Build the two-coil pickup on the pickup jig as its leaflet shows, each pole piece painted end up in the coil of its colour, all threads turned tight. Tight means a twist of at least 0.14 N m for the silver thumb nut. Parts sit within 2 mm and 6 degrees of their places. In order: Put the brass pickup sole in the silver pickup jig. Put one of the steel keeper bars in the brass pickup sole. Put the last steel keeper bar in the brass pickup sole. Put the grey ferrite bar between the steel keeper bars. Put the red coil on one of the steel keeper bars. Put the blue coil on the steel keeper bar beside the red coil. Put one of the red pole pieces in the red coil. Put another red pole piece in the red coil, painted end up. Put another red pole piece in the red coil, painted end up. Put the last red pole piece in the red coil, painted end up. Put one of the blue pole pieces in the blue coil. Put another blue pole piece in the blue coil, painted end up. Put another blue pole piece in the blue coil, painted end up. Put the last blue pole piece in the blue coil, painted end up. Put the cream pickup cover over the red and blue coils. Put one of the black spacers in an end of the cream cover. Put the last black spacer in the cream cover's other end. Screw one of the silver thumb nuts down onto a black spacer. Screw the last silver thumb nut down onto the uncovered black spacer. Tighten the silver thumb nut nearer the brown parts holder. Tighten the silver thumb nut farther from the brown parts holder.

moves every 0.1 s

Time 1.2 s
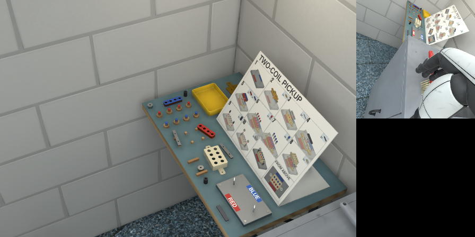C544 R573757341500600500491500600136t521485675i530648677m506649678r482650673l460647646e497704250

hold
B502500500
B506501500
B513502500
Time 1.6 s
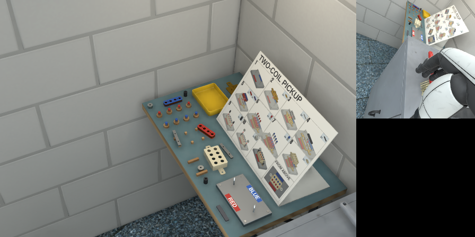C544 R573757342500600500491500600136t521484675i530648677m506649678r482650673l460647646e497704251

R499500501 B520503500
B526504500
B531506500
B537507500
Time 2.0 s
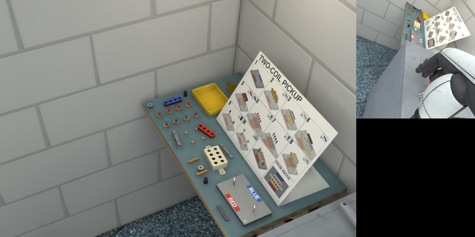C544 R569757354500600500491500600136t521484675i530648677m506649678r482650673l460647646e494704261

B542507500
B548507499
B552508499
B557509500
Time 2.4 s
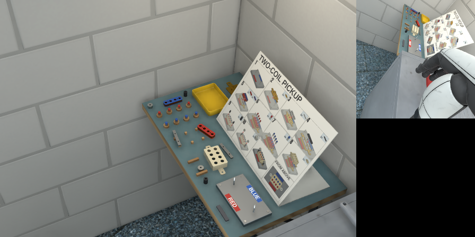C544 R564757375500600500491500600136t521484675i530648677m506649678r482650673l460647646e489704281

B561510500
B563510500
B566511500
B568511500
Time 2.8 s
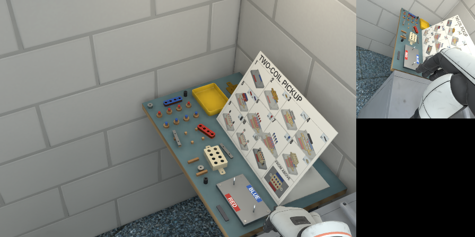C544 R556757404500600500491500600136t521484675i530648677m506649678r482650673l460647646e481704309

B569511499
R500499499 B570512499
B571512500
B571512500
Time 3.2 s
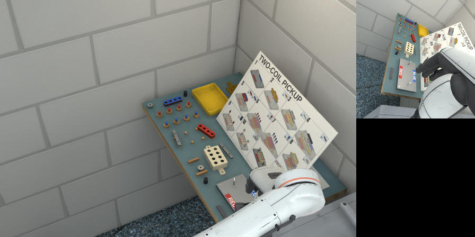C544 R548757434500600500491500600136t521484675i530648677m506649678r482650673l460647646e473704339

B570511500
B569511500
B567511500
B565511499
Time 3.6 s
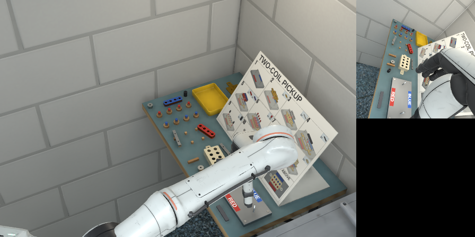C544 R541757464500600500491500600136t521484675i530648677m506649678r482650673l460647646e465704369

B560510499
B556509500
B553508500
B550508500
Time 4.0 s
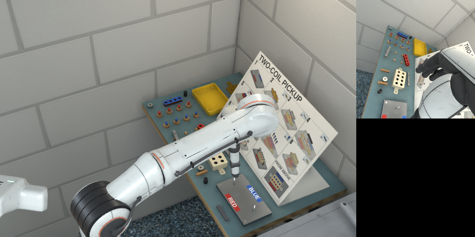C544 R535757488500600500491500600136t521484675i530648677m506649678r482650673l460647646e459704394

B544507500
B538506500
B533505500
B527505500
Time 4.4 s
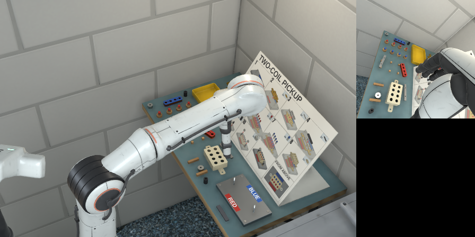C544 R531757502500600500491500600136t521484675i530648677m506649678r482650673l460647646e455704412

B521504500
B515502500
B509501500
hold
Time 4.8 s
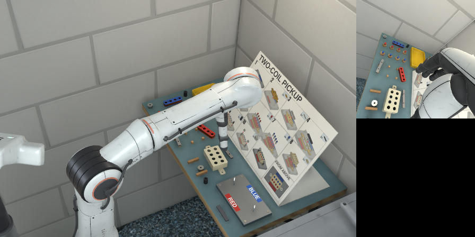C544 R529757510500600499491501600136t521484675i530648677m506649678r482650673l460647646e453704419

hold
hold
hold
hold
R500495500e500496500
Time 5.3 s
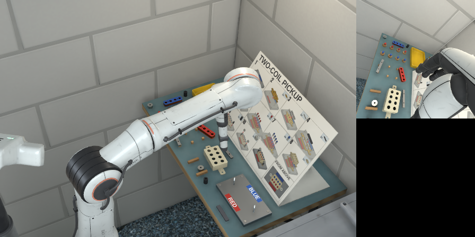C544 R529757509500600500491500600136t521484675i530648677m506649678r482650673l460647646e453704419

R500488500e500488500
R499480500e500481500
R499477499e500479500
R499477499e500480500
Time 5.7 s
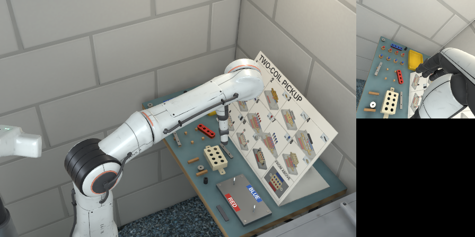C544 R529749509500600500491500600136t521484675i530648677m506649678r482650673l460647646e453697419

R500482500e500481500
R500489500e500486500
hold
hold
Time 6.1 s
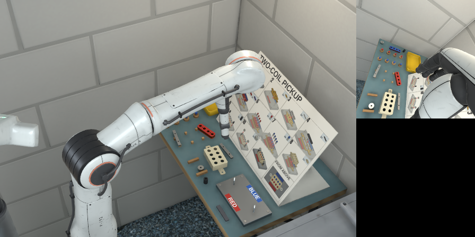C544 R529744509500600500491500600136t521484675i530648677m506649678r482650673l460647646e453692419

hold
hold
hold
Ri499500500m500497500
Ri497500500m500473498r500485502l500497502
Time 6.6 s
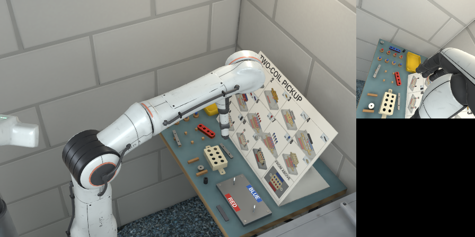C544 R529744509500600500491500600136t521485675i529649677m506646678r482649673l460647646e453692419

Ri494500500m501438479r501441491l502469509
Ri493500499m502425446r502417458l509424494
Rm503447440r503432425l510415454
Rm502479459r502471436l506448436
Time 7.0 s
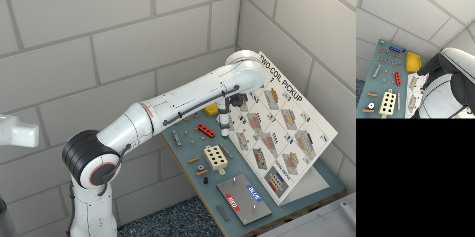C544 R529744509500600500491500600098t521484675i522644678m508564619r485557612l469556620e453692419

Rm501496485l501487452
Rm500499491r501500493l500502483
Ri500501500r501500498l501502492
R500498503t500506501i500496500
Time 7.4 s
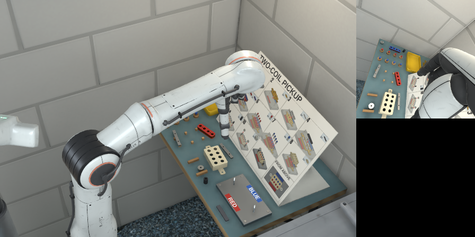C544 R529744509500600500491500600097t521485675i522643678m509562606r486557595l470555586e453692419

R501495509500501499500t500511501i500490500
R502499517500502498500t500514501i500488500
R503509525500502497500t500513500i500489500
R505518532501503497500t500512500i500488500
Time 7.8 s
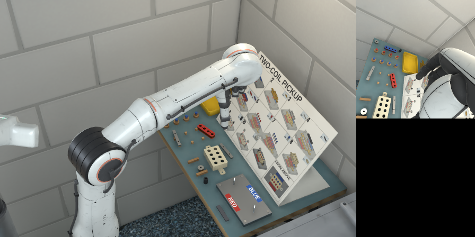C544 R531746518502600499494501600071t522502677i522628678m509562606r486557594l470555585e455692421

R506523536501504496500t500512500i500488500
R506525540501504495500t500513500i500489500
R505525541502504495500t500512500i500488494
R504525542502505495500t500509498i500488487
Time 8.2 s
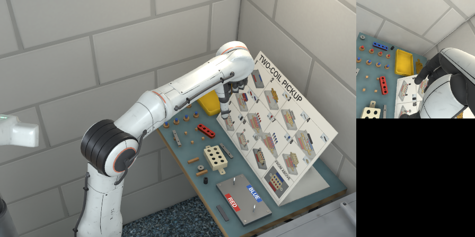C544 R534757536508600498501502600047t522517676i522610674m509562606r486557594l470555585e461694428

R504523543502505495500t500509493i501489482
R503521543502505495500t500510485i500497491
R502521543502505495500t501508485i501498494
R501520544502505495500t500503491
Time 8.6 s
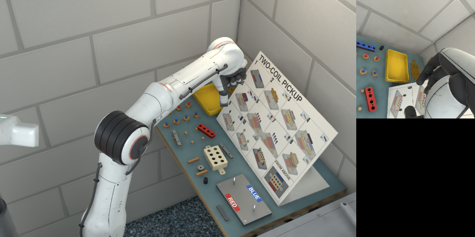C544 R536767555513599497508501600031t523530661i523603660m509562606r486557594l470555585e466697439

R500519544502506495500t499501498i500498498m500500499r499500499
R500519544502506494500t500505500i501495498m500500497r499501497l500500498
R501519545502505494500t500501500i500499500m500500499r500500499l500500499
R504519544501504495500t501504499i501497499m500500498r500500498l500500498
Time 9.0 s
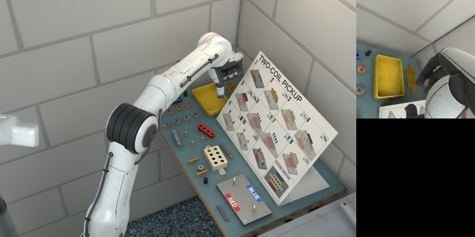C544 R537776575520598496517501599027t522532660i523599658m509562604r486557593l470555583e471703453

R508520543501503495500t500498496i499503500m500500502r500500502l500500501
R511521541
R514520537501499496500t500498498
R519518531501498496500
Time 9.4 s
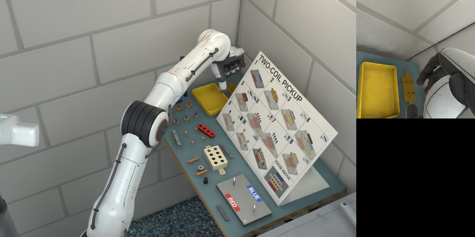C544 R542785592524597495518501598029t522531656i523602658m509562606r486557594l469555584e476715469

R521518527501496496500
R522517522501495497500l501500500
R521516519501495498500
R519515515502496498500
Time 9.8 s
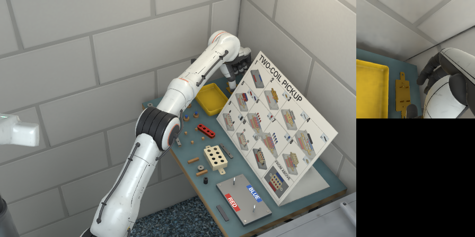C544 R552793602527596496511501599029t522531656i523602658m509562606r486557594l470556584e484731480

R515515512502497498500
R510515509501498498500
R507516506501498499500
R504511503501499499500
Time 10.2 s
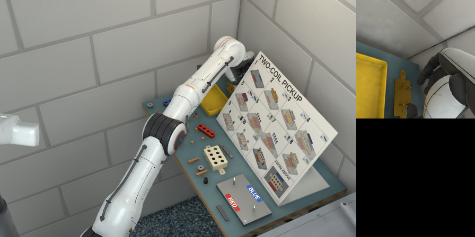C544 R556801606529596497508501600029t522531656i523602658m509562606r486557594l470556584e488741484

R501503500
hold
R499498499
hold
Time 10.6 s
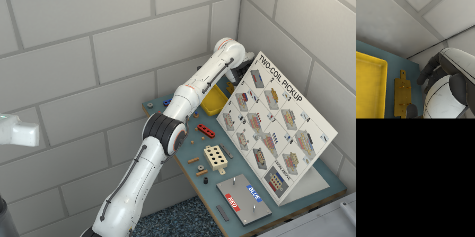C544 R556801606529596498508500600029t522531656i523602658m509562606r486557594l470556584e488740484

hold
hold
R499497498
hold
R499498499
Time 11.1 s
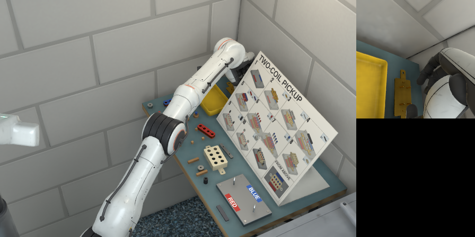C544 R556801606529596498508500600029t522531656i523602658m509562606r486557594l470556584e488740484

hold
hold
R498508499
R496517500
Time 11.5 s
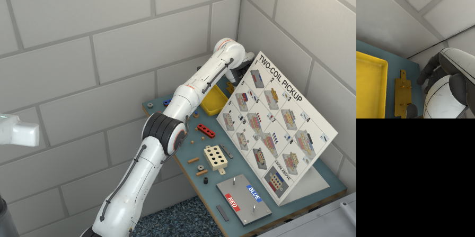C544 R556802606529596498508500600029t522531656i523602658m509562606r486557594l470556584e488740484

R497520500
R499515500
R499508499
Ri500501501
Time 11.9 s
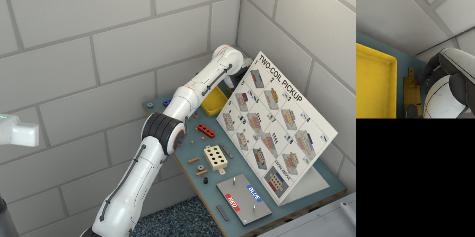C544 R555808606530595498508499600029t522531656i523601657m509562606r486557594l470556584e487740484

hold
hold
R498498498t501500501
R497493497
R498492498i500501501
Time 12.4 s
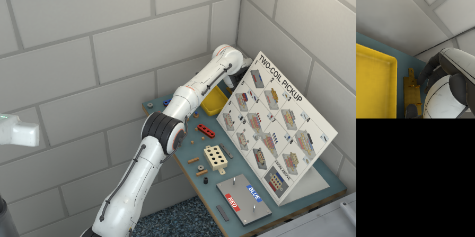C544 R555807606529596498508500600030t523531657i523602658m509562606r486557594l470556585e487739484

R499493499
hold
Ri500500499
Rt500503498i500497498
Rt501505498i501495498
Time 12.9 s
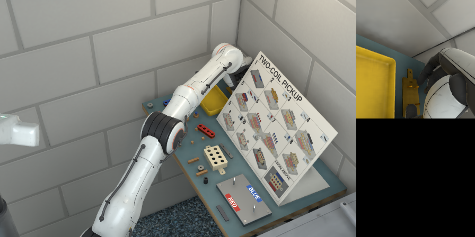C544 R555806606529596498508500600029t523532657i523602658m509562606r486557594l470556584e487739484

Ri501495499
Ri500496499
Ri501495500
Rt500503500i500499500
Rt500504499i500498499m500500499r500500499
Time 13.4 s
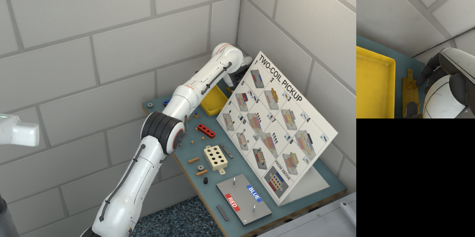C544 R555806606529596498508500600023t524535656i524596657m509562606r486557594l470556584e487739484

Rt500506498i500496498m500500496r500500496l500501497
Rt500506498i501494498m500499495l501500496
Rm500500495r500500496l501501496
Rt500507498i501493498m500500495r500500496l501501497
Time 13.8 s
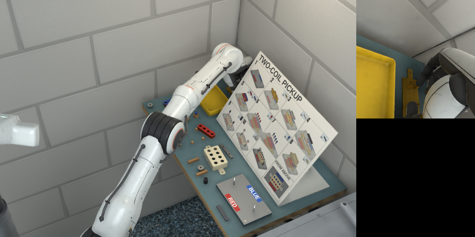C544 R555806606529596498508500600022t524536655i524597657m509561601r486557591l470556581e487739484

Rt500508497m501500496r500500496l500501497
Ri501492497m501500496r500501496l500501497
R499497499t501509497i502491497m500500496r500501496l500501497
R497489498
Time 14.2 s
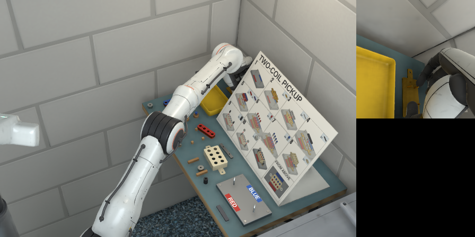C544 R555806606529596498508500600022t524536655i524597657m509561595r486558585l469558577e487739484

R494479496500500501500t501510496i502490496m500501496r500501496l500501497
R486471490500500502500
R477469484501501503500
R467468478502502504500m500502498r499502498l500501498
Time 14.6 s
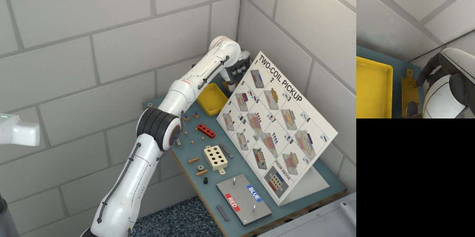C544 R549795602527596499509499600022t524536655i524597657m509562591r486559581l469559574e483729479

R460469473501503505500
R458469468501503505500
R460470463501503505500
R467475455501502505500
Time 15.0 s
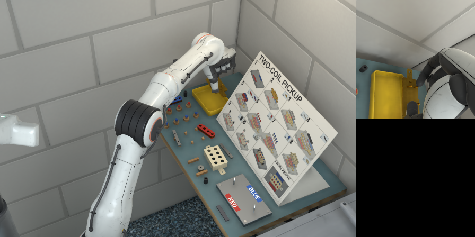C544 R531782589521598501514496599023t524536655i524597657m509564590r486560580l469560572e472709462

R478482448500502504500
R492490440499502503500
R501496437
R510502435497501502500
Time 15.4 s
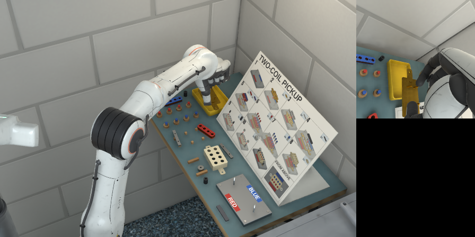C544 R526777564518598503516494599023t524536655i524597657m509564590r486560580l469560572e463697441

R516505436497501501500
R521508439497500500500
R522509440496500499500
R523510440496500499500
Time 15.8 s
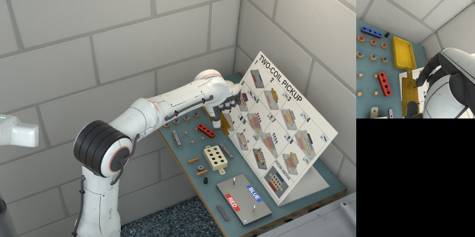C544 R534781537518598501517496599023t524536655i524597657m509564590r486560580l469560572e457693426

R523510438497500499500
R521509439497500498500
R520508438497499497500
R518507437496498497500
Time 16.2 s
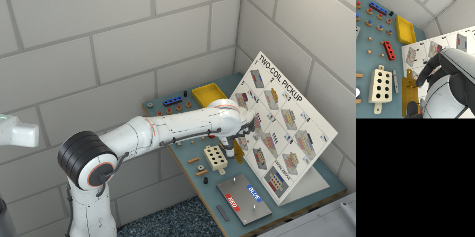C544 R543785510522598499516497599023t524536655i524597657m509564590r486560580l469560572e450692417

R515507438496497497500
R512506440497497496500
R508505446497496496500
R505510460497497497500
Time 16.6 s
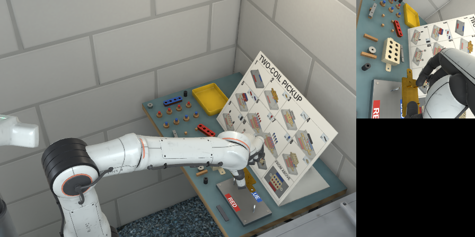C544 R548787484528596499510498599023t524536655i524597657m509564590r486560580l469560572e441692413

R504514476
R503511489498499500500
R501504497
hold
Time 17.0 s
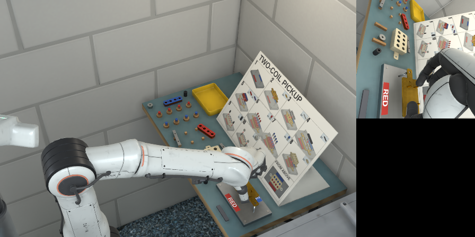C544 R549792478529596498508499600023t524536655i524597657m509564590r486560580l469560572e441692413

hold
R500499500499501500500
hold
R500500500500500499500
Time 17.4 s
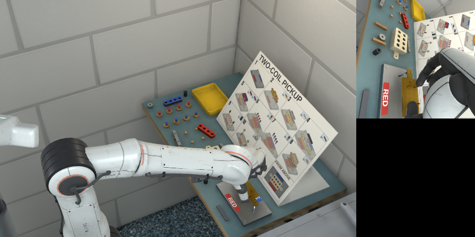C544 R549791478529596497509500600023t524536655i524597657m509564590r486560580l469560572e441692413

R499502499501500497500
R499503499
R499503499501500499500
R500504500
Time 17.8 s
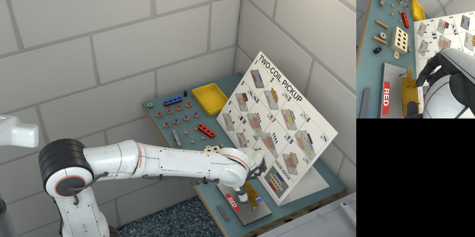C544 R549793477531595498509499600023t524536655i524597657m509564590r486560580l469560572e440692413

R500504500
R500503500
hold
hold
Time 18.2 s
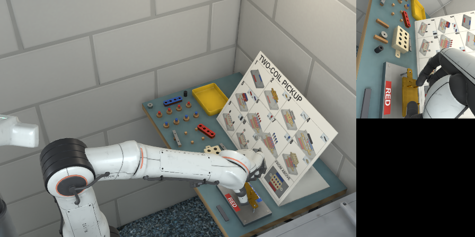C544 R549794477531595498509499600023t524536655i524597657m509564590r486560580l469560572e441692413

hold
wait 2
R500500501
hold
hold
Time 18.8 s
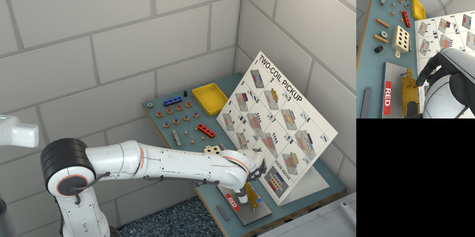C544 R549794478531595498509499600023t524536655i524597657m509564590r486560580l469560572e441692413

hold
R500508500
R500516500
R500518500
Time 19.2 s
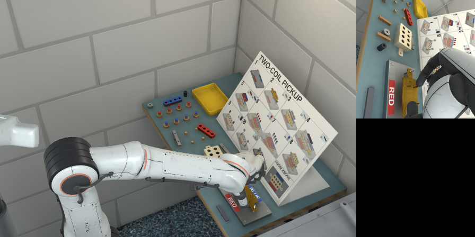C544 R549799478531595498509499600023t524536655i524597657m509564590r486560580l469560572e443692413

R499515500
R499509500
hold
hold
Rt501508498i500493498r500501499
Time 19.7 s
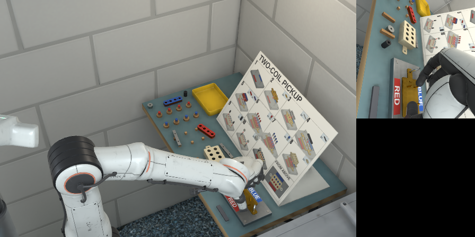C544 R549802478531595498509499600023t524536655i524597657m509564590r486560580l469560572e445692414

Rt500503499i500497499r500501500
Rt500499500i500501500r500499500
Rt500498500i500502500r500499500
Rt500497500i500503500
Rt500497500i500504500m500499505r500499502l501498503
Rm500499508r500499505l500499505
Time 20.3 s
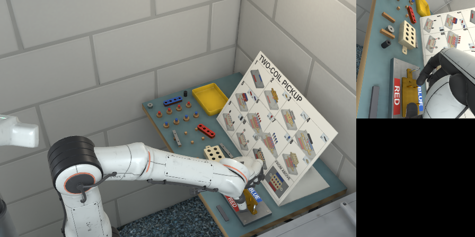C544 R549802478531595498509499600028t524533655i524601657m509563593r486559581l469558574e445692414

Rt499499500m500500508r500499505l501497508
Ri499500500m500500508r500499509l500499505
Rm500499507r500499507l500500504
Rm500498506r500499506l501500502
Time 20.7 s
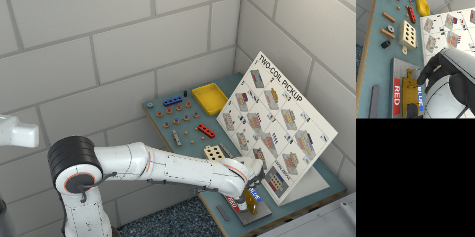C544 R549802478531595498509499600029t523532655i523601657m509562603r486557591l469557581e445692414

Rr500500503l501500502
Rr500500502l501500502
Rl500499502
hold
R500499500
R500495500l501499501
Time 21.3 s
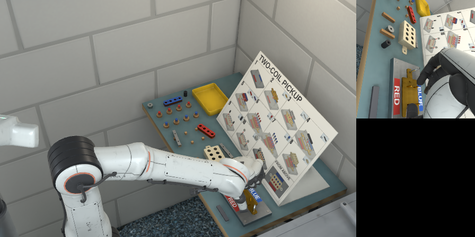C544 R549802478531595498509499600028t523532655i523601657m509561605r486557593l469556584e445692414

R500490500
R499492500
hold
hold
hold
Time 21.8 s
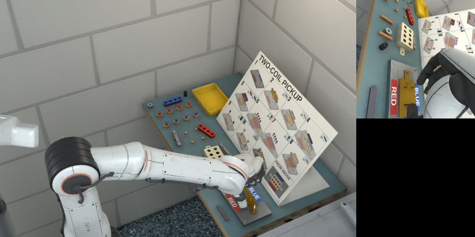C544 R549799478531595498509499600028t523532655i523601657m509561605r486557593l470555584e443692414

R498493503500502500500t501505500i501495500
R495487508500504501500t501510500i501489500
R490488513500506502500t501513500i501488500
R486493517500508502500t501510500i502489500
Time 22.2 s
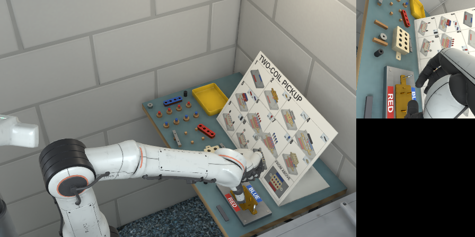C544 R547796481530595497515499599014t524541655i524592657m509561605r486557593l470555584e440692412

R485495519501510502500t501506500i501495500
R485495519501510502500t500495499i500498499
R485496518501510503500t500502497i501491496m500500497r500500498l500501498
R486497518501509502500t500500499i500499500m499500500r500500501l501500500
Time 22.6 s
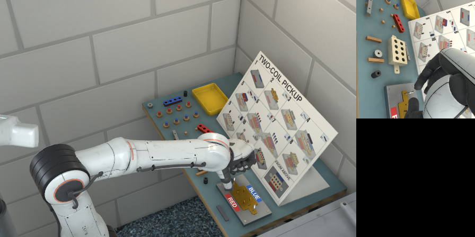C544 R540794489525597493530499595008t524544654i525584655m509561604r486557593l470555584e438693409

R487496517501508502500r500500501l500500501
R487496516501508502500t501508498i501495498m500501499r500500499l500500499
R488497516502509502500t500502501i500501501m500501501r499500500l500500501
R488497516502508502500t500503500i500498500m500501500r500500499l501500500
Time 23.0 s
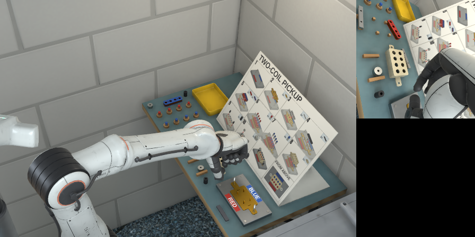C544 R534793496521597491542499591000t525550653i526581655m509562604r486557593l470556584e438693407

R488497516501508502500t499498502i499504502m500500502r500500501
R487498515501508502500
R486499516502509502500
R486499517502509502500
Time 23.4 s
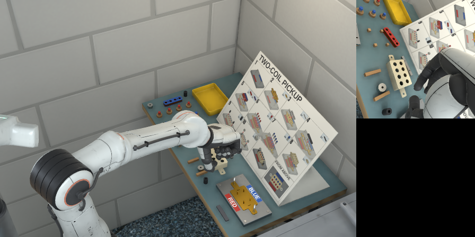C544 R528792503517598490554499584003t524548655i526584657m509562606r486557594l470555584e439693406

R486499518501509503500
R485499519502510503500
R484500521502511502500
R482501523502512502500
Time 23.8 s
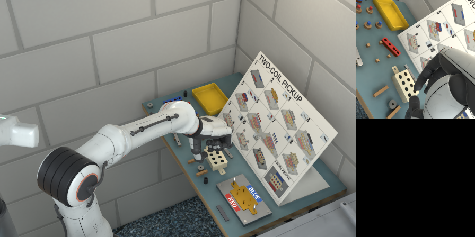C544 R522792511512599490566499575003t524548655i525585657m509562606r486557594l470555584e443692408

R480502525503514503500
R477503528504515503500
R475505531504517503500
R472507535504519503500
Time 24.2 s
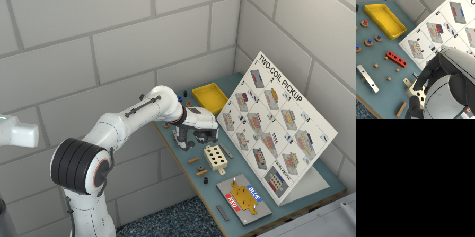C544 R511793524506600493582499557003t524548655i525585657m509562606r486557594l470555584e448692416

R470508537504520503500
R470509536505519503500
R477512527504514503500
R486514517503509502500
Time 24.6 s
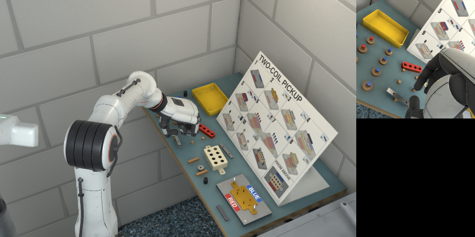C544 R500797538502600498594499534003t524548655i525585657m509562606r486557594l470555584e451693431

R493509508502505501500
hold
R500499499
hold
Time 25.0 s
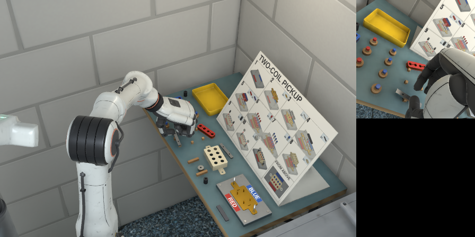C544 R497800542501600500596499528003t524548655i525585657m509562606r486557594l470555584e451694434

R500501499
R500506499500499501500
R499512498
R499513498
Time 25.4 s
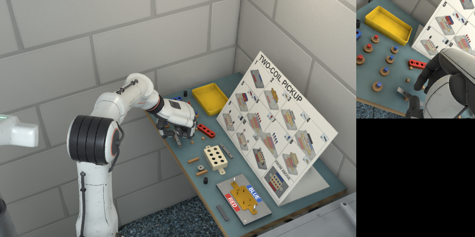C544 R497803541500600499596500529003t524548655i525585657m509562606r486557594l470555584e451694435

R499510499501499500500
R500505499
hold
hold
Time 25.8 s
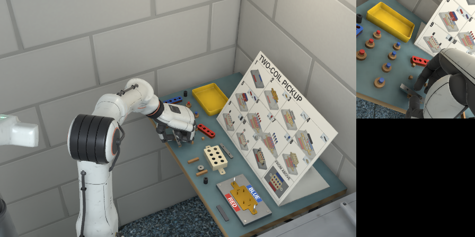C544 R497806541500600500596500530003t524548655i525585657m509562606r486557594l470555584e451694435

R500499500
Rt500504500i500497500
Rt500506500i500495500
Rt500506500i500495500
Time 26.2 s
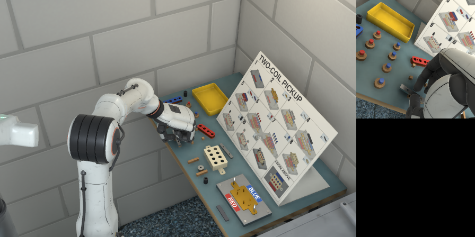C544 R497806541500600500596500530000t524553655i526581657m509562605r486557594l470555584e451694436

Rt500504500i501495500
Rt500503500i501495500
Rt500500499i500498499
Rt501502497i501497497m500500497r500500498l500500498
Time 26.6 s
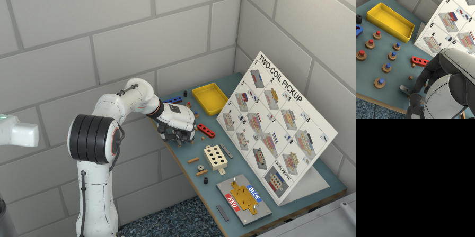C544 R497806541500600500596500530000t524554655i526579657m509562605r486557594l470555584e451694435

Rt501504496i501495496m500499495r500500496l501500496
Rr500500496
Rt501506498m500500495r500500496l501501496
Rm500500495r500500496l501501496
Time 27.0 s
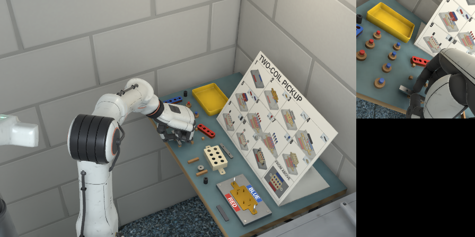C544 R497806541500600500596500530000t524553654i526579656m509561599r486557588l470556579e451694436

Rm500500496r500501496
Rt501505498m500500496r500501496l500501497
R500498499m500500496r500501496l500501497
R500489499m500500496r499501496l500501497
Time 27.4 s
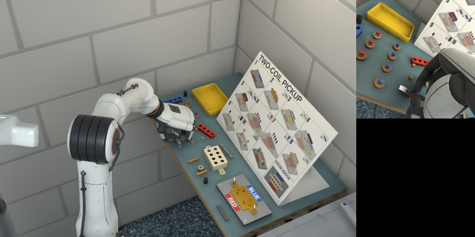C544 R497806541500600500596500530000t524553655i526579656m509561593r486558583l470558575e451694435

R502479497m500501496r499501497l500501497
R508469490
R516464482t501506497m500502498r500502498l500501499
R528473469
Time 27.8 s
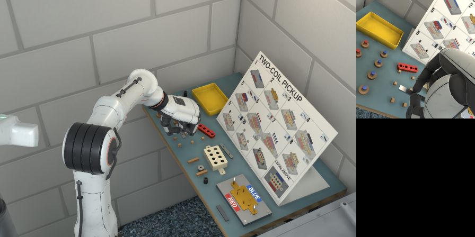C544 R502792536500600501595500530000t524553655i526579656m509563589r486559580l469559573e451692427

R538486457
R542495451499499500500i501496498r499502499
R542498451
R542500452500498500500
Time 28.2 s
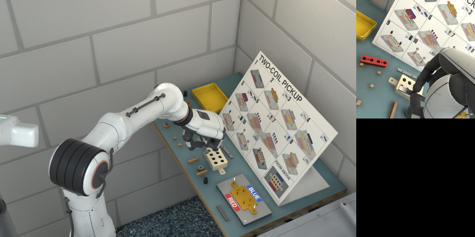C544 R520790515499600500595501531000t524554655i527579656m509564589r485561579l469559572e447692413

R542500452500497499500
R542500451499497499500
R540500453499496499500
R537500458499495498500
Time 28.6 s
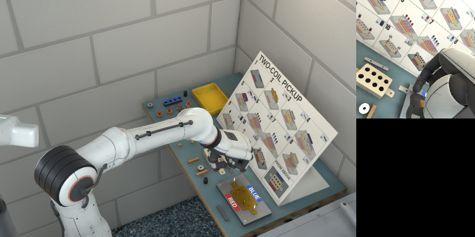C544 R538790494498600500593502538000t524554655i527579656m509564589r485561579l469559572e441692408

R534501462500495498500
R529505466500496499500
R525510471499497499500
R517517480499498499500
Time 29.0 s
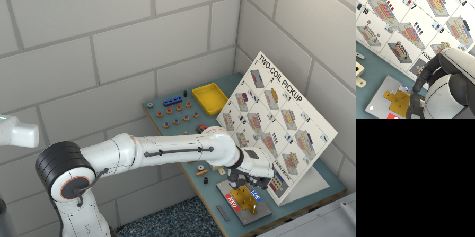C544 R550793480499600501590501544000t524554654i527579657m509564589r485561579l469559572e440692411

R510521489499499499500
R504515495
hold
hold
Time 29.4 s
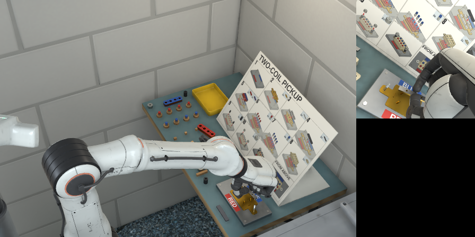C544 R552799478499600500590501544000t524554654i527579657m509564589r485561579l469559572e443692413

hold
R499501500502503501500
R499502500504505504500
R499502500504505505500
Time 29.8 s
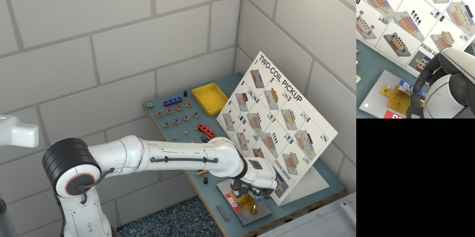C544 R552799478496600504592503540000t524554654i527579657m509564589r485561579l469559572e443692413

R499502500504505504500
hold
R500501499
R500502499
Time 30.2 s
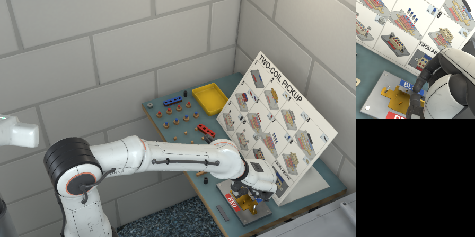C544 R552800478493600507593504537000t524554654i527579657m509564589r485561579l469559572e444692413

R500503500
R499504500
R499504500
hold
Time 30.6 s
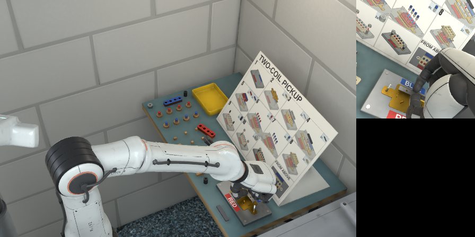C544 R551802478493600507593504537000t524554654i527579657m509564589r485561579l469559572e444692414

hold
hold
R500504500
R500509500
R500507500
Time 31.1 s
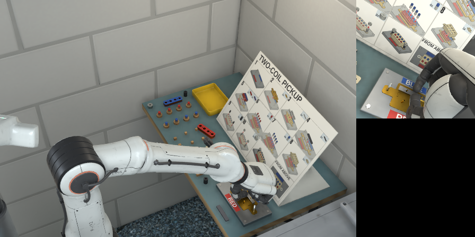C544 R551804478493600507593504537000t524554654i527579657m509564589r485561579l469559572e445692414

R500502500
hold
hold
Rt501503499i500498499
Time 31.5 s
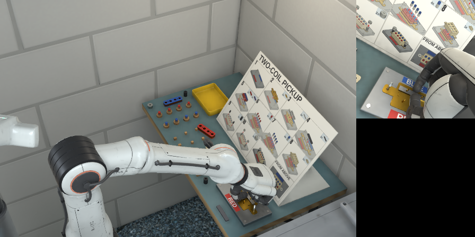C544 R552804478493600507593504537000t524554655i527579657m509564589r485561579l469559572e446692414

Rt501500500i500499500
Rt500499500i500501500
Rt500498500i500502500
Rt500497500i500503500
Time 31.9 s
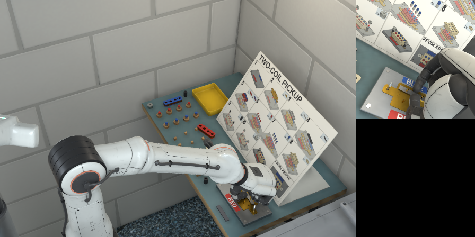C544 R552804478493600507593504537000t525552655i527580657m509564589r485561579l469559572e446692414

Rt500497500i499504500m500499507r500497504l501498505
Rm500497510r500497509l500498504
Rm500498511r500498506l501497508
Rm500500504
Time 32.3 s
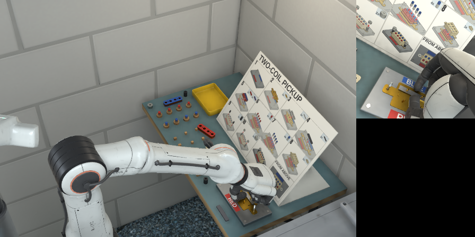C544 R552804478493600507593504537001t525550655i526584657m509561600r486558587l469556579e446692414

Rm500500503r500500503l500500504
Rm500500503l501500503
Rr500500503
Rm499501503r500500503l501500502
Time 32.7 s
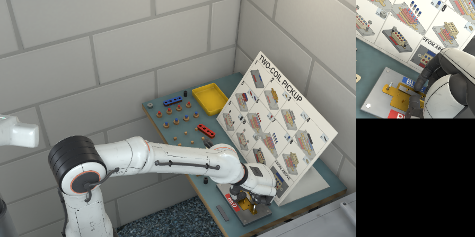C544 R552804478493600507593504537001t525550655i526584657m509561603r486558590l470555583e446692414

R499495501500501500500t500494500i499505500r500500503l500500502
R499487503500503500500t500491500i499508500m500501502
R498483505500505500500r500499502
R497485509499507501500
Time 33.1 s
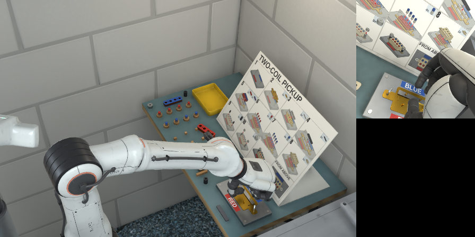C544 R551799480493600507595504531014t525541655i525592657m509562605r486557593l469555585e444692413

R497489512499510501500
R497490515499513501500
R495488518498516502500
R495484523498519502500
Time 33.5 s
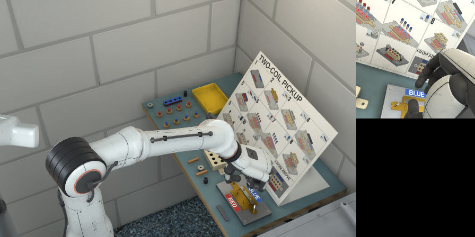C544 R549794487493599507599507509015t524541655i525592657m509562605r486557594l469555585e445692413

R494484527498523502500
R492485532498528503500
R492491535498530504500
R492498536499531504500
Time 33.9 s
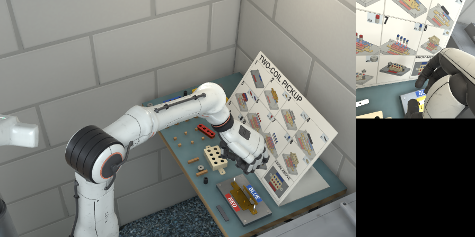C544 R546788501493599509594510466015t525541655i525592657m509562605r486557594l469555585e454692423

R491506536499532505500
R490514536499531505500
R491519536500530505500
R491521533501529505500
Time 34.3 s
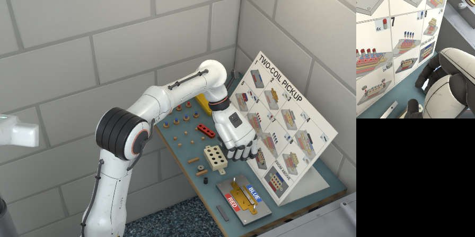C544 R543794517493599512567514427015t525541655i525592657m509562605r486557594l469555585e466698443

R493521526501523505500
R494523519501516504500
R497517510501509502500
R498508503501504501500
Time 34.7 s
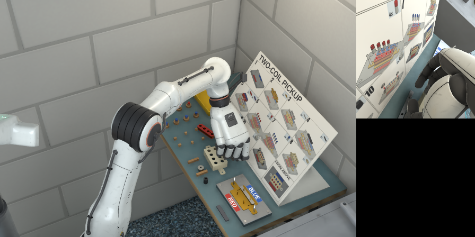C544 R541802524493599514548516414015t525541655i525592657m509562605r486557594l469555585e473705456

hold
hold
hold
hold
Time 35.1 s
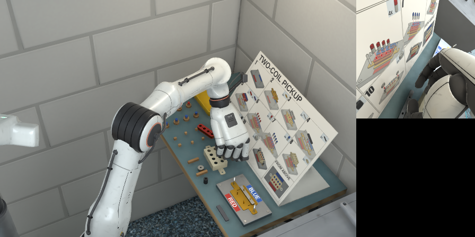C544 R541802524492599515548517414015t525541655i525592657m509562605r486557594l469555585e473706456

R499505499
R499510499501499501500
R499512500
R498509502
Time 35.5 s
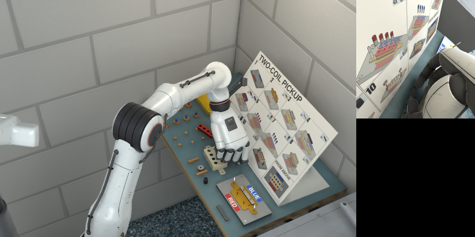C544 R541807524491598515548518414015t525541655i525592657m509562605r486557594l469555585e474706456

R495505506
R494500509
R493498511
R493499511
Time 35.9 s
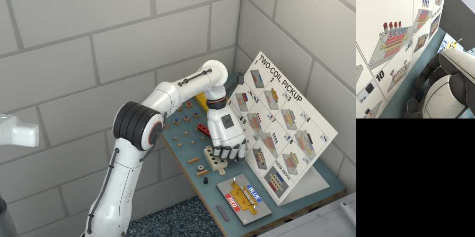C544 R538808529491598515548518414015t525541655i525592657m509562605r486557594l469555585e473707459

R493500510
R494499509
R496499505
hold
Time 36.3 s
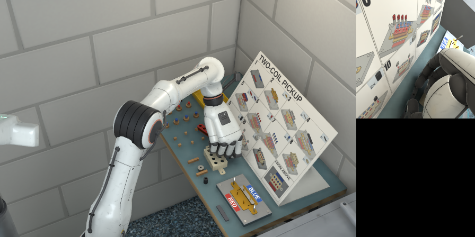C544 R536808532491598515548518414015t525541655i525592657m509562605r486557594l469555585e473709461

hold
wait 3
R500498499
hold
hold
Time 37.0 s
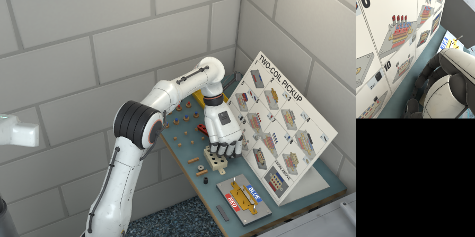C544 R536807532491598515548518414015t525541655i525592657m509562605r486557594l469555585e473709461

hold
R499492500499495499500t500507500i500495500
R499486501498489499500
R499487502498481498500i501495500
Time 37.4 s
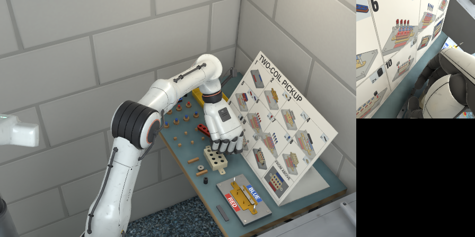C544 R536804532490599512558516420007t525547655i525588657m509562605r486557594l469555585e472708460

R499492502497475496500t500501499i500498499m500500499r500500499l501500499
R498495503497471495500t501507496i502492495m500500496r500501497l501500497
R498495504497469495500t500501500i500499500m499500500r500500501l501500500
R497495503498469495500t500502499i501495499m499500500r500500499l500500499
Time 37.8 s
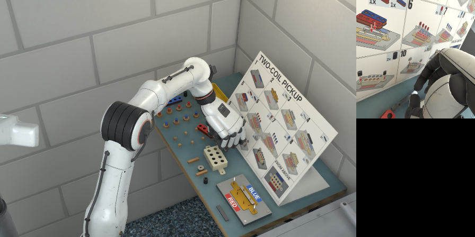C544 R536802534493600503588508454001t525550653i526584655m509562604r486557593l470555584e467703455

R497494503498469494500t499497502i499503502m500500503r500500502l500500501
R497494503499468493500i499502501r500500501l500500501
R497495503500468493500
R497495502501471494500
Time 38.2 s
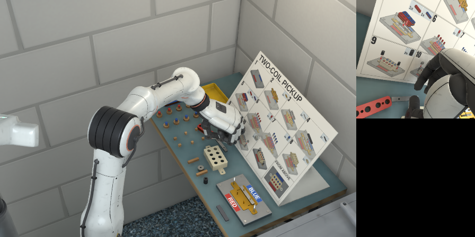C544 R535800535501600499600499500004t524548654i525586656m509562606r486557594l470555585e461698445

R498497501502473495500
R498502500502479496500
R498507500502487497500
R499506500502494499500
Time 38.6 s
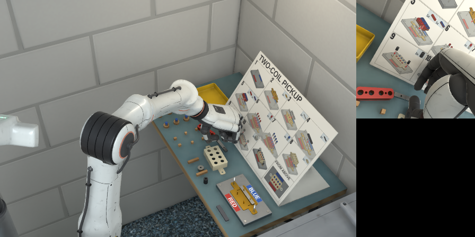C544 R535802536506600502596493527004t524548654i525586656m509562606r486557594l470555585e459695437

R500502499501498500500
hold
hold
R500507500
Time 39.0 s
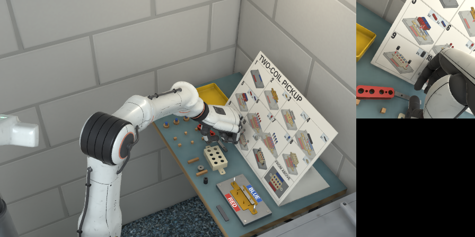C544 R535802536506600502596493528004t524548654i525586656m509562606r486557594l470555585e459695437

R500514500
R500516500
R500511499
R499506499
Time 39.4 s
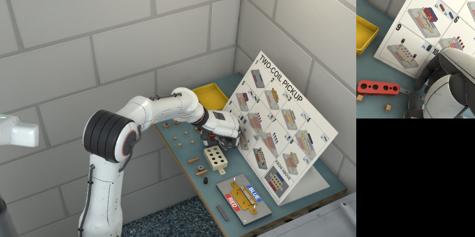C544 R535808536506600502596493528004t524548654i525586656m509562606r486557594l470555585e460696439

hold
hold
hold
Rt500505500i501495500
hold
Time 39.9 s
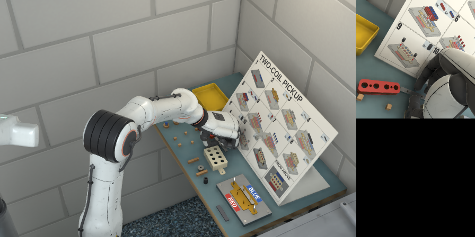C544 R535809536506600502596493528001t524551654i526583657m509562606r486557594l470555585e460696439

Rt500505500i500495500
Rt500503500i500495500
Rt500502500i500495500
Rt500498500i500499499
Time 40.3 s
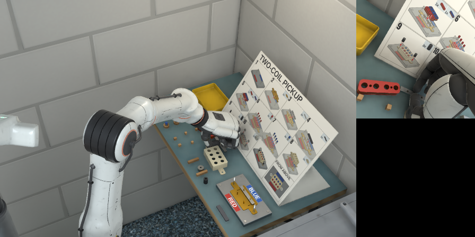C544 R535808536506600502596493528000t524554655i526579658m509562606r486557594l470555585e460696439

Rt500500499i500498498m500500499r500500499l500500499
Rt501503498i501496497m500499495r500500496l501500496
Rt501506498i501495498r500500496l501501496
Rm500500495r500500496l501501496
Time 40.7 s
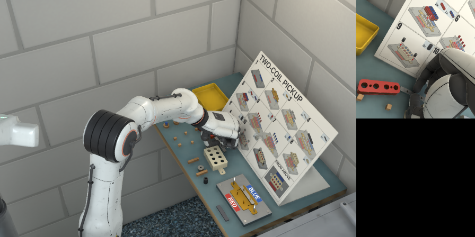C544 R535809536506600502596493528000t524553654i526579656m509561601r486557590l470556581e460696439

R500499500m500500495r500500496l501501496
Rr500500496
Rm500500496r500501496l500501497
Rm500500496r500501496l500501497
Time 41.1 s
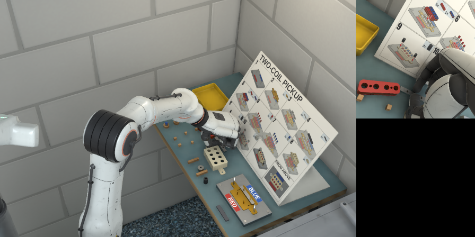C544 R535808536506600502596493528000t524553655i526579657m509561595r486557585l470557577e460696439

R500498499
R500489498m500501496r500501496l500501497
R499479496
R496471485
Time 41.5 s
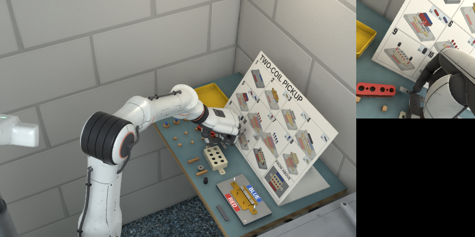C544 R534803535506600502596493528000t524553655i526579657m509562591r486558581l469559573e459695437

R492469470500498500500m500502498r499502499l500501499
R488478454500497500500
R486490443500496500500
R489498435499496500500r500502499
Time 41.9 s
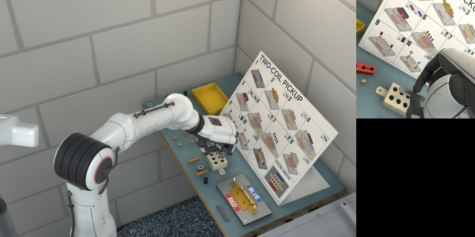C544 R530795513507600504594492533000t524553655i526579657m509564589r486560580l469560573e449692417

R496500435499495501500
R508501441499495501500
R518500448499496500500
R524500457499497500500
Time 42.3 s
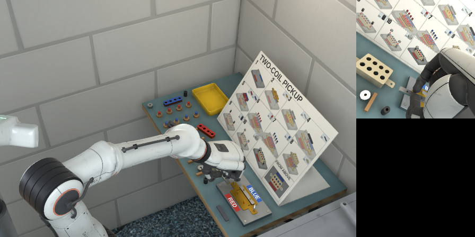C544 R534795489507600504592492539000t524553655i526579657m509564589r486561580l469560572e435694401

R526500466499497500500
R525501473498497500500
R521502478
R516506483499499499500
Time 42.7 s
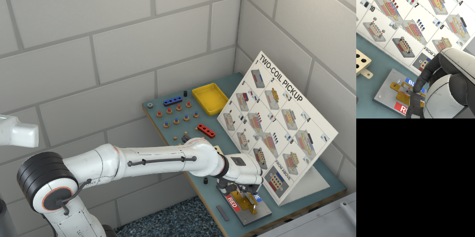C544 R544796478506600504590493543000t524553655i526579657m509564589r486561580l469560572e432694405

R510510489
R505507494
hold
hold
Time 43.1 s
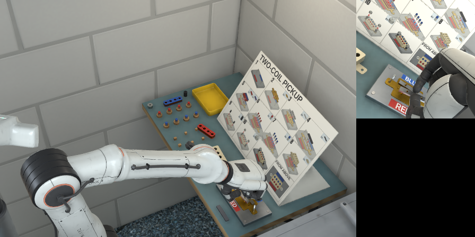C544 R546798475506600504590493543000t524553655i526579657m509564589r486561580l469560572e433693407

hold
hold
hold
R500500501500499500500
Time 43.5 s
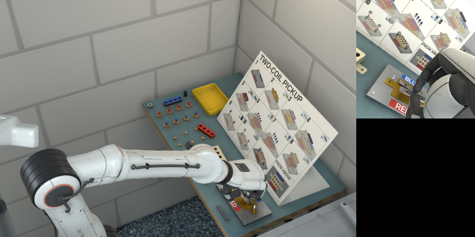C544 R546798475507600503590493543000t524553655i526579657m509564589r486561580l469560572e433693407

hold
R499500501
hold
hold
R500500500
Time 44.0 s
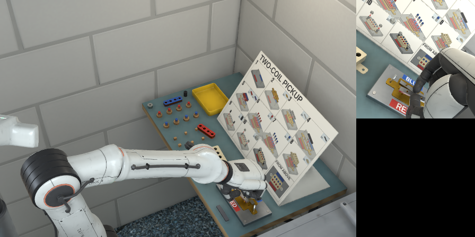C544 R546798476507600503590493544000t524553655i526579657m509564589r486561580l469560572e433693407

R500500500501502501500
R501501500501505502500
R501502501502507503500
R501502501502507503500
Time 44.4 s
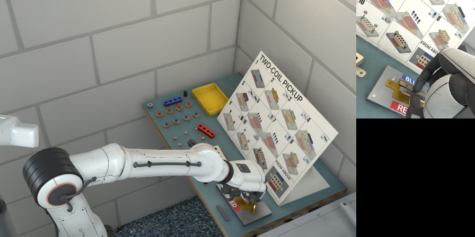C544 R546799476503600506593495537000t524553655i526579657m509564589r486561580l469560572e434693407

R501502500501505501500
R501503500500502500500
R500505500
R499505500
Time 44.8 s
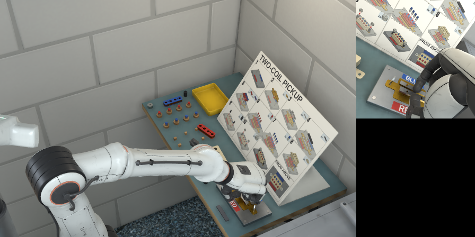C544 R546801476503600506594495534000t524553655i526579657m509564589r486561580l469560572e436693408

R499503500
hold
R500500500
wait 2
R500505500
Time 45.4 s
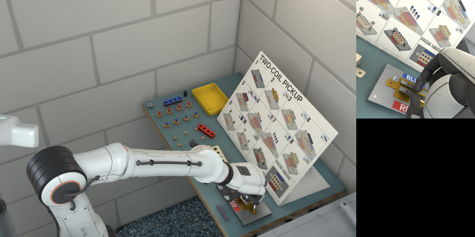C544 R546801476503600506594495534000t524553655i526579657m509564589r486561580l469560572e436693408

R500509500
R499507500
hold
hold
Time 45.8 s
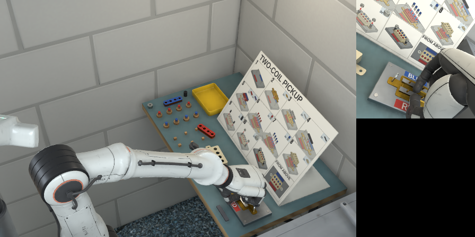C544 R546804476503600506594495534000t525553655i526579656m509564589r486561580l469560572e437693409

Rt500504498i500496499
Rt500501499i500499499
Rt500499500i500501500
Rt500498500i500502500
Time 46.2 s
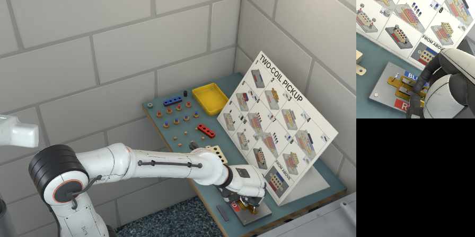C544 R546804476503600506594495534000t524553655i526579656m509564589r486561580l469560572e437693409

Rt500497500i500502500
Rt500497500i500503500
Ri499504501
Ri499504501
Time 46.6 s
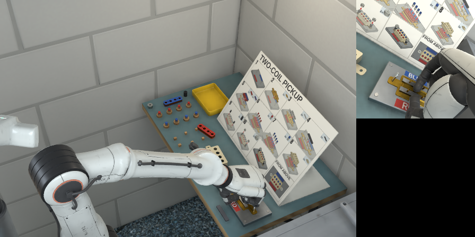C544 R546804476503600506594495534001t524550655i526581656m509564589r486561580l469560572e437693409

Rt500499500
Ri500503501
hold
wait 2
R500494500t500494500i498508501m500498506r500497504l501497503
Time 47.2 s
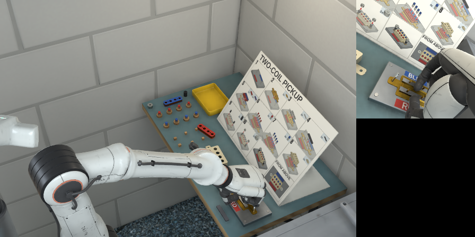C544 R546804476503600506594495534004t524549655i526584656m509564589r486561580l469559573e437693409

R499488500500498500500t500489501i498516501m500499508r500496505l500498504
R498488499499495500500t499487502i498514500m500500508r500497509l501497508
R497493497499492500500t499491501i499506499m499500509r500499507l500499505
R497497497499491500500t500496500m499499507r500499505l501500503
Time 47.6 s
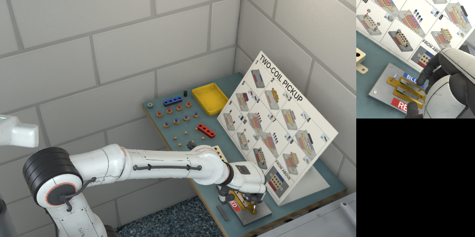C544 R545800475503600505591495542024t523535656i524599656m509562601r486557589l469556580e434693407

R496499498499491500500t500499498i500499500m500499505r500500503l501500502
R496499498499490500500m500500503r500500503l501500502
R495499497499489500500r500500503l500500502
R495500496498489500500m500500501l500500502
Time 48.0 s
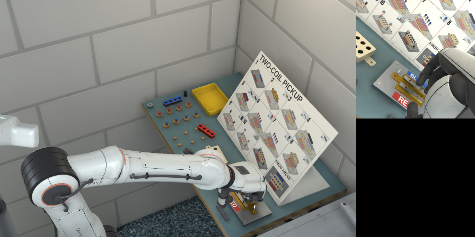C544 R543799474503600503583496556024t524535654i524598656m509562605r486557593l469556583e433693408

R495500496498488500500l500500502
R495500496499487500500
R494499496499486500500l501499501
R494500496498485500500
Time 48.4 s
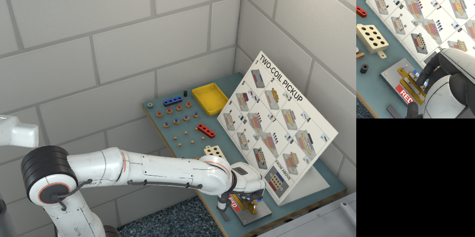C544 R541799472503600501570497572024t524535654i524598656m509562606r486557594l470555584e432693409

R493500495498484499500
R492500495498482499500
R492499494498481499500
R491500493498479499500
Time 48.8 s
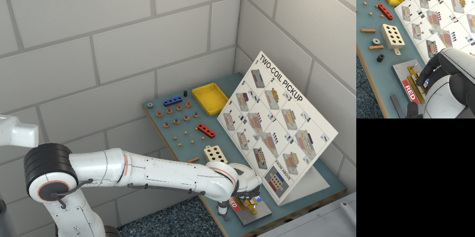C544 R537799469506600499547498588024t524535654i524598656m509562606r486557594l470555585e432693410

R490500493498477498500
R490500493498477498500
R491502492498479499500
R493507494498484500500
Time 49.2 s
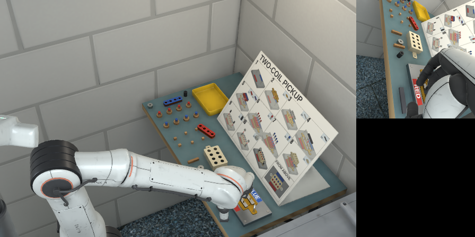C544 R534800466510599500515499599024t524535654i524598656m509562606r486557594l470555585e435693412

R495510496499489500500
R498508498
R499503499
hold
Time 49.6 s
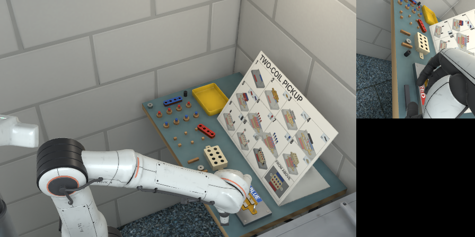C544 R533802466510599500508499600024t524535654i524598656m509562606r486557594l470555585e438692413

R500499500499500500500
hold
hold
R499507500
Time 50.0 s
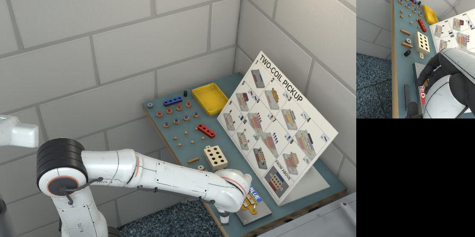C544 R533802466510599499508500600024t524535654i524598656m509562606r486557594l470555585e438692413

R499514499
R499515499500499500500
R499512499
R499506500
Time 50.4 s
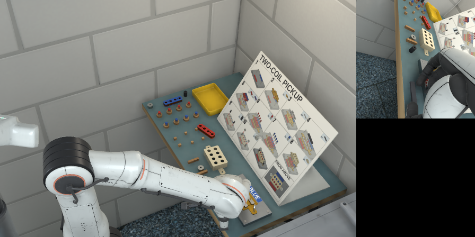C544 R533808465510599500508500600024t524535654i524598656m509562606r486557594l470555585e441692414

hold
hold
hold
R500502500499498500500t501506500i501495500
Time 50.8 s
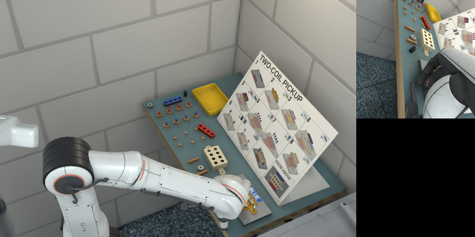C544 R532808465510599500507499600023t524535654i524598656m509562606r486557594l470555585e441692414

R500502500499496501500t501512500i501489500
R500501500499494501500t500501500i500499500
R501500500499492501500t500500499i500500499m500500497r500501498l500501498
R500500500500489502500t500500499i500500499m500500495r500500496l500501497
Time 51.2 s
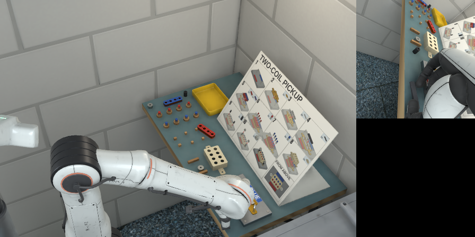C544 R532808466509600500496500600016t524540654i524593656m509562604r486557592l470556583e445692415

R500500500500487502500r500500496l501500496
R500500500499486502500t500500501i500499501m500500503r500500502l500499502
R500500501499485503500t500504501i500497501
R500500501499484503500i500496501l500500503
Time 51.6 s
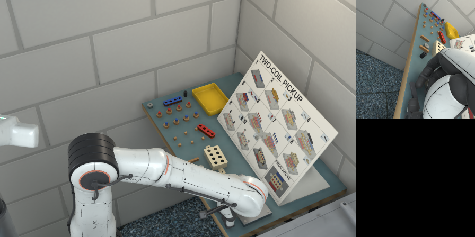C544 R532808466506600502474500596011t524543655i525590657m509562605r486557593l470555584e454692417

R501500501499485502500i501495500
R501500501499485502500t500503500i500499500
R500500500499484503500t500500499i500498499m500500499r500500499l500500499
R499500500499485503500t500500499i500498499m500500496r500501496l500501497
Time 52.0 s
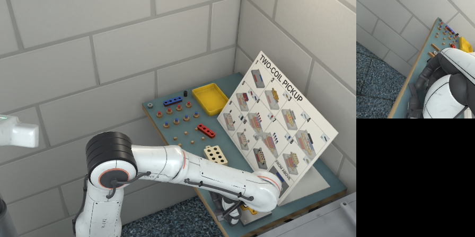C544 R532808466503600502451500587007t524546654i525587656m509562604r486557593l470555584e463693419

R500500501499487502500t500500499m500500495r500500496l501500496
R500500501499489502500t500501500i500498500m500500495r500500496l501501496
R500500501499492502500m500500496r499501497l500501497
R499500501499494501500m500500505r499500504l500500504
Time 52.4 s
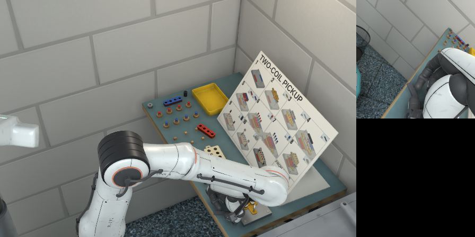C544 R532809466500600501438500579006t525546654i525585656m509562598r486558588l470557579e469694421

R499499500499496501500t500502500i500499500m500500503r500500503l500499502
Rm500501500r500501500l501500500
R500500500m500500496r500501496l501501497
Rm500500497l500501497
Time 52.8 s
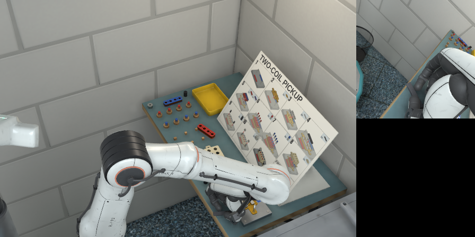C544 R532809466499600500436500577004t525548654i525585656m509562599r486558589l470557580e470695421

Rl500500499
Rm500500501
R499499500500504500500i500501500r500500501l501499501
R499499500500508499500m500500502r500500502l501499502
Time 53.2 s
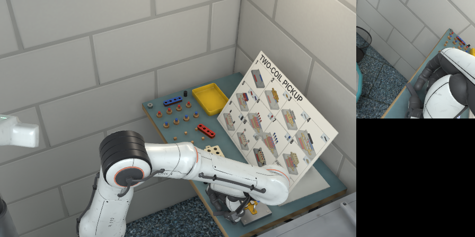C544 R532809466499600500440500580004t525548654i525585656m509562599r486558588l470556580e470694421

R500500500500512499500t500499500i500501500m500499505r500498504l501498504
R500499500500514500500r500499504l500500503
R500499499501515500500m499500503l500500503
R500499499501515499500m499501502r500501502
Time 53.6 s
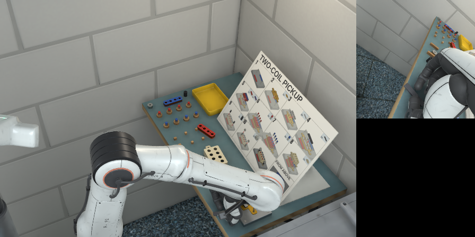C544 R533809466499600500458500591004t525548654i525586656m509561604r486557593l470555584e465693419

R499499499500516499500
R499499500500515499500t500500501
R500500500500514499500
R500499499501514499500
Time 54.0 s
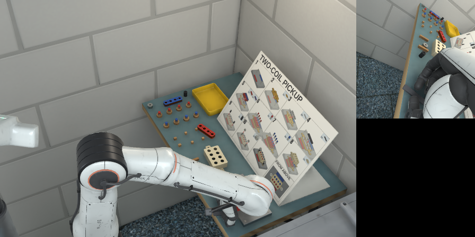C544 R533809466500600500480500598005t525547655i525586656m509561605r486557594l470555585e458692417

R499499499501512499500
R499499500500508500500
R500500500500504500500
hold
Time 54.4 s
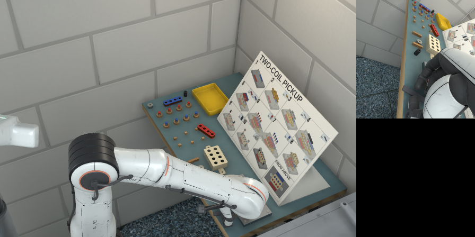C544 R533809465500600500491499600005t525547655i525586656m509561605r486557594l470555585e454692416

hold
hold
Rt500505500i500495500
hold
Ri501495500
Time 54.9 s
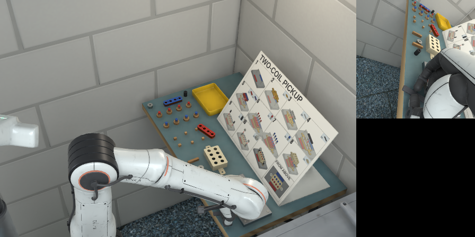C544 R533809465500600501491499600000t525551655i525583657m509561605r486557594l470555585e454692416

Rt500503500i501495500
Rt500503500i501495500
Rt500503500i500495500
Rt500501498i500498498
Rt500503497i500496497m500500497r500500497l500501497
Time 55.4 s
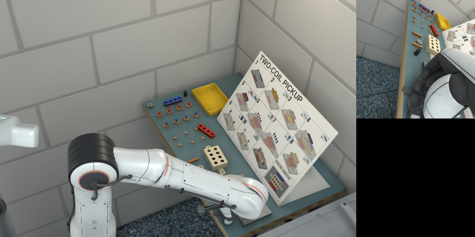C544 R533808465500600501491499600000t524552656i526580658m509561605r486557594l470555585e453692416

Rt501505496i501495496m500500495r500500496l501501496
Rr500500496
Ri501495498m500500495r500500496l501501496
Rm500500496r500500496
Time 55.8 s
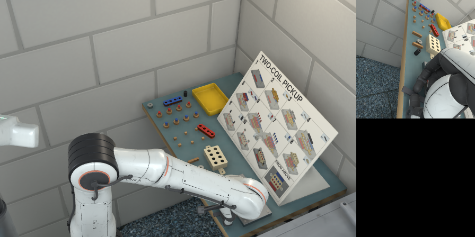C544 R533809465500600501491499600000t525552655i526579657m509562599r486557589l470557580e454692416

Rm500500496r500500496l500501497
Rm500500496r499501496l500501497
Rm500500496r499501496l500501497
R499498500m500500496r500501496l500501497
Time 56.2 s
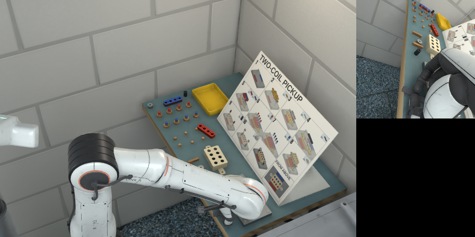C544 R533809465500600501491499600000t524552654i526579657m509562594r486558584l469558576e454692416

R497497500m500501496r500501497l500501497
R497492500
R500485500500502500500t501506498m500502498r499502498
R503479502500508500500
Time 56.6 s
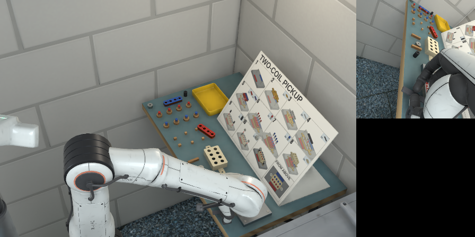C544 R532805465500600501492499600000t524552655i526579657m509563590r486559580l469559573e451692416

R506478505499514500500
R508477507499519500500
R510476508500521500500
R510477507501522499500
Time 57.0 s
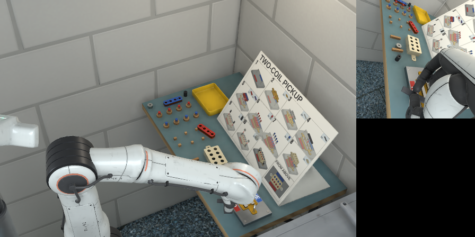C544 R536795468499600500519500598000t525552655i526579657m509564589r485560580l469559573e442692414

R510481507501522499500
R509487507500521499500
R509492507500520499500
R508497507500519499500
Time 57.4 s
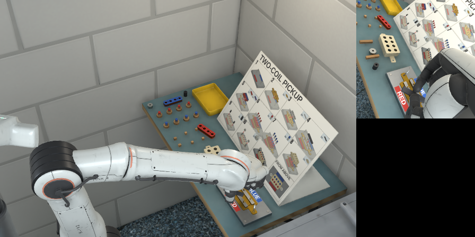C544 R540789471499600500550500587000t525552655i526579657m509564589r485560580l469559573e435693411

R508500506500518499500
R507503506500517499500
R507506505500515499500
R507508505500515499500
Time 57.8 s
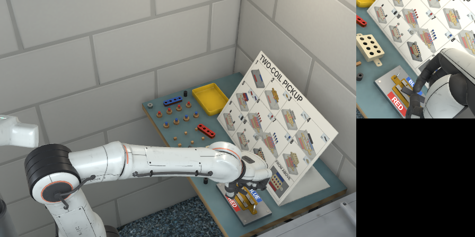C544 R544790474499600500571500571000t525552655i526579657m509564589r485560580l469559573e434693410

R506509505500514499500
R505509505499512499500
R505508504499511499500
R505508503500511499500
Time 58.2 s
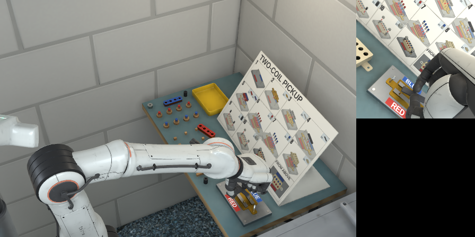C544 R547794476499600500583501555000t525552655i526579657m509564589r485560580l469559573e436693409

R504508503500510499500
R503510503500508499500
R502512502500505499500
R501510501
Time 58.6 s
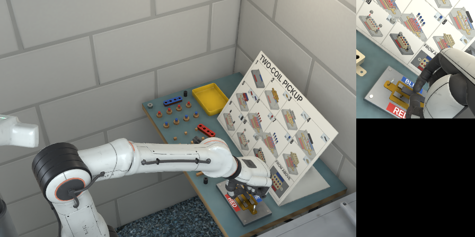C544 R548798477500600501589500545000t525552655i526579657m509564589r485560580l469559573e439692410

R500504500499501500500
R500500500
R500499500500500499500
hold
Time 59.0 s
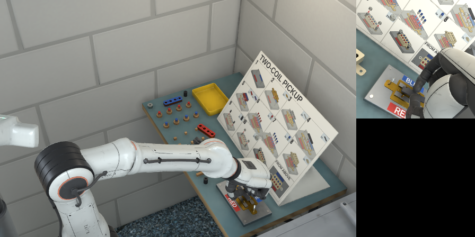C544 R548799477500600500590500544000t525552655i526579657m509564589r485560580l469559573e439692410

hold
R501504500503502503500
R502508500506504505500
R502509500504503504500
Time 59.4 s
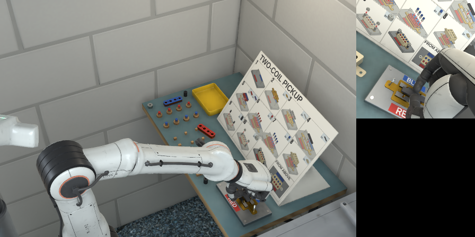C544 R549801477497600505591501541000t525552655i526579657m509564589r485560580l469559573e441692412

R500507500
R500504500
hold
hold
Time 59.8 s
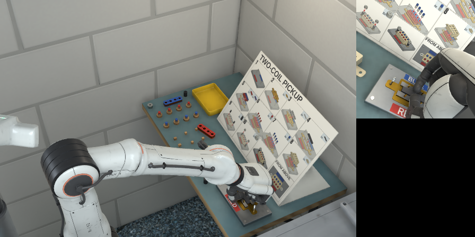C544 R549803477495600506591502541000t525552655i526579657m509564589r485560580l469559573e442692412

Rt500504498i500496498r500501499
Rt500501499i500499499
Rt500499500i500501500r500499500
Ri500502500r500499500
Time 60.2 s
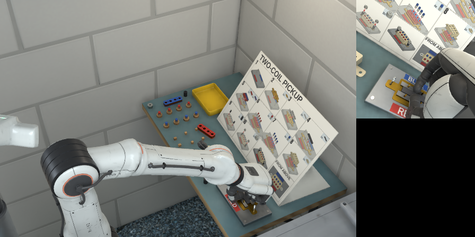C544 R549803477495600506591502541000t524552655i526580657m509564589r486560580l469559573e442692412

Rt500498500i500503500
Rt500497500i500503500
hold
hold
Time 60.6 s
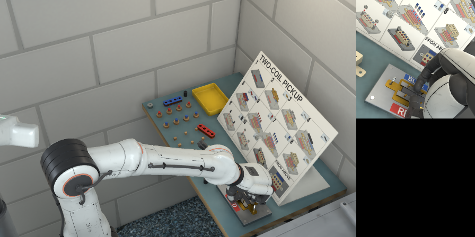C544 R549803477495600505591502541003t524549655i526583657m509564589r486559580l469559573e442692412

Ri500501500
hold
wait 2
R499492502501502500500
R497485506501503500500
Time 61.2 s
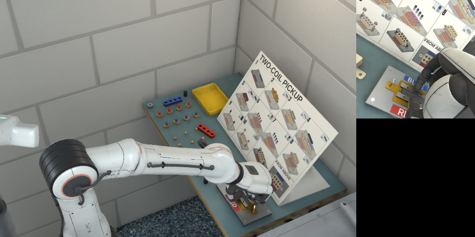C544 R549801478495600507592502539004t524549655i526584657m509564589r486559580l469559573e442692412

R496485510501505500500m500498507r500500505l501497503
R494489514501507501500m500499508r501499505l501496505
R493491518502508501500t500501500i499500500m500500508r501498510l500498507
R492492520502509501500m500500508l500499505
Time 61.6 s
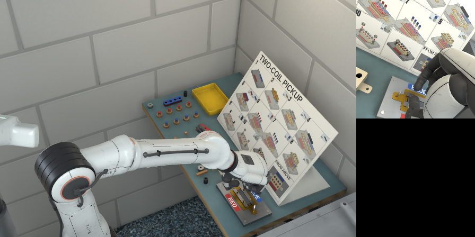C544 R546796485495599510596502528003t524549655i525584657m509563598r487557588l469556579e440692410

R492491521502510501500m500500503r499499506l501500503
R492491522502510500500m500500503r499500503l501500502
R491492523503510500500m500500503r499500503l501500503
R491493523503510500500m500500503
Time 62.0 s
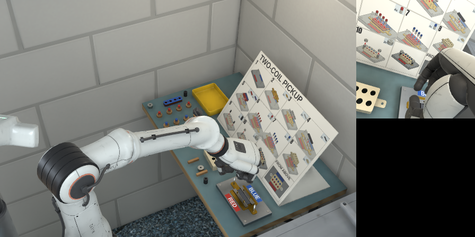C544 R542793495497599514599501513002t524549655i525584657m509562603r486557593l470555583e442692410

R493498517502508501500m500500503l500500502
R495503512501506501500
R498503506501503500500l500500501
hold
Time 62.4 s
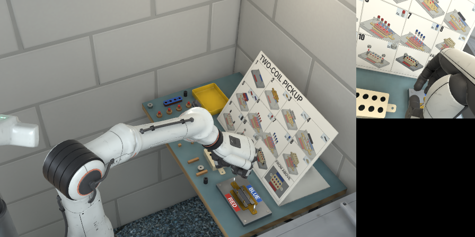C544 R541793499498599515600501505002t524549655i525584657m509562605r486557594l470555584e445692412

hold
hold
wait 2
Rt500495506i498507508
Rt499478518i496526520
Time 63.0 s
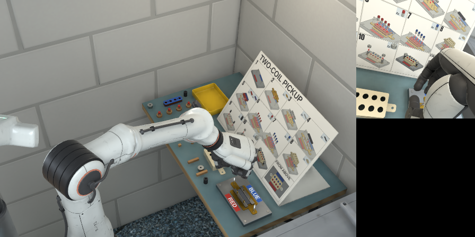C544 R541793499498599516600501505004t524548656i525586659m509562605r486557594l470555584e444692411

Rt500456522i495549520
Rt499451514i497548509
Rt498460502i501528500
Rt498479497i502514497
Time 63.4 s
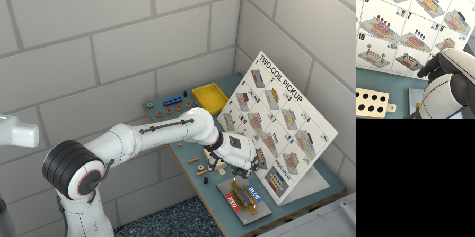C544 R541793499498599516600501505087t523494678i520642678m509562605r486557594l470555584e444692411

Rt498490497
hold
hold
hold
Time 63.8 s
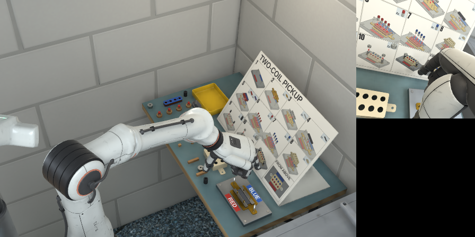C544 R541793499498599516600501505099t521484675i522647677m509562605r486557594l470555584e444692411

hold
hold
R498493503500501500500t500512502i500494501
R497486507501503500500t500517502i500489501
R495489513502506500500t500516501i500489500
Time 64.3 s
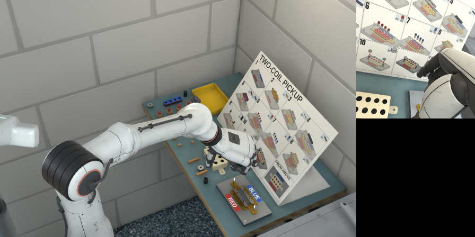C544 R540790501498599517600501502080t521498677i522636679m509562605r486557594l470555584e444692411

R492497520502509500500t500511500i500492499
R489501527502513500500t500511500i500491500
R487502531503515500500t500512500i500488500
R485504537504517499500t500504500i500489500
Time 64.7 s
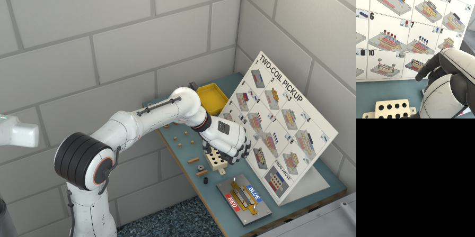C544 R535790514503598521598501481059t521512677i522623678m509562605r486557594l470555584e449692417

R484505541504519499500t500503500i500496500
R482505545505520499500t500498500
R481505547505521498500t500509500i500491500m500500499r500500498l501500499
R481505546504521498500t500501500i500499500m500500501r501500500l501500500
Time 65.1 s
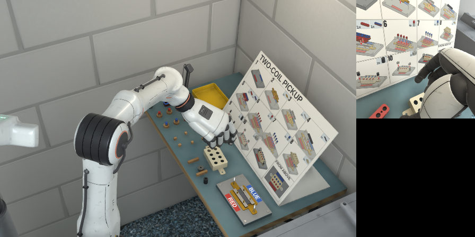C544 R528792534514596525587500451051t521516677i522616678m509562605r486557593l470555584e456694436

R482505542504519498500t500506500i500494500m499500500r500500499
R485505536503516498500t500498500i500503500m500500501r500500501l500500501
R489505529503513499500
R492508520502509500500
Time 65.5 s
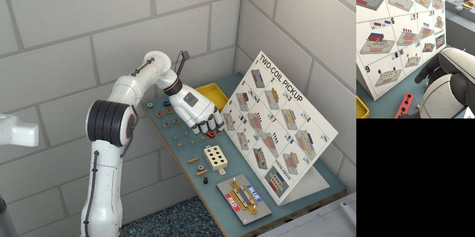C544 R523794549524594524572499431053t521515677i522618678m509562606r486557594l470555585e458702456

R495510512501505500500
R498507506501502500500
hold
hold
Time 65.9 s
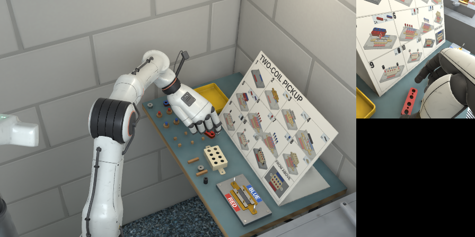C544 R522797551525594524570500429053t521515677i522618678m509562606r486557594l470555585e458705461

hold
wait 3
R500498498
hold
hold
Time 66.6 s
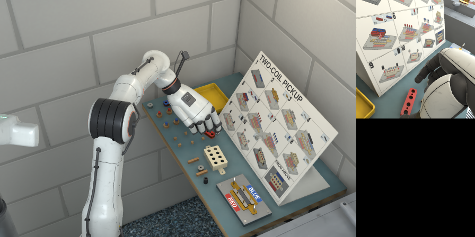C544 R522796551524594524570500429053t521515677i522618678m509562606r486557594l470555585e458704460

hold
R501507499
R502515499
R501517499
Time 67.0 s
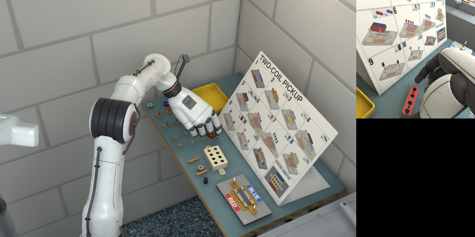C544 R522801551524594524570500429053t521515677i522618678m509562606r486557594l470555585e458705461

R500513499
R500507499
hold
hold
Rt500503500i500498500
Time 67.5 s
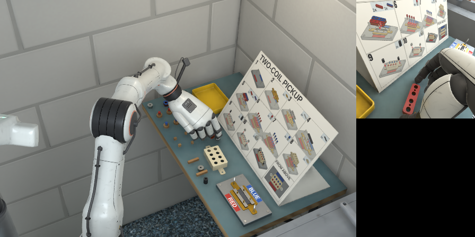C544 R522803551524594524570500429054t522515677i522618678m509562606r486557594l470555585e459706462

Rt500505500i500492500
Ri500490500
Ri500495500
Rt500504500i500496500
Ri500499500
Rt499500500i500498500
Rt499506499i500493499m500500498r500500498l500500498
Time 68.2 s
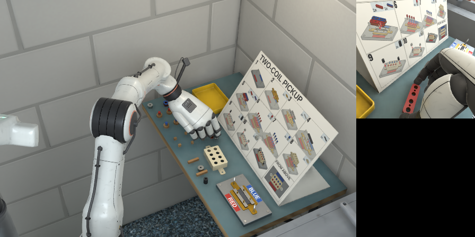C544 R522803551524594524570500429047t522518677i522611678m509562606r486557594l470555585e459706462

Rt500512499i501487498m500499495r500500496l501500496
Rt500516499i501484498r500500496l501501496
Rt500515498i501486498m500500495r500500496l501501496
Rt500517498i501485498m500500495r500500496l501501496
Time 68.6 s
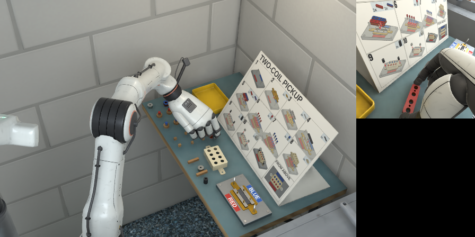C544 R522803551524594524570500429045t522519677i521608678m509561599r486557589l470556579e459706462

Rr500500496
Rm500500496r500501496l500501497
Rm500500496r500501496l500501497
R500499499
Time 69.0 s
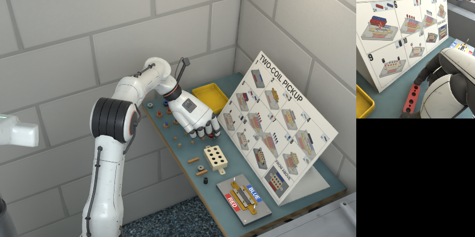C544 R522803551524594524570500429044t522519677i521608678m509561594r486558584l470558575e459706462

R500492499m500501496r499501496l500501497
R500482498
R501469495501501500500
R503463488m500502498r500502499l500501499
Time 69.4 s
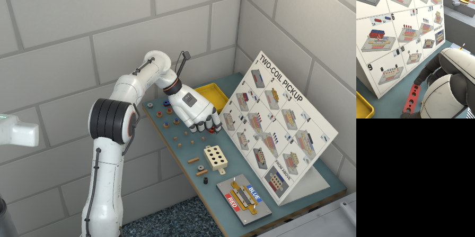C544 R523794550524594525570501428045t521519677i521609678m509563590r486558580l469559573e458704460

R508466472500503500500
R513476456499506500500
R517488446500507500500r499502499
R517497443500507500500
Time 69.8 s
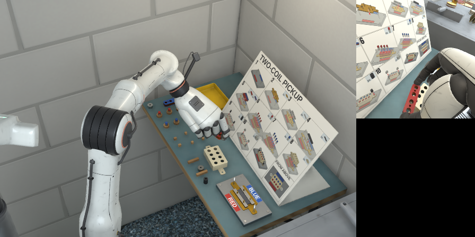C544 R529785530526594523564501423046t521519677i521609678m509564589r486561580l469560572e457697445

R517500443499508500500
R517500443499508500500
R517500442499508500500
R517500442498508499500
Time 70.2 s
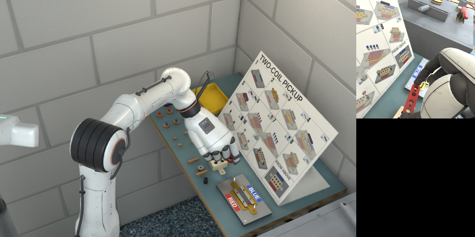C544 R536786505528594521556502417046t521519677i521609678m509564589r485561579l469560572e455693430

R517500443498508499500
R517501444499508500500
R516506449499507500500
R513512455498506500500
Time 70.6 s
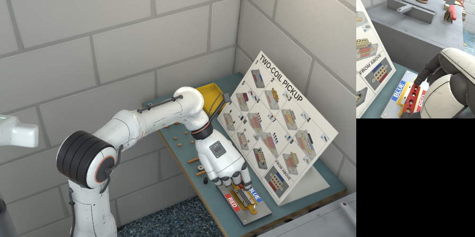C544 R544787482529594518547502412046t521519677i521609678m509564589r485561579l469560572e450692419

R508518471498505499500
R504520486
R502514495
R500504499499501500500
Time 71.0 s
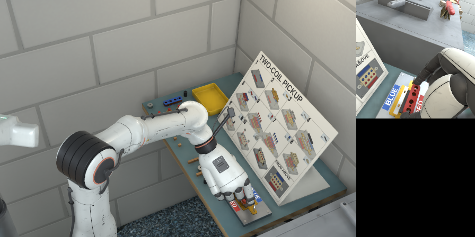C544 R546794476531594516544500410046t521519677i521609678m509564589r485561579l469560572e450692418

R499500500
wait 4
R500500500
hold
hold
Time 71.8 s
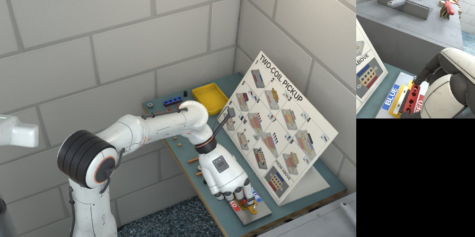C544 R545794476531594515544500410046t521519677i521609678m509564589r485561579l469560572e451692419

hold
R500501500500500499500
R500503500
R500504500
R500504500
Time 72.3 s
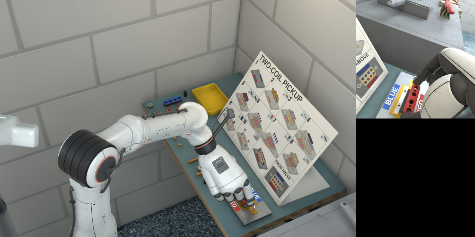C544 R546795476531594515544500410046t521519677i521609678m509564589r485561579l469560572e451692419

R499504500
R499503499
hold
R500500500
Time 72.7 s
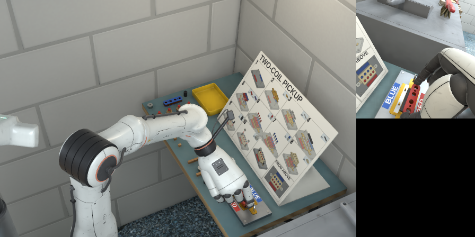C544 R545797476531594515544500410046t521519677i521609678m509564589r485561579l469560572e451692420

hold
hold
R500502500
R500504500
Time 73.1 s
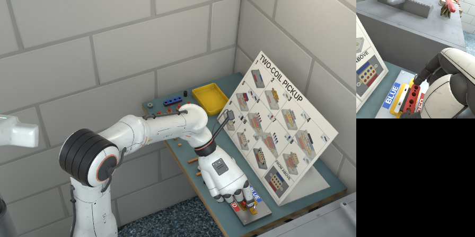C544 R546797476531594515544500410046t521519677i521609678m509564589r485561579l469560572e451692420

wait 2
Rt501512499i501488499
Rt500504500i500496500
Rt500499500i500501500
Rt500499500i500501500
Rt500498500i500502500
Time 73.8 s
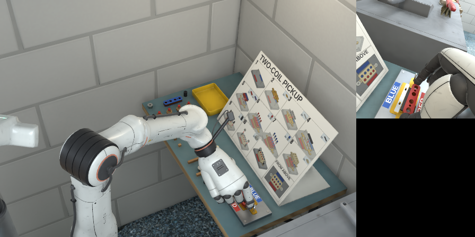C544 R546798476531594515544500410048t522518677i521611678m509564589r485561579l469560572e452692420

Rt500498500i500502500
Rt500496500i500504500
Rt500497500i500504500m500499502r500499501l500499501
Rt500499500m500498506r500498505l501497503
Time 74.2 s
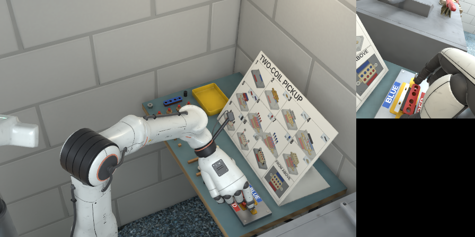C544 R546798476531594515544500410053t521515677i521615678m509564589r485561580l469559572e452692420

Rr500498503
Rr500499503l501500502
Rr501500501l500501502
hold
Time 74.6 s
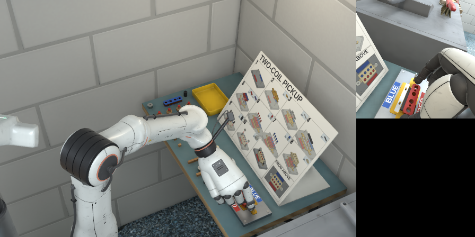C544 R546798476531594515544500410052t521515677i521615678m509562595r486559584l469558576e452692420

Rt501500500l500500501
Rr499500500
R499498500t501499500i501502500m500500503r499499503l501499502
R500487499m500500506l501498504
R500474500500499499500i500502500m500500507l501499505
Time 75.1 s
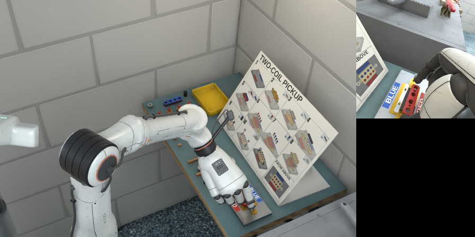C544 R546796476531594515544500410053t521515676i521617678m509562598r486558587l469556579e451692419

R498461503500498500500m500500506r500500503l501498504
R495454510500496500500m500500504r500500503l500500503
R488461525500490500500r500500503l500500503
R481473541500484500500m500500501r500500503
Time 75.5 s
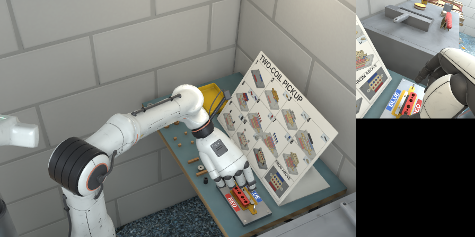C544 R544780479531593517549500413054t522514677i521618678m509562604r486558590l469555583e447692413

R477487551500480500500t499500500m500500501r500500503l501500501
R476496555500478500500
R475500556500477500500
R474499556501477501500r500499501
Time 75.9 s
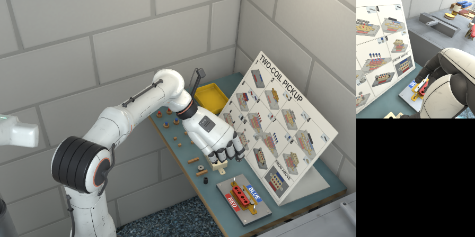C544 R532775505524594525575498434054t521514677i521618678m509562605r486558593l470556585e448692415

R474499556501477501500
R475500556502477501500
R475500555502477501500
R475499556502476501500
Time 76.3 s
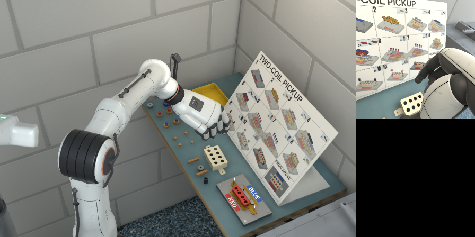C544 R521775530514594531593499463054t521514677i521618678m509562605r486557594l470556585e450692422

R475499556501476501500
R475499557501477500500
R475499556502477500500
R475500557502476501500
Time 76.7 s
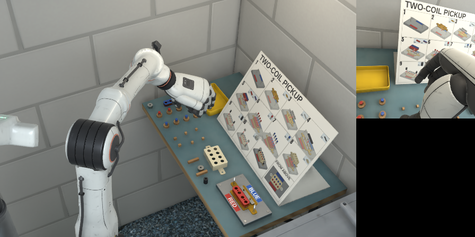C544 R509775555502594533600499496054t521514677i521618678m509562605r486557594l470556585e452693432

R476499556502477501500
R475500557502478501500
R477508554502479500500
R479520549502480500500
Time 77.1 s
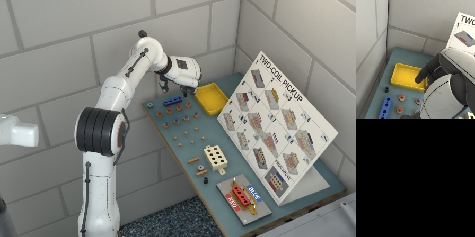C544 R498776580490594531596500529054t521514677i521618678m509562605r486557594l470556585e454697445

R485534534502486501500
R491542519502492501500
R496539507
R499529501502499500500
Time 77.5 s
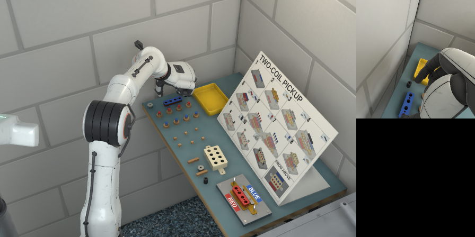C544 R494793590485594530591501542054t521514677i521618678m509562605r486557594l470556585e456702455

R500515499
R500505499
R500499499501500500500
hold
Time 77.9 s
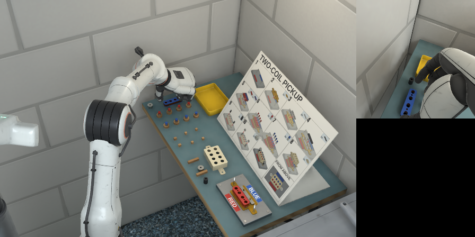C544 R494797590485594531590500543054t521514677i521618678m509562605r486557594l470556585e456702456

hold
hold
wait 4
R499507498
R499515498500499500500
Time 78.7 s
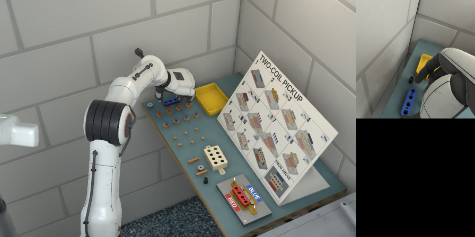C544 R493799590485594531590500543054t521514677i521618678m509562605r486557594l470556585e456702456

R499517499
R500512499
R500507499
R500502499
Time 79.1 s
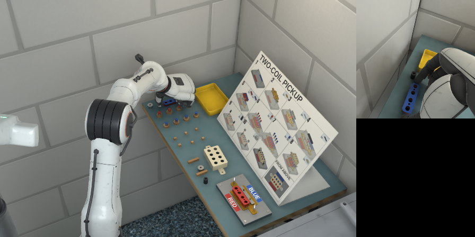C544 R493803590485594531590500544054t521514676i521618678m509562605r486557594l470556585e457703458

hold
Rt500501500
Rt500503500i500497500
Rt500505500i500495500
hold
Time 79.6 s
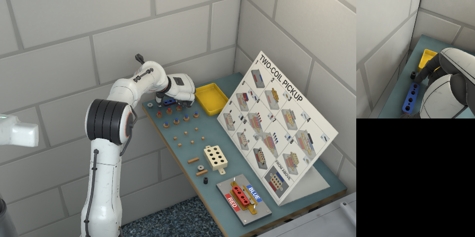C544 R493803590485594531590500544051t521516676i521615678m509562605r486557594l470556585e457703458

Rt500505500i500495500
Rt500505500i500495500
Ri500495500
Rt500505500i500499500
Ri501495500m500500499r500500499l500500499
Rt500511499i501490499m500500496r500500496l500500496
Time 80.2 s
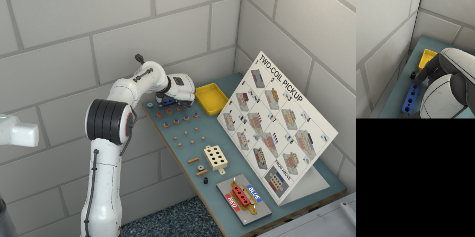C544 R493803590485594531590500544046t522519677i521611678m509562605r486557593l470556584e457703458

Rt500516499i501484498m500499495r500500496l501501496
Ri501486498m500500495r500500496l501501496
Rt500517498i501484498m500500495r500500496l501501496
Rm500500496r500501496
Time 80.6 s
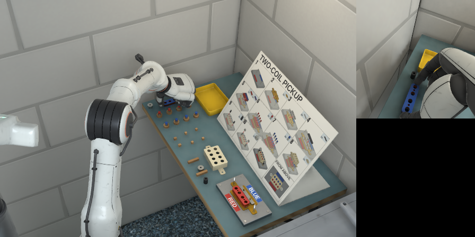C544 R493803590485594531590500544044t522520677i521609678m509562598r486557587l470557578e457703458

Rm500500496r500501496l501501497
Ri502484498m500500496r500501496l500501497
R501499499m500500496r500501496l500501497
R501491498m500500496r500501496l500501497
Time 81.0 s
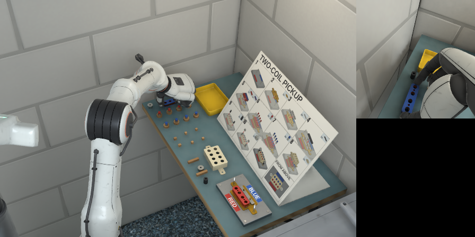C544 R493803590485594531590500544044t521520677i521609678m509562593r486558582l470558574e457703458

R501479497
R504466492500497500500t501517498m500501497r499502498l500501498
R508463485500493500500
R513471476500490500500
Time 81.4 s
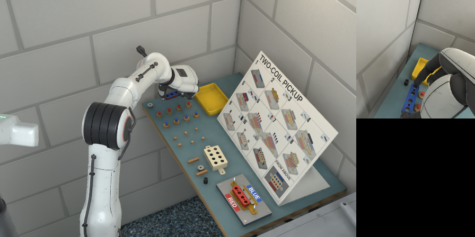C544 R496790585483594530587500550045t521520677i522609678m509563589r486560580l469559572e456700451

R516483471500489500500m500501500r500502499
R517492472500489500500
R515497474500489500500
R513499476500490501500
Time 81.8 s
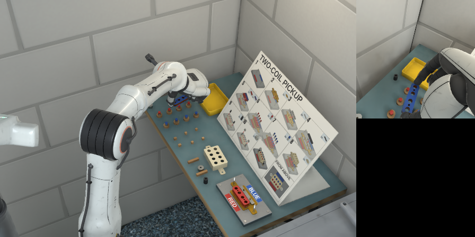C544 R502787573479594527577499563045t521520677i522609678m509564589r486561579l469559572e457696441

R513499477500491501500
R512499478500491500500
R511500479499491500500
R512499479499491500500
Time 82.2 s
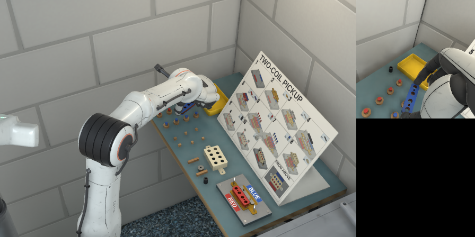C544 R507787564475594523568500573045t521520677i522609678m509564589r486561579l469559572e458694435

R512499478500491500500
R513499477500491500500
R513499476500490500500
R514500473500489500500
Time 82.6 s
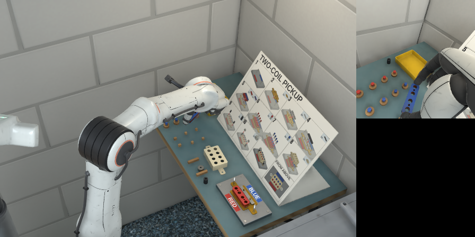C544 R513787553472594520557499582045t521520677i522609678m509564589r486561579l469559572e459694431

R516500470500488500500
R519499467499486500500t502517498
R520499465499485501500
R522500461499483501500
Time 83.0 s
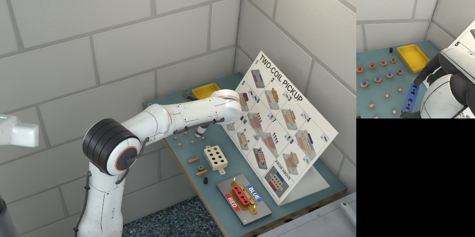C544 R521787538469594514538499592045t522520677i522609678m509564589r486561579l469559572e462694429

R524501457499481500500
R526500453499480500500
R528500450499479501500
R530501446498477501500
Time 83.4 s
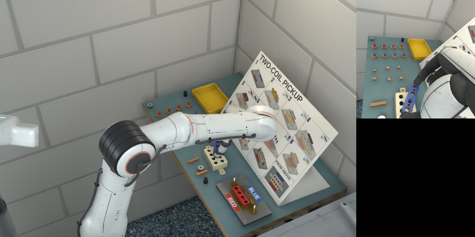C544 R533787517467594505508498600045t522520677i522609678m509564589r486561579l469559572e470696430

R530501445498476501500
R530500445497476501500
R530501445497477501500
R528503447497478501500
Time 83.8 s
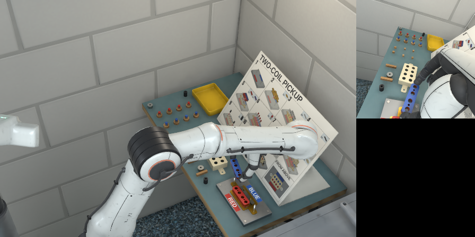C544 R546787492469595494474498596045t522520677i522609678m509564589r486561579l469559572e484701430

R524506454497480502500
R517512468497485502500
R509518481497491501500
R503513491
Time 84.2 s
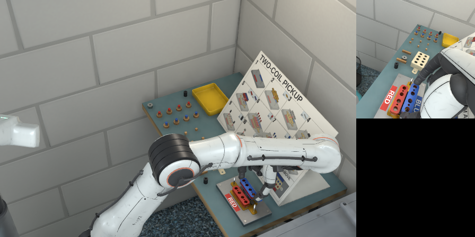C544 R552793480469594487456498590045t522520677i522609678m509564589r486561579l469559572e495707430

hold
R499500500
hold
hold
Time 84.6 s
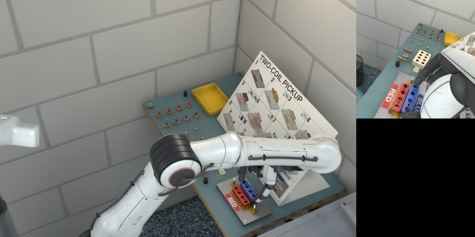C544 R552793479469594486456499590045t522520677i522609678m509564589r486561579l469559572e496707431

R500499500499500500500
R499500500
R498503501
R498503502
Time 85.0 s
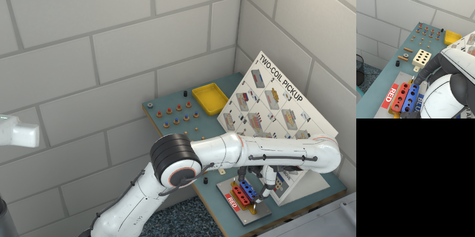C544 R552794480469594485456500590045t522520677i522609678m509564589r486561579l469559572e496707431

hold
R499501500
R499503499
R499505500
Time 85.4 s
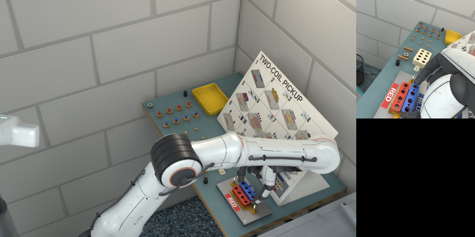C544 R552795480469594485456500590045t522520677i522609678m509564589r486561579l469559572e496708431

R499505500
R499504500
hold
hold
hold
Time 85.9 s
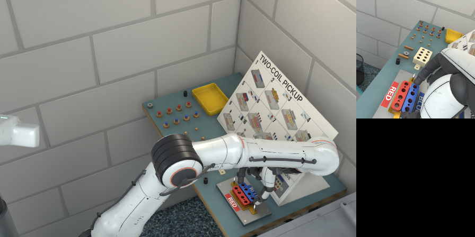C544 R552797480469594485456500590045t522520677i522609678m509564589r486561579l469559572e497708431

hold
hold
R499499500
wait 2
R499501500
R499503500
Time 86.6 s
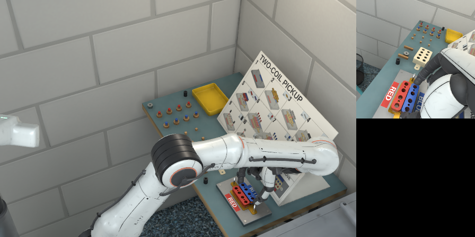C544 R552797480469594485456500590045t522520677i522609678m509564589r486561579l469559572e497708431

R499503500
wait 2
Rt501508499i500492499
Rt499500500i500499500
Rt500499500i500501500
Rt500499500i500502500
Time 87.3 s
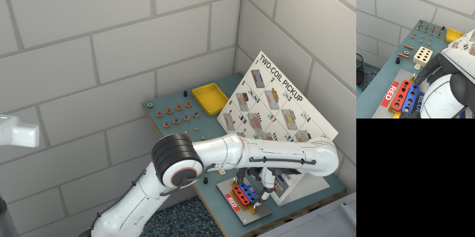C544 R552798480469594485456500590048t522518677i521612678m509564589r486561579l469559572e497708432

Rt500498500i500502500
Rt500497500i500502500
Ri500504500m500499506r500498505l501498504
Rt499499500m500499508l500498504
Rt499501500m500500508r500498510l501497508
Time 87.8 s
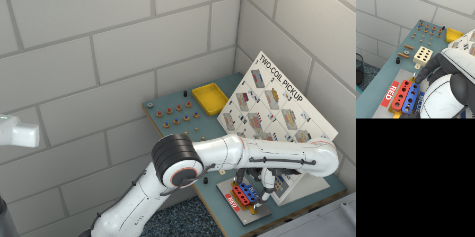C544 R552798480469594485456500590052t522516677i521616678m509563596r486559584l469557576e497708432

Rm500500508r500498507l500499505
Rm500499507r500500505l500500504
Rm500499506r500500503l500500502
Rr500500503l501500502
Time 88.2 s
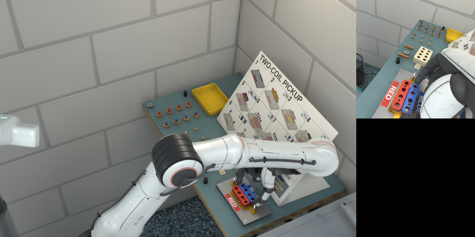C544 R552798480469594485456500590051t521517677i521616678m509562605r486558591l469556582e497708432

Rl501500502
Rr500499502l501500502
R499493500
R499483500l500499501
R498472503l500499501
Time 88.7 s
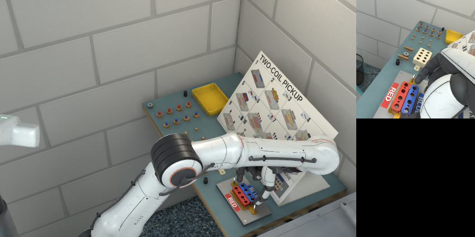C544 R552795480469594485456500590051t521517677i521616678m509562605r486557594l470556584e496707431

R495464507
R489467519500501500500
R481481535501502499500
R476493544501506498500
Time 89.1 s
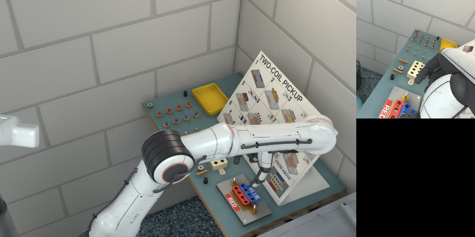C544 R548782489470594486457500590051t521517677i521616678m509562605r486557594l470555585e491705433

R475497543501512497500
R477499536502515496500
R481500529503516495500
R487502521503513495500
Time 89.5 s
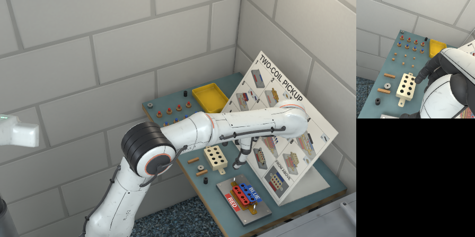C544 R538782506473596492476501597051t521517677i521616678m509562605r486557594l470555585e480699432

R491506514503510496500
R494507508502506497500
R497504503
hold
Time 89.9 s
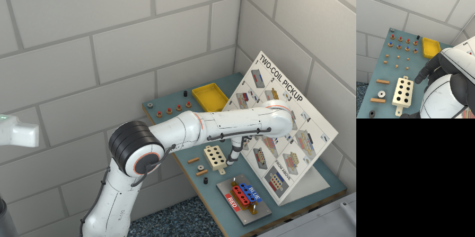C544 R536784510476597496485501599051t521517677i521616678m509562605r486557594l470555585e475697431

hold
hold
Rt500499500i500502500
Rt500492501i500510501
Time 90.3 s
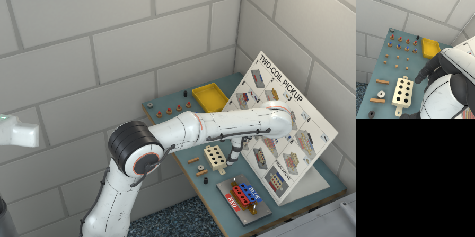C544 R536784510476597496485500599052t521516677i521617678m509562605r486557594l470555585e475697431

Rt500481502i500521501
Rt500474500i500525499
Rt500478497i500519497
Rt500487497i500510497
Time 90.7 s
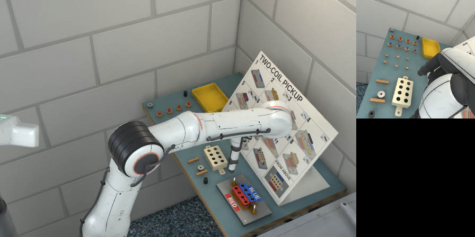C544 R536784510476597496485500599094t521488676i521645677m509562605r486557594l470555585e475697431

hold
hold
hold
R499494500t500505501i500496500
R498489501500501500500t500511501i500490500
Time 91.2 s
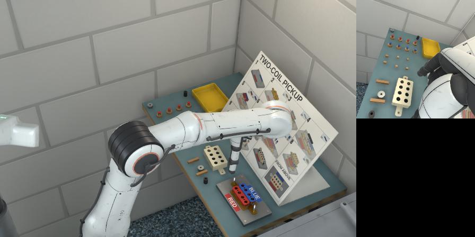C544 R536784510476597496485500599095t521485676i521641678m509562605r486557594l470555585e474697431

R495490506500502499500t500513501
R492495512500504498500t500513500i500494498
R490499518500505498500t500513500i500493499
R488502520501506498500t500513500i500488500
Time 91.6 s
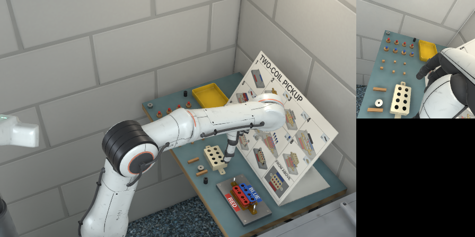C544 R533781516478597497491501600071t521503676i521630678m509562605r486557594l470555585e471696430

R487505522501507498500t500513500i500487500
R486506524501508497500t500512500i500487499
R485506526501509496500t500510498i500487491
R484506526501509496500t500509493i501487484
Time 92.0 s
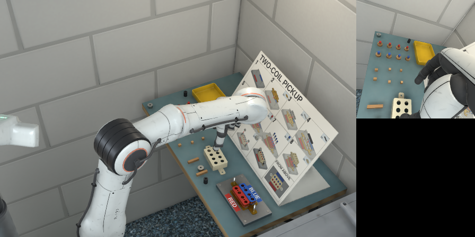C544 R528784526481598500502501600046t521519676i521611675m509562605r486557594l470555585e467695431

R485505525501508497500t500510485i502489482
R486505524501507497500t501507485i502490488
R487505523501507497500t501503492i502490495
R487505522500507497500t501506492i501491499
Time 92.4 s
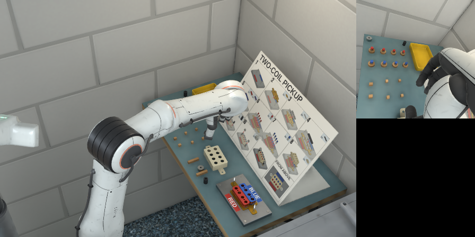C544 R522787538484599501514501599028t522529660i524596657m509562605r486557594l470555585e464695432

R488505521500507497500t502511494i502489500
R489505519501507497500t502510496i501495500
R489504518501506497500t501507499i500495500
R490503517501505497500t500507500
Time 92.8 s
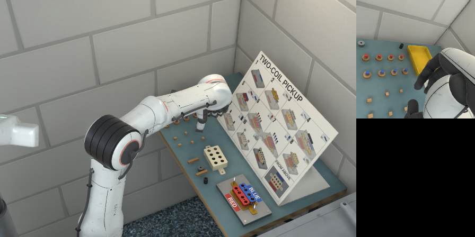C544 R517789547488599502524501597012t524540655i525587657m509562605r486557594l470555585e462695434

R490503517500505498500t500499500i500499500
R490504516500505498500t500503498i501493497m500500498r500501498l501501499
R491503515500505498500t500501500i500499500m499500500r499500500l501500500
R492503514500505498500t500505500
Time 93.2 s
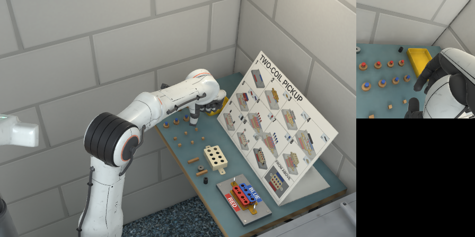C544 R513791554491600502531501595006t524544654i526582655m509562604r486557593l470556584e461695436

R492503514500504498500t500502501i499502501r500500501l500500501
R492503513500504498500t501508497i501493496m500500498r500501498l500500498
R492502513500504498500t500502500i500501500m500500501r500501500l500501500
R492502513500504498500t500501501i500502501m500500501l500500501
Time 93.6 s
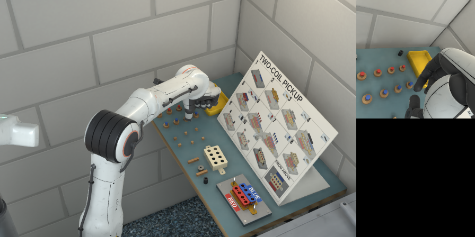C544 R510793560493600502537501593000t525550653i526581655m509561604r486558593l470556584e461696440

R493503512500504498500r500500501
R493503512500504499500
R493502512500504499500l501500500
R492502513500504498500
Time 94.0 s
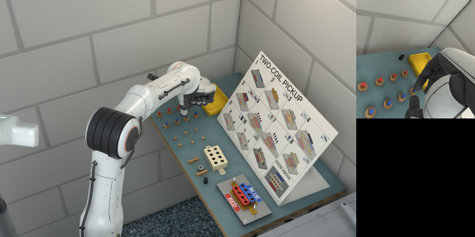C544 R507794566495600501543501590003t525549655i526584656m509562605r486558594l470556585e461697443

R492502513500504498500
R492503513500504498500
R492503513500504499500
R492503513500504499500
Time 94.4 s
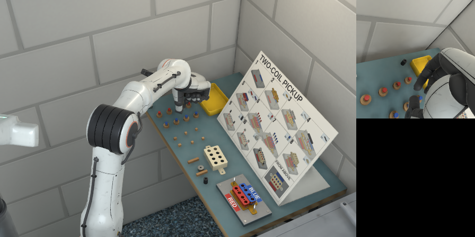C544 R504796572497600501549501587003t525548655i526584656m509562605r486558594l470556585e460699448

R493503513500504498500
R493503512500504498500
R494504510499503499500
R495505508500503499500
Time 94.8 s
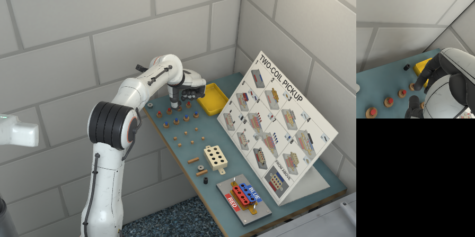C544 R501798578499600500554501584003t525548655i526584656m509562605r486558594l470556585e460701453

R496507506500502499500
R497507503
hold
R500500499
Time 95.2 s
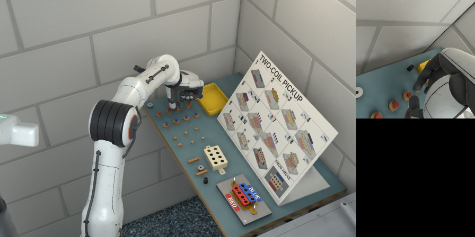C544 R500801580500600499555501583003t525548655i526584656m509562605r486558594l470556585e459702456

hold
hold
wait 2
R501498499
hold
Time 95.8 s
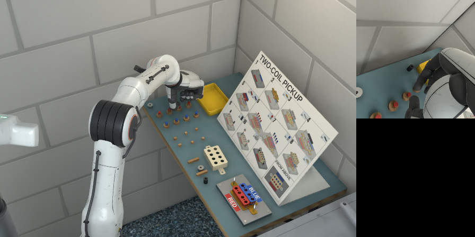C544 R500801580500600500555500583003t525548655i526584656m509562605r486558594l470556585e459702456

hold
hold
R498504500
R497509502
R498510502500501500500
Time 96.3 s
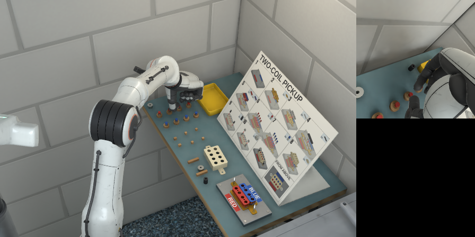C544 R500803581500600500555500583003t525548655i526584656m509562605r486558594l470556585e459703457

R499508500
R500504499501500500500
R500501499
hold
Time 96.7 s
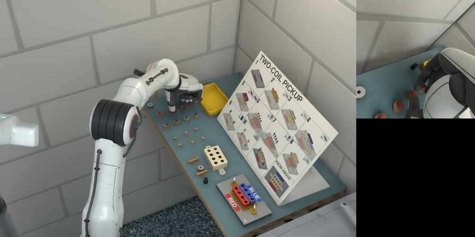C544 R500805581500600500556500583003t525548655i526584656m509562605r486558594l470556585e460703457

hold
Rt500506499i500495500
hold
Rt500505500i500495500
Rt500503500i501495500
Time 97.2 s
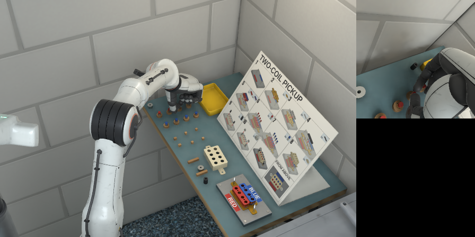C544 R499805581500600500556500583000t525554654i526580657m509561605r486558594l470556585e460703457

Rt500498500i500499500
Rt500500499i500498498m500500499r500500498l500500499
Rt500501499i500498498m500500496r500500496l500500496
Rt500503499i500497499m500500495r500500496
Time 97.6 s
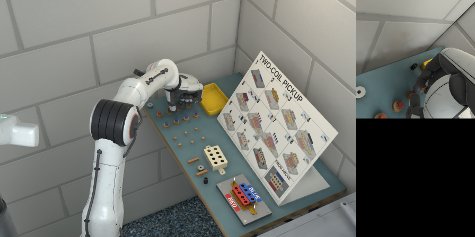C544 R499805581500600500556500583000t524553654i526579656m509561603r486557592l470556583e460703457

Rm500500495r500500496l501501496
Rm500500495r500500496l501501496
Rm500500496r500501496
Rt501503499m500501496r500501497l500501497
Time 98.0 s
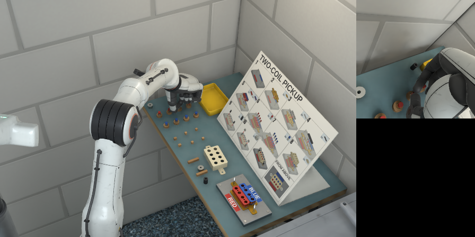C544 R499805581500600500556500583000t524554654i526578656m509562597r486558587l470557578e460703457

Rr500501497
R500494499
R500485499
R503473493500501500500
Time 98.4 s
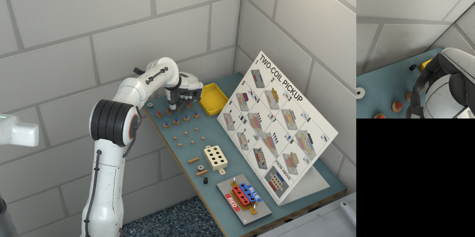C544 R499803581500600500556500583000t525554654i526578657m509563594r486558584l469558576e459703456

R507465482500502500500
R514466468500504500500
R521478453500506500500
R525488443499507500500
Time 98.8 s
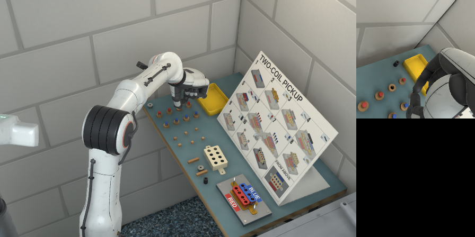C544 R506790568500600501561499579000t525554654i526578657m509563594r486558584l469558576e457697443

R525492441499508500500
R526493440499508500500
R527495440499508500500
R527496440498508500500
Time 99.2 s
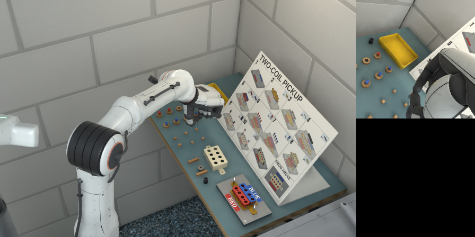C544 R517787542500600502570499571000t525554654i526578657m509563594r486558584l469558576e453692425

R526498440498508500500
R526499441498508500500
R526501440498508500500
R526503441498508500500
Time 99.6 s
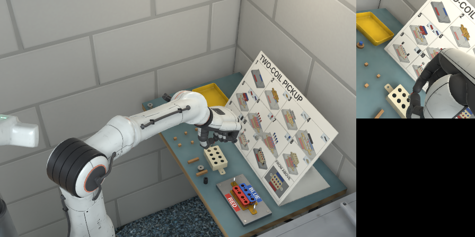C544 R528787515500600502578499562000t525554654i526578657m509563594r486558584l469558576e445692412

R526504441498508500500
R527505440498508500500
R527506440498508499500
R526507443498508499500
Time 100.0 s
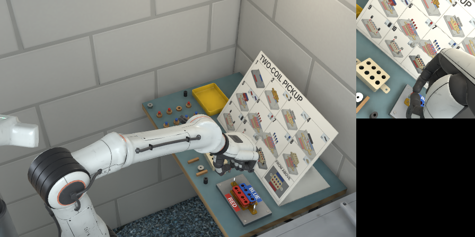C544 R540789489499600502585500553000t525554654i526578657m509563594r486558584l469558576e437693407

R524507447498508500500
R520509456498506500500
R514512469498504499500
R508512483498503499500
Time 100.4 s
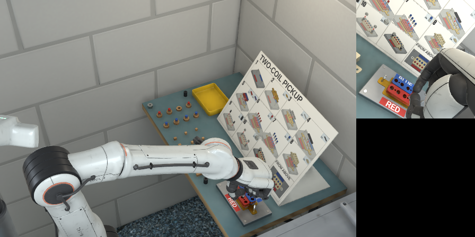C544 R548793471499600502589500545000t525554654i526578657m509563594r486558584l469558576e434693409

R503507493
hold
hold
R500499500
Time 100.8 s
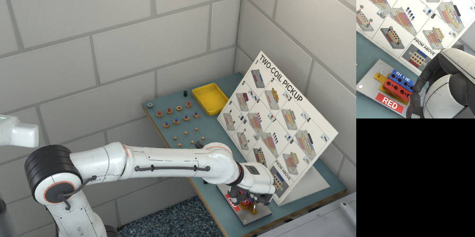C544 R549795469499600500590500544000t525554654i526578657m509563594r486558584l469558576e434693409

hold
R500500500501500499500
R501501501503499498500
R502502501503499499500
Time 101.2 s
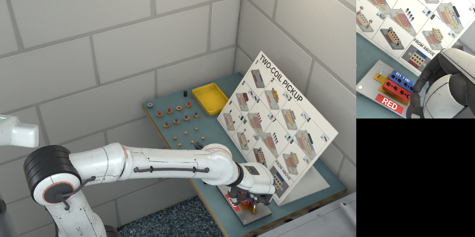C544 R549795469501600502590498544000t525554654i526578657m509563594r486558584l469558576e434693409

hold
R500502499501500500500
R499502500
R500503500
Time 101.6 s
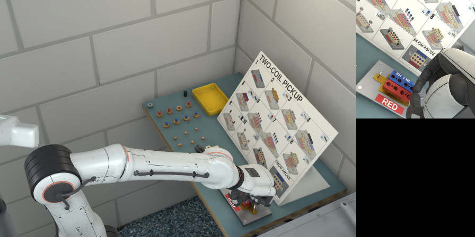C544 R550796469501600504590497544000t525554654i526578657m509563594r486558584l469558576e434693409

R500503500
R500503500
hold
hold
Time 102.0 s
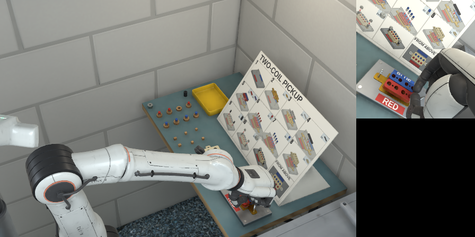C544 R550797469501600504590497544000t525554654i526578657m509563594r486558584l469558576e434693410

hold
Rr499501500
Rm500500501r499501501l501500501
R499500501
Rm500500502r500500501
hold
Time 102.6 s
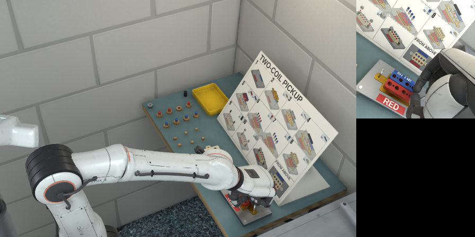C544 R550797469501600504590497544000t525554654i526578657m509562595r486559585l470558577e434693410

R500500500
hold
hold
hold
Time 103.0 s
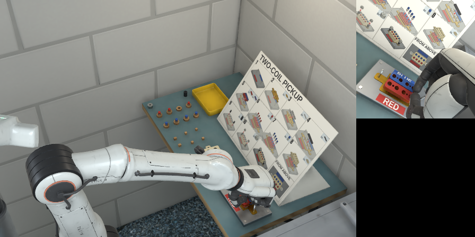C544 R550797469501600504590497544000t525555654i526578657m509562596r486559585l470558577e435693410

hold
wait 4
R500504501498500500500
R500507501496500501500
R500505501497500501500
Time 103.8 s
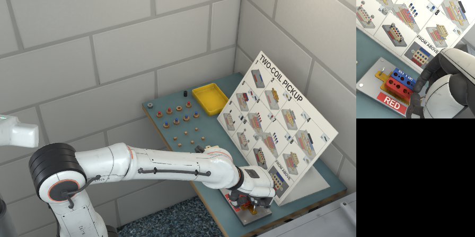C544 R550799469500600501590500545000t525554654i526578657m509562596r486559585l470558577e436693410

hold
R499501500
hold
hold
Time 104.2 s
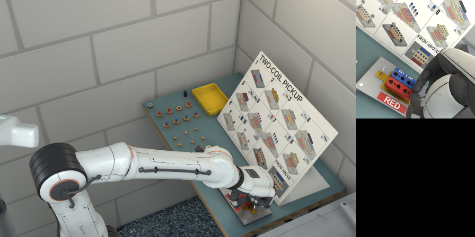C544 R550799469500600500590500544000t525554654i526578656m509562596r486559585l470558577e437693410

Rt500502500i500499500
Rt500501500
Rt500499500i500501500
Rt500498500i500502500
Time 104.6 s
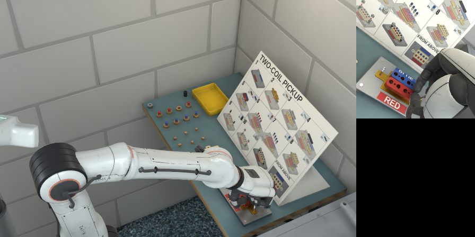C544 R550799469500600500590500545000t525554654i526579657m509562596r486559585l470558577e437693410

Rt500497500i500503500
Rt500497500
Ri499503500m500500501r500500501l500500501
Rm500500503r500500503l500499502
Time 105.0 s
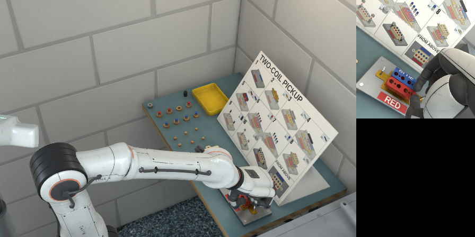C544 R550799469500600500590500545000t524551654i526582657m509563597r486558586l469558578e437693410

Rt500499500r500499506l500499502
Ri500501500m500500503r500499506l500500502
Rm500500503r500499504l500500502
Rm500500503r500500502l500500502
Rm500500503r500500502l500500502
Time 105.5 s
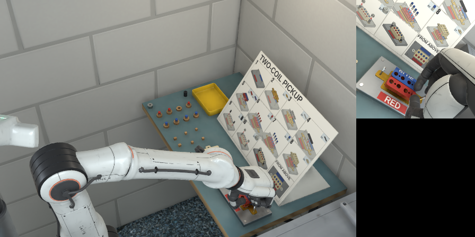C544 R550799469500600500590500545001t524550654i526584657m509562602r486557593l469557581e437693410

Rm500500503r500500501l501500502
hold
R499498501t500499500i500501500m499500502l501499501
R496491505l500499501
R492486512499499500500m500500501l500499501
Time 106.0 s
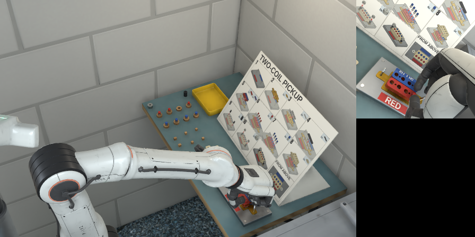C544 R549798470500600500590500545002t524549654i526585657m509562605r486557594l470556583e436693410

R484489525499498500500l500499501
R475497537500497500500
R469500545500497500500
R466501549500497501500
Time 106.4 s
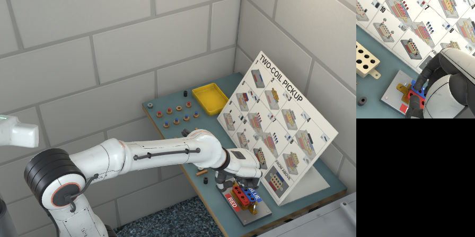C544 R539795485501600499588500548003t524549654i526585657m509562605r486557594l469555584e436693406

R467502549501496501500
R467502549501496501500
R466502550501496501500
R465502551501496501500
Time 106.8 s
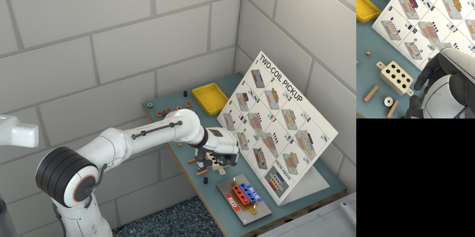C544 R525796507501600499585500552003t524549654i526585657m509562605r486557594l469555584e443692408

R466502550501496501500
R466502549501496501500
R466502550501495501500
R466502550502495501500
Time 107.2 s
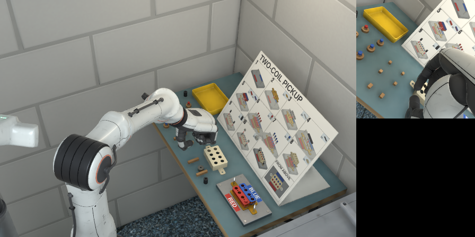C544 R510797529502600498582500557003t524549654i526585657m509562605r486557594l469555584e449692418

R467502550502496502500
R467502549501496502500
R467501548501496501500
R467501548501496500500
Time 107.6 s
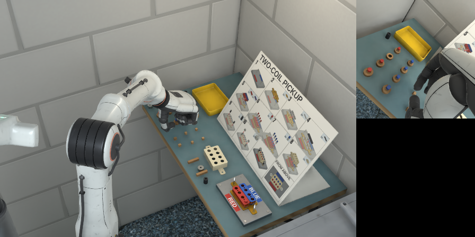C544 R495797551501600499579500562003t524549654i526585657m509562605r486557594l469555584e452694433

R470502545501497501500
R474503540501497501500
R481506529501497501500
R488509518
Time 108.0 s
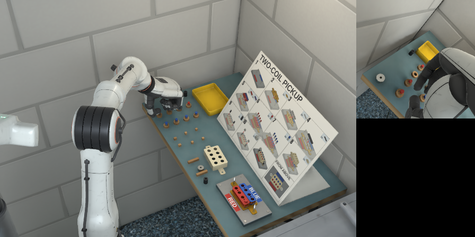C544 R483799569501600498576500565003t524549654i526585657m509562605r486557594l469555584e451698447

R495507508
R499502501
hold
hold
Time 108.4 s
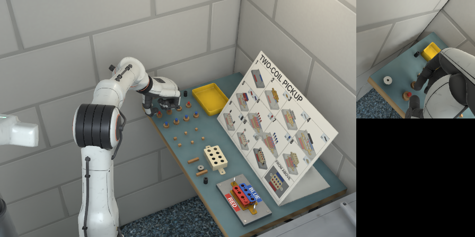C544 R482801571500600499576500566003t524549654i526585657m509562605r486557594l469555584e451699450

hold
hold
hold
R501499498
hold
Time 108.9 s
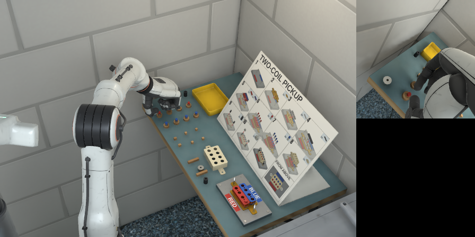C544 R482801571500600499576500566003t524549654i526585657m509562605r486557594l469555584e451698449

hold
hold
R499503501
R499507504501499500500
R499509503
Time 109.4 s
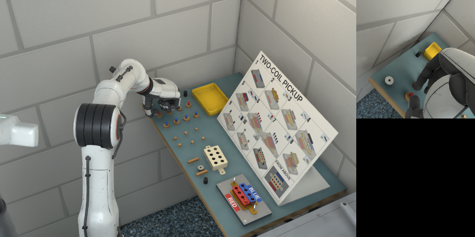C544 R482803572500600500575500566003t524549654i526585657m509562605r486557594l469555584e451699450

R500508501
R500505499
R500501499
hold
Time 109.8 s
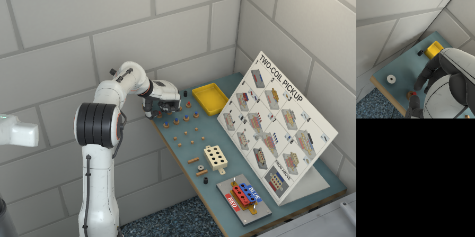C544 R481805572500600500575500566003t524549654i526585657m509562605r486557594l469555584e451699451

hold
Rt500503500i500497500
Rt500505500i500495500
Ri500495500
Rt500503501i501495500
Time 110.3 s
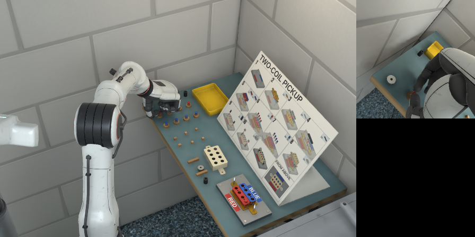C544 R481805572500600500575500566000t524553654i526581657m509562605r486557594l469555584e451699451

Rt500503501i501495500
Rt500499500i500499499
Rt500501498i500498498m500500497r500500498l501501498
Rm500499495r500500496l501501496
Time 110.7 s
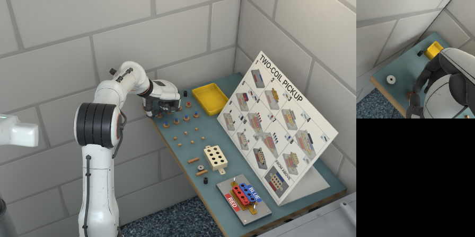C544 R481805572500600500575500566000t524553655i526579657m509562605r486557594l469555584e451699451

Rt500503498i500497499r500500496
Rm500500495r500500496l501501496
Rm500500495r500500496l500501497
Rt501503499r500501496l500501497
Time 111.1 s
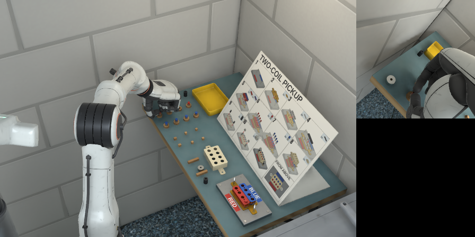C544 R481805572500600500575500566000t524554654i526578656m509562598r486557588l470557578e451699451

Rm500501497l500501498
R500498499r499501498
R500490499r499502498
R502482496500501500500
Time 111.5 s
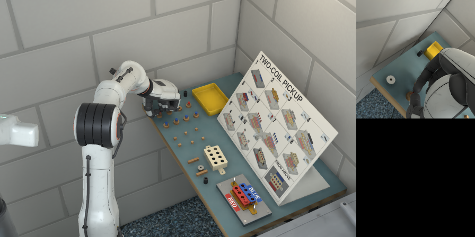C544 R481804572500600500575500566000t525554654i526578657m509563595r486558585l469558576e451699451

R510479484
R519483471500502500500
R528486459500503500500
R532489452500504500500
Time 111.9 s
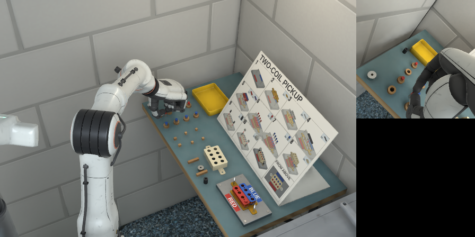C544 R489796561500600501577499564000t525554654i526578657m509563595r486559584l469558576e452695439

R534489449499504500500
R534490450499504500500
R534491450499504500500
R534492449499504500500
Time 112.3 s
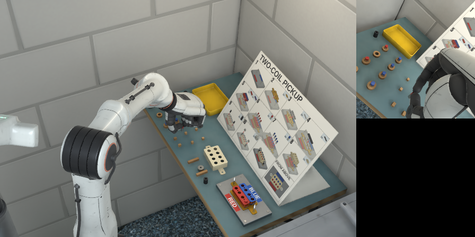C544 R504792539500600501581499559000t525554654i526578657m509563595r486559584l469558576e450692422

R535493448499504499500
R534495449499504499500
R534497450498504500500
R535498450498504500500
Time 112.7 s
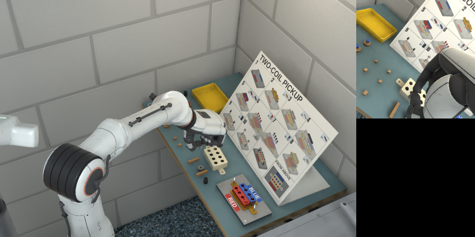C544 R519790516499600501584500555000t525554654i526578657m509563595r486559584l469558576e444692409

R535499450499504499500
R534501449499504499500
R535502448498505499500
R535502450498505499500
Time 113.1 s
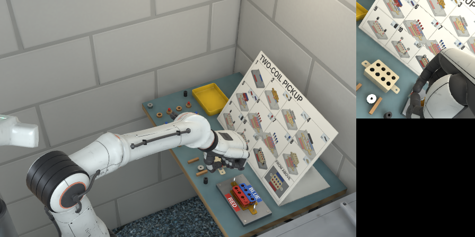C544 R534790494499600501587500549000t525554654i526578657m509563595r486559584l469558576e437693405

R532503453499504499500
R529503458499503499500
R520508470
R513512481498502499500
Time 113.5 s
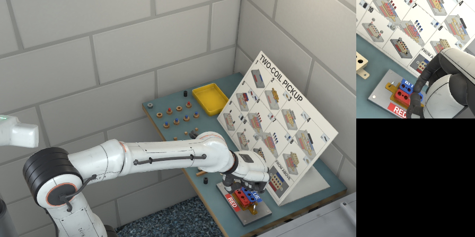C544 R546792476499600502589500546000t525554654i526578657m509563595r486559584l469558576e434693408

R506508491
R502502497
hold
Rt500502499
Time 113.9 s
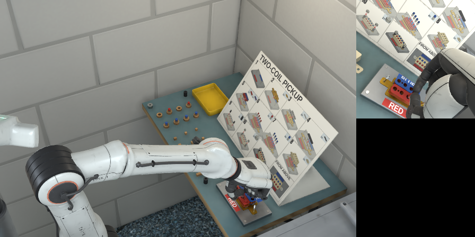C544 R548795473500600500590500544000t525554654i526578657m509563595r486559584l469558576e435693409

Rm500500501r500499501l501499501
hold
R500500502
hold
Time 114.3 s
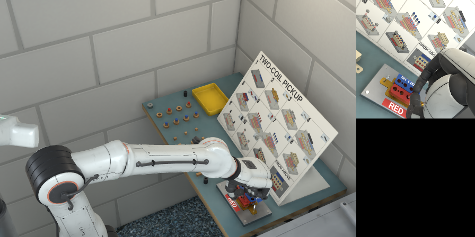C544 R548795474500600500590500544000t525554654i526578657m509563595r486558585l470557577e435693409

hold
hold
R498500500503500498500
R498501499505500496500
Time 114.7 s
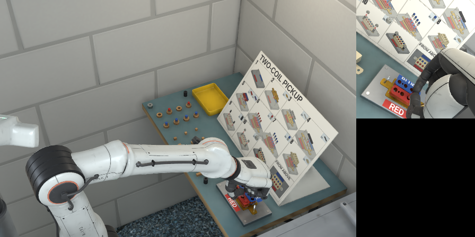C544 R548795474501600502590498544000t525554654i526578657m509563595r486558585l470557577e435693408

R499502498504500497500
R500504499
R500505500
R500504500
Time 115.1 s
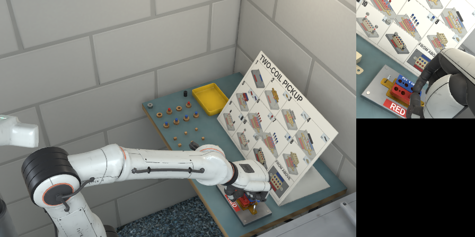C544 R548796474504600505589494544000t525554654i526578657m509563595r486558585l470557577e433693408

R500502500
hold
hold
hold
R500504501497500502500
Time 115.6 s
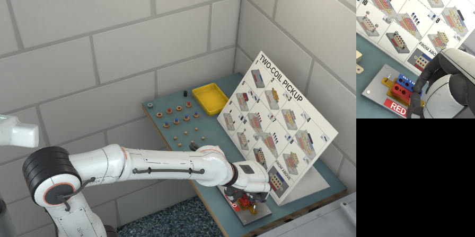C544 R548797474504600505590494544000t525554654i526578657m509563595r486558585l470557577e434693408

R500507501495500504500
R500505501
R500501500
hold
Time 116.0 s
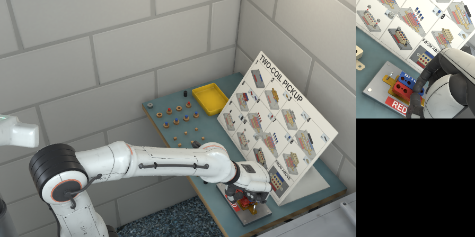C544 R548799474500600501590500544000t525554654i526578657m509563595r486558585l470557577e437693409

hold
Rt500501500i500499500
Rt499500500i500499500
Rt500499500i500501500
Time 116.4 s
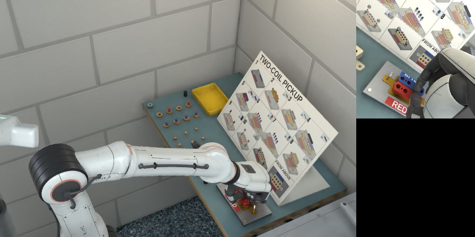C544 R548799474500600501590500544000t524554654i526578657m509563595r486558585l470557577e437693409

Rt500498500i500502500
Rt501497500i500503500
Rt500497500i499505500m500500503r500500503l500499502
Rl501498504
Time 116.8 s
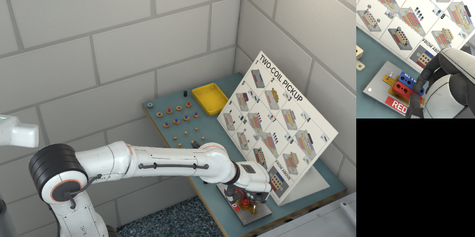C544 R548799474500600501590500544000t525551654i526581657m509563596r486558586l470557578e437693409

Rm500500503r500500503l500499505
Rm499500503r500500503l500500502
Rm499500503r500500503l500500503
Rm500500503r500500503
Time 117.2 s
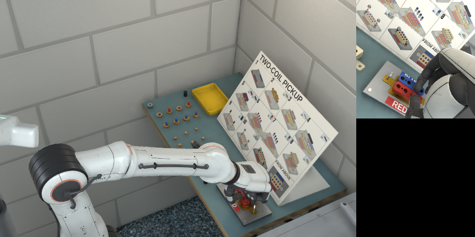C544 R548799474500600501590500544001t524550654i525584657m509562601r486558590l469556582e437693409

Rm500500503r500500503l501500502
Rm500500503r500499502
R498496503t500498501i500501500m500500503
R495488509
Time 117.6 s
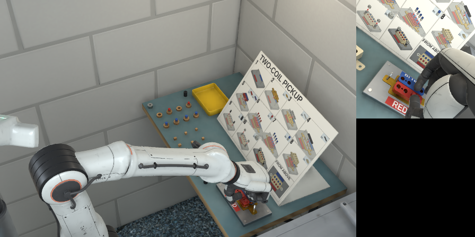C544 R547799474500600501590500544002t524550654i525585657m509562604r486557593l470555584e437693409

R489486519
R482493530i500499500
R476499541
R472501549
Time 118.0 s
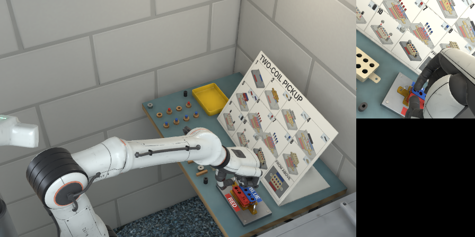C544 R540795487501600500590499544004t524548655i525585657m509562605r486557593l470555584e437693407

R470501553500500501500
R468502555
R468501557
R467502558
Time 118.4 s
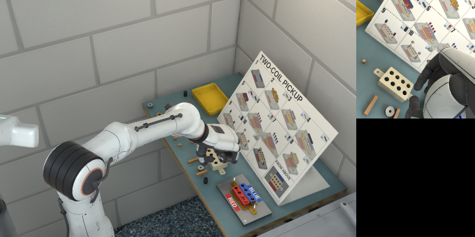C544 R526795511501600499590500544004t524548655i525585657m509562605r486557593l470555584e446692412

R468502556
R468502556
R468501556
R468501555
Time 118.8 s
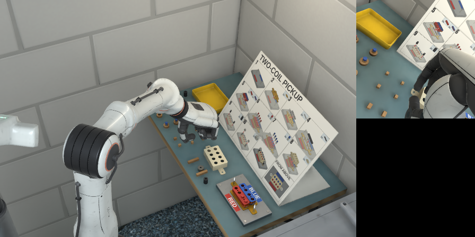C544 R512796536501600499590500544004t524548655i525585657m509562605r486557593l470555584e452693427

R467501556
R468501555
R469501554
R471501550
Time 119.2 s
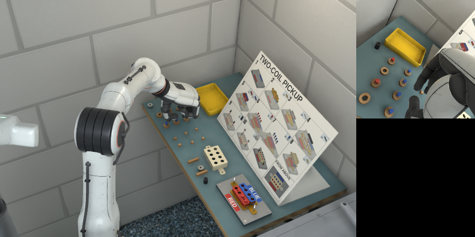C544 R498797561500600499590500544004t524548655i525585657m509562605r486557593l470555584e453697446

R476504541
R484509528
R491509516
hold
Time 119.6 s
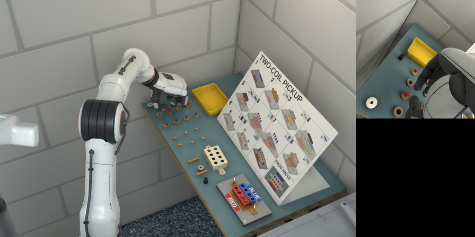C544 R490800575500600499590500544004t524548655i525585657m509562605r486557593l470555584e452703458

R500499500
hold
hold
hold
R501499499
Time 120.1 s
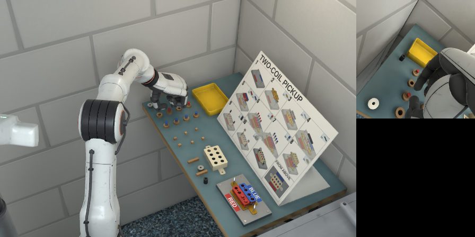C544 R490800575500600500590500544004t524548655i525585657m509562605r486557593l470555584e452703458

R501499498
hold
hold
hold
R500504501
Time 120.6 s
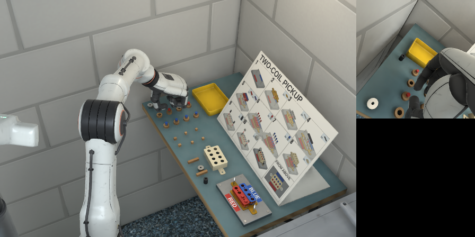C544 R490800575500600500590500544004t524548655i525585657m509562605r486557593l470555584e453702458

R500509504
R500511503500501500500
R500508501
R500504500
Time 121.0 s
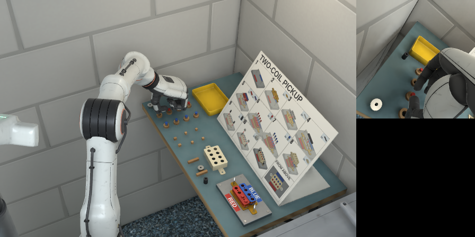C544 R490805576500600500590500543004t524548655i525585657m509562605r486557593l470555584e453704460

hold
hold
hold
Rt500506500i501494500
hold
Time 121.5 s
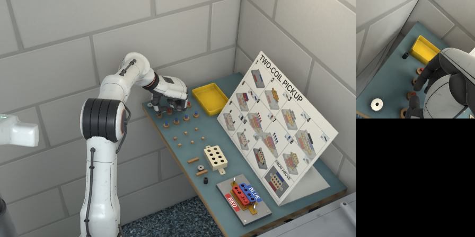C544 R490805576500600500590500544000t524551655i526581657m509562605r486557593l470555584e453704461

Ri501494500
Rt500504500i500494500
Rt500500499i500498499
Rt500502498i500497498m500500497r500500497l500500498
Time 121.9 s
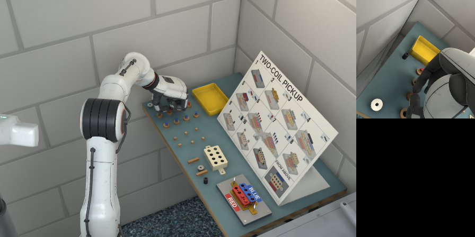C544 R490805576500600500590500543000t524554655i526578657m509562605r486557593l470555584e453704461

Rm500499495r500500496l501500496
Rt501503499i501497499r500500496
Rm500500495r500500496l501501496
Rm500500496r500500496
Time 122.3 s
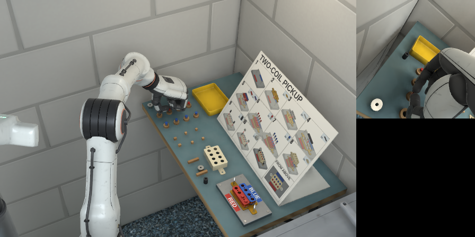C544 R490805576500600500590500543000t524554655i527577657m509562598r486557588l470556579e453704461

Rm500500496r500501496l500501497
R500495499m500501497l500501498
R500487499
R504479491r499502498l500501499
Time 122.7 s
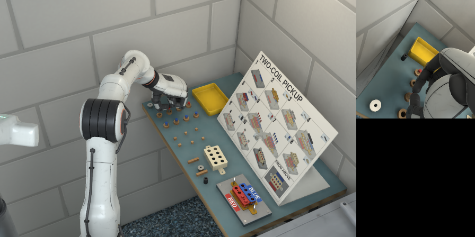C544 R490802576500600500590500544000t525554655i527577657m509563595r486558585l470557577e453704460

R511476479
R519477465
R525479456
R528480451
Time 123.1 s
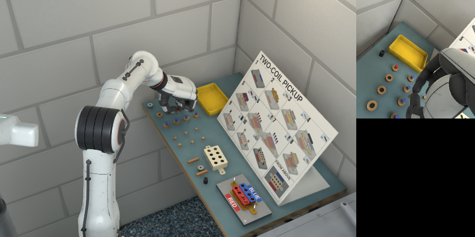C544 R499792560500600501590500544000t525554655i527577657m509563595r486559584l469558576e453697446

R528481449
R528483448
R528485450499500499500
R529487448
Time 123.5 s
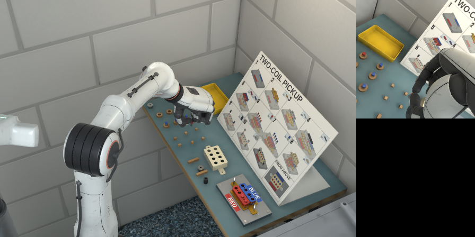C544 R512785538500600501590499544000t525554655i527577657m509563595r486559584l469558576e452692426

R529491448
R529495448
R529499448
R529502448
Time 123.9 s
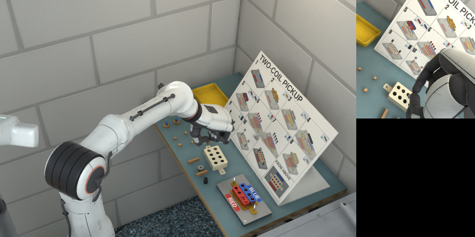C544 R525784514500600501590500544000t525554655i527577657m509563595r486559584l469558576e446692411

R529506449
R529508449
R529510448
R527511451
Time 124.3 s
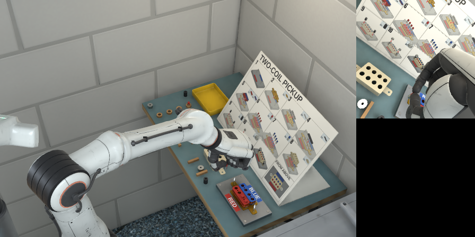C544 R537788492500600501590500544000t525554655i527577657m509563595r486559584l469558576e438693405

R525511455
R520511465
R513514476
R507513487
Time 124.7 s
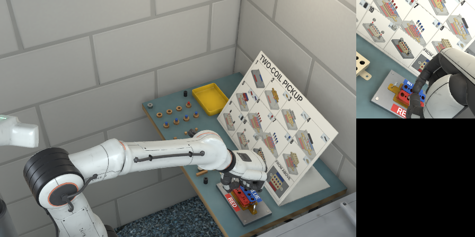C544 R545793478500600501590500544000t525554655i527577657m509563595r486559584l469558576e435693407

hold
hold
R500499500
hold
hold
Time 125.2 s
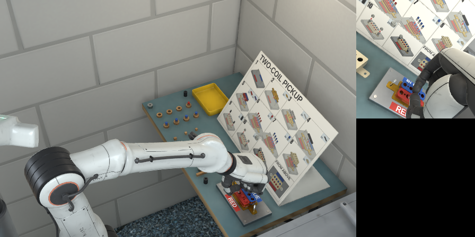C544 R545794477500600500590500544000t525554655i527577657m509563595r486559584l469558576e435693408

hold
hold
R499500502
hold
hold
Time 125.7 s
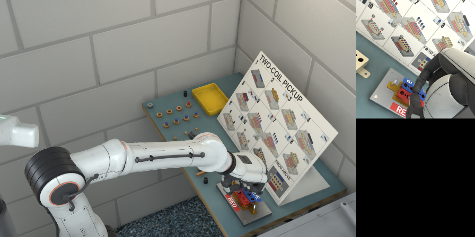C544 R545794478500600500590500544000t525554655i527577657m509563595r486559584l469558576e435693407

hold
R500501500499499497500
R501502501499499495500
R500502501
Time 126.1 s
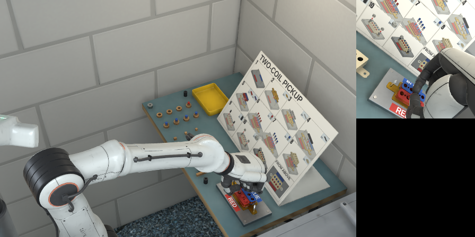C544 R546795478505600499589496544000t525554655i527577657m509563595r486559584l469558576e435693407

R500502500500500499500
R500502500
R500503500
R500503500
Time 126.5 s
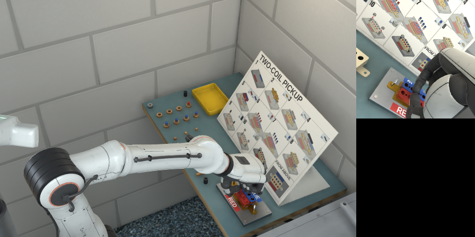C544 R546796478505600499589496545000t525554655i527577657m509563595r486559584l469558576e435693407

R500503500
R499502500
Rr500500501
Rm500500501l501499501
Rr500500502
Rl501499501
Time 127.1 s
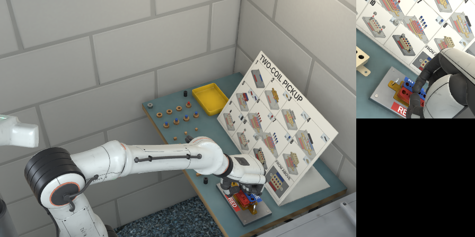C544 R545797478505600499589496544000t525554655i527577657m509563595r486559585l469557577e435693407

hold
hold
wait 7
R501504499500500503500
R501508500501500505500
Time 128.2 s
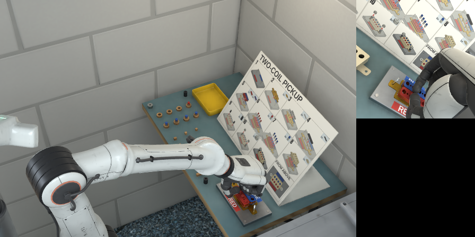C544 R546798478502600500590498544000t525554655i527577657m509563595r486559586l470557577e436693408

R501506500501500504500
hold
hold
Rt501502499i500498499m500500501
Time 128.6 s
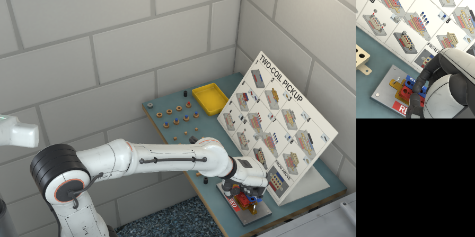C544 R546799478500600500590500544000t525554655i527577657m509563596r486559586l470557577e438693409

Rt500501500i500499500
Rt500499500i500501500m500500499
Rt500498500i500502500m500500499
Rt500497500i500503500
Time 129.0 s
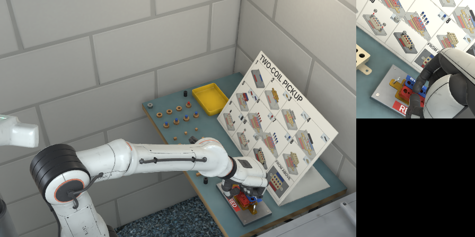C544 R546799478500600500590500544000t525552655i527578657m509563595r486559586l470557577e438693409

Rt500497500i500503500
Rt500497500i499505500m500500502r500500501l500500501
Rt500499500m500499506r500498504l500499502
Rm499499507r500498505
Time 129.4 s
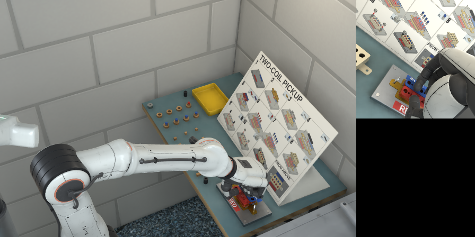C544 R546799478500600500590500544002t524549655i526584657m509562599r486558588l469556579e438693409

Rm500499505r500498504l500500502
Rm500500503r500500503l501500502
Rm500501503r500500503l501500502
Rl501500502
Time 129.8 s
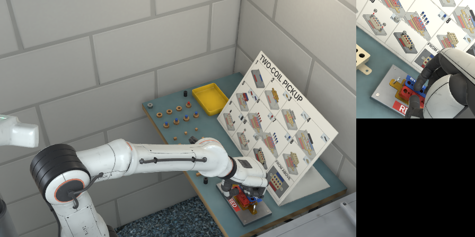C544 R546799478500600500590500544002t524550655i526584657m509562604r486557593l470556582e438693409

Rl500500503
hold
R499499501t500499500
R497492507500498500500
R495485515500496500500l501499501
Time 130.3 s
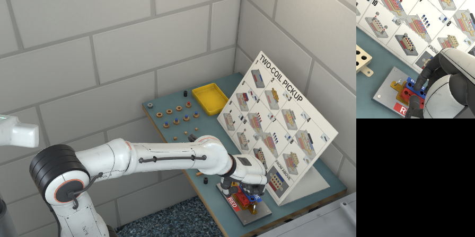C544 R545797480500600500589500546003t524549655i526584657m509562605r486557593l469556584e438693409

R490488530500492500500
R485497544500488500500i499500500
R482501554500485500500
R480501558501484501500
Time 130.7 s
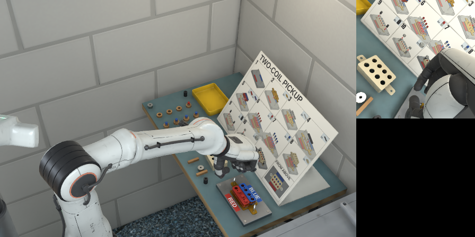C544 R538795500500600499578500562003t524549655i525584657m509562605r486557593l470555585e443692411

R479501559501483501500
R480502559501483500500
R480502560502483501500
R479501558502484501500
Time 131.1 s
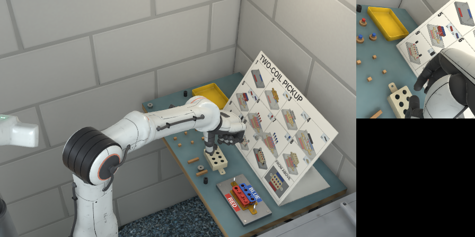C544 R530796526500600498560502580003t524549655i525584657m509562605r486557593l470555585e453692421

R479501558502484501500
R479501559503483501500
R480501559503483501500
R480501558502484501500
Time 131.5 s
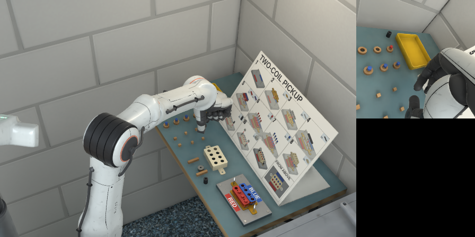C544 R521797552500600498538502593003t524549655i525584657m509562605r486557593l470555585e461695436

R479501560502484501500
R480501558503484500500
R481501555503484500500
R484502547502487501500
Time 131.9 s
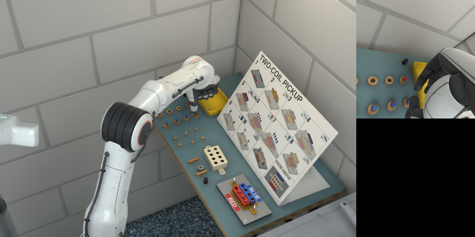C544 R512798577501600498515502599003t524549655i525584657m509562605r486557593l470555585e467702453

R488506535502491501500
R492509523503494501500
R496506511503497501500
R499502502502499500500
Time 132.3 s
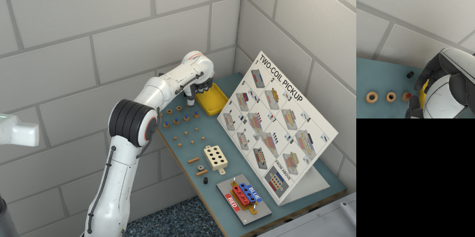C544 R509801586500600499507501600003t524549655i525584657m509562605r486557593l470555585e470708462

R501499499
hold
R500500499
R498504500
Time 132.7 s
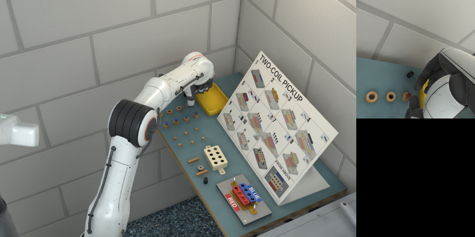C544 R510801586500600500507500600003t524549655i525584657m509562605r486557593l470555585e470708462

R497508501
R497510500
R499509499
hold
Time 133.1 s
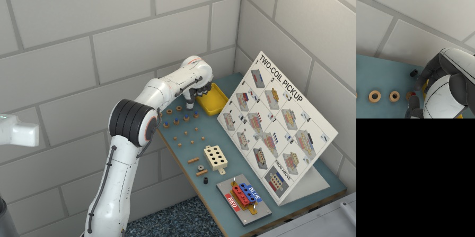C544 R509805586500600500507500600003t524549655i525584657m509562605r486557593l470555585e470709463

R500501499
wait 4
R499498498
hold
hold
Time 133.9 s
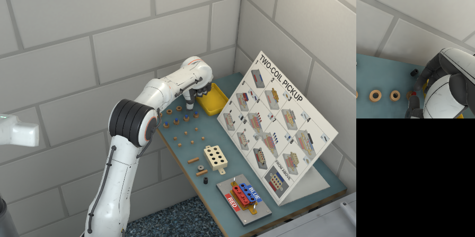C544 R509805586500600500507500600003t524549655i526584657m509562605r486557593l470555585e470709463

Ri501500500m499500501
hold
Rt500503500i501497500
Rt500505500i500494500
Rt500505500m501500500
Rt500504500i500494500
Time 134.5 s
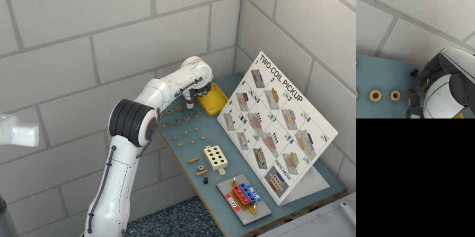C544 R509805586500600500507500600000t524553655i526579658m509562605r486557593l470555585e470709463

Rt500503499i500494499
Rt500500499i500498498m500500499l500500499
Rt501502498i501497497m500500496r500501497l500501497
Rm500499495r500500496l501500496
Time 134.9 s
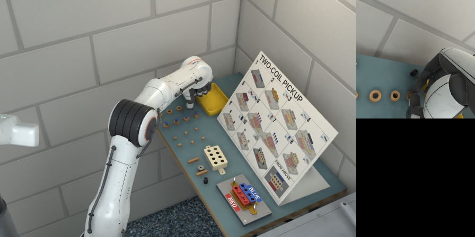C544 R509805586500600500507500600000t525553654i526577656m509562603r486557592l470556583e470709463

Rt500503498m500500495r500500496l501501496
Rt500503499m500500495r500500496l501501496
Rm500500496r500501496l500501497
R500498499m500500496r500501497l500501497
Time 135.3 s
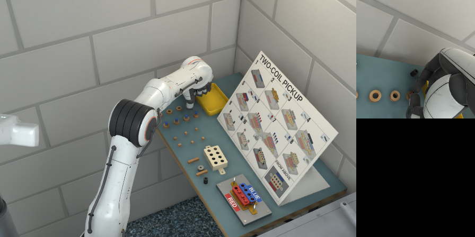C544 R509805586500600500507500600000t525554654i527577656m509562597r486557586l470557578e470709463

R500490499
R500480498501501501500m500501498r499502498l500501498
R502469491501503501500
R506464482500505500500
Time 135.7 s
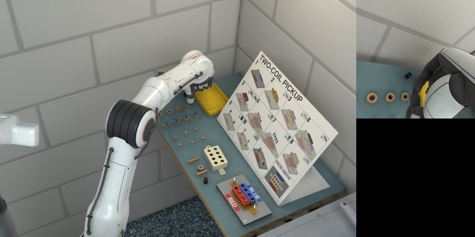C544 R510795583499600501510499599000t525554654i527577656m509563594r486559584l469558576e469706460

R510466467500509500500
R515473454499513500500
R518479446499514500500
R518483444499515500500
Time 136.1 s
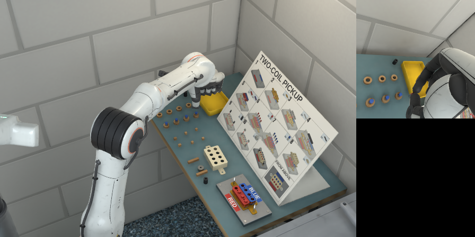C544 R515785566499600502526498596000t525554654i527577656m509563594r486559584l469558576e463698443

R518486443498516500500
R518488443498516500500
R519492443498516500500
R519496442498517500500
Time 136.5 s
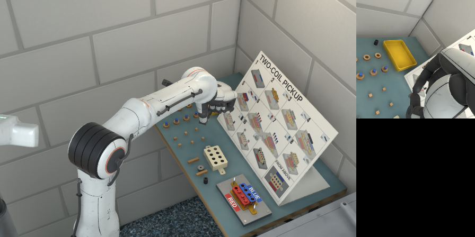C544 R525780538499600503552498585000t525554654i527577656m509563594r486559584l469558576e455692425

R519501441498517500500
R519504442497516500500
R519508443497516500500
R519512443498516499500
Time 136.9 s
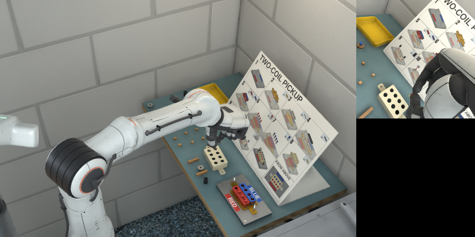C544 R533782513499600503572499569000t525554654i527577656m509563594r486559584l469558576e446692413

R519515443498516499500
R519516445497516500500
R518516448497515500500
R515515454498513500500
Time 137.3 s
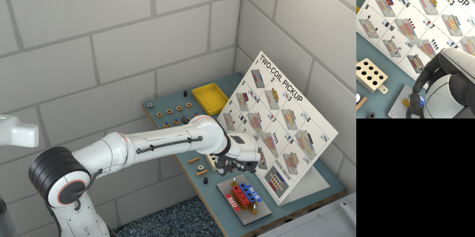C544 R541789489499600502586500551000t525554654i527577656m509563594r486559584l469558576e438693407

R511516466498510499500
R507517480498506499500
R503511491
hold
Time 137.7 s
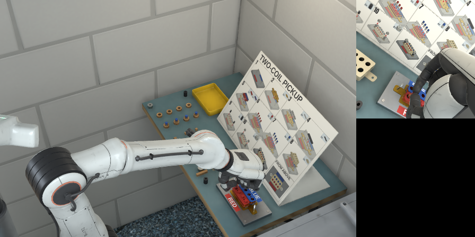C544 R543795482499600502590500544000t524554654i527577656m509563594r486559584l469558576e436693407

R500500500
hold
R500500500499501500500
hold
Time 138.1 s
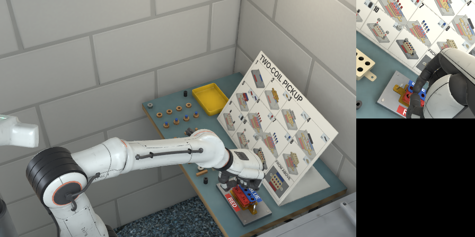C544 R543795482500600501590500544000t524554654i527577656m509563594r486559584l469558576e436693407

R501500501499500502500
R502501501498500505500t501504498i500498500
R502502502499500505500
hold
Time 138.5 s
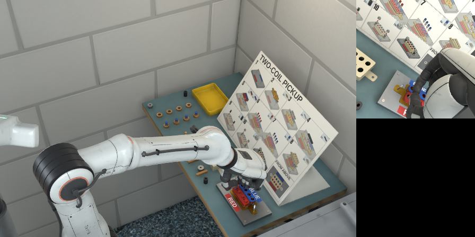C544 R544795482494600499590506544000t525555654i526578657m509563594r486559584l469558576e439692410

R500501500
R500502500500500500500
R499503500
R499504500t500501500l501499501
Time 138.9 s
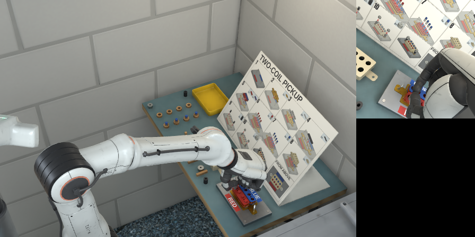C544 R544796482494600499590506544000t525555653i526578658m509563594r486559584l469558576e440692410

Rm500500501r500500501
R499503499t500501500
hold
Rt500502499i501496498r500500499
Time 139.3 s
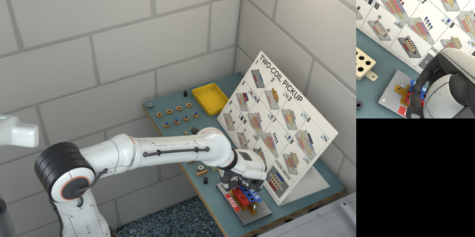C544 R544796482494600499590506544000t525555654i526578657m509563595r486559585l469557577e440692410

Rm500500499l500500499
R499500500
R499495500
R499493499
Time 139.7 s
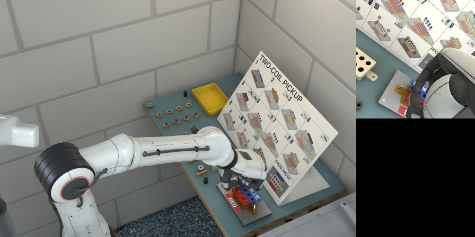C544 R543795482494600499590506544000t525554654i527578657m510563594r486559584l469557576e440692410

Ri500497499
Rt500502500i500498499m500500501l501500501
Rm500500502r500500501
hold
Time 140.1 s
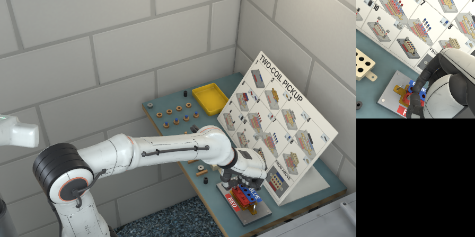C544 R543795482494600499590506544000t525554655i526578657m510562595r486559585l470557577e439692410

Rr500500501l501500501
hold
R500500501
hold
R500500501
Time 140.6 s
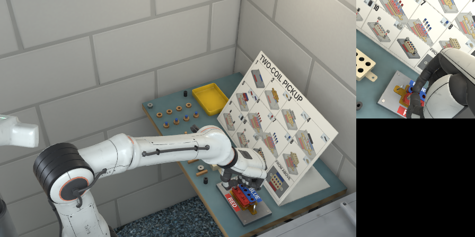C544 R543795482494600499590506544000t525554655i526578657m510562596r486559586l470557577e440692410

hold
hold
R500499499501500497500
R499499499503500493500
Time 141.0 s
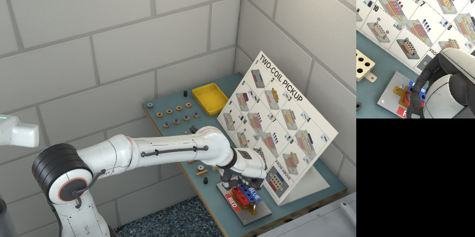C544 R544795482497600500590502544000t525555655i526578657m510562596r486559586l470557577e439692409

R498499499504500491500
R499499499505500490500
R500500499504500491500
R499500499503500493500
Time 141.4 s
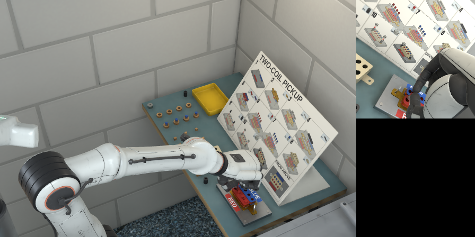C544 R544795482511599506589488544000t525554655i526578657m510562596r486559586l470557577e433694405

hold
hold
hold
R500501500501500501500
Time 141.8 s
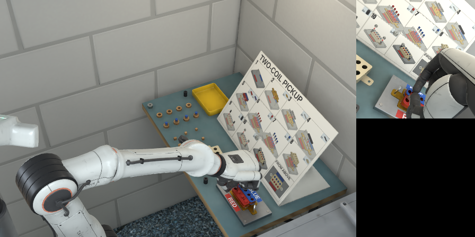C544 R544795482512599507589486544000t525554655i526578657m510562596r486559586l470557577e432694404

R500502500
R500504500501500501500
R500504500
R500504500
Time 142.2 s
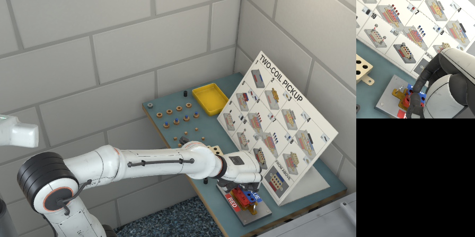C544 R544796482511599509589486543000t525554655i526578657m510562596r486559586l470557577e432694405

R499505500
hold
R499504499
hold
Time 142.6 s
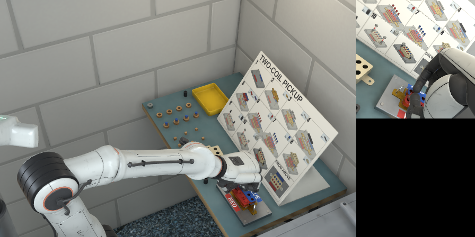C544 R544796482511599509589486543000t524554655i526578656m510562596r486559586l470557577e432694405

Ri500497499
Rm499500499r500500499l500500499
hold
R499499500m500500499r500501498
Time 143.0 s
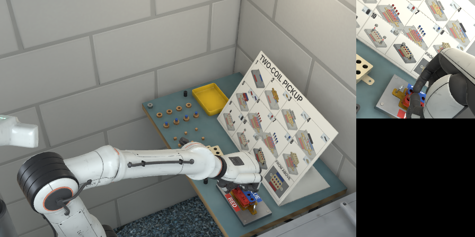C544 R544796482511599509589486543000t524554655i526577656m509562595r486559585l469557577e432694405

R499495500m500500499
R500495500
Ri500498499m500500501r500500501
Rl501500501
hold
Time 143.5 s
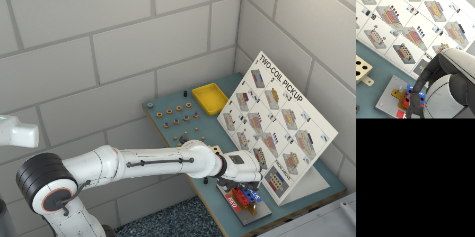C544 R544795482511599509589486543000t524554655i526577657m509562595r486559585l470557577e432694404

Rm500500501r500499501
R500501500498500501500
R500501500496500501500
R500501500497500501500
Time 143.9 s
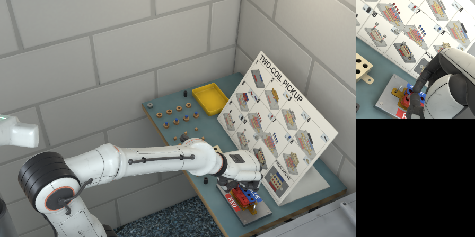C544 R544795482510599505589489544000t524554655i526577657m509562596r486558586l470557577e433694405

hold
R500501500
R500503500
R500504500
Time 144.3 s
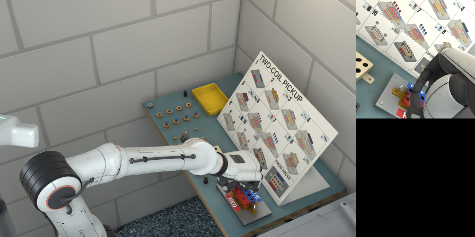C544 R544796482510599505589489544000t524554655i526577656m509562596r486558586l470557577e433693405

R499504500
hold
hold
hold
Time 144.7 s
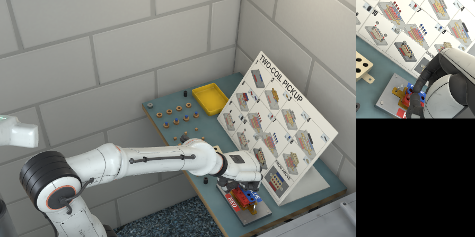C544 R544796482510599505589489544000t524554655i526577656m509562596r486558586l470557577e434693405

R500499499t500503498i500498500
R499495499m500500499r499501499
R499495500l500500499
Rt501502499
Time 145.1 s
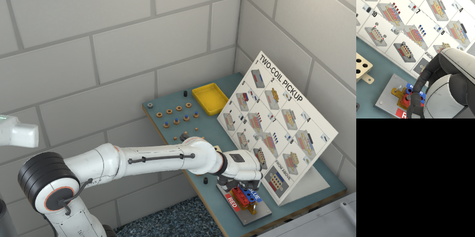C544 R544795482510599505589489544000t524555654i526578657m509562595r486559585l469557577e433694405

Rm500500501l501500500
Rr500500501l501500501
hold
R500500500500500498500
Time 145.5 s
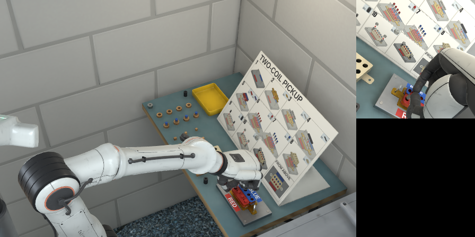C544 R544795482510599505589489544000t525555654i526578657m509562596r486559586l470557578e433694405

R499500500500501496500
R498501500500501495500
R499501500500500496500
R499502500
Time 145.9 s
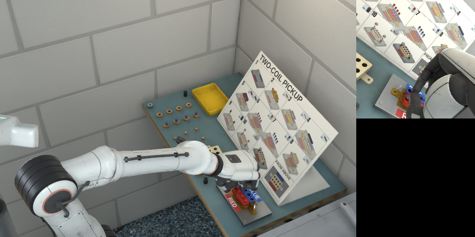C544 R544795482516599505589484544000t525555654i526578657m509562596r486559586l470557578e432694403

R500503500
R500504500
R500504500
hold
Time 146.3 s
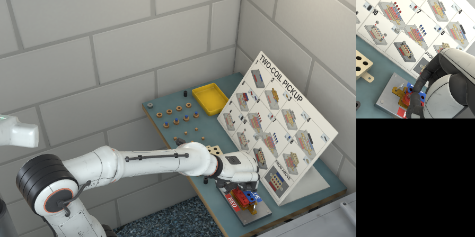C544 R544797482516599505589484543000t525555654i526578657m509562596r486559586l470557578e432694403

hold
hold
R500502500499500504500
R500504500497500508500t500501500
R501505500496500510500
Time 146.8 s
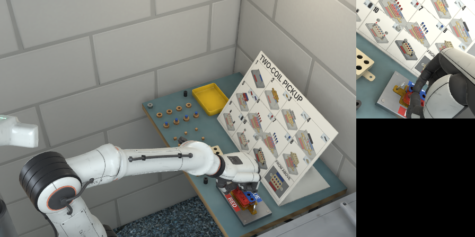C544 R544798482510599503589490544000t525555654i526578657m509562596r486559586l470557578e434693405

R500505500497500510500
R500503501498500507500
hold
hold
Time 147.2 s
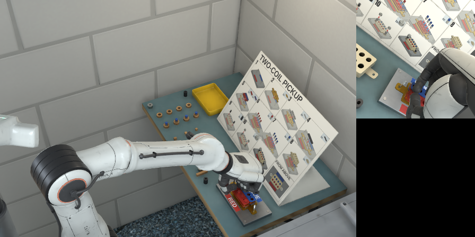C544 R543799482500600499590500544000t525554654i526577657m509562596r486559586l470557578e438692409

hold
hold
Rt500503499i500497499
Rt500502499i500498499
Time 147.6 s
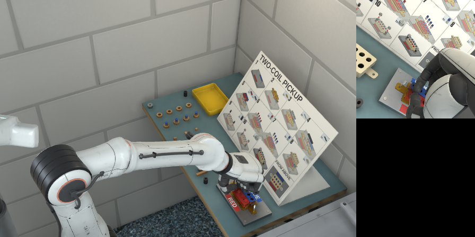C544 R543799482500600500590500544000t525554655i526577657m509562596r486559586l470557578e438692409

Rt500501500i500499500
Rt500499500i500501500
Rt500498500i500502500
Rt500497500i500503500
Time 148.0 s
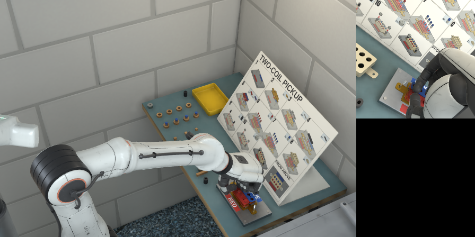C544 R543799482500600499590500544000t524553655i526578657m509562596r486559586l470557578e438692409

Rt500497500i499503500
Rt500497500i499505500m500500503r500499503l500500502
Rr500500503l500498504
Rt500499500i500502500m500500503r500500503l500499505
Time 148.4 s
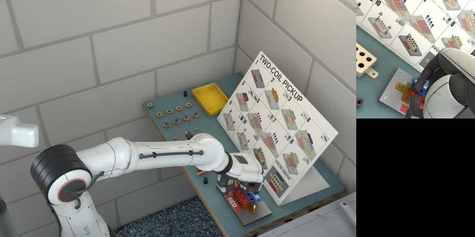C544 R543799482500600499590500544001t524550655i526582657m509562598r486559588l469557579e438692409

Rm499500503r500500503l501499503
Rm499500503r500500503l501500503
Rm500500503
Rm500500503r500499502
Rm500500503
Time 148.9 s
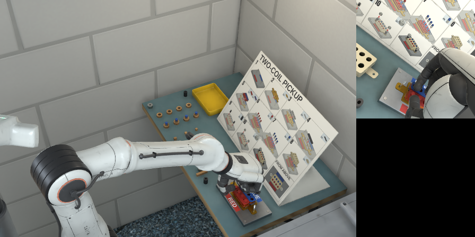C544 R543799482500600499590500544002t524549655i526584657m509562603r486558593l470555584e438692409

Rm500500503r500499501
R499498501t500499500i500501500r500499501
R496491507
R493485516
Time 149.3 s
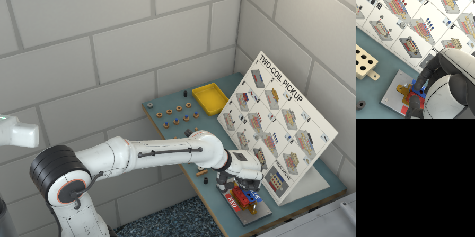C544 R542797484500600500590500544003t524549655i526585657m509562606r486557594l470555585e438693408

R487489532500499500500
R480497547
R476502556500498500500
R474503560501497500500
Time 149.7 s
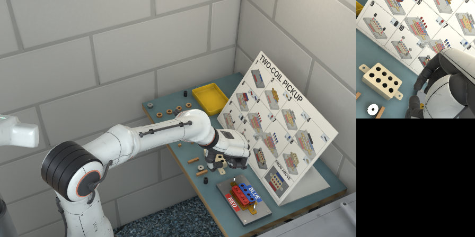C544 R534795505501600499589500546003t524549655i526585657m509562606r486557594l470555585e444692411

R474502560501495501500
R474502561501493501500
R474502561501490501500
R474503561501487501500
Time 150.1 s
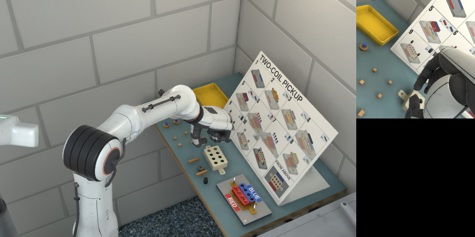C544 R522796532500600498583501556003t524549655i526585657m509562606r486557594l470555585e452692423

R474502559502484501500
R474502560502481501500
R477501555502481500500
R479502550502482501500
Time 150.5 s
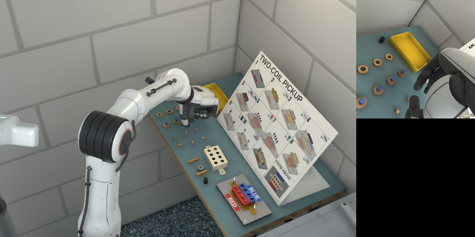C544 R511798557501600498565501576003t524549655i526585657m509562606r486557594l470555585e457695438

R484506537502487501500
R490510524503491501500
R496507511
R500501503
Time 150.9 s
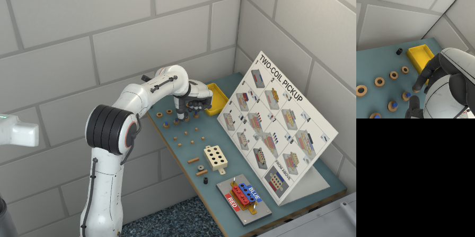C544 R507801567500600499556501583003t524549655i526585657m509562606r486557594l470555585e459698447

hold
R501499498501500500500
hold
R500500499
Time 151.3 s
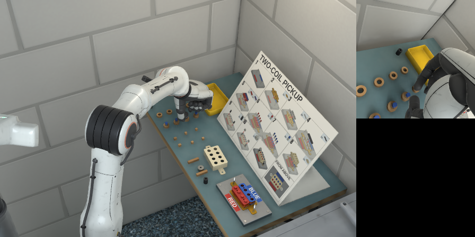C544 R507801567500600500556500583003t524549655i526585657m509562606r486557594l470555585e459698446

R498504501
R496508502
R497509502
R499508500
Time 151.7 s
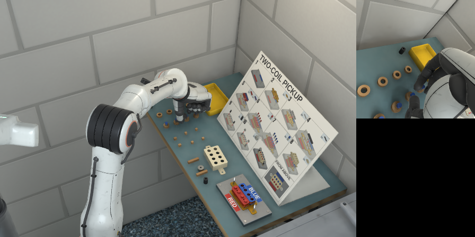C544 R506805568500600500556500583003t524549655i526585657m509562606r486557594l470555585e460699448

R500504499
hold
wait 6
Rt500505500i500495500
hold
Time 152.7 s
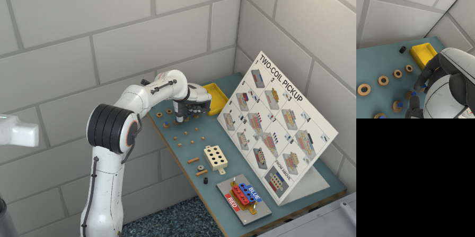C544 R506805568500600500556500583002t524550655i526584657m509562606r486557594l470555585e460699448

Rt500505500i500495500
Rt500503500i501495500
Rt500503500i501494500
Rt500500499i500498499m500500499r500500499
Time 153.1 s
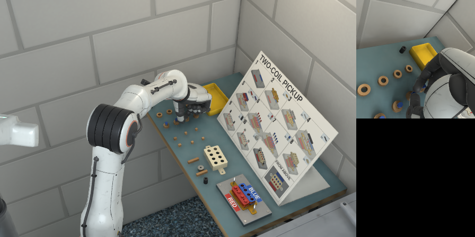C544 R506805568500600500556500583000t524554655i526579658m509562605r486557594l470555585e460699448

R500499498t500502498i500498498m500500496r500500496l500501497
Rt501502498m500499495l501500496
Rt501504499i501497499m500500495r500500496l501501496
Rm500500495r500500496l501501496
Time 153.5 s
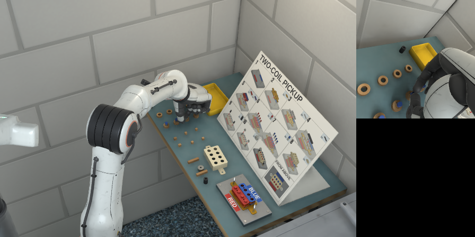C544 R506805567500600500556500583000t524554654i526578656m509561600r486557590l470556581e460699448

Ri500497499m500500496r500500496
Rm500500496r500501497l500501497
Rm500501497r500501498
R499495500r499502498
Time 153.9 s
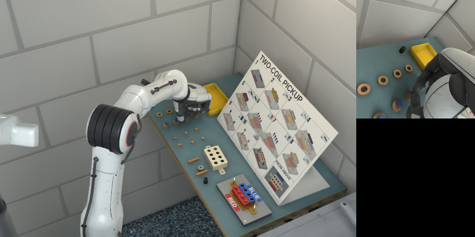C544 R506805567500600500556500583000t525554655i526578657m509562595r486558585l470558577e460699448

R499485499
R503474493t500502499i500498499
R508465483500499500500m500500501r500500501
R516467470l501499501
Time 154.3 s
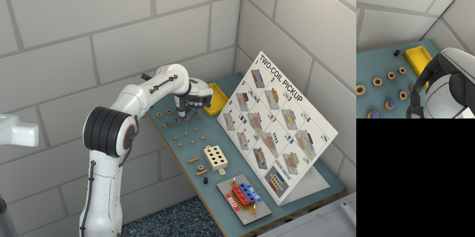C544 R508795564500600500556500583000t525555655i526577657m509562595r486559584l469558577e458696442

R523477455500499500500m500500502
R528487445
R530491442500499500500
R529493443499498500500t500503499
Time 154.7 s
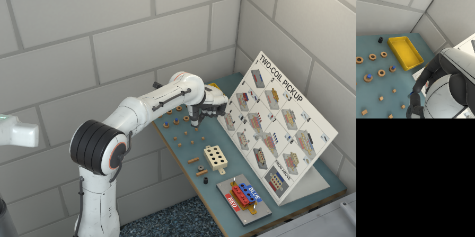C544 R519788542501600501554499584000t524555655i526577657m509562596r486558585l470557577e454693426

R530495442i501497499
R530497442499499501500m500500499r500501499l500501499
R529500443m500500498
R530501442498499500500t501503498
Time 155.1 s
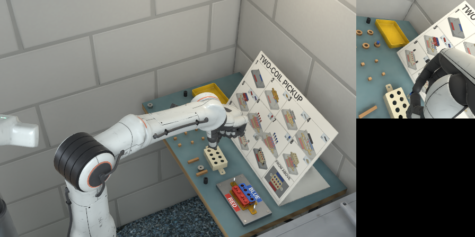C544 R532786517500600502553498585000t524555655i527577657m509562595r486559585l469558577e449692416

R530503443r500500499
R530506442498499500500
R530507443498498500500
R529508444
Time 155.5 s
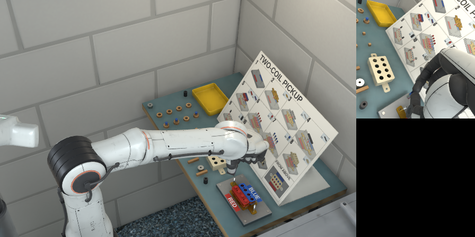C544 R545788492500600501551499586000t525555654i527578657m509562594r486559584l469558576e446692414

R527508448
R521510459498499500500
R516513471
R509513483
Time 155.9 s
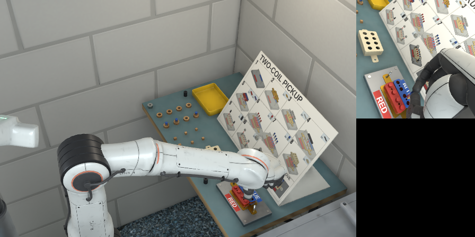C544 R555793474500600501549499587000t525555654i527578657m509562594r486559584l469558576e450692416

hold
Rt500502499i500497498
Rm500500501r499500500
R500500500r500500501l501499501
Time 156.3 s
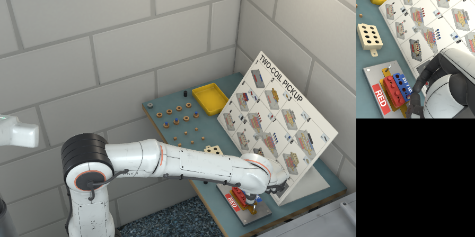C544 R555794472500600500549500587000t525555654i526577657m509562594r486559584l469558576e451692416

Rm500500502
Rr500500501
R500500501
hold
hold
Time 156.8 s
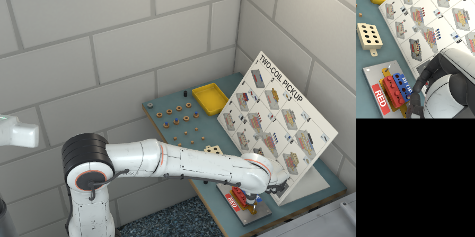C544 R556795472500600500550500587000t525555654i526577657m510562596r486558585l470557577e451692416

hold
R499500500503500498500
R499500499505500496500
R499500498504500496500
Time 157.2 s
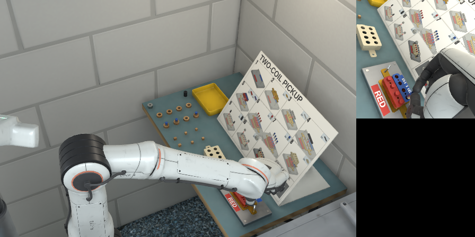C544 R556795472504600504549495587000t525555654i526577657m510562596r486558585l470557577e449692416

R500499499503500497500
R500500500502501498500
hold
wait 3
R499499500
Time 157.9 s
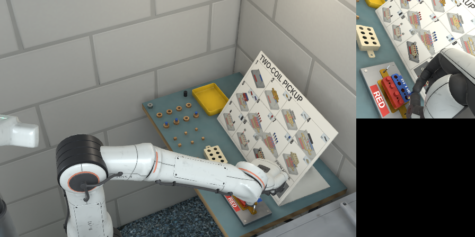C544 R556795472506600506550491586000t525555654i526577657m510562596r486558585l470557577e448692415

hold
R499499501
hold
hold
hold
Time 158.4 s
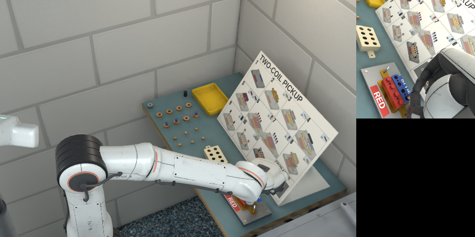C544 R556795472506600506550491586000t525555654i526577657m510562596r486558585l470557577e447692415

R499501500500499499500
R499502500
R499503499
R500504500
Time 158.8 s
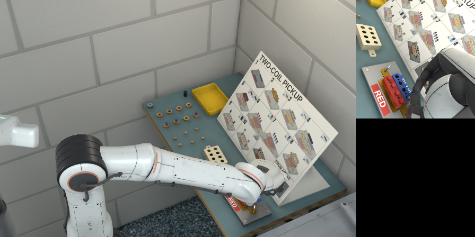C544 R556796472507600506549491587000t525555654i526577657m510562596r486558585l470557577e448692415

R500504500
R499503500
R499502500
hold
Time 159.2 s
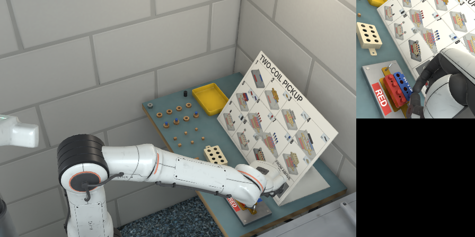C544 R556797472507600506549491587000t525555654i526577657m510562596r486558585l470557577e448692416

hold
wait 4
R500504500496500504500
R500507500494500507500
R500506500495500505500
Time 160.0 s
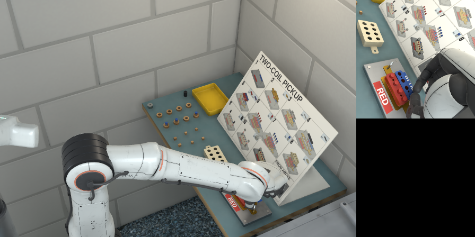C544 R555799472502600502549498587000t525555654i526577657m510562596r486558585l470557577e452692416

hold
hold
R499500500
Ri500498500
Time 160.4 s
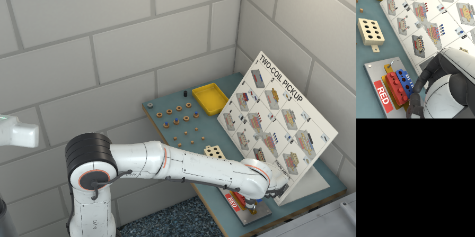C544 R555799472500600500550500587000t524554654i526577656m510562596r486558585l470557577e452692417

Rt500501500i500499500
Rt500499500i500501500
Rt500498500
Rt500497500i500502500
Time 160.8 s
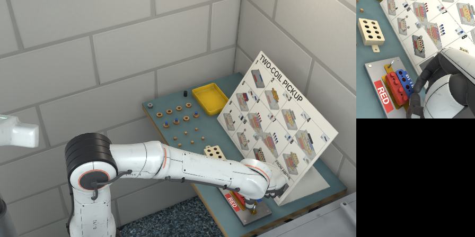C544 R555799472500600500549500587000t524554655i526578656m510562596r486558585l470557577e452692417

Rt500497500i499503500
Rt500497500i499504500
Ri499504500m500500502r500499502l500499502
Rm500500503r500500503
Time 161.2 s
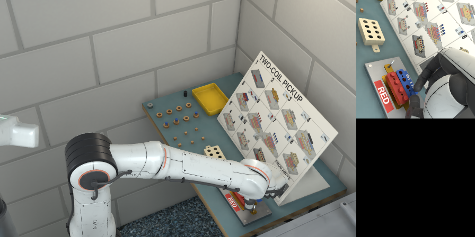C544 R555799472500600500549500587001t524550655i526582656m510562597r486558586l470557578e452692417

Rr500500503l500500504
Rm499500503r500500503l500500504
Rm499500503r500500503
Rm499500503r500500503l501500502
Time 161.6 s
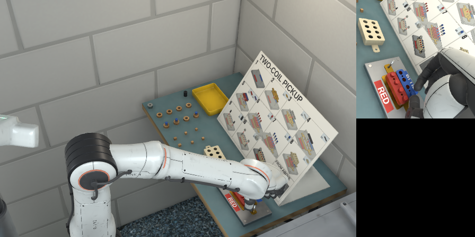C544 R555799472500600500549500587002t524549655i525584657m509562601r486558590l469556583e452692417

Rm500500503r500500503l501500502
Rm500500503
R499498501t500499500i500501500m500500503r500499502l500499501
R496492506
R491486514
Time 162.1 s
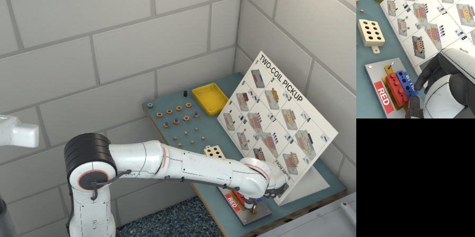C544 R555798473500600500549500587003t524549655i525585657m509561605r486557594l469555585e451692416

R482488527
R474496539500501500500
R469500547
R467501550501501500500
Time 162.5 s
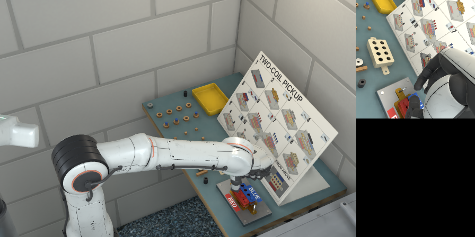C544 R545795489500600499550501586003t524549655i525585657m509561605r486557594l469555585e447692415

R466501550501501500500
R467501550501501500500
R468501548
R470501546502501500500
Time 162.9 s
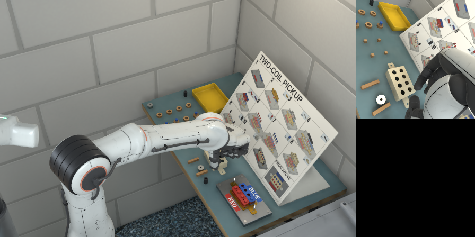C544 R531796510500600499552501586003t524549655i525585657m509561605r486557594l469555585e448692415

R471500544
R471501544501501501500
R470501545501501501500
R469501547501501500500
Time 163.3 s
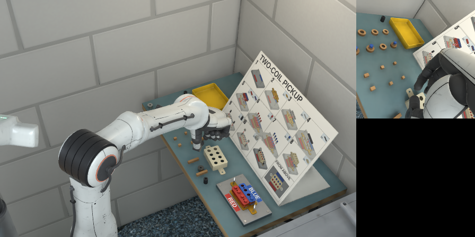C544 R518796530500600499553501585003t524549655i525585657m509561605r486557594l469555585e452692421

R468501549502501500500
R467501550502501500500
R469502547501501500500
R472502542
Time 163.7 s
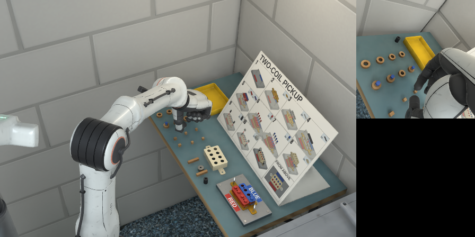C544 R506797549500600499555500584003t524549655i525585657m509561605r486557594l469555585e455694432

R480506531
R487510519502501501500
R494507509
R499502502501500500500
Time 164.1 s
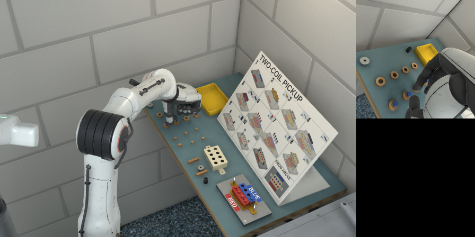C544 R497800562500600500556500583003t524549655i525585657m509561605r486557594l469555585e456696440

hold
hold
hold
hold
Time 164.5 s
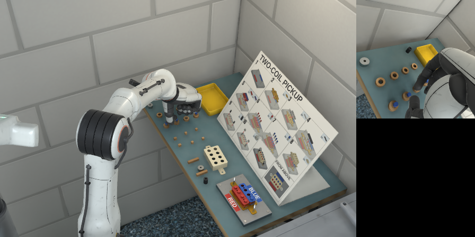C544 R497800562500600500556500583003t524549655i525585657m509561605r486557594l469555585e456696440

R501499498
hold
R501499498
hold
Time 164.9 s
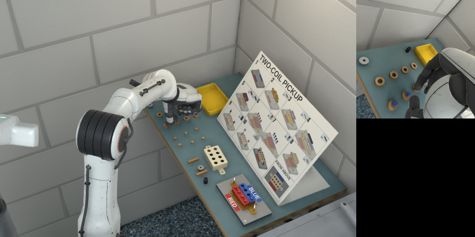C544 R498800562500600500556500583003t524549655i525585657m509561605r486557594l469555585e456695440

R500499499
hold
R499502501
R498507503
R497510504
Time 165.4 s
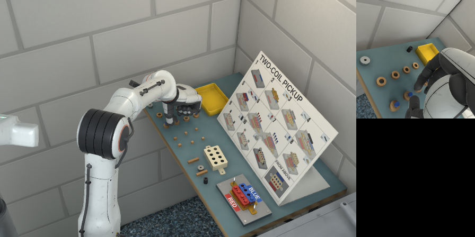C544 R497803563500600500556500583003t524549655i525585657m509561605r486557594l469555585e456696441

R498510502
R499507500
R500503499
hold
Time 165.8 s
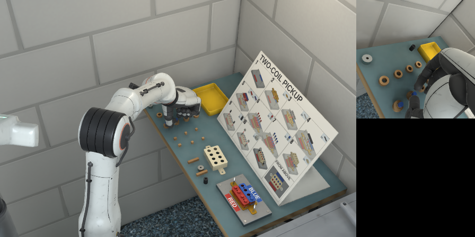C544 R497805563500600500556500583003t524549655i525585657m509561605r486557594l469555585e456696443

hold
Rt500505500i500495500
hold
Rt500505500i501494500
Rt500503500i501494499
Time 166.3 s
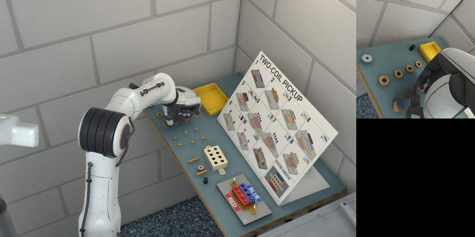C544 R497805563500600500556500583000t524554655i526580657m509561605r486557594l469555585e456696443

Rt500503500i501494499
Rt500499499i500499499
Rt500501498i500498498m500500497r500501496l501501497
Rm500500495r500500496l501501496
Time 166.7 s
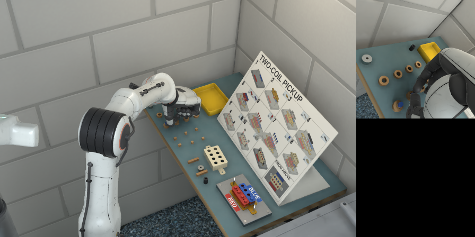C544 R497805563500600500556500583000t524554654i526578656m509562604r486557593l470555584e456696443

Rt500503499i500497499r500500496
Rm500500495r500500496l501501496
Rm500500496r500500496
Rt501503499m500500496r499501496l500501497
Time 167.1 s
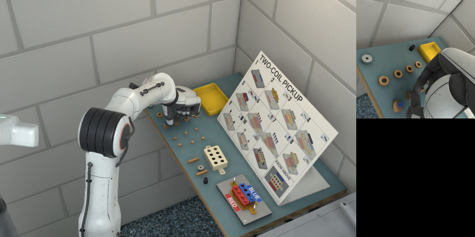C544 R497805563500600500556500583000t524554654i526578656m509562597r486557587l470557578e456696443

Rm500501497l500501497
R500495499r499502498
R500486499
R505478492
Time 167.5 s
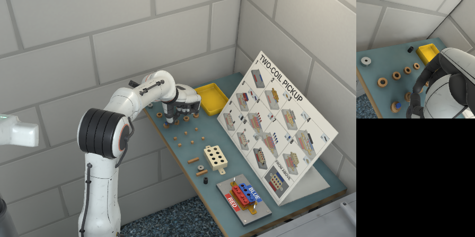C544 R497801563500600500556500583000t524554654i526578657m509563595r486559584l470558576e456696442

R513476478500502500500
R522476465500503500500
R528477456500503500500
R531479452500503501500
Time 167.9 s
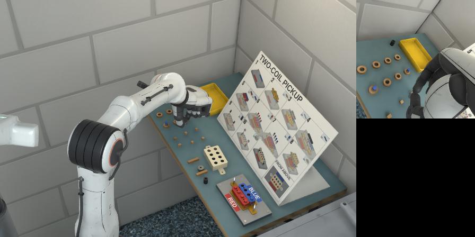C544 R507791547500600501559499581000t524554654i526578657m509563595r486559584l469558576e454693429

R532480450499504500500
R532482449499504500500
R532485449499504500500
R533490448498504500500
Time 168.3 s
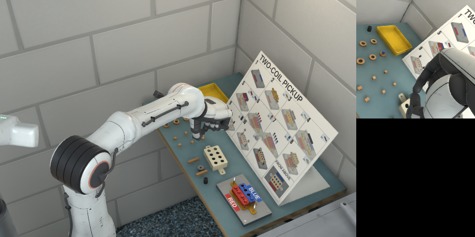C544 R521784525500600502564499577000t524554654i526578657m509563595r486559584l469558576e448692415

R534495448498504500500
R534500448498504500500
R534504447498504499500
R534508447499504499500
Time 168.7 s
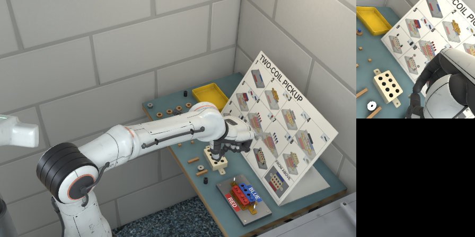C544 R536785502500600501568499573000t524554654i526578657m509563595r486559584l469558576e442692410

R534511448499504500500
R532512452498504500500
R529513455498504499500
R523514463
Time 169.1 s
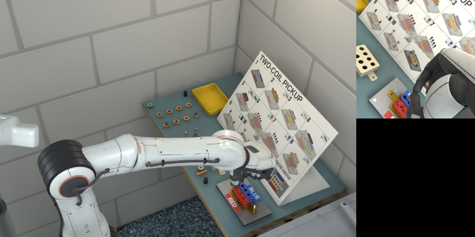C544 R549790481499600502572499570000t524554654i526578657m509563595r486559584l469558576e441692412

R516516475498502499500
R509514486
hold
hold
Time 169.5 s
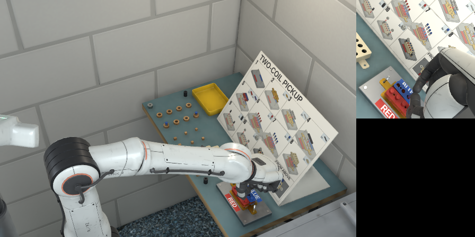C544 R552794476500600500573500569000t524554654i526578657m509563595r486559584l469558576e443692413

R500500500
hold
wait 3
R499500501
hold
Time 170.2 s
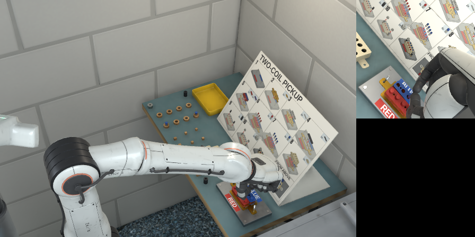C544 R553795476500600500573500569000t524554654i526578657m509563595r486559584l469558576e443692413

hold
hold
R500500501502500499500
R500501500504500497500
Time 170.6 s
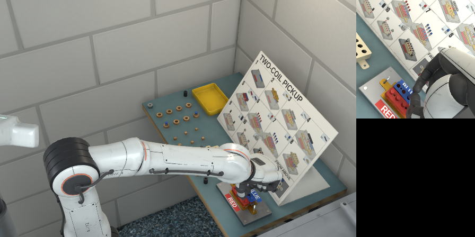C544 R553795477501600502573498569000t524554654i526578657m509563595r486559584l469558576e443692413

hold
R499501499
R500502500
R500503501
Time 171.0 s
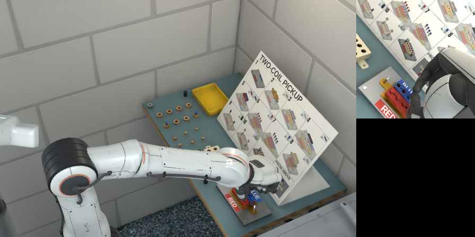C544 R553796476503600503573496569000t524554654i526578657m509563595r486559584l469558576e442692413

R500503501
R499503500
hold
R500501500i500499500l500500501
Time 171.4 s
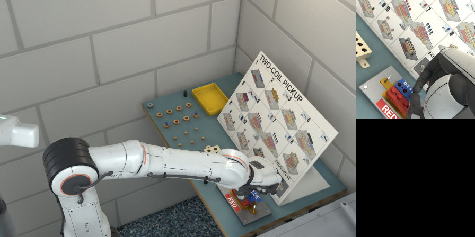C544 R553797476503600503573496569000t524554654i526578657m509563595r486559584l469558576e442692413

Rm500500501r500500501
Rl501499501
R499500500i500498499m500500502l501499501
R500504500499500502500
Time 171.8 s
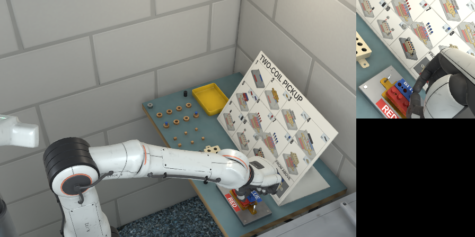C544 R553797476502600503573496569000t525555654i526578657m509562596r486559585l469557577e443692413

R500507500497500503500
R500505501
hold
hold
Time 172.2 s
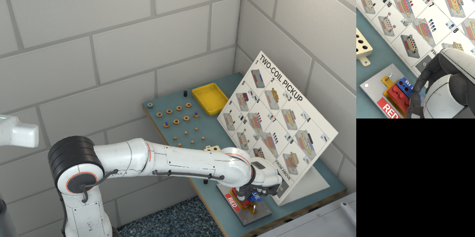C544 R553799476500600501573500569000t525555654i526578657m509563596r486559585l469557577e445692414

hold
hold
Rt500501499
Rt500501500i500499500
Rt500499500i500501500
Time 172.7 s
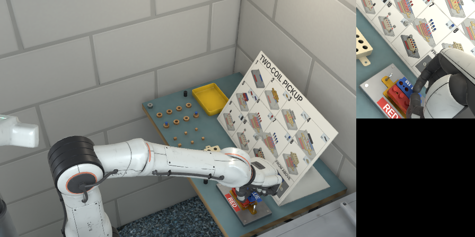C544 R553799476500600501573500569000t525554654i526578657m509563596r486559585l469557577e445692414

Ri500502500
Rt500498500i500503500
R500500500t500496500i499504500m500500501r500500501l500500501
Rt500496500i499504500
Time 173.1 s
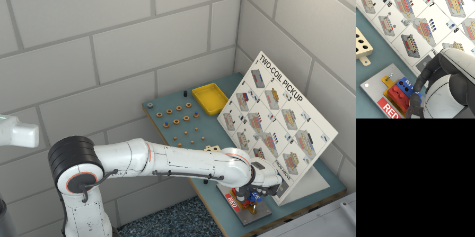C544 R553799476500600501573500569000t524552654i526581657m509563597r486559586l469557578e445692414

hold
Rt500497501
hold
hold
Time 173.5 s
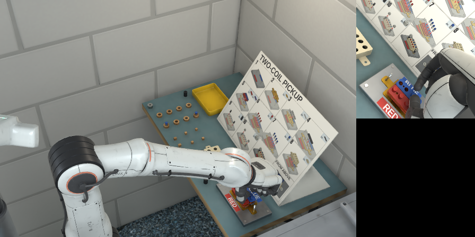C544 R553799476500600501573500569002t524550654i525584657m509563597r486559586l469557578e445692414

hold
Rt501498501
hold
hold
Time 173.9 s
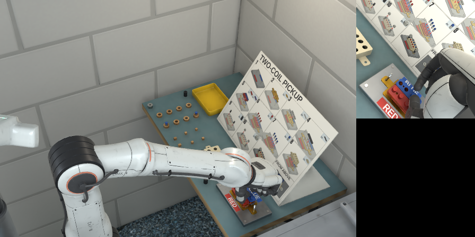C544 R553799476500600501573500569002t525550654i525584657m509563597r486559586l469557578e445692414

hold
hold
hold
hold
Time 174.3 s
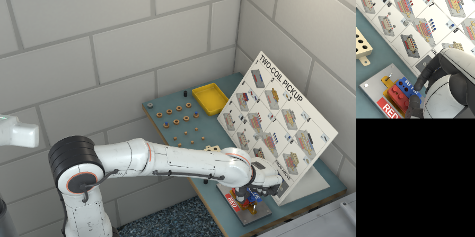C544 R553799476500600501573500569002t525550654i525584657m509563597r486559586l469557578e445692414

hold
hold
hold
hold
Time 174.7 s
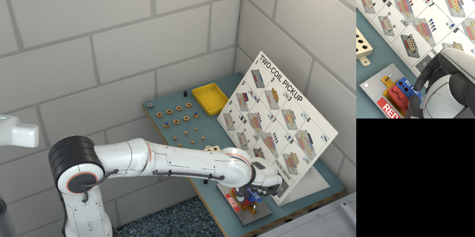C544 R553799476500600501573500569002t525550654i525584657m509563597r486559586l469557578e445692414

hold
hold
R495492505t500497501i500501500
R490485512
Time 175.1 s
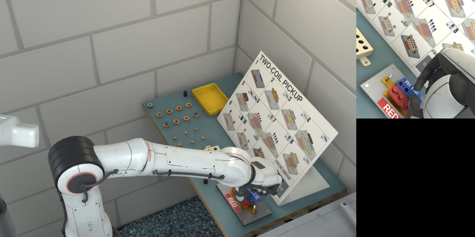C544 R552798477500600501573500569003t525549654i525584657m509563597r486559586l469557578e444692414

R481488523500501500500m500499502r500499501l501499501
R474496532t500501500m500499504r500500503l501499503
R470500537m500499505r500500503l501498504
R470500538r500500503
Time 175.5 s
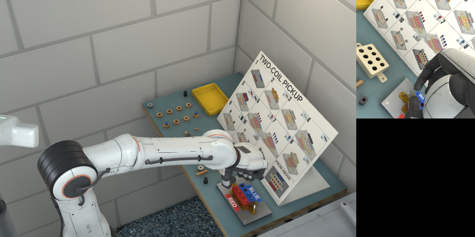C544 R542795490500600500573500568004t525548655i525585657m509561601r486558589l469556581e441692411

R470500538m499500503r500500503l500500503
R470500537501501500500m499501503r500500503
R470500538r500499502l501500502
R469501539r500499502l501500501
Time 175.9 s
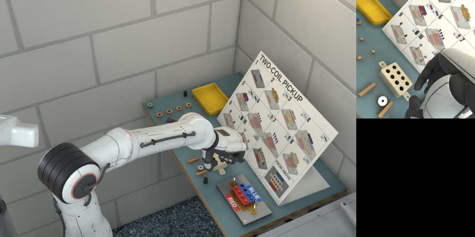C544 R529795506501600500574500567004t525548655i525585657m509562605r486558593l469555584e443692410

R466501543501500501500m500500501
R464501544501501501500
R461501547
R461501548
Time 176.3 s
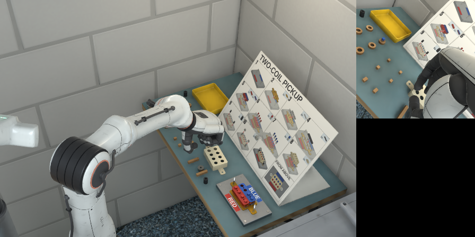C544 R513796526501600500575500566004t525548655i525585657m509561605r486557594l470555585e448692415

R461501549501500501500
R462502548
R463501546501501501500
R467502540
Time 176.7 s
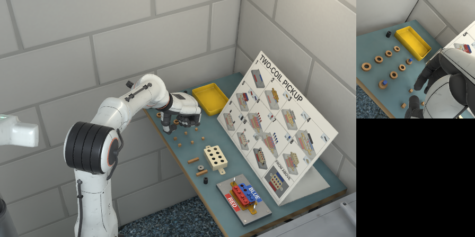C544 R496797548501600499576500565004t525548655i525585657m509561605r486557594l470555585e451693429

R476506530
R485510519
R494507508
R498502501
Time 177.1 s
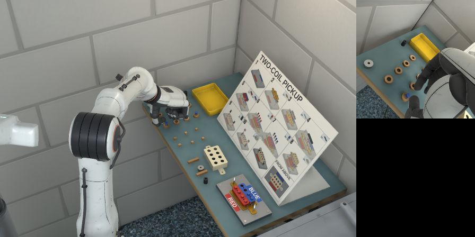C544 R488800558500600500576500565004t525548655i525585657m509561605r486557594l470555585e452695438

hold
hold
hold
hold
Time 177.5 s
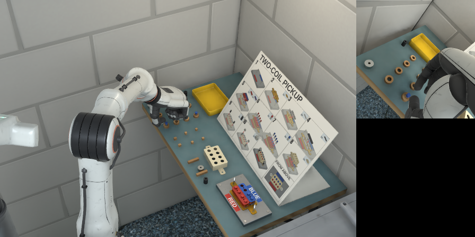C544 R488800558500600500575500566004t525548655i525585657m509561605r486557594l470555585e452695438

R501499499
R501499498
hold
R500499499
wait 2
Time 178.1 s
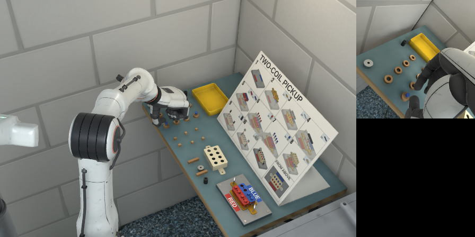C544 R489800557500600500575500566004t525548655i525585657m509561605r486557594l470555585e452694437

R499505502
R498510504
R498512503
R499509501
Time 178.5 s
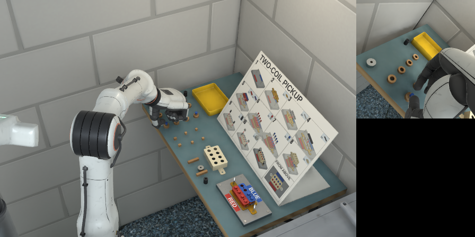C544 R488804559500600500575500566004t525548655i525585657m509561605r486557594l470555585e452695440

R500505500
hold
hold
Rt500503500i500496500
Rt500505500i501494500
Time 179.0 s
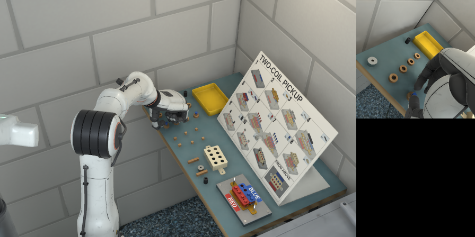C544 R488805559500600500575500566003t525549655i525585657m509561605r486557594l470555585e452695441

Ri501494499
Rt500504500i501494499
Ri500494500
Rt500498500i500498500
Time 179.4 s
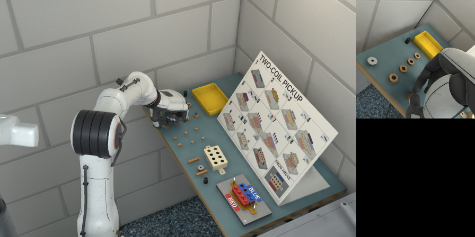C544 R488805559500600500575500566000t525553655i526578657m509561605r486557594l470555585e452695441

R500500499t500501498i500499498m500500499r500500499l500500499
Rt500502498i500498498m500500496r500500496l501500496
Rt500504499m500500495
Rm500500495r500500496l501501496
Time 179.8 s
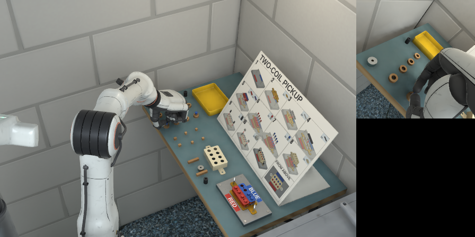C544 R488805559500600500575500566000t524553654i526577656m509562602r486557590l470555582e452695441

Ri500498499m500500495r500500496l500501496
Rm500500496r500500496
Rm500500496r500501497l500501497
R500498499t500502499m500501498
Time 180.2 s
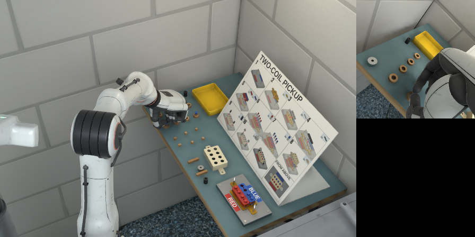C544 R488805559500600500575500566000t524554655i526578657m509562596r486557586l470557577e452695441

R501491499r499502499l500501500
R502482497m500500501
R511476486r500501500
R521476473
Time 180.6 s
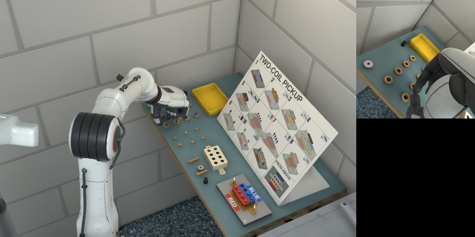C544 R490799556500600500576500566000t524554655i526578657m509562596r486559585l469558577e452694436

R529477463500499500500
R534478457
R537478453
R537480454499499500500
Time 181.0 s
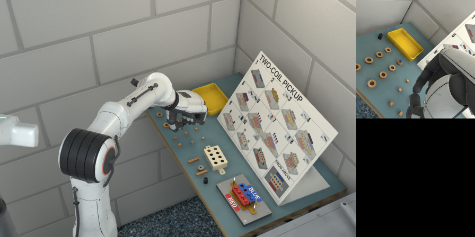C544 R504789538500600501575499566000t524554655i526578657m509562596r486559585l469558577e449692419

R537485454l501499500
R538489453t501503499
R538493452i501497499m500501499r499500499l501500499
R538498452
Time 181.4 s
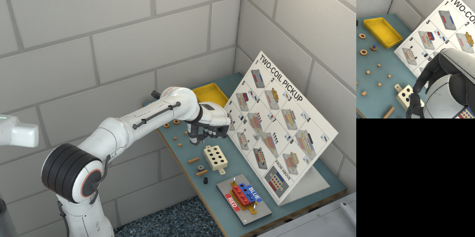C544 R521784518499600501574500567000t525554655i526578657m509562596r486559585l470557577e443692409

R538503453499499499500
R537507454
R536510455
R534512457
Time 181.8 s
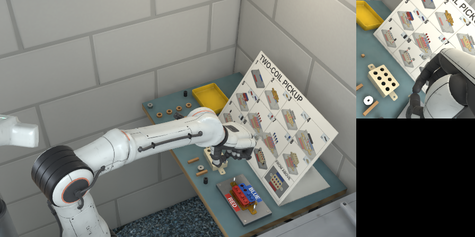C544 R537786497500600502573499568000t525554655i527577657m509563595r486559584l470557576e439692408

R531512462498500500500
R527512466
R521514475499500499500
R513515484
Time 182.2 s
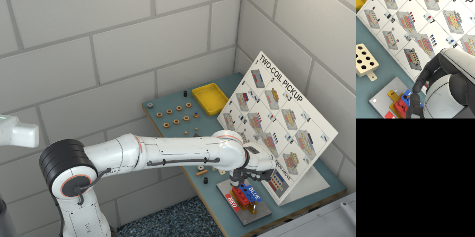C544 R549792483499600501573500568000t525554655i527577657m509563595r486559584l470557576e442692412

R505510492
hold
Rm500500499
Rt500502499i500498499m500499500
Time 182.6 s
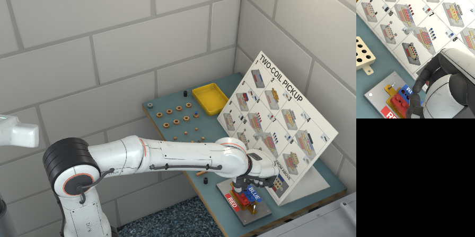C544 R551794481500600501573500568000t525554655i527577657m509563595r486559584l470557576e443692413

R500500501m500499501r500500501l500500501
hold
R500500500m500500501
R499501500
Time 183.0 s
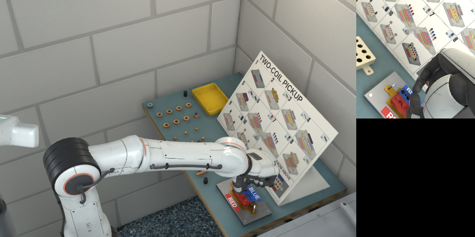C544 R551795481500600500573500568000t525554655i526577657m509562596r486559585l469557577e443692413

R499503500500499500500
R500504501
R500504500
R499503500
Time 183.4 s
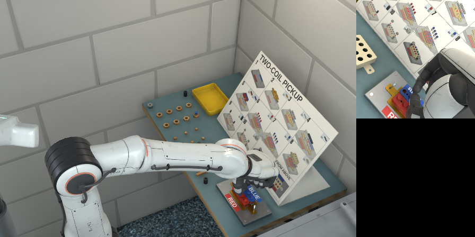C544 R551796481500600500573500569000t525554655i526577657m509562596r486559585l469557577e444692413

R499502500
hold
hold
hold
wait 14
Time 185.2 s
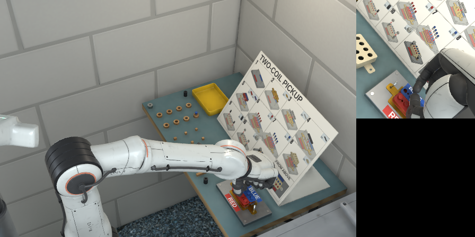C544 R550797481500600500573500569000t525554655i526577657m509562596r486559585l469557577e444692414

R499504501
R499508501
hold
R500502500
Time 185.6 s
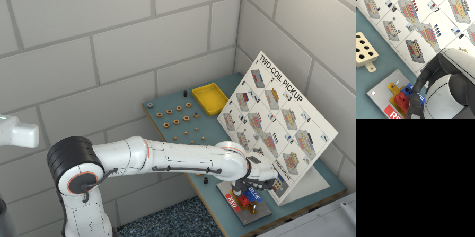C544 R550799481500600500573500569000t524554654i526578657m509562596r486559585l469557577e445692414

hold
hold
Rm500500501
Rt500501500i500499500m500500501
Rt500499500i500501500m500500499
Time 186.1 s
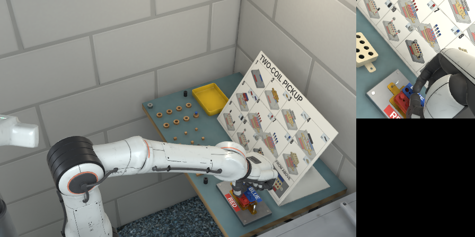C544 R550799481500600500573500569000t524554654i526578657m509562596r486559585l469557577e445692414

Rt500498500i500502500m500500499
Rt500497500i500503500
Rt500496501i500503500
Rt500495501i500503500
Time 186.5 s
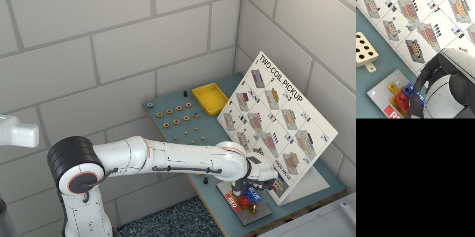C544 R550799481500600500573500569000t524552654i526581657m509562595r486559585l469557577e445692414

hold
Rt500496501
hold
Rt500497501
hold
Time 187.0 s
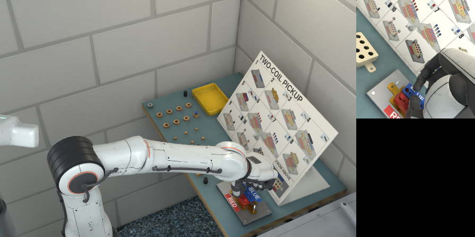C544 R550799481500600500573500569002t524549654i526582657m509562595r486559585l469557577e445692414

Rt500497502
hold
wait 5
R499500500
R497493505500499500500t499497502i499501500
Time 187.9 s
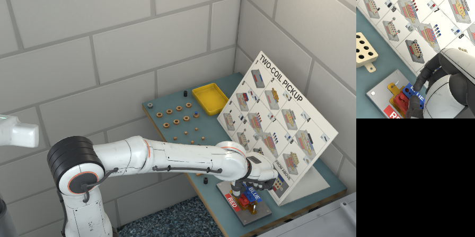C544 R550799481500600500573500569002t524548654i526582657m509562595r486559585l469557577e445692414

R494487514500497500500
R489489529500493499500t500501500i499502500m500500503r500499502l500499502
R483496543500490499500t501503499m500499505r500498504
R480501552500488500500m500498505r500498504l500500502
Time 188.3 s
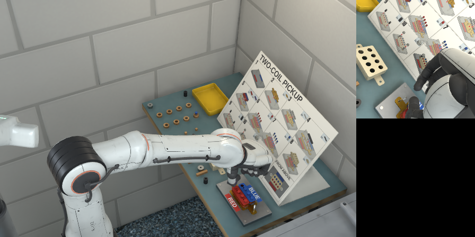C544 R546795493500600500566500575004t524547655i525585657m509561598r486557587l469557579e446692414

R479501556500487501500m500499505r500499504l501500502
R478501557501486501500r500500503l501500502
R478502557502486500500m500501503r500500503l501500502
R478502557502487500500l501500502
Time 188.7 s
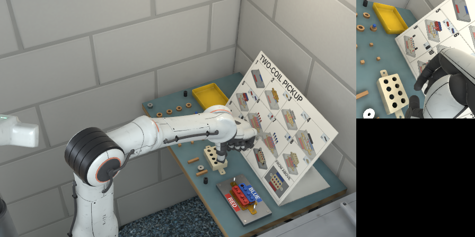C544 R537796518500600498549501587002t525549655i525585657m509560603r486557592l469557582e455692422

R478501557502487501500m499501502r500501502l500500502
R477501558502486501500m499501502l500499502
R477501558502486500500
R478501558502486500500m500501501l501499501
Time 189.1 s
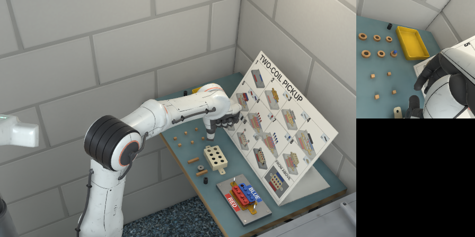C544 R527797543501600498530502595003t525549655i525585657m509561605r486557594l469556584e463695435

R478501556502487501500
R480502552502488501500
R482502546502489500500
R486506535503492500500
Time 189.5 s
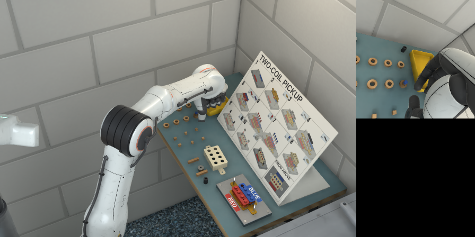C544 R519798566501600498511502599003t525549655i525585657m509562605r486557594l470555584e469701450

R491509522503495501500
R497506509
R500502502
R500499499501500500500
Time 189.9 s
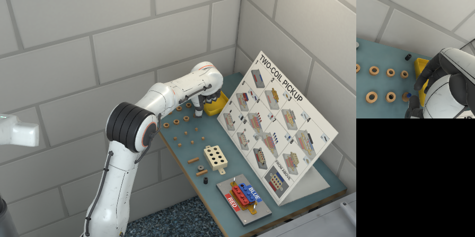C544 R516801572500600499507501600003t525549655i525585657m509562605r486557594l470555584e470704454

hold
hold
hold
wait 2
R501498498
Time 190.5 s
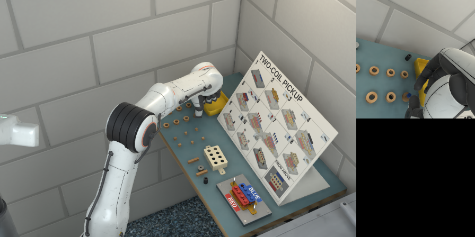C544 R516801572500600500506500600003t525549655i525585657m509562605r486557594l470555584e470704454

hold
hold
hold
R497504500
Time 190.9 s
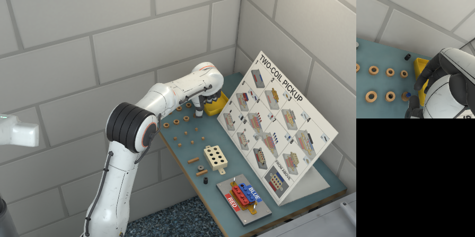C544 R517801572500600500507500600003t525549655i525585657m509562605r486557594l470555584e470703454

R495508501501500500500
R496510500
R498508500
R499505499
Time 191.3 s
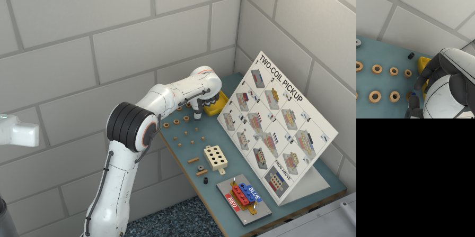C544 R515805573500600500507500600003t525549655i525585657m509562605r486557594l470555584e470704455

hold
hold
hold
Rt500503500i501496500
Rt500505500i501494500
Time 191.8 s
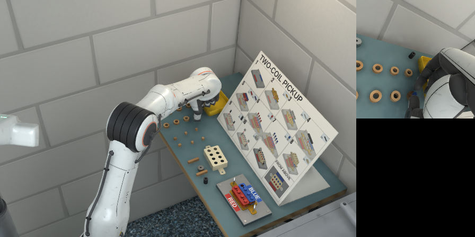C544 R515806573500600500507500600002t525550655i526584657m509562605r486557594l470555584e470704455

hold
Rt499504500i500494500
Rt500498500i500499499
Rt500500499i500497498m500500498r500500498l500500499
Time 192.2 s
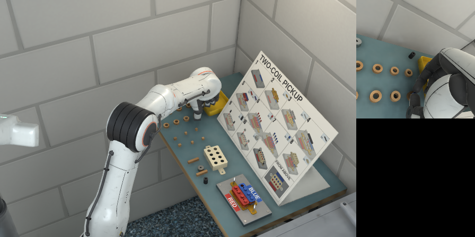C544 R515805573500600500507500600000t524553655i526579658m509562605r486557594l470555584e470704455

Rt501502498m500499495r500500496l501500496
Rt500504498i500497499r500500496
Rm500500495r500500496l501501496
Rm500500495r500500496l501501497
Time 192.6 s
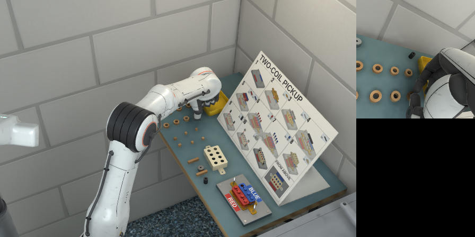C544 R515805573500600500507500600000t524553654i526578657m509561600r486557590l470556580e470704455

Rr500500496l500501497
R500498499m500501497r500501497l500501497
R500490499m500501497r500501497l500501498
R501481497500502500500
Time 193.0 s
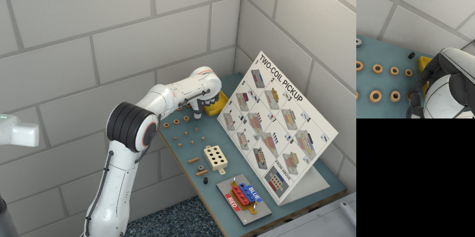C544 R515804572500600500507500600000t524554654i526578657m509562595r486558585l470557576e470704454

R505479486500507500500t501503499r499502498
R509482474500513500500t501502499r499501499
R512486466500518500500m500500501r500501500l500500501
R513489463500520500500r500500501
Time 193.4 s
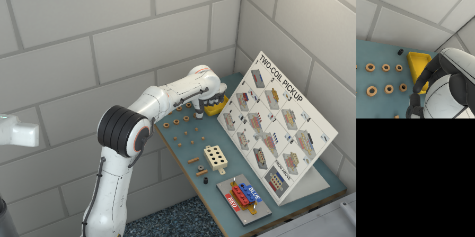C544 R519797563499600501525499597000t525554654i526578657m509562594r486559584l469558576e466699445

R513491462499520500500t500503499i500497499
R513492463499519499500l501500500
R514492463499519499500m500501500r500501499l501500499
R513492463498519499500
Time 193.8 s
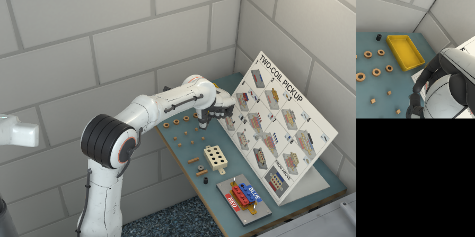C544 R525793547499600502553499585000t525554654i526578657m509562595r486559585l469558577e459694433

R513493463498519499500
R514494462498520500500
R516495458498522500500
R517496455498524499500
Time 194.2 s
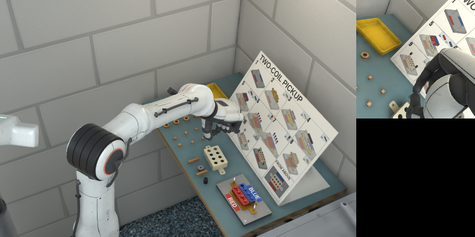C544 R531790530499600502576500565000t525554654i526578657m509563594r486560584l470558576e453692423

R518498450498526499500
R520499447498528500500
R521501444498530500500
R521503444498530499500
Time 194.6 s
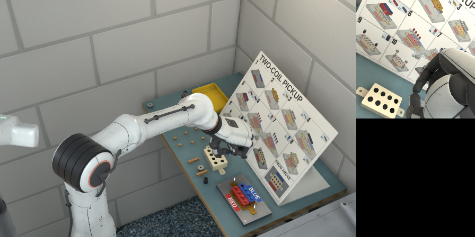C544 R539790507499600502596500527000t525554654i526578657m509563594r486560584l470558576e448692415

R519503448498528499500
R517504454498525500500
R513509466497518500500
R508513478497512500500
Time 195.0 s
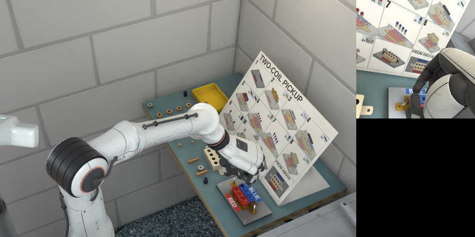C544 R546792489500600503600501494000t525554654i526578657m509563594r486560584l470558576e446692414

R503509490
R501503497498502499500t500502499
hold
Rm500500501r500499501l500500501
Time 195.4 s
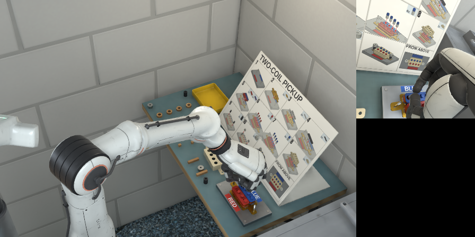C544 R548795484500600501599500486000t524554654i526578657m509563594r486560584l470558576e447692415

hold
Rm500499502
Rr500500501l501500501
R499501501
hold
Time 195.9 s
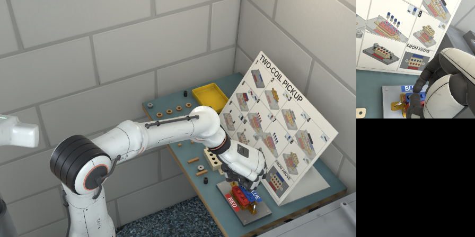C544 R548795485500600500599500486000t524554654i526578657m509562596r486559586l470557578e448692415

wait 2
R500499500
R500499501
R500501501
R500503500
R500504500
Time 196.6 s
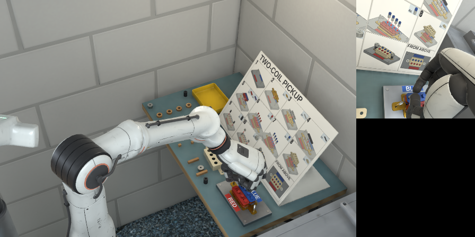C544 R548796485500600500599500486000t524554654i526578657m509562596r486559586l470557578e448692415

R500503500
hold
hold
hold
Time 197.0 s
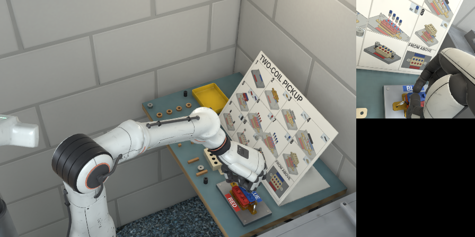C544 R548797485500600500599500486000t524554654i526578657m509562596r486559586l470557578e448692416

R500504499
R499508499
R499506500
hold
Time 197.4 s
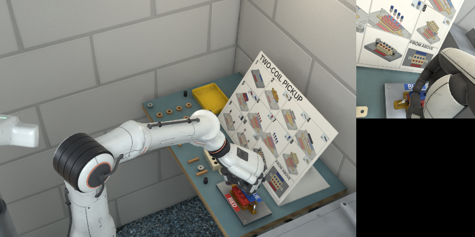C544 R548799485500600500599500486000t524554654i526578657m509562596r486559586l470557578e449692416

hold
hold
Rt500501500i500499500
Rt501500500i500499500
Rt500499500i500501500
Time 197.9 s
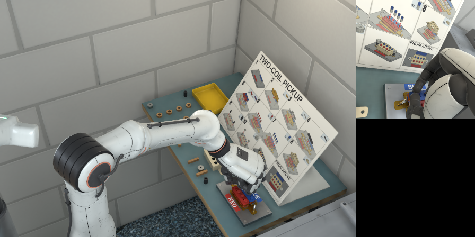C544 R548799485500600500599500486000t525554654i526578657m509562596r486559586l470557578e449692416

Rt500498500i500502500
Rt500497500i500504500
Rt500497500i499505500m500500503r500500503l500499502
Rm500500506l501498504
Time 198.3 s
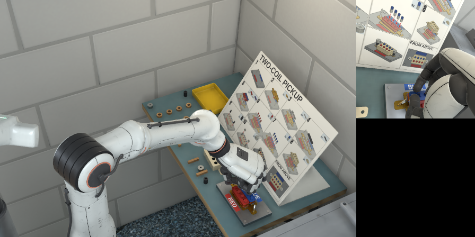C544 R548799485500600500599500486000t525551654i526582657m509562597r486559586l470557578e449692416

Rm499500507r499500504l501498504
Ri500500499m499500503l501499503
Rm500500503r500500503l500500503
hold
Rr500499502
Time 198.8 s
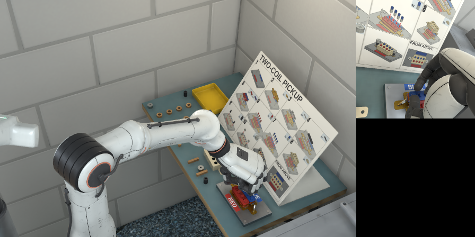C544 R548799485500600500599500486001t525550654i525584657m509561605r486558592l470555584e449692416

hold
Rr500499502
hold
R499496501500499501500
R498488504500498501500
R494483511500495500500
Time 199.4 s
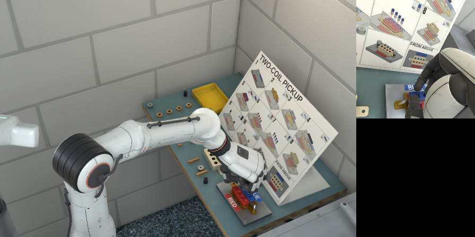C544 R547797486499600500599501488001t525550654i525584657m509561605r486557594l470555584e448692416

R489485519500492500500
R488491521500491500500
R490497518500492500500
R493501511500495500500
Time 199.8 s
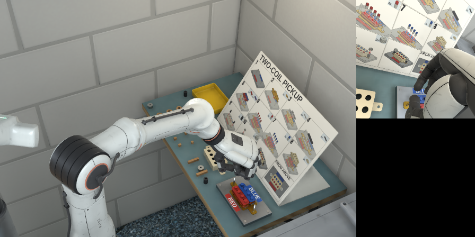C544 R543792494500600500600500500001t525550654i525584656m509561605r486557594l470555584e448692415

R497501504
hold
hold
Rt500499502i500502503
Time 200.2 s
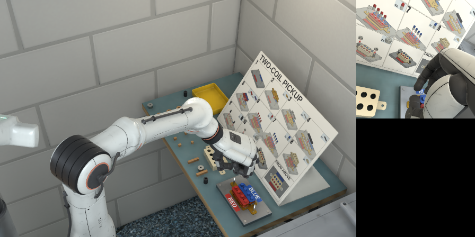C544 R542793495500600500600500502001t525550654i525584656m509561605r486557594l470555584e448692415

Rt500488512i497515514
Rt499467522i496539522
Rt498449519i496553515
Rt500453508i500543503
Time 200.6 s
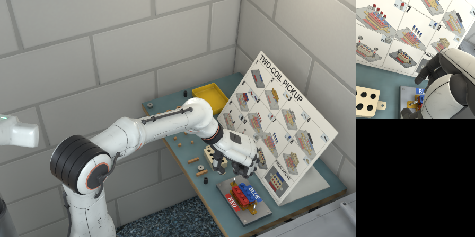C544 R542793495500600500600500501056t523516677i521625679m509561605r486557594l470555584e448692415

Rt498471499
Rt498486497i500509498
Ri500504499
Ri500501500
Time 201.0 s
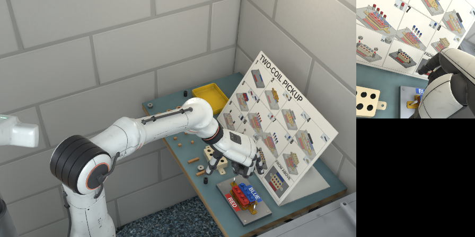C544 R542793495500600500600500501097t522486676i521648676m509561605r486557594l470555584e448692415

hold
hold
R500496500t500510502i500495502
R499493500t500515502i500490502
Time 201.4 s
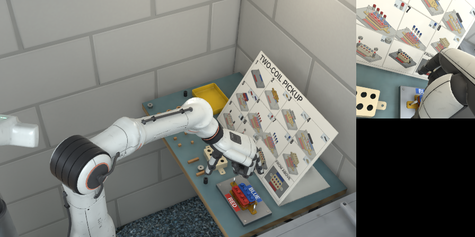C544 R542792495500600500600500502096t521487676i522647677m509561605r486557594l470555584e448692415

R498492502501499500500t500514501i500490501
R498492504t500510499i500489500
R497494507500497500500t500509500i500489500
R494496510499496500500t500511500i500488500
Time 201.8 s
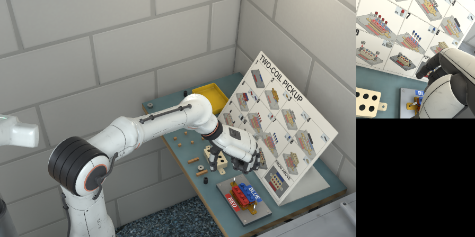C544 R541789497500600500600500504071t521504677i522631678m509561605r486557594l470555584e447692414

R493499512500495500500t500512500i500488500
R493500513500494500500t500510500i500489500
R492501514500494500500t500509500i500488500
R491501516501493500500t500501500i500497500
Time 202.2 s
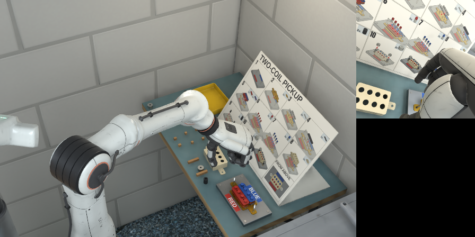C544 R538789503500600500599500512049t521518677i522615678m509561605r486557594l470555584e448692415

R490502516501493501500t501514499i501486499m500500498r500500497l500500498
R490502516500493501500t500501500i500497500m500500501r499500500l500500501
R491502517500493500500t499502500r500500501
R491502516501493500500t499498500r500500501l501500501
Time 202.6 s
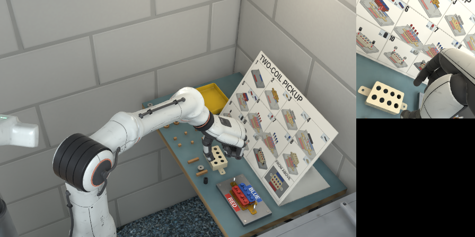C544 R534790510500600499597500523041t522523677i522609678m509561605r486557594l469555585e449692417

R492501514501494500500
R492501513501495500500
R493502512501495500500
R494503510501495500500
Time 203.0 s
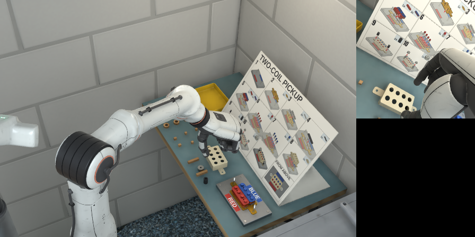C544 R531791517500600500595500531041t521523677i522610678m509561606r486557594l470555584e450692418

R495504508500496500500
R496505506500497501500
R498505503
R499505501
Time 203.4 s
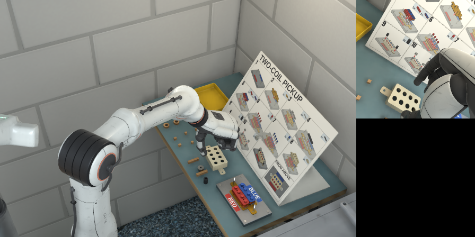C544 R529793519499600500593501536041t521523677i522610678m509561606r486557594l470555584e451692420

hold
R500501500
hold
hold
R500509499500500499500
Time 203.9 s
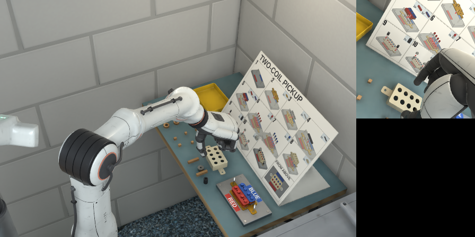C544 R529794520499600500593501536041t521523677i522610678m509561606r486557594l470555584e451692420

R500518499
R500520500
R500516500
R500508500
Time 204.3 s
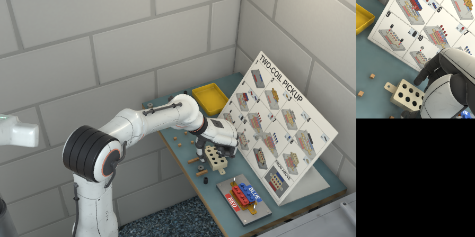C544 R529802520500600500593500536041t521523677i522610678m509561606r486557594l470555584e453692423

R499503499
hold
hold
R500499500t500504500i499497500
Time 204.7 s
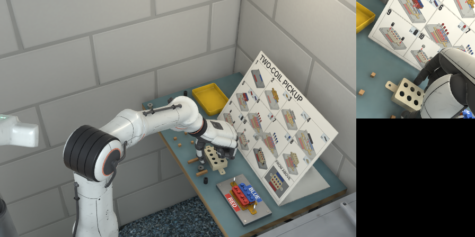C544 R529803519500600500593500536041t521523677i522610678m509561606r486557594l470555584e453692423

Rt500509500i499492500
Rt500502500i500497500
Rt501506499i501495499m500500498r500500499l500500499
Rt500501500i500497500m499500500r500500501l500500501
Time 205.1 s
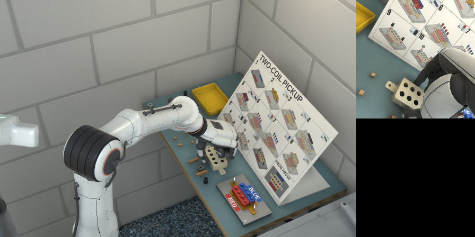C544 R529803520500600500593500536031t521530676i522604678m509562605r486557593l470555584e453692423

Rt500504500i500496500r500500501l500500501
Rt500499500i499500500
Rt501505499i501495499m500501498r500500497l501500498
Rt501511498i501489498m501500495r500500496l501500496
Rt501514498i502487498r500500496
Ri501488498m500500495r500500496l501501496
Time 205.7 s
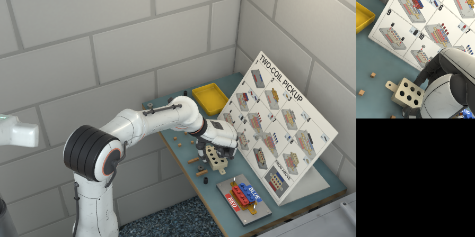C544 R529803520500600500593500536028t522532676i522601678m509561601r486557591l470555582e453692423

Rt500514498i501486498m500500495r500500496l501501496
Ri501485497m500500496r500500496
Rm500500496r500501496l500501497
Rt501514497m500500496r500501496l500501497
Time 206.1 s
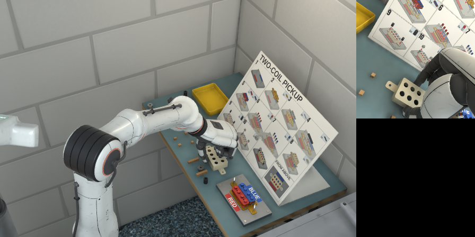C544 R529803520500600500593500536027t521532676i521601678m509562595r486557586l470557577e453692423

R500498499
R501491497m500501496r499501496l500501497
R503481493
R507473484500499500500
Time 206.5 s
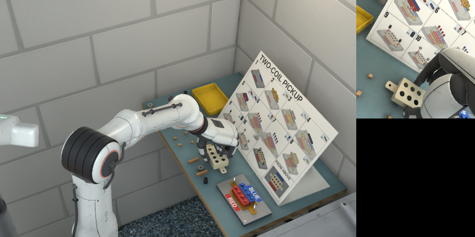C544 R530799518500600500593500536028t521532676i521601678m509563590r486558581l469558573e451692421

R511468474500498500500m500502498r500502499l500501499
R516464464500498500500
R519465457500498500500
R522475453500497500500r499502499
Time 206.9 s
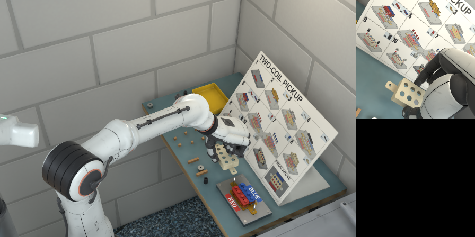C544 R536784503500600501592499539029t521532676i521601678m509564589r486560580l469559573e443692409

R524488450499496500500
R522503452499497500500
R520512457499498500500
R514518469499498500500
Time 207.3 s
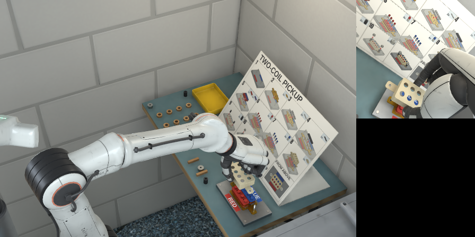C544 R546784483500600501590500543029t521532676i521601678m509565589r485561580l469559572e436693407

R509518481
R504512491
R501504498499500499500
hold
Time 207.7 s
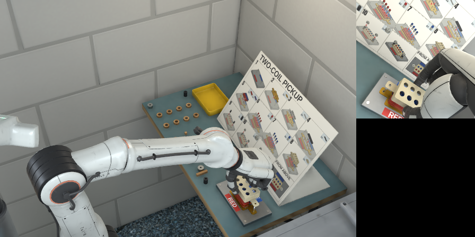C544 R549789478500600501590500544029t521532676i521601678m509565589r485561580l469559572e436693408

hold
R498501500
R498502500
hold
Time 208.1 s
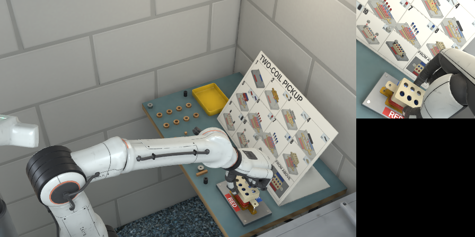C544 R548790478500600501590499544029t521532676i521601678m509565589r485561580l469559572e436693408

R499501501
R499502501
R500503500
R500503500
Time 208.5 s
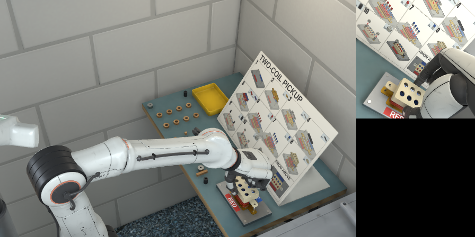C544 R548790478500600500590500544029t521532676i521601678m509565589r485561580l469559572e436693408

R500503500
hold
hold
hold
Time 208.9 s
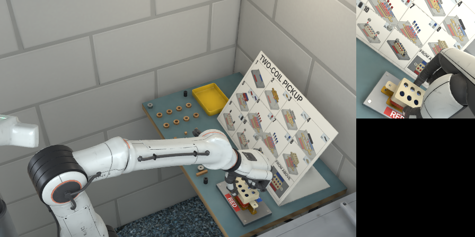C544 R548791478500600500590500544029t521532676i521601678m509565589r485561580l469559572e436693409

R500506500
R500513500
R499515500
R499511500
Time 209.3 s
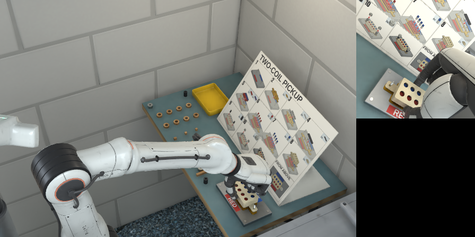C544 R548796478500600500590500544029t521532676i521601678m509565589r485561580l469559572e438692410

R500506500
hold
hold
hold
R499502500
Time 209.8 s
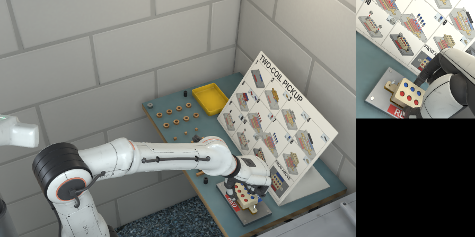C544 R548798478500600501590500544029t521532676i521601678m509565588r485561580l469559572e439692410

R499504500
R500503500
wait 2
Rt501511498i501490498
Rt500504499i500496499
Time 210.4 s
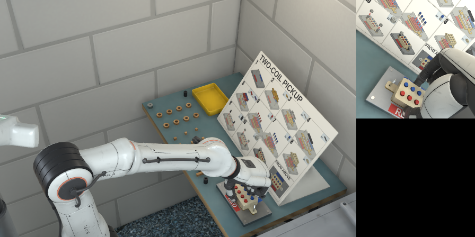C544 R548799478500600500590500544029t521532676i521601678m509565589r485561580l469559572e439692410

Rt500499500i500501500
Rt500499500i500501500
Rt500498500i500501500
Rt500498500i500502500
Rt500494500i500505500m500499503r500499502l500499502
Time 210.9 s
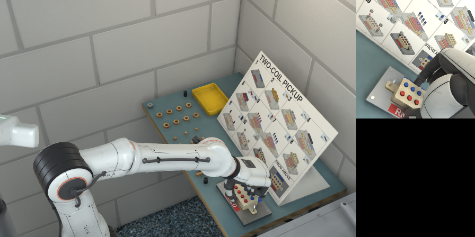C544 R548799478500600500590500544033t521530676i521604678m509565589r485561580l469559572e439692410

Rm500498509r500500505l500500504
Rm500497510r500499506l500499505
Rm500499510r500499504l502497508
Rm500500507r501496506
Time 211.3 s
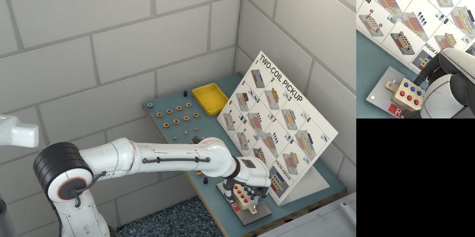C544 R548799478500600500590500544039t521525676i521608678m509561600r485560586l469557579e439692410

Rm500500505r500498507l501499503
Rm500500503r500498505l500500503
Rr500500503
Rr500500502
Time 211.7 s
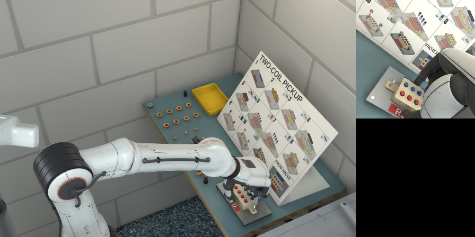C544 R548799478500600500590500544039t521525676i521608678m509562605r486557593l469556584e439692410

R500498500
R500490500
R499481500
R496479502500502500500
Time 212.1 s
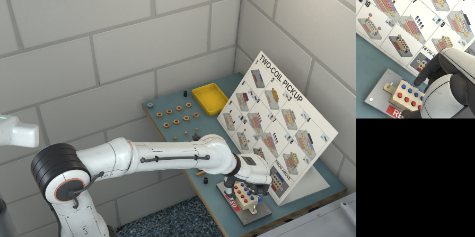C544 R548794478500600501590499544039t521525676i521608678m509562605r486557594l469556584e437693409

R492482505499504500500
R488486507499505500500
R486491509500505500500
R485498509
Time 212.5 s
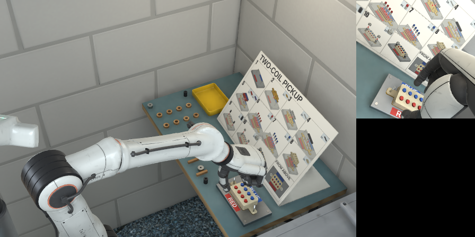C544 R543788481501600500593499538039t521525676i521608678m509562605r486557594l469556584e434693405

R487502508500501501500
R492501505
hold
hold
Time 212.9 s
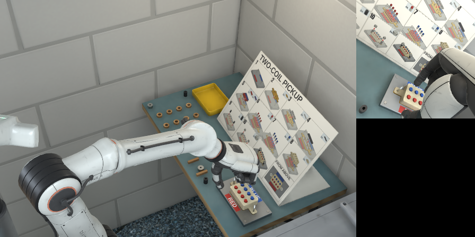C544 R540789483500600500593499537039t521525676i521608678m509562605r486557594l469556584e433694404

hold
Rt500499501i500502501
Rt500491502i500512502
Rt500477502i500523502
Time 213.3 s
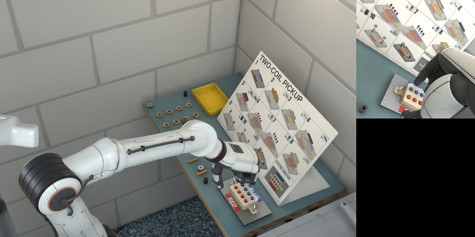C544 R540789483500600500593500537044t521522677i521613679m509562605r486557594l469556584e434694404

Rt500469499i500533498
Rt501472497i501525496
Rt501482497i501514497
Rt500492498
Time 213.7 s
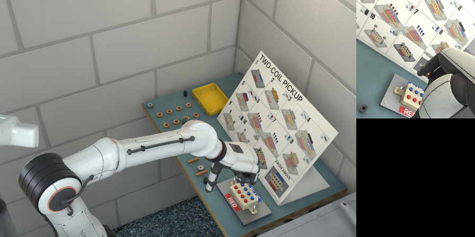C544 R540789483500600500593500537095t522486676i522645678m509562605r486557594l469556584e434694404

hold
hold
hold
hold
hold
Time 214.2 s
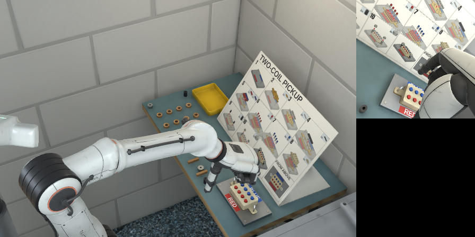C544 R540789483500600500593500537099t521484675i522648676m509562605r486557594l469556584e434694404

R500498500t500508502i499490502
R500496500t500514502i499485502
R500494500t500516501i500484501
R499493500t500511500i500488500
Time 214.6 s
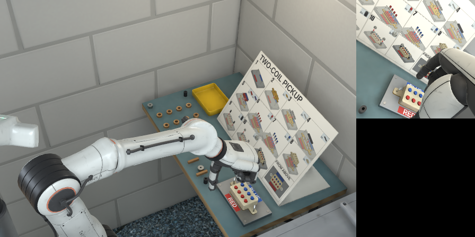C544 R540787483500600500593500537074t521500677i521631678m509562605r486557594l469556584e433694403

R498494501t500509500i500489500
R497495502500501500500t500511500i500487500
R496496502t500511500i500488500
R495497503499501500500t500509500i500488493
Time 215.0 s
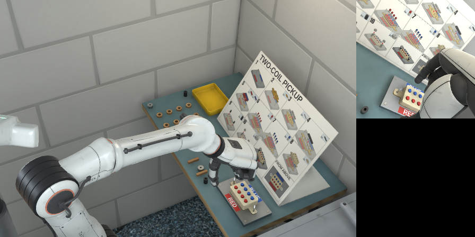C544 R538785483500600500593500536054t521513677i521615678m509562605r486557594l469556584e432694402

R494498503499502500500t500509499i500488485
R495499503t500509495i502488480
R494500503500501500500t500510488i502490486
R494500503500502500500t501509483i502490494
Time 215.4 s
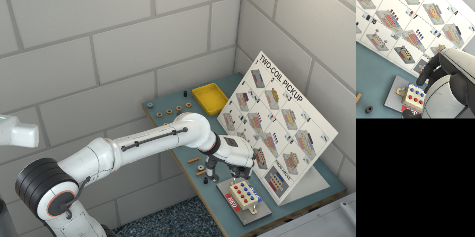C544 R536785485501600500594499533032t522526668i524598657m509562605r486557594l469556584e432694401

R493500503t500505489i501490499
R493500503500501500500t501506490i500495500
R493501504500502501500t502510494i501495500
R493502504500502501500t502510496
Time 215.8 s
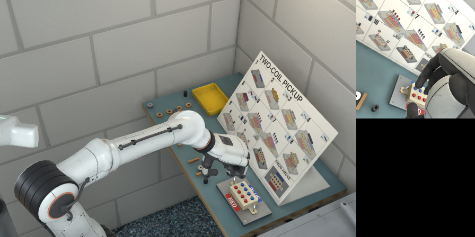C544 R533785486500600500595500531018t523536655i525590657m509562605r486557594l469556584e433694400

R493503504500502500500t501508499
R493503504500502500500
R492504504500502500500
R492505504500502500500t501502500
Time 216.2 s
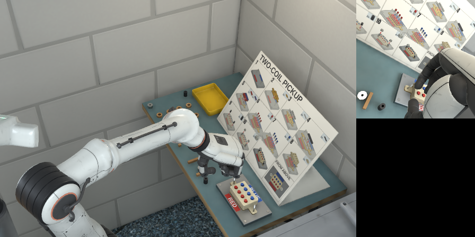C544 R529787488501600500596499528012t524542655i525589657m509562605r486557594l469556584e433695399

R493506504
R494507503500502501500t500502500
R493507503t500500499i500497499l501500500
R493507503500501500500t500504498i500494498m500500497r500501497l501500497
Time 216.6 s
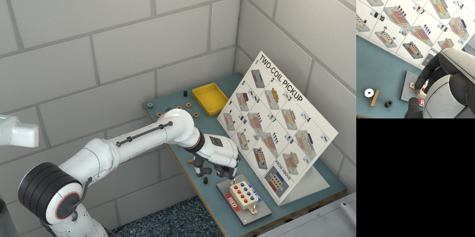C544 R526790490500600500597500525009t524544654i525587656m509562605r486557594l470556584e435694398

R494507503500502500500t500501500i500499500m499500500r500500499l501500500
R494507503i500502501r500500501
R494507503500501500500m500500502
R494507503500501500500
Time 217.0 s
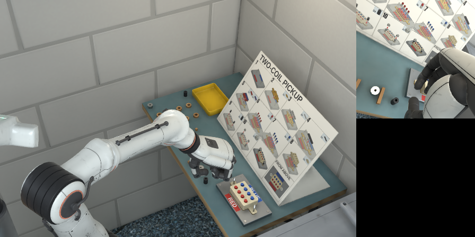C544 R524793491500600500597500523008t525545655i525587657m509562605r486557594l470556584e436694399

R495507503500502500500
R495506503
R496506502500501500500
R496506502
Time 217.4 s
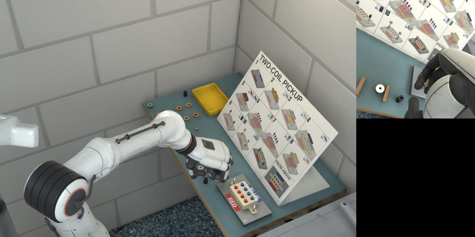C544 R522796492501600500598500521008t525545655i525588657m509562605r486557594l470556584e438694399

R496506502
R497506502500501500500
R498506501
R498505501
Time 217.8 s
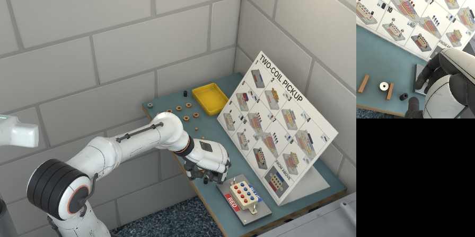C544 R521799493500600500598500519008t525545655i525588657m509562605r486557594l470556584e439693400

R498504501
R499504501
R499505500
R499504500
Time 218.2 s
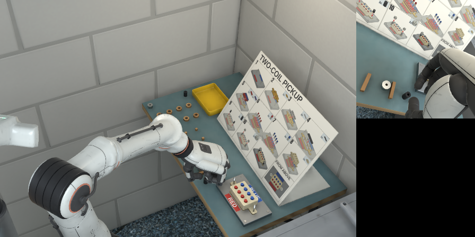C544 R520801493500600500598500520008t525545655i525588657m509562605r486557594l470556584e439693401

R500502500
hold
hold
hold
R500508503500501501500
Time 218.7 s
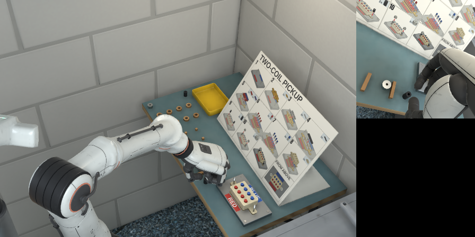C544 R520801493500600500598500520008t525545655i525588657m509562605r486557594l470556584e440693401

R500515505
R500517504
R500514501
R500508500
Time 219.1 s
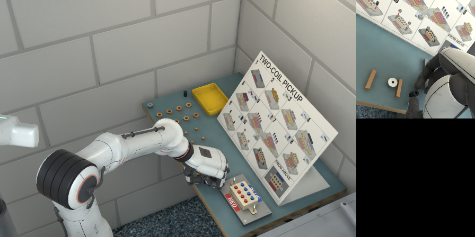C544 R520808494499600499598501519008t525545655i525588657m509562605r486557594l470556584e443692406

hold
hold
Rt500504500i500497500
Rt500506500i500495500
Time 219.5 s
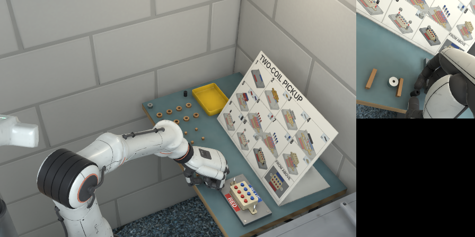C544 R520808494500600500598501519005t525547655i525586657m509562605r486557594l470556584e443692406

Ri500495500
Rt500503500i501495500
Rt500498500i500499500
Rt500500499i500498499m500500499r500500499l500500499
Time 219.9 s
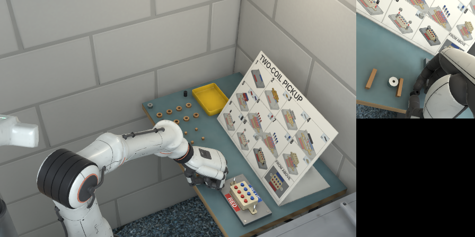C544 R520808494500600500598500519002t524549655i526583657m509561605r486557594l470556584e443692406

Rt500502498i500497498m500500496r500500496l500500496
Rm500500495l501500496
Rt500504499i500496499m500500495r500500496l501501496
Rm500500495r500500496l501501496
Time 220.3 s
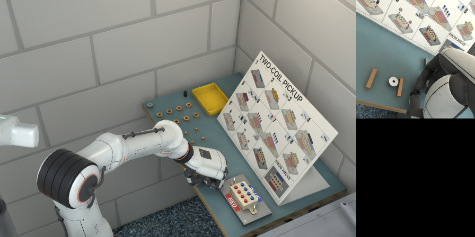C544 R520808494500600500598500519000t524550654i526582656m509562600r486557590l470556580e443692406

Rm500500496r500500496
R500498500i501497498m500500496r500501496l500501497
R502493500m500500496r500501496l500501497
R504487499500499500500
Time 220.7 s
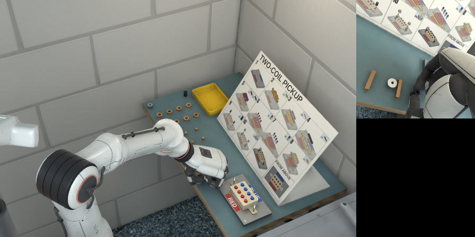C544 R521806494500600500598500519000t524550654i526581656m509562593r486558584l470558575e442692406

R510484498500496500500m500501497r499502498l500501498
R517483496500494500500
R523484495500492500500
R526484495500491500500m500501500r500501499
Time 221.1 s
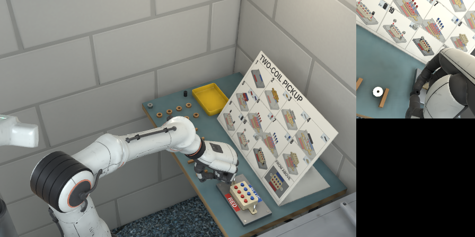C544 R529799493499600500596501529000t524550654i526581656m509563591r486559582l469559574e440693405

R526485494500492500500
R524485494500492499500
R521488495500493499500
R518491496501494499500
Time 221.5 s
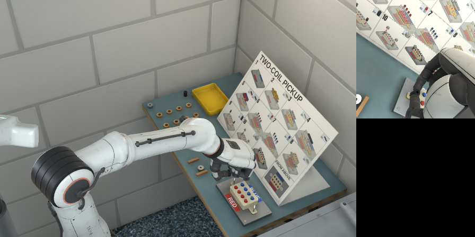C544 R539794491499600500592501540001t524550654i526581656m509563591r486560582l469559574e439692407

R513498497501496499500
R509504497500497499500
R505504498
hold
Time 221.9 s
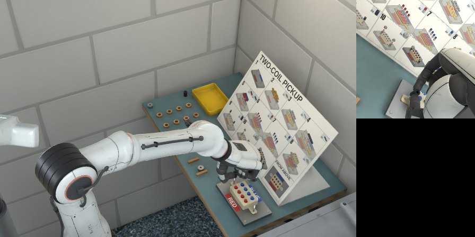C544 R543795490500600500590501544001t524550654i526581656m509563591r486560582l469559574e441692409

hold
hold
R499501501501500498500
R499502501501500497500
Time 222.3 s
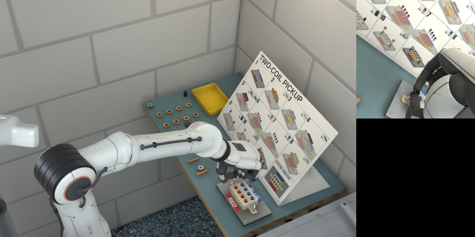C544 R542795490501600501590498544001t524550654i526581656m509563591r486560582l469559574e440692409

R499503501t501504499i500497499
R499504500500500499500
R500504500
R500503500
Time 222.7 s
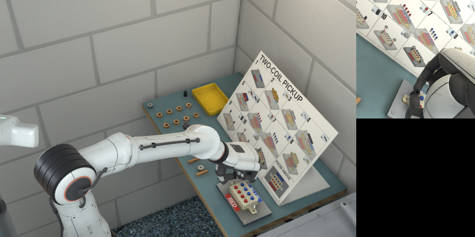C544 R542796490503600501590497544001t525551655i526582657m509563591r486560582l469559574e440692409

hold
hold
hold
R500507500
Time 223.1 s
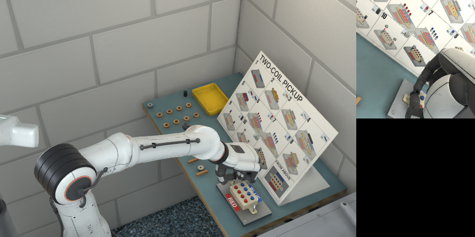C544 R542797490503600501590497544001t525551655i526582657m509563591r486560582l469559574e441692409

R500514500
R499516500
R499513500
R500507500
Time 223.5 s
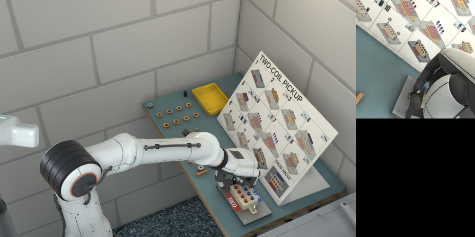C544 R542803490503600501590497544000t525551655i526582657m509563591r486560582l469559574e443692411

hold
R499500500
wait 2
Rt501502499
Rt500501500i500499500
Rt500499500i500501500
Rt500499500i500501500
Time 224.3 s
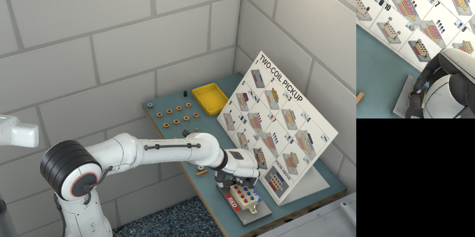C544 R542804490503600501590497544002t524550655i525583657m509563591r486560582l469559574e443692411

Rt500498500i500502500
Rt500497500i500502500
Rt500497500i499503500
Rm500499504r500499503l500499502
Rm500499508r500496505
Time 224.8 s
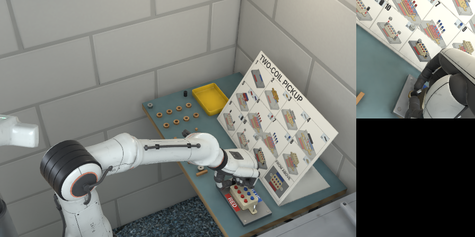C544 R542804490503600501590497544006t524547655i525586657m509563592r486559582l469559574e443692411

Ri500500499m500500509r500496505l501496505
Rm499499508r500497505l501497505
Rr500500503l501498505
Rm500500503r500500503
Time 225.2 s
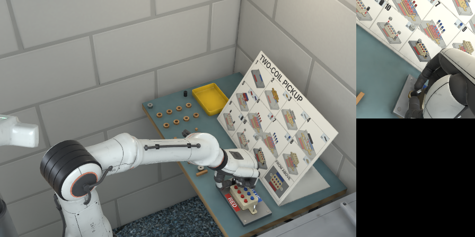C544 R542804490503600501590497544006t524546655i525587657m509562602r486555589l470555580e443692411

Rm500501502r500500502l501500503
Rr500500502
R500497500t500499500i500501500r500501502l500500502
R500487500m500500501l500501502
R499476503500499500500r500501502
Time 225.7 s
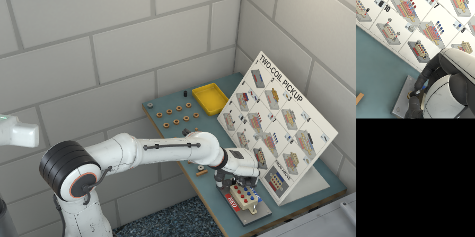C544 R542801490503600501590497544008t524546655i525588657m509562605r486556592l470555584e442692410

R494472516500493500500
R489474533500487501500
R485484547499482501500
R482494556499478501500
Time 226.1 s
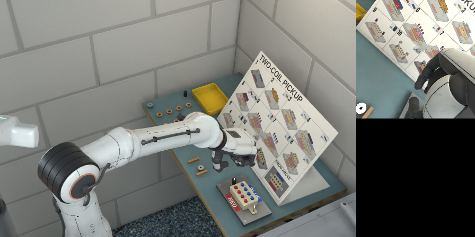C544 R538791503503600500581497559008t524545655i525588657m509562605r486557594l470556585e443692411

R481500559500477502500
R481500560501478502500
R480500560501480501500
R480500559502482501500
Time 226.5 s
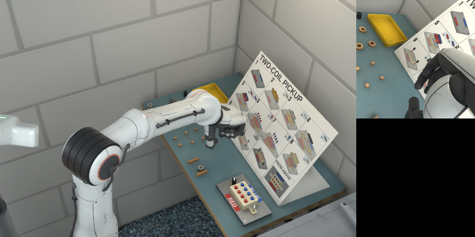C544 R530791528502600499558500582008t524545655i525588657m509562605r486557594l470556585e454692423

R480500560502484501500
R480500559502487501500
R480500559502489501500
R480500558502492501500
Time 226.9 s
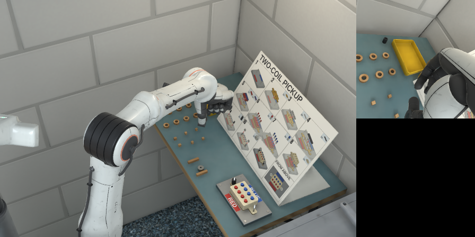C544 R522791555501600499540501592008t524545655i525588657m509562605r486557594l470556585e462696438

R480500559502495501500
R480500559502497501500
R480500558502498500500
R480502557502498500500
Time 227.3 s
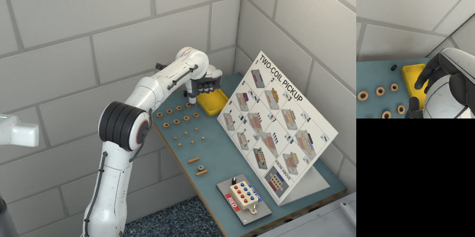C544 R513791581500600498534502594008t524545655i525588657m509562605r486557594l470556585e466703456

R482509552
R486517543
R491522527
R495522513
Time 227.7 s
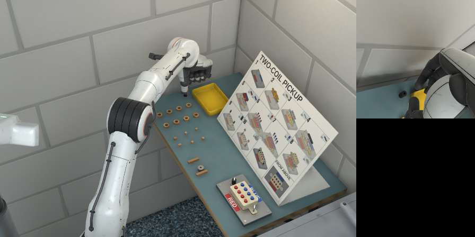C544 R507797599500600498533502594008t524545655i525588657m509562605r486557594l470556585e468714471

R498514504
hold
R500499499
hold
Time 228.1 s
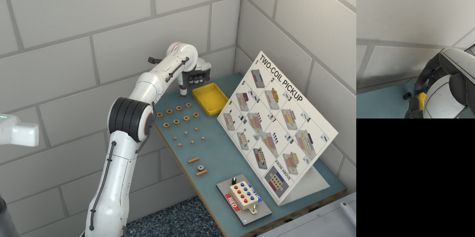C544 R507801600500600500533500594008t524545655i525588657m509562605r486557594l470556585e468714472

hold
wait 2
R500499498
hold
hold
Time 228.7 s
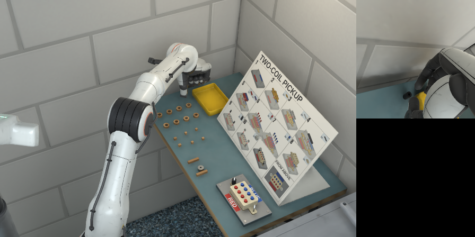C544 R507801600500600500533500594008t524545655i525588657m509562605r486557594l470556585e468714471

hold
R498506501500499500500
R496514502
R496517502
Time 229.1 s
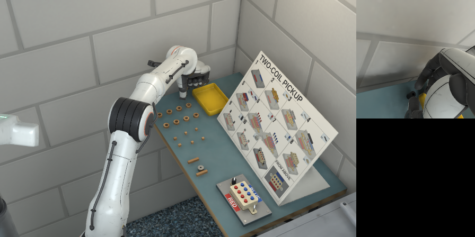C544 R506805601500600500532500595008t524545655i525588657m509562605r486557594l470556585e468715472

R498513500
R500506499
hold
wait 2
Rt500503500i500497500
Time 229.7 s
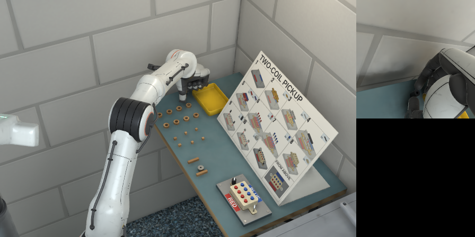C544 R506808601500600500532500595008t524545655i525588657m509562605r486557594l470556585e468716473

Rt500505500i500495500
Rt500505500i500495500
Ri501495500
Rt500502500i501495500
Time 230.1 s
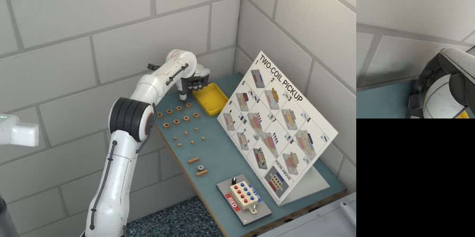C544 R506808601500600500532500595001t524550655i526583657m509562605r486557594l470556585e468716473

Rt500499499i500498499l500500499
Rt500501498i500497497m500500496r500501497l500500497
Rr500500496l501500496
Rt501504499i501497499m500500495r500500496l501501496
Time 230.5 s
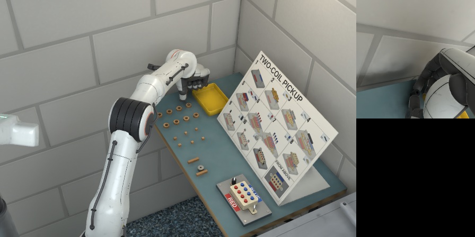C544 R506808601500600500532500595001t524549654i526581656m509562602r486557590l470556581e468716473

Rm500500495r500500496l501501496
Rr500500496l501501497
Rm500500496r500501496l500501497
Ri500496499m500500496r500501496l500501497
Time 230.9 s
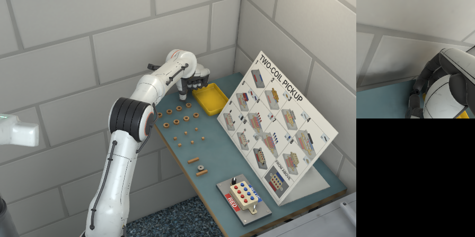C544 R506808601500600500532500595000t525550654i526582657m509562596r486557586l470557577e468716473

R500498499
R500489499t500504499m500501497r499501497l500501497
R500479497
R503467491500501500500
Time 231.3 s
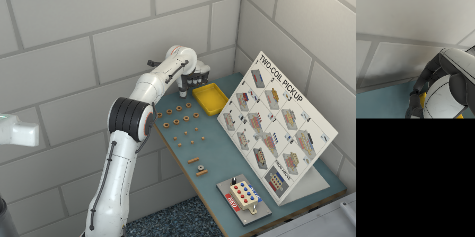C544 R506803600500600500533500595000t525551654i526581657m509563592r486558582l469559574e467715472

R507461481500503500500m500500499r500502499
R513468465500506500500
R517481450499508500500
R520491443499509500500
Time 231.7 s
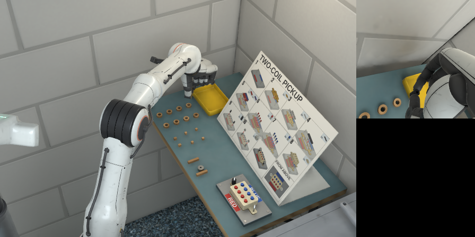C544 R512791583500600501542499591000t524551654i526581657m509563591r486560581l469559574e465705459

R522497440499510500500
R522500439498510500500
R521500440498509500500
R522500439498509500500
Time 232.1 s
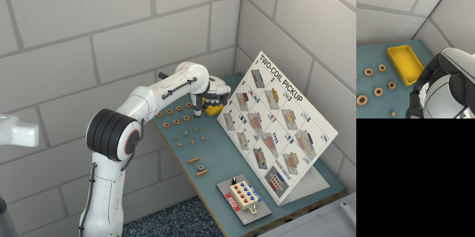C544 R522790557500600501555499584000t524551654i526581657m509563591r486560581l469559574e461696441

R522500440498510500500
R522500439498510500500
R522500439498510500500
R521500441498510500500
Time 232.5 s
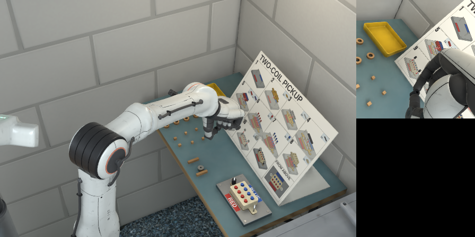C544 R532790531500600502567499574000t524551654i526581657m509563591r486560581l469559574e455693425

R522500439498510500500
R522500440498509499500
R522500441498509499500
R522500440498510500500
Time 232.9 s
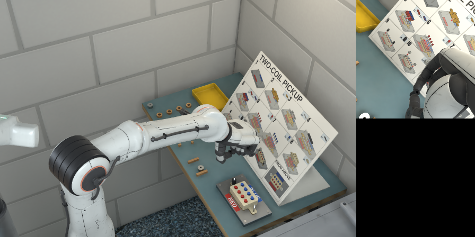C544 R541790504500600502577499564000t524551654i526581657m509563591r486560581l469559574e447692414

R522500440498510500500
R522500440498510500500
R522501440498510500500
R520501444498509500500
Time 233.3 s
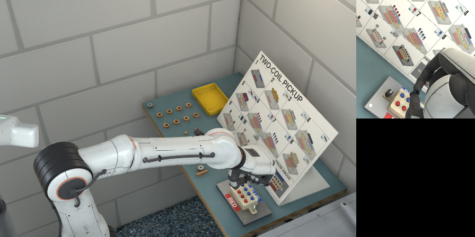C544 R550790479500600502586499552000t524551654i526581657m509563591r486560581l469559574e439692410

R518501450497508500500
R514506462497506500500
R509511476498504499500
R504509489498502499500
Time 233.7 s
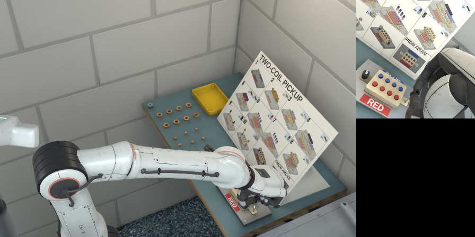C544 R556793464500600501589500545000t524551654i526581657m509563591r486560581l469559574e437692411

R501503496
hold
hold
hold
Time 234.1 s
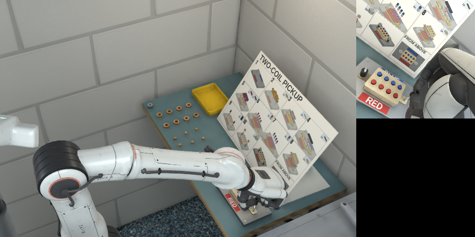C544 R556794464500600500590500545000t524551654i526581657m509563591r486560581l469559574e437692412

hold
R500500501
hold
R500500501
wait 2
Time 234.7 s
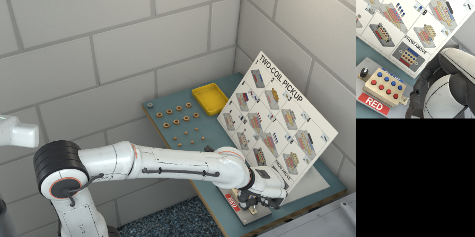C544 R556794464500600500589500545000t524551654i526581657m509563591r486560581l469559574e438692412

R498501500502501497500
R497503499504501495500
hold
R499501499
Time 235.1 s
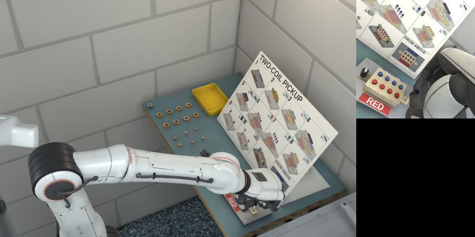C544 R555795464505600503590494544000t524551654i526581657m509563591r486560581l469559574e435693411

R500502500500500499500
R500503500
R499504500
R499504500
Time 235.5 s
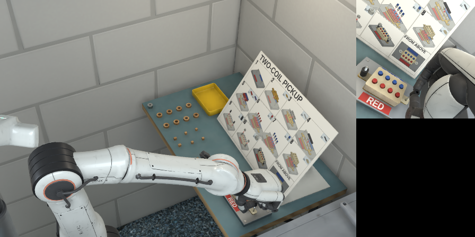C544 R555796464506600503590494544000t524551654i526581657m509563591r486560581l469559574e435693411

hold
hold
hold
R500507500
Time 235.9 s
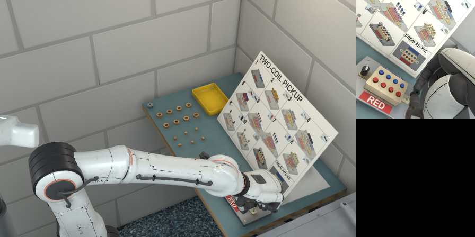C544 R555797464506600503590494544000t524551654i526581657m509563591r486560581l469559574e435693411

R500514500
R500516500
R500513500t501503499i501496497
R499507500
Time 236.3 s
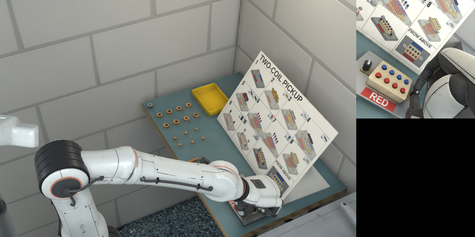C544 R556803464505600503590494544000t525551654i526581657m509563591r486560581l469559574e438692412

hold
hold
hold
Rt500502499i500497498
Rt500501500i500499500
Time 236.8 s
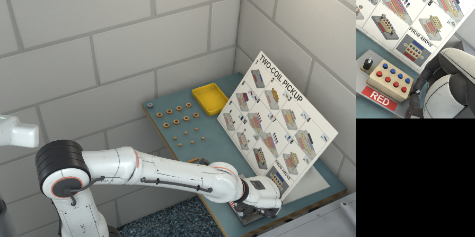C544 R555803464506600503590494544000t525550654i526581656m509563591r486560581l469559574e438692412

Rt500499500i500501500
Rt500499500i500501500
Rt500498500i500502500
Rt500497500i500502500
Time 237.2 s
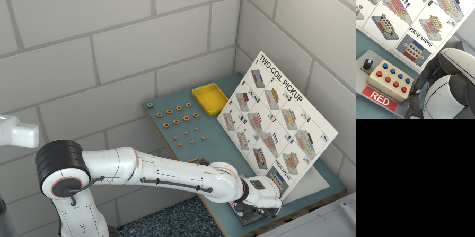C544 R555803464506600503590494544003t525549655i526583657m509563591r486560581l469559574e438692412

R500500500i500502500
Rt500499500i500502500m500499505r500499503l500498503
Rm500499508l501497504
Rm500499510r500498508l501498507
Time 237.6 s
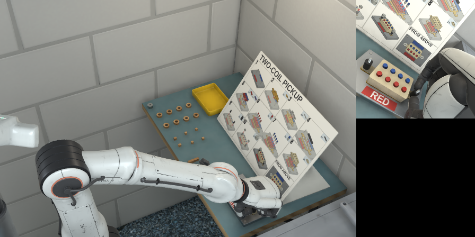C544 R555803464506600503590494544005t525547655i526586657m509562596r486559584l469556576e439692412

Rm500500508
Rm500500503r500499507l500500505
Rm500500503r500500503
Rr500500503l500500503
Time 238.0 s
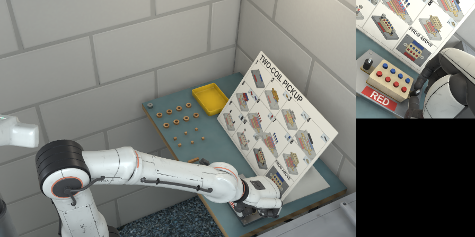C544 R555803464506600503590494544005t525547655i526586657m509561604r486558592l469556583e439692412

hold
R499498501t499498500i499502500
R497489503
R495480506t500498500
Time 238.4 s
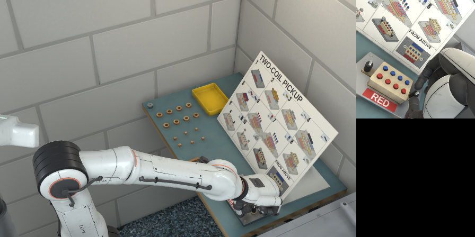C544 R555800465506600503590493544008t524545655i525588657m509561605r486558594l469556585e437692411

R488479514500500501500
R480483522499500502500
R474487529
R470489534
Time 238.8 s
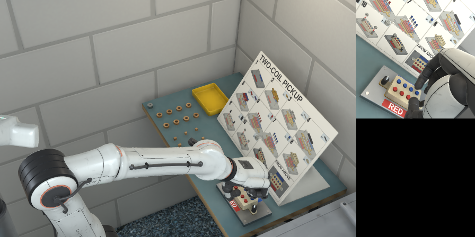C544 R545793475505600502590495544008t524545655i525588657m509561605r486558594l469556585e432694407

R467493536500500502500
R466497538499500503500
R463502543
R462508544500499503500
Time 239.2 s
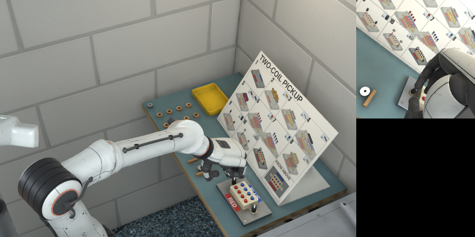C544 R530792493503600501590497543008t525545655i525588657m509561605r486558594l469556585e434694401

R463513542500499503500
R468517536500500503500
R478521524
R487522513
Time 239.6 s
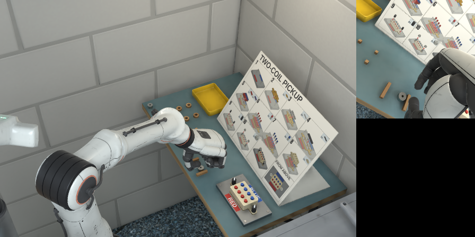C544 R518800506501600499590499543008t525545655i525588657m509561605r486558594l469556585e442692405

R495514505
R499505501
hold
hold
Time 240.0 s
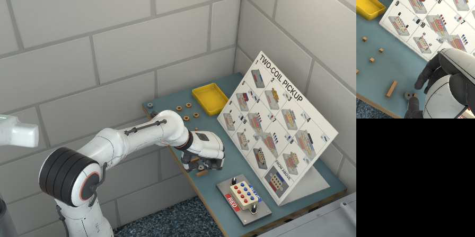C544 R517802507500600500590500544008t525545655i525588657m509561605r486558594l469556585e443692407

R499505501
R499511503500499501500
R499512503
R500509502500500500500
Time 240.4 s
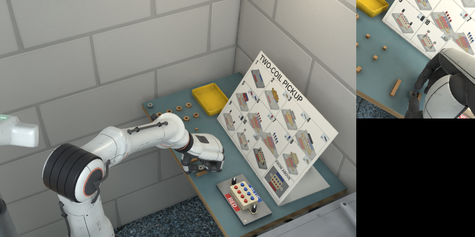C544 R517806508499600500590501544008t525545655i525588657m509561605r486558594l469556585e445692410

R500505500
hold
hold
hold
R500500500t500506500i501494500
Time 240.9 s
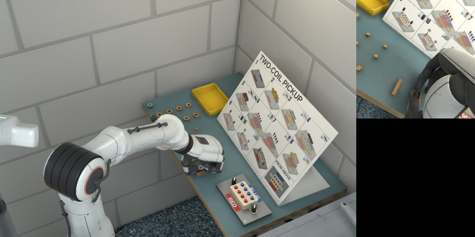C544 R517807508500600500590500544008t525545655i525588657m509561605r486558594l469556585e445692410

hold
Ri501494500
Rt500499500i500498499
Rt500502498i500497497m500500498r500500498l501500498
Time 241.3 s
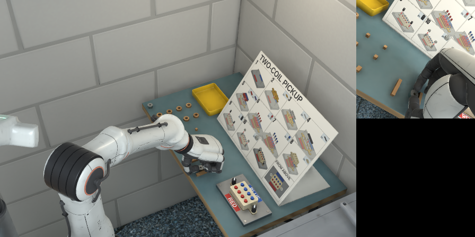C544 R517807508500600500590500544003t524548655i525584657m509561605r486558594l469556585e445692410

Ri500496497m500499495r500500496l501501496
Rt501504498i501496498r500500496
Rm500500495r500500496l501501496
Rm500500495r500500496l500501497
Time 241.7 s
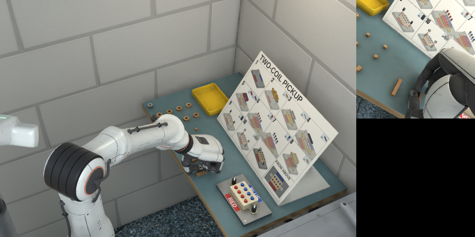C544 R517807508500600500590500544002t525548654i526582656m509561599r486558588l470557579e445692410

Rr500500496l500500497
Rm500501497r500501496l500501497
R500497500
R500490500500498500500m500502498r499502498l500501498
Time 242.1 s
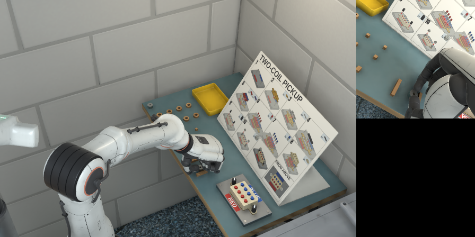C544 R517807508500600500590500544002t525549654i526582656m509562595r486558584l470558576e445692410

R502486499500496500500
R504486498500493500500t500505498i500497499m500501497r499502498l500500498
R504488497500490500500
R504490497500488500500m500501497r500501497l500501498
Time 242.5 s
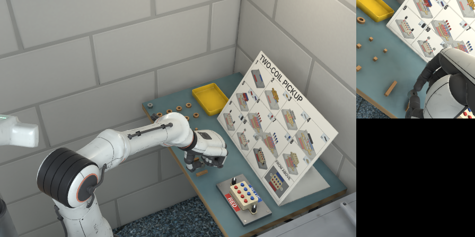C544 R518801507500600500583500556002t524549654i526582656m509563592r485560582l469558574e443692407

R505491497500488500500
R505492497500489501500
R504492497501489500500
R504493497501490500500i501496499m500500499r500501499l501500499
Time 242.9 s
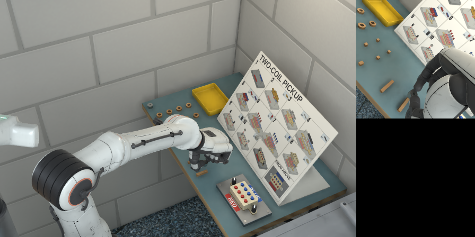C544 R520797506500600500572500569002t524549654i526583657m509564590r486561580l469559573e440693405

R504493497500490500500
R504493497500490500500
R504492497500490500500
R505492497500489500500
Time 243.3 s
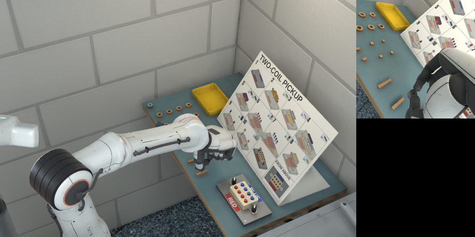C544 R522794505500600500561500580002t524550654i526582657m510564590r486561580l469559572e439693406

R505492497500489501500
R505492496500488501500
R505491496500487500500
R505491496500486500500
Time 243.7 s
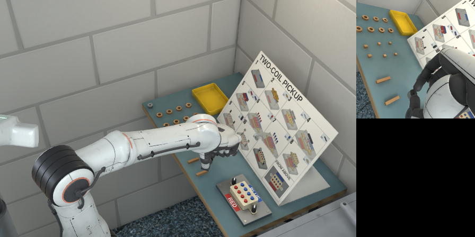C544 R524790503500600500544500590002t524550654i526582657m510564590r486561580l469559572e439692408

R506492496500485500500t502504499i501495498
R507492496500483500500
R508492495500481501500
R509492494500480501500
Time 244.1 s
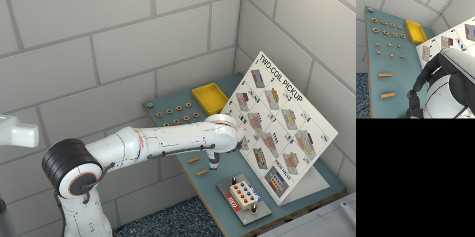C544 R528787501500600500518500598002t525549654i526582657m510564590r486561580l469559572e443692412

R510493494500478500500
R510495494500477501500
R510497493499474501500
R511499492499473501500
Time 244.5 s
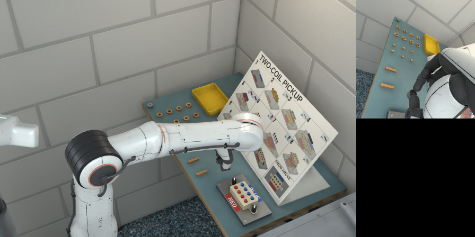C544 R532785498501600501481499598002t525549654i526582657m510564589r486561580l469559572e454692419

R512502492499471501500
R512505492499470501500
R512507492499470501500
R512508492498470501500
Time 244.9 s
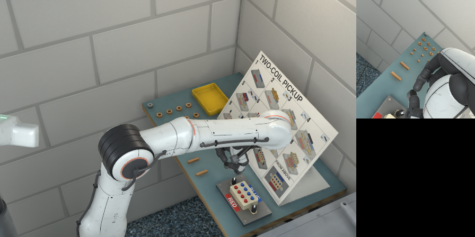C544 R537786495501600502440499580002t525549654i526582657m510564589r486561580l469559572e470695426

R512509492498471501500
R511509492498472501500
R509511494498477501500
R506515496498483500500
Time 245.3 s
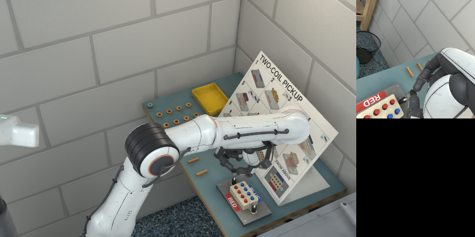C544 R542791492500600502414499551002t525549654i526582657m510564589r486561580l469559572e483701433

R502513497498491500500
R500506498
hold
R499500499499500500500
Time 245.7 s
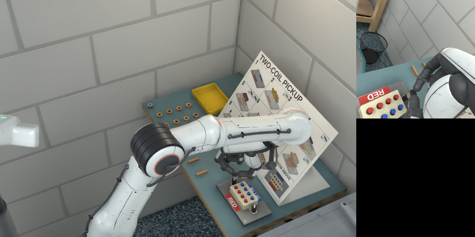C544 R543793492499600500411499547002t525549654i526582657m510564589r486561580l469559572e486703435

hold
R499500501
R498501502
R497501502
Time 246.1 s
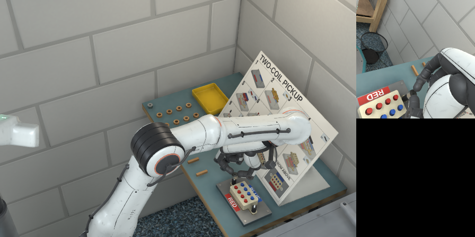C544 R542794492499600500411500546002t525549654i526582657m510564589r486561580l469559572e486703435

hold
R499500500
R499502499
R499503499
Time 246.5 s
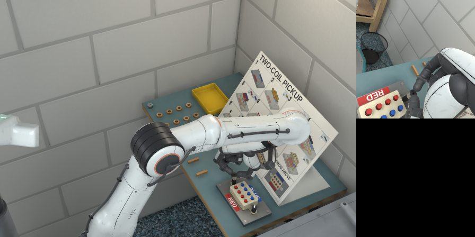C544 R542795492499600500411500546002t525549654i526582657m510564589r486561580l469559572e486703435

R499503500
R499502500
R499501500
hold
hold
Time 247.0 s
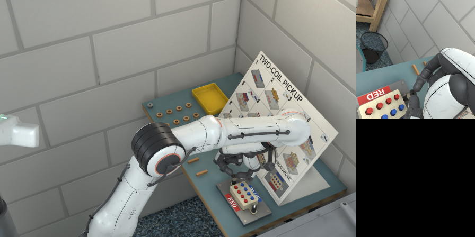C544 R542796493499600500411500546002t525549655i526582657m510564589r486561580l469559572e486703436

hold
R499501500
R499503500
R499503500t500505498i500496498m500500499
Ri500497498
hold
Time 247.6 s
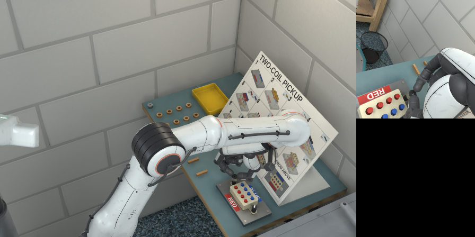C544 R542796493500600500411500546003t525548655i526581656m510564589r486561580l469559572e487703436

hold
R499501500500505500500t501507498i501496498
R499501500500512500500i501495498
R500501499500521499500t501507497
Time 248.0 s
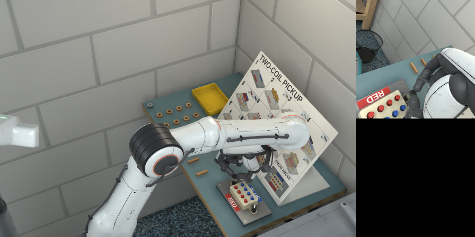C544 R542797493499600499418500557003t524548655i526581656m510564589r486561580l469559572e485702435

R501501499500531499500
R501501498501541499500
R501501498501548499500
R501501497501550499500
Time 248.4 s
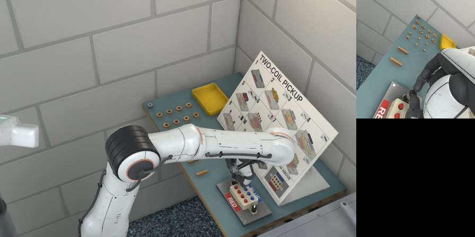C544 R543797492499600499469501595003t524548654i526581656m510564589r486561580l469559572e473696426

R500501497501547499500
R500501497501542498500
R499501497501536498500
R499501498500532498500
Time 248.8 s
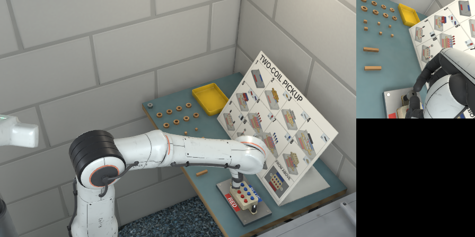C544 R544797491498600500529501596003t524548654i526581656m510564589r486561580l469559572e455692419

R499501498500529498500
R499501498500523498500
R499501498500519498500
R499501499499517499500
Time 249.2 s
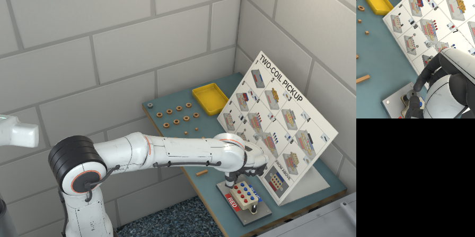C544 R544797490499600500560500580003t524548654i526581656m510564589r486561580l469559572e446692414

R499501499499517499500
R499501499500517499500
R499501499500517499500
R498501499499517500500
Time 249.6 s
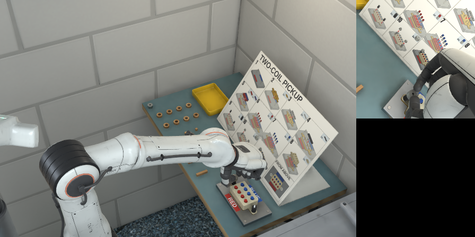C544 R543797490499600500579500562003t524549654i526581656m510564589r486561580l469559572e442692412

R499501499499517500500
R499502499499517500500
R499501499499516499500
R499501499499516499500
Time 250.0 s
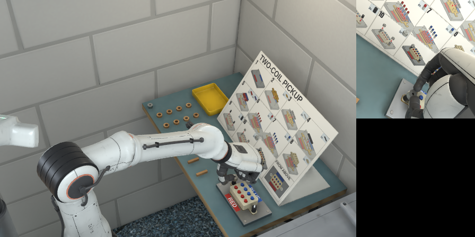C544 R543797489500600500592500540003t524549655i526581656m510564589r486561580l469559572e442692410

R499502499499517500500
R498502499499522500500
R498501499499527500500
R498501499500529500500
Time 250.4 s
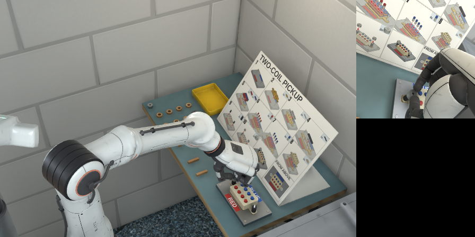C544 R542797489500600501600500505003t524549655i526581656m510564589r486561580l469559572e444692411

R498501499499533500500
R498501499499541500500
R497501500499547501500
R497501500499550501500
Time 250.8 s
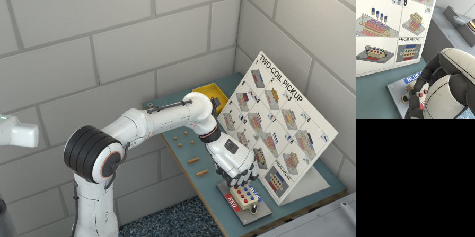C544 R541797489501600501582500443003t524548655i526581656m510564589r486561580l469559572e453692422

R497501501499551501500
R498501502499552502500
R498501502499553502500
R499501503499553502500
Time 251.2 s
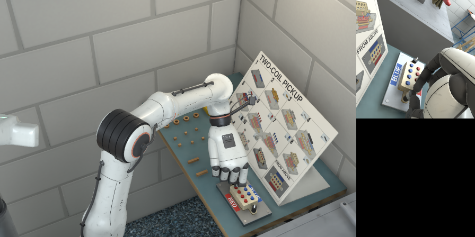C544 R540797490501600500517500401002t524548655i526580656m510564589r486561580l469559572e467698441

R499501503500553502500t502508497i500496499
R500501503500553502500
R500502503500553501500
R501502502501553501500
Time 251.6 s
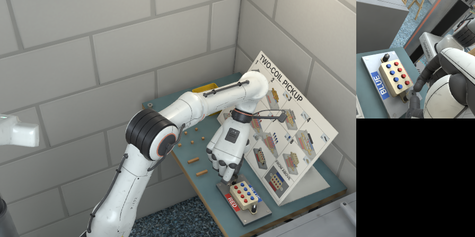C544 R540797491501600499440500420002t524549655i526581657m510564589r486561580l469559572e482706451

R501502502501552501500
R502502501501550501500
R502501501502548501500
R502501500502539501500
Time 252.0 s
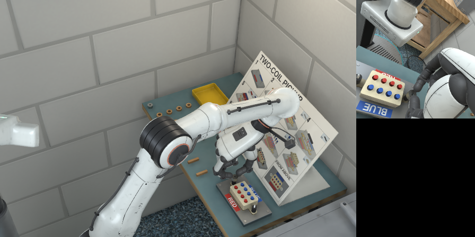C544 R541797492500600498402500481002t524549655i526581656m510564589r486561580l469559572e490709447

R501501499502528500500
R500501499502515500500
R499501499502505500500
hold
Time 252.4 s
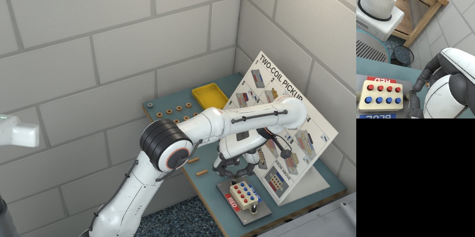C544 R541797493500600499400500501002t523549655i526581657m510564589r486561580l469559572e491708443

hold
R499501499501499500500t502506497i500497499
R500501498501496500500t501502499i500499500
R500501498500489499500t500499500i500501500
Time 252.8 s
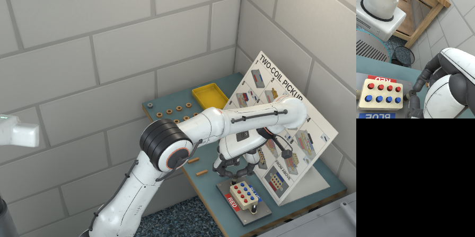C544 R541797492499600500400499496002t524549655i526581657m510564589r486561580l469559572e491708443

R499501497500481499500t500498500i500501500
R499501497500468500500t500497500i500502500
R499500498500457500500t500497500i500503500
R499500499499452500500t500495500i499507500m500499503r500499502l500499502
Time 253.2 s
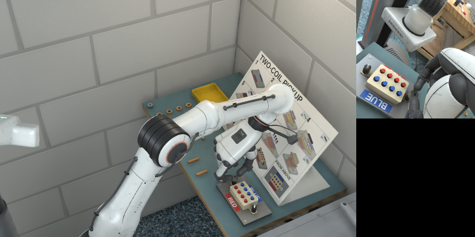C544 R541797491500600501416501446007t523545655i526584657m510564589r486561580l469559572e489709448

R499500499499449499500t501498500i499507500m500499508r500500505
R499499499498449499500i499504500m499499508r500499506l500499506
R498498498498449499500m499500509r500499504l502496506
R499499498499450500500i500499500m500500508r500496506l501498507
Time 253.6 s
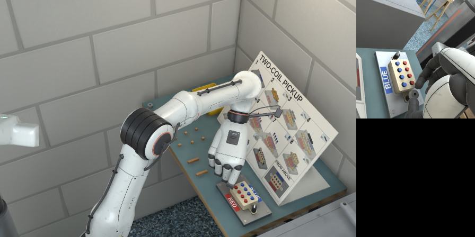C544 R541797491500600501478501402011t524544655i525590657m509563600r486559586l470556579e479705450

R499498498499450499500m500498506r500498507l501499506
R499498498499449499500m500499504r500498505
R500498498499448499500r500500503
R500498499500449499500r500500502l500500501
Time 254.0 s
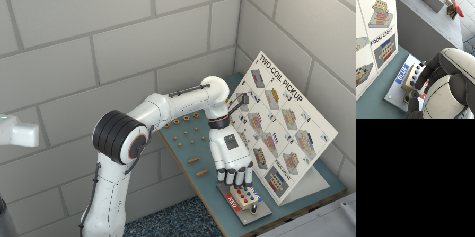C544 R541797490499600500553500415010t524544655i525589657m509561604r486557593l470556584e465697439

R500498499500450499500m500501501
R500498498500450499500
R500498499501450499500
R500498499501454499500
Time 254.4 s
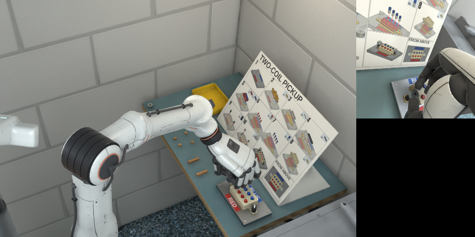C544 R542797490499600499597501475010t524544655i525589657m509562605r486557594l469556584e452692421

R500498499501459499500
R500498500502464499500
R501498500502472499500
R501498499502479499500
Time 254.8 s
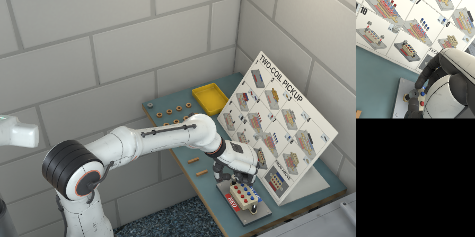C544 R542797490499600499597501524010t524544655i525589657m509562605r486557594l469556584e444692411

R500498499501481499500
R500498500501481499500
R501499500501481500500
R501499500501482500500
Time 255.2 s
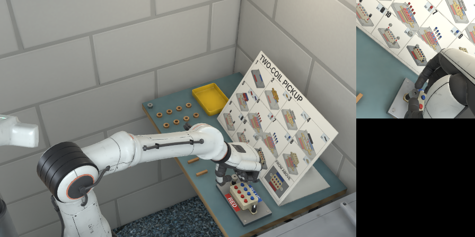C544 R542797490500600499586501550010t524544655i525589657m509562605r486557594l469556584e442692410

R501499500501483500500
R501499500501483500500
R501499500501484500500
R500499500501484500500
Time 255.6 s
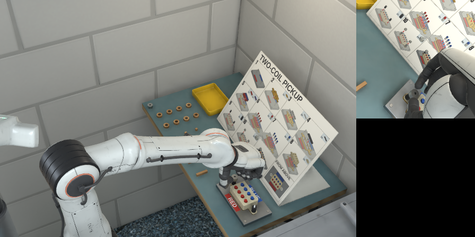C544 R542797490500600499571500571010t524544655i525589657m509562605r486557594l469556584e442692412

R500499501501483500500
R501499501501481501500
R501499501500478501500
R501499501501477500500
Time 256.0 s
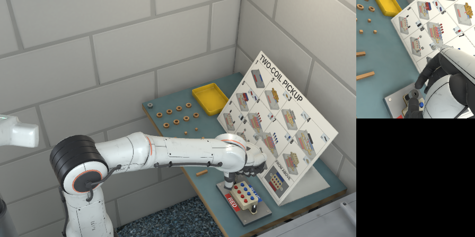C544 R543797490500600499546501589010t524544655i525589657m509562605r486557594l469556584e447692415

R500499501501477500500
R500499500500474501500
R500500501500467501500
R501500501500462501500
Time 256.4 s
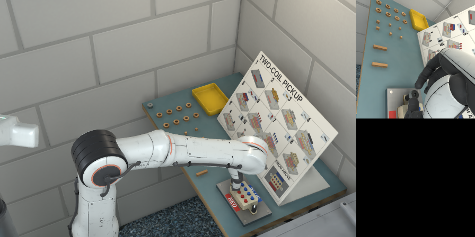C544 R542797491501600500502500600010t524544655i525589657m509562605r486557594l469556584e456692419

R500500501500457501500
R499500501500453502500
R499500501499449502500
R500500501499451502500
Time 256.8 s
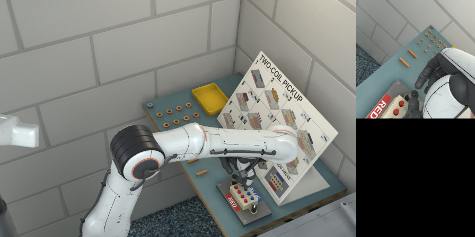C544 R542797491502600501435501576010t524544655i525589657m509562605r486557594l469556584e476697428

R499501501498460502500
R499501501498470502500
R499500501498483502500
hold
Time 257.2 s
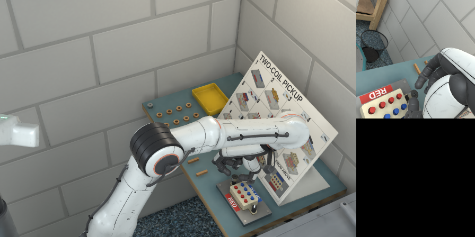C544 R542797492500600501411500546010t524544655i525589657m509562605r486557594l469556584e486702435

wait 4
R499499499
hold
R499499499
R499499499
hold
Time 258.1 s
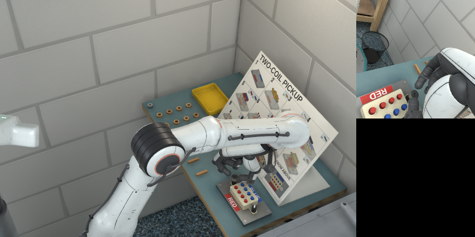C544 R542797491500600500411500546010t524544655i525589657m509562605r486557594l469556584e486703435

hold
Rt500505500i501495500
R499499500501501500500
R500499500501502499500i501495500
R500499499500503499500t500503500i500495500
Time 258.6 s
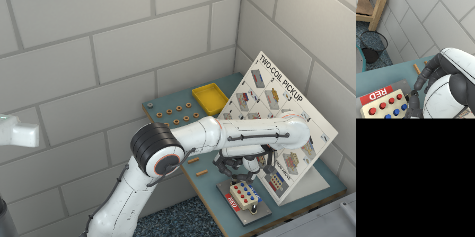C544 R542797491500600501412500547003t525548655i526585657m509562605r486557594l469556584e486702435

R499499500500506500500i500495500
R499499500500511500500t500503500i500500499
R500500499500520500500t500500499i500498499
R500500499500531500500t501503498i501496498m500500497r500500497l501500498
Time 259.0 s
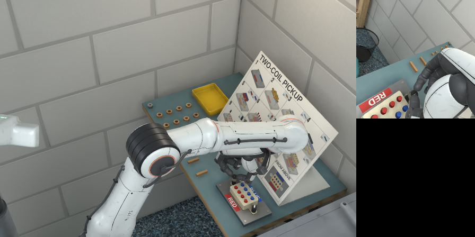C544 R542797491500600499423500563002t524549655i526583657m509562605r486557594l469556584e483700432

R500499498501542499500t501502498m500499495r500500496l501501496
R500499497501549499500r500500496
R500499497501549499500t501503498i500496498m500500495r500500496l501501496
R500500497501546498500t501504498i500495498m500500495r500500496l500501497
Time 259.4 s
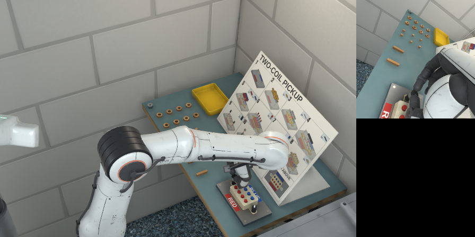C544 R543797491498600499481501598001t524549654i526583657m509561600r486557589l470557580e467694423

R499500497501541498500m500500496r500501496l500501497
R499499498501533498500i501494497m500500496r500501496l500501497
R499500498501529498500m500500496r500501496l500501497
R499500498500527498500m500500496r499501496l500501497
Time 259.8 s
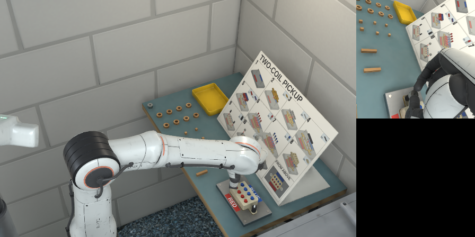C544 R543797491498600500529500596001t524549654i525583657m509562594r486558584l470558576e451692417

R499500498500523498500m500501497r499501497l500501497
R499500498500519499500m500501497r499502498
R499500498500517499500m500502498r500502498
R499500498499516499500l500500499
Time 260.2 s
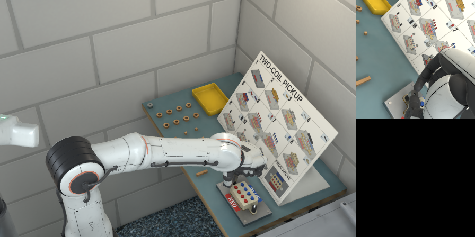C544 R543797490499600501563500578002t525549654i525583657m509563590r486560580l469559573e444692413

R499500498499516499500m500501499r500501499
R499500498500516499500
R498500498500516499500
R498500499499516500500
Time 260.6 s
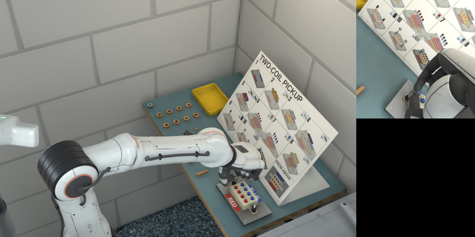C544 R543797490500600501580499560002t525550654i525583657m509564589r486561580l468559572e441692411

R499500499499517500500
R499500499499517500500
R498500499499516500500
R499500499499516500500
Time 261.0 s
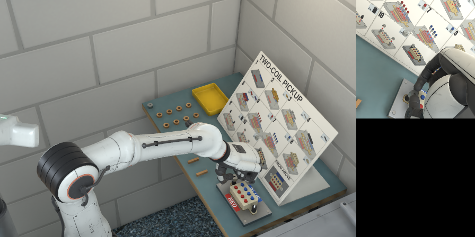C544 R542797490499600501593500537002t525549654i525583657m509564589r486561580l468559572e442692410

R498500498499520500500
R498500498499525500500t500504498
R499500499499529499500
R499500499499532499500
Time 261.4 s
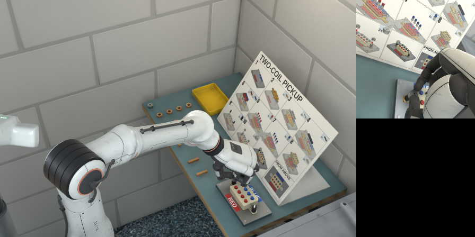C544 R542797490500600501600500501002t525549654i526583656m509564589r486561580l468559572e446692413

R498500500499538500500
R498500500499545501500
R498500501499549501500
R498500501499551501500
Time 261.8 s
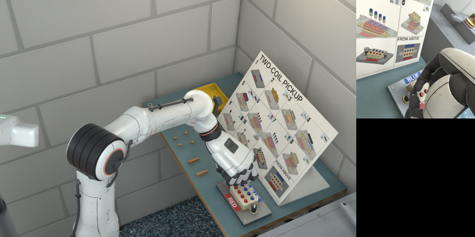C544 R541797490501600501580500440003t525549654i526582656m509564589r486561580l468559572e456693427

R498500502499553501500t500506498i501494498
R499501502499552502500
R500501502500552502500
R500501502500552502500
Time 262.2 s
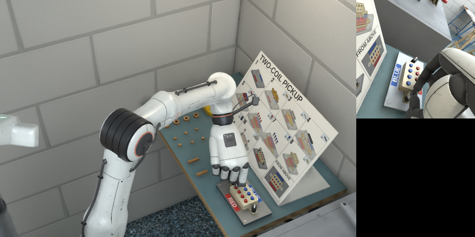C544 R541797490501600500511500401003t524549655i526582657m509564589r486561580l468559572e471700445

R500501502500552502500
R500501502501552501500
R501501501501553501500
R502501501501552501500
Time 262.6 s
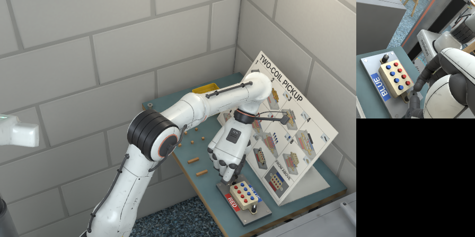C544 R541797491501600499436500423003t524549655i526582657m509564589r486561580l468559572e485708451

R502501500501550501500
R502501500502550501500
R502501499502542501500
R501501499503531500500
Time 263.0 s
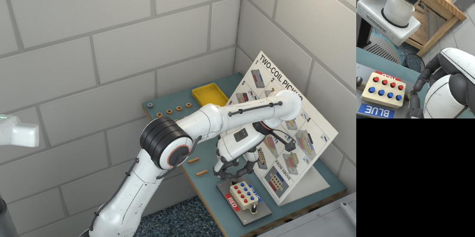C544 R541797492500600498401500485003t523549655i526582657m509564589r486561580l468559572e491709445

R501501499503518500500
hold
hold
R500501498501498499500t501505498i501495498
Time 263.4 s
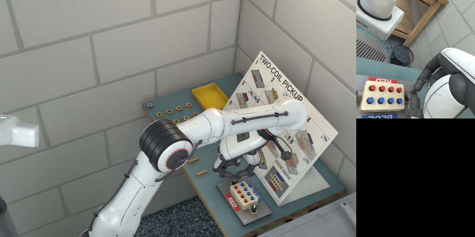C544 R542797492500600500400500502003t524549655i526582657m509564589r486561580l468559572e490707443

R500501498500496500500t500502499i500498499
R500501498500489500500t500499500i500501500
R500501499501480500500
R499500499501467499500t500497500i500502500
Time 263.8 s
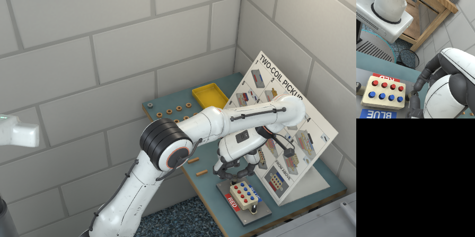C544 R542797491500600500401500490003t524549654i525583657m509564589r486561580l468559572e491708445

R498500499500457499500t500497500i500503500
R498500500499451500500t500495500i499505500m500500501r500500501l500500501
R498500500498450500500t500498500i499505500m500499507r500497504l500499502
R498499499498449499500t501499500m500497510r500497509l501497507
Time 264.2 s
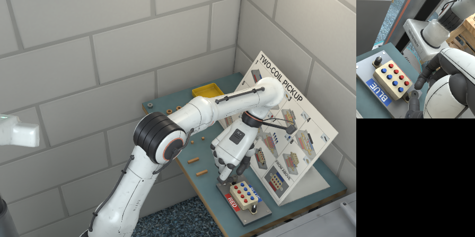C544 R541797491500600501434501425010t523544654i525588657m509563591r486560581l468559573e485708450

R498499498499448499500m500498511r500500507l501498504
R499499498499449500500m500500508r500499504l501498507
R499499499499449499500r500500503l501499506
R499498499499449499500m500500503r500500503
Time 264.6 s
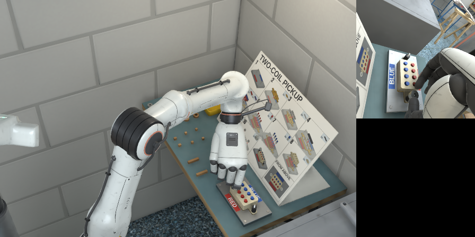C544 R541797490500600501506501400010t524544654i525590657m509562603r486558589l469556582e472701446

R499498498499449499500r500500503
R500498498500450499500m499500502r500500503l501500501
R500498499500449499500
R500498499500450499500r500499502
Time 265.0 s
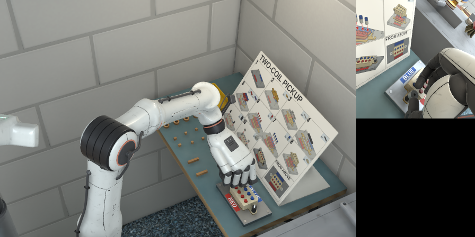C544 R542797490499600500575501434010t524544654i525590657m509561605r486558593l470555584e458693430

R500499499501451499500
R500499499501453499500
R500498499501458499500
R500498500501463499500
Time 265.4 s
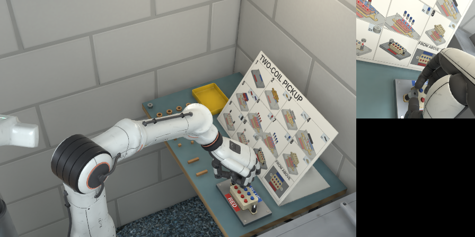C544 R542797490499600499600501498010t524544654i525590657m508561605r486557594l470555584e447692414

R500499500502472499500
R500499499502479499500
R500499499501481499500
R501498500501481499500
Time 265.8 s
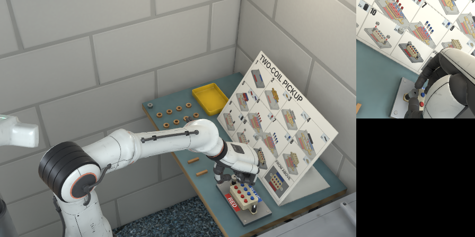C544 R542797490499600499594501534010t524544654i525590657m508561605r486557594l470555584e442692410

R501499500501482499500
R501499500501483500500
R500499500501483500500
R501499500501483500500
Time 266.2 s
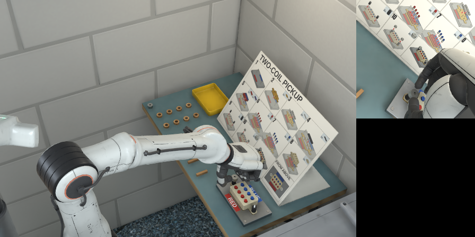C544 R542797490500600500582500558010t524544654i525590657m508561605r486557594l470555584e441692410

R501500500501483500500
R501500501501483500500
R500499501500483500500
R500499500500481500500
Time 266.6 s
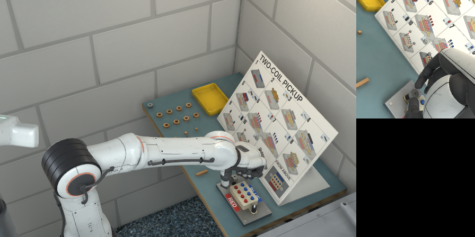C544 R542797490500600499564500577010t524544654i525590657m508561605r486557594l470555584e443692413

R501499500501479500500
R501499501501477500500
R501499501501477500500
R500500501501474501500
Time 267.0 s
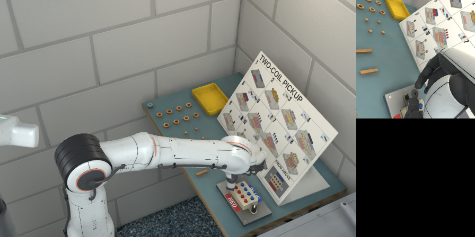C544 R543797490501600500535500594010t524544654i525590657m508561605r486557594l470555584e450692416

R500500501500467501500
R500500501500462501500
R500500501500457501500
R500500501500453501500
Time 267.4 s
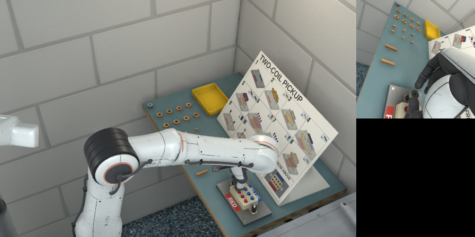C544 R542797491502600501479500598010t524544654i525590657m508561605r486557594l470555584e465694422

R500500501499451501500
R500501502499451502500
R499501502498458502500
R499501501498469502500
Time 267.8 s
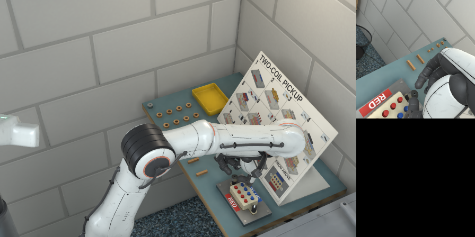C544 R542797491502600501420500560010t524544654i525590657m508561605r486557594l470555584e482700432

R499500500499482502500
R500500500499493501500
hold
hold
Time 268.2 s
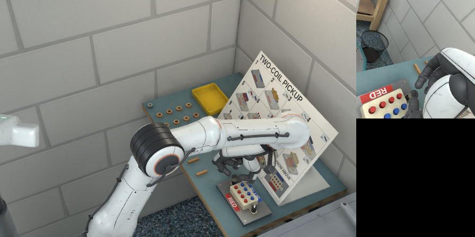C544 R542797492500600501411500546010t524544654i525590657m508561605r486557594l470555584e486703435

R499500500499501501500t500501500i500497499
Rt500505500i501494499
R499500499499502500500
R499499499500503500500i501495500
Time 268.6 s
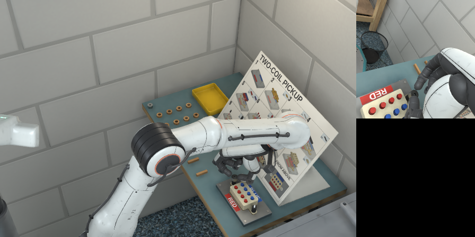C544 R542797492499600500412500547005t525547654i525587657m508561605r486557594l470555584e486703435

R500499500500506500500t500502500i500495500
R500499500500511500500t500497500i500495500
R499499499500521499500t500498500i500499500
R500499498500531499500t500501499i500498498m500500499r500501498l500500499
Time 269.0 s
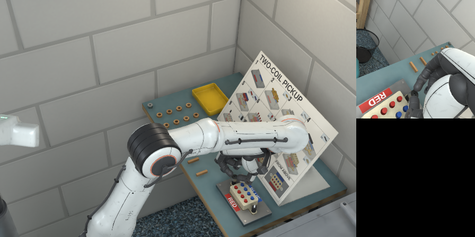C544 R542797492499600499423500563003t524547655i526582657m508561605r486557594l470555584e483701432

R501499498501542499500t500504499i500498498m500500496r500500496l500500497
R501499498501549499500t500504499i500496498m501500495r500500496l501500496
R500499497501549498500t500504499m500500495r500500496l501501496
R500499498501547498500i501495498m500500495r500500496l501501496
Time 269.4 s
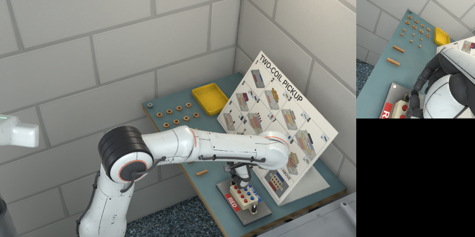C544 R543797491498600498481501598002t524549654i525583656m509561600r486557589l470556580e467694423

R499499498501540498500i501494498m500500496r500500496l500501497
R499499498501534498500t501505498m500500496r500501496l500501497
R499500498501530498500i501493497m500500496r499501496l500501497
R499500498500527498500m500500496r499501496l500501497
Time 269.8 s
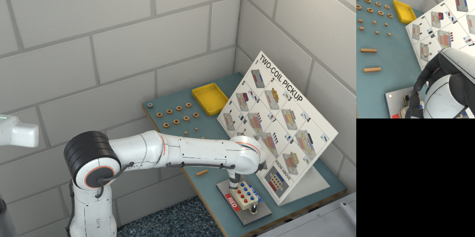C544 R543797491498600500530501595001t525549654i526583657m509562595r486557585l470557576e452692417

R499500498499523498500m500501496l500501497
R499500498500519498500r500502498
R499500498500517498500m500502498r500502498l500501498
R498500498499517499500
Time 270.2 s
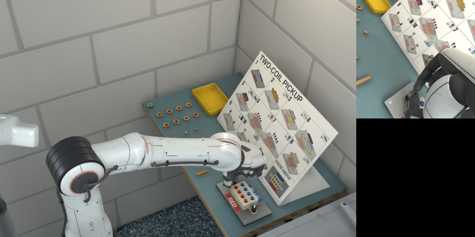C544 R543797490499600500563501578002t525550654i525583657m509563590r486559581l469559573e444692413

R498500498499517499500m500501499r499502498
R499500499500517499500
R499500499500517500500
R498500499499516500500
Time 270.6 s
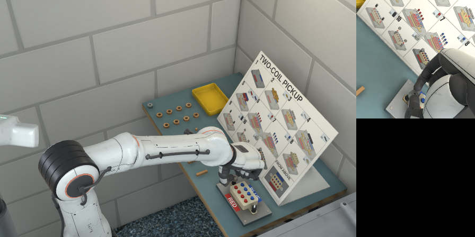C544 R543797490499600500581501559002t525550654i525583657m509564589r485561579l469559572e442692411

R498500499499516499500
R498500499499516499500
R499500498499517500500
R499500499500517500500
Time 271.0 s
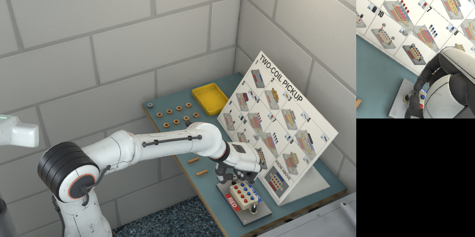C544 R542797490499600500593501536002t525550654i525583657m509564589r485561579l469559572e442692410

R498500499499521500500
R498500499499527500500
R498500499499530499500
R498500499499533500500
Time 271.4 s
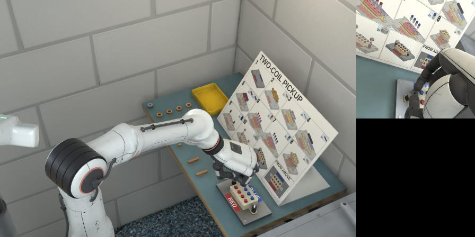C544 R542797490500600500600500498002t526550654i525583657m509564589r485561579l469559572e446692413

R498500499499539500500
R498501500499545500500t498504498
R498501501499549501500
R498501501499551501500
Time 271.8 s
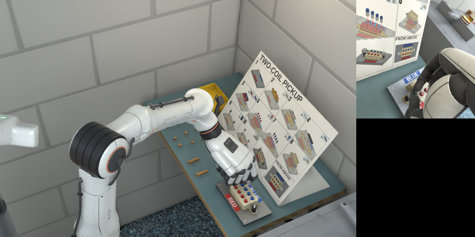C544 R541797490501600501576500435003t525549655i526582657m509564589r485561579l469559572e457693429

R498501501499551501500
R499501502499552502500
R499501502500553502500
R499501502500551502500
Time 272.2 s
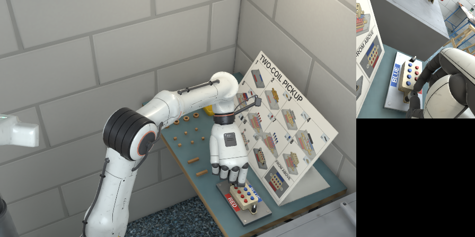C544 R541797490501600500506500400003t523548655i526582657m509564589r485561579l469559572e472701446

R500501502500551502500
R500501502501551501500
R500501501501552501500
R501501501501551501500t501506497
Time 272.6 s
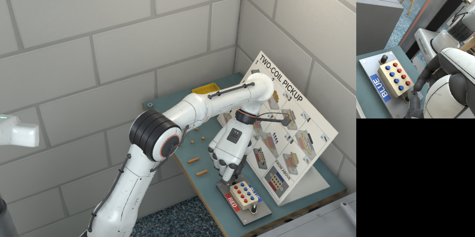C544 R541797491501600498433499426003t523548654i526582656m509564589r485561579l469559572e486708451

R501501501502550501500
R501501500502547500500
R502500500502539500500
R501500499502529500500
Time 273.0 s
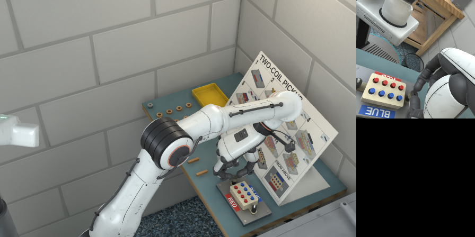C544 R541797492500600497401499488003t523548654i526582656m509564589r485561579l469559572e491709445

R501500499503516500500
hold
hold
R500500499501498499500t502505498i501496498
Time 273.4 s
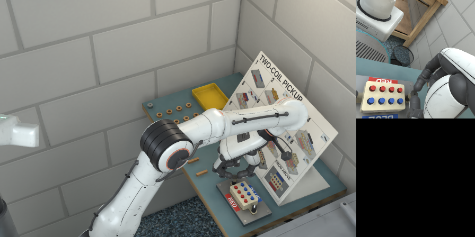C544 R541797492499600499400499502003t523548654i526582656m509564589r485561579l469559572e491708443

R500500499501496499500t500502499i500498499
R500500499501489500500t500499500i500501500
R500500499501480500500t500498500
R499500499500468500500t500497500i500502500
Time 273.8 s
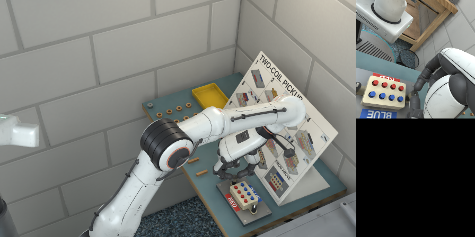C544 R542797491500600500401500485004t523548654i526583656m509564589r485561579l469559572e491708445

R498500500499457500500t500497500i500502500
R498500500499452500500t500497500i499505500m500499503r500499502l500499502
R498500500499450500500m500499508r500498506l501498505
R498499499499449499500t501499500m500499508r500498505l502496506
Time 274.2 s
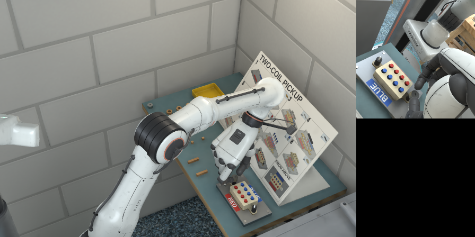C544 R541797491499600501434500425010t523544654i525588656m509563593r485559582l469558574e486708451

R498499499499449499500i500501500m500500509r500498509l501498507
R498498499499450500500m500500503
R499499498499449500500m500500503r500499506l501500505
R500499498499449499500t500500501m500500503
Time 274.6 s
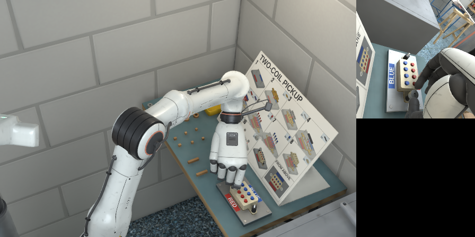C544 R541798490499600500505500400010t524544654i525589656m509562600r486557591l469556582e473701446

R499498498500449499500r500500503l501500502
R499498499500449499500m500500503l500500501
R500498499500449499500m500500502l500500501
R500498499501450499500m500500502
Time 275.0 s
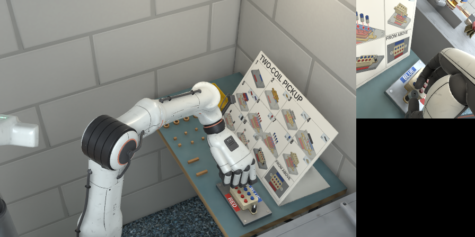C544 R542798490499600499574500433010t524544655i525589656m509562604r486557594l470555584e459694431

R500498499501450499500
R500499499501452499500
R500499500502456499500
R500498500502463499500
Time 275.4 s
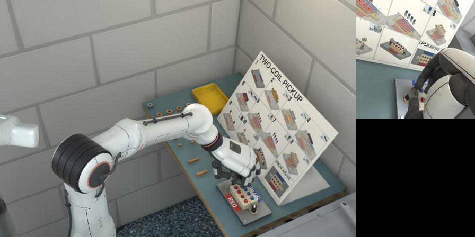C544 R542798490499600498600501499010t524544655i525589656m509562605r486557594l470555584e447692414

R500498499502473499500
R500498500501479500500
R500499500501481500500
R501499500502481500500
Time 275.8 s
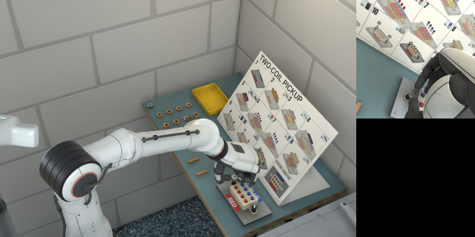C544 R542798490499600498593502536010t524544655i525589656m509562605r486557594l470555584e443692411

R501499500502482500500
R501499500501483499500
R500499500501483500500
R500499500501483500500
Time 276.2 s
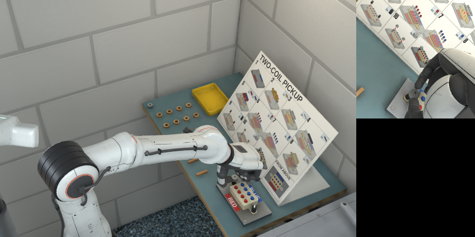C544 R542797490499600499580501559010t524544655i525589656m509562605r486557594l470555584e442692411

R501499500501483500500
R501499501501483500500
R500499501501483500500
R500499501501481501500
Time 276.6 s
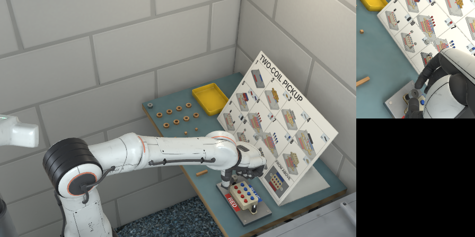C544 R542797490500600499562501579010t524544655i525589656m509562605r486557594l470555584e444692413

R501499501501479501500
R501499501501478500500
R500500501501478501500
R500500501500472501500
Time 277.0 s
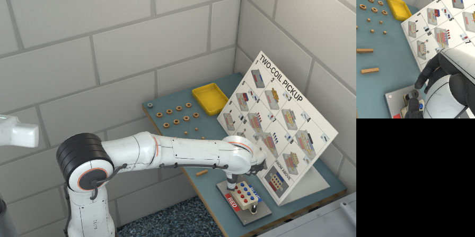C544 R542797490500600499533500594010t524544655i525589656m509562605r486557594l470555584e451692417

R501500501500466501500
R500500501500461501500
R500500501500456502500
R500500501500452502500
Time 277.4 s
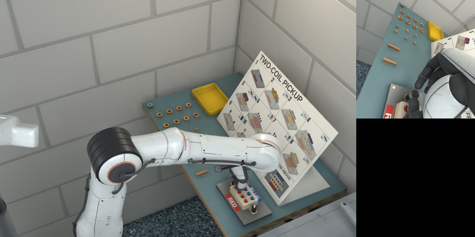C544 R542797491501600499474501597010t524544655i525589656m509562605r486557594l470555584e467694423

R500500501500450502500
R499500502499452502500
R499500502498462502500
R499500501498472502500
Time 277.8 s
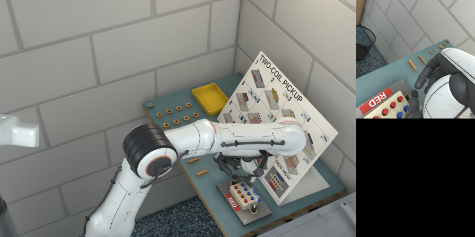C544 R542797491501600501418501558010t524544655i525589656m509562605r486557594l470555584e483701433

R499500500499486502500
hold
R499500500499500501500
hold
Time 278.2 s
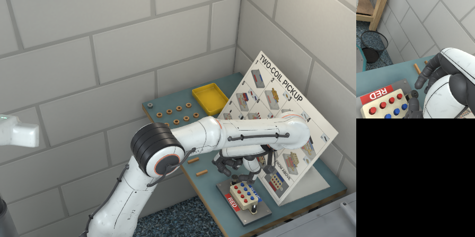C544 R542797491500600500412500547010t524544655i525589656m509562605r486557594l470555584e486703435

hold
hold
Rt500505500i500495500
R500499499500501500500
R500499499500502500500t500505500i500495500
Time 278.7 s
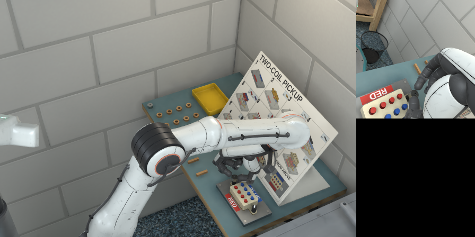C544 R542797491500600500412500547005t524547655i525585657m509562605r486557594l470555584e486703435

R499499500500503500500i500495500
R499499500500506499500t500503500i500498500
R500499499500511499500t500498500
R500499499501520500500t501500498i501498498m500500499r500500499l501500499
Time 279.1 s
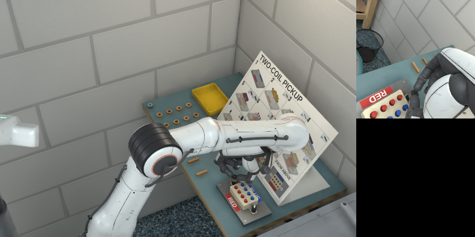C544 R542797491500600499417500556002t524550655i525584657m509562605r486557594l470555584e485702434

R500499499501531500500t501502498i501496498m500500496r500500496l501501497
R500499498501542499500m500499495r500500496l501500496
R500499498501548499500t500503499i500495498m500500495r500500496l501500496
R500499498501549499500t500504499m500500495r500500496l500501496
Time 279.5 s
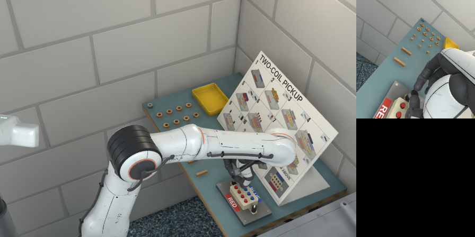C544 R543797491499600499463500593002t524549654i526583656m509562600r486557590l470556580e472695425

R500499497501547498500i501494498m500500496r500501496
R500499497501540498500t501505498m500500496r500501496l501501497
R499499498501532498500m500500496r500501496l501501497
R499500498500529498500t500505498i501493497m500500496r500501496l500501497
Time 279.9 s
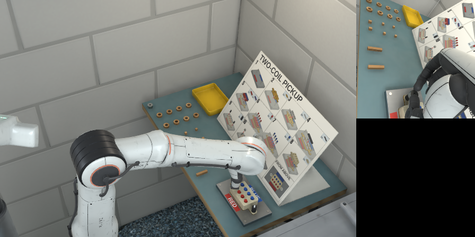C544 R543797491498600500525501597002t525549654i526583657m509562594r486558585l470557576e454692418

R499500498500527498500m500501496r500501496l500501497
R499500498500524498500m500501497
R499500498500519499500m500501498r499502498l500501498
R499500499499516499500
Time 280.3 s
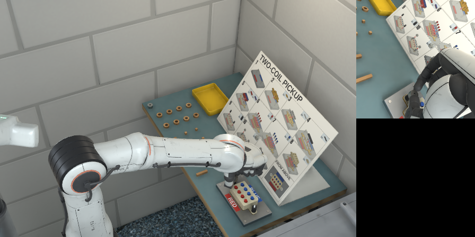C544 R543797490499600500558500582002t525550654i525583657m509563590r486559581l469559573e445692414

R499500499499516499500
R499500498500517499500m500501499r500502499
R499500498500517499500
R499500499499516499500
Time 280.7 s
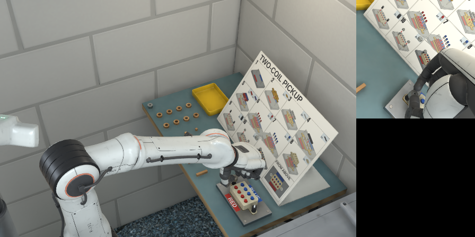C544 R543797490500600501577500564002t525550654i525583657m509564589r486561580l469559572e442692411

R499500499499516500500
R499500499499516500500
R499500499500516500500
R499500499500517500500
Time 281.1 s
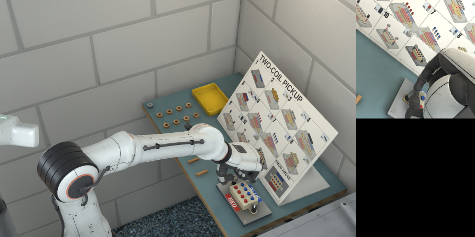C544 R542797490499600500590500543002t525550654i525583657m509564589r486561580l469559572e442692410

R499500499499517500500
R499500499499520500500
R499500499500525500500
R499500499500529499500
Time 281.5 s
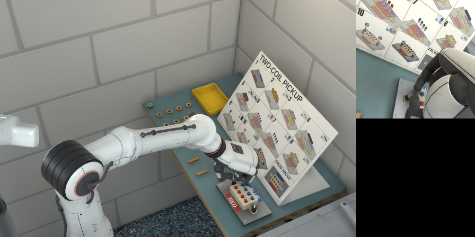C544 R542797490499600501599501512002t525550655i525583657m509564589r486561580l469559572e444692412

R499500499499532500500
R498500500499539500500
R498501500499545500500
R498501501499548501500
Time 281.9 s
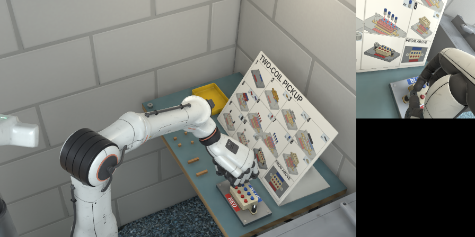C544 R542797490501600501589499455003t525549655i526582657m509564589r486561580l469559572e453692422

R499501501500551502500
R499501502500551502500
R499501502499551502500
R500501502499552502500
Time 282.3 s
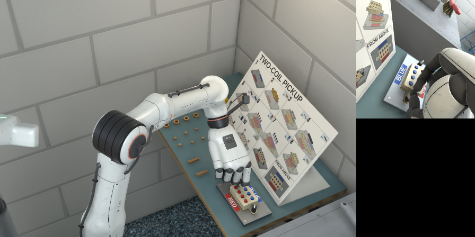C544 R541797490501600500531500405003t524548655i526582657m509564589r486561580l469559572e467698441

R500501502500552501500
R501501502501551501500
R501501502501551502500
R501501501501552502500
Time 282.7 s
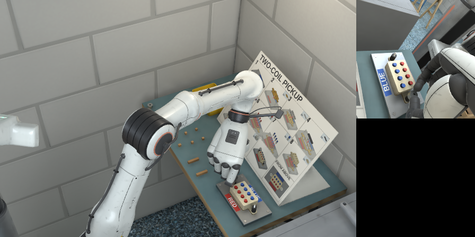C544 R541797491501600499453499412003t523549655i526582657m509564589r486561580l469559572e482707451

R502501501502552501500
R502501500502551501500
R502501500502549501500
R502500499502541500500
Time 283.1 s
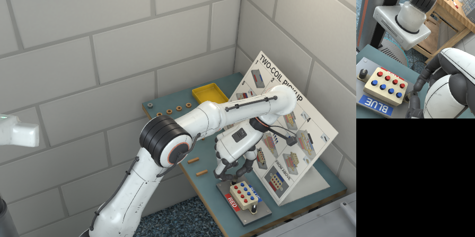C544 R541797492500600498404499472003t523549655i526582656m509564589r486561580l469559572e491709447

R502500499503530500500
R501500499503517500500
hold
R501500499502501499500
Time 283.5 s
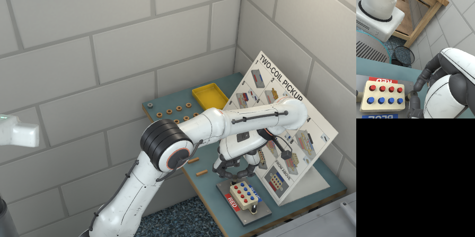C544 R541797492499600498400499501003t523549655i526582656m509564589r486561580l469559572e491708443

hold
hold
R501500499502498500500t502505498i501496498
R501500498502496500500t501502499i501498499
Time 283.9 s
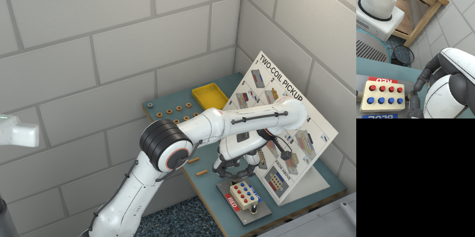C544 R541797492499600499400499501003t523549655i526582656m509564589r486561580l469559572e491708443

R500500498501489499500t500499500i500501500
R500500499501480499500
R500500500501468500500t500497500i500502500
R499500500500458500500t500497500i500503500
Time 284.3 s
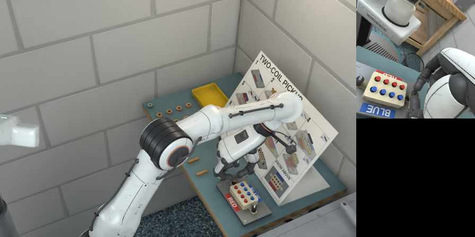C544 R542797491500600501404500471005t523547655i526583657m509564589r486561580l469559572e490709446

R498500500499453500500t500495500i499504500
R498499500499452500500t500498500i499504500m500499502r500499502l500499502
R498500499499452500500i499503500m500499508r500500505
R499500499499452499500t501500500m500499508r500499506l501497507
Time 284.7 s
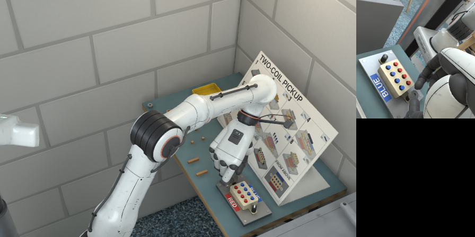C544 R541797491500600501447500415010t523544655i525588657m509563592r486561582l469558574e484707451

R499499499499451499500m499500509r500499504l501498504
R499498499499452500500m499499508r500496506l502497505
R499499498500452500500m500500503r500497505l501498504
R500499498500453499500m500500503r500498505
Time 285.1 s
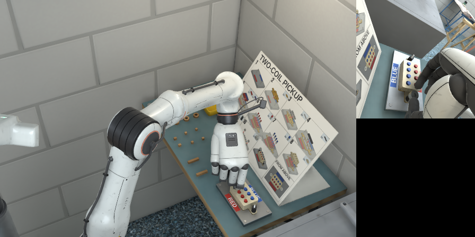C544 R541798490499600500517500402011t524544655i525589657m509562602r486557590l470554581e471700445

R500498499500452499500m500500503r500500503l500500502
R500498499500452500500r500500503l500501502
R500499499500452500500m500500502
R500499499501452499500l501501502
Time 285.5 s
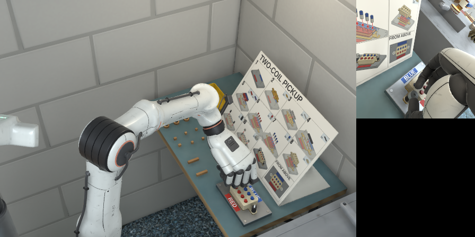C544 R542798490499600499579500438010t524544655i525589657m509562605r486557594l470555583e458693429

R500499499502452499500
R499498500502454499500l500500501
R499498500501462499500
R500498500501472499500
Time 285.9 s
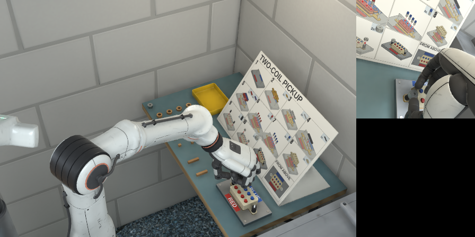C544 R542797490499600498600501501010t524544655i525589657m509562605r486557594l470555585e447692414

R500499500502485499500
R500499500502495499500
R500499500
hold
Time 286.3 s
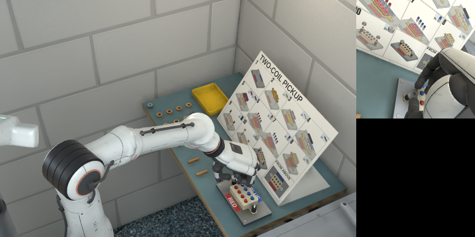C544 R542797490500600500599500514010t524544655i525589657m509562605r486557594l469555585e444692411

hold
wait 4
R500500501t500505500i500495500
R500500501500501501500
R500500501500502501500i501495500
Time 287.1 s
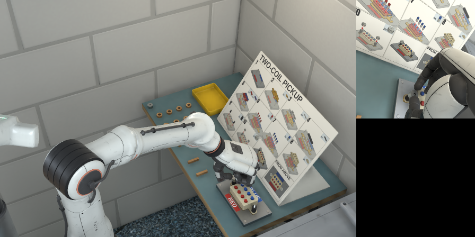C544 R542797490499600500599501513004t524548655i525585657m509562605r486557594l469555585e445692412

R500500500500503500500t500503500i501494500
R499500500500506499500
R499500500500511500500t500497500i500494500
R499500500500520500500t501502498i500496497m500500499r500500499l501500499
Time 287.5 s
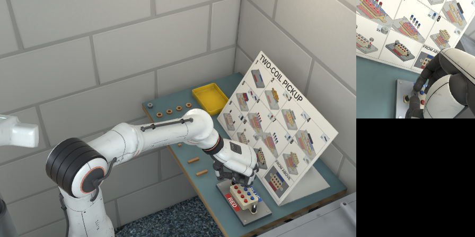C544 R542797490500600500600500499002t524548655i525582658m509562605r486557594l469555585e446692413

R498501500500531500500i501496497m500500497r500501497l501501497
R498501500499541501500m500500496r500500496l501501497
R498501501499548501500m500500496r500500496l500501497
R498501501499551501500t501505499i501494498m500500496r500500496l500501497
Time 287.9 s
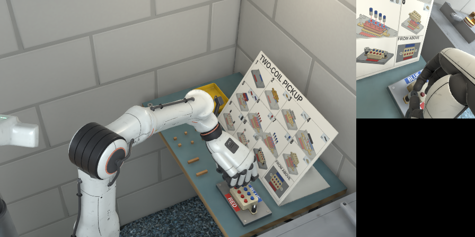C544 R542797490500600501579500439002t524548654i526582657m509562600r486557590l470556581e455693425

R498501502499550501500i501494497m500500496r500501496l500501497
R499501502499550501500t501506498i501493497m500500496r500501497l500501497
R499501502499550501500t501507497i501492496m500501496r499501497
R499501502499550502500i501491496r499501497l500500498
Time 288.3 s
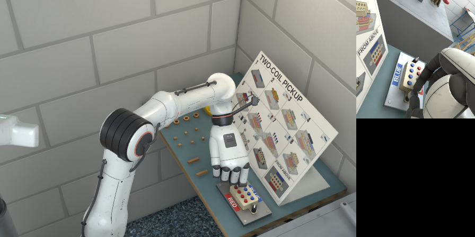C544 R541797490501600500514500401002t525549655i526582657m509563595r486558585l469558577e469699443

R500502503500550502500t501508496m500501497l501500498
R500502503500551501500i502490495r500501497l501501498
R500502502501551501500
R501502502501551501500t501509496i502489495m500500498r500502498l500501498
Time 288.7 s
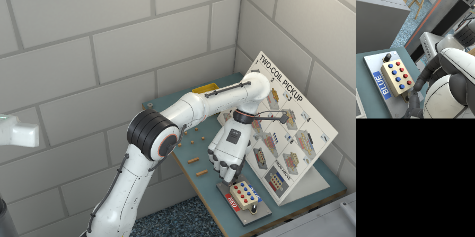C544 R541797491501600499440500420002t525549654i526582657m509563593r486559582l469559575e483707451

R502501502501550501500
R502501502501549501500t500510496m500501497r500501498l500500498
R502501501502547501500
R502501501502540501500
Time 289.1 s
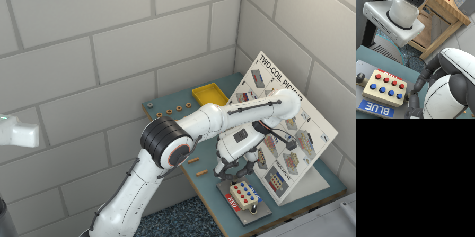C544 R542797492500600498402499480003t525549654i525582657m509564590r486560580l469559573e491709447

R501501500502529500500i502488494r499501499
R501501500502516500500
hold
hold
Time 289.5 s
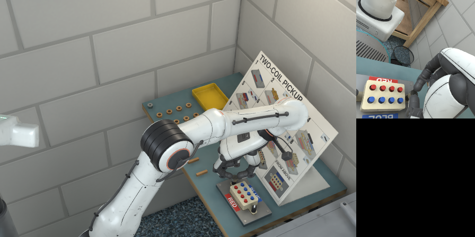C544 R542797492499600499400499501003t525549654i525582657m509564589r485561580l469559573e491708443

R500501500501500499500t500508497i502491496
Rt500503499i501496499
Rt500499500i500501500
hold
Rt500497500i500502500
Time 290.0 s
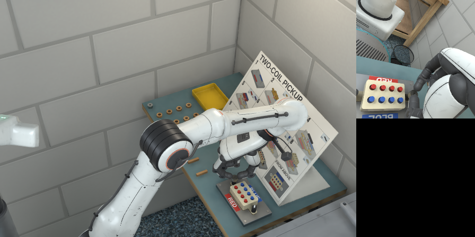C544 R542797492500600500400500501004t525548654i526583657m509564589r485561580l469559573e491708443

Rt500497500i499503500
Rt500496500i499506500m500499502r500499501l500499501
Rt500498500i499506500m500499507r501497504l500499502
Rt499499500i499503500m500499508r501496506l501498508
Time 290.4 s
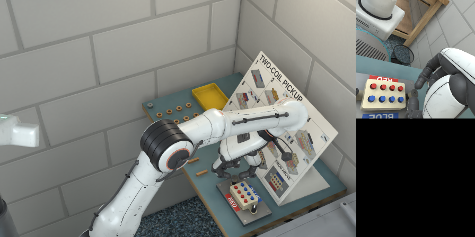C544 R542798492500600500400500501010t525545654i525590657m509563594r486559583l468558574e491708443

Rm500500509r500498509l501499505
Ri500499499m500499508
Rm500498506r500500506l501500502
Rm499500503r500500503
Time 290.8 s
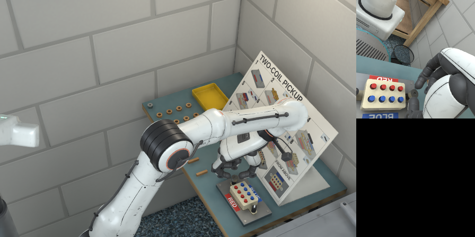C544 R542798492500600500400500501009t524545654i525589656m509561604r486557592l469557580e491708443

Ri500499500m499500502r500500503l500500502
Rl500500502
Rl500500502
Rl501500502
Rl501499502
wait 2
R498487500500498500500
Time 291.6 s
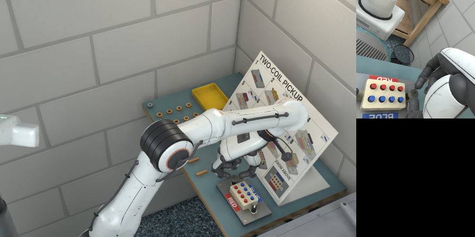C544 R542798492500600500400500501009t524545654i525589657m509561605r486557594l470556584e491708443

R496477503500495500500
R491479510500486500500
R485488517500477500500
R482493523499472500500
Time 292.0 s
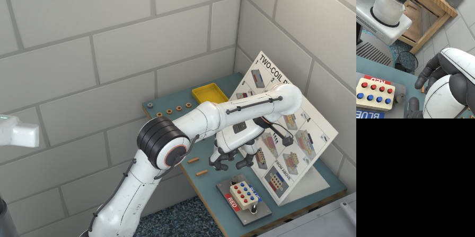C544 R538790496500600501402500481009t524545654i525589657m509561605r486557594l470556584e489707446

R481494525499469500500
R481495524499469500500
R481495524499469500500
R481495524499469500500
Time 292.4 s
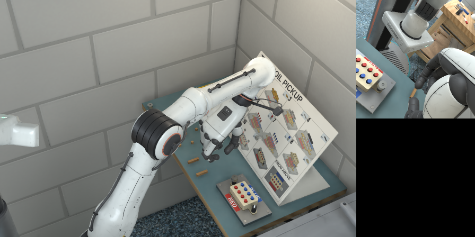C544 R531787507500600501422500438009t524545654i525589657m509561605r486557594l470556584e484710455

R480495524500469500500
R480495524500469500500
R481494524499469499500
R481495524499469499500
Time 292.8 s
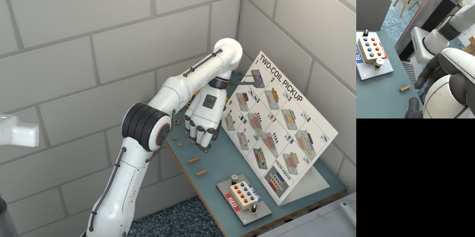C544 R523785518500600500460500409009t524545654i525589657m509561605r486557594l470556584e477711462

R481496523500469500500
R482497523500469500500
R482497522501470499500
R481498523501469499500
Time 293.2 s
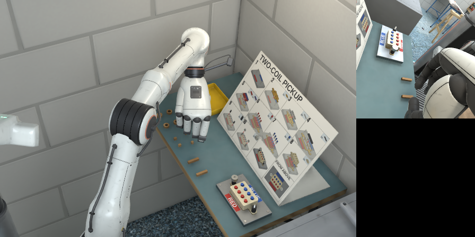C544 R515784528499600499506500400009t524545654i525589657m509561605r486557594l470556584e469710466

R481498523501469500500
R481499523501469500500
R482500522501470499500
R481502523501469499500
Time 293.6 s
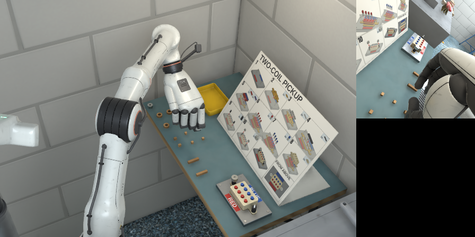C544 R506784539499600499552499415009t524545654i525589657m509561605r486557594l470556584e460708465

R482502523501470500500
R482503523502469500500
R482504523502469500500
R481505522502469500500
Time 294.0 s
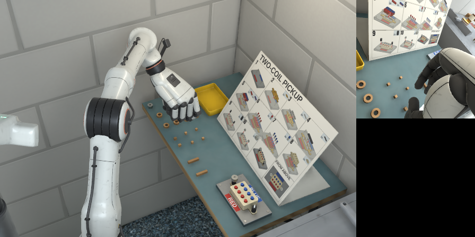C544 R499786549500600498585499448009t524545654i525589657m509561605r486557594l470556584e454705462

R482506523502469500500
R482507523502469500500
R482508523502469501500
R482508523503469501500
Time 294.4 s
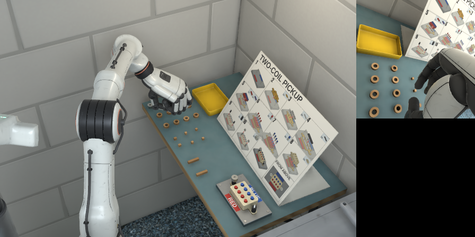C544 R490790560500600498600500494009t524545654i525589657m509561605r486557594l470556584e451702458

R482508522503470501500
R482508522502470501500
R483509523502469501500
R483509522503469501500
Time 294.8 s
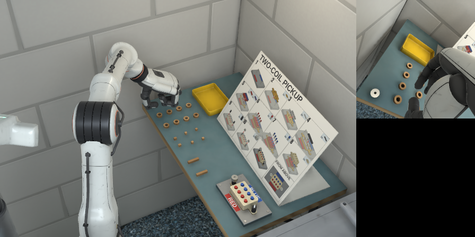C544 R482794571500600497591501541009t524545654i525589657m509561605r486557594l470556584e450701455

R483508522503470501500
R484507521503472501500
R486508519502474501500
R491511513502481502500
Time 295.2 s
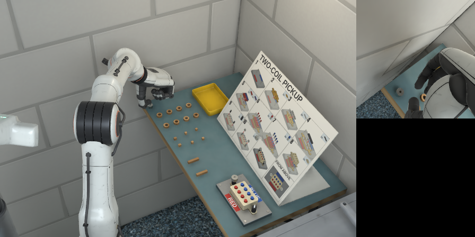C544 R475799580501600498565501576009t524545654i525589657m509561605r486557594l470556584e450701455

R495513509502488502500
R498508504
R500502500502499501500
hold
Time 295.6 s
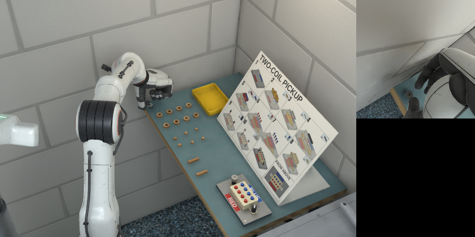C544 R473802583500600499555500583009t524545654i525589657m509561605r486557594l470556584e451702456

hold
hold
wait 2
R501500499
hold
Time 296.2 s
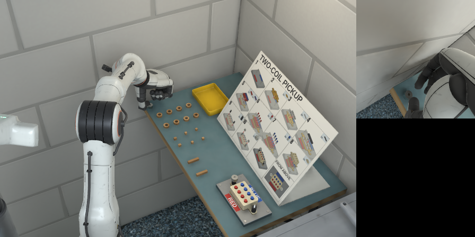C544 R473802583500600500556500583009t524545654i525589657m509561605r486557594l470556584e451701456

hold
hold
R499504501
R498509503
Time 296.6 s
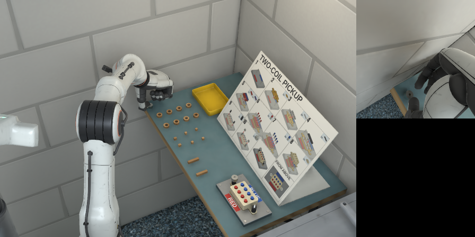C544 R473804584500600500556500583009t524545654i525589657m509561605r486557594l470556584e451702456

R498511502
R499508501
R499504500
R500501499
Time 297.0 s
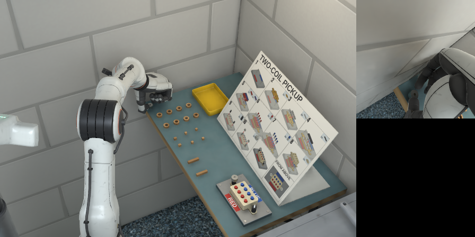C544 R472807584500600500556500583009t524545654i525589657m509561605r486557594l470556584e451703459

hold
hold
Rt500502500i500497500
Rt500505500i500495500
Ri501495500
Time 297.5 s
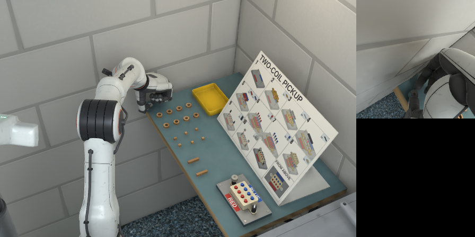C544 R473807584500600500556500583004t524548654i525586657m509561605r486557594l470556584e451703458

Ri501495500
Rt500502500i501494500
Rt500499500i500499499
Rt500501499i500497498m500501498r500500498l500500498
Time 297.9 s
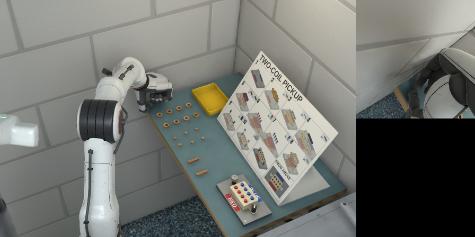C544 R473807584500600500556500583003t524548655i526584657m508561605r486557594l470556584e451703458

Ri500497497m501500495r500500496l501500496
Rt500504499i500496499r500500496
Rt501504499m500500495r500500496l501501496
Rm500500496r500500496l500501497
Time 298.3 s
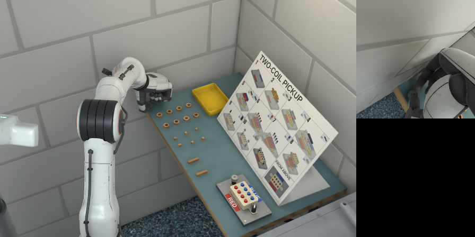C544 R473807584500600500556500583002t524549655i526582656m509562598r486557589l470556579e451703458

Rt501504498m500500496r500500496l500501497
Rm500500496r500501497l500501497
R500499499m500501497r500501497
R502493496500499500500
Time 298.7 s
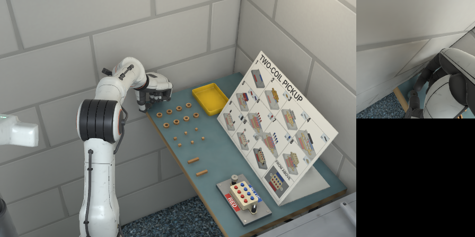C544 R473807584500600500555500583002t524549655i526582657m509562594r486557584l470558576e451703458

R506486490500497500500m500501499r499502498
R514484480500493500500t501505498i501496498
R520487472500490500500i501495498m500501498r500502498l500501498
R522491469500489501500
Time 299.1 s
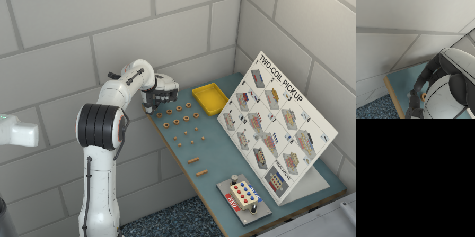C544 R479801575500600500545500589002t524549654i526582657m509564592r486559582l469558574e453699450

R522492469500490501500m500501497r500501497l500501498
R521493470500490500500
R518493473500491500500m500500498r499501498l500501499
R517494475499491501500
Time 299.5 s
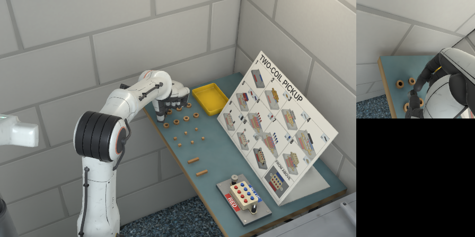C544 R488799563500600501532499595002t524549654i526582657m509564590r486560580l469560573e454695438

R517494475499491501500
R517494476499492500500
R516494476499492500500
R517495475499491500500
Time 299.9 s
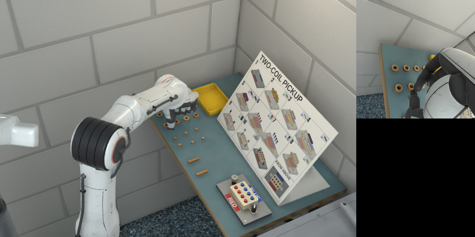C544 R495796552500600500519500598002t524549654i526582657m509564589r485561580l469560573e455693431

R518494474500491500500
R520494472500490500500
R521494470499490501500
R522495468499489501500
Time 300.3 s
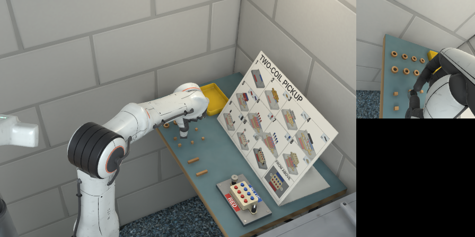C544 R504794540500600501504499600002t524549654i526582657m509564589r485561580l469560573e454692426

R524495466499488500500
R526495462499487500500
R528495459498486500500
R530496457498484500500
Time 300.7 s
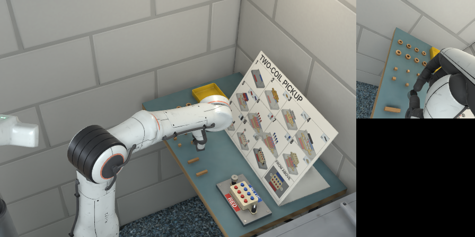C544 R515791523501600502483498599002t524549654i526582657m509564589r485561580l469560573e455692423

R533497454498483500500
R535498451498483501500
R536498449497482501500
R537499447497482501500
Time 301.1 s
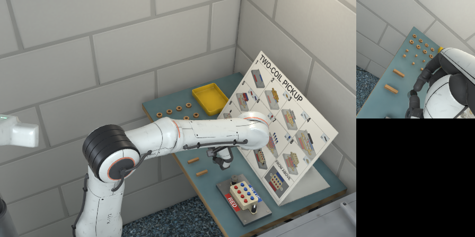C544 R531790501501600503457498590002t524549654i526582657m509564589r485561580l469560573e462693424

R536500447497482501500
R537501447497481500500
R537501447496481500500
R535501450496483501500
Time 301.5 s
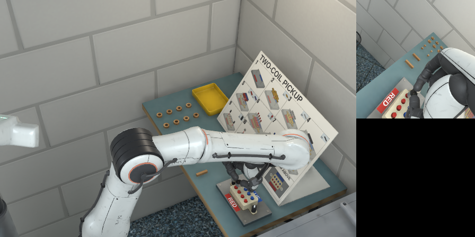C544 R546790478501600503434498575002t524549654i526582657m509564589r485561580l469560573e475696425

R531502455496485501500
R523508467496488501500
R514512479497492500500
R507509489497496500500
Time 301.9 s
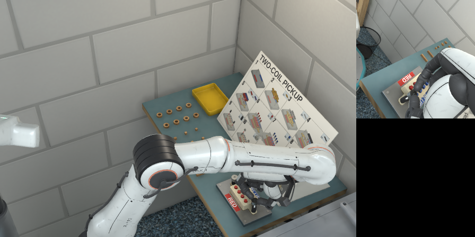C544 R555793466500600502423498564002t524549654i526582657m509564589r485561580l469560573e487701425

hold
hold
hold
hold
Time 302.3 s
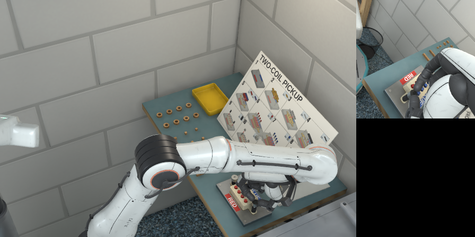C544 R556793465499600501423499564002t524549654i526582657m509564589r485561580l469560573e488702425

hold
R498500500
hold
hold
R499499500
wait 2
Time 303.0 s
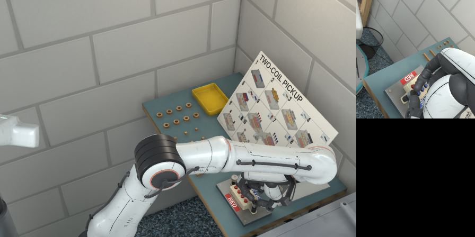C544 R555794465500600500423499564002t524549654i526582657m509564589r485561580l469560573e488701425

R499500502
R498501503
R498501502
hold
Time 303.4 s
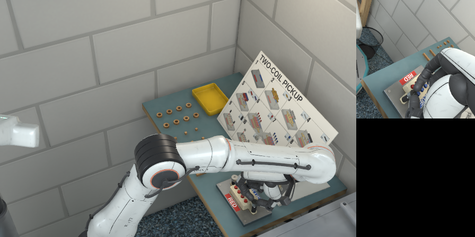C544 R555794466500600500423500564002t524549654i526582657m509564589r485561580l469560573e488702425

R499501500
R499503500
R499503500
R499502500
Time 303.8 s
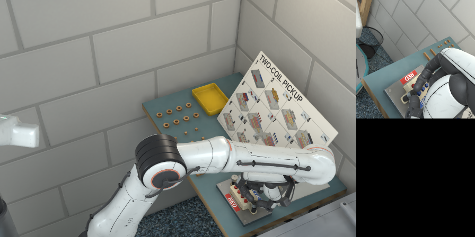C544 R555795466499600500423499564002t524549654i526582657m509564589r485561580l469560573e488702425

hold
hold
R499500501500500499500
hold
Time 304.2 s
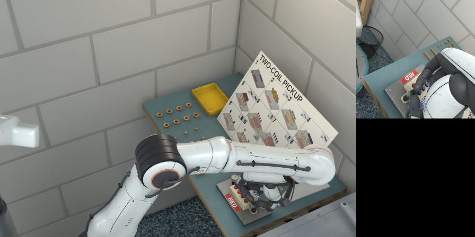C544 R555796466500600500423500564002t524549654i526582657m509564589r485561580l469560573e488702425

hold
R498501500
R498503500
Ri501496498r500501499
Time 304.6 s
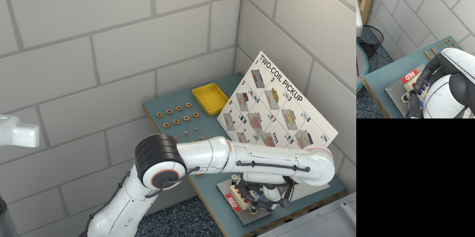C544 R555796466500600500423500564003t524548655i526581656m509564589r486561580l469560573e488702425

hold
hold
R499501500500505500500t501507498i501495498
R499501500500512500500
R499501500500522500500t501508497
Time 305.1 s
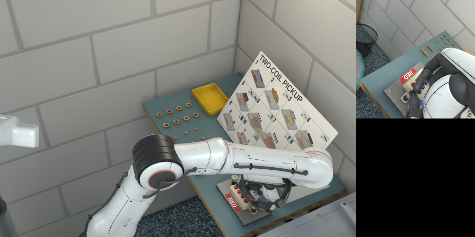C544 R555796466500600500432500573003t524548655i526581656m509564589r486561579l469560572e486701424

R500501499500531500500
R500501498500541500500
R500501498501549499500
R499501498501550498500
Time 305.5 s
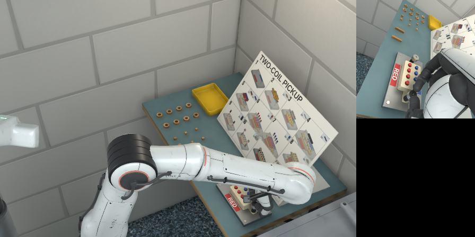C544 R556796465499600499490501599003t524548655i526581657m509564589r486561579l469560572e473695419

R499501498501548498500
R498501498501542498500
R498501499500536498500
R498501499500533499500
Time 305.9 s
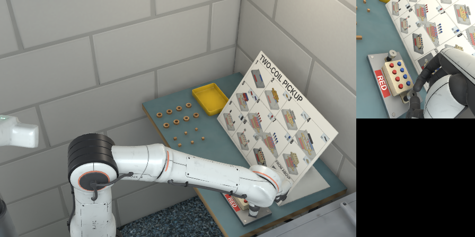C544 R556796465499600500549501587003t523548655i526581657m509564589r486561579l469560572e453692416

R498501499500530499500
R498502500499523498500
R498502500499519498500
R498502500500518499500
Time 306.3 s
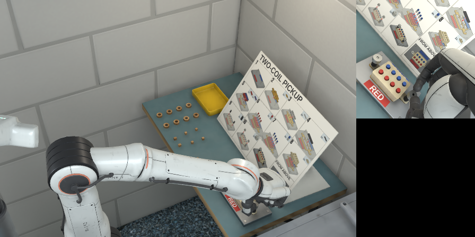C544 R556796464500600500576500565002t523549655i526581657m509564589r486561579l469560572e443692414

R498502500500518500500
R498502500499518500500
R498502500499517499500
R498502500499517499500
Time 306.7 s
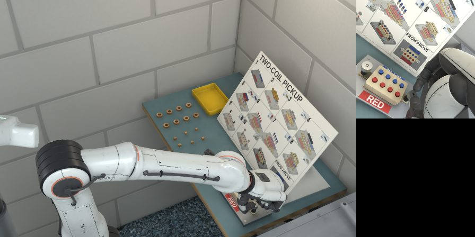C544 R556796464500600501591500542002t523549655i526581657m509564589r486561579l469560572e439692412

R498502500499517500500
R498502500499517500500
R498502500500517500500t503508497
R498502500500517500500
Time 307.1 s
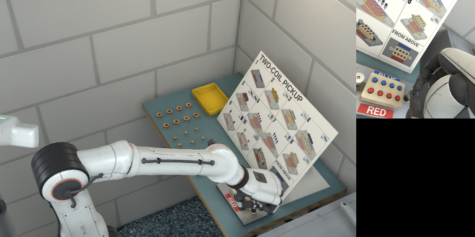C544 R555796463500600501598500517002t523549655i526582657m509564589r486561579l469560572e437692410

R498502500499518500500
R498502501499522501500
R499502501499526501500
R499502501499528500500
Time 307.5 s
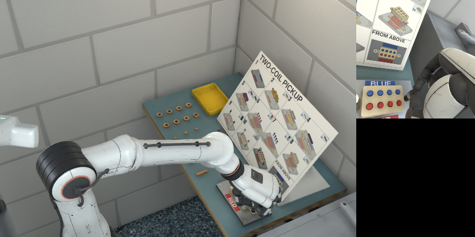C544 R555796463500600501598500482002t524549655i526582657m509564589r486561579l469560572e441692411

R498501501499532500500
R498502501499540500500
R498502501499547501500
R499501501499550501500
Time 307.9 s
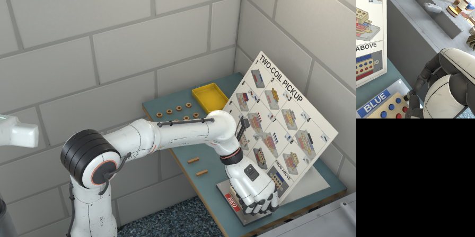C544 R554796463501600501568500427002t524549655i526582657m509564589r486561579l469560572e452692419

R499501502499552502500
R499502502499553502500
R499502502500553502500
R499502502500553501500
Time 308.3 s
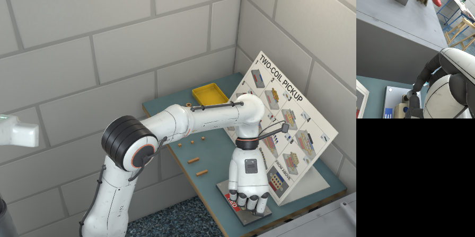C544 R553796465501600501494501400002t524549655i526581657m509564589r486561579l469560572e471697435

R500502502500553501500
R500502502500553502500
R500502502501554502500
R501502501501553501500
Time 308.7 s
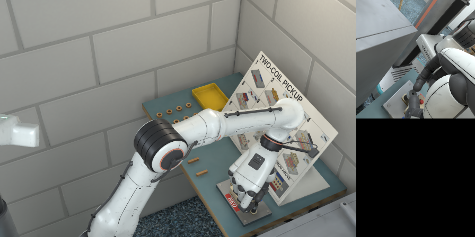C544 R553796466501600499423500436002t525549655i526581657m509564589r486561579l469560572e488705440

R501501501501553501500
R501501501501552501500
R501501500502550500500
R500501500502540500500
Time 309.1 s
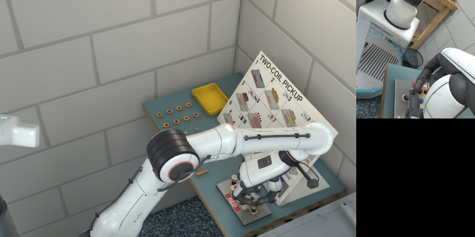C544 R554796466500600499400500507002t524549655i526581657m509564589r486561579l469560572e494707435

R500501499502529500500
R499501499502516500500
hold
R498501500501501500500
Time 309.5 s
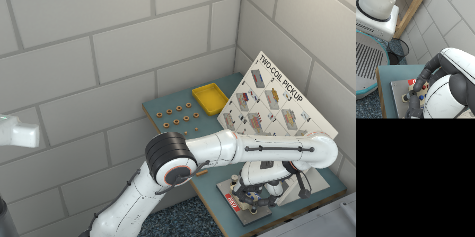C544 R555797466500600500404500527002t524549655i526581657m509564589r486561579l469560572e493706431

hold
hold
R498501499500499500500t502506497i500496498
R498501499500496500500t501502499i500499499
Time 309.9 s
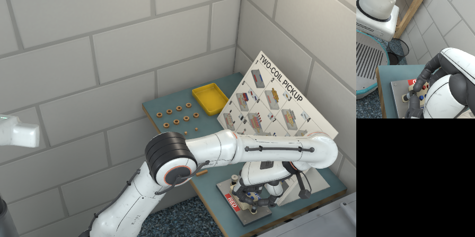C544 R555797466500600500403500526003t524548655i526581657m509564589r486561579l469560572e493706431

R499501499500490500500t500499500i500501500
R499501499500481500500t500499500i500502500
R498501499500468499500t500498500i500503500
R498500499499456499500t500497500i500503500
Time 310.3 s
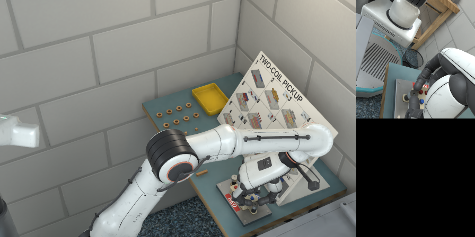C544 R554797466501600502401501488005t524547655i526584656m509564589r486561579l469560572e494707434

R498500499498451500500t500495500i499507500m500499502r500499502l500499502
R499500499498450500500t500498500i499505500m500499508r500500505l500500504
R499500499498449500500m500497510r500498505l501498505
R498499499498449499500m500499510r500495506l502497508
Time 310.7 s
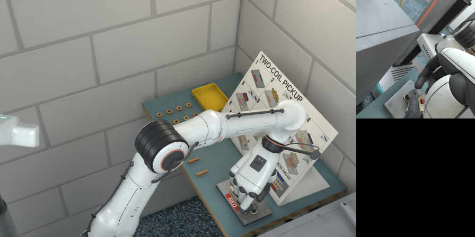C544 R554797466500600501437501422010t524544655i525589657m509561598r486559585l469558577e488705440

R498499498498449499500m499500508r500497506l502497505
R499498497499448499500r500500503l501498504
R500498498499448499500r500500503l500500503
R500498498499449499500m500500501r500500503
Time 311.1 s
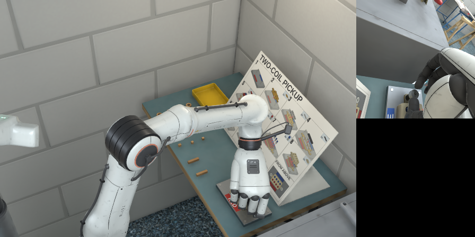C544 R554797465499600501511501401010t524544655i525589657m509562604r486557590l469556583e473698436

R500498498499450499500m500500501r500500503l500500502
R500498498499449499500r500500503
R500498499500449498500r500500502
R500498499501449498500
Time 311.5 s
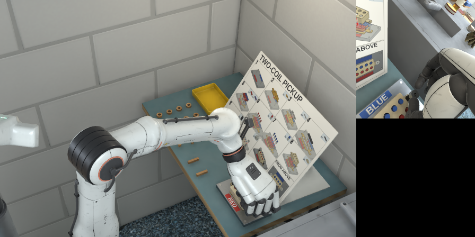C544 R554797464499600500578501438010t524544655i525589657m509561605r486557594l469556585e455692422

R499498499501455499500
R500498499500460499500
R500499500501464498500
R500499500501472498500
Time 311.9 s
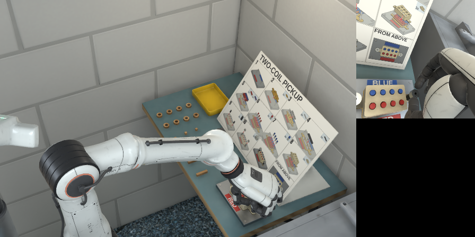C544 R554797464499600499600501492010t524544655i525589657m509561605r486557594l469556585e442692412

R500498499501479499500
R501499499501481499500
R501499499501482499500
R500499500501482500500
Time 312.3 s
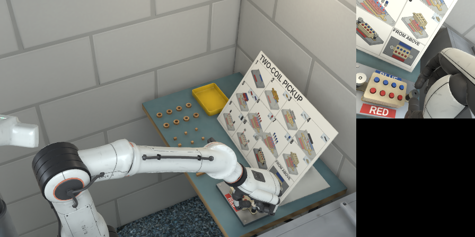C544 R555797464500600499598501521010t524544655i525589657m509561605r486557594l469556585e438692410

R500499500501482500500
R501499500501483499500
R501499500501484500500
R501499500501484500500
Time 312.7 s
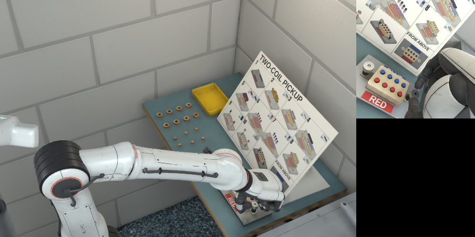C544 R555797464500600499589501545010t524544655i525589657m509561605r486557594l469556585e438692412

R501499500501483500500
R501499500501483500500
R501500500500482500500
R500500500500479500500
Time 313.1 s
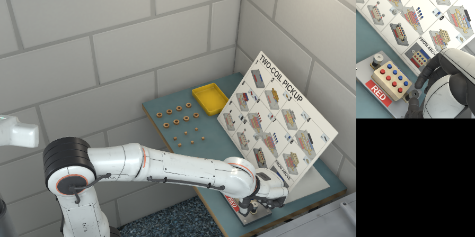C544 R555797464500600499573501568010t524544655i525589657m509561605r486557594l469556585e442692414

R500499501501477500500
R501499501501477500500
R501500500501476501500
R500500500500469501500
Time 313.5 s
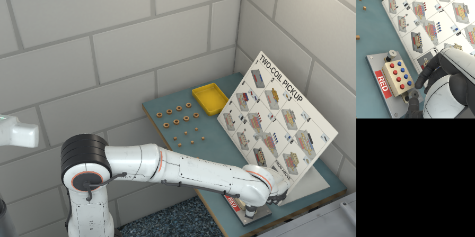C544 R555797465501600499542500591010t524544655i525589657m509561605r486557594l469556585e450692416

R500500501500463501500
R500500501500459501500
R500501501500453502500
R500501501499449502500
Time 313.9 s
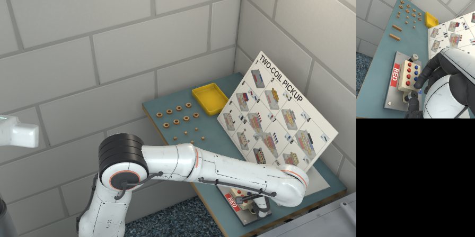C544 R555797465502600500476500597010t524544655i525589657m509561605r486557594l469556585e469694419

R500501501499449502500
R499500501499456502500
R499500501498467503500
R499500500498480503500
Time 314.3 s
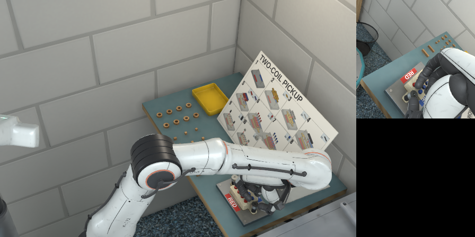C544 R555797466501600501425500566010t524544655i525589657m509561605r486557594l469556585e486700424

R499501500499492502500
hold
hold
hold
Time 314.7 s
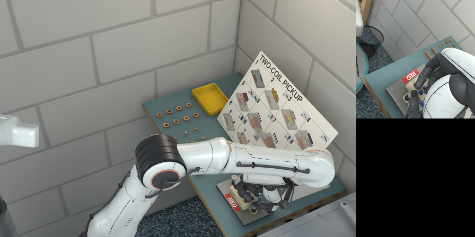C544 R555797466500600501423500564010t524544655i525589657m509561605r486557594l469556585e488702425

R500499500499501500500t500505500i500495500
hold
R499499499499502500500i500495500
R499499499500503500500t500502500i500495500
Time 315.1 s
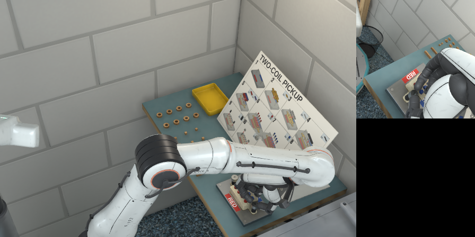C544 R555797465500600499425500566003t524549655i525585657m509561605r486557594l469556585e488702425

R499499500500506500500t500498500i500495500
R500500500500510500500i500499500
R500500499500520500500t501501499i501498498r500500499l501500499
R500500498500532499500t501503498i501497497m500500496r500501496l501500497
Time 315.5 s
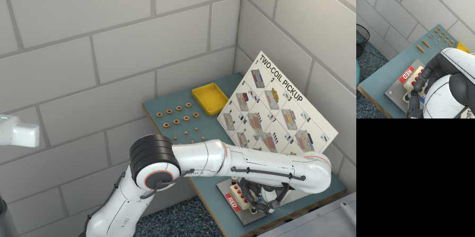C544 R555797465499600499443500582003t524548654i526583657m509561605r486557593l470556584e485700423

R499499498500542499500r500500496l501501496
R500499498501548498500t500503499i500496499m500500495r500500496l501500496
R500499498501550498500m500500495r500500496l500501496
R499498497501547498500t500504499i500496499r500500496
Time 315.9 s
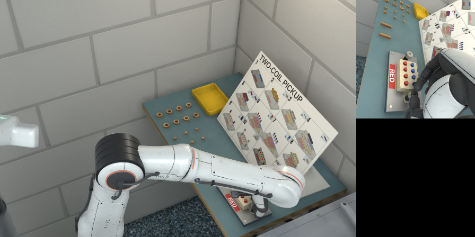C544 R556797465497600499512501599002t524549654i526582656m509562598r486557587l470557579e467694418

R499499498500541497500t501505498i501495498m500500496r500501496l500501497
R498499498500533497500t501505498m500500496r500501496l501501497
R498499498500530498500m500500496r500501496l501501497
R498500499500528498500i501494497m500501496l500501497
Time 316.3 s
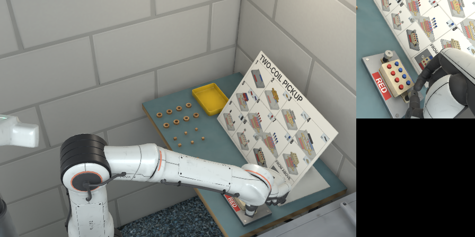C544 R556797464498600500559501581001t524549654i526583657m509562593r486558582l470558575e450692416

R498500499499523498500m500501497r499501497
R498500499499519499500m500501497r499502498l500501498
R498500499499517499500m500502498
R498500499499517499500r500502499
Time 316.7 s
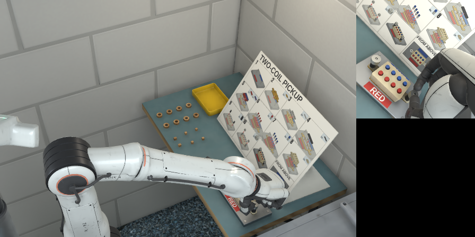C544 R555797464499600499580501559002t525550654i526583656m509564589r486560580l469559573e442692414

R498500499500517499500
R498500499500517499500
R498500499499517499500
R498500500499517500500
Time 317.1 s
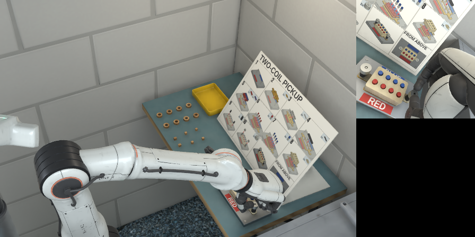C544 R555797464499600500593501536003t525550654i526583656m509564589r486560580l469559572e438692412

R498500500499516500500
R499500499499516500500
R498500499499516499500
R498500500499517499500
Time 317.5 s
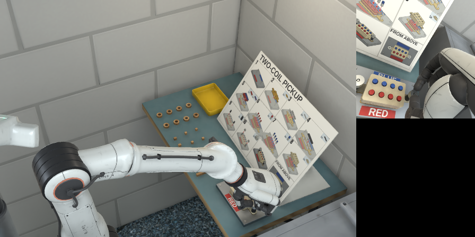C544 R555797464500600500599500512003t525550654i526583657m509564589r486560580l469559572e438692410

R498500500499520500500
R498500500499525500500
R499500500499529500500r499501499
R499500500499532500500
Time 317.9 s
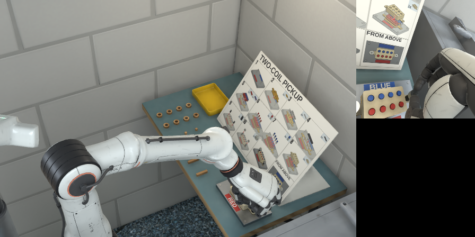C544 R555797464500600500596500471003t525549654i526583656m509564589r486561580l469559572e443692412

R498500500499538500500
R498500501499545500500
R499500501499549501500
R499500502499552501500
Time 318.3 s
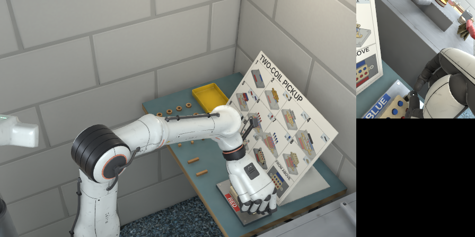C544 R554797464501600500555500416003t524549655i526582656m509564589r485561579l469559572e457692423

R499500502499553501500
R499500502500553502500
R500500502500553502500
R501501502500552502500
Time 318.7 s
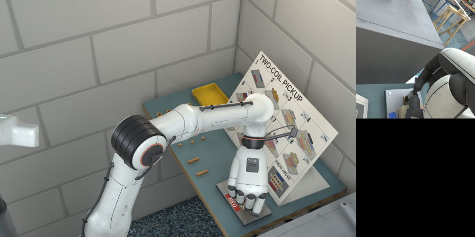C544 R554797465501600499476499403003t524549655i526582656m509564589r485561579l469559572e476699438

R501501502500552501500t501507498i501494498
R501501502501552501500
R501501501501552501500
R502501501501553501500
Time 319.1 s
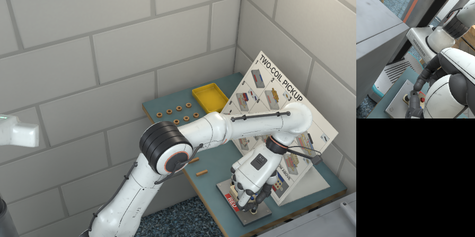C544 R554797465500600498413499450003t524549655i526582657m509564589r485561579l469559572e491707440

R502501500502551500500
R502501499502550500500
R501501499502542500500
R501501499502531500500
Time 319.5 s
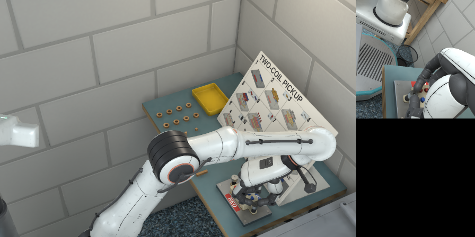C544 R555797466499600498401500517003t524549655i526582657m509564589r485561579l469559572e495707433

R501501499502518499500
hold
hold
R500501499501498500500t501505497i501494497
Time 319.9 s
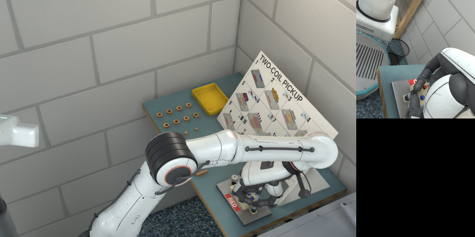C544 R555797466499600499404500527002t524549655i526582657m509564589r485561579l469559572e494706431

R500501499501496500500t500502499i500498499
R499501499501489499500t500499500i500501500l500500501
R499500499501480499500l500500501
R499500500500467500500t500497500i500502500l501500500
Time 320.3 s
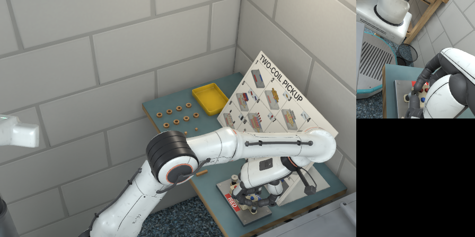C544 R555797465500600500400500505004t524549655i526584657m509564589r485561579l468559573e494706433

R498500500500457500500t500497500i500503500l501500500
R498500501499451501500t500495500i499505500m500500501r500500501
R498500500499449501500t500497500i499505500m500499507r500499502l500499502
R498500500499448500500i499503500m500499508r500497509l501496505
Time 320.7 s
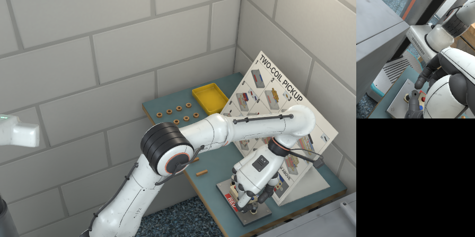C544 R554797465500600501423500436011t524544655i525589657m509563594r485560581l468558574e491707439

R497499499499448500500m500500508r500498506l501497509
R498499499498449500500m500499508r501496506
R499499499498449500500i500499500m500498506r501498505l501500505
R499498499499448500500m500499505
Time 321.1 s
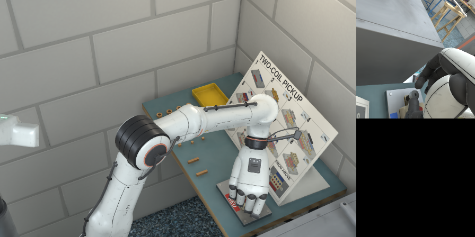C544 R554797464499600500492500400010t524544655i525590657m509562603r486556590l470556583e478700438

R499498499500449500500l501500502
R499499499500449499500m500500502r499501502
R499499499500449499500r499501502
R499498499500449499500
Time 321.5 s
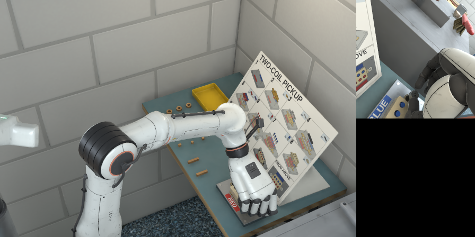C544 R554797464499600499564500423010t524544655i525589657m509561605r486557593l470556584e460693426

R500498499500449499500
R499498499501453499500r500500501
R499498499501459499500
R500499499501464499500
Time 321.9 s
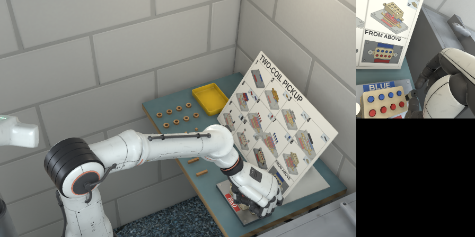C544 R555797464499600499598501481010t524544655i525589657m509561605r486557594l470556584e445692413

R500499500501472499500
R500498500501479499500
R500499500501481499500
R500499500501482500500
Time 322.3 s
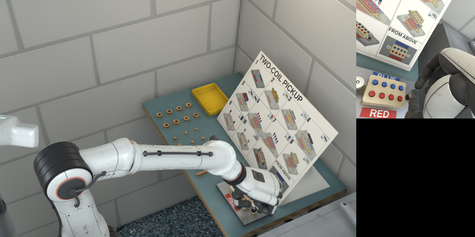C544 R555797464499600499599501514010t524544655i525589657m509561605r486557594l470556584e439692410

R500499500501482500500
R501499500501482500500
R501499500501483500500
R500499500501483500500
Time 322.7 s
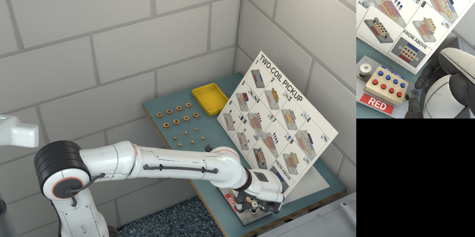C544 R555797464499600499592501540010t524544655i525589657m509561605r486557594l470556584e438692411

R500499500501483499500
R501499500501483499500
R501499500501483500500
R501499501500482501500
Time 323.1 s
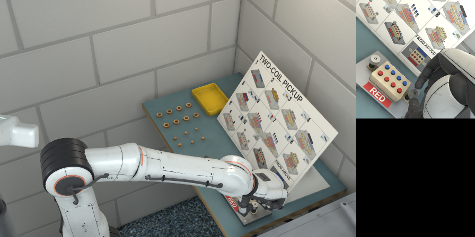C544 R555797464500600499578501562010t524544655i525589657m509561605r486557594l470556584e440692413

R500500501500479501500
R500500501501477500500
R501499501502477500500
R501499501501475501500
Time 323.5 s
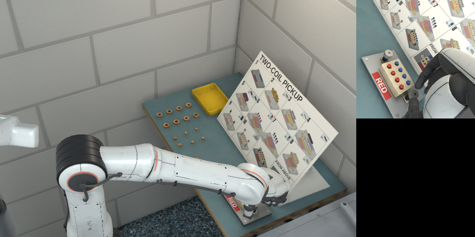C544 R555797464500600499552500585010t524544655i525589657m509561605r486557594l470556584e448692415

R500500501500469501500
R500500501500463501500
R501500501501458501500
R501500501500453502500
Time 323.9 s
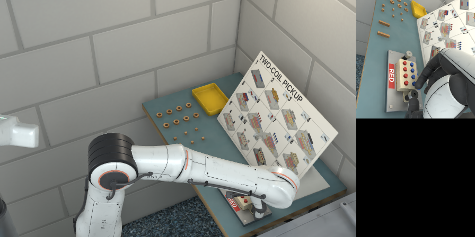C544 R556797465502600499496501600010t524544655i525589657m509561605r486557594l470556584e463693418

R500500501500450502500
R499500502500448502500
R499501502499455502500
R499501501498466503500
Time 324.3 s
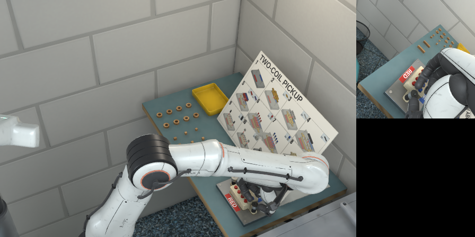C544 R555797465502600500432501573010t524544655i525589657m509561605r486557594l470556584e483699423

R499500501499480503500
R500500501499492502500
hold
hold
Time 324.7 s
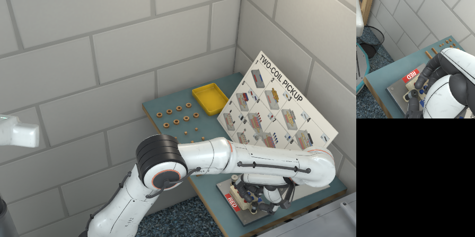C544 R555797465500600500423500564010t524544655i525589657m509561605r486557594l470556584e488702425

Ri500499500
R498499500500501500500t501505500i501494500
hold
R499499500500502499500i501494500
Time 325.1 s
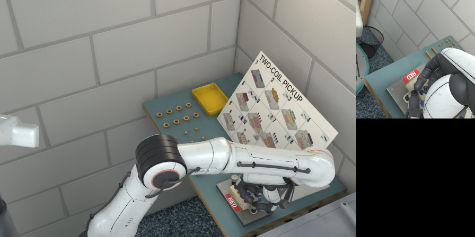C544 R555797465500600500424500565003t525548655i526584657m509561605r486557594l470556584e488702425

R499499500500503500500t500503500i501494500
R499499499500506500500i500499500
R499500499500511500500t500500499i500498498
R499501499500520500500t500501498i500496497m500500498r500501497l500500498
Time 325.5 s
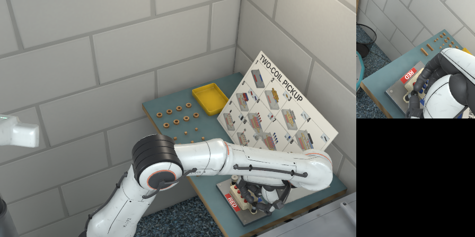C544 R555797465499600499434500575002t524549655i526583657m509561605r486557594l470556584e486701424

R500500499501531499500t501502498m500500495r500500496l500500496
R500499498501542499500t501503499i501495499r500500496
R500499498500549499500t501504499m500500495r500500496l501501496
R500499497500550498500t501505498i501495498m500500496r500500496l501501497
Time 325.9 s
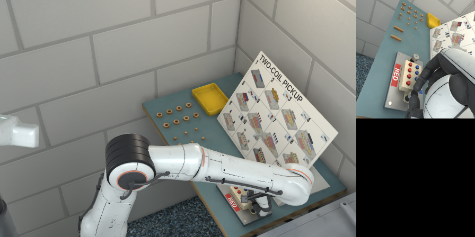C544 R555797465498600499493501600002t524548655i526582657m509562599r486557588l470557579e472695419

R499500497501548498500i501494498m500500496r500501496l501501497
R498500497501541498500t501506497i501494497m500500496r500501496l500501497
R498500498500533497500m500500496r500501496l500501497
R498500498499529498500m500500496r500501496l500501497
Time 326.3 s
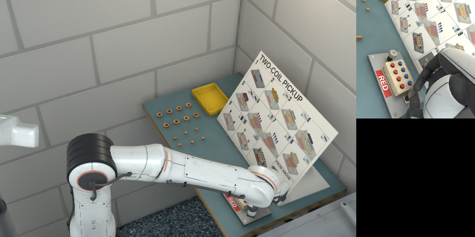C544 R556797465498600500550501587002t524549654i526582657m509562593r486558583l469558575e453692416

R498500498499528498500t501505498m500501496l500501497
R498500499500523498500r499502498
R498500499500519499500m500502498r499502498
R498500499499517499500
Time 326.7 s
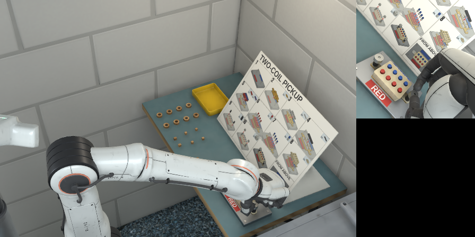C544 R555797464499600500576501565002t524549654i526582657m509563590r486560580l469559573e443692414

R498500499499517499500
R498500499500517499500
R498500499500517499500
R498500499499517500500
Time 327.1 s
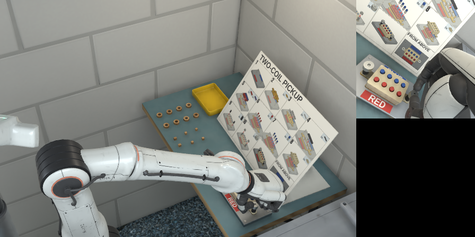C544 R555797464499600500590500543003t524549654i526583657m509564589r486560580l469559573e439692412

R498500499499516500500
R498500499499516500500
R498500499499517500500
R498500499499517499500
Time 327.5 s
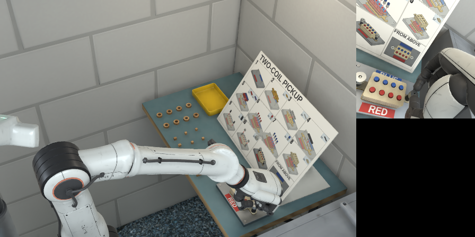C544 R555797464499600500598501518003t525549654i526583657m509564589r486560580l469559573e438692411

R498500499499517499500
R498501499499519500500
R498501499499525500500t501505498r500502499
R498500499499529500500
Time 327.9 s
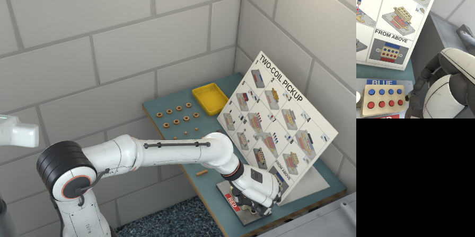C544 R555797464500600500599500484003t525549654i526582657m509564589r486561580l469559573e441692411

R498500500499531500500
R498501500499538500500
R498501501499545501500
R498501501499549501500
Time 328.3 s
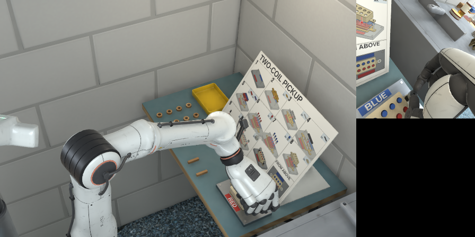C544 R554797464501600501571500430003t525549655i526582657m509564589r486561579l469559573e452692419

R498501502499551501500
R498501502500552501500
R499501502500552502500
R500501502500553502500
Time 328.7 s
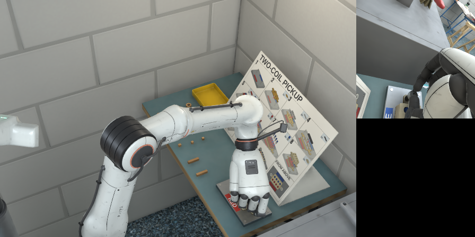C544 R554797464501600500499500400003t525549655i526582657m509564589r486561579l469559573e470697434

R500501502500553502500
R500501502500553501500
R501501502500552501500
R501501502501553501500
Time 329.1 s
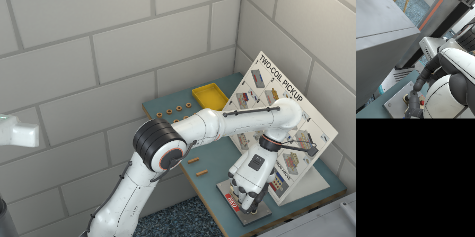C544 R554797465501600499426500432003t525549655i526582657m509564589r486561579l469559573e487705441

R502501501502553501500
R502501500502552501500
R502501500501551500500
R501500499501542500500
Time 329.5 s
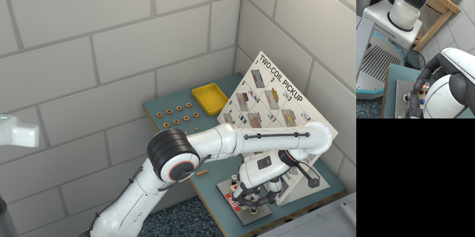C544 R554797466500600498400500504003t525549655i526582656m509564589r486561579l469559573e495708435

R501500499502532500500
R500500499502519499500
R500500498502507499500
hold
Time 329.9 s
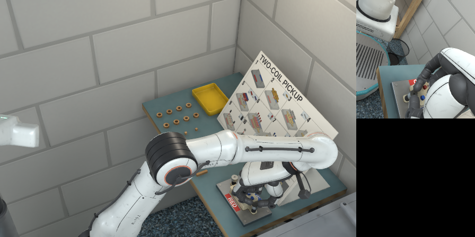C544 R555797466499600499404500528003t524549655i526582657m509564589r486561579l469559573e494706431

hold
R500500499501499499500t501504498i500496499
R500500499501496500500t500501500i500499500
R499500499500489500500t500499500i500501500
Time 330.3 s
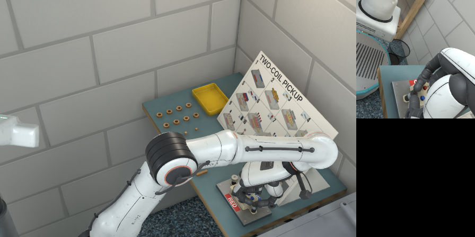C544 R555797466499600500403499523003t524549655i526582657m509564589r486561579l469559573e494706431

R499500499500481499500t500498500i500502500
R499500499500467499500t500497500i500502500
R498500500500455500500t500497500i500503500
R498500501499449500500t500497500i499505500m500499504r500499502l500499502
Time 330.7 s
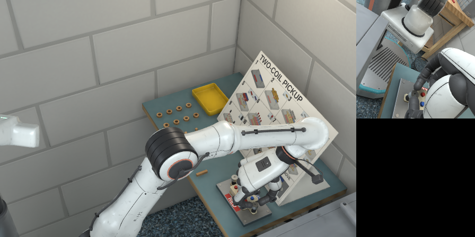C544 R554797465500600502405501468007t524546655i526585657m509564590r486561580l469559573e494707436

R498500500498448500500m500498509r500500505l501498505
R498500499498449500500m500498510r500498505l500499504
R498499499498448500500m500500509r500495506l501498507
R498499499498449500500m500500507r500496506
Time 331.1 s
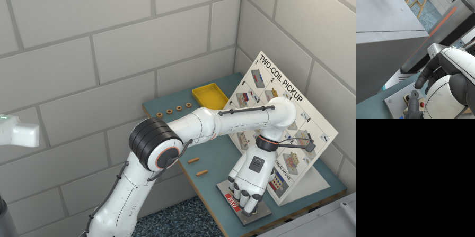C544 R554797465500600501455500411010t524544655i525589657m509562602r486557587l469556580e485703440

R498499499499448500500m500500503r500498505l501499505
R499498498499448499500m499500502r500500503
R500498498499449499500r500500503l501500502
R499498499500449499500m500500502l501500502
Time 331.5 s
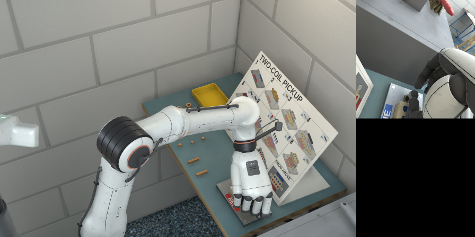C544 R554798464499600500531500405010t524544655i525589657m509562604r486556592l470556584e469696433

R499498499500448499500r500501502
R500498499500448499500
R500499499501450499500
R499499499501455499500
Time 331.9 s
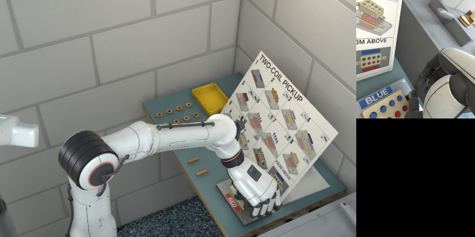C544 R554798464498600499589501454010t524544655i525589657m509561606r486557593l470556585e451692418

R500498500501459499500
R500498500501465499500
R500498500502473498500
R500499500502480498500
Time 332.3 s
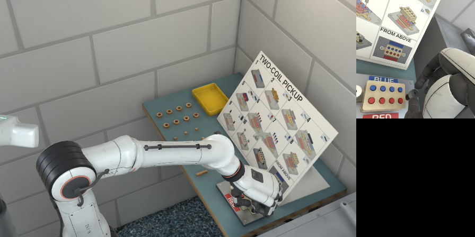C544 R554797464499600499600501500010t524544655i525589657m509561606r486557593l470556585e441692411

R500499500501482499500
R500499500501481500500
R500499500501482500500
R501499500501482499500
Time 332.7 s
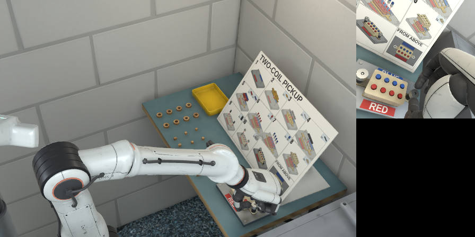C544 R555797464499600499596501528010t524544655i525589657m509561606r486557593l470556585e438692411

R501499500501483499500
R500499500501484500500
R500500500501484500500
R501500500501483500500
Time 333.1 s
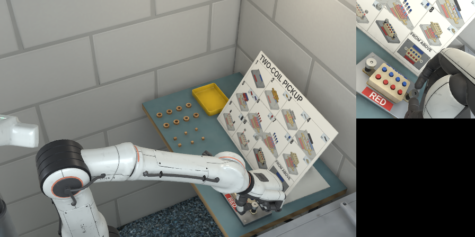C544 R555797464500600499586501552010t524544655i525589657m509561606r486557593l470556585e439692412

R501499500501483500500
R500499501501482500500
R500500501501479501500
R501499501501478501500
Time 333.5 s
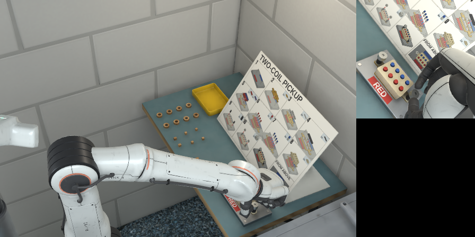C544 R555797464500600499566501575010t524544655i525589657m509561606r486557593l470556585e444692414

R501499501501477500500
R500500500500475500500
R500500500500469501500
R501500501500463501500
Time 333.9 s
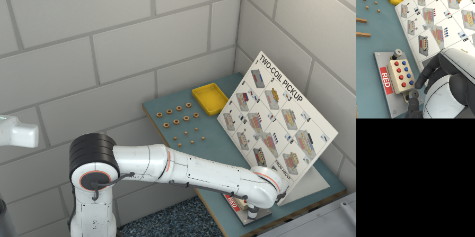C544 R555797464501600499528500596010t524544655i525589657m509561606r486557593l470556585e454692416

R501500501500457501500
R500500502500452502500
R499500502500450503500
R499501501499450503500
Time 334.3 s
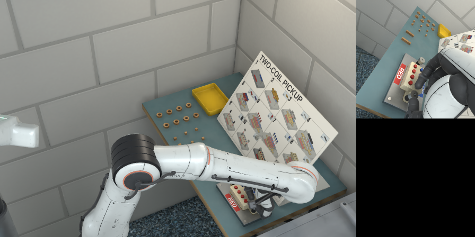C544 R555797465502600501456500590010t524544655i525589657m509561606r486557593l470556585e475696420

R499501501499457502500
R499501501499468502500
R499500500498481502500
R499500500498493502500
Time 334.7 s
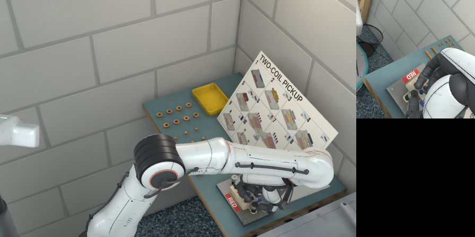C544 R555797465501600501423500564010t524544655i525589657m509561606r486557593l470556585e487701425

R499500500
hold
Rt500501500i500498500
Rt500505500i501494500
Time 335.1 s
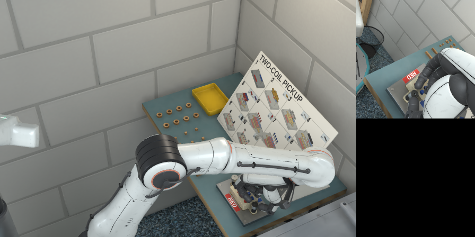C544 R555797465500600500423500564009t524544655i525588657m509561606r486557593l470556585e488702425

R499499500500501500500
R499499500500502500500t500504500i501494500
R500499500500503500500t500503500i500494500
R500500500500505500500t500498500i500499499
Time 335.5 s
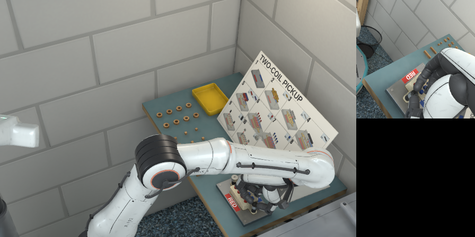C544 R555797466499600500426500567002t525549655i525583658m509561606r486557593l470556585e488702425

R500500499500508499500t500500498i500497497m500500499r500500499l500500499
R500500499500517499500t500502498i501496497m500500496r500501496l500500496
R500500499500528500500m500499495r500500496
R500499498501539500500i501496499m500500495r500500496l501500496
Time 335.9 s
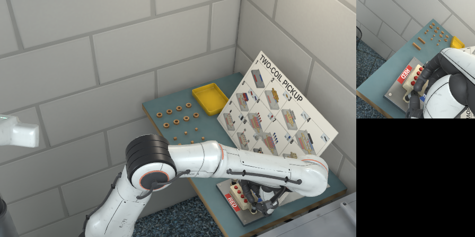C544 R555797466499600499452500588002t524548654i526582656m509561601r486557589l470556581e483699422

R500499498501548499500t501503499i501495499m500500495r500500496l501501496
R499500498500550498500t501504499m500500495r500500496
R499500497500548498500t501505498i500495498m500500496r500501496l500501497
R498500497501543498500i500494498m500500496r500501496l500501497
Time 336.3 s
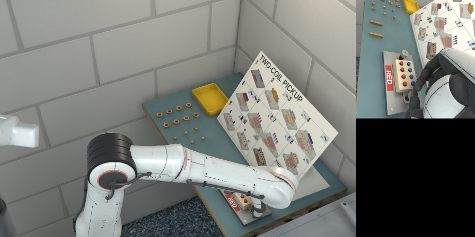C544 R556797465498600500523501597002t524548654i526582656m509561595r486558584l470557577e463693418

R498500498500536498500m500500496l500501497
R498500498500531498500m500501496r499501497l500501497
R498500498500529498500i501494497
R498500498499525498500m500502498r499502498l500501498
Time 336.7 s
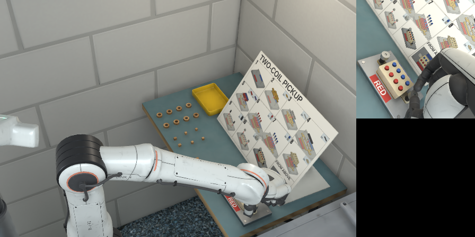C544 R556797464498600500565501576002t524549654i526582657m509562591r486559581l469558573e448692415

R498501499499520499500m500502498
R498500499499517499500r500502499l500501499
R498500499499516499500r500502499
R498501499500517499500
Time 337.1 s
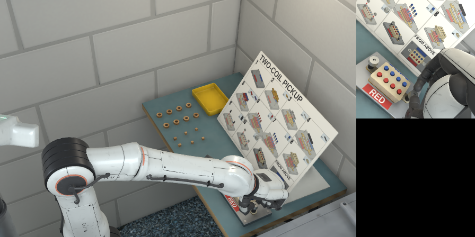C544 R556797464499600500581501558003t524548654i526582656m509564589r486561580l469560572e441692413

R498500499500516499500
R498500499499516500500
R498501499499517500500
R497501499499517500500
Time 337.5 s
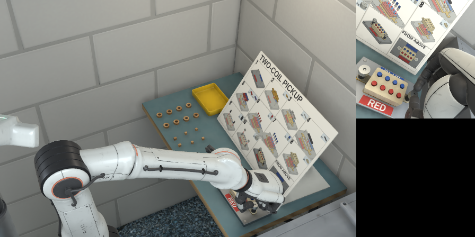C544 R555797464499600501595501533003t524549654i526582656m509564589r486561580l469560572e438692412

R497501500499516500500
R498501500499516500500
R498501499499516500500
R498501499499518500500
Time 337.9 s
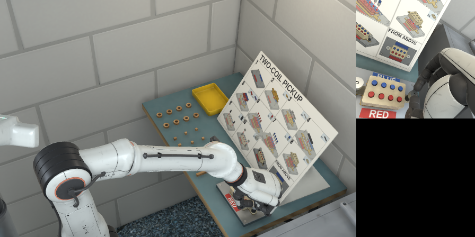C544 R555797464499600501600501508003t524549654i526582656m509564589r486561580l469560572e439692410

R497501500499523500500
R497501500499527500500
R498500500499530500500
R498500500499535500500
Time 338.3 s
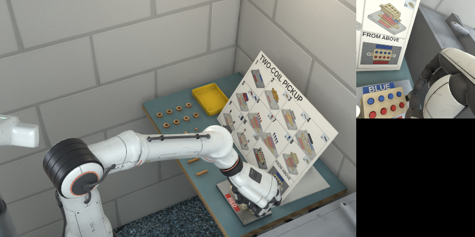C544 R555797464500600501594500465003t525549654i526582656m509564589r486561580l469560572e444692412

R498501501499542500500
R498501501499548501500
R498500502499551501500
R498500502499553501500
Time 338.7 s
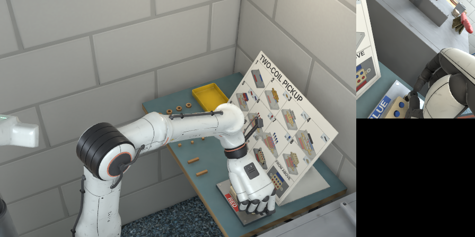C544 R554797464501600501546500411003t524548654i526582657m509564589r486561580l469560572e459693425

R499501502499553502500
R499501502500553502500
R500501503500553502500
R500501503500553501500
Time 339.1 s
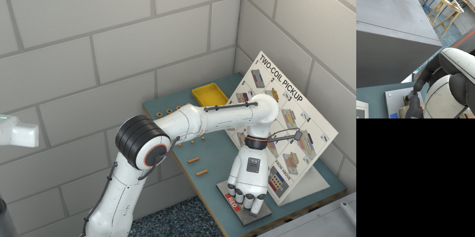C544 R554797465501600500467500406003t524548654i526582656m509564589r486561580l469560572e478700438

R500501502500553501500
R501501502501553501500
R502501502501553501500
R502501501501552501500
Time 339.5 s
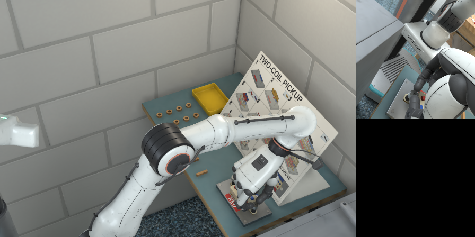C544 R554797466500600499409500459003t524549654i526582656m509564589r486561580l469560572e492707439

R502501500501551501500
R501500500501546500500
R501500499502537500500
R501500499502525500500
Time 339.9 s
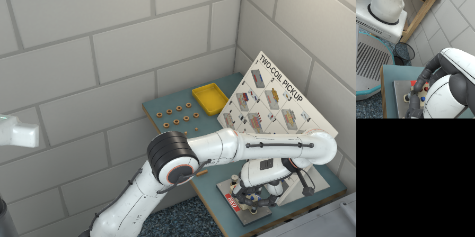C544 R555797466499600499402499521003t524549654i526582656m509564589r486561580l469560572e495707432

R500500499501512499500
R500500499501503499500
hold
hold
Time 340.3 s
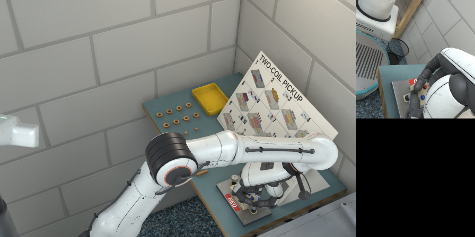C544 R555797466499600500404499528003t524549654i526582656m509564589r486561580l469560572e494706431

R500500499501499500500t501503499i501496499
R500500499500496500500t500501500i500499500
R500500499500489499500t500499500i500501500
R499500499500480499500t500498500i500502500
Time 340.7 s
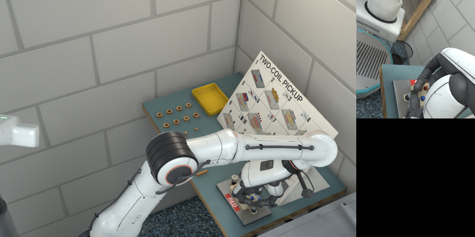C544 R555797466500600500401500516004t524548654i525583657m509564589r486561580l469560572e494706431

R498501499500467500500t500497500i500502500
R498501500499455500500t500496500i500503500
R498500501499450500500i499504500
R497499501498448500500i499504500m500499502r500499501l500499501
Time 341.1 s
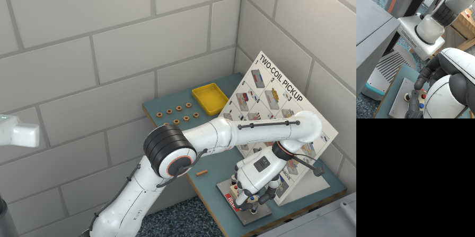C544 R554797465500600502413501451010t524544654i525587657m509564589r486561580l468560572e493707438

R497499499498448500500m500499507r500497504l501497504
R498499499498448500500m500497510r500495506l502496506
R499499499498449500500m500498510r500498509l501498507
R499499499499449499500m500500508
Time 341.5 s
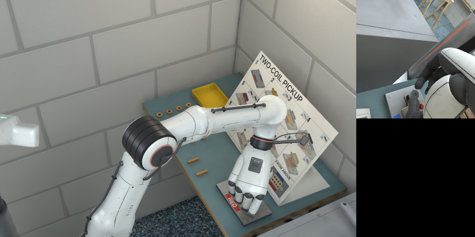C544 R554798465499600501474500404010t524544654i525589657m509561601r486557588l469556580e481702440

R498499498499449499500r500499504l500500502
R498498498499449499500m499500503r500500503l501500502
R500498499500449499500m499500502r500500503l501500502
R500498499500448499500l501500503
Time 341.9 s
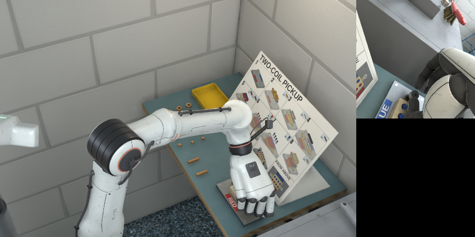C544 R554798464499600500549501413010t524544654i525589657m509561605r486557592l470556582e464694429

R499498499500449499500r500500502
R499498499500450499500l500500502
R500499499501455498500
R500499499501460498500
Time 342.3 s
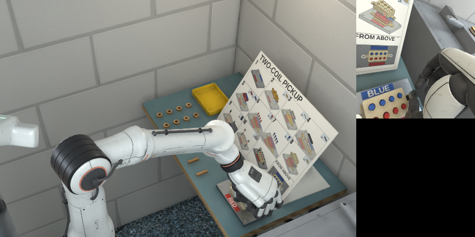C544 R555798464498600499595501468010t524544654i525589657m509562605r486557594l470556585e448692415

R500498499501464499500
R500498500501473499500
R500499500501480499500
R499499500501482499500
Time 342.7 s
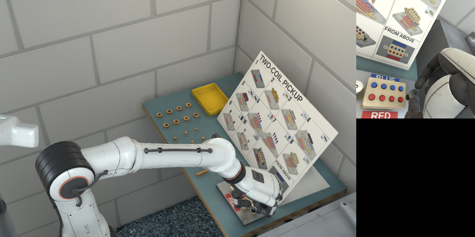C544 R555798464499600499600501507010t524544654i525589657m509562605r486557594l470556585e440692411

R500499500501482499500
R500499500501482500500
R501500500501482500500
R501499500501483499500
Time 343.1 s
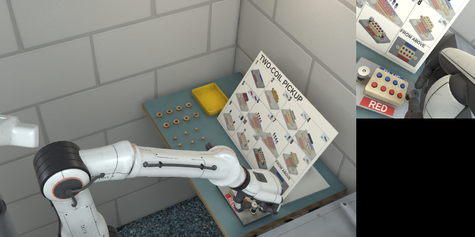C544 R555798464499600499594501534010t524544654i525589657m509562605r486557594l470556585e438692411

R500499500501483500500
R500500500501483500500
R500500500501483500500
R500499500500483500500
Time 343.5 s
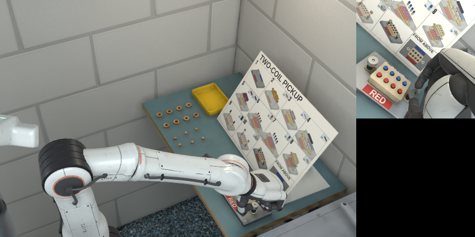C544 R555797464500600499582501557010t524544654i525589657m509562605r486557594l470556585e440692413

R500499501500482500500
R500500501501479501500
R500500501501477501500
R501499501501477500500
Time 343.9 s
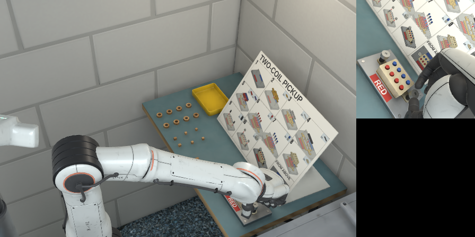C544 R555797464500600499560501580010t524544654i525589657m509562605r486557594l470556585e446692415

R501499501501475500500
R500500501501469501500
R500501501500463502500
R500500501500458501500
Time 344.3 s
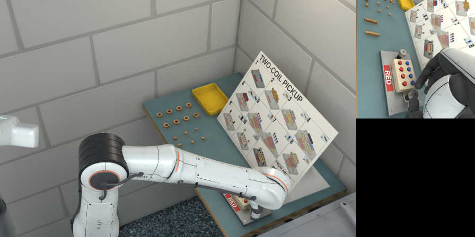C544 R556797465501600499513500599010t524544654i525589657m509562605r486557594l470556585e459692417

R499500502500453501500
R499501502500450502500
R499501501499449503500
R499501501499456503500
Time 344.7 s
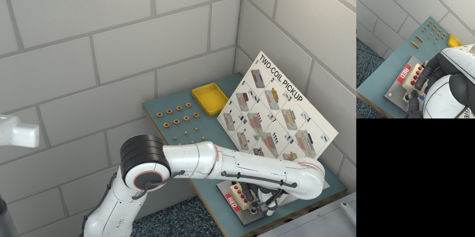C544 R555797465502600501442500581010t524544654i525589657m509562605r486557594l470556585e480698421

R499500501499467502500
R499500501498479502500
R499500501498492502500
hold
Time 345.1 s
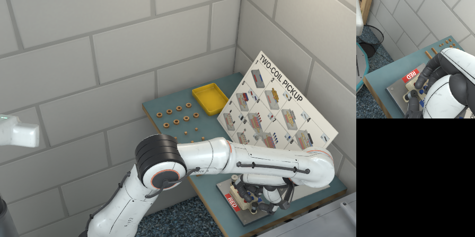C544 R555797466500600500423500564010t524544654i525589657m509562605r486557594l470556585e488702425

hold
Ri500499500
Rt500505501i500495500
R499499499500501500500
R499500499500502500500t500504500i501494499
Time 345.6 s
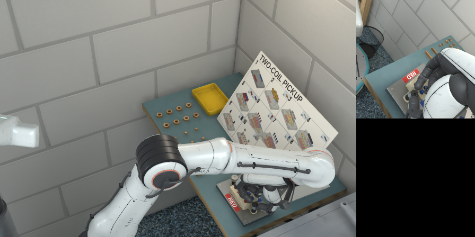C544 R555797465500600500424500564005t524547655i525586657m509561605r486557594l470556585e488702425

R499500499500503500500t500503500i501494500
R499499500500506500500i501494500
R499499499500511500500t500500499i500498499
R500500499500521500500t501501498i500497497m500500498r500500497l501500498
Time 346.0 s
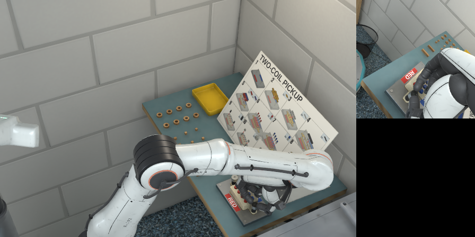C544 R555797465499600500431500572002t524549655i526583658m509562605r486557594l470556585e487701424

R500500499500531499500m500500496r500500496l501500496
R500499498500541499500t501504499i501495498m500500496r500500496
R500499498500548499500m500500496r500501497l500501497
R499499498501550498500i501495499m500500497r500501497l500501498
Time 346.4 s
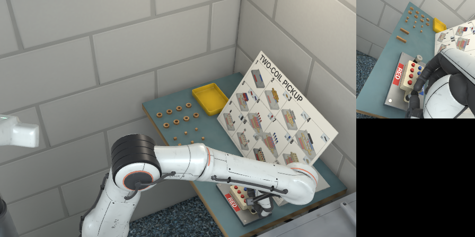C544 R555797465498600499484501599002t524549654i526583656m509562600r486557589l470556581e472695419

R499500497501547497500t501505498i501494498m500500497r500501497l500501498
R499500497500541498500t501506498m500501497r499501497l500500498
R498500498500533498500t501506497i501493497m500501497r499501497l500500498
R498500498500529498500t501507497i501492497m500501497l500501498
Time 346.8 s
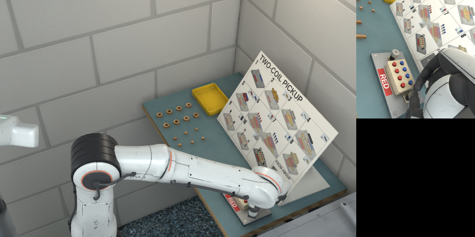C544 R556797464498600500545501589002t524549655i526583657m509563596r486558586l469557578e453692416

R498500498499527498500r500501498l501501498
R498500499499523498500t501508496i501491496m500500498r500501498l501501498
R498501499500519499500i501490496m500500498r500501498
R498501499500517499500
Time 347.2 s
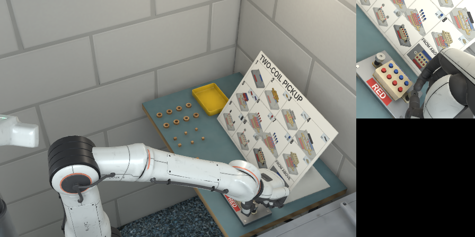C544 R555797464499600500574501567002t525549655i526583657m509563593r486559583l469558575e443692414

R498501499499517499500t501509495i502489495m500500498r500501498l500500498
R498501499499517500500t501510495m500501497r500501497l500501498
R498501499499516500500
R498501499499516499500
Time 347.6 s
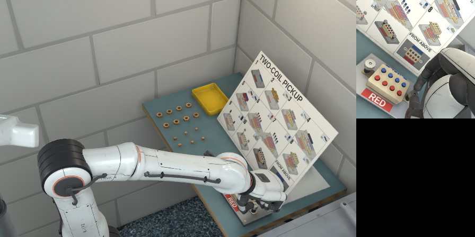C544 R555797464499600500589501546002t525549655i526583657m509564590r486560581l469559573e439692412

R498501499499516499500
R498501499499517500500m500500499r499501499l500500499
R498501499499517500500
R498501499499516500500
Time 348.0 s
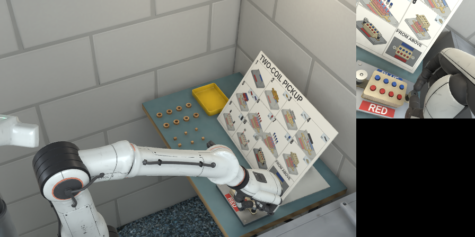C544 R555797464499600500597500525002t525549655i526583657m509564589r485561580l468559573e438692411

R498501499499516500500
R498501499499520500500
R498501499499525500500
R498501499499528500500
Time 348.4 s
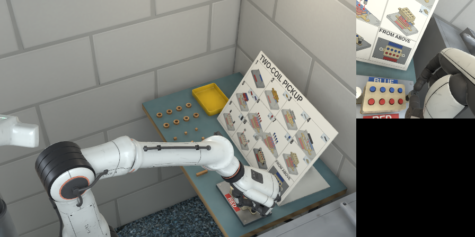C544 R555797464500600501600500491002t525549655i526583657m509564589r485561580l468559572e441692411

R498500499499530500500
R498500499499536501500
R498501500499543501500
R498501501499549501500
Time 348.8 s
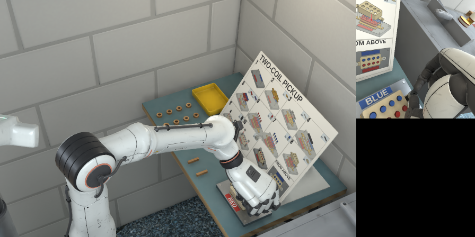C544 R554797464500600501579500439003t525549655i526582657m509564589r485561580l468559572e452692419

R498501501499551501500
R498501501499552501500
R499501501500553502500
R499501502500552502500
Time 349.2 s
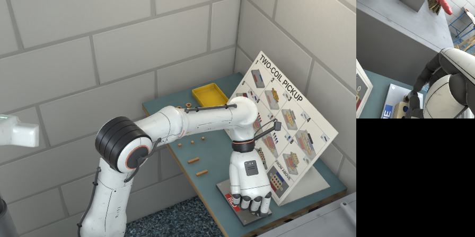C544 R554797464501600500511500401003t524549655i526582657m509564589r485561580l468559572e470697434

R499501502500551502500
R500501502501544501500
R500501501501533501500
R500501501501519501500
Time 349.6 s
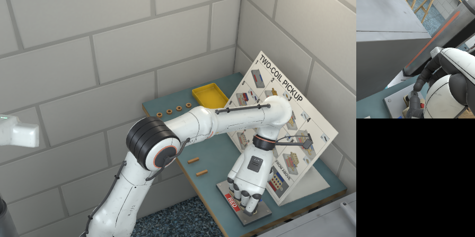C544 R554797465501600499448500415003t523549655i526582657m509564589r485561580l468559572e484703440

hold
hold
Ri501491496
Rt501505498i501496498
Rt500499500i501500500
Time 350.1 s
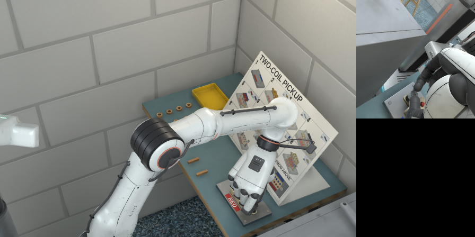C544 R554797465500600500442500419003t523549655i526582657m509564589r485561580l468559572e486704441

Ri500501500
Rt500497500i499502500
Rt500497500i499503500
R499500500500500500500t500496500i499504500
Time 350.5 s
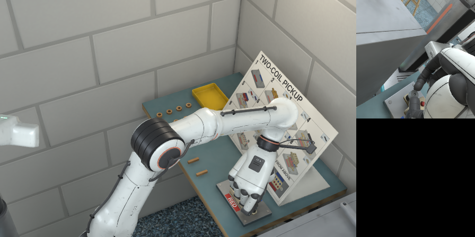C544 R554798465500600500442500418006t523546655i525584656m509564589r485561580l468559572e486704441

R499499500t500496500i499507500m500498507r500499502l501497504
Rt501498500i500505500m500499508r501497509l501498504
Rt501499500m500500508r500498506l501498508
Rm500500508l501499504
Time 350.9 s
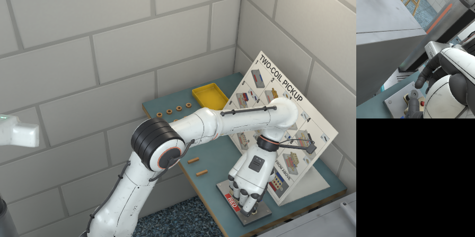C544 R554798465500600500442500418012t524543655i525590657m509563597r486558587l469557578e486704441

Rm500499507r500500503
Rm500499506l501500502
R499500500r500500503
R499502500r500500503l500500502
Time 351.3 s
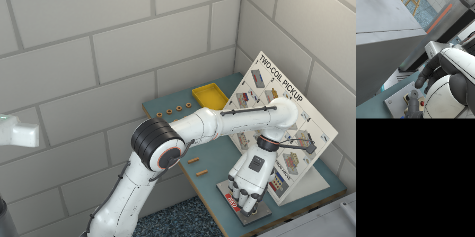C544 R554798465500600500442500418011t524543655i525590657m509561605r486558590l470556581e486704441

R499503500r500500503l500500503
R499504500r500500503
R499503500r500499502
R500502500l501499501
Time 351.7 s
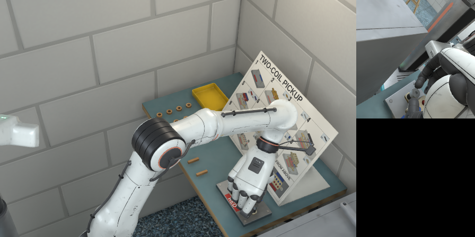C544 R554800465500600500442500418011t524543655i525590657m509561605r486558593l469556584e486705441

R500501499
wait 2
Ri500499500
Rt501504501i500495500
hold
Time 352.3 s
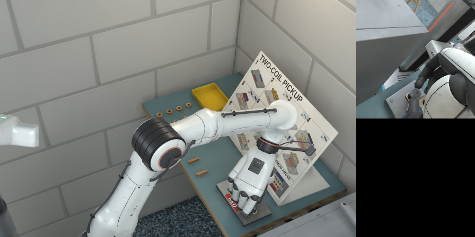C544 R554800465500600500442500418010t524544654i525589657m509561605r486557594l470555585e486705441

Rt500504500i500495500
Rt500503500i500495500
Rt500498500i500495500
Rt501502499i501496498
Rt501511495i502489493m500500496r500501497l500501497
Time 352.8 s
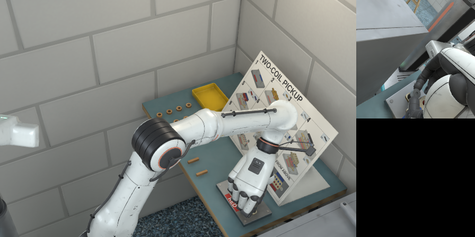C544 R554800465500600500442500418004t524547654i526583657m509561605r486557594l470555585e486705441

Rt503520491i504482489m500499495r500500496l501501496
Rt503521489i504480488m500500495r500500496
Rt503522490i504479489m500500495r500500496l501501496
Rm500500496r500500496
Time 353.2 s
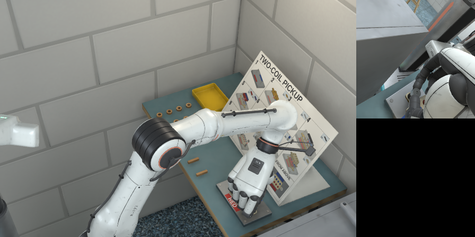C544 R554800465500600500442500418001t524549653i526582656m509561598r486557588l470557579e487705441

Rm500500496r500501496l501501497
Rm500500496r500501496l500501497
Rm500500496r500501496l500501497
Rm500500496r499501496l500501497
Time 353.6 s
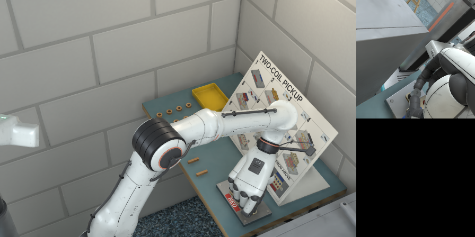C544 R554800465500600500442500418001t524549654i526582656m509561593r486558583l470558575e487705441

R499500500501501500500
R499500500501502500500m500502498r499501497l500501498
R499499500500504500500
R499499500500507500500m500502498r500502498
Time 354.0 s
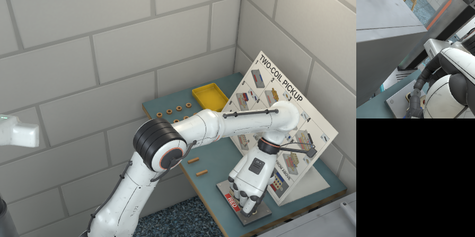C544 R554800465500600500439500421002t524549654i526582656m509563590r485559580l469559573e487705441

R499500500500509500500
R499500500500512500500
R499499501500515500500
R499499501500516500500
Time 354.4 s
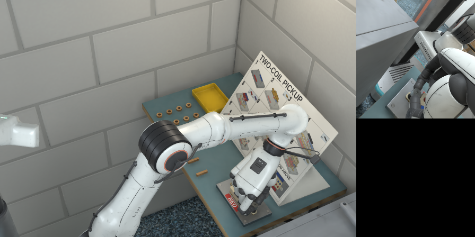C544 R554800465500600500426499432002t523549654i526582656m509564589r486560579l469559573e490706441

R499500500501516500500
R499499500501516500500
R499499500500515500500
R499500501500515500500
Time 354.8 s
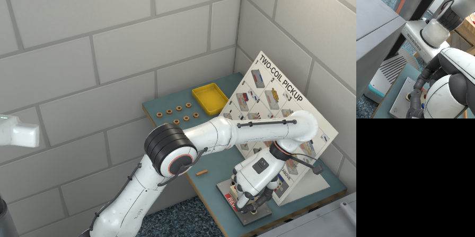C544 R554800465499600499411499454002t523549654i526582656m509564589r486560579l469559573e493708440

R500499501500516500500
R500499500501516500500
R499499501501515499500
R499499501500515499500t506521489r500501500
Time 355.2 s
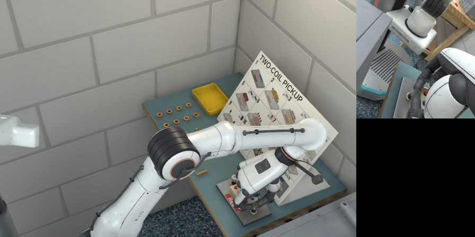C544 R554800465500600500403499477002t522549654i526582656m509564589r486560579l469559573e495708437

R499499501500516500500
R500499500501518500500
R500499500501519499500
R500499500500513499500
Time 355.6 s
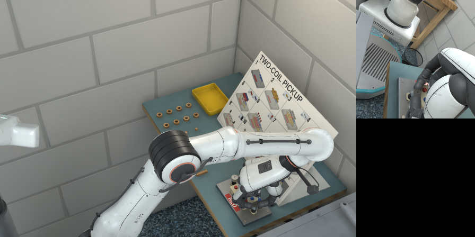C544 R555800465499600500400499503002t523549653i526582656m509564589r486561580l469559573e496708434

hold
hold
R499499500501500500500t505516493i503484492
Rt502506498i501494498
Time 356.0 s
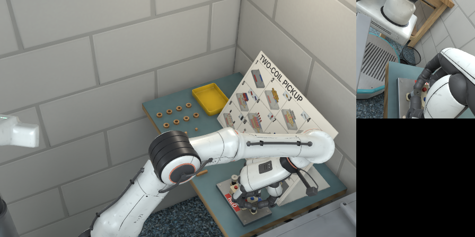C544 R554800465499600500400499504003t522549654i526582656m509564589r486561580l469559573e496708434

Rt500499500i500501500
hold
Rt500499499i500501499
Rt501498500i500502500
Rt500496500i499503500
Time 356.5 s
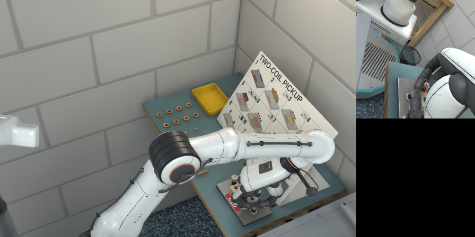C544 R555800465499600500400499504007t522546654i525585656m509564589r486561580l469559573e496708434

Ri499503500
Rt500499500i499503500
hold
Rt501501500
Rt500501500
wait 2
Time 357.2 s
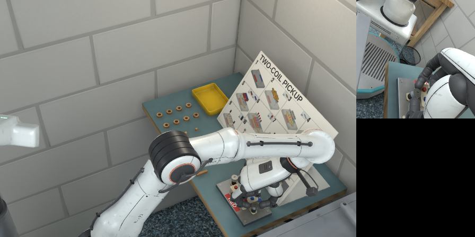C544 R555800466499600500400499505010t522545654i525588656m509564589r486561580l469559573e496708434

R499500500500499500500i500499500
R499500500500496499500
R499499500500489499500
R499499500500481500500
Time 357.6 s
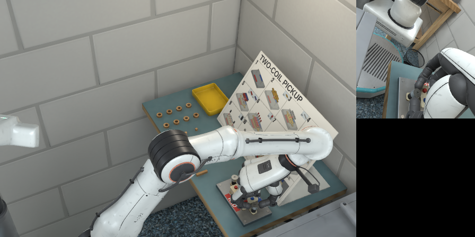C544 R555800465500600501400500492010t522545654i525588656m509564589r486561580l469559573e495708435

R498500500500471500500t501500500i500501500m500499505r500498503l500499502
R498500500499463499500i500502500m500497510r500499505l500499505
R498499500499458499500m500498512r500496507l500499506
R498499499499459500500t501499501m500500509r500498508l500499503
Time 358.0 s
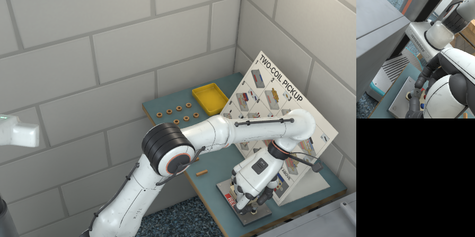C544 R554800465500600502420501440009t523545654i525589656m509561600r486557586l469558578e492707439

R498500499499466500500m500501506r500499507l502497505
R499499499498476500500l501498505
R499499500498488500500m500500502r500500503l501498504
R498499500499496500500l500500502
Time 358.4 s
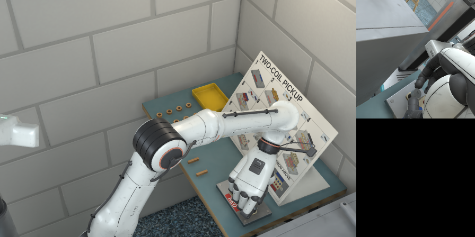C544 R554800465499600500442500419010t525544654i525590656m509562604r486557593l470555583e487705441

hold
hold
R499500501500500499500t499502500i500498500m500500501r500500501l500500501
Rt499505500i500496500
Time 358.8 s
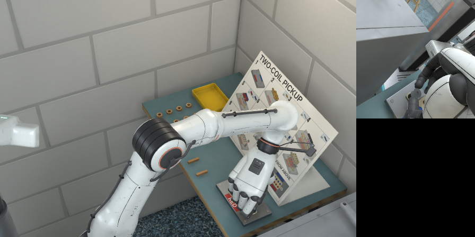C544 R554800465500600500442500419008t525546654i525589656m509562605r486557594l469555584e487705441

R499499501t499504500i500495500
Rt499503500i500495500
Rt499497500i500495500l501500500
Rt500502498i501496498m499500499r500500499
Rt500511495i502489494m500500496r500500496l501501497
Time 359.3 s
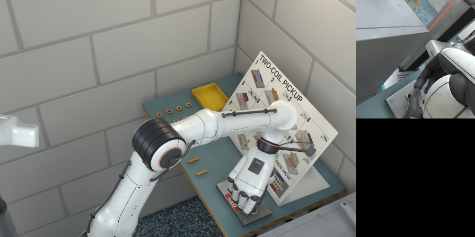C544 R554800465500600500442500419004t525548654i525584656m509561605r486557593l470555584e487705441

Rt502520490i504482489m500499495l501500496
R500499501t502520491m500500495r500500496l501501496
R501498502t502516493i503485492m500500495r500500496l501501496
R501498502t501511496i501488495m500500496r500500496
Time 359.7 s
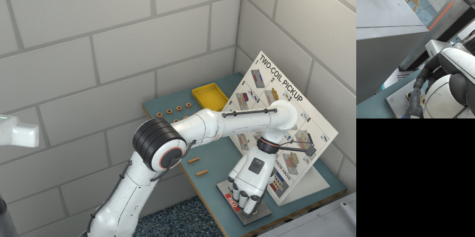C544 R554800466500600500442500419001t525551654i527584656m509561598r486557588l471557579e487705441

R501498503t501511495i501486494m500500496r500501496l500501497
Rt501513494i502484492m500500496r499501496l500500497
R501499502t502515492i504481490m500500496r499501496l500501497
Rt502517491i504479488m500500496r499501496l500501497
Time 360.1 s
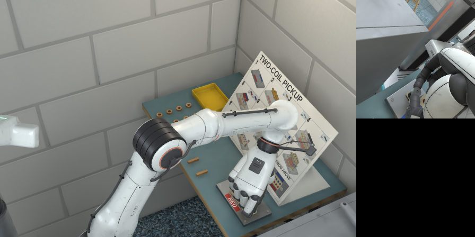C544 R554800466500600500442500419000t525552654i528585657m509561593r486558583l470558575e487705441

R501499502t503519490i504477487m500501497l500501497
Rm500502498r500502498l500501498
R501499503500501500500i505477487m500502498r500502498
R501499503500503500500
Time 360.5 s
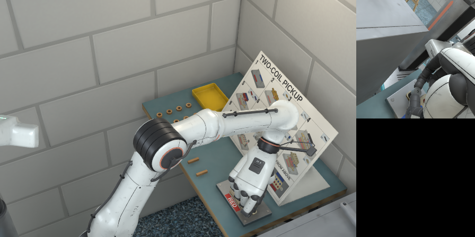C544 R554800466500600500441500420001t525552653i525585656m509563589r486560580l469559573e487705441

R501499502500507500500
R501499502500510500500
R501499502500512500500
R501499503500514500500
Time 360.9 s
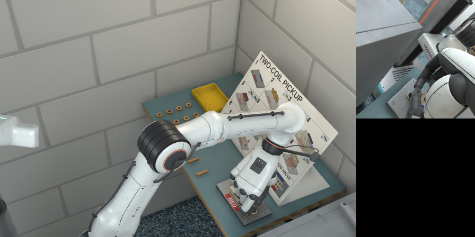C544 R555800466500600500429500430001t523552653i525585656m509564589r486560580l469559572e490706441

R501499503500516500500
R501499503501516500500
R501499502501516500500
R501499502500516500500
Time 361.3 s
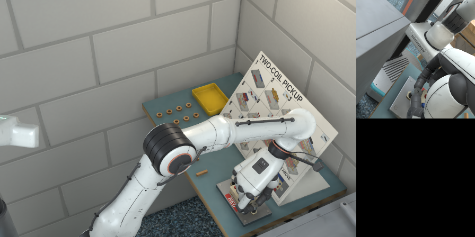C544 R555800466500600500414500449001t522552653i525585656m509564589r486560580l469559572e493708440

R502499503500516500500
R501498503500516500500
R501498502501516500500
R502499502501517500500
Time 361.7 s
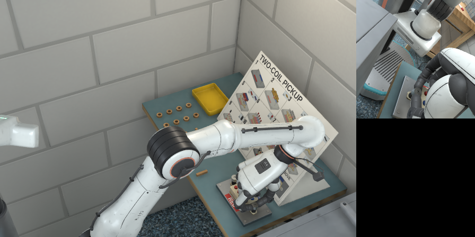C544 R555800465500600500405500470001t522552653i525585656m509564589r486560580l469559572e495709438

R502499502500517500500
R502498502500517500500t508519490r500501499
R502498502501519500500
R502499501501520500500
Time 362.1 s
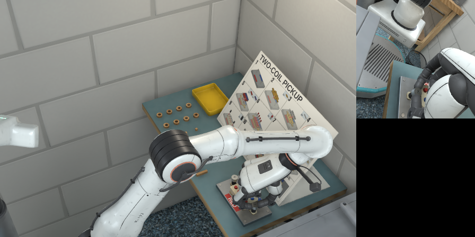C544 R555800465500600500400500496001t521552653i525585656m509564589r486561579l469559572e496708435

R502499502500513500500
hold
hold
hold
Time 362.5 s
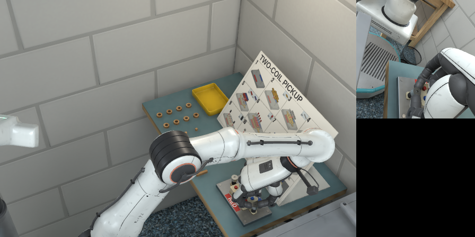C544 R555800466500600500400500503001t523551654i525585656m509564589r486561579l469559572e496708434

hold
R500499500t506515493i504483491
R498499500t502505498i501494497
R498499500t500499500i499500500
R498499499i499501500
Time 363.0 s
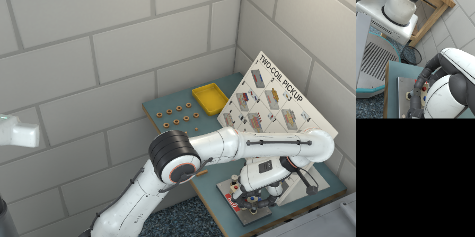C544 R555800466500600500400500504004t522549654i525585656m509564589r486561579l469559572e496708434

Rt500499499i499502500
Rt501499499i500502500
Rt501498500i499504500
Rt501498500i499505500
Rt501498500
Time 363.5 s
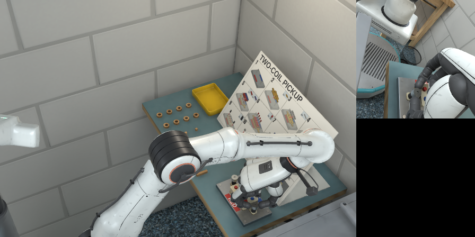C544 R555800466500600500400500504009t523546654i525589656m509564589r486561579l469559572e495708434

Rt500499500i499504501
hold
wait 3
R499486500t501499500m500498507r500500504l501498505
R499474501500498499500m500499508r500498505l500498504
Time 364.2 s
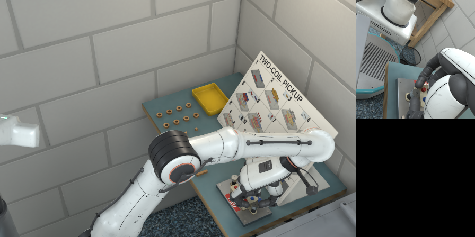C544 R555798466499600500400499504011t523545654i524591656m509563591r486561580l469558574e495707434

R497474503500489499500t501498500i500499500m500500508r500497510l501497508
R496485506500478500500t501499501m500500509r500499506
R496492508499472500500m500499508r500500505l500500504
R495495508499469500500i500499500m500499505r500500503l500500503
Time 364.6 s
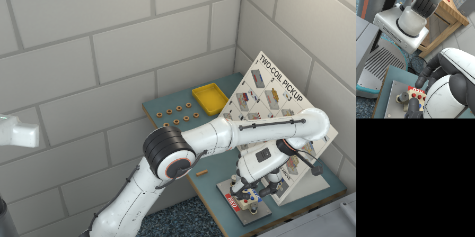C544 R554790468501600501403501476011t524543655i524591657m509562603r486558589l469556581e492706437

R494496509499468500500m500500502r500500503
R494496509499467500500r500500503l501500502
R494496509498468500500r500499502
R495496508498468500500l501500501
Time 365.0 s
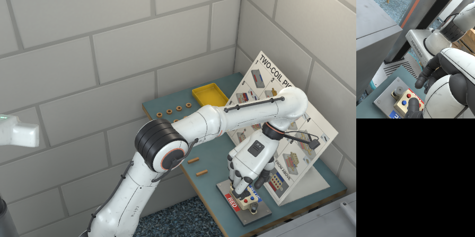C544 R551788472500600501426501432011t524544655i525590657m509561605r486558593l470556584e487705441

R495497508499467499500
R494497508499468499500
R494497508499468500500
R495498508500469500500
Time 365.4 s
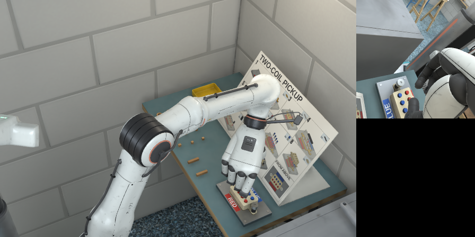C544 R550787476500600500468500405011t524544655i525590657m509561605r486557594l470555584e479701442

R495499508500469499500
R494499508500468499500
R494500508500469499500
R495500508500468499500
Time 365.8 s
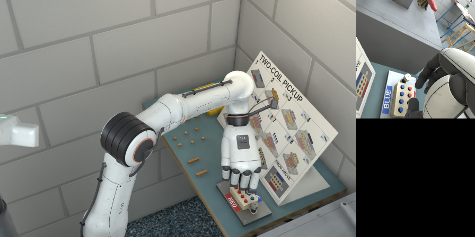C544 R548787479500600500516500401011t524544655i525590657m509561605r486557594l470555584e469697438

R495501508500468499500
R494502508500468499500
R494503508500468499500
R495503508501469499500
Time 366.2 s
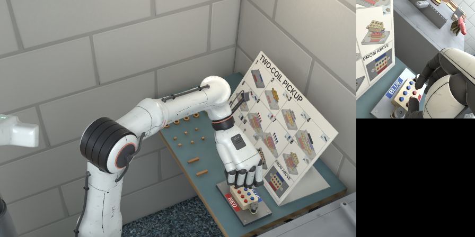C544 R545789483500600499562500421011t524544655i525590657m509561605r486557594l470555584e459693429

R495503508501468499500
R495504508501468499500
R495504508501469500500
R495504507501469500500
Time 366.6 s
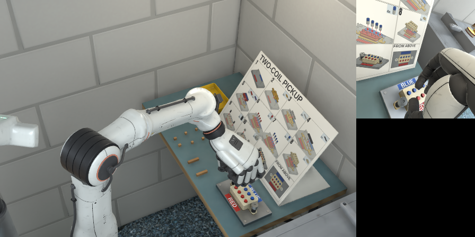C544 R544791487500600499592500460011t524544655i525590657m509561605r486557594l470555584e451692419

R496504507501471499500
R497505506501476499500
R498510503502484500500
R498514501502491500500
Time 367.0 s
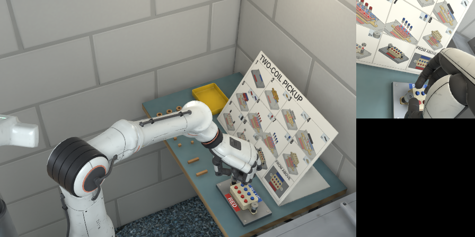C544 R542794490500600499600500496011t524544655i525590657m509561605r486557594l470555584e446692413

R499510500
hold
hold
hold
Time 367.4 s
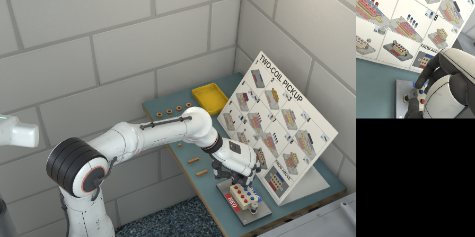C544 R542797490500600500600500499011t524544655i525590657m509561605r486557594l470555584e446692413

R500500500500500500500
hold
hold
hold
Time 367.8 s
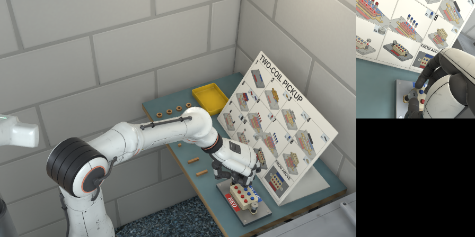C544 R542797490500600500600500499011t524544655i525590657m509561605r486557594l470555584e446692413

hold
hold
hold
hold
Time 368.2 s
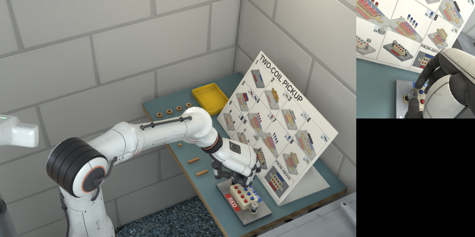C544 R542797490500600500600500499011t524544655i525590657m509561605r486557594l470555584e446692413

hold
hold
hold
hold
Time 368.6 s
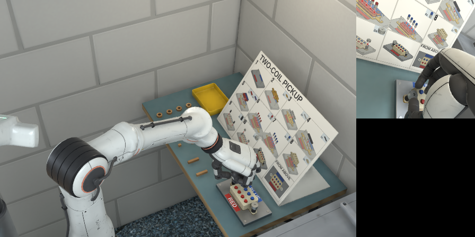C544 R542797490500600500600500499011t524544655i525590657m509561605r486557594l470555584e446692413

hold
hold
hold
hold
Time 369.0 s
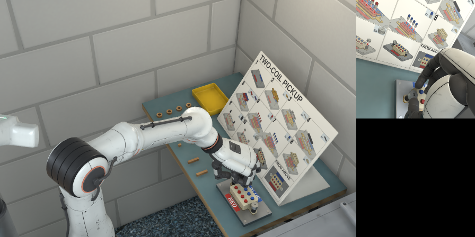C544 R542797490500600500600500499011t524544655i525590657m509561605r486557594l470555584e446692413

R500500500t500503500i500497500
R500501500500501500500t500505500i500495500
R500501500500502500500i501495500
R499501500500503500500t500503500i501495500
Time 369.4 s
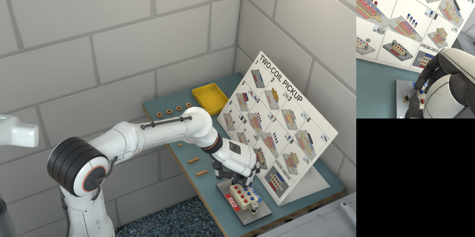C544 R542797490500600500600500498006t524547655i525587657m509561605r486557594l470555584e446692414

R499501500500506500500t500502500i501495500
R499500500500511500500t500502500i500495500
R499500500500520500500t500499500i499500500m500500501
R499501500500531500500t501502498i501496497m500500499r500500499l500500499
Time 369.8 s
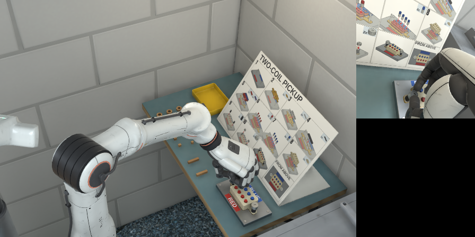C544 R542797490500600501598500479002t524549655i525583657m509561605r486557594l470555584e449692417

R498501500499542501500m500500497r500500497l500500497
R498501501499549501500t501504498i501496498m500500496r500500496
R499501502499552501500i500496499m500500496r500500496l500501497
R499501502499552501500t501505498m500500496r500501496l500501497
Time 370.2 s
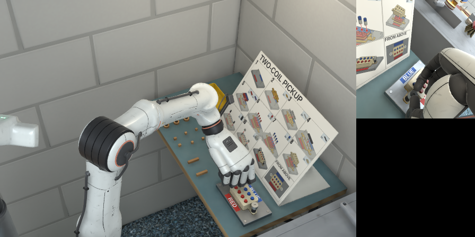C544 R541797490501600501560500420002t524549654i526582656m509561601r486557590l470556581e461695434

R499501502500552502500i500495498m500500496l501501497
R499502502500552502500t502506498i501494498m500501496r499501497l501501497
R500502502500552502500i501493497r499501497
R500502502500550502500t503507497m500501497r499501497l500501498
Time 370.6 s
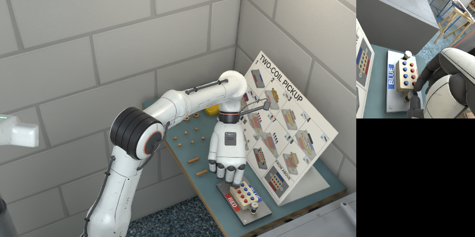C544 R541797491501600500485501401002t523549654i526582657m509562596r486558586l470557577e476703448

R501501502500541502500
R501501501501530501500t503508496i501492496m500500497r500501497l500500498
R500501501501516501500
Rt503509496i502490495m500501498r500502497l500501498
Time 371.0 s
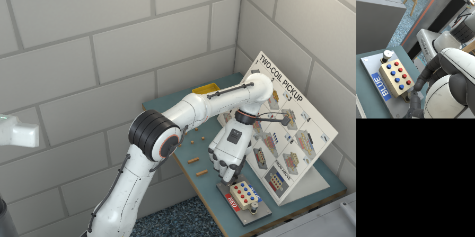C544 R541797491501600500442500418002t523549654i525583657m509563593r486559582l469558575e484708451

hold
Rt504510496i502489495m500501498r500501498l500501498
hold
Rt502507497i501492496
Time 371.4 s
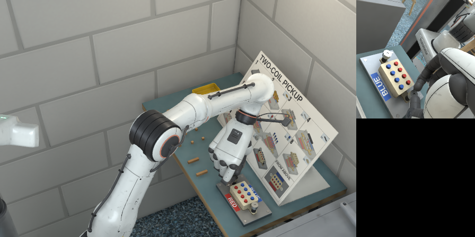C544 R541797491500600500442500418002t523549654i526582657m509564590r486560580l468559573e484708451

Rt501503499i501497499m500500501l500500501
Rt500499500i500501500r500500501
Rt500498500
Rt500497500i500502500
Rt500497500i500503500
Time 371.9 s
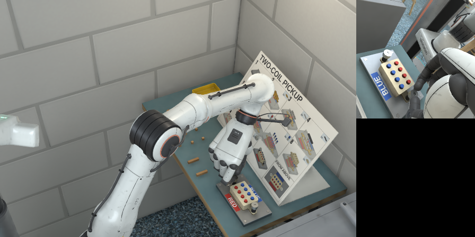C544 R541798491500600500442500418005t523547654i526584656m509564591r486560581l468559574e484708451

Rt500495500i499507500m500499502r500499502l501499501
Rm500499507l500499502
Rt501498500m500498510r500496505l501497505
Rm499500508r500498508l501499504
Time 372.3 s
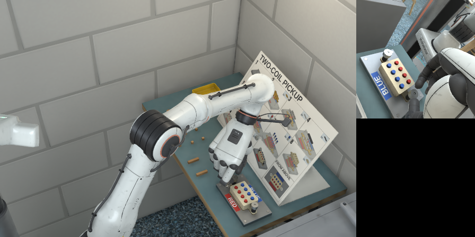C544 R541798491500600500442500418012t524543654i525591656m509562600r486557585l469557578e484708451

Rm499500506l502497505
Ri500499500r500501505l502498504
Ri500499500r500500503l501499504
R500501499m500500502r500500503
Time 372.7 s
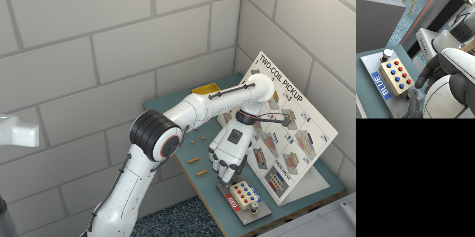C544 R541798491500600500442500418011t524543654i525591657m509562604r486557592l470555583e484708451

R500502499l500501502
R500503500
R500504500
R499503499
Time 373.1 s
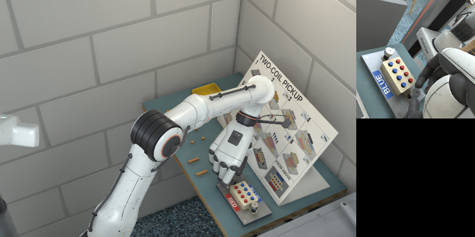C544 R541800491500600500443500418011t524543654i525591657m509562605r486557594l470556584e485708452

R499502499
hold
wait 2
Rt500504501i500495500
R499499499500501500500
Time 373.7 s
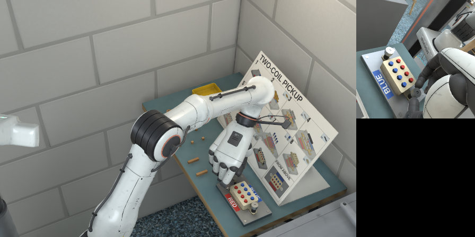C544 R541800491500600500442500418010t524544654i525590657m509562605r486557594l470556584e485708452

Rt500504500i500495500
Rt500503500i501495500
R499500499i501495500
Rt501502498i501496498
Rt502510494i502489493m500500496r500500496l500500497
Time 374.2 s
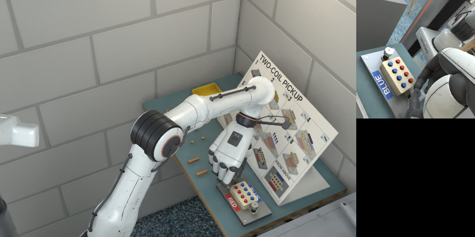C544 R541800491500600500442500419004t524548655i526584657m509562605r486557594l470556584e485708452

Rt503519490i504481489l501500496
Rt503521489i504480488m500500495r500500496l501501496
Rt503522490i503479489m500500495r500500496l501501496
Rr500500496
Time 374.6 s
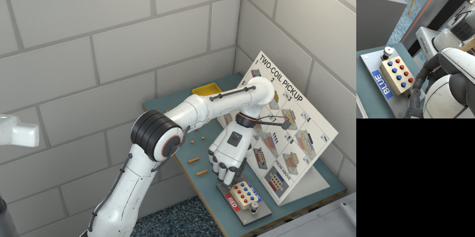C544 R541800491500600500442500419001t524550653i526582655m509562599r486557588l470557579e485708452

Rm500500496r500501496l500501497
Rm500500496r499501496l500501497
hold
Rm500500496r500501496l500501497
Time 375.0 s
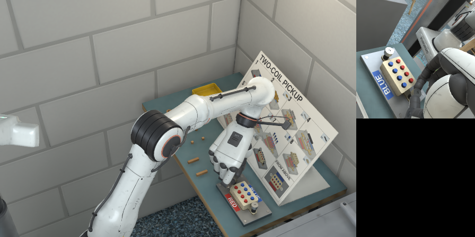C544 R541800491500600500442500419001t524550654i525583656m509562594r486558584l470558575e485708452

hold
Rm500501497l500501498
Rm500502498r499502498
hold
hold
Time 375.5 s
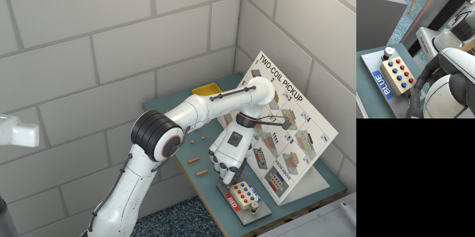C544 R541800491500600500442500419002t524550654i526583656m509564590r486560580l469559573e485708452

hold
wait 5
R499498500500502499500
R499498500500504499500
R499499500501506500500
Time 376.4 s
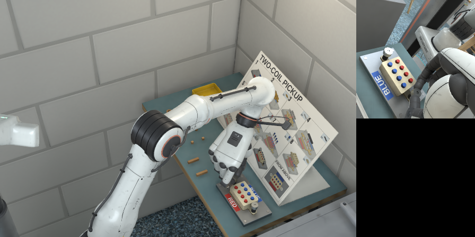C544 R541800491500600500440500420002t524550654i526583656m509564590r486560580l469559573e485708452

R499499500501509500500
R500499500500513500500
R500499500500515500500
R499498500500515500500
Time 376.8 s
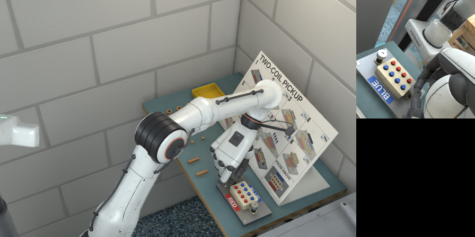C544 R541800491500600500426500432002t523550654i526583656m509564590r486560580l469559573e488709451

R499498500501515500500
R499499500501515500500
R499499500501515500500
R499498500500515500500
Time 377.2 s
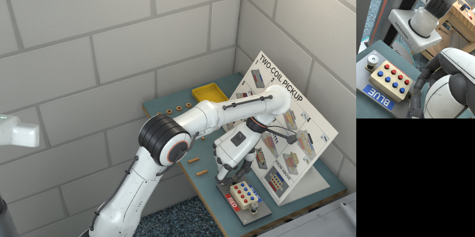C544 R542800491500600500413500451002t522550654i526583656m509564590r486560580l469559573e490710449

R499498500500515500500
R500499501501516500500t506522489m500500499r500501499
R500498501501516500500
R499498500501515500500
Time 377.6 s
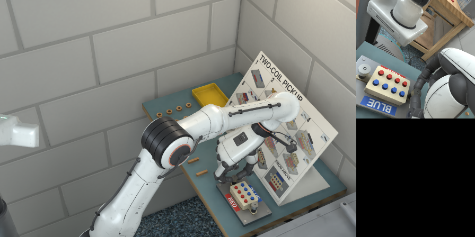C544 R542800491500600500404500472002t523550654i526583656m509564589r486561580l469559573e491710447

R500499500501515499500
R500499500501518499500
R500498500501519500500
R500498500500512500500
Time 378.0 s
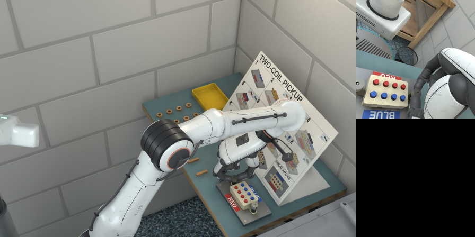C544 R542800491500600500400500495002t523550654i526583656m509564589r486561579l469559573e491708444

hold
hold
Rt505517492i503484492
Rt502506498i501494498
Rt500499500i499500500
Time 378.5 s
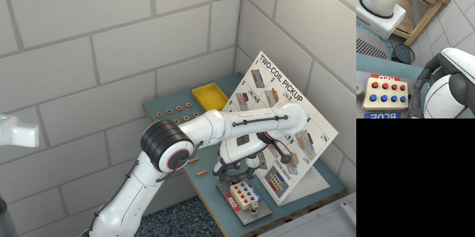C544 R542800491500600500400500501003t522549654i526583657m509564589r486561579l469559573e491708443

R499499500t500499500i500501500
Rt500499499i500501499
Rt500498499i500502499
Rt501496500i499505500m500499503r500499502l500499502
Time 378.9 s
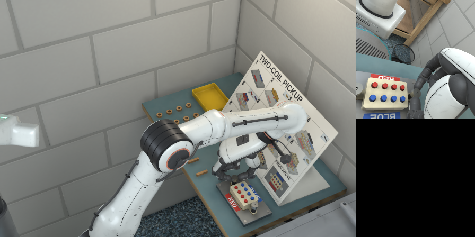C544 R542800492500600500400500501007t522546654i525586656m509564589r486561579l469559573e491708443

Rt502496500i499505500m500499508r500496504l500500504
Rt502498500m500499508r500498508l500498504
Rt501500500i500501500m500500509r500499506l502496505
Ri500499500m500500508r500500504l501497505
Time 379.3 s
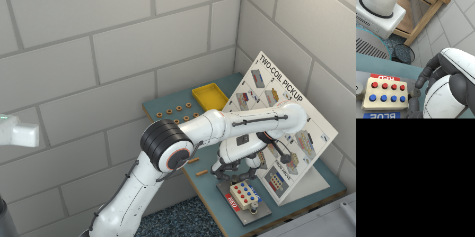C544 R542800492500600500400500501012t524543654i525590656m509562600r486558587l470555579e491708443

Ri500499500m500500503r500500503l501500503
Rm500500503r500500503l501500503
Rm500500503r500500503
Rm500500503r500500503l500500503
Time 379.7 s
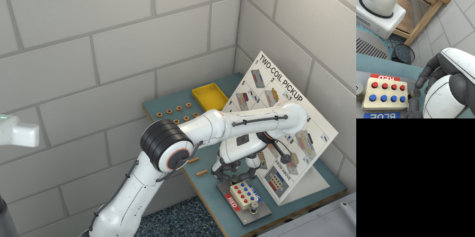C544 R542800492500600500400500501011t524544654i525590656m509562604r486558591l470555582e491708443

Rm500500502r500500503l500500502
R499499500501499500500l500500502
R499499500501497500500
R499499499500490500500
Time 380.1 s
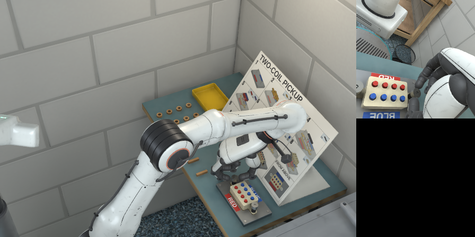C544 R542800492500600501400500497011t524544654i525590656m509562605r486558594l470555585e491708443

R499499499499481500500
R498500500499471500500
R498500500499464500500
R498500500499460499500
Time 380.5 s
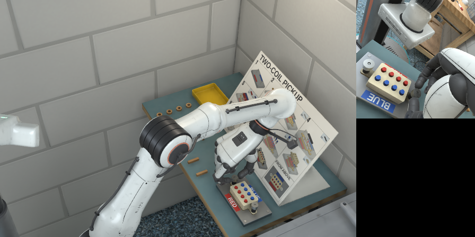C544 R542800491500600501412501452011t524544654i525590656m509562605r486558594l470555585e490709448

R498500500499461499500
R498500499499468500500
R498500499498476500500
R499499499498487499500
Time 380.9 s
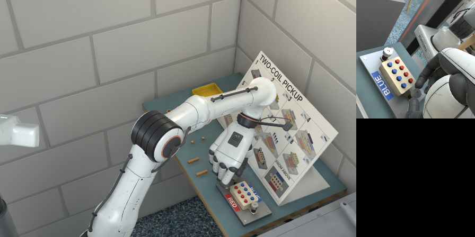C544 R541800491500600501441501419011t524544654i525590656m509562605r486558594l470555585e485708451

hold
R499499500500500500500
R499500500
hold
Rt500502500i500497500
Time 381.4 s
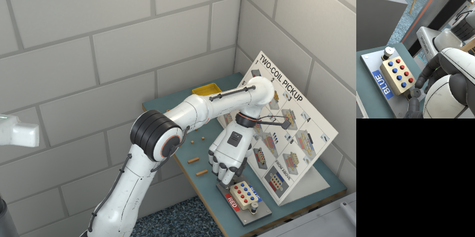C544 R541800491500600501442501419011t524544654i525590656m509562605r486558594l470555585e485708451

R499499499t501504500i501495500
hold
Rt500503501i500495500
R500499499499500500500t500498500i500495500
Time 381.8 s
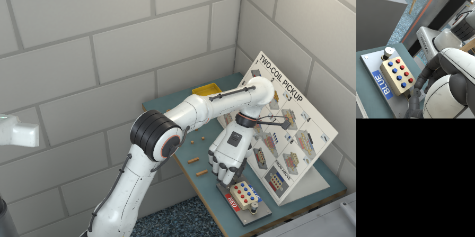C544 R541800491500600500442501419005t525547654i525585657m509562605r486558594l470555585e485708451

Rt500501499i500497498
Rt501511495i502489494m500500496r500500497l500501497
Rt502519491i504482489m500499495r500500496l501501496
Rt503521490i504480488r500500496
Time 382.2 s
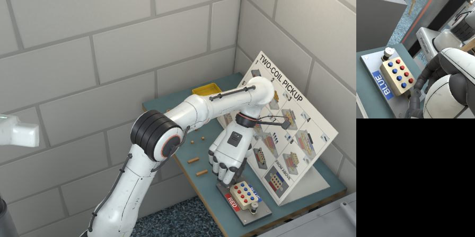C544 R541800491500600500442500419002t524549653i526583656m509562602r486558591l470556582e485708452

R500499500t503522490i504479488m500500495r500500496l501501496
R501499501m500500495r500500496
R502499501m500500496r500501496l501501497
R502499502m500500496r500501496l500501497
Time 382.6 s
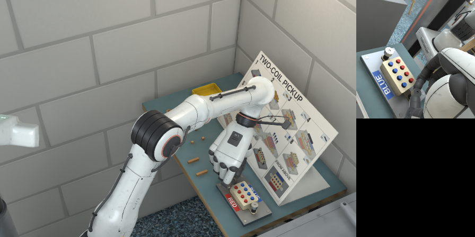C544 R541800491500600499442500419001t524550653i526583656m509561596r486558586l470557578e485709452

Rt504520490m500500496r500501496l500501497
R501499502m500500496r499501496l500501497
Rm500501497r499501496l500501497
hold
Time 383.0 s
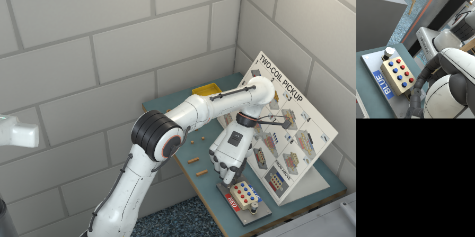C544 R542800491500600500442500419000t524551653i526584656m509562592r486559582l470558574e485709452

Rm500502498r500502498
R501499502500501500500
R501499502500503500500
R501499502500507500500
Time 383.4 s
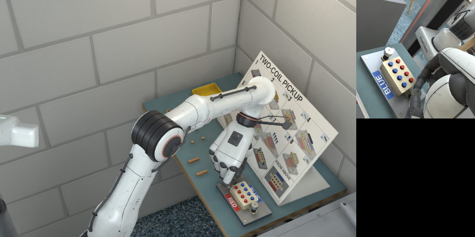C544 R542800491500600499441500419001t524551653i526584656m509564589r486561580l469559573e486709452

R501499502501510500500
R502499502501512501500
R502499502500514501500
R501499502500515500500
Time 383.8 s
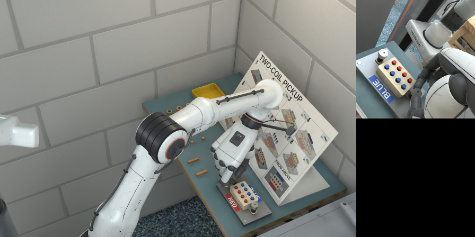C544 R542800491500600500427499432001t522551653i526584656m509564589r486561580l469559573e488710452

R501499502500516500500
R502499502500516500500
R502499502501516500500
R502499502501516500500
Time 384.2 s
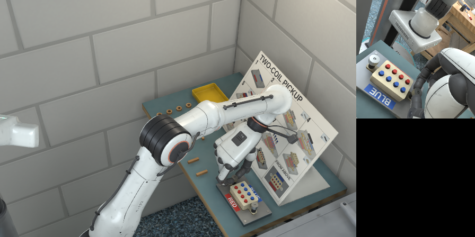C544 R542800491500600500413500450001t521551653i526584656m509564589r486561580l469559573e490710450

R502499502500516500500t508519491
R502499502500516500500
R502499501501515500500
R502499501501515500500
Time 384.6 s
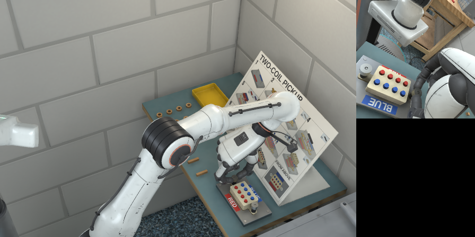C544 R542800491500600499404500471001t521551653i526584656m509564589r486561580l469559573e492710447

R502499501501516500500
R502499501501519500500t509519490
R502499501500520500500
R502499501500513500500
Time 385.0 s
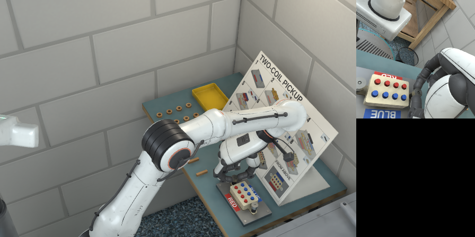C544 R542800491500600499400500497001t521551653i527584656m509564589r486561580l469559573e492709444

hold
hold
hold
R500498503t501509496i501488495
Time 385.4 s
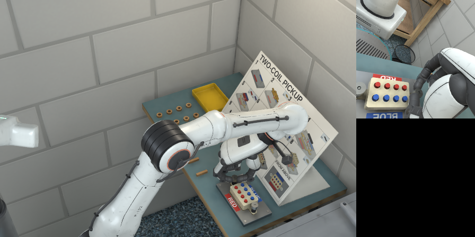C544 R542800491500600500400500501000t527553653i527583656m509564589r486561580l469559573e492708443

R498498503t499500500i500499500
R498499503t500499500i500501500
Rt500499500i500502500
Rt500499499
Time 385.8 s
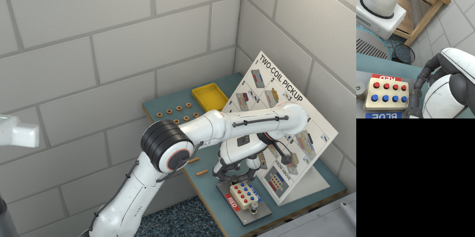C544 R542800491500600500400500501004t527550654i526586657m509564589r486561580l469559573e491708443

Rt500498499i500502499
Rt500497499i500503499
hold
hold
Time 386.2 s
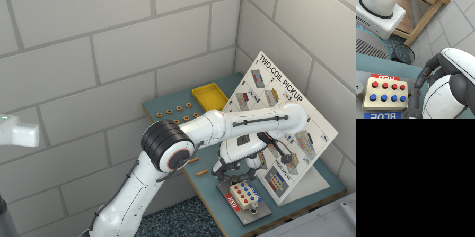C544 R542800492500600500400500501009t527546652i526589656m509564589r486561580l469559573e491708443

Rt499499501m500499505r500499502l500499502
Rt498499502i499500501m500499508r500499505l501496504
Rt498498502m500500508r500496507l501498507
Rm500500508r500498509l501499504
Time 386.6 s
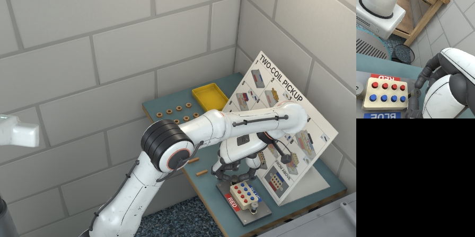C544 R542800492500600500400500501009t526545654i525589657m509563598r486557586l470556578e491708443

Rt499498501m500499506l500500503
Rr500500503l500500502
Rt499498501r500500502l500500502
R499500499500499500500l501500502
R499500499500497500500t499498501l501500502
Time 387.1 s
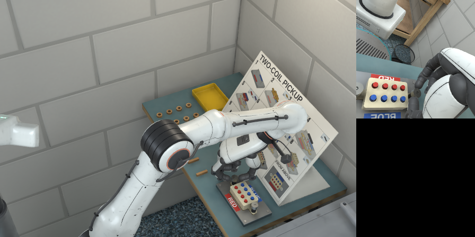C544 R542800491500600499400500501009t525545654i525589657m509562603r486557592l469556581e491708443

R499500500501490500500
R499500500501480500500
R498500499500467500500t499499500
R498500500499458500500t500501500m500500502r500500501l500500501
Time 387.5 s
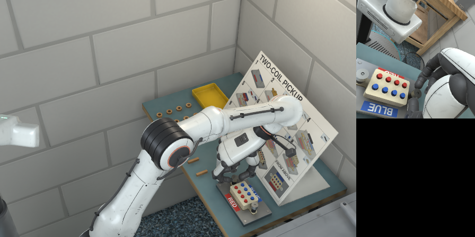C544 R542800491500600501404500471011t524543655i525589657m509562603r486557592l470556583e491709446

R498500500498465500500l500500502
R499500500498479500500
R499499500499490500500m500500501r500500501
hold
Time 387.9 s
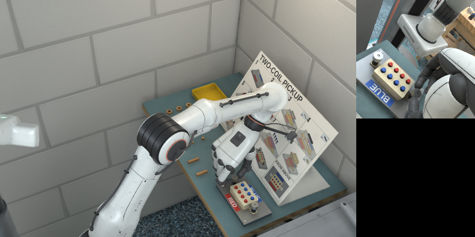C544 R541800491499600501422500438010t524544655i525589657m509562605r486557593l470556584e489710450

hold
hold
Rt500505500i500495500
R499500499499501499500
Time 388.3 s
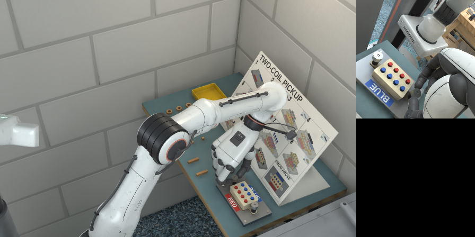C544 R541800491500600500422500438006t524547655i525587657m509561605r486557594l470556585e489710451

Ri501495500
R499499500500500500500t500498500i501494500
Rt501506496i501492496m500500499r500500498l501500499
Rt502516492i503485491m500500496r500500496l501500496
Rt502523488i504479486m500500495r500500496
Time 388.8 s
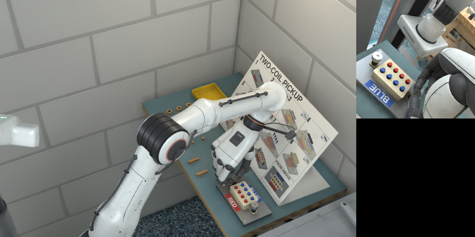C544 R541800491500600499421500438002t525549654i526583656m509562602r486557591l470556582e489710451

Ri504480488m500500495r500500496l501501496
Rt502522490i502478488m500500495r500500496l501501496
R500498500m500500496r500500496
R501498500m500500496r499501496l500501497
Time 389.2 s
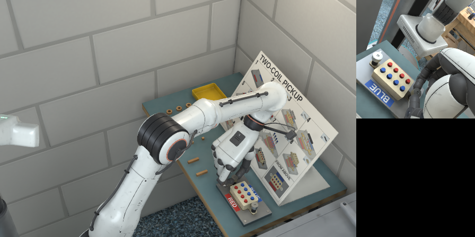C544 R541800491500600499421499439001t525550654i526583657m509562596r487557586l470557577e489710451

Rm500500496r499501496l500501497
R501499500t503521489i504478487m500500496r500501496l500501497
Rm500501496r500501497l500501497
hold
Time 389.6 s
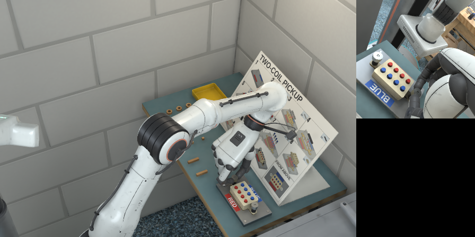C544 R542800491500600499421499439001t525550654i525583657m509562591r486558581l469559574e489710451

Rm500502498r499502498l500501498
hold
R500499501500503500500
R501499501500508500500m500500499r500502499
R501499500501511500500
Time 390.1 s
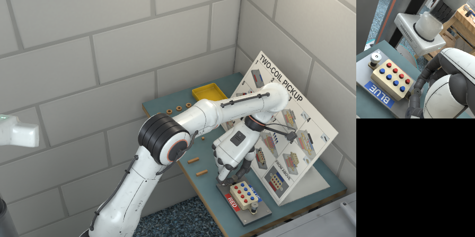C544 R542800491500600499418499443002t524550654i525583656m509564589r486560580l469560572e490710451

R501498500501512500500
R501498501500510500500
R500499501500508500500
hold
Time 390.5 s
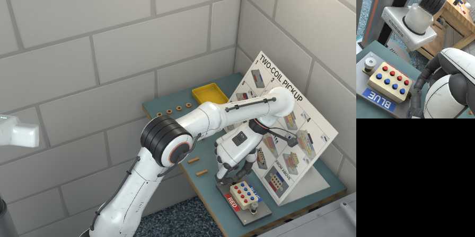C544 R542800491500600499410499457001t523551654i525583656m509564589r486561579l469560572e491710449

hold
R500498501501504499500
R501498501500509499500
R501498501500512500500
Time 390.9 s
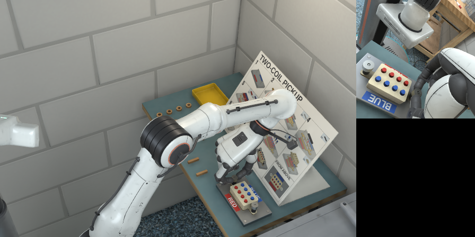C544 R542800491500600499407500463001t522551654i525583656m509564589r486561579l469560572e491710448

R501498501501512500500
R501498501501511500500
R500498501500508500500
R500498502500505500500
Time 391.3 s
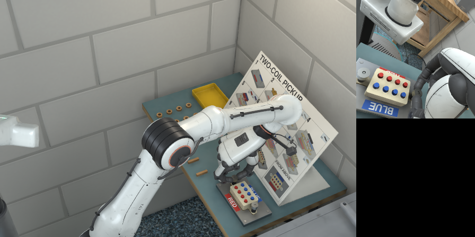C544 R542800491500600499403500477001t520551653i526583656m509564589r486561579l469560572e492710446

Rt510520490
hold
hold
R500498502501505500500
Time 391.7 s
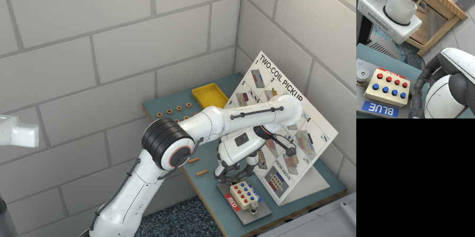C544 R542800491500600499402500479001t520551654i526583656m509564589r486561579l469560572e492710446

R501498502500509500500
R501498501500512500500
R501498501501513500500
R501498501501512500500
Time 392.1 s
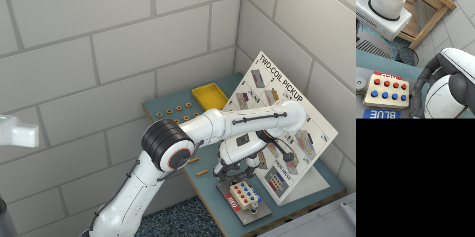C544 R542800491500600500400500493001t520551654i526583656m509564589r486561579l469560572e492709444

R501498501500509500500
hold
Rt511521490
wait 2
R500498501t506511496i502489495
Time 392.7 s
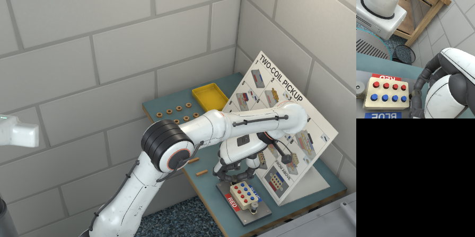C544 R542800491500600499400500500001t520551654i526583656m509564589r486561579l469560572e492708443

R499498501t500500499i500499500
R499499501t500499500i500501500
Rt501499500i500501500
Rt501499499i500502499
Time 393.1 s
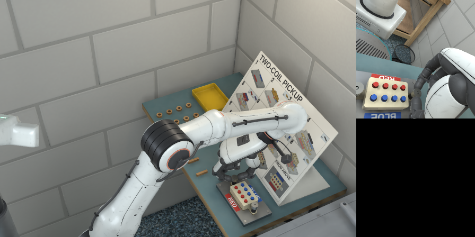C544 R542800491500600500400500501005t520548654i525585657m509564589r486561579l469560572e491708443

R499499500500501500500t501498499i500502499
Rt502495500i499504500m500499506r500498505l501498505
Rt503496500i499504500m500499508l500498504
Rt503498501i499502501m499501510r500498509l501497508
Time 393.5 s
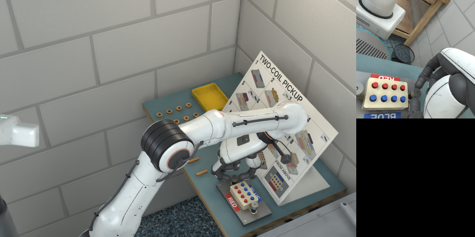C544 R542800491500600499400500501011t522544654i525590656m509563595r486559584l469557576e491708443

Rm499500509r500498507l500499505
Rm500499507r500500505l500500504
Rt501500500m500499505r500500503l500500502
Rr500500503l501500502
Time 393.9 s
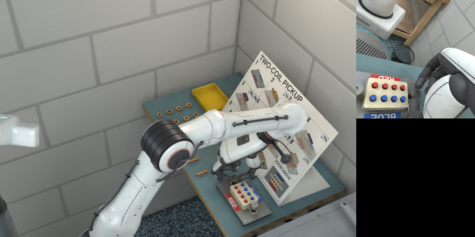C544 R542800492500600500400500501011t523544654i524590657m509562604r486558591l469556582e491708443

Rt502500500l501500502
Rm500500501r500499502l501500502
R499497499l500499502
R499486499
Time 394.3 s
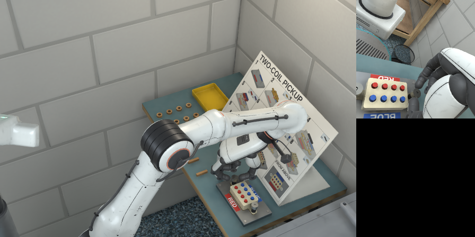C544 R542799491500600499400500501011t525544655i524590657m509562605r486557594l470556584e491708443

R500474498500499499500t501500500
R502470492500493499500
R505472486500486500500t499500500l501500500
R508480482500481501500
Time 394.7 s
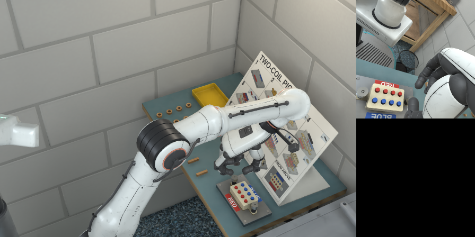C544 R544787487501600501401501487011t525544655i524590657m509562605r486557594l470555585e489706442

R509487479499478500500
R510493476498475500500
R511497475498473500500
R512503473498471500500
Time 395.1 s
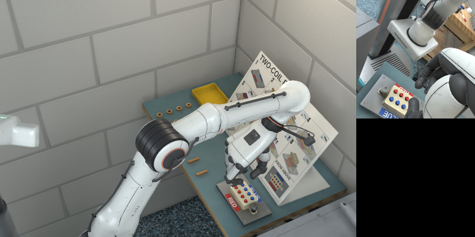C544 R549784477501600502414501450011t524544655i524590657m509562605r486557594l470555585e488706441

R512509471498470500500
R512517472498471500500
R510522476498476499500
R505523486498485499500
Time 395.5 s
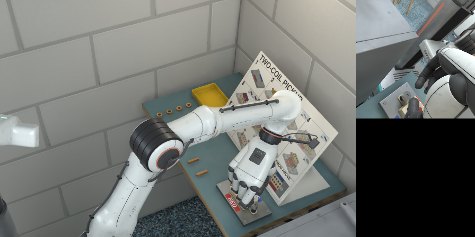C544 R554792466500600501439501421011t524544655i524590657m509562605r486557594l470555585e485704440

R501521494
R500513498499498500500
hold
R499500500
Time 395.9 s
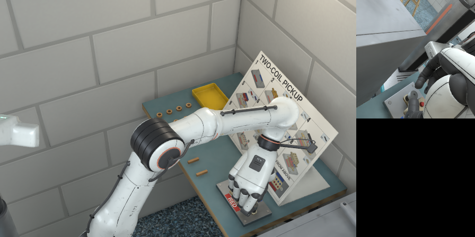C544 R554797465500600500442500419011t524544655i524590657m509562605r486557594l470555585e486704440

hold
hold
R499502500
R499505500
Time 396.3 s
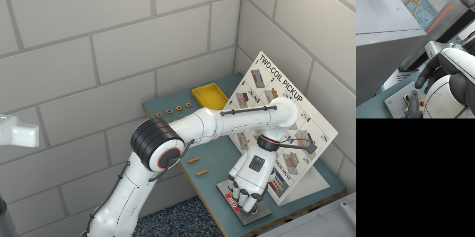C544 R554798465500600500442500419011t524544655i524590657m509562605r486557594l470555585e486704440

R499506500
R499505500
R499503500
R499502500
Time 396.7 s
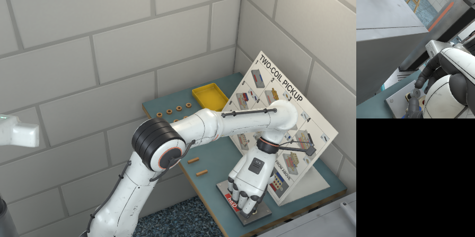C544 R554800465500600500442500419011t524544655i524590657m509562605r486557594l470555585e486705441

hold
hold
Rt500502500i500496499
Rt500504500i501494499
hold
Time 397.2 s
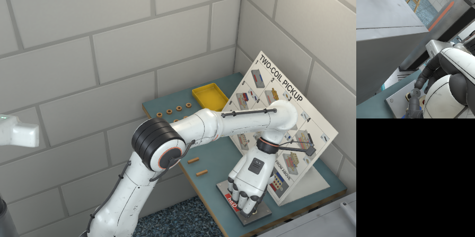C544 R554800465500600500442500419006t524546654i525586656m509562605r486557594l470555585e486704441

R499500499i500495500
Rt500498501i499500500
Rt501506497i501493496m500500498r500500498l500500498
Rt502515493i503485491m500500496r500500496l500500496
R500500500t503521489i504479488m500500495r500500496l501500496
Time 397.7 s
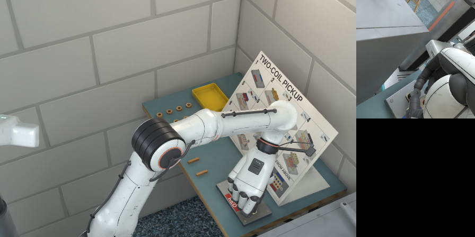C544 R554800465500600500442500419002t524549653i526583655m509562602r486557591l470556582e486704441

Rt503520491i504481490m500500495r500500496l501501496
R501499500t503521491i501480490m500500496r500500496l501501496
R501499501m500500496r500500496
Rm500500496r500501496l500501497
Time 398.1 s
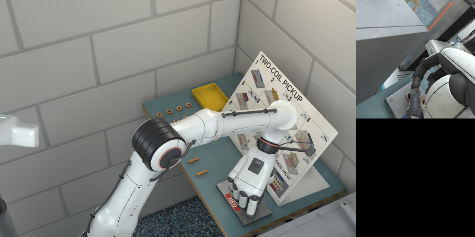C544 R554800465500600500442500419000t524550653i533582656m509562596r486557586l470557577e487705441

Rt504520490i497480488m500500496r499501496l500501497
Rm500500496r499501496l500501497
Rm500501496l500501497
Rt505520490r500502498l500501498
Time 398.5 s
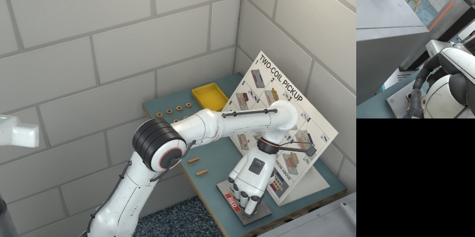C544 R554800465500600500442500419001t523550653i528583656m509562591r486558581l469558573e487705441

Rt506520490i502479489m500502498r500502498l500501499
R500499501500504500500
R500499502500509500500m500501499r499502499
R500500502500513500500
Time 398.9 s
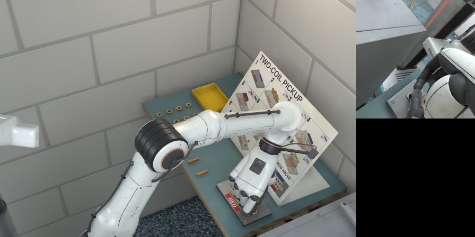C544 R555800465500600500436500424002t522550653i526583656m509564589r486560580l469559573e488705441

R499499502500514500500
R499499502500512500500
R499500503500509500500
hold
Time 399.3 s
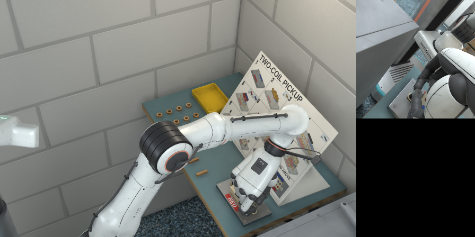C544 R555800465500600499425500434002t520550653i526583656m509564589r485560580l469559573e491707441

R498499503501502500500
hold
Rt510521489i504480489r500501499
R499499503500502500500
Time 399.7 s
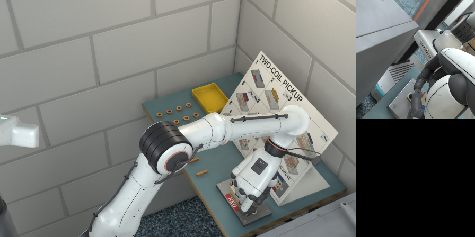C544 R555800465500600500425500434002t521550653i527583656m509564589r485561580l469559573e491707441

R499499503500506500500
R499500502500510500500
R499500502500513500500
R499499503500514500500
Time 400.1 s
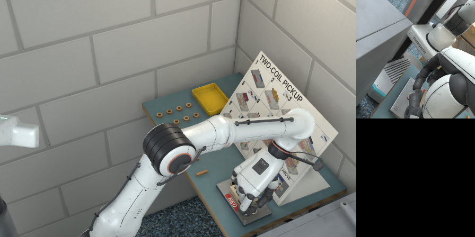C544 R555800465500600500416499446000t527551653i528582655m509564589r486561580l469559573e492708440

R499499503500512500500
R498499504501509499500
R498499504501505499500t504519491
hold
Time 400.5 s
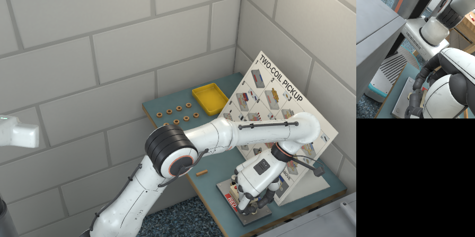C544 R555800465500600500411500455000t526552653i528582656m509564589r486561580l469559573e494708439

hold
R498499504500505500500
R498499504500510500500
R499499504500513500500
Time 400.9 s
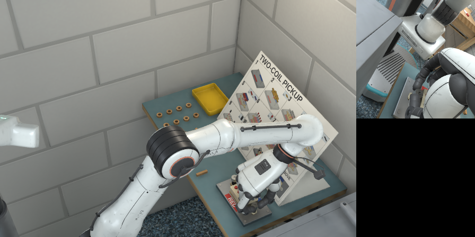C544 R555800464500600500407500463000t525552653i528582656m509564589r486561580l469559573e494708439

R499499504500514499500
R498499504500513499500
R498499505501509500500
R498499505501505500500
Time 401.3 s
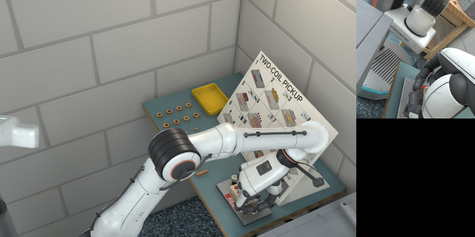C544 R555800464500600500403500477000t530555652i528581655m509564589r486561580l469559573e495708437

Rt498515491i502481489
hold
R499498508
Rt498511494i503486492
R498498508t499504498i501495498
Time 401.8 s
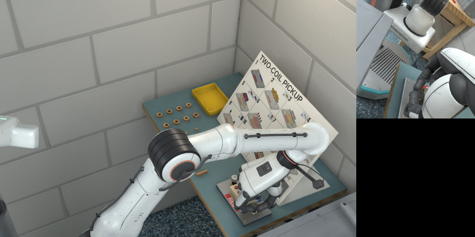C544 R555801463500600500402500478000t530556652i526581655m509564589r486561580l469559573e495708436

R497498508t500499500i500501500
Rt500499500
Rt499499500i499501500
Rt498498499i500501499
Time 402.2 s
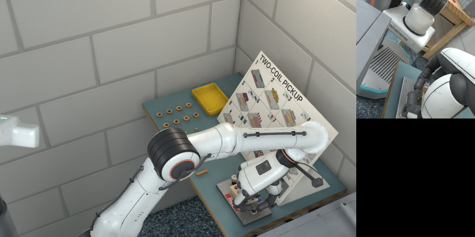C544 R555800465500600500402500478000t532553653i525584656m509564589r486561580l469559573e495708437

Rt496494500i499504500m500499503r500499502l500499502
R498499503t493492501i499505500m500499508r500500505l500500504
Rt492492502i499505501m500497510r500498505l500498504
Rt493494502i500502501m500499510r500496506l501497508
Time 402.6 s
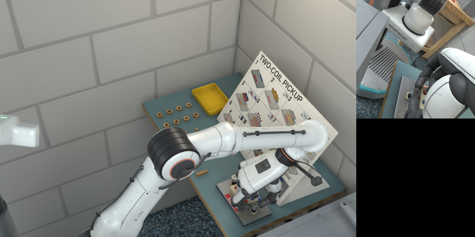C544 R554800466500600500402500478011t524543654i525590656m509561598r486559585l469557577e495708437

Rt498499501m500500507r500497506
Rt501501500m500500503r500498505l501499505
Rm500500503r500500503l501500503
Rt501501500r500500503
hold
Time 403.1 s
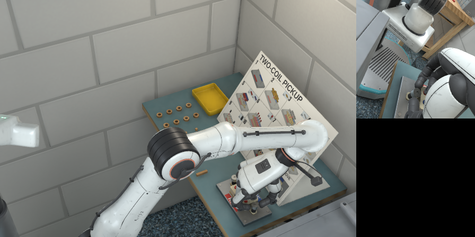C544 R554800466500600500402500478011t524544654i525590657m509561605r486557592l470555584e495708437

Rr500500502
R499497500t500497500i499502500
R499486500
R497473499
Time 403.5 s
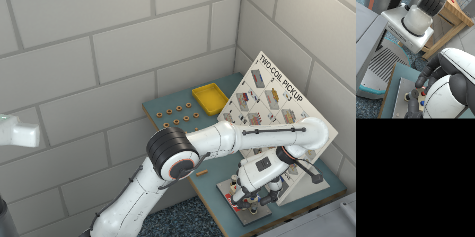C544 R554796466500600500402500478014t524541654i524592657m509562605r486557593l470555584e494708437

R488461499504501498500i500501500
R478456497507502497500
R467460489508504500500
R464469482506505504500
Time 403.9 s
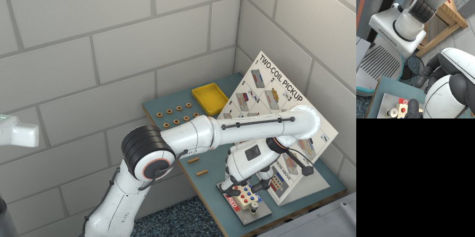C544 R544779463503599510402504483015t524541654i524592657m509562605r486557593l470555584e481699430

R479475486499501504500
R498480494493497502500
R507491501491496502500
R507501501492497501500
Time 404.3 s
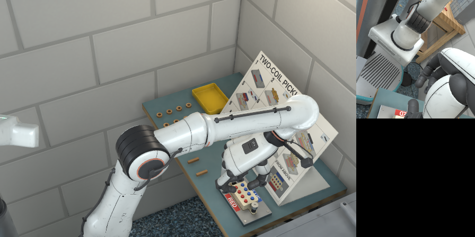C544 R542772460500600503402501479015t524541654i524593657m509562605r486557593l470555584e478698429

R504504501
R501501500498500500500
hold
hold
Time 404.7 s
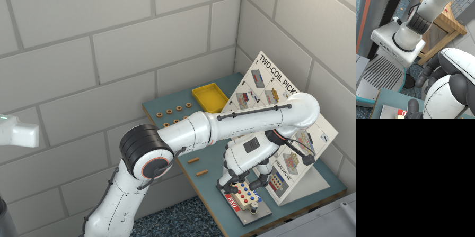C544 R543773460500600500402500479015t524541654i524593657m509562605r486557593l470555584e480699430

hold
hold
hold
hold
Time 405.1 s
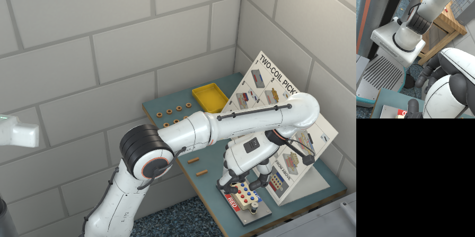C544 R543773460500600500402500479015t524541654i524593657m509562605r486557593l470555584e480699430

hold
hold
hold
hold
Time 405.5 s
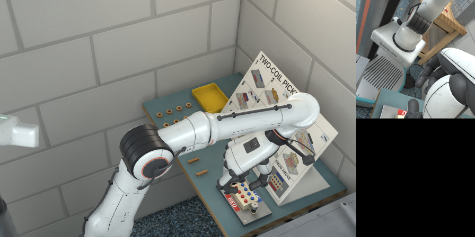C544 R543773460500600500402500479015t524541654i524593657m509562605r486557593l470555584e480699430

done
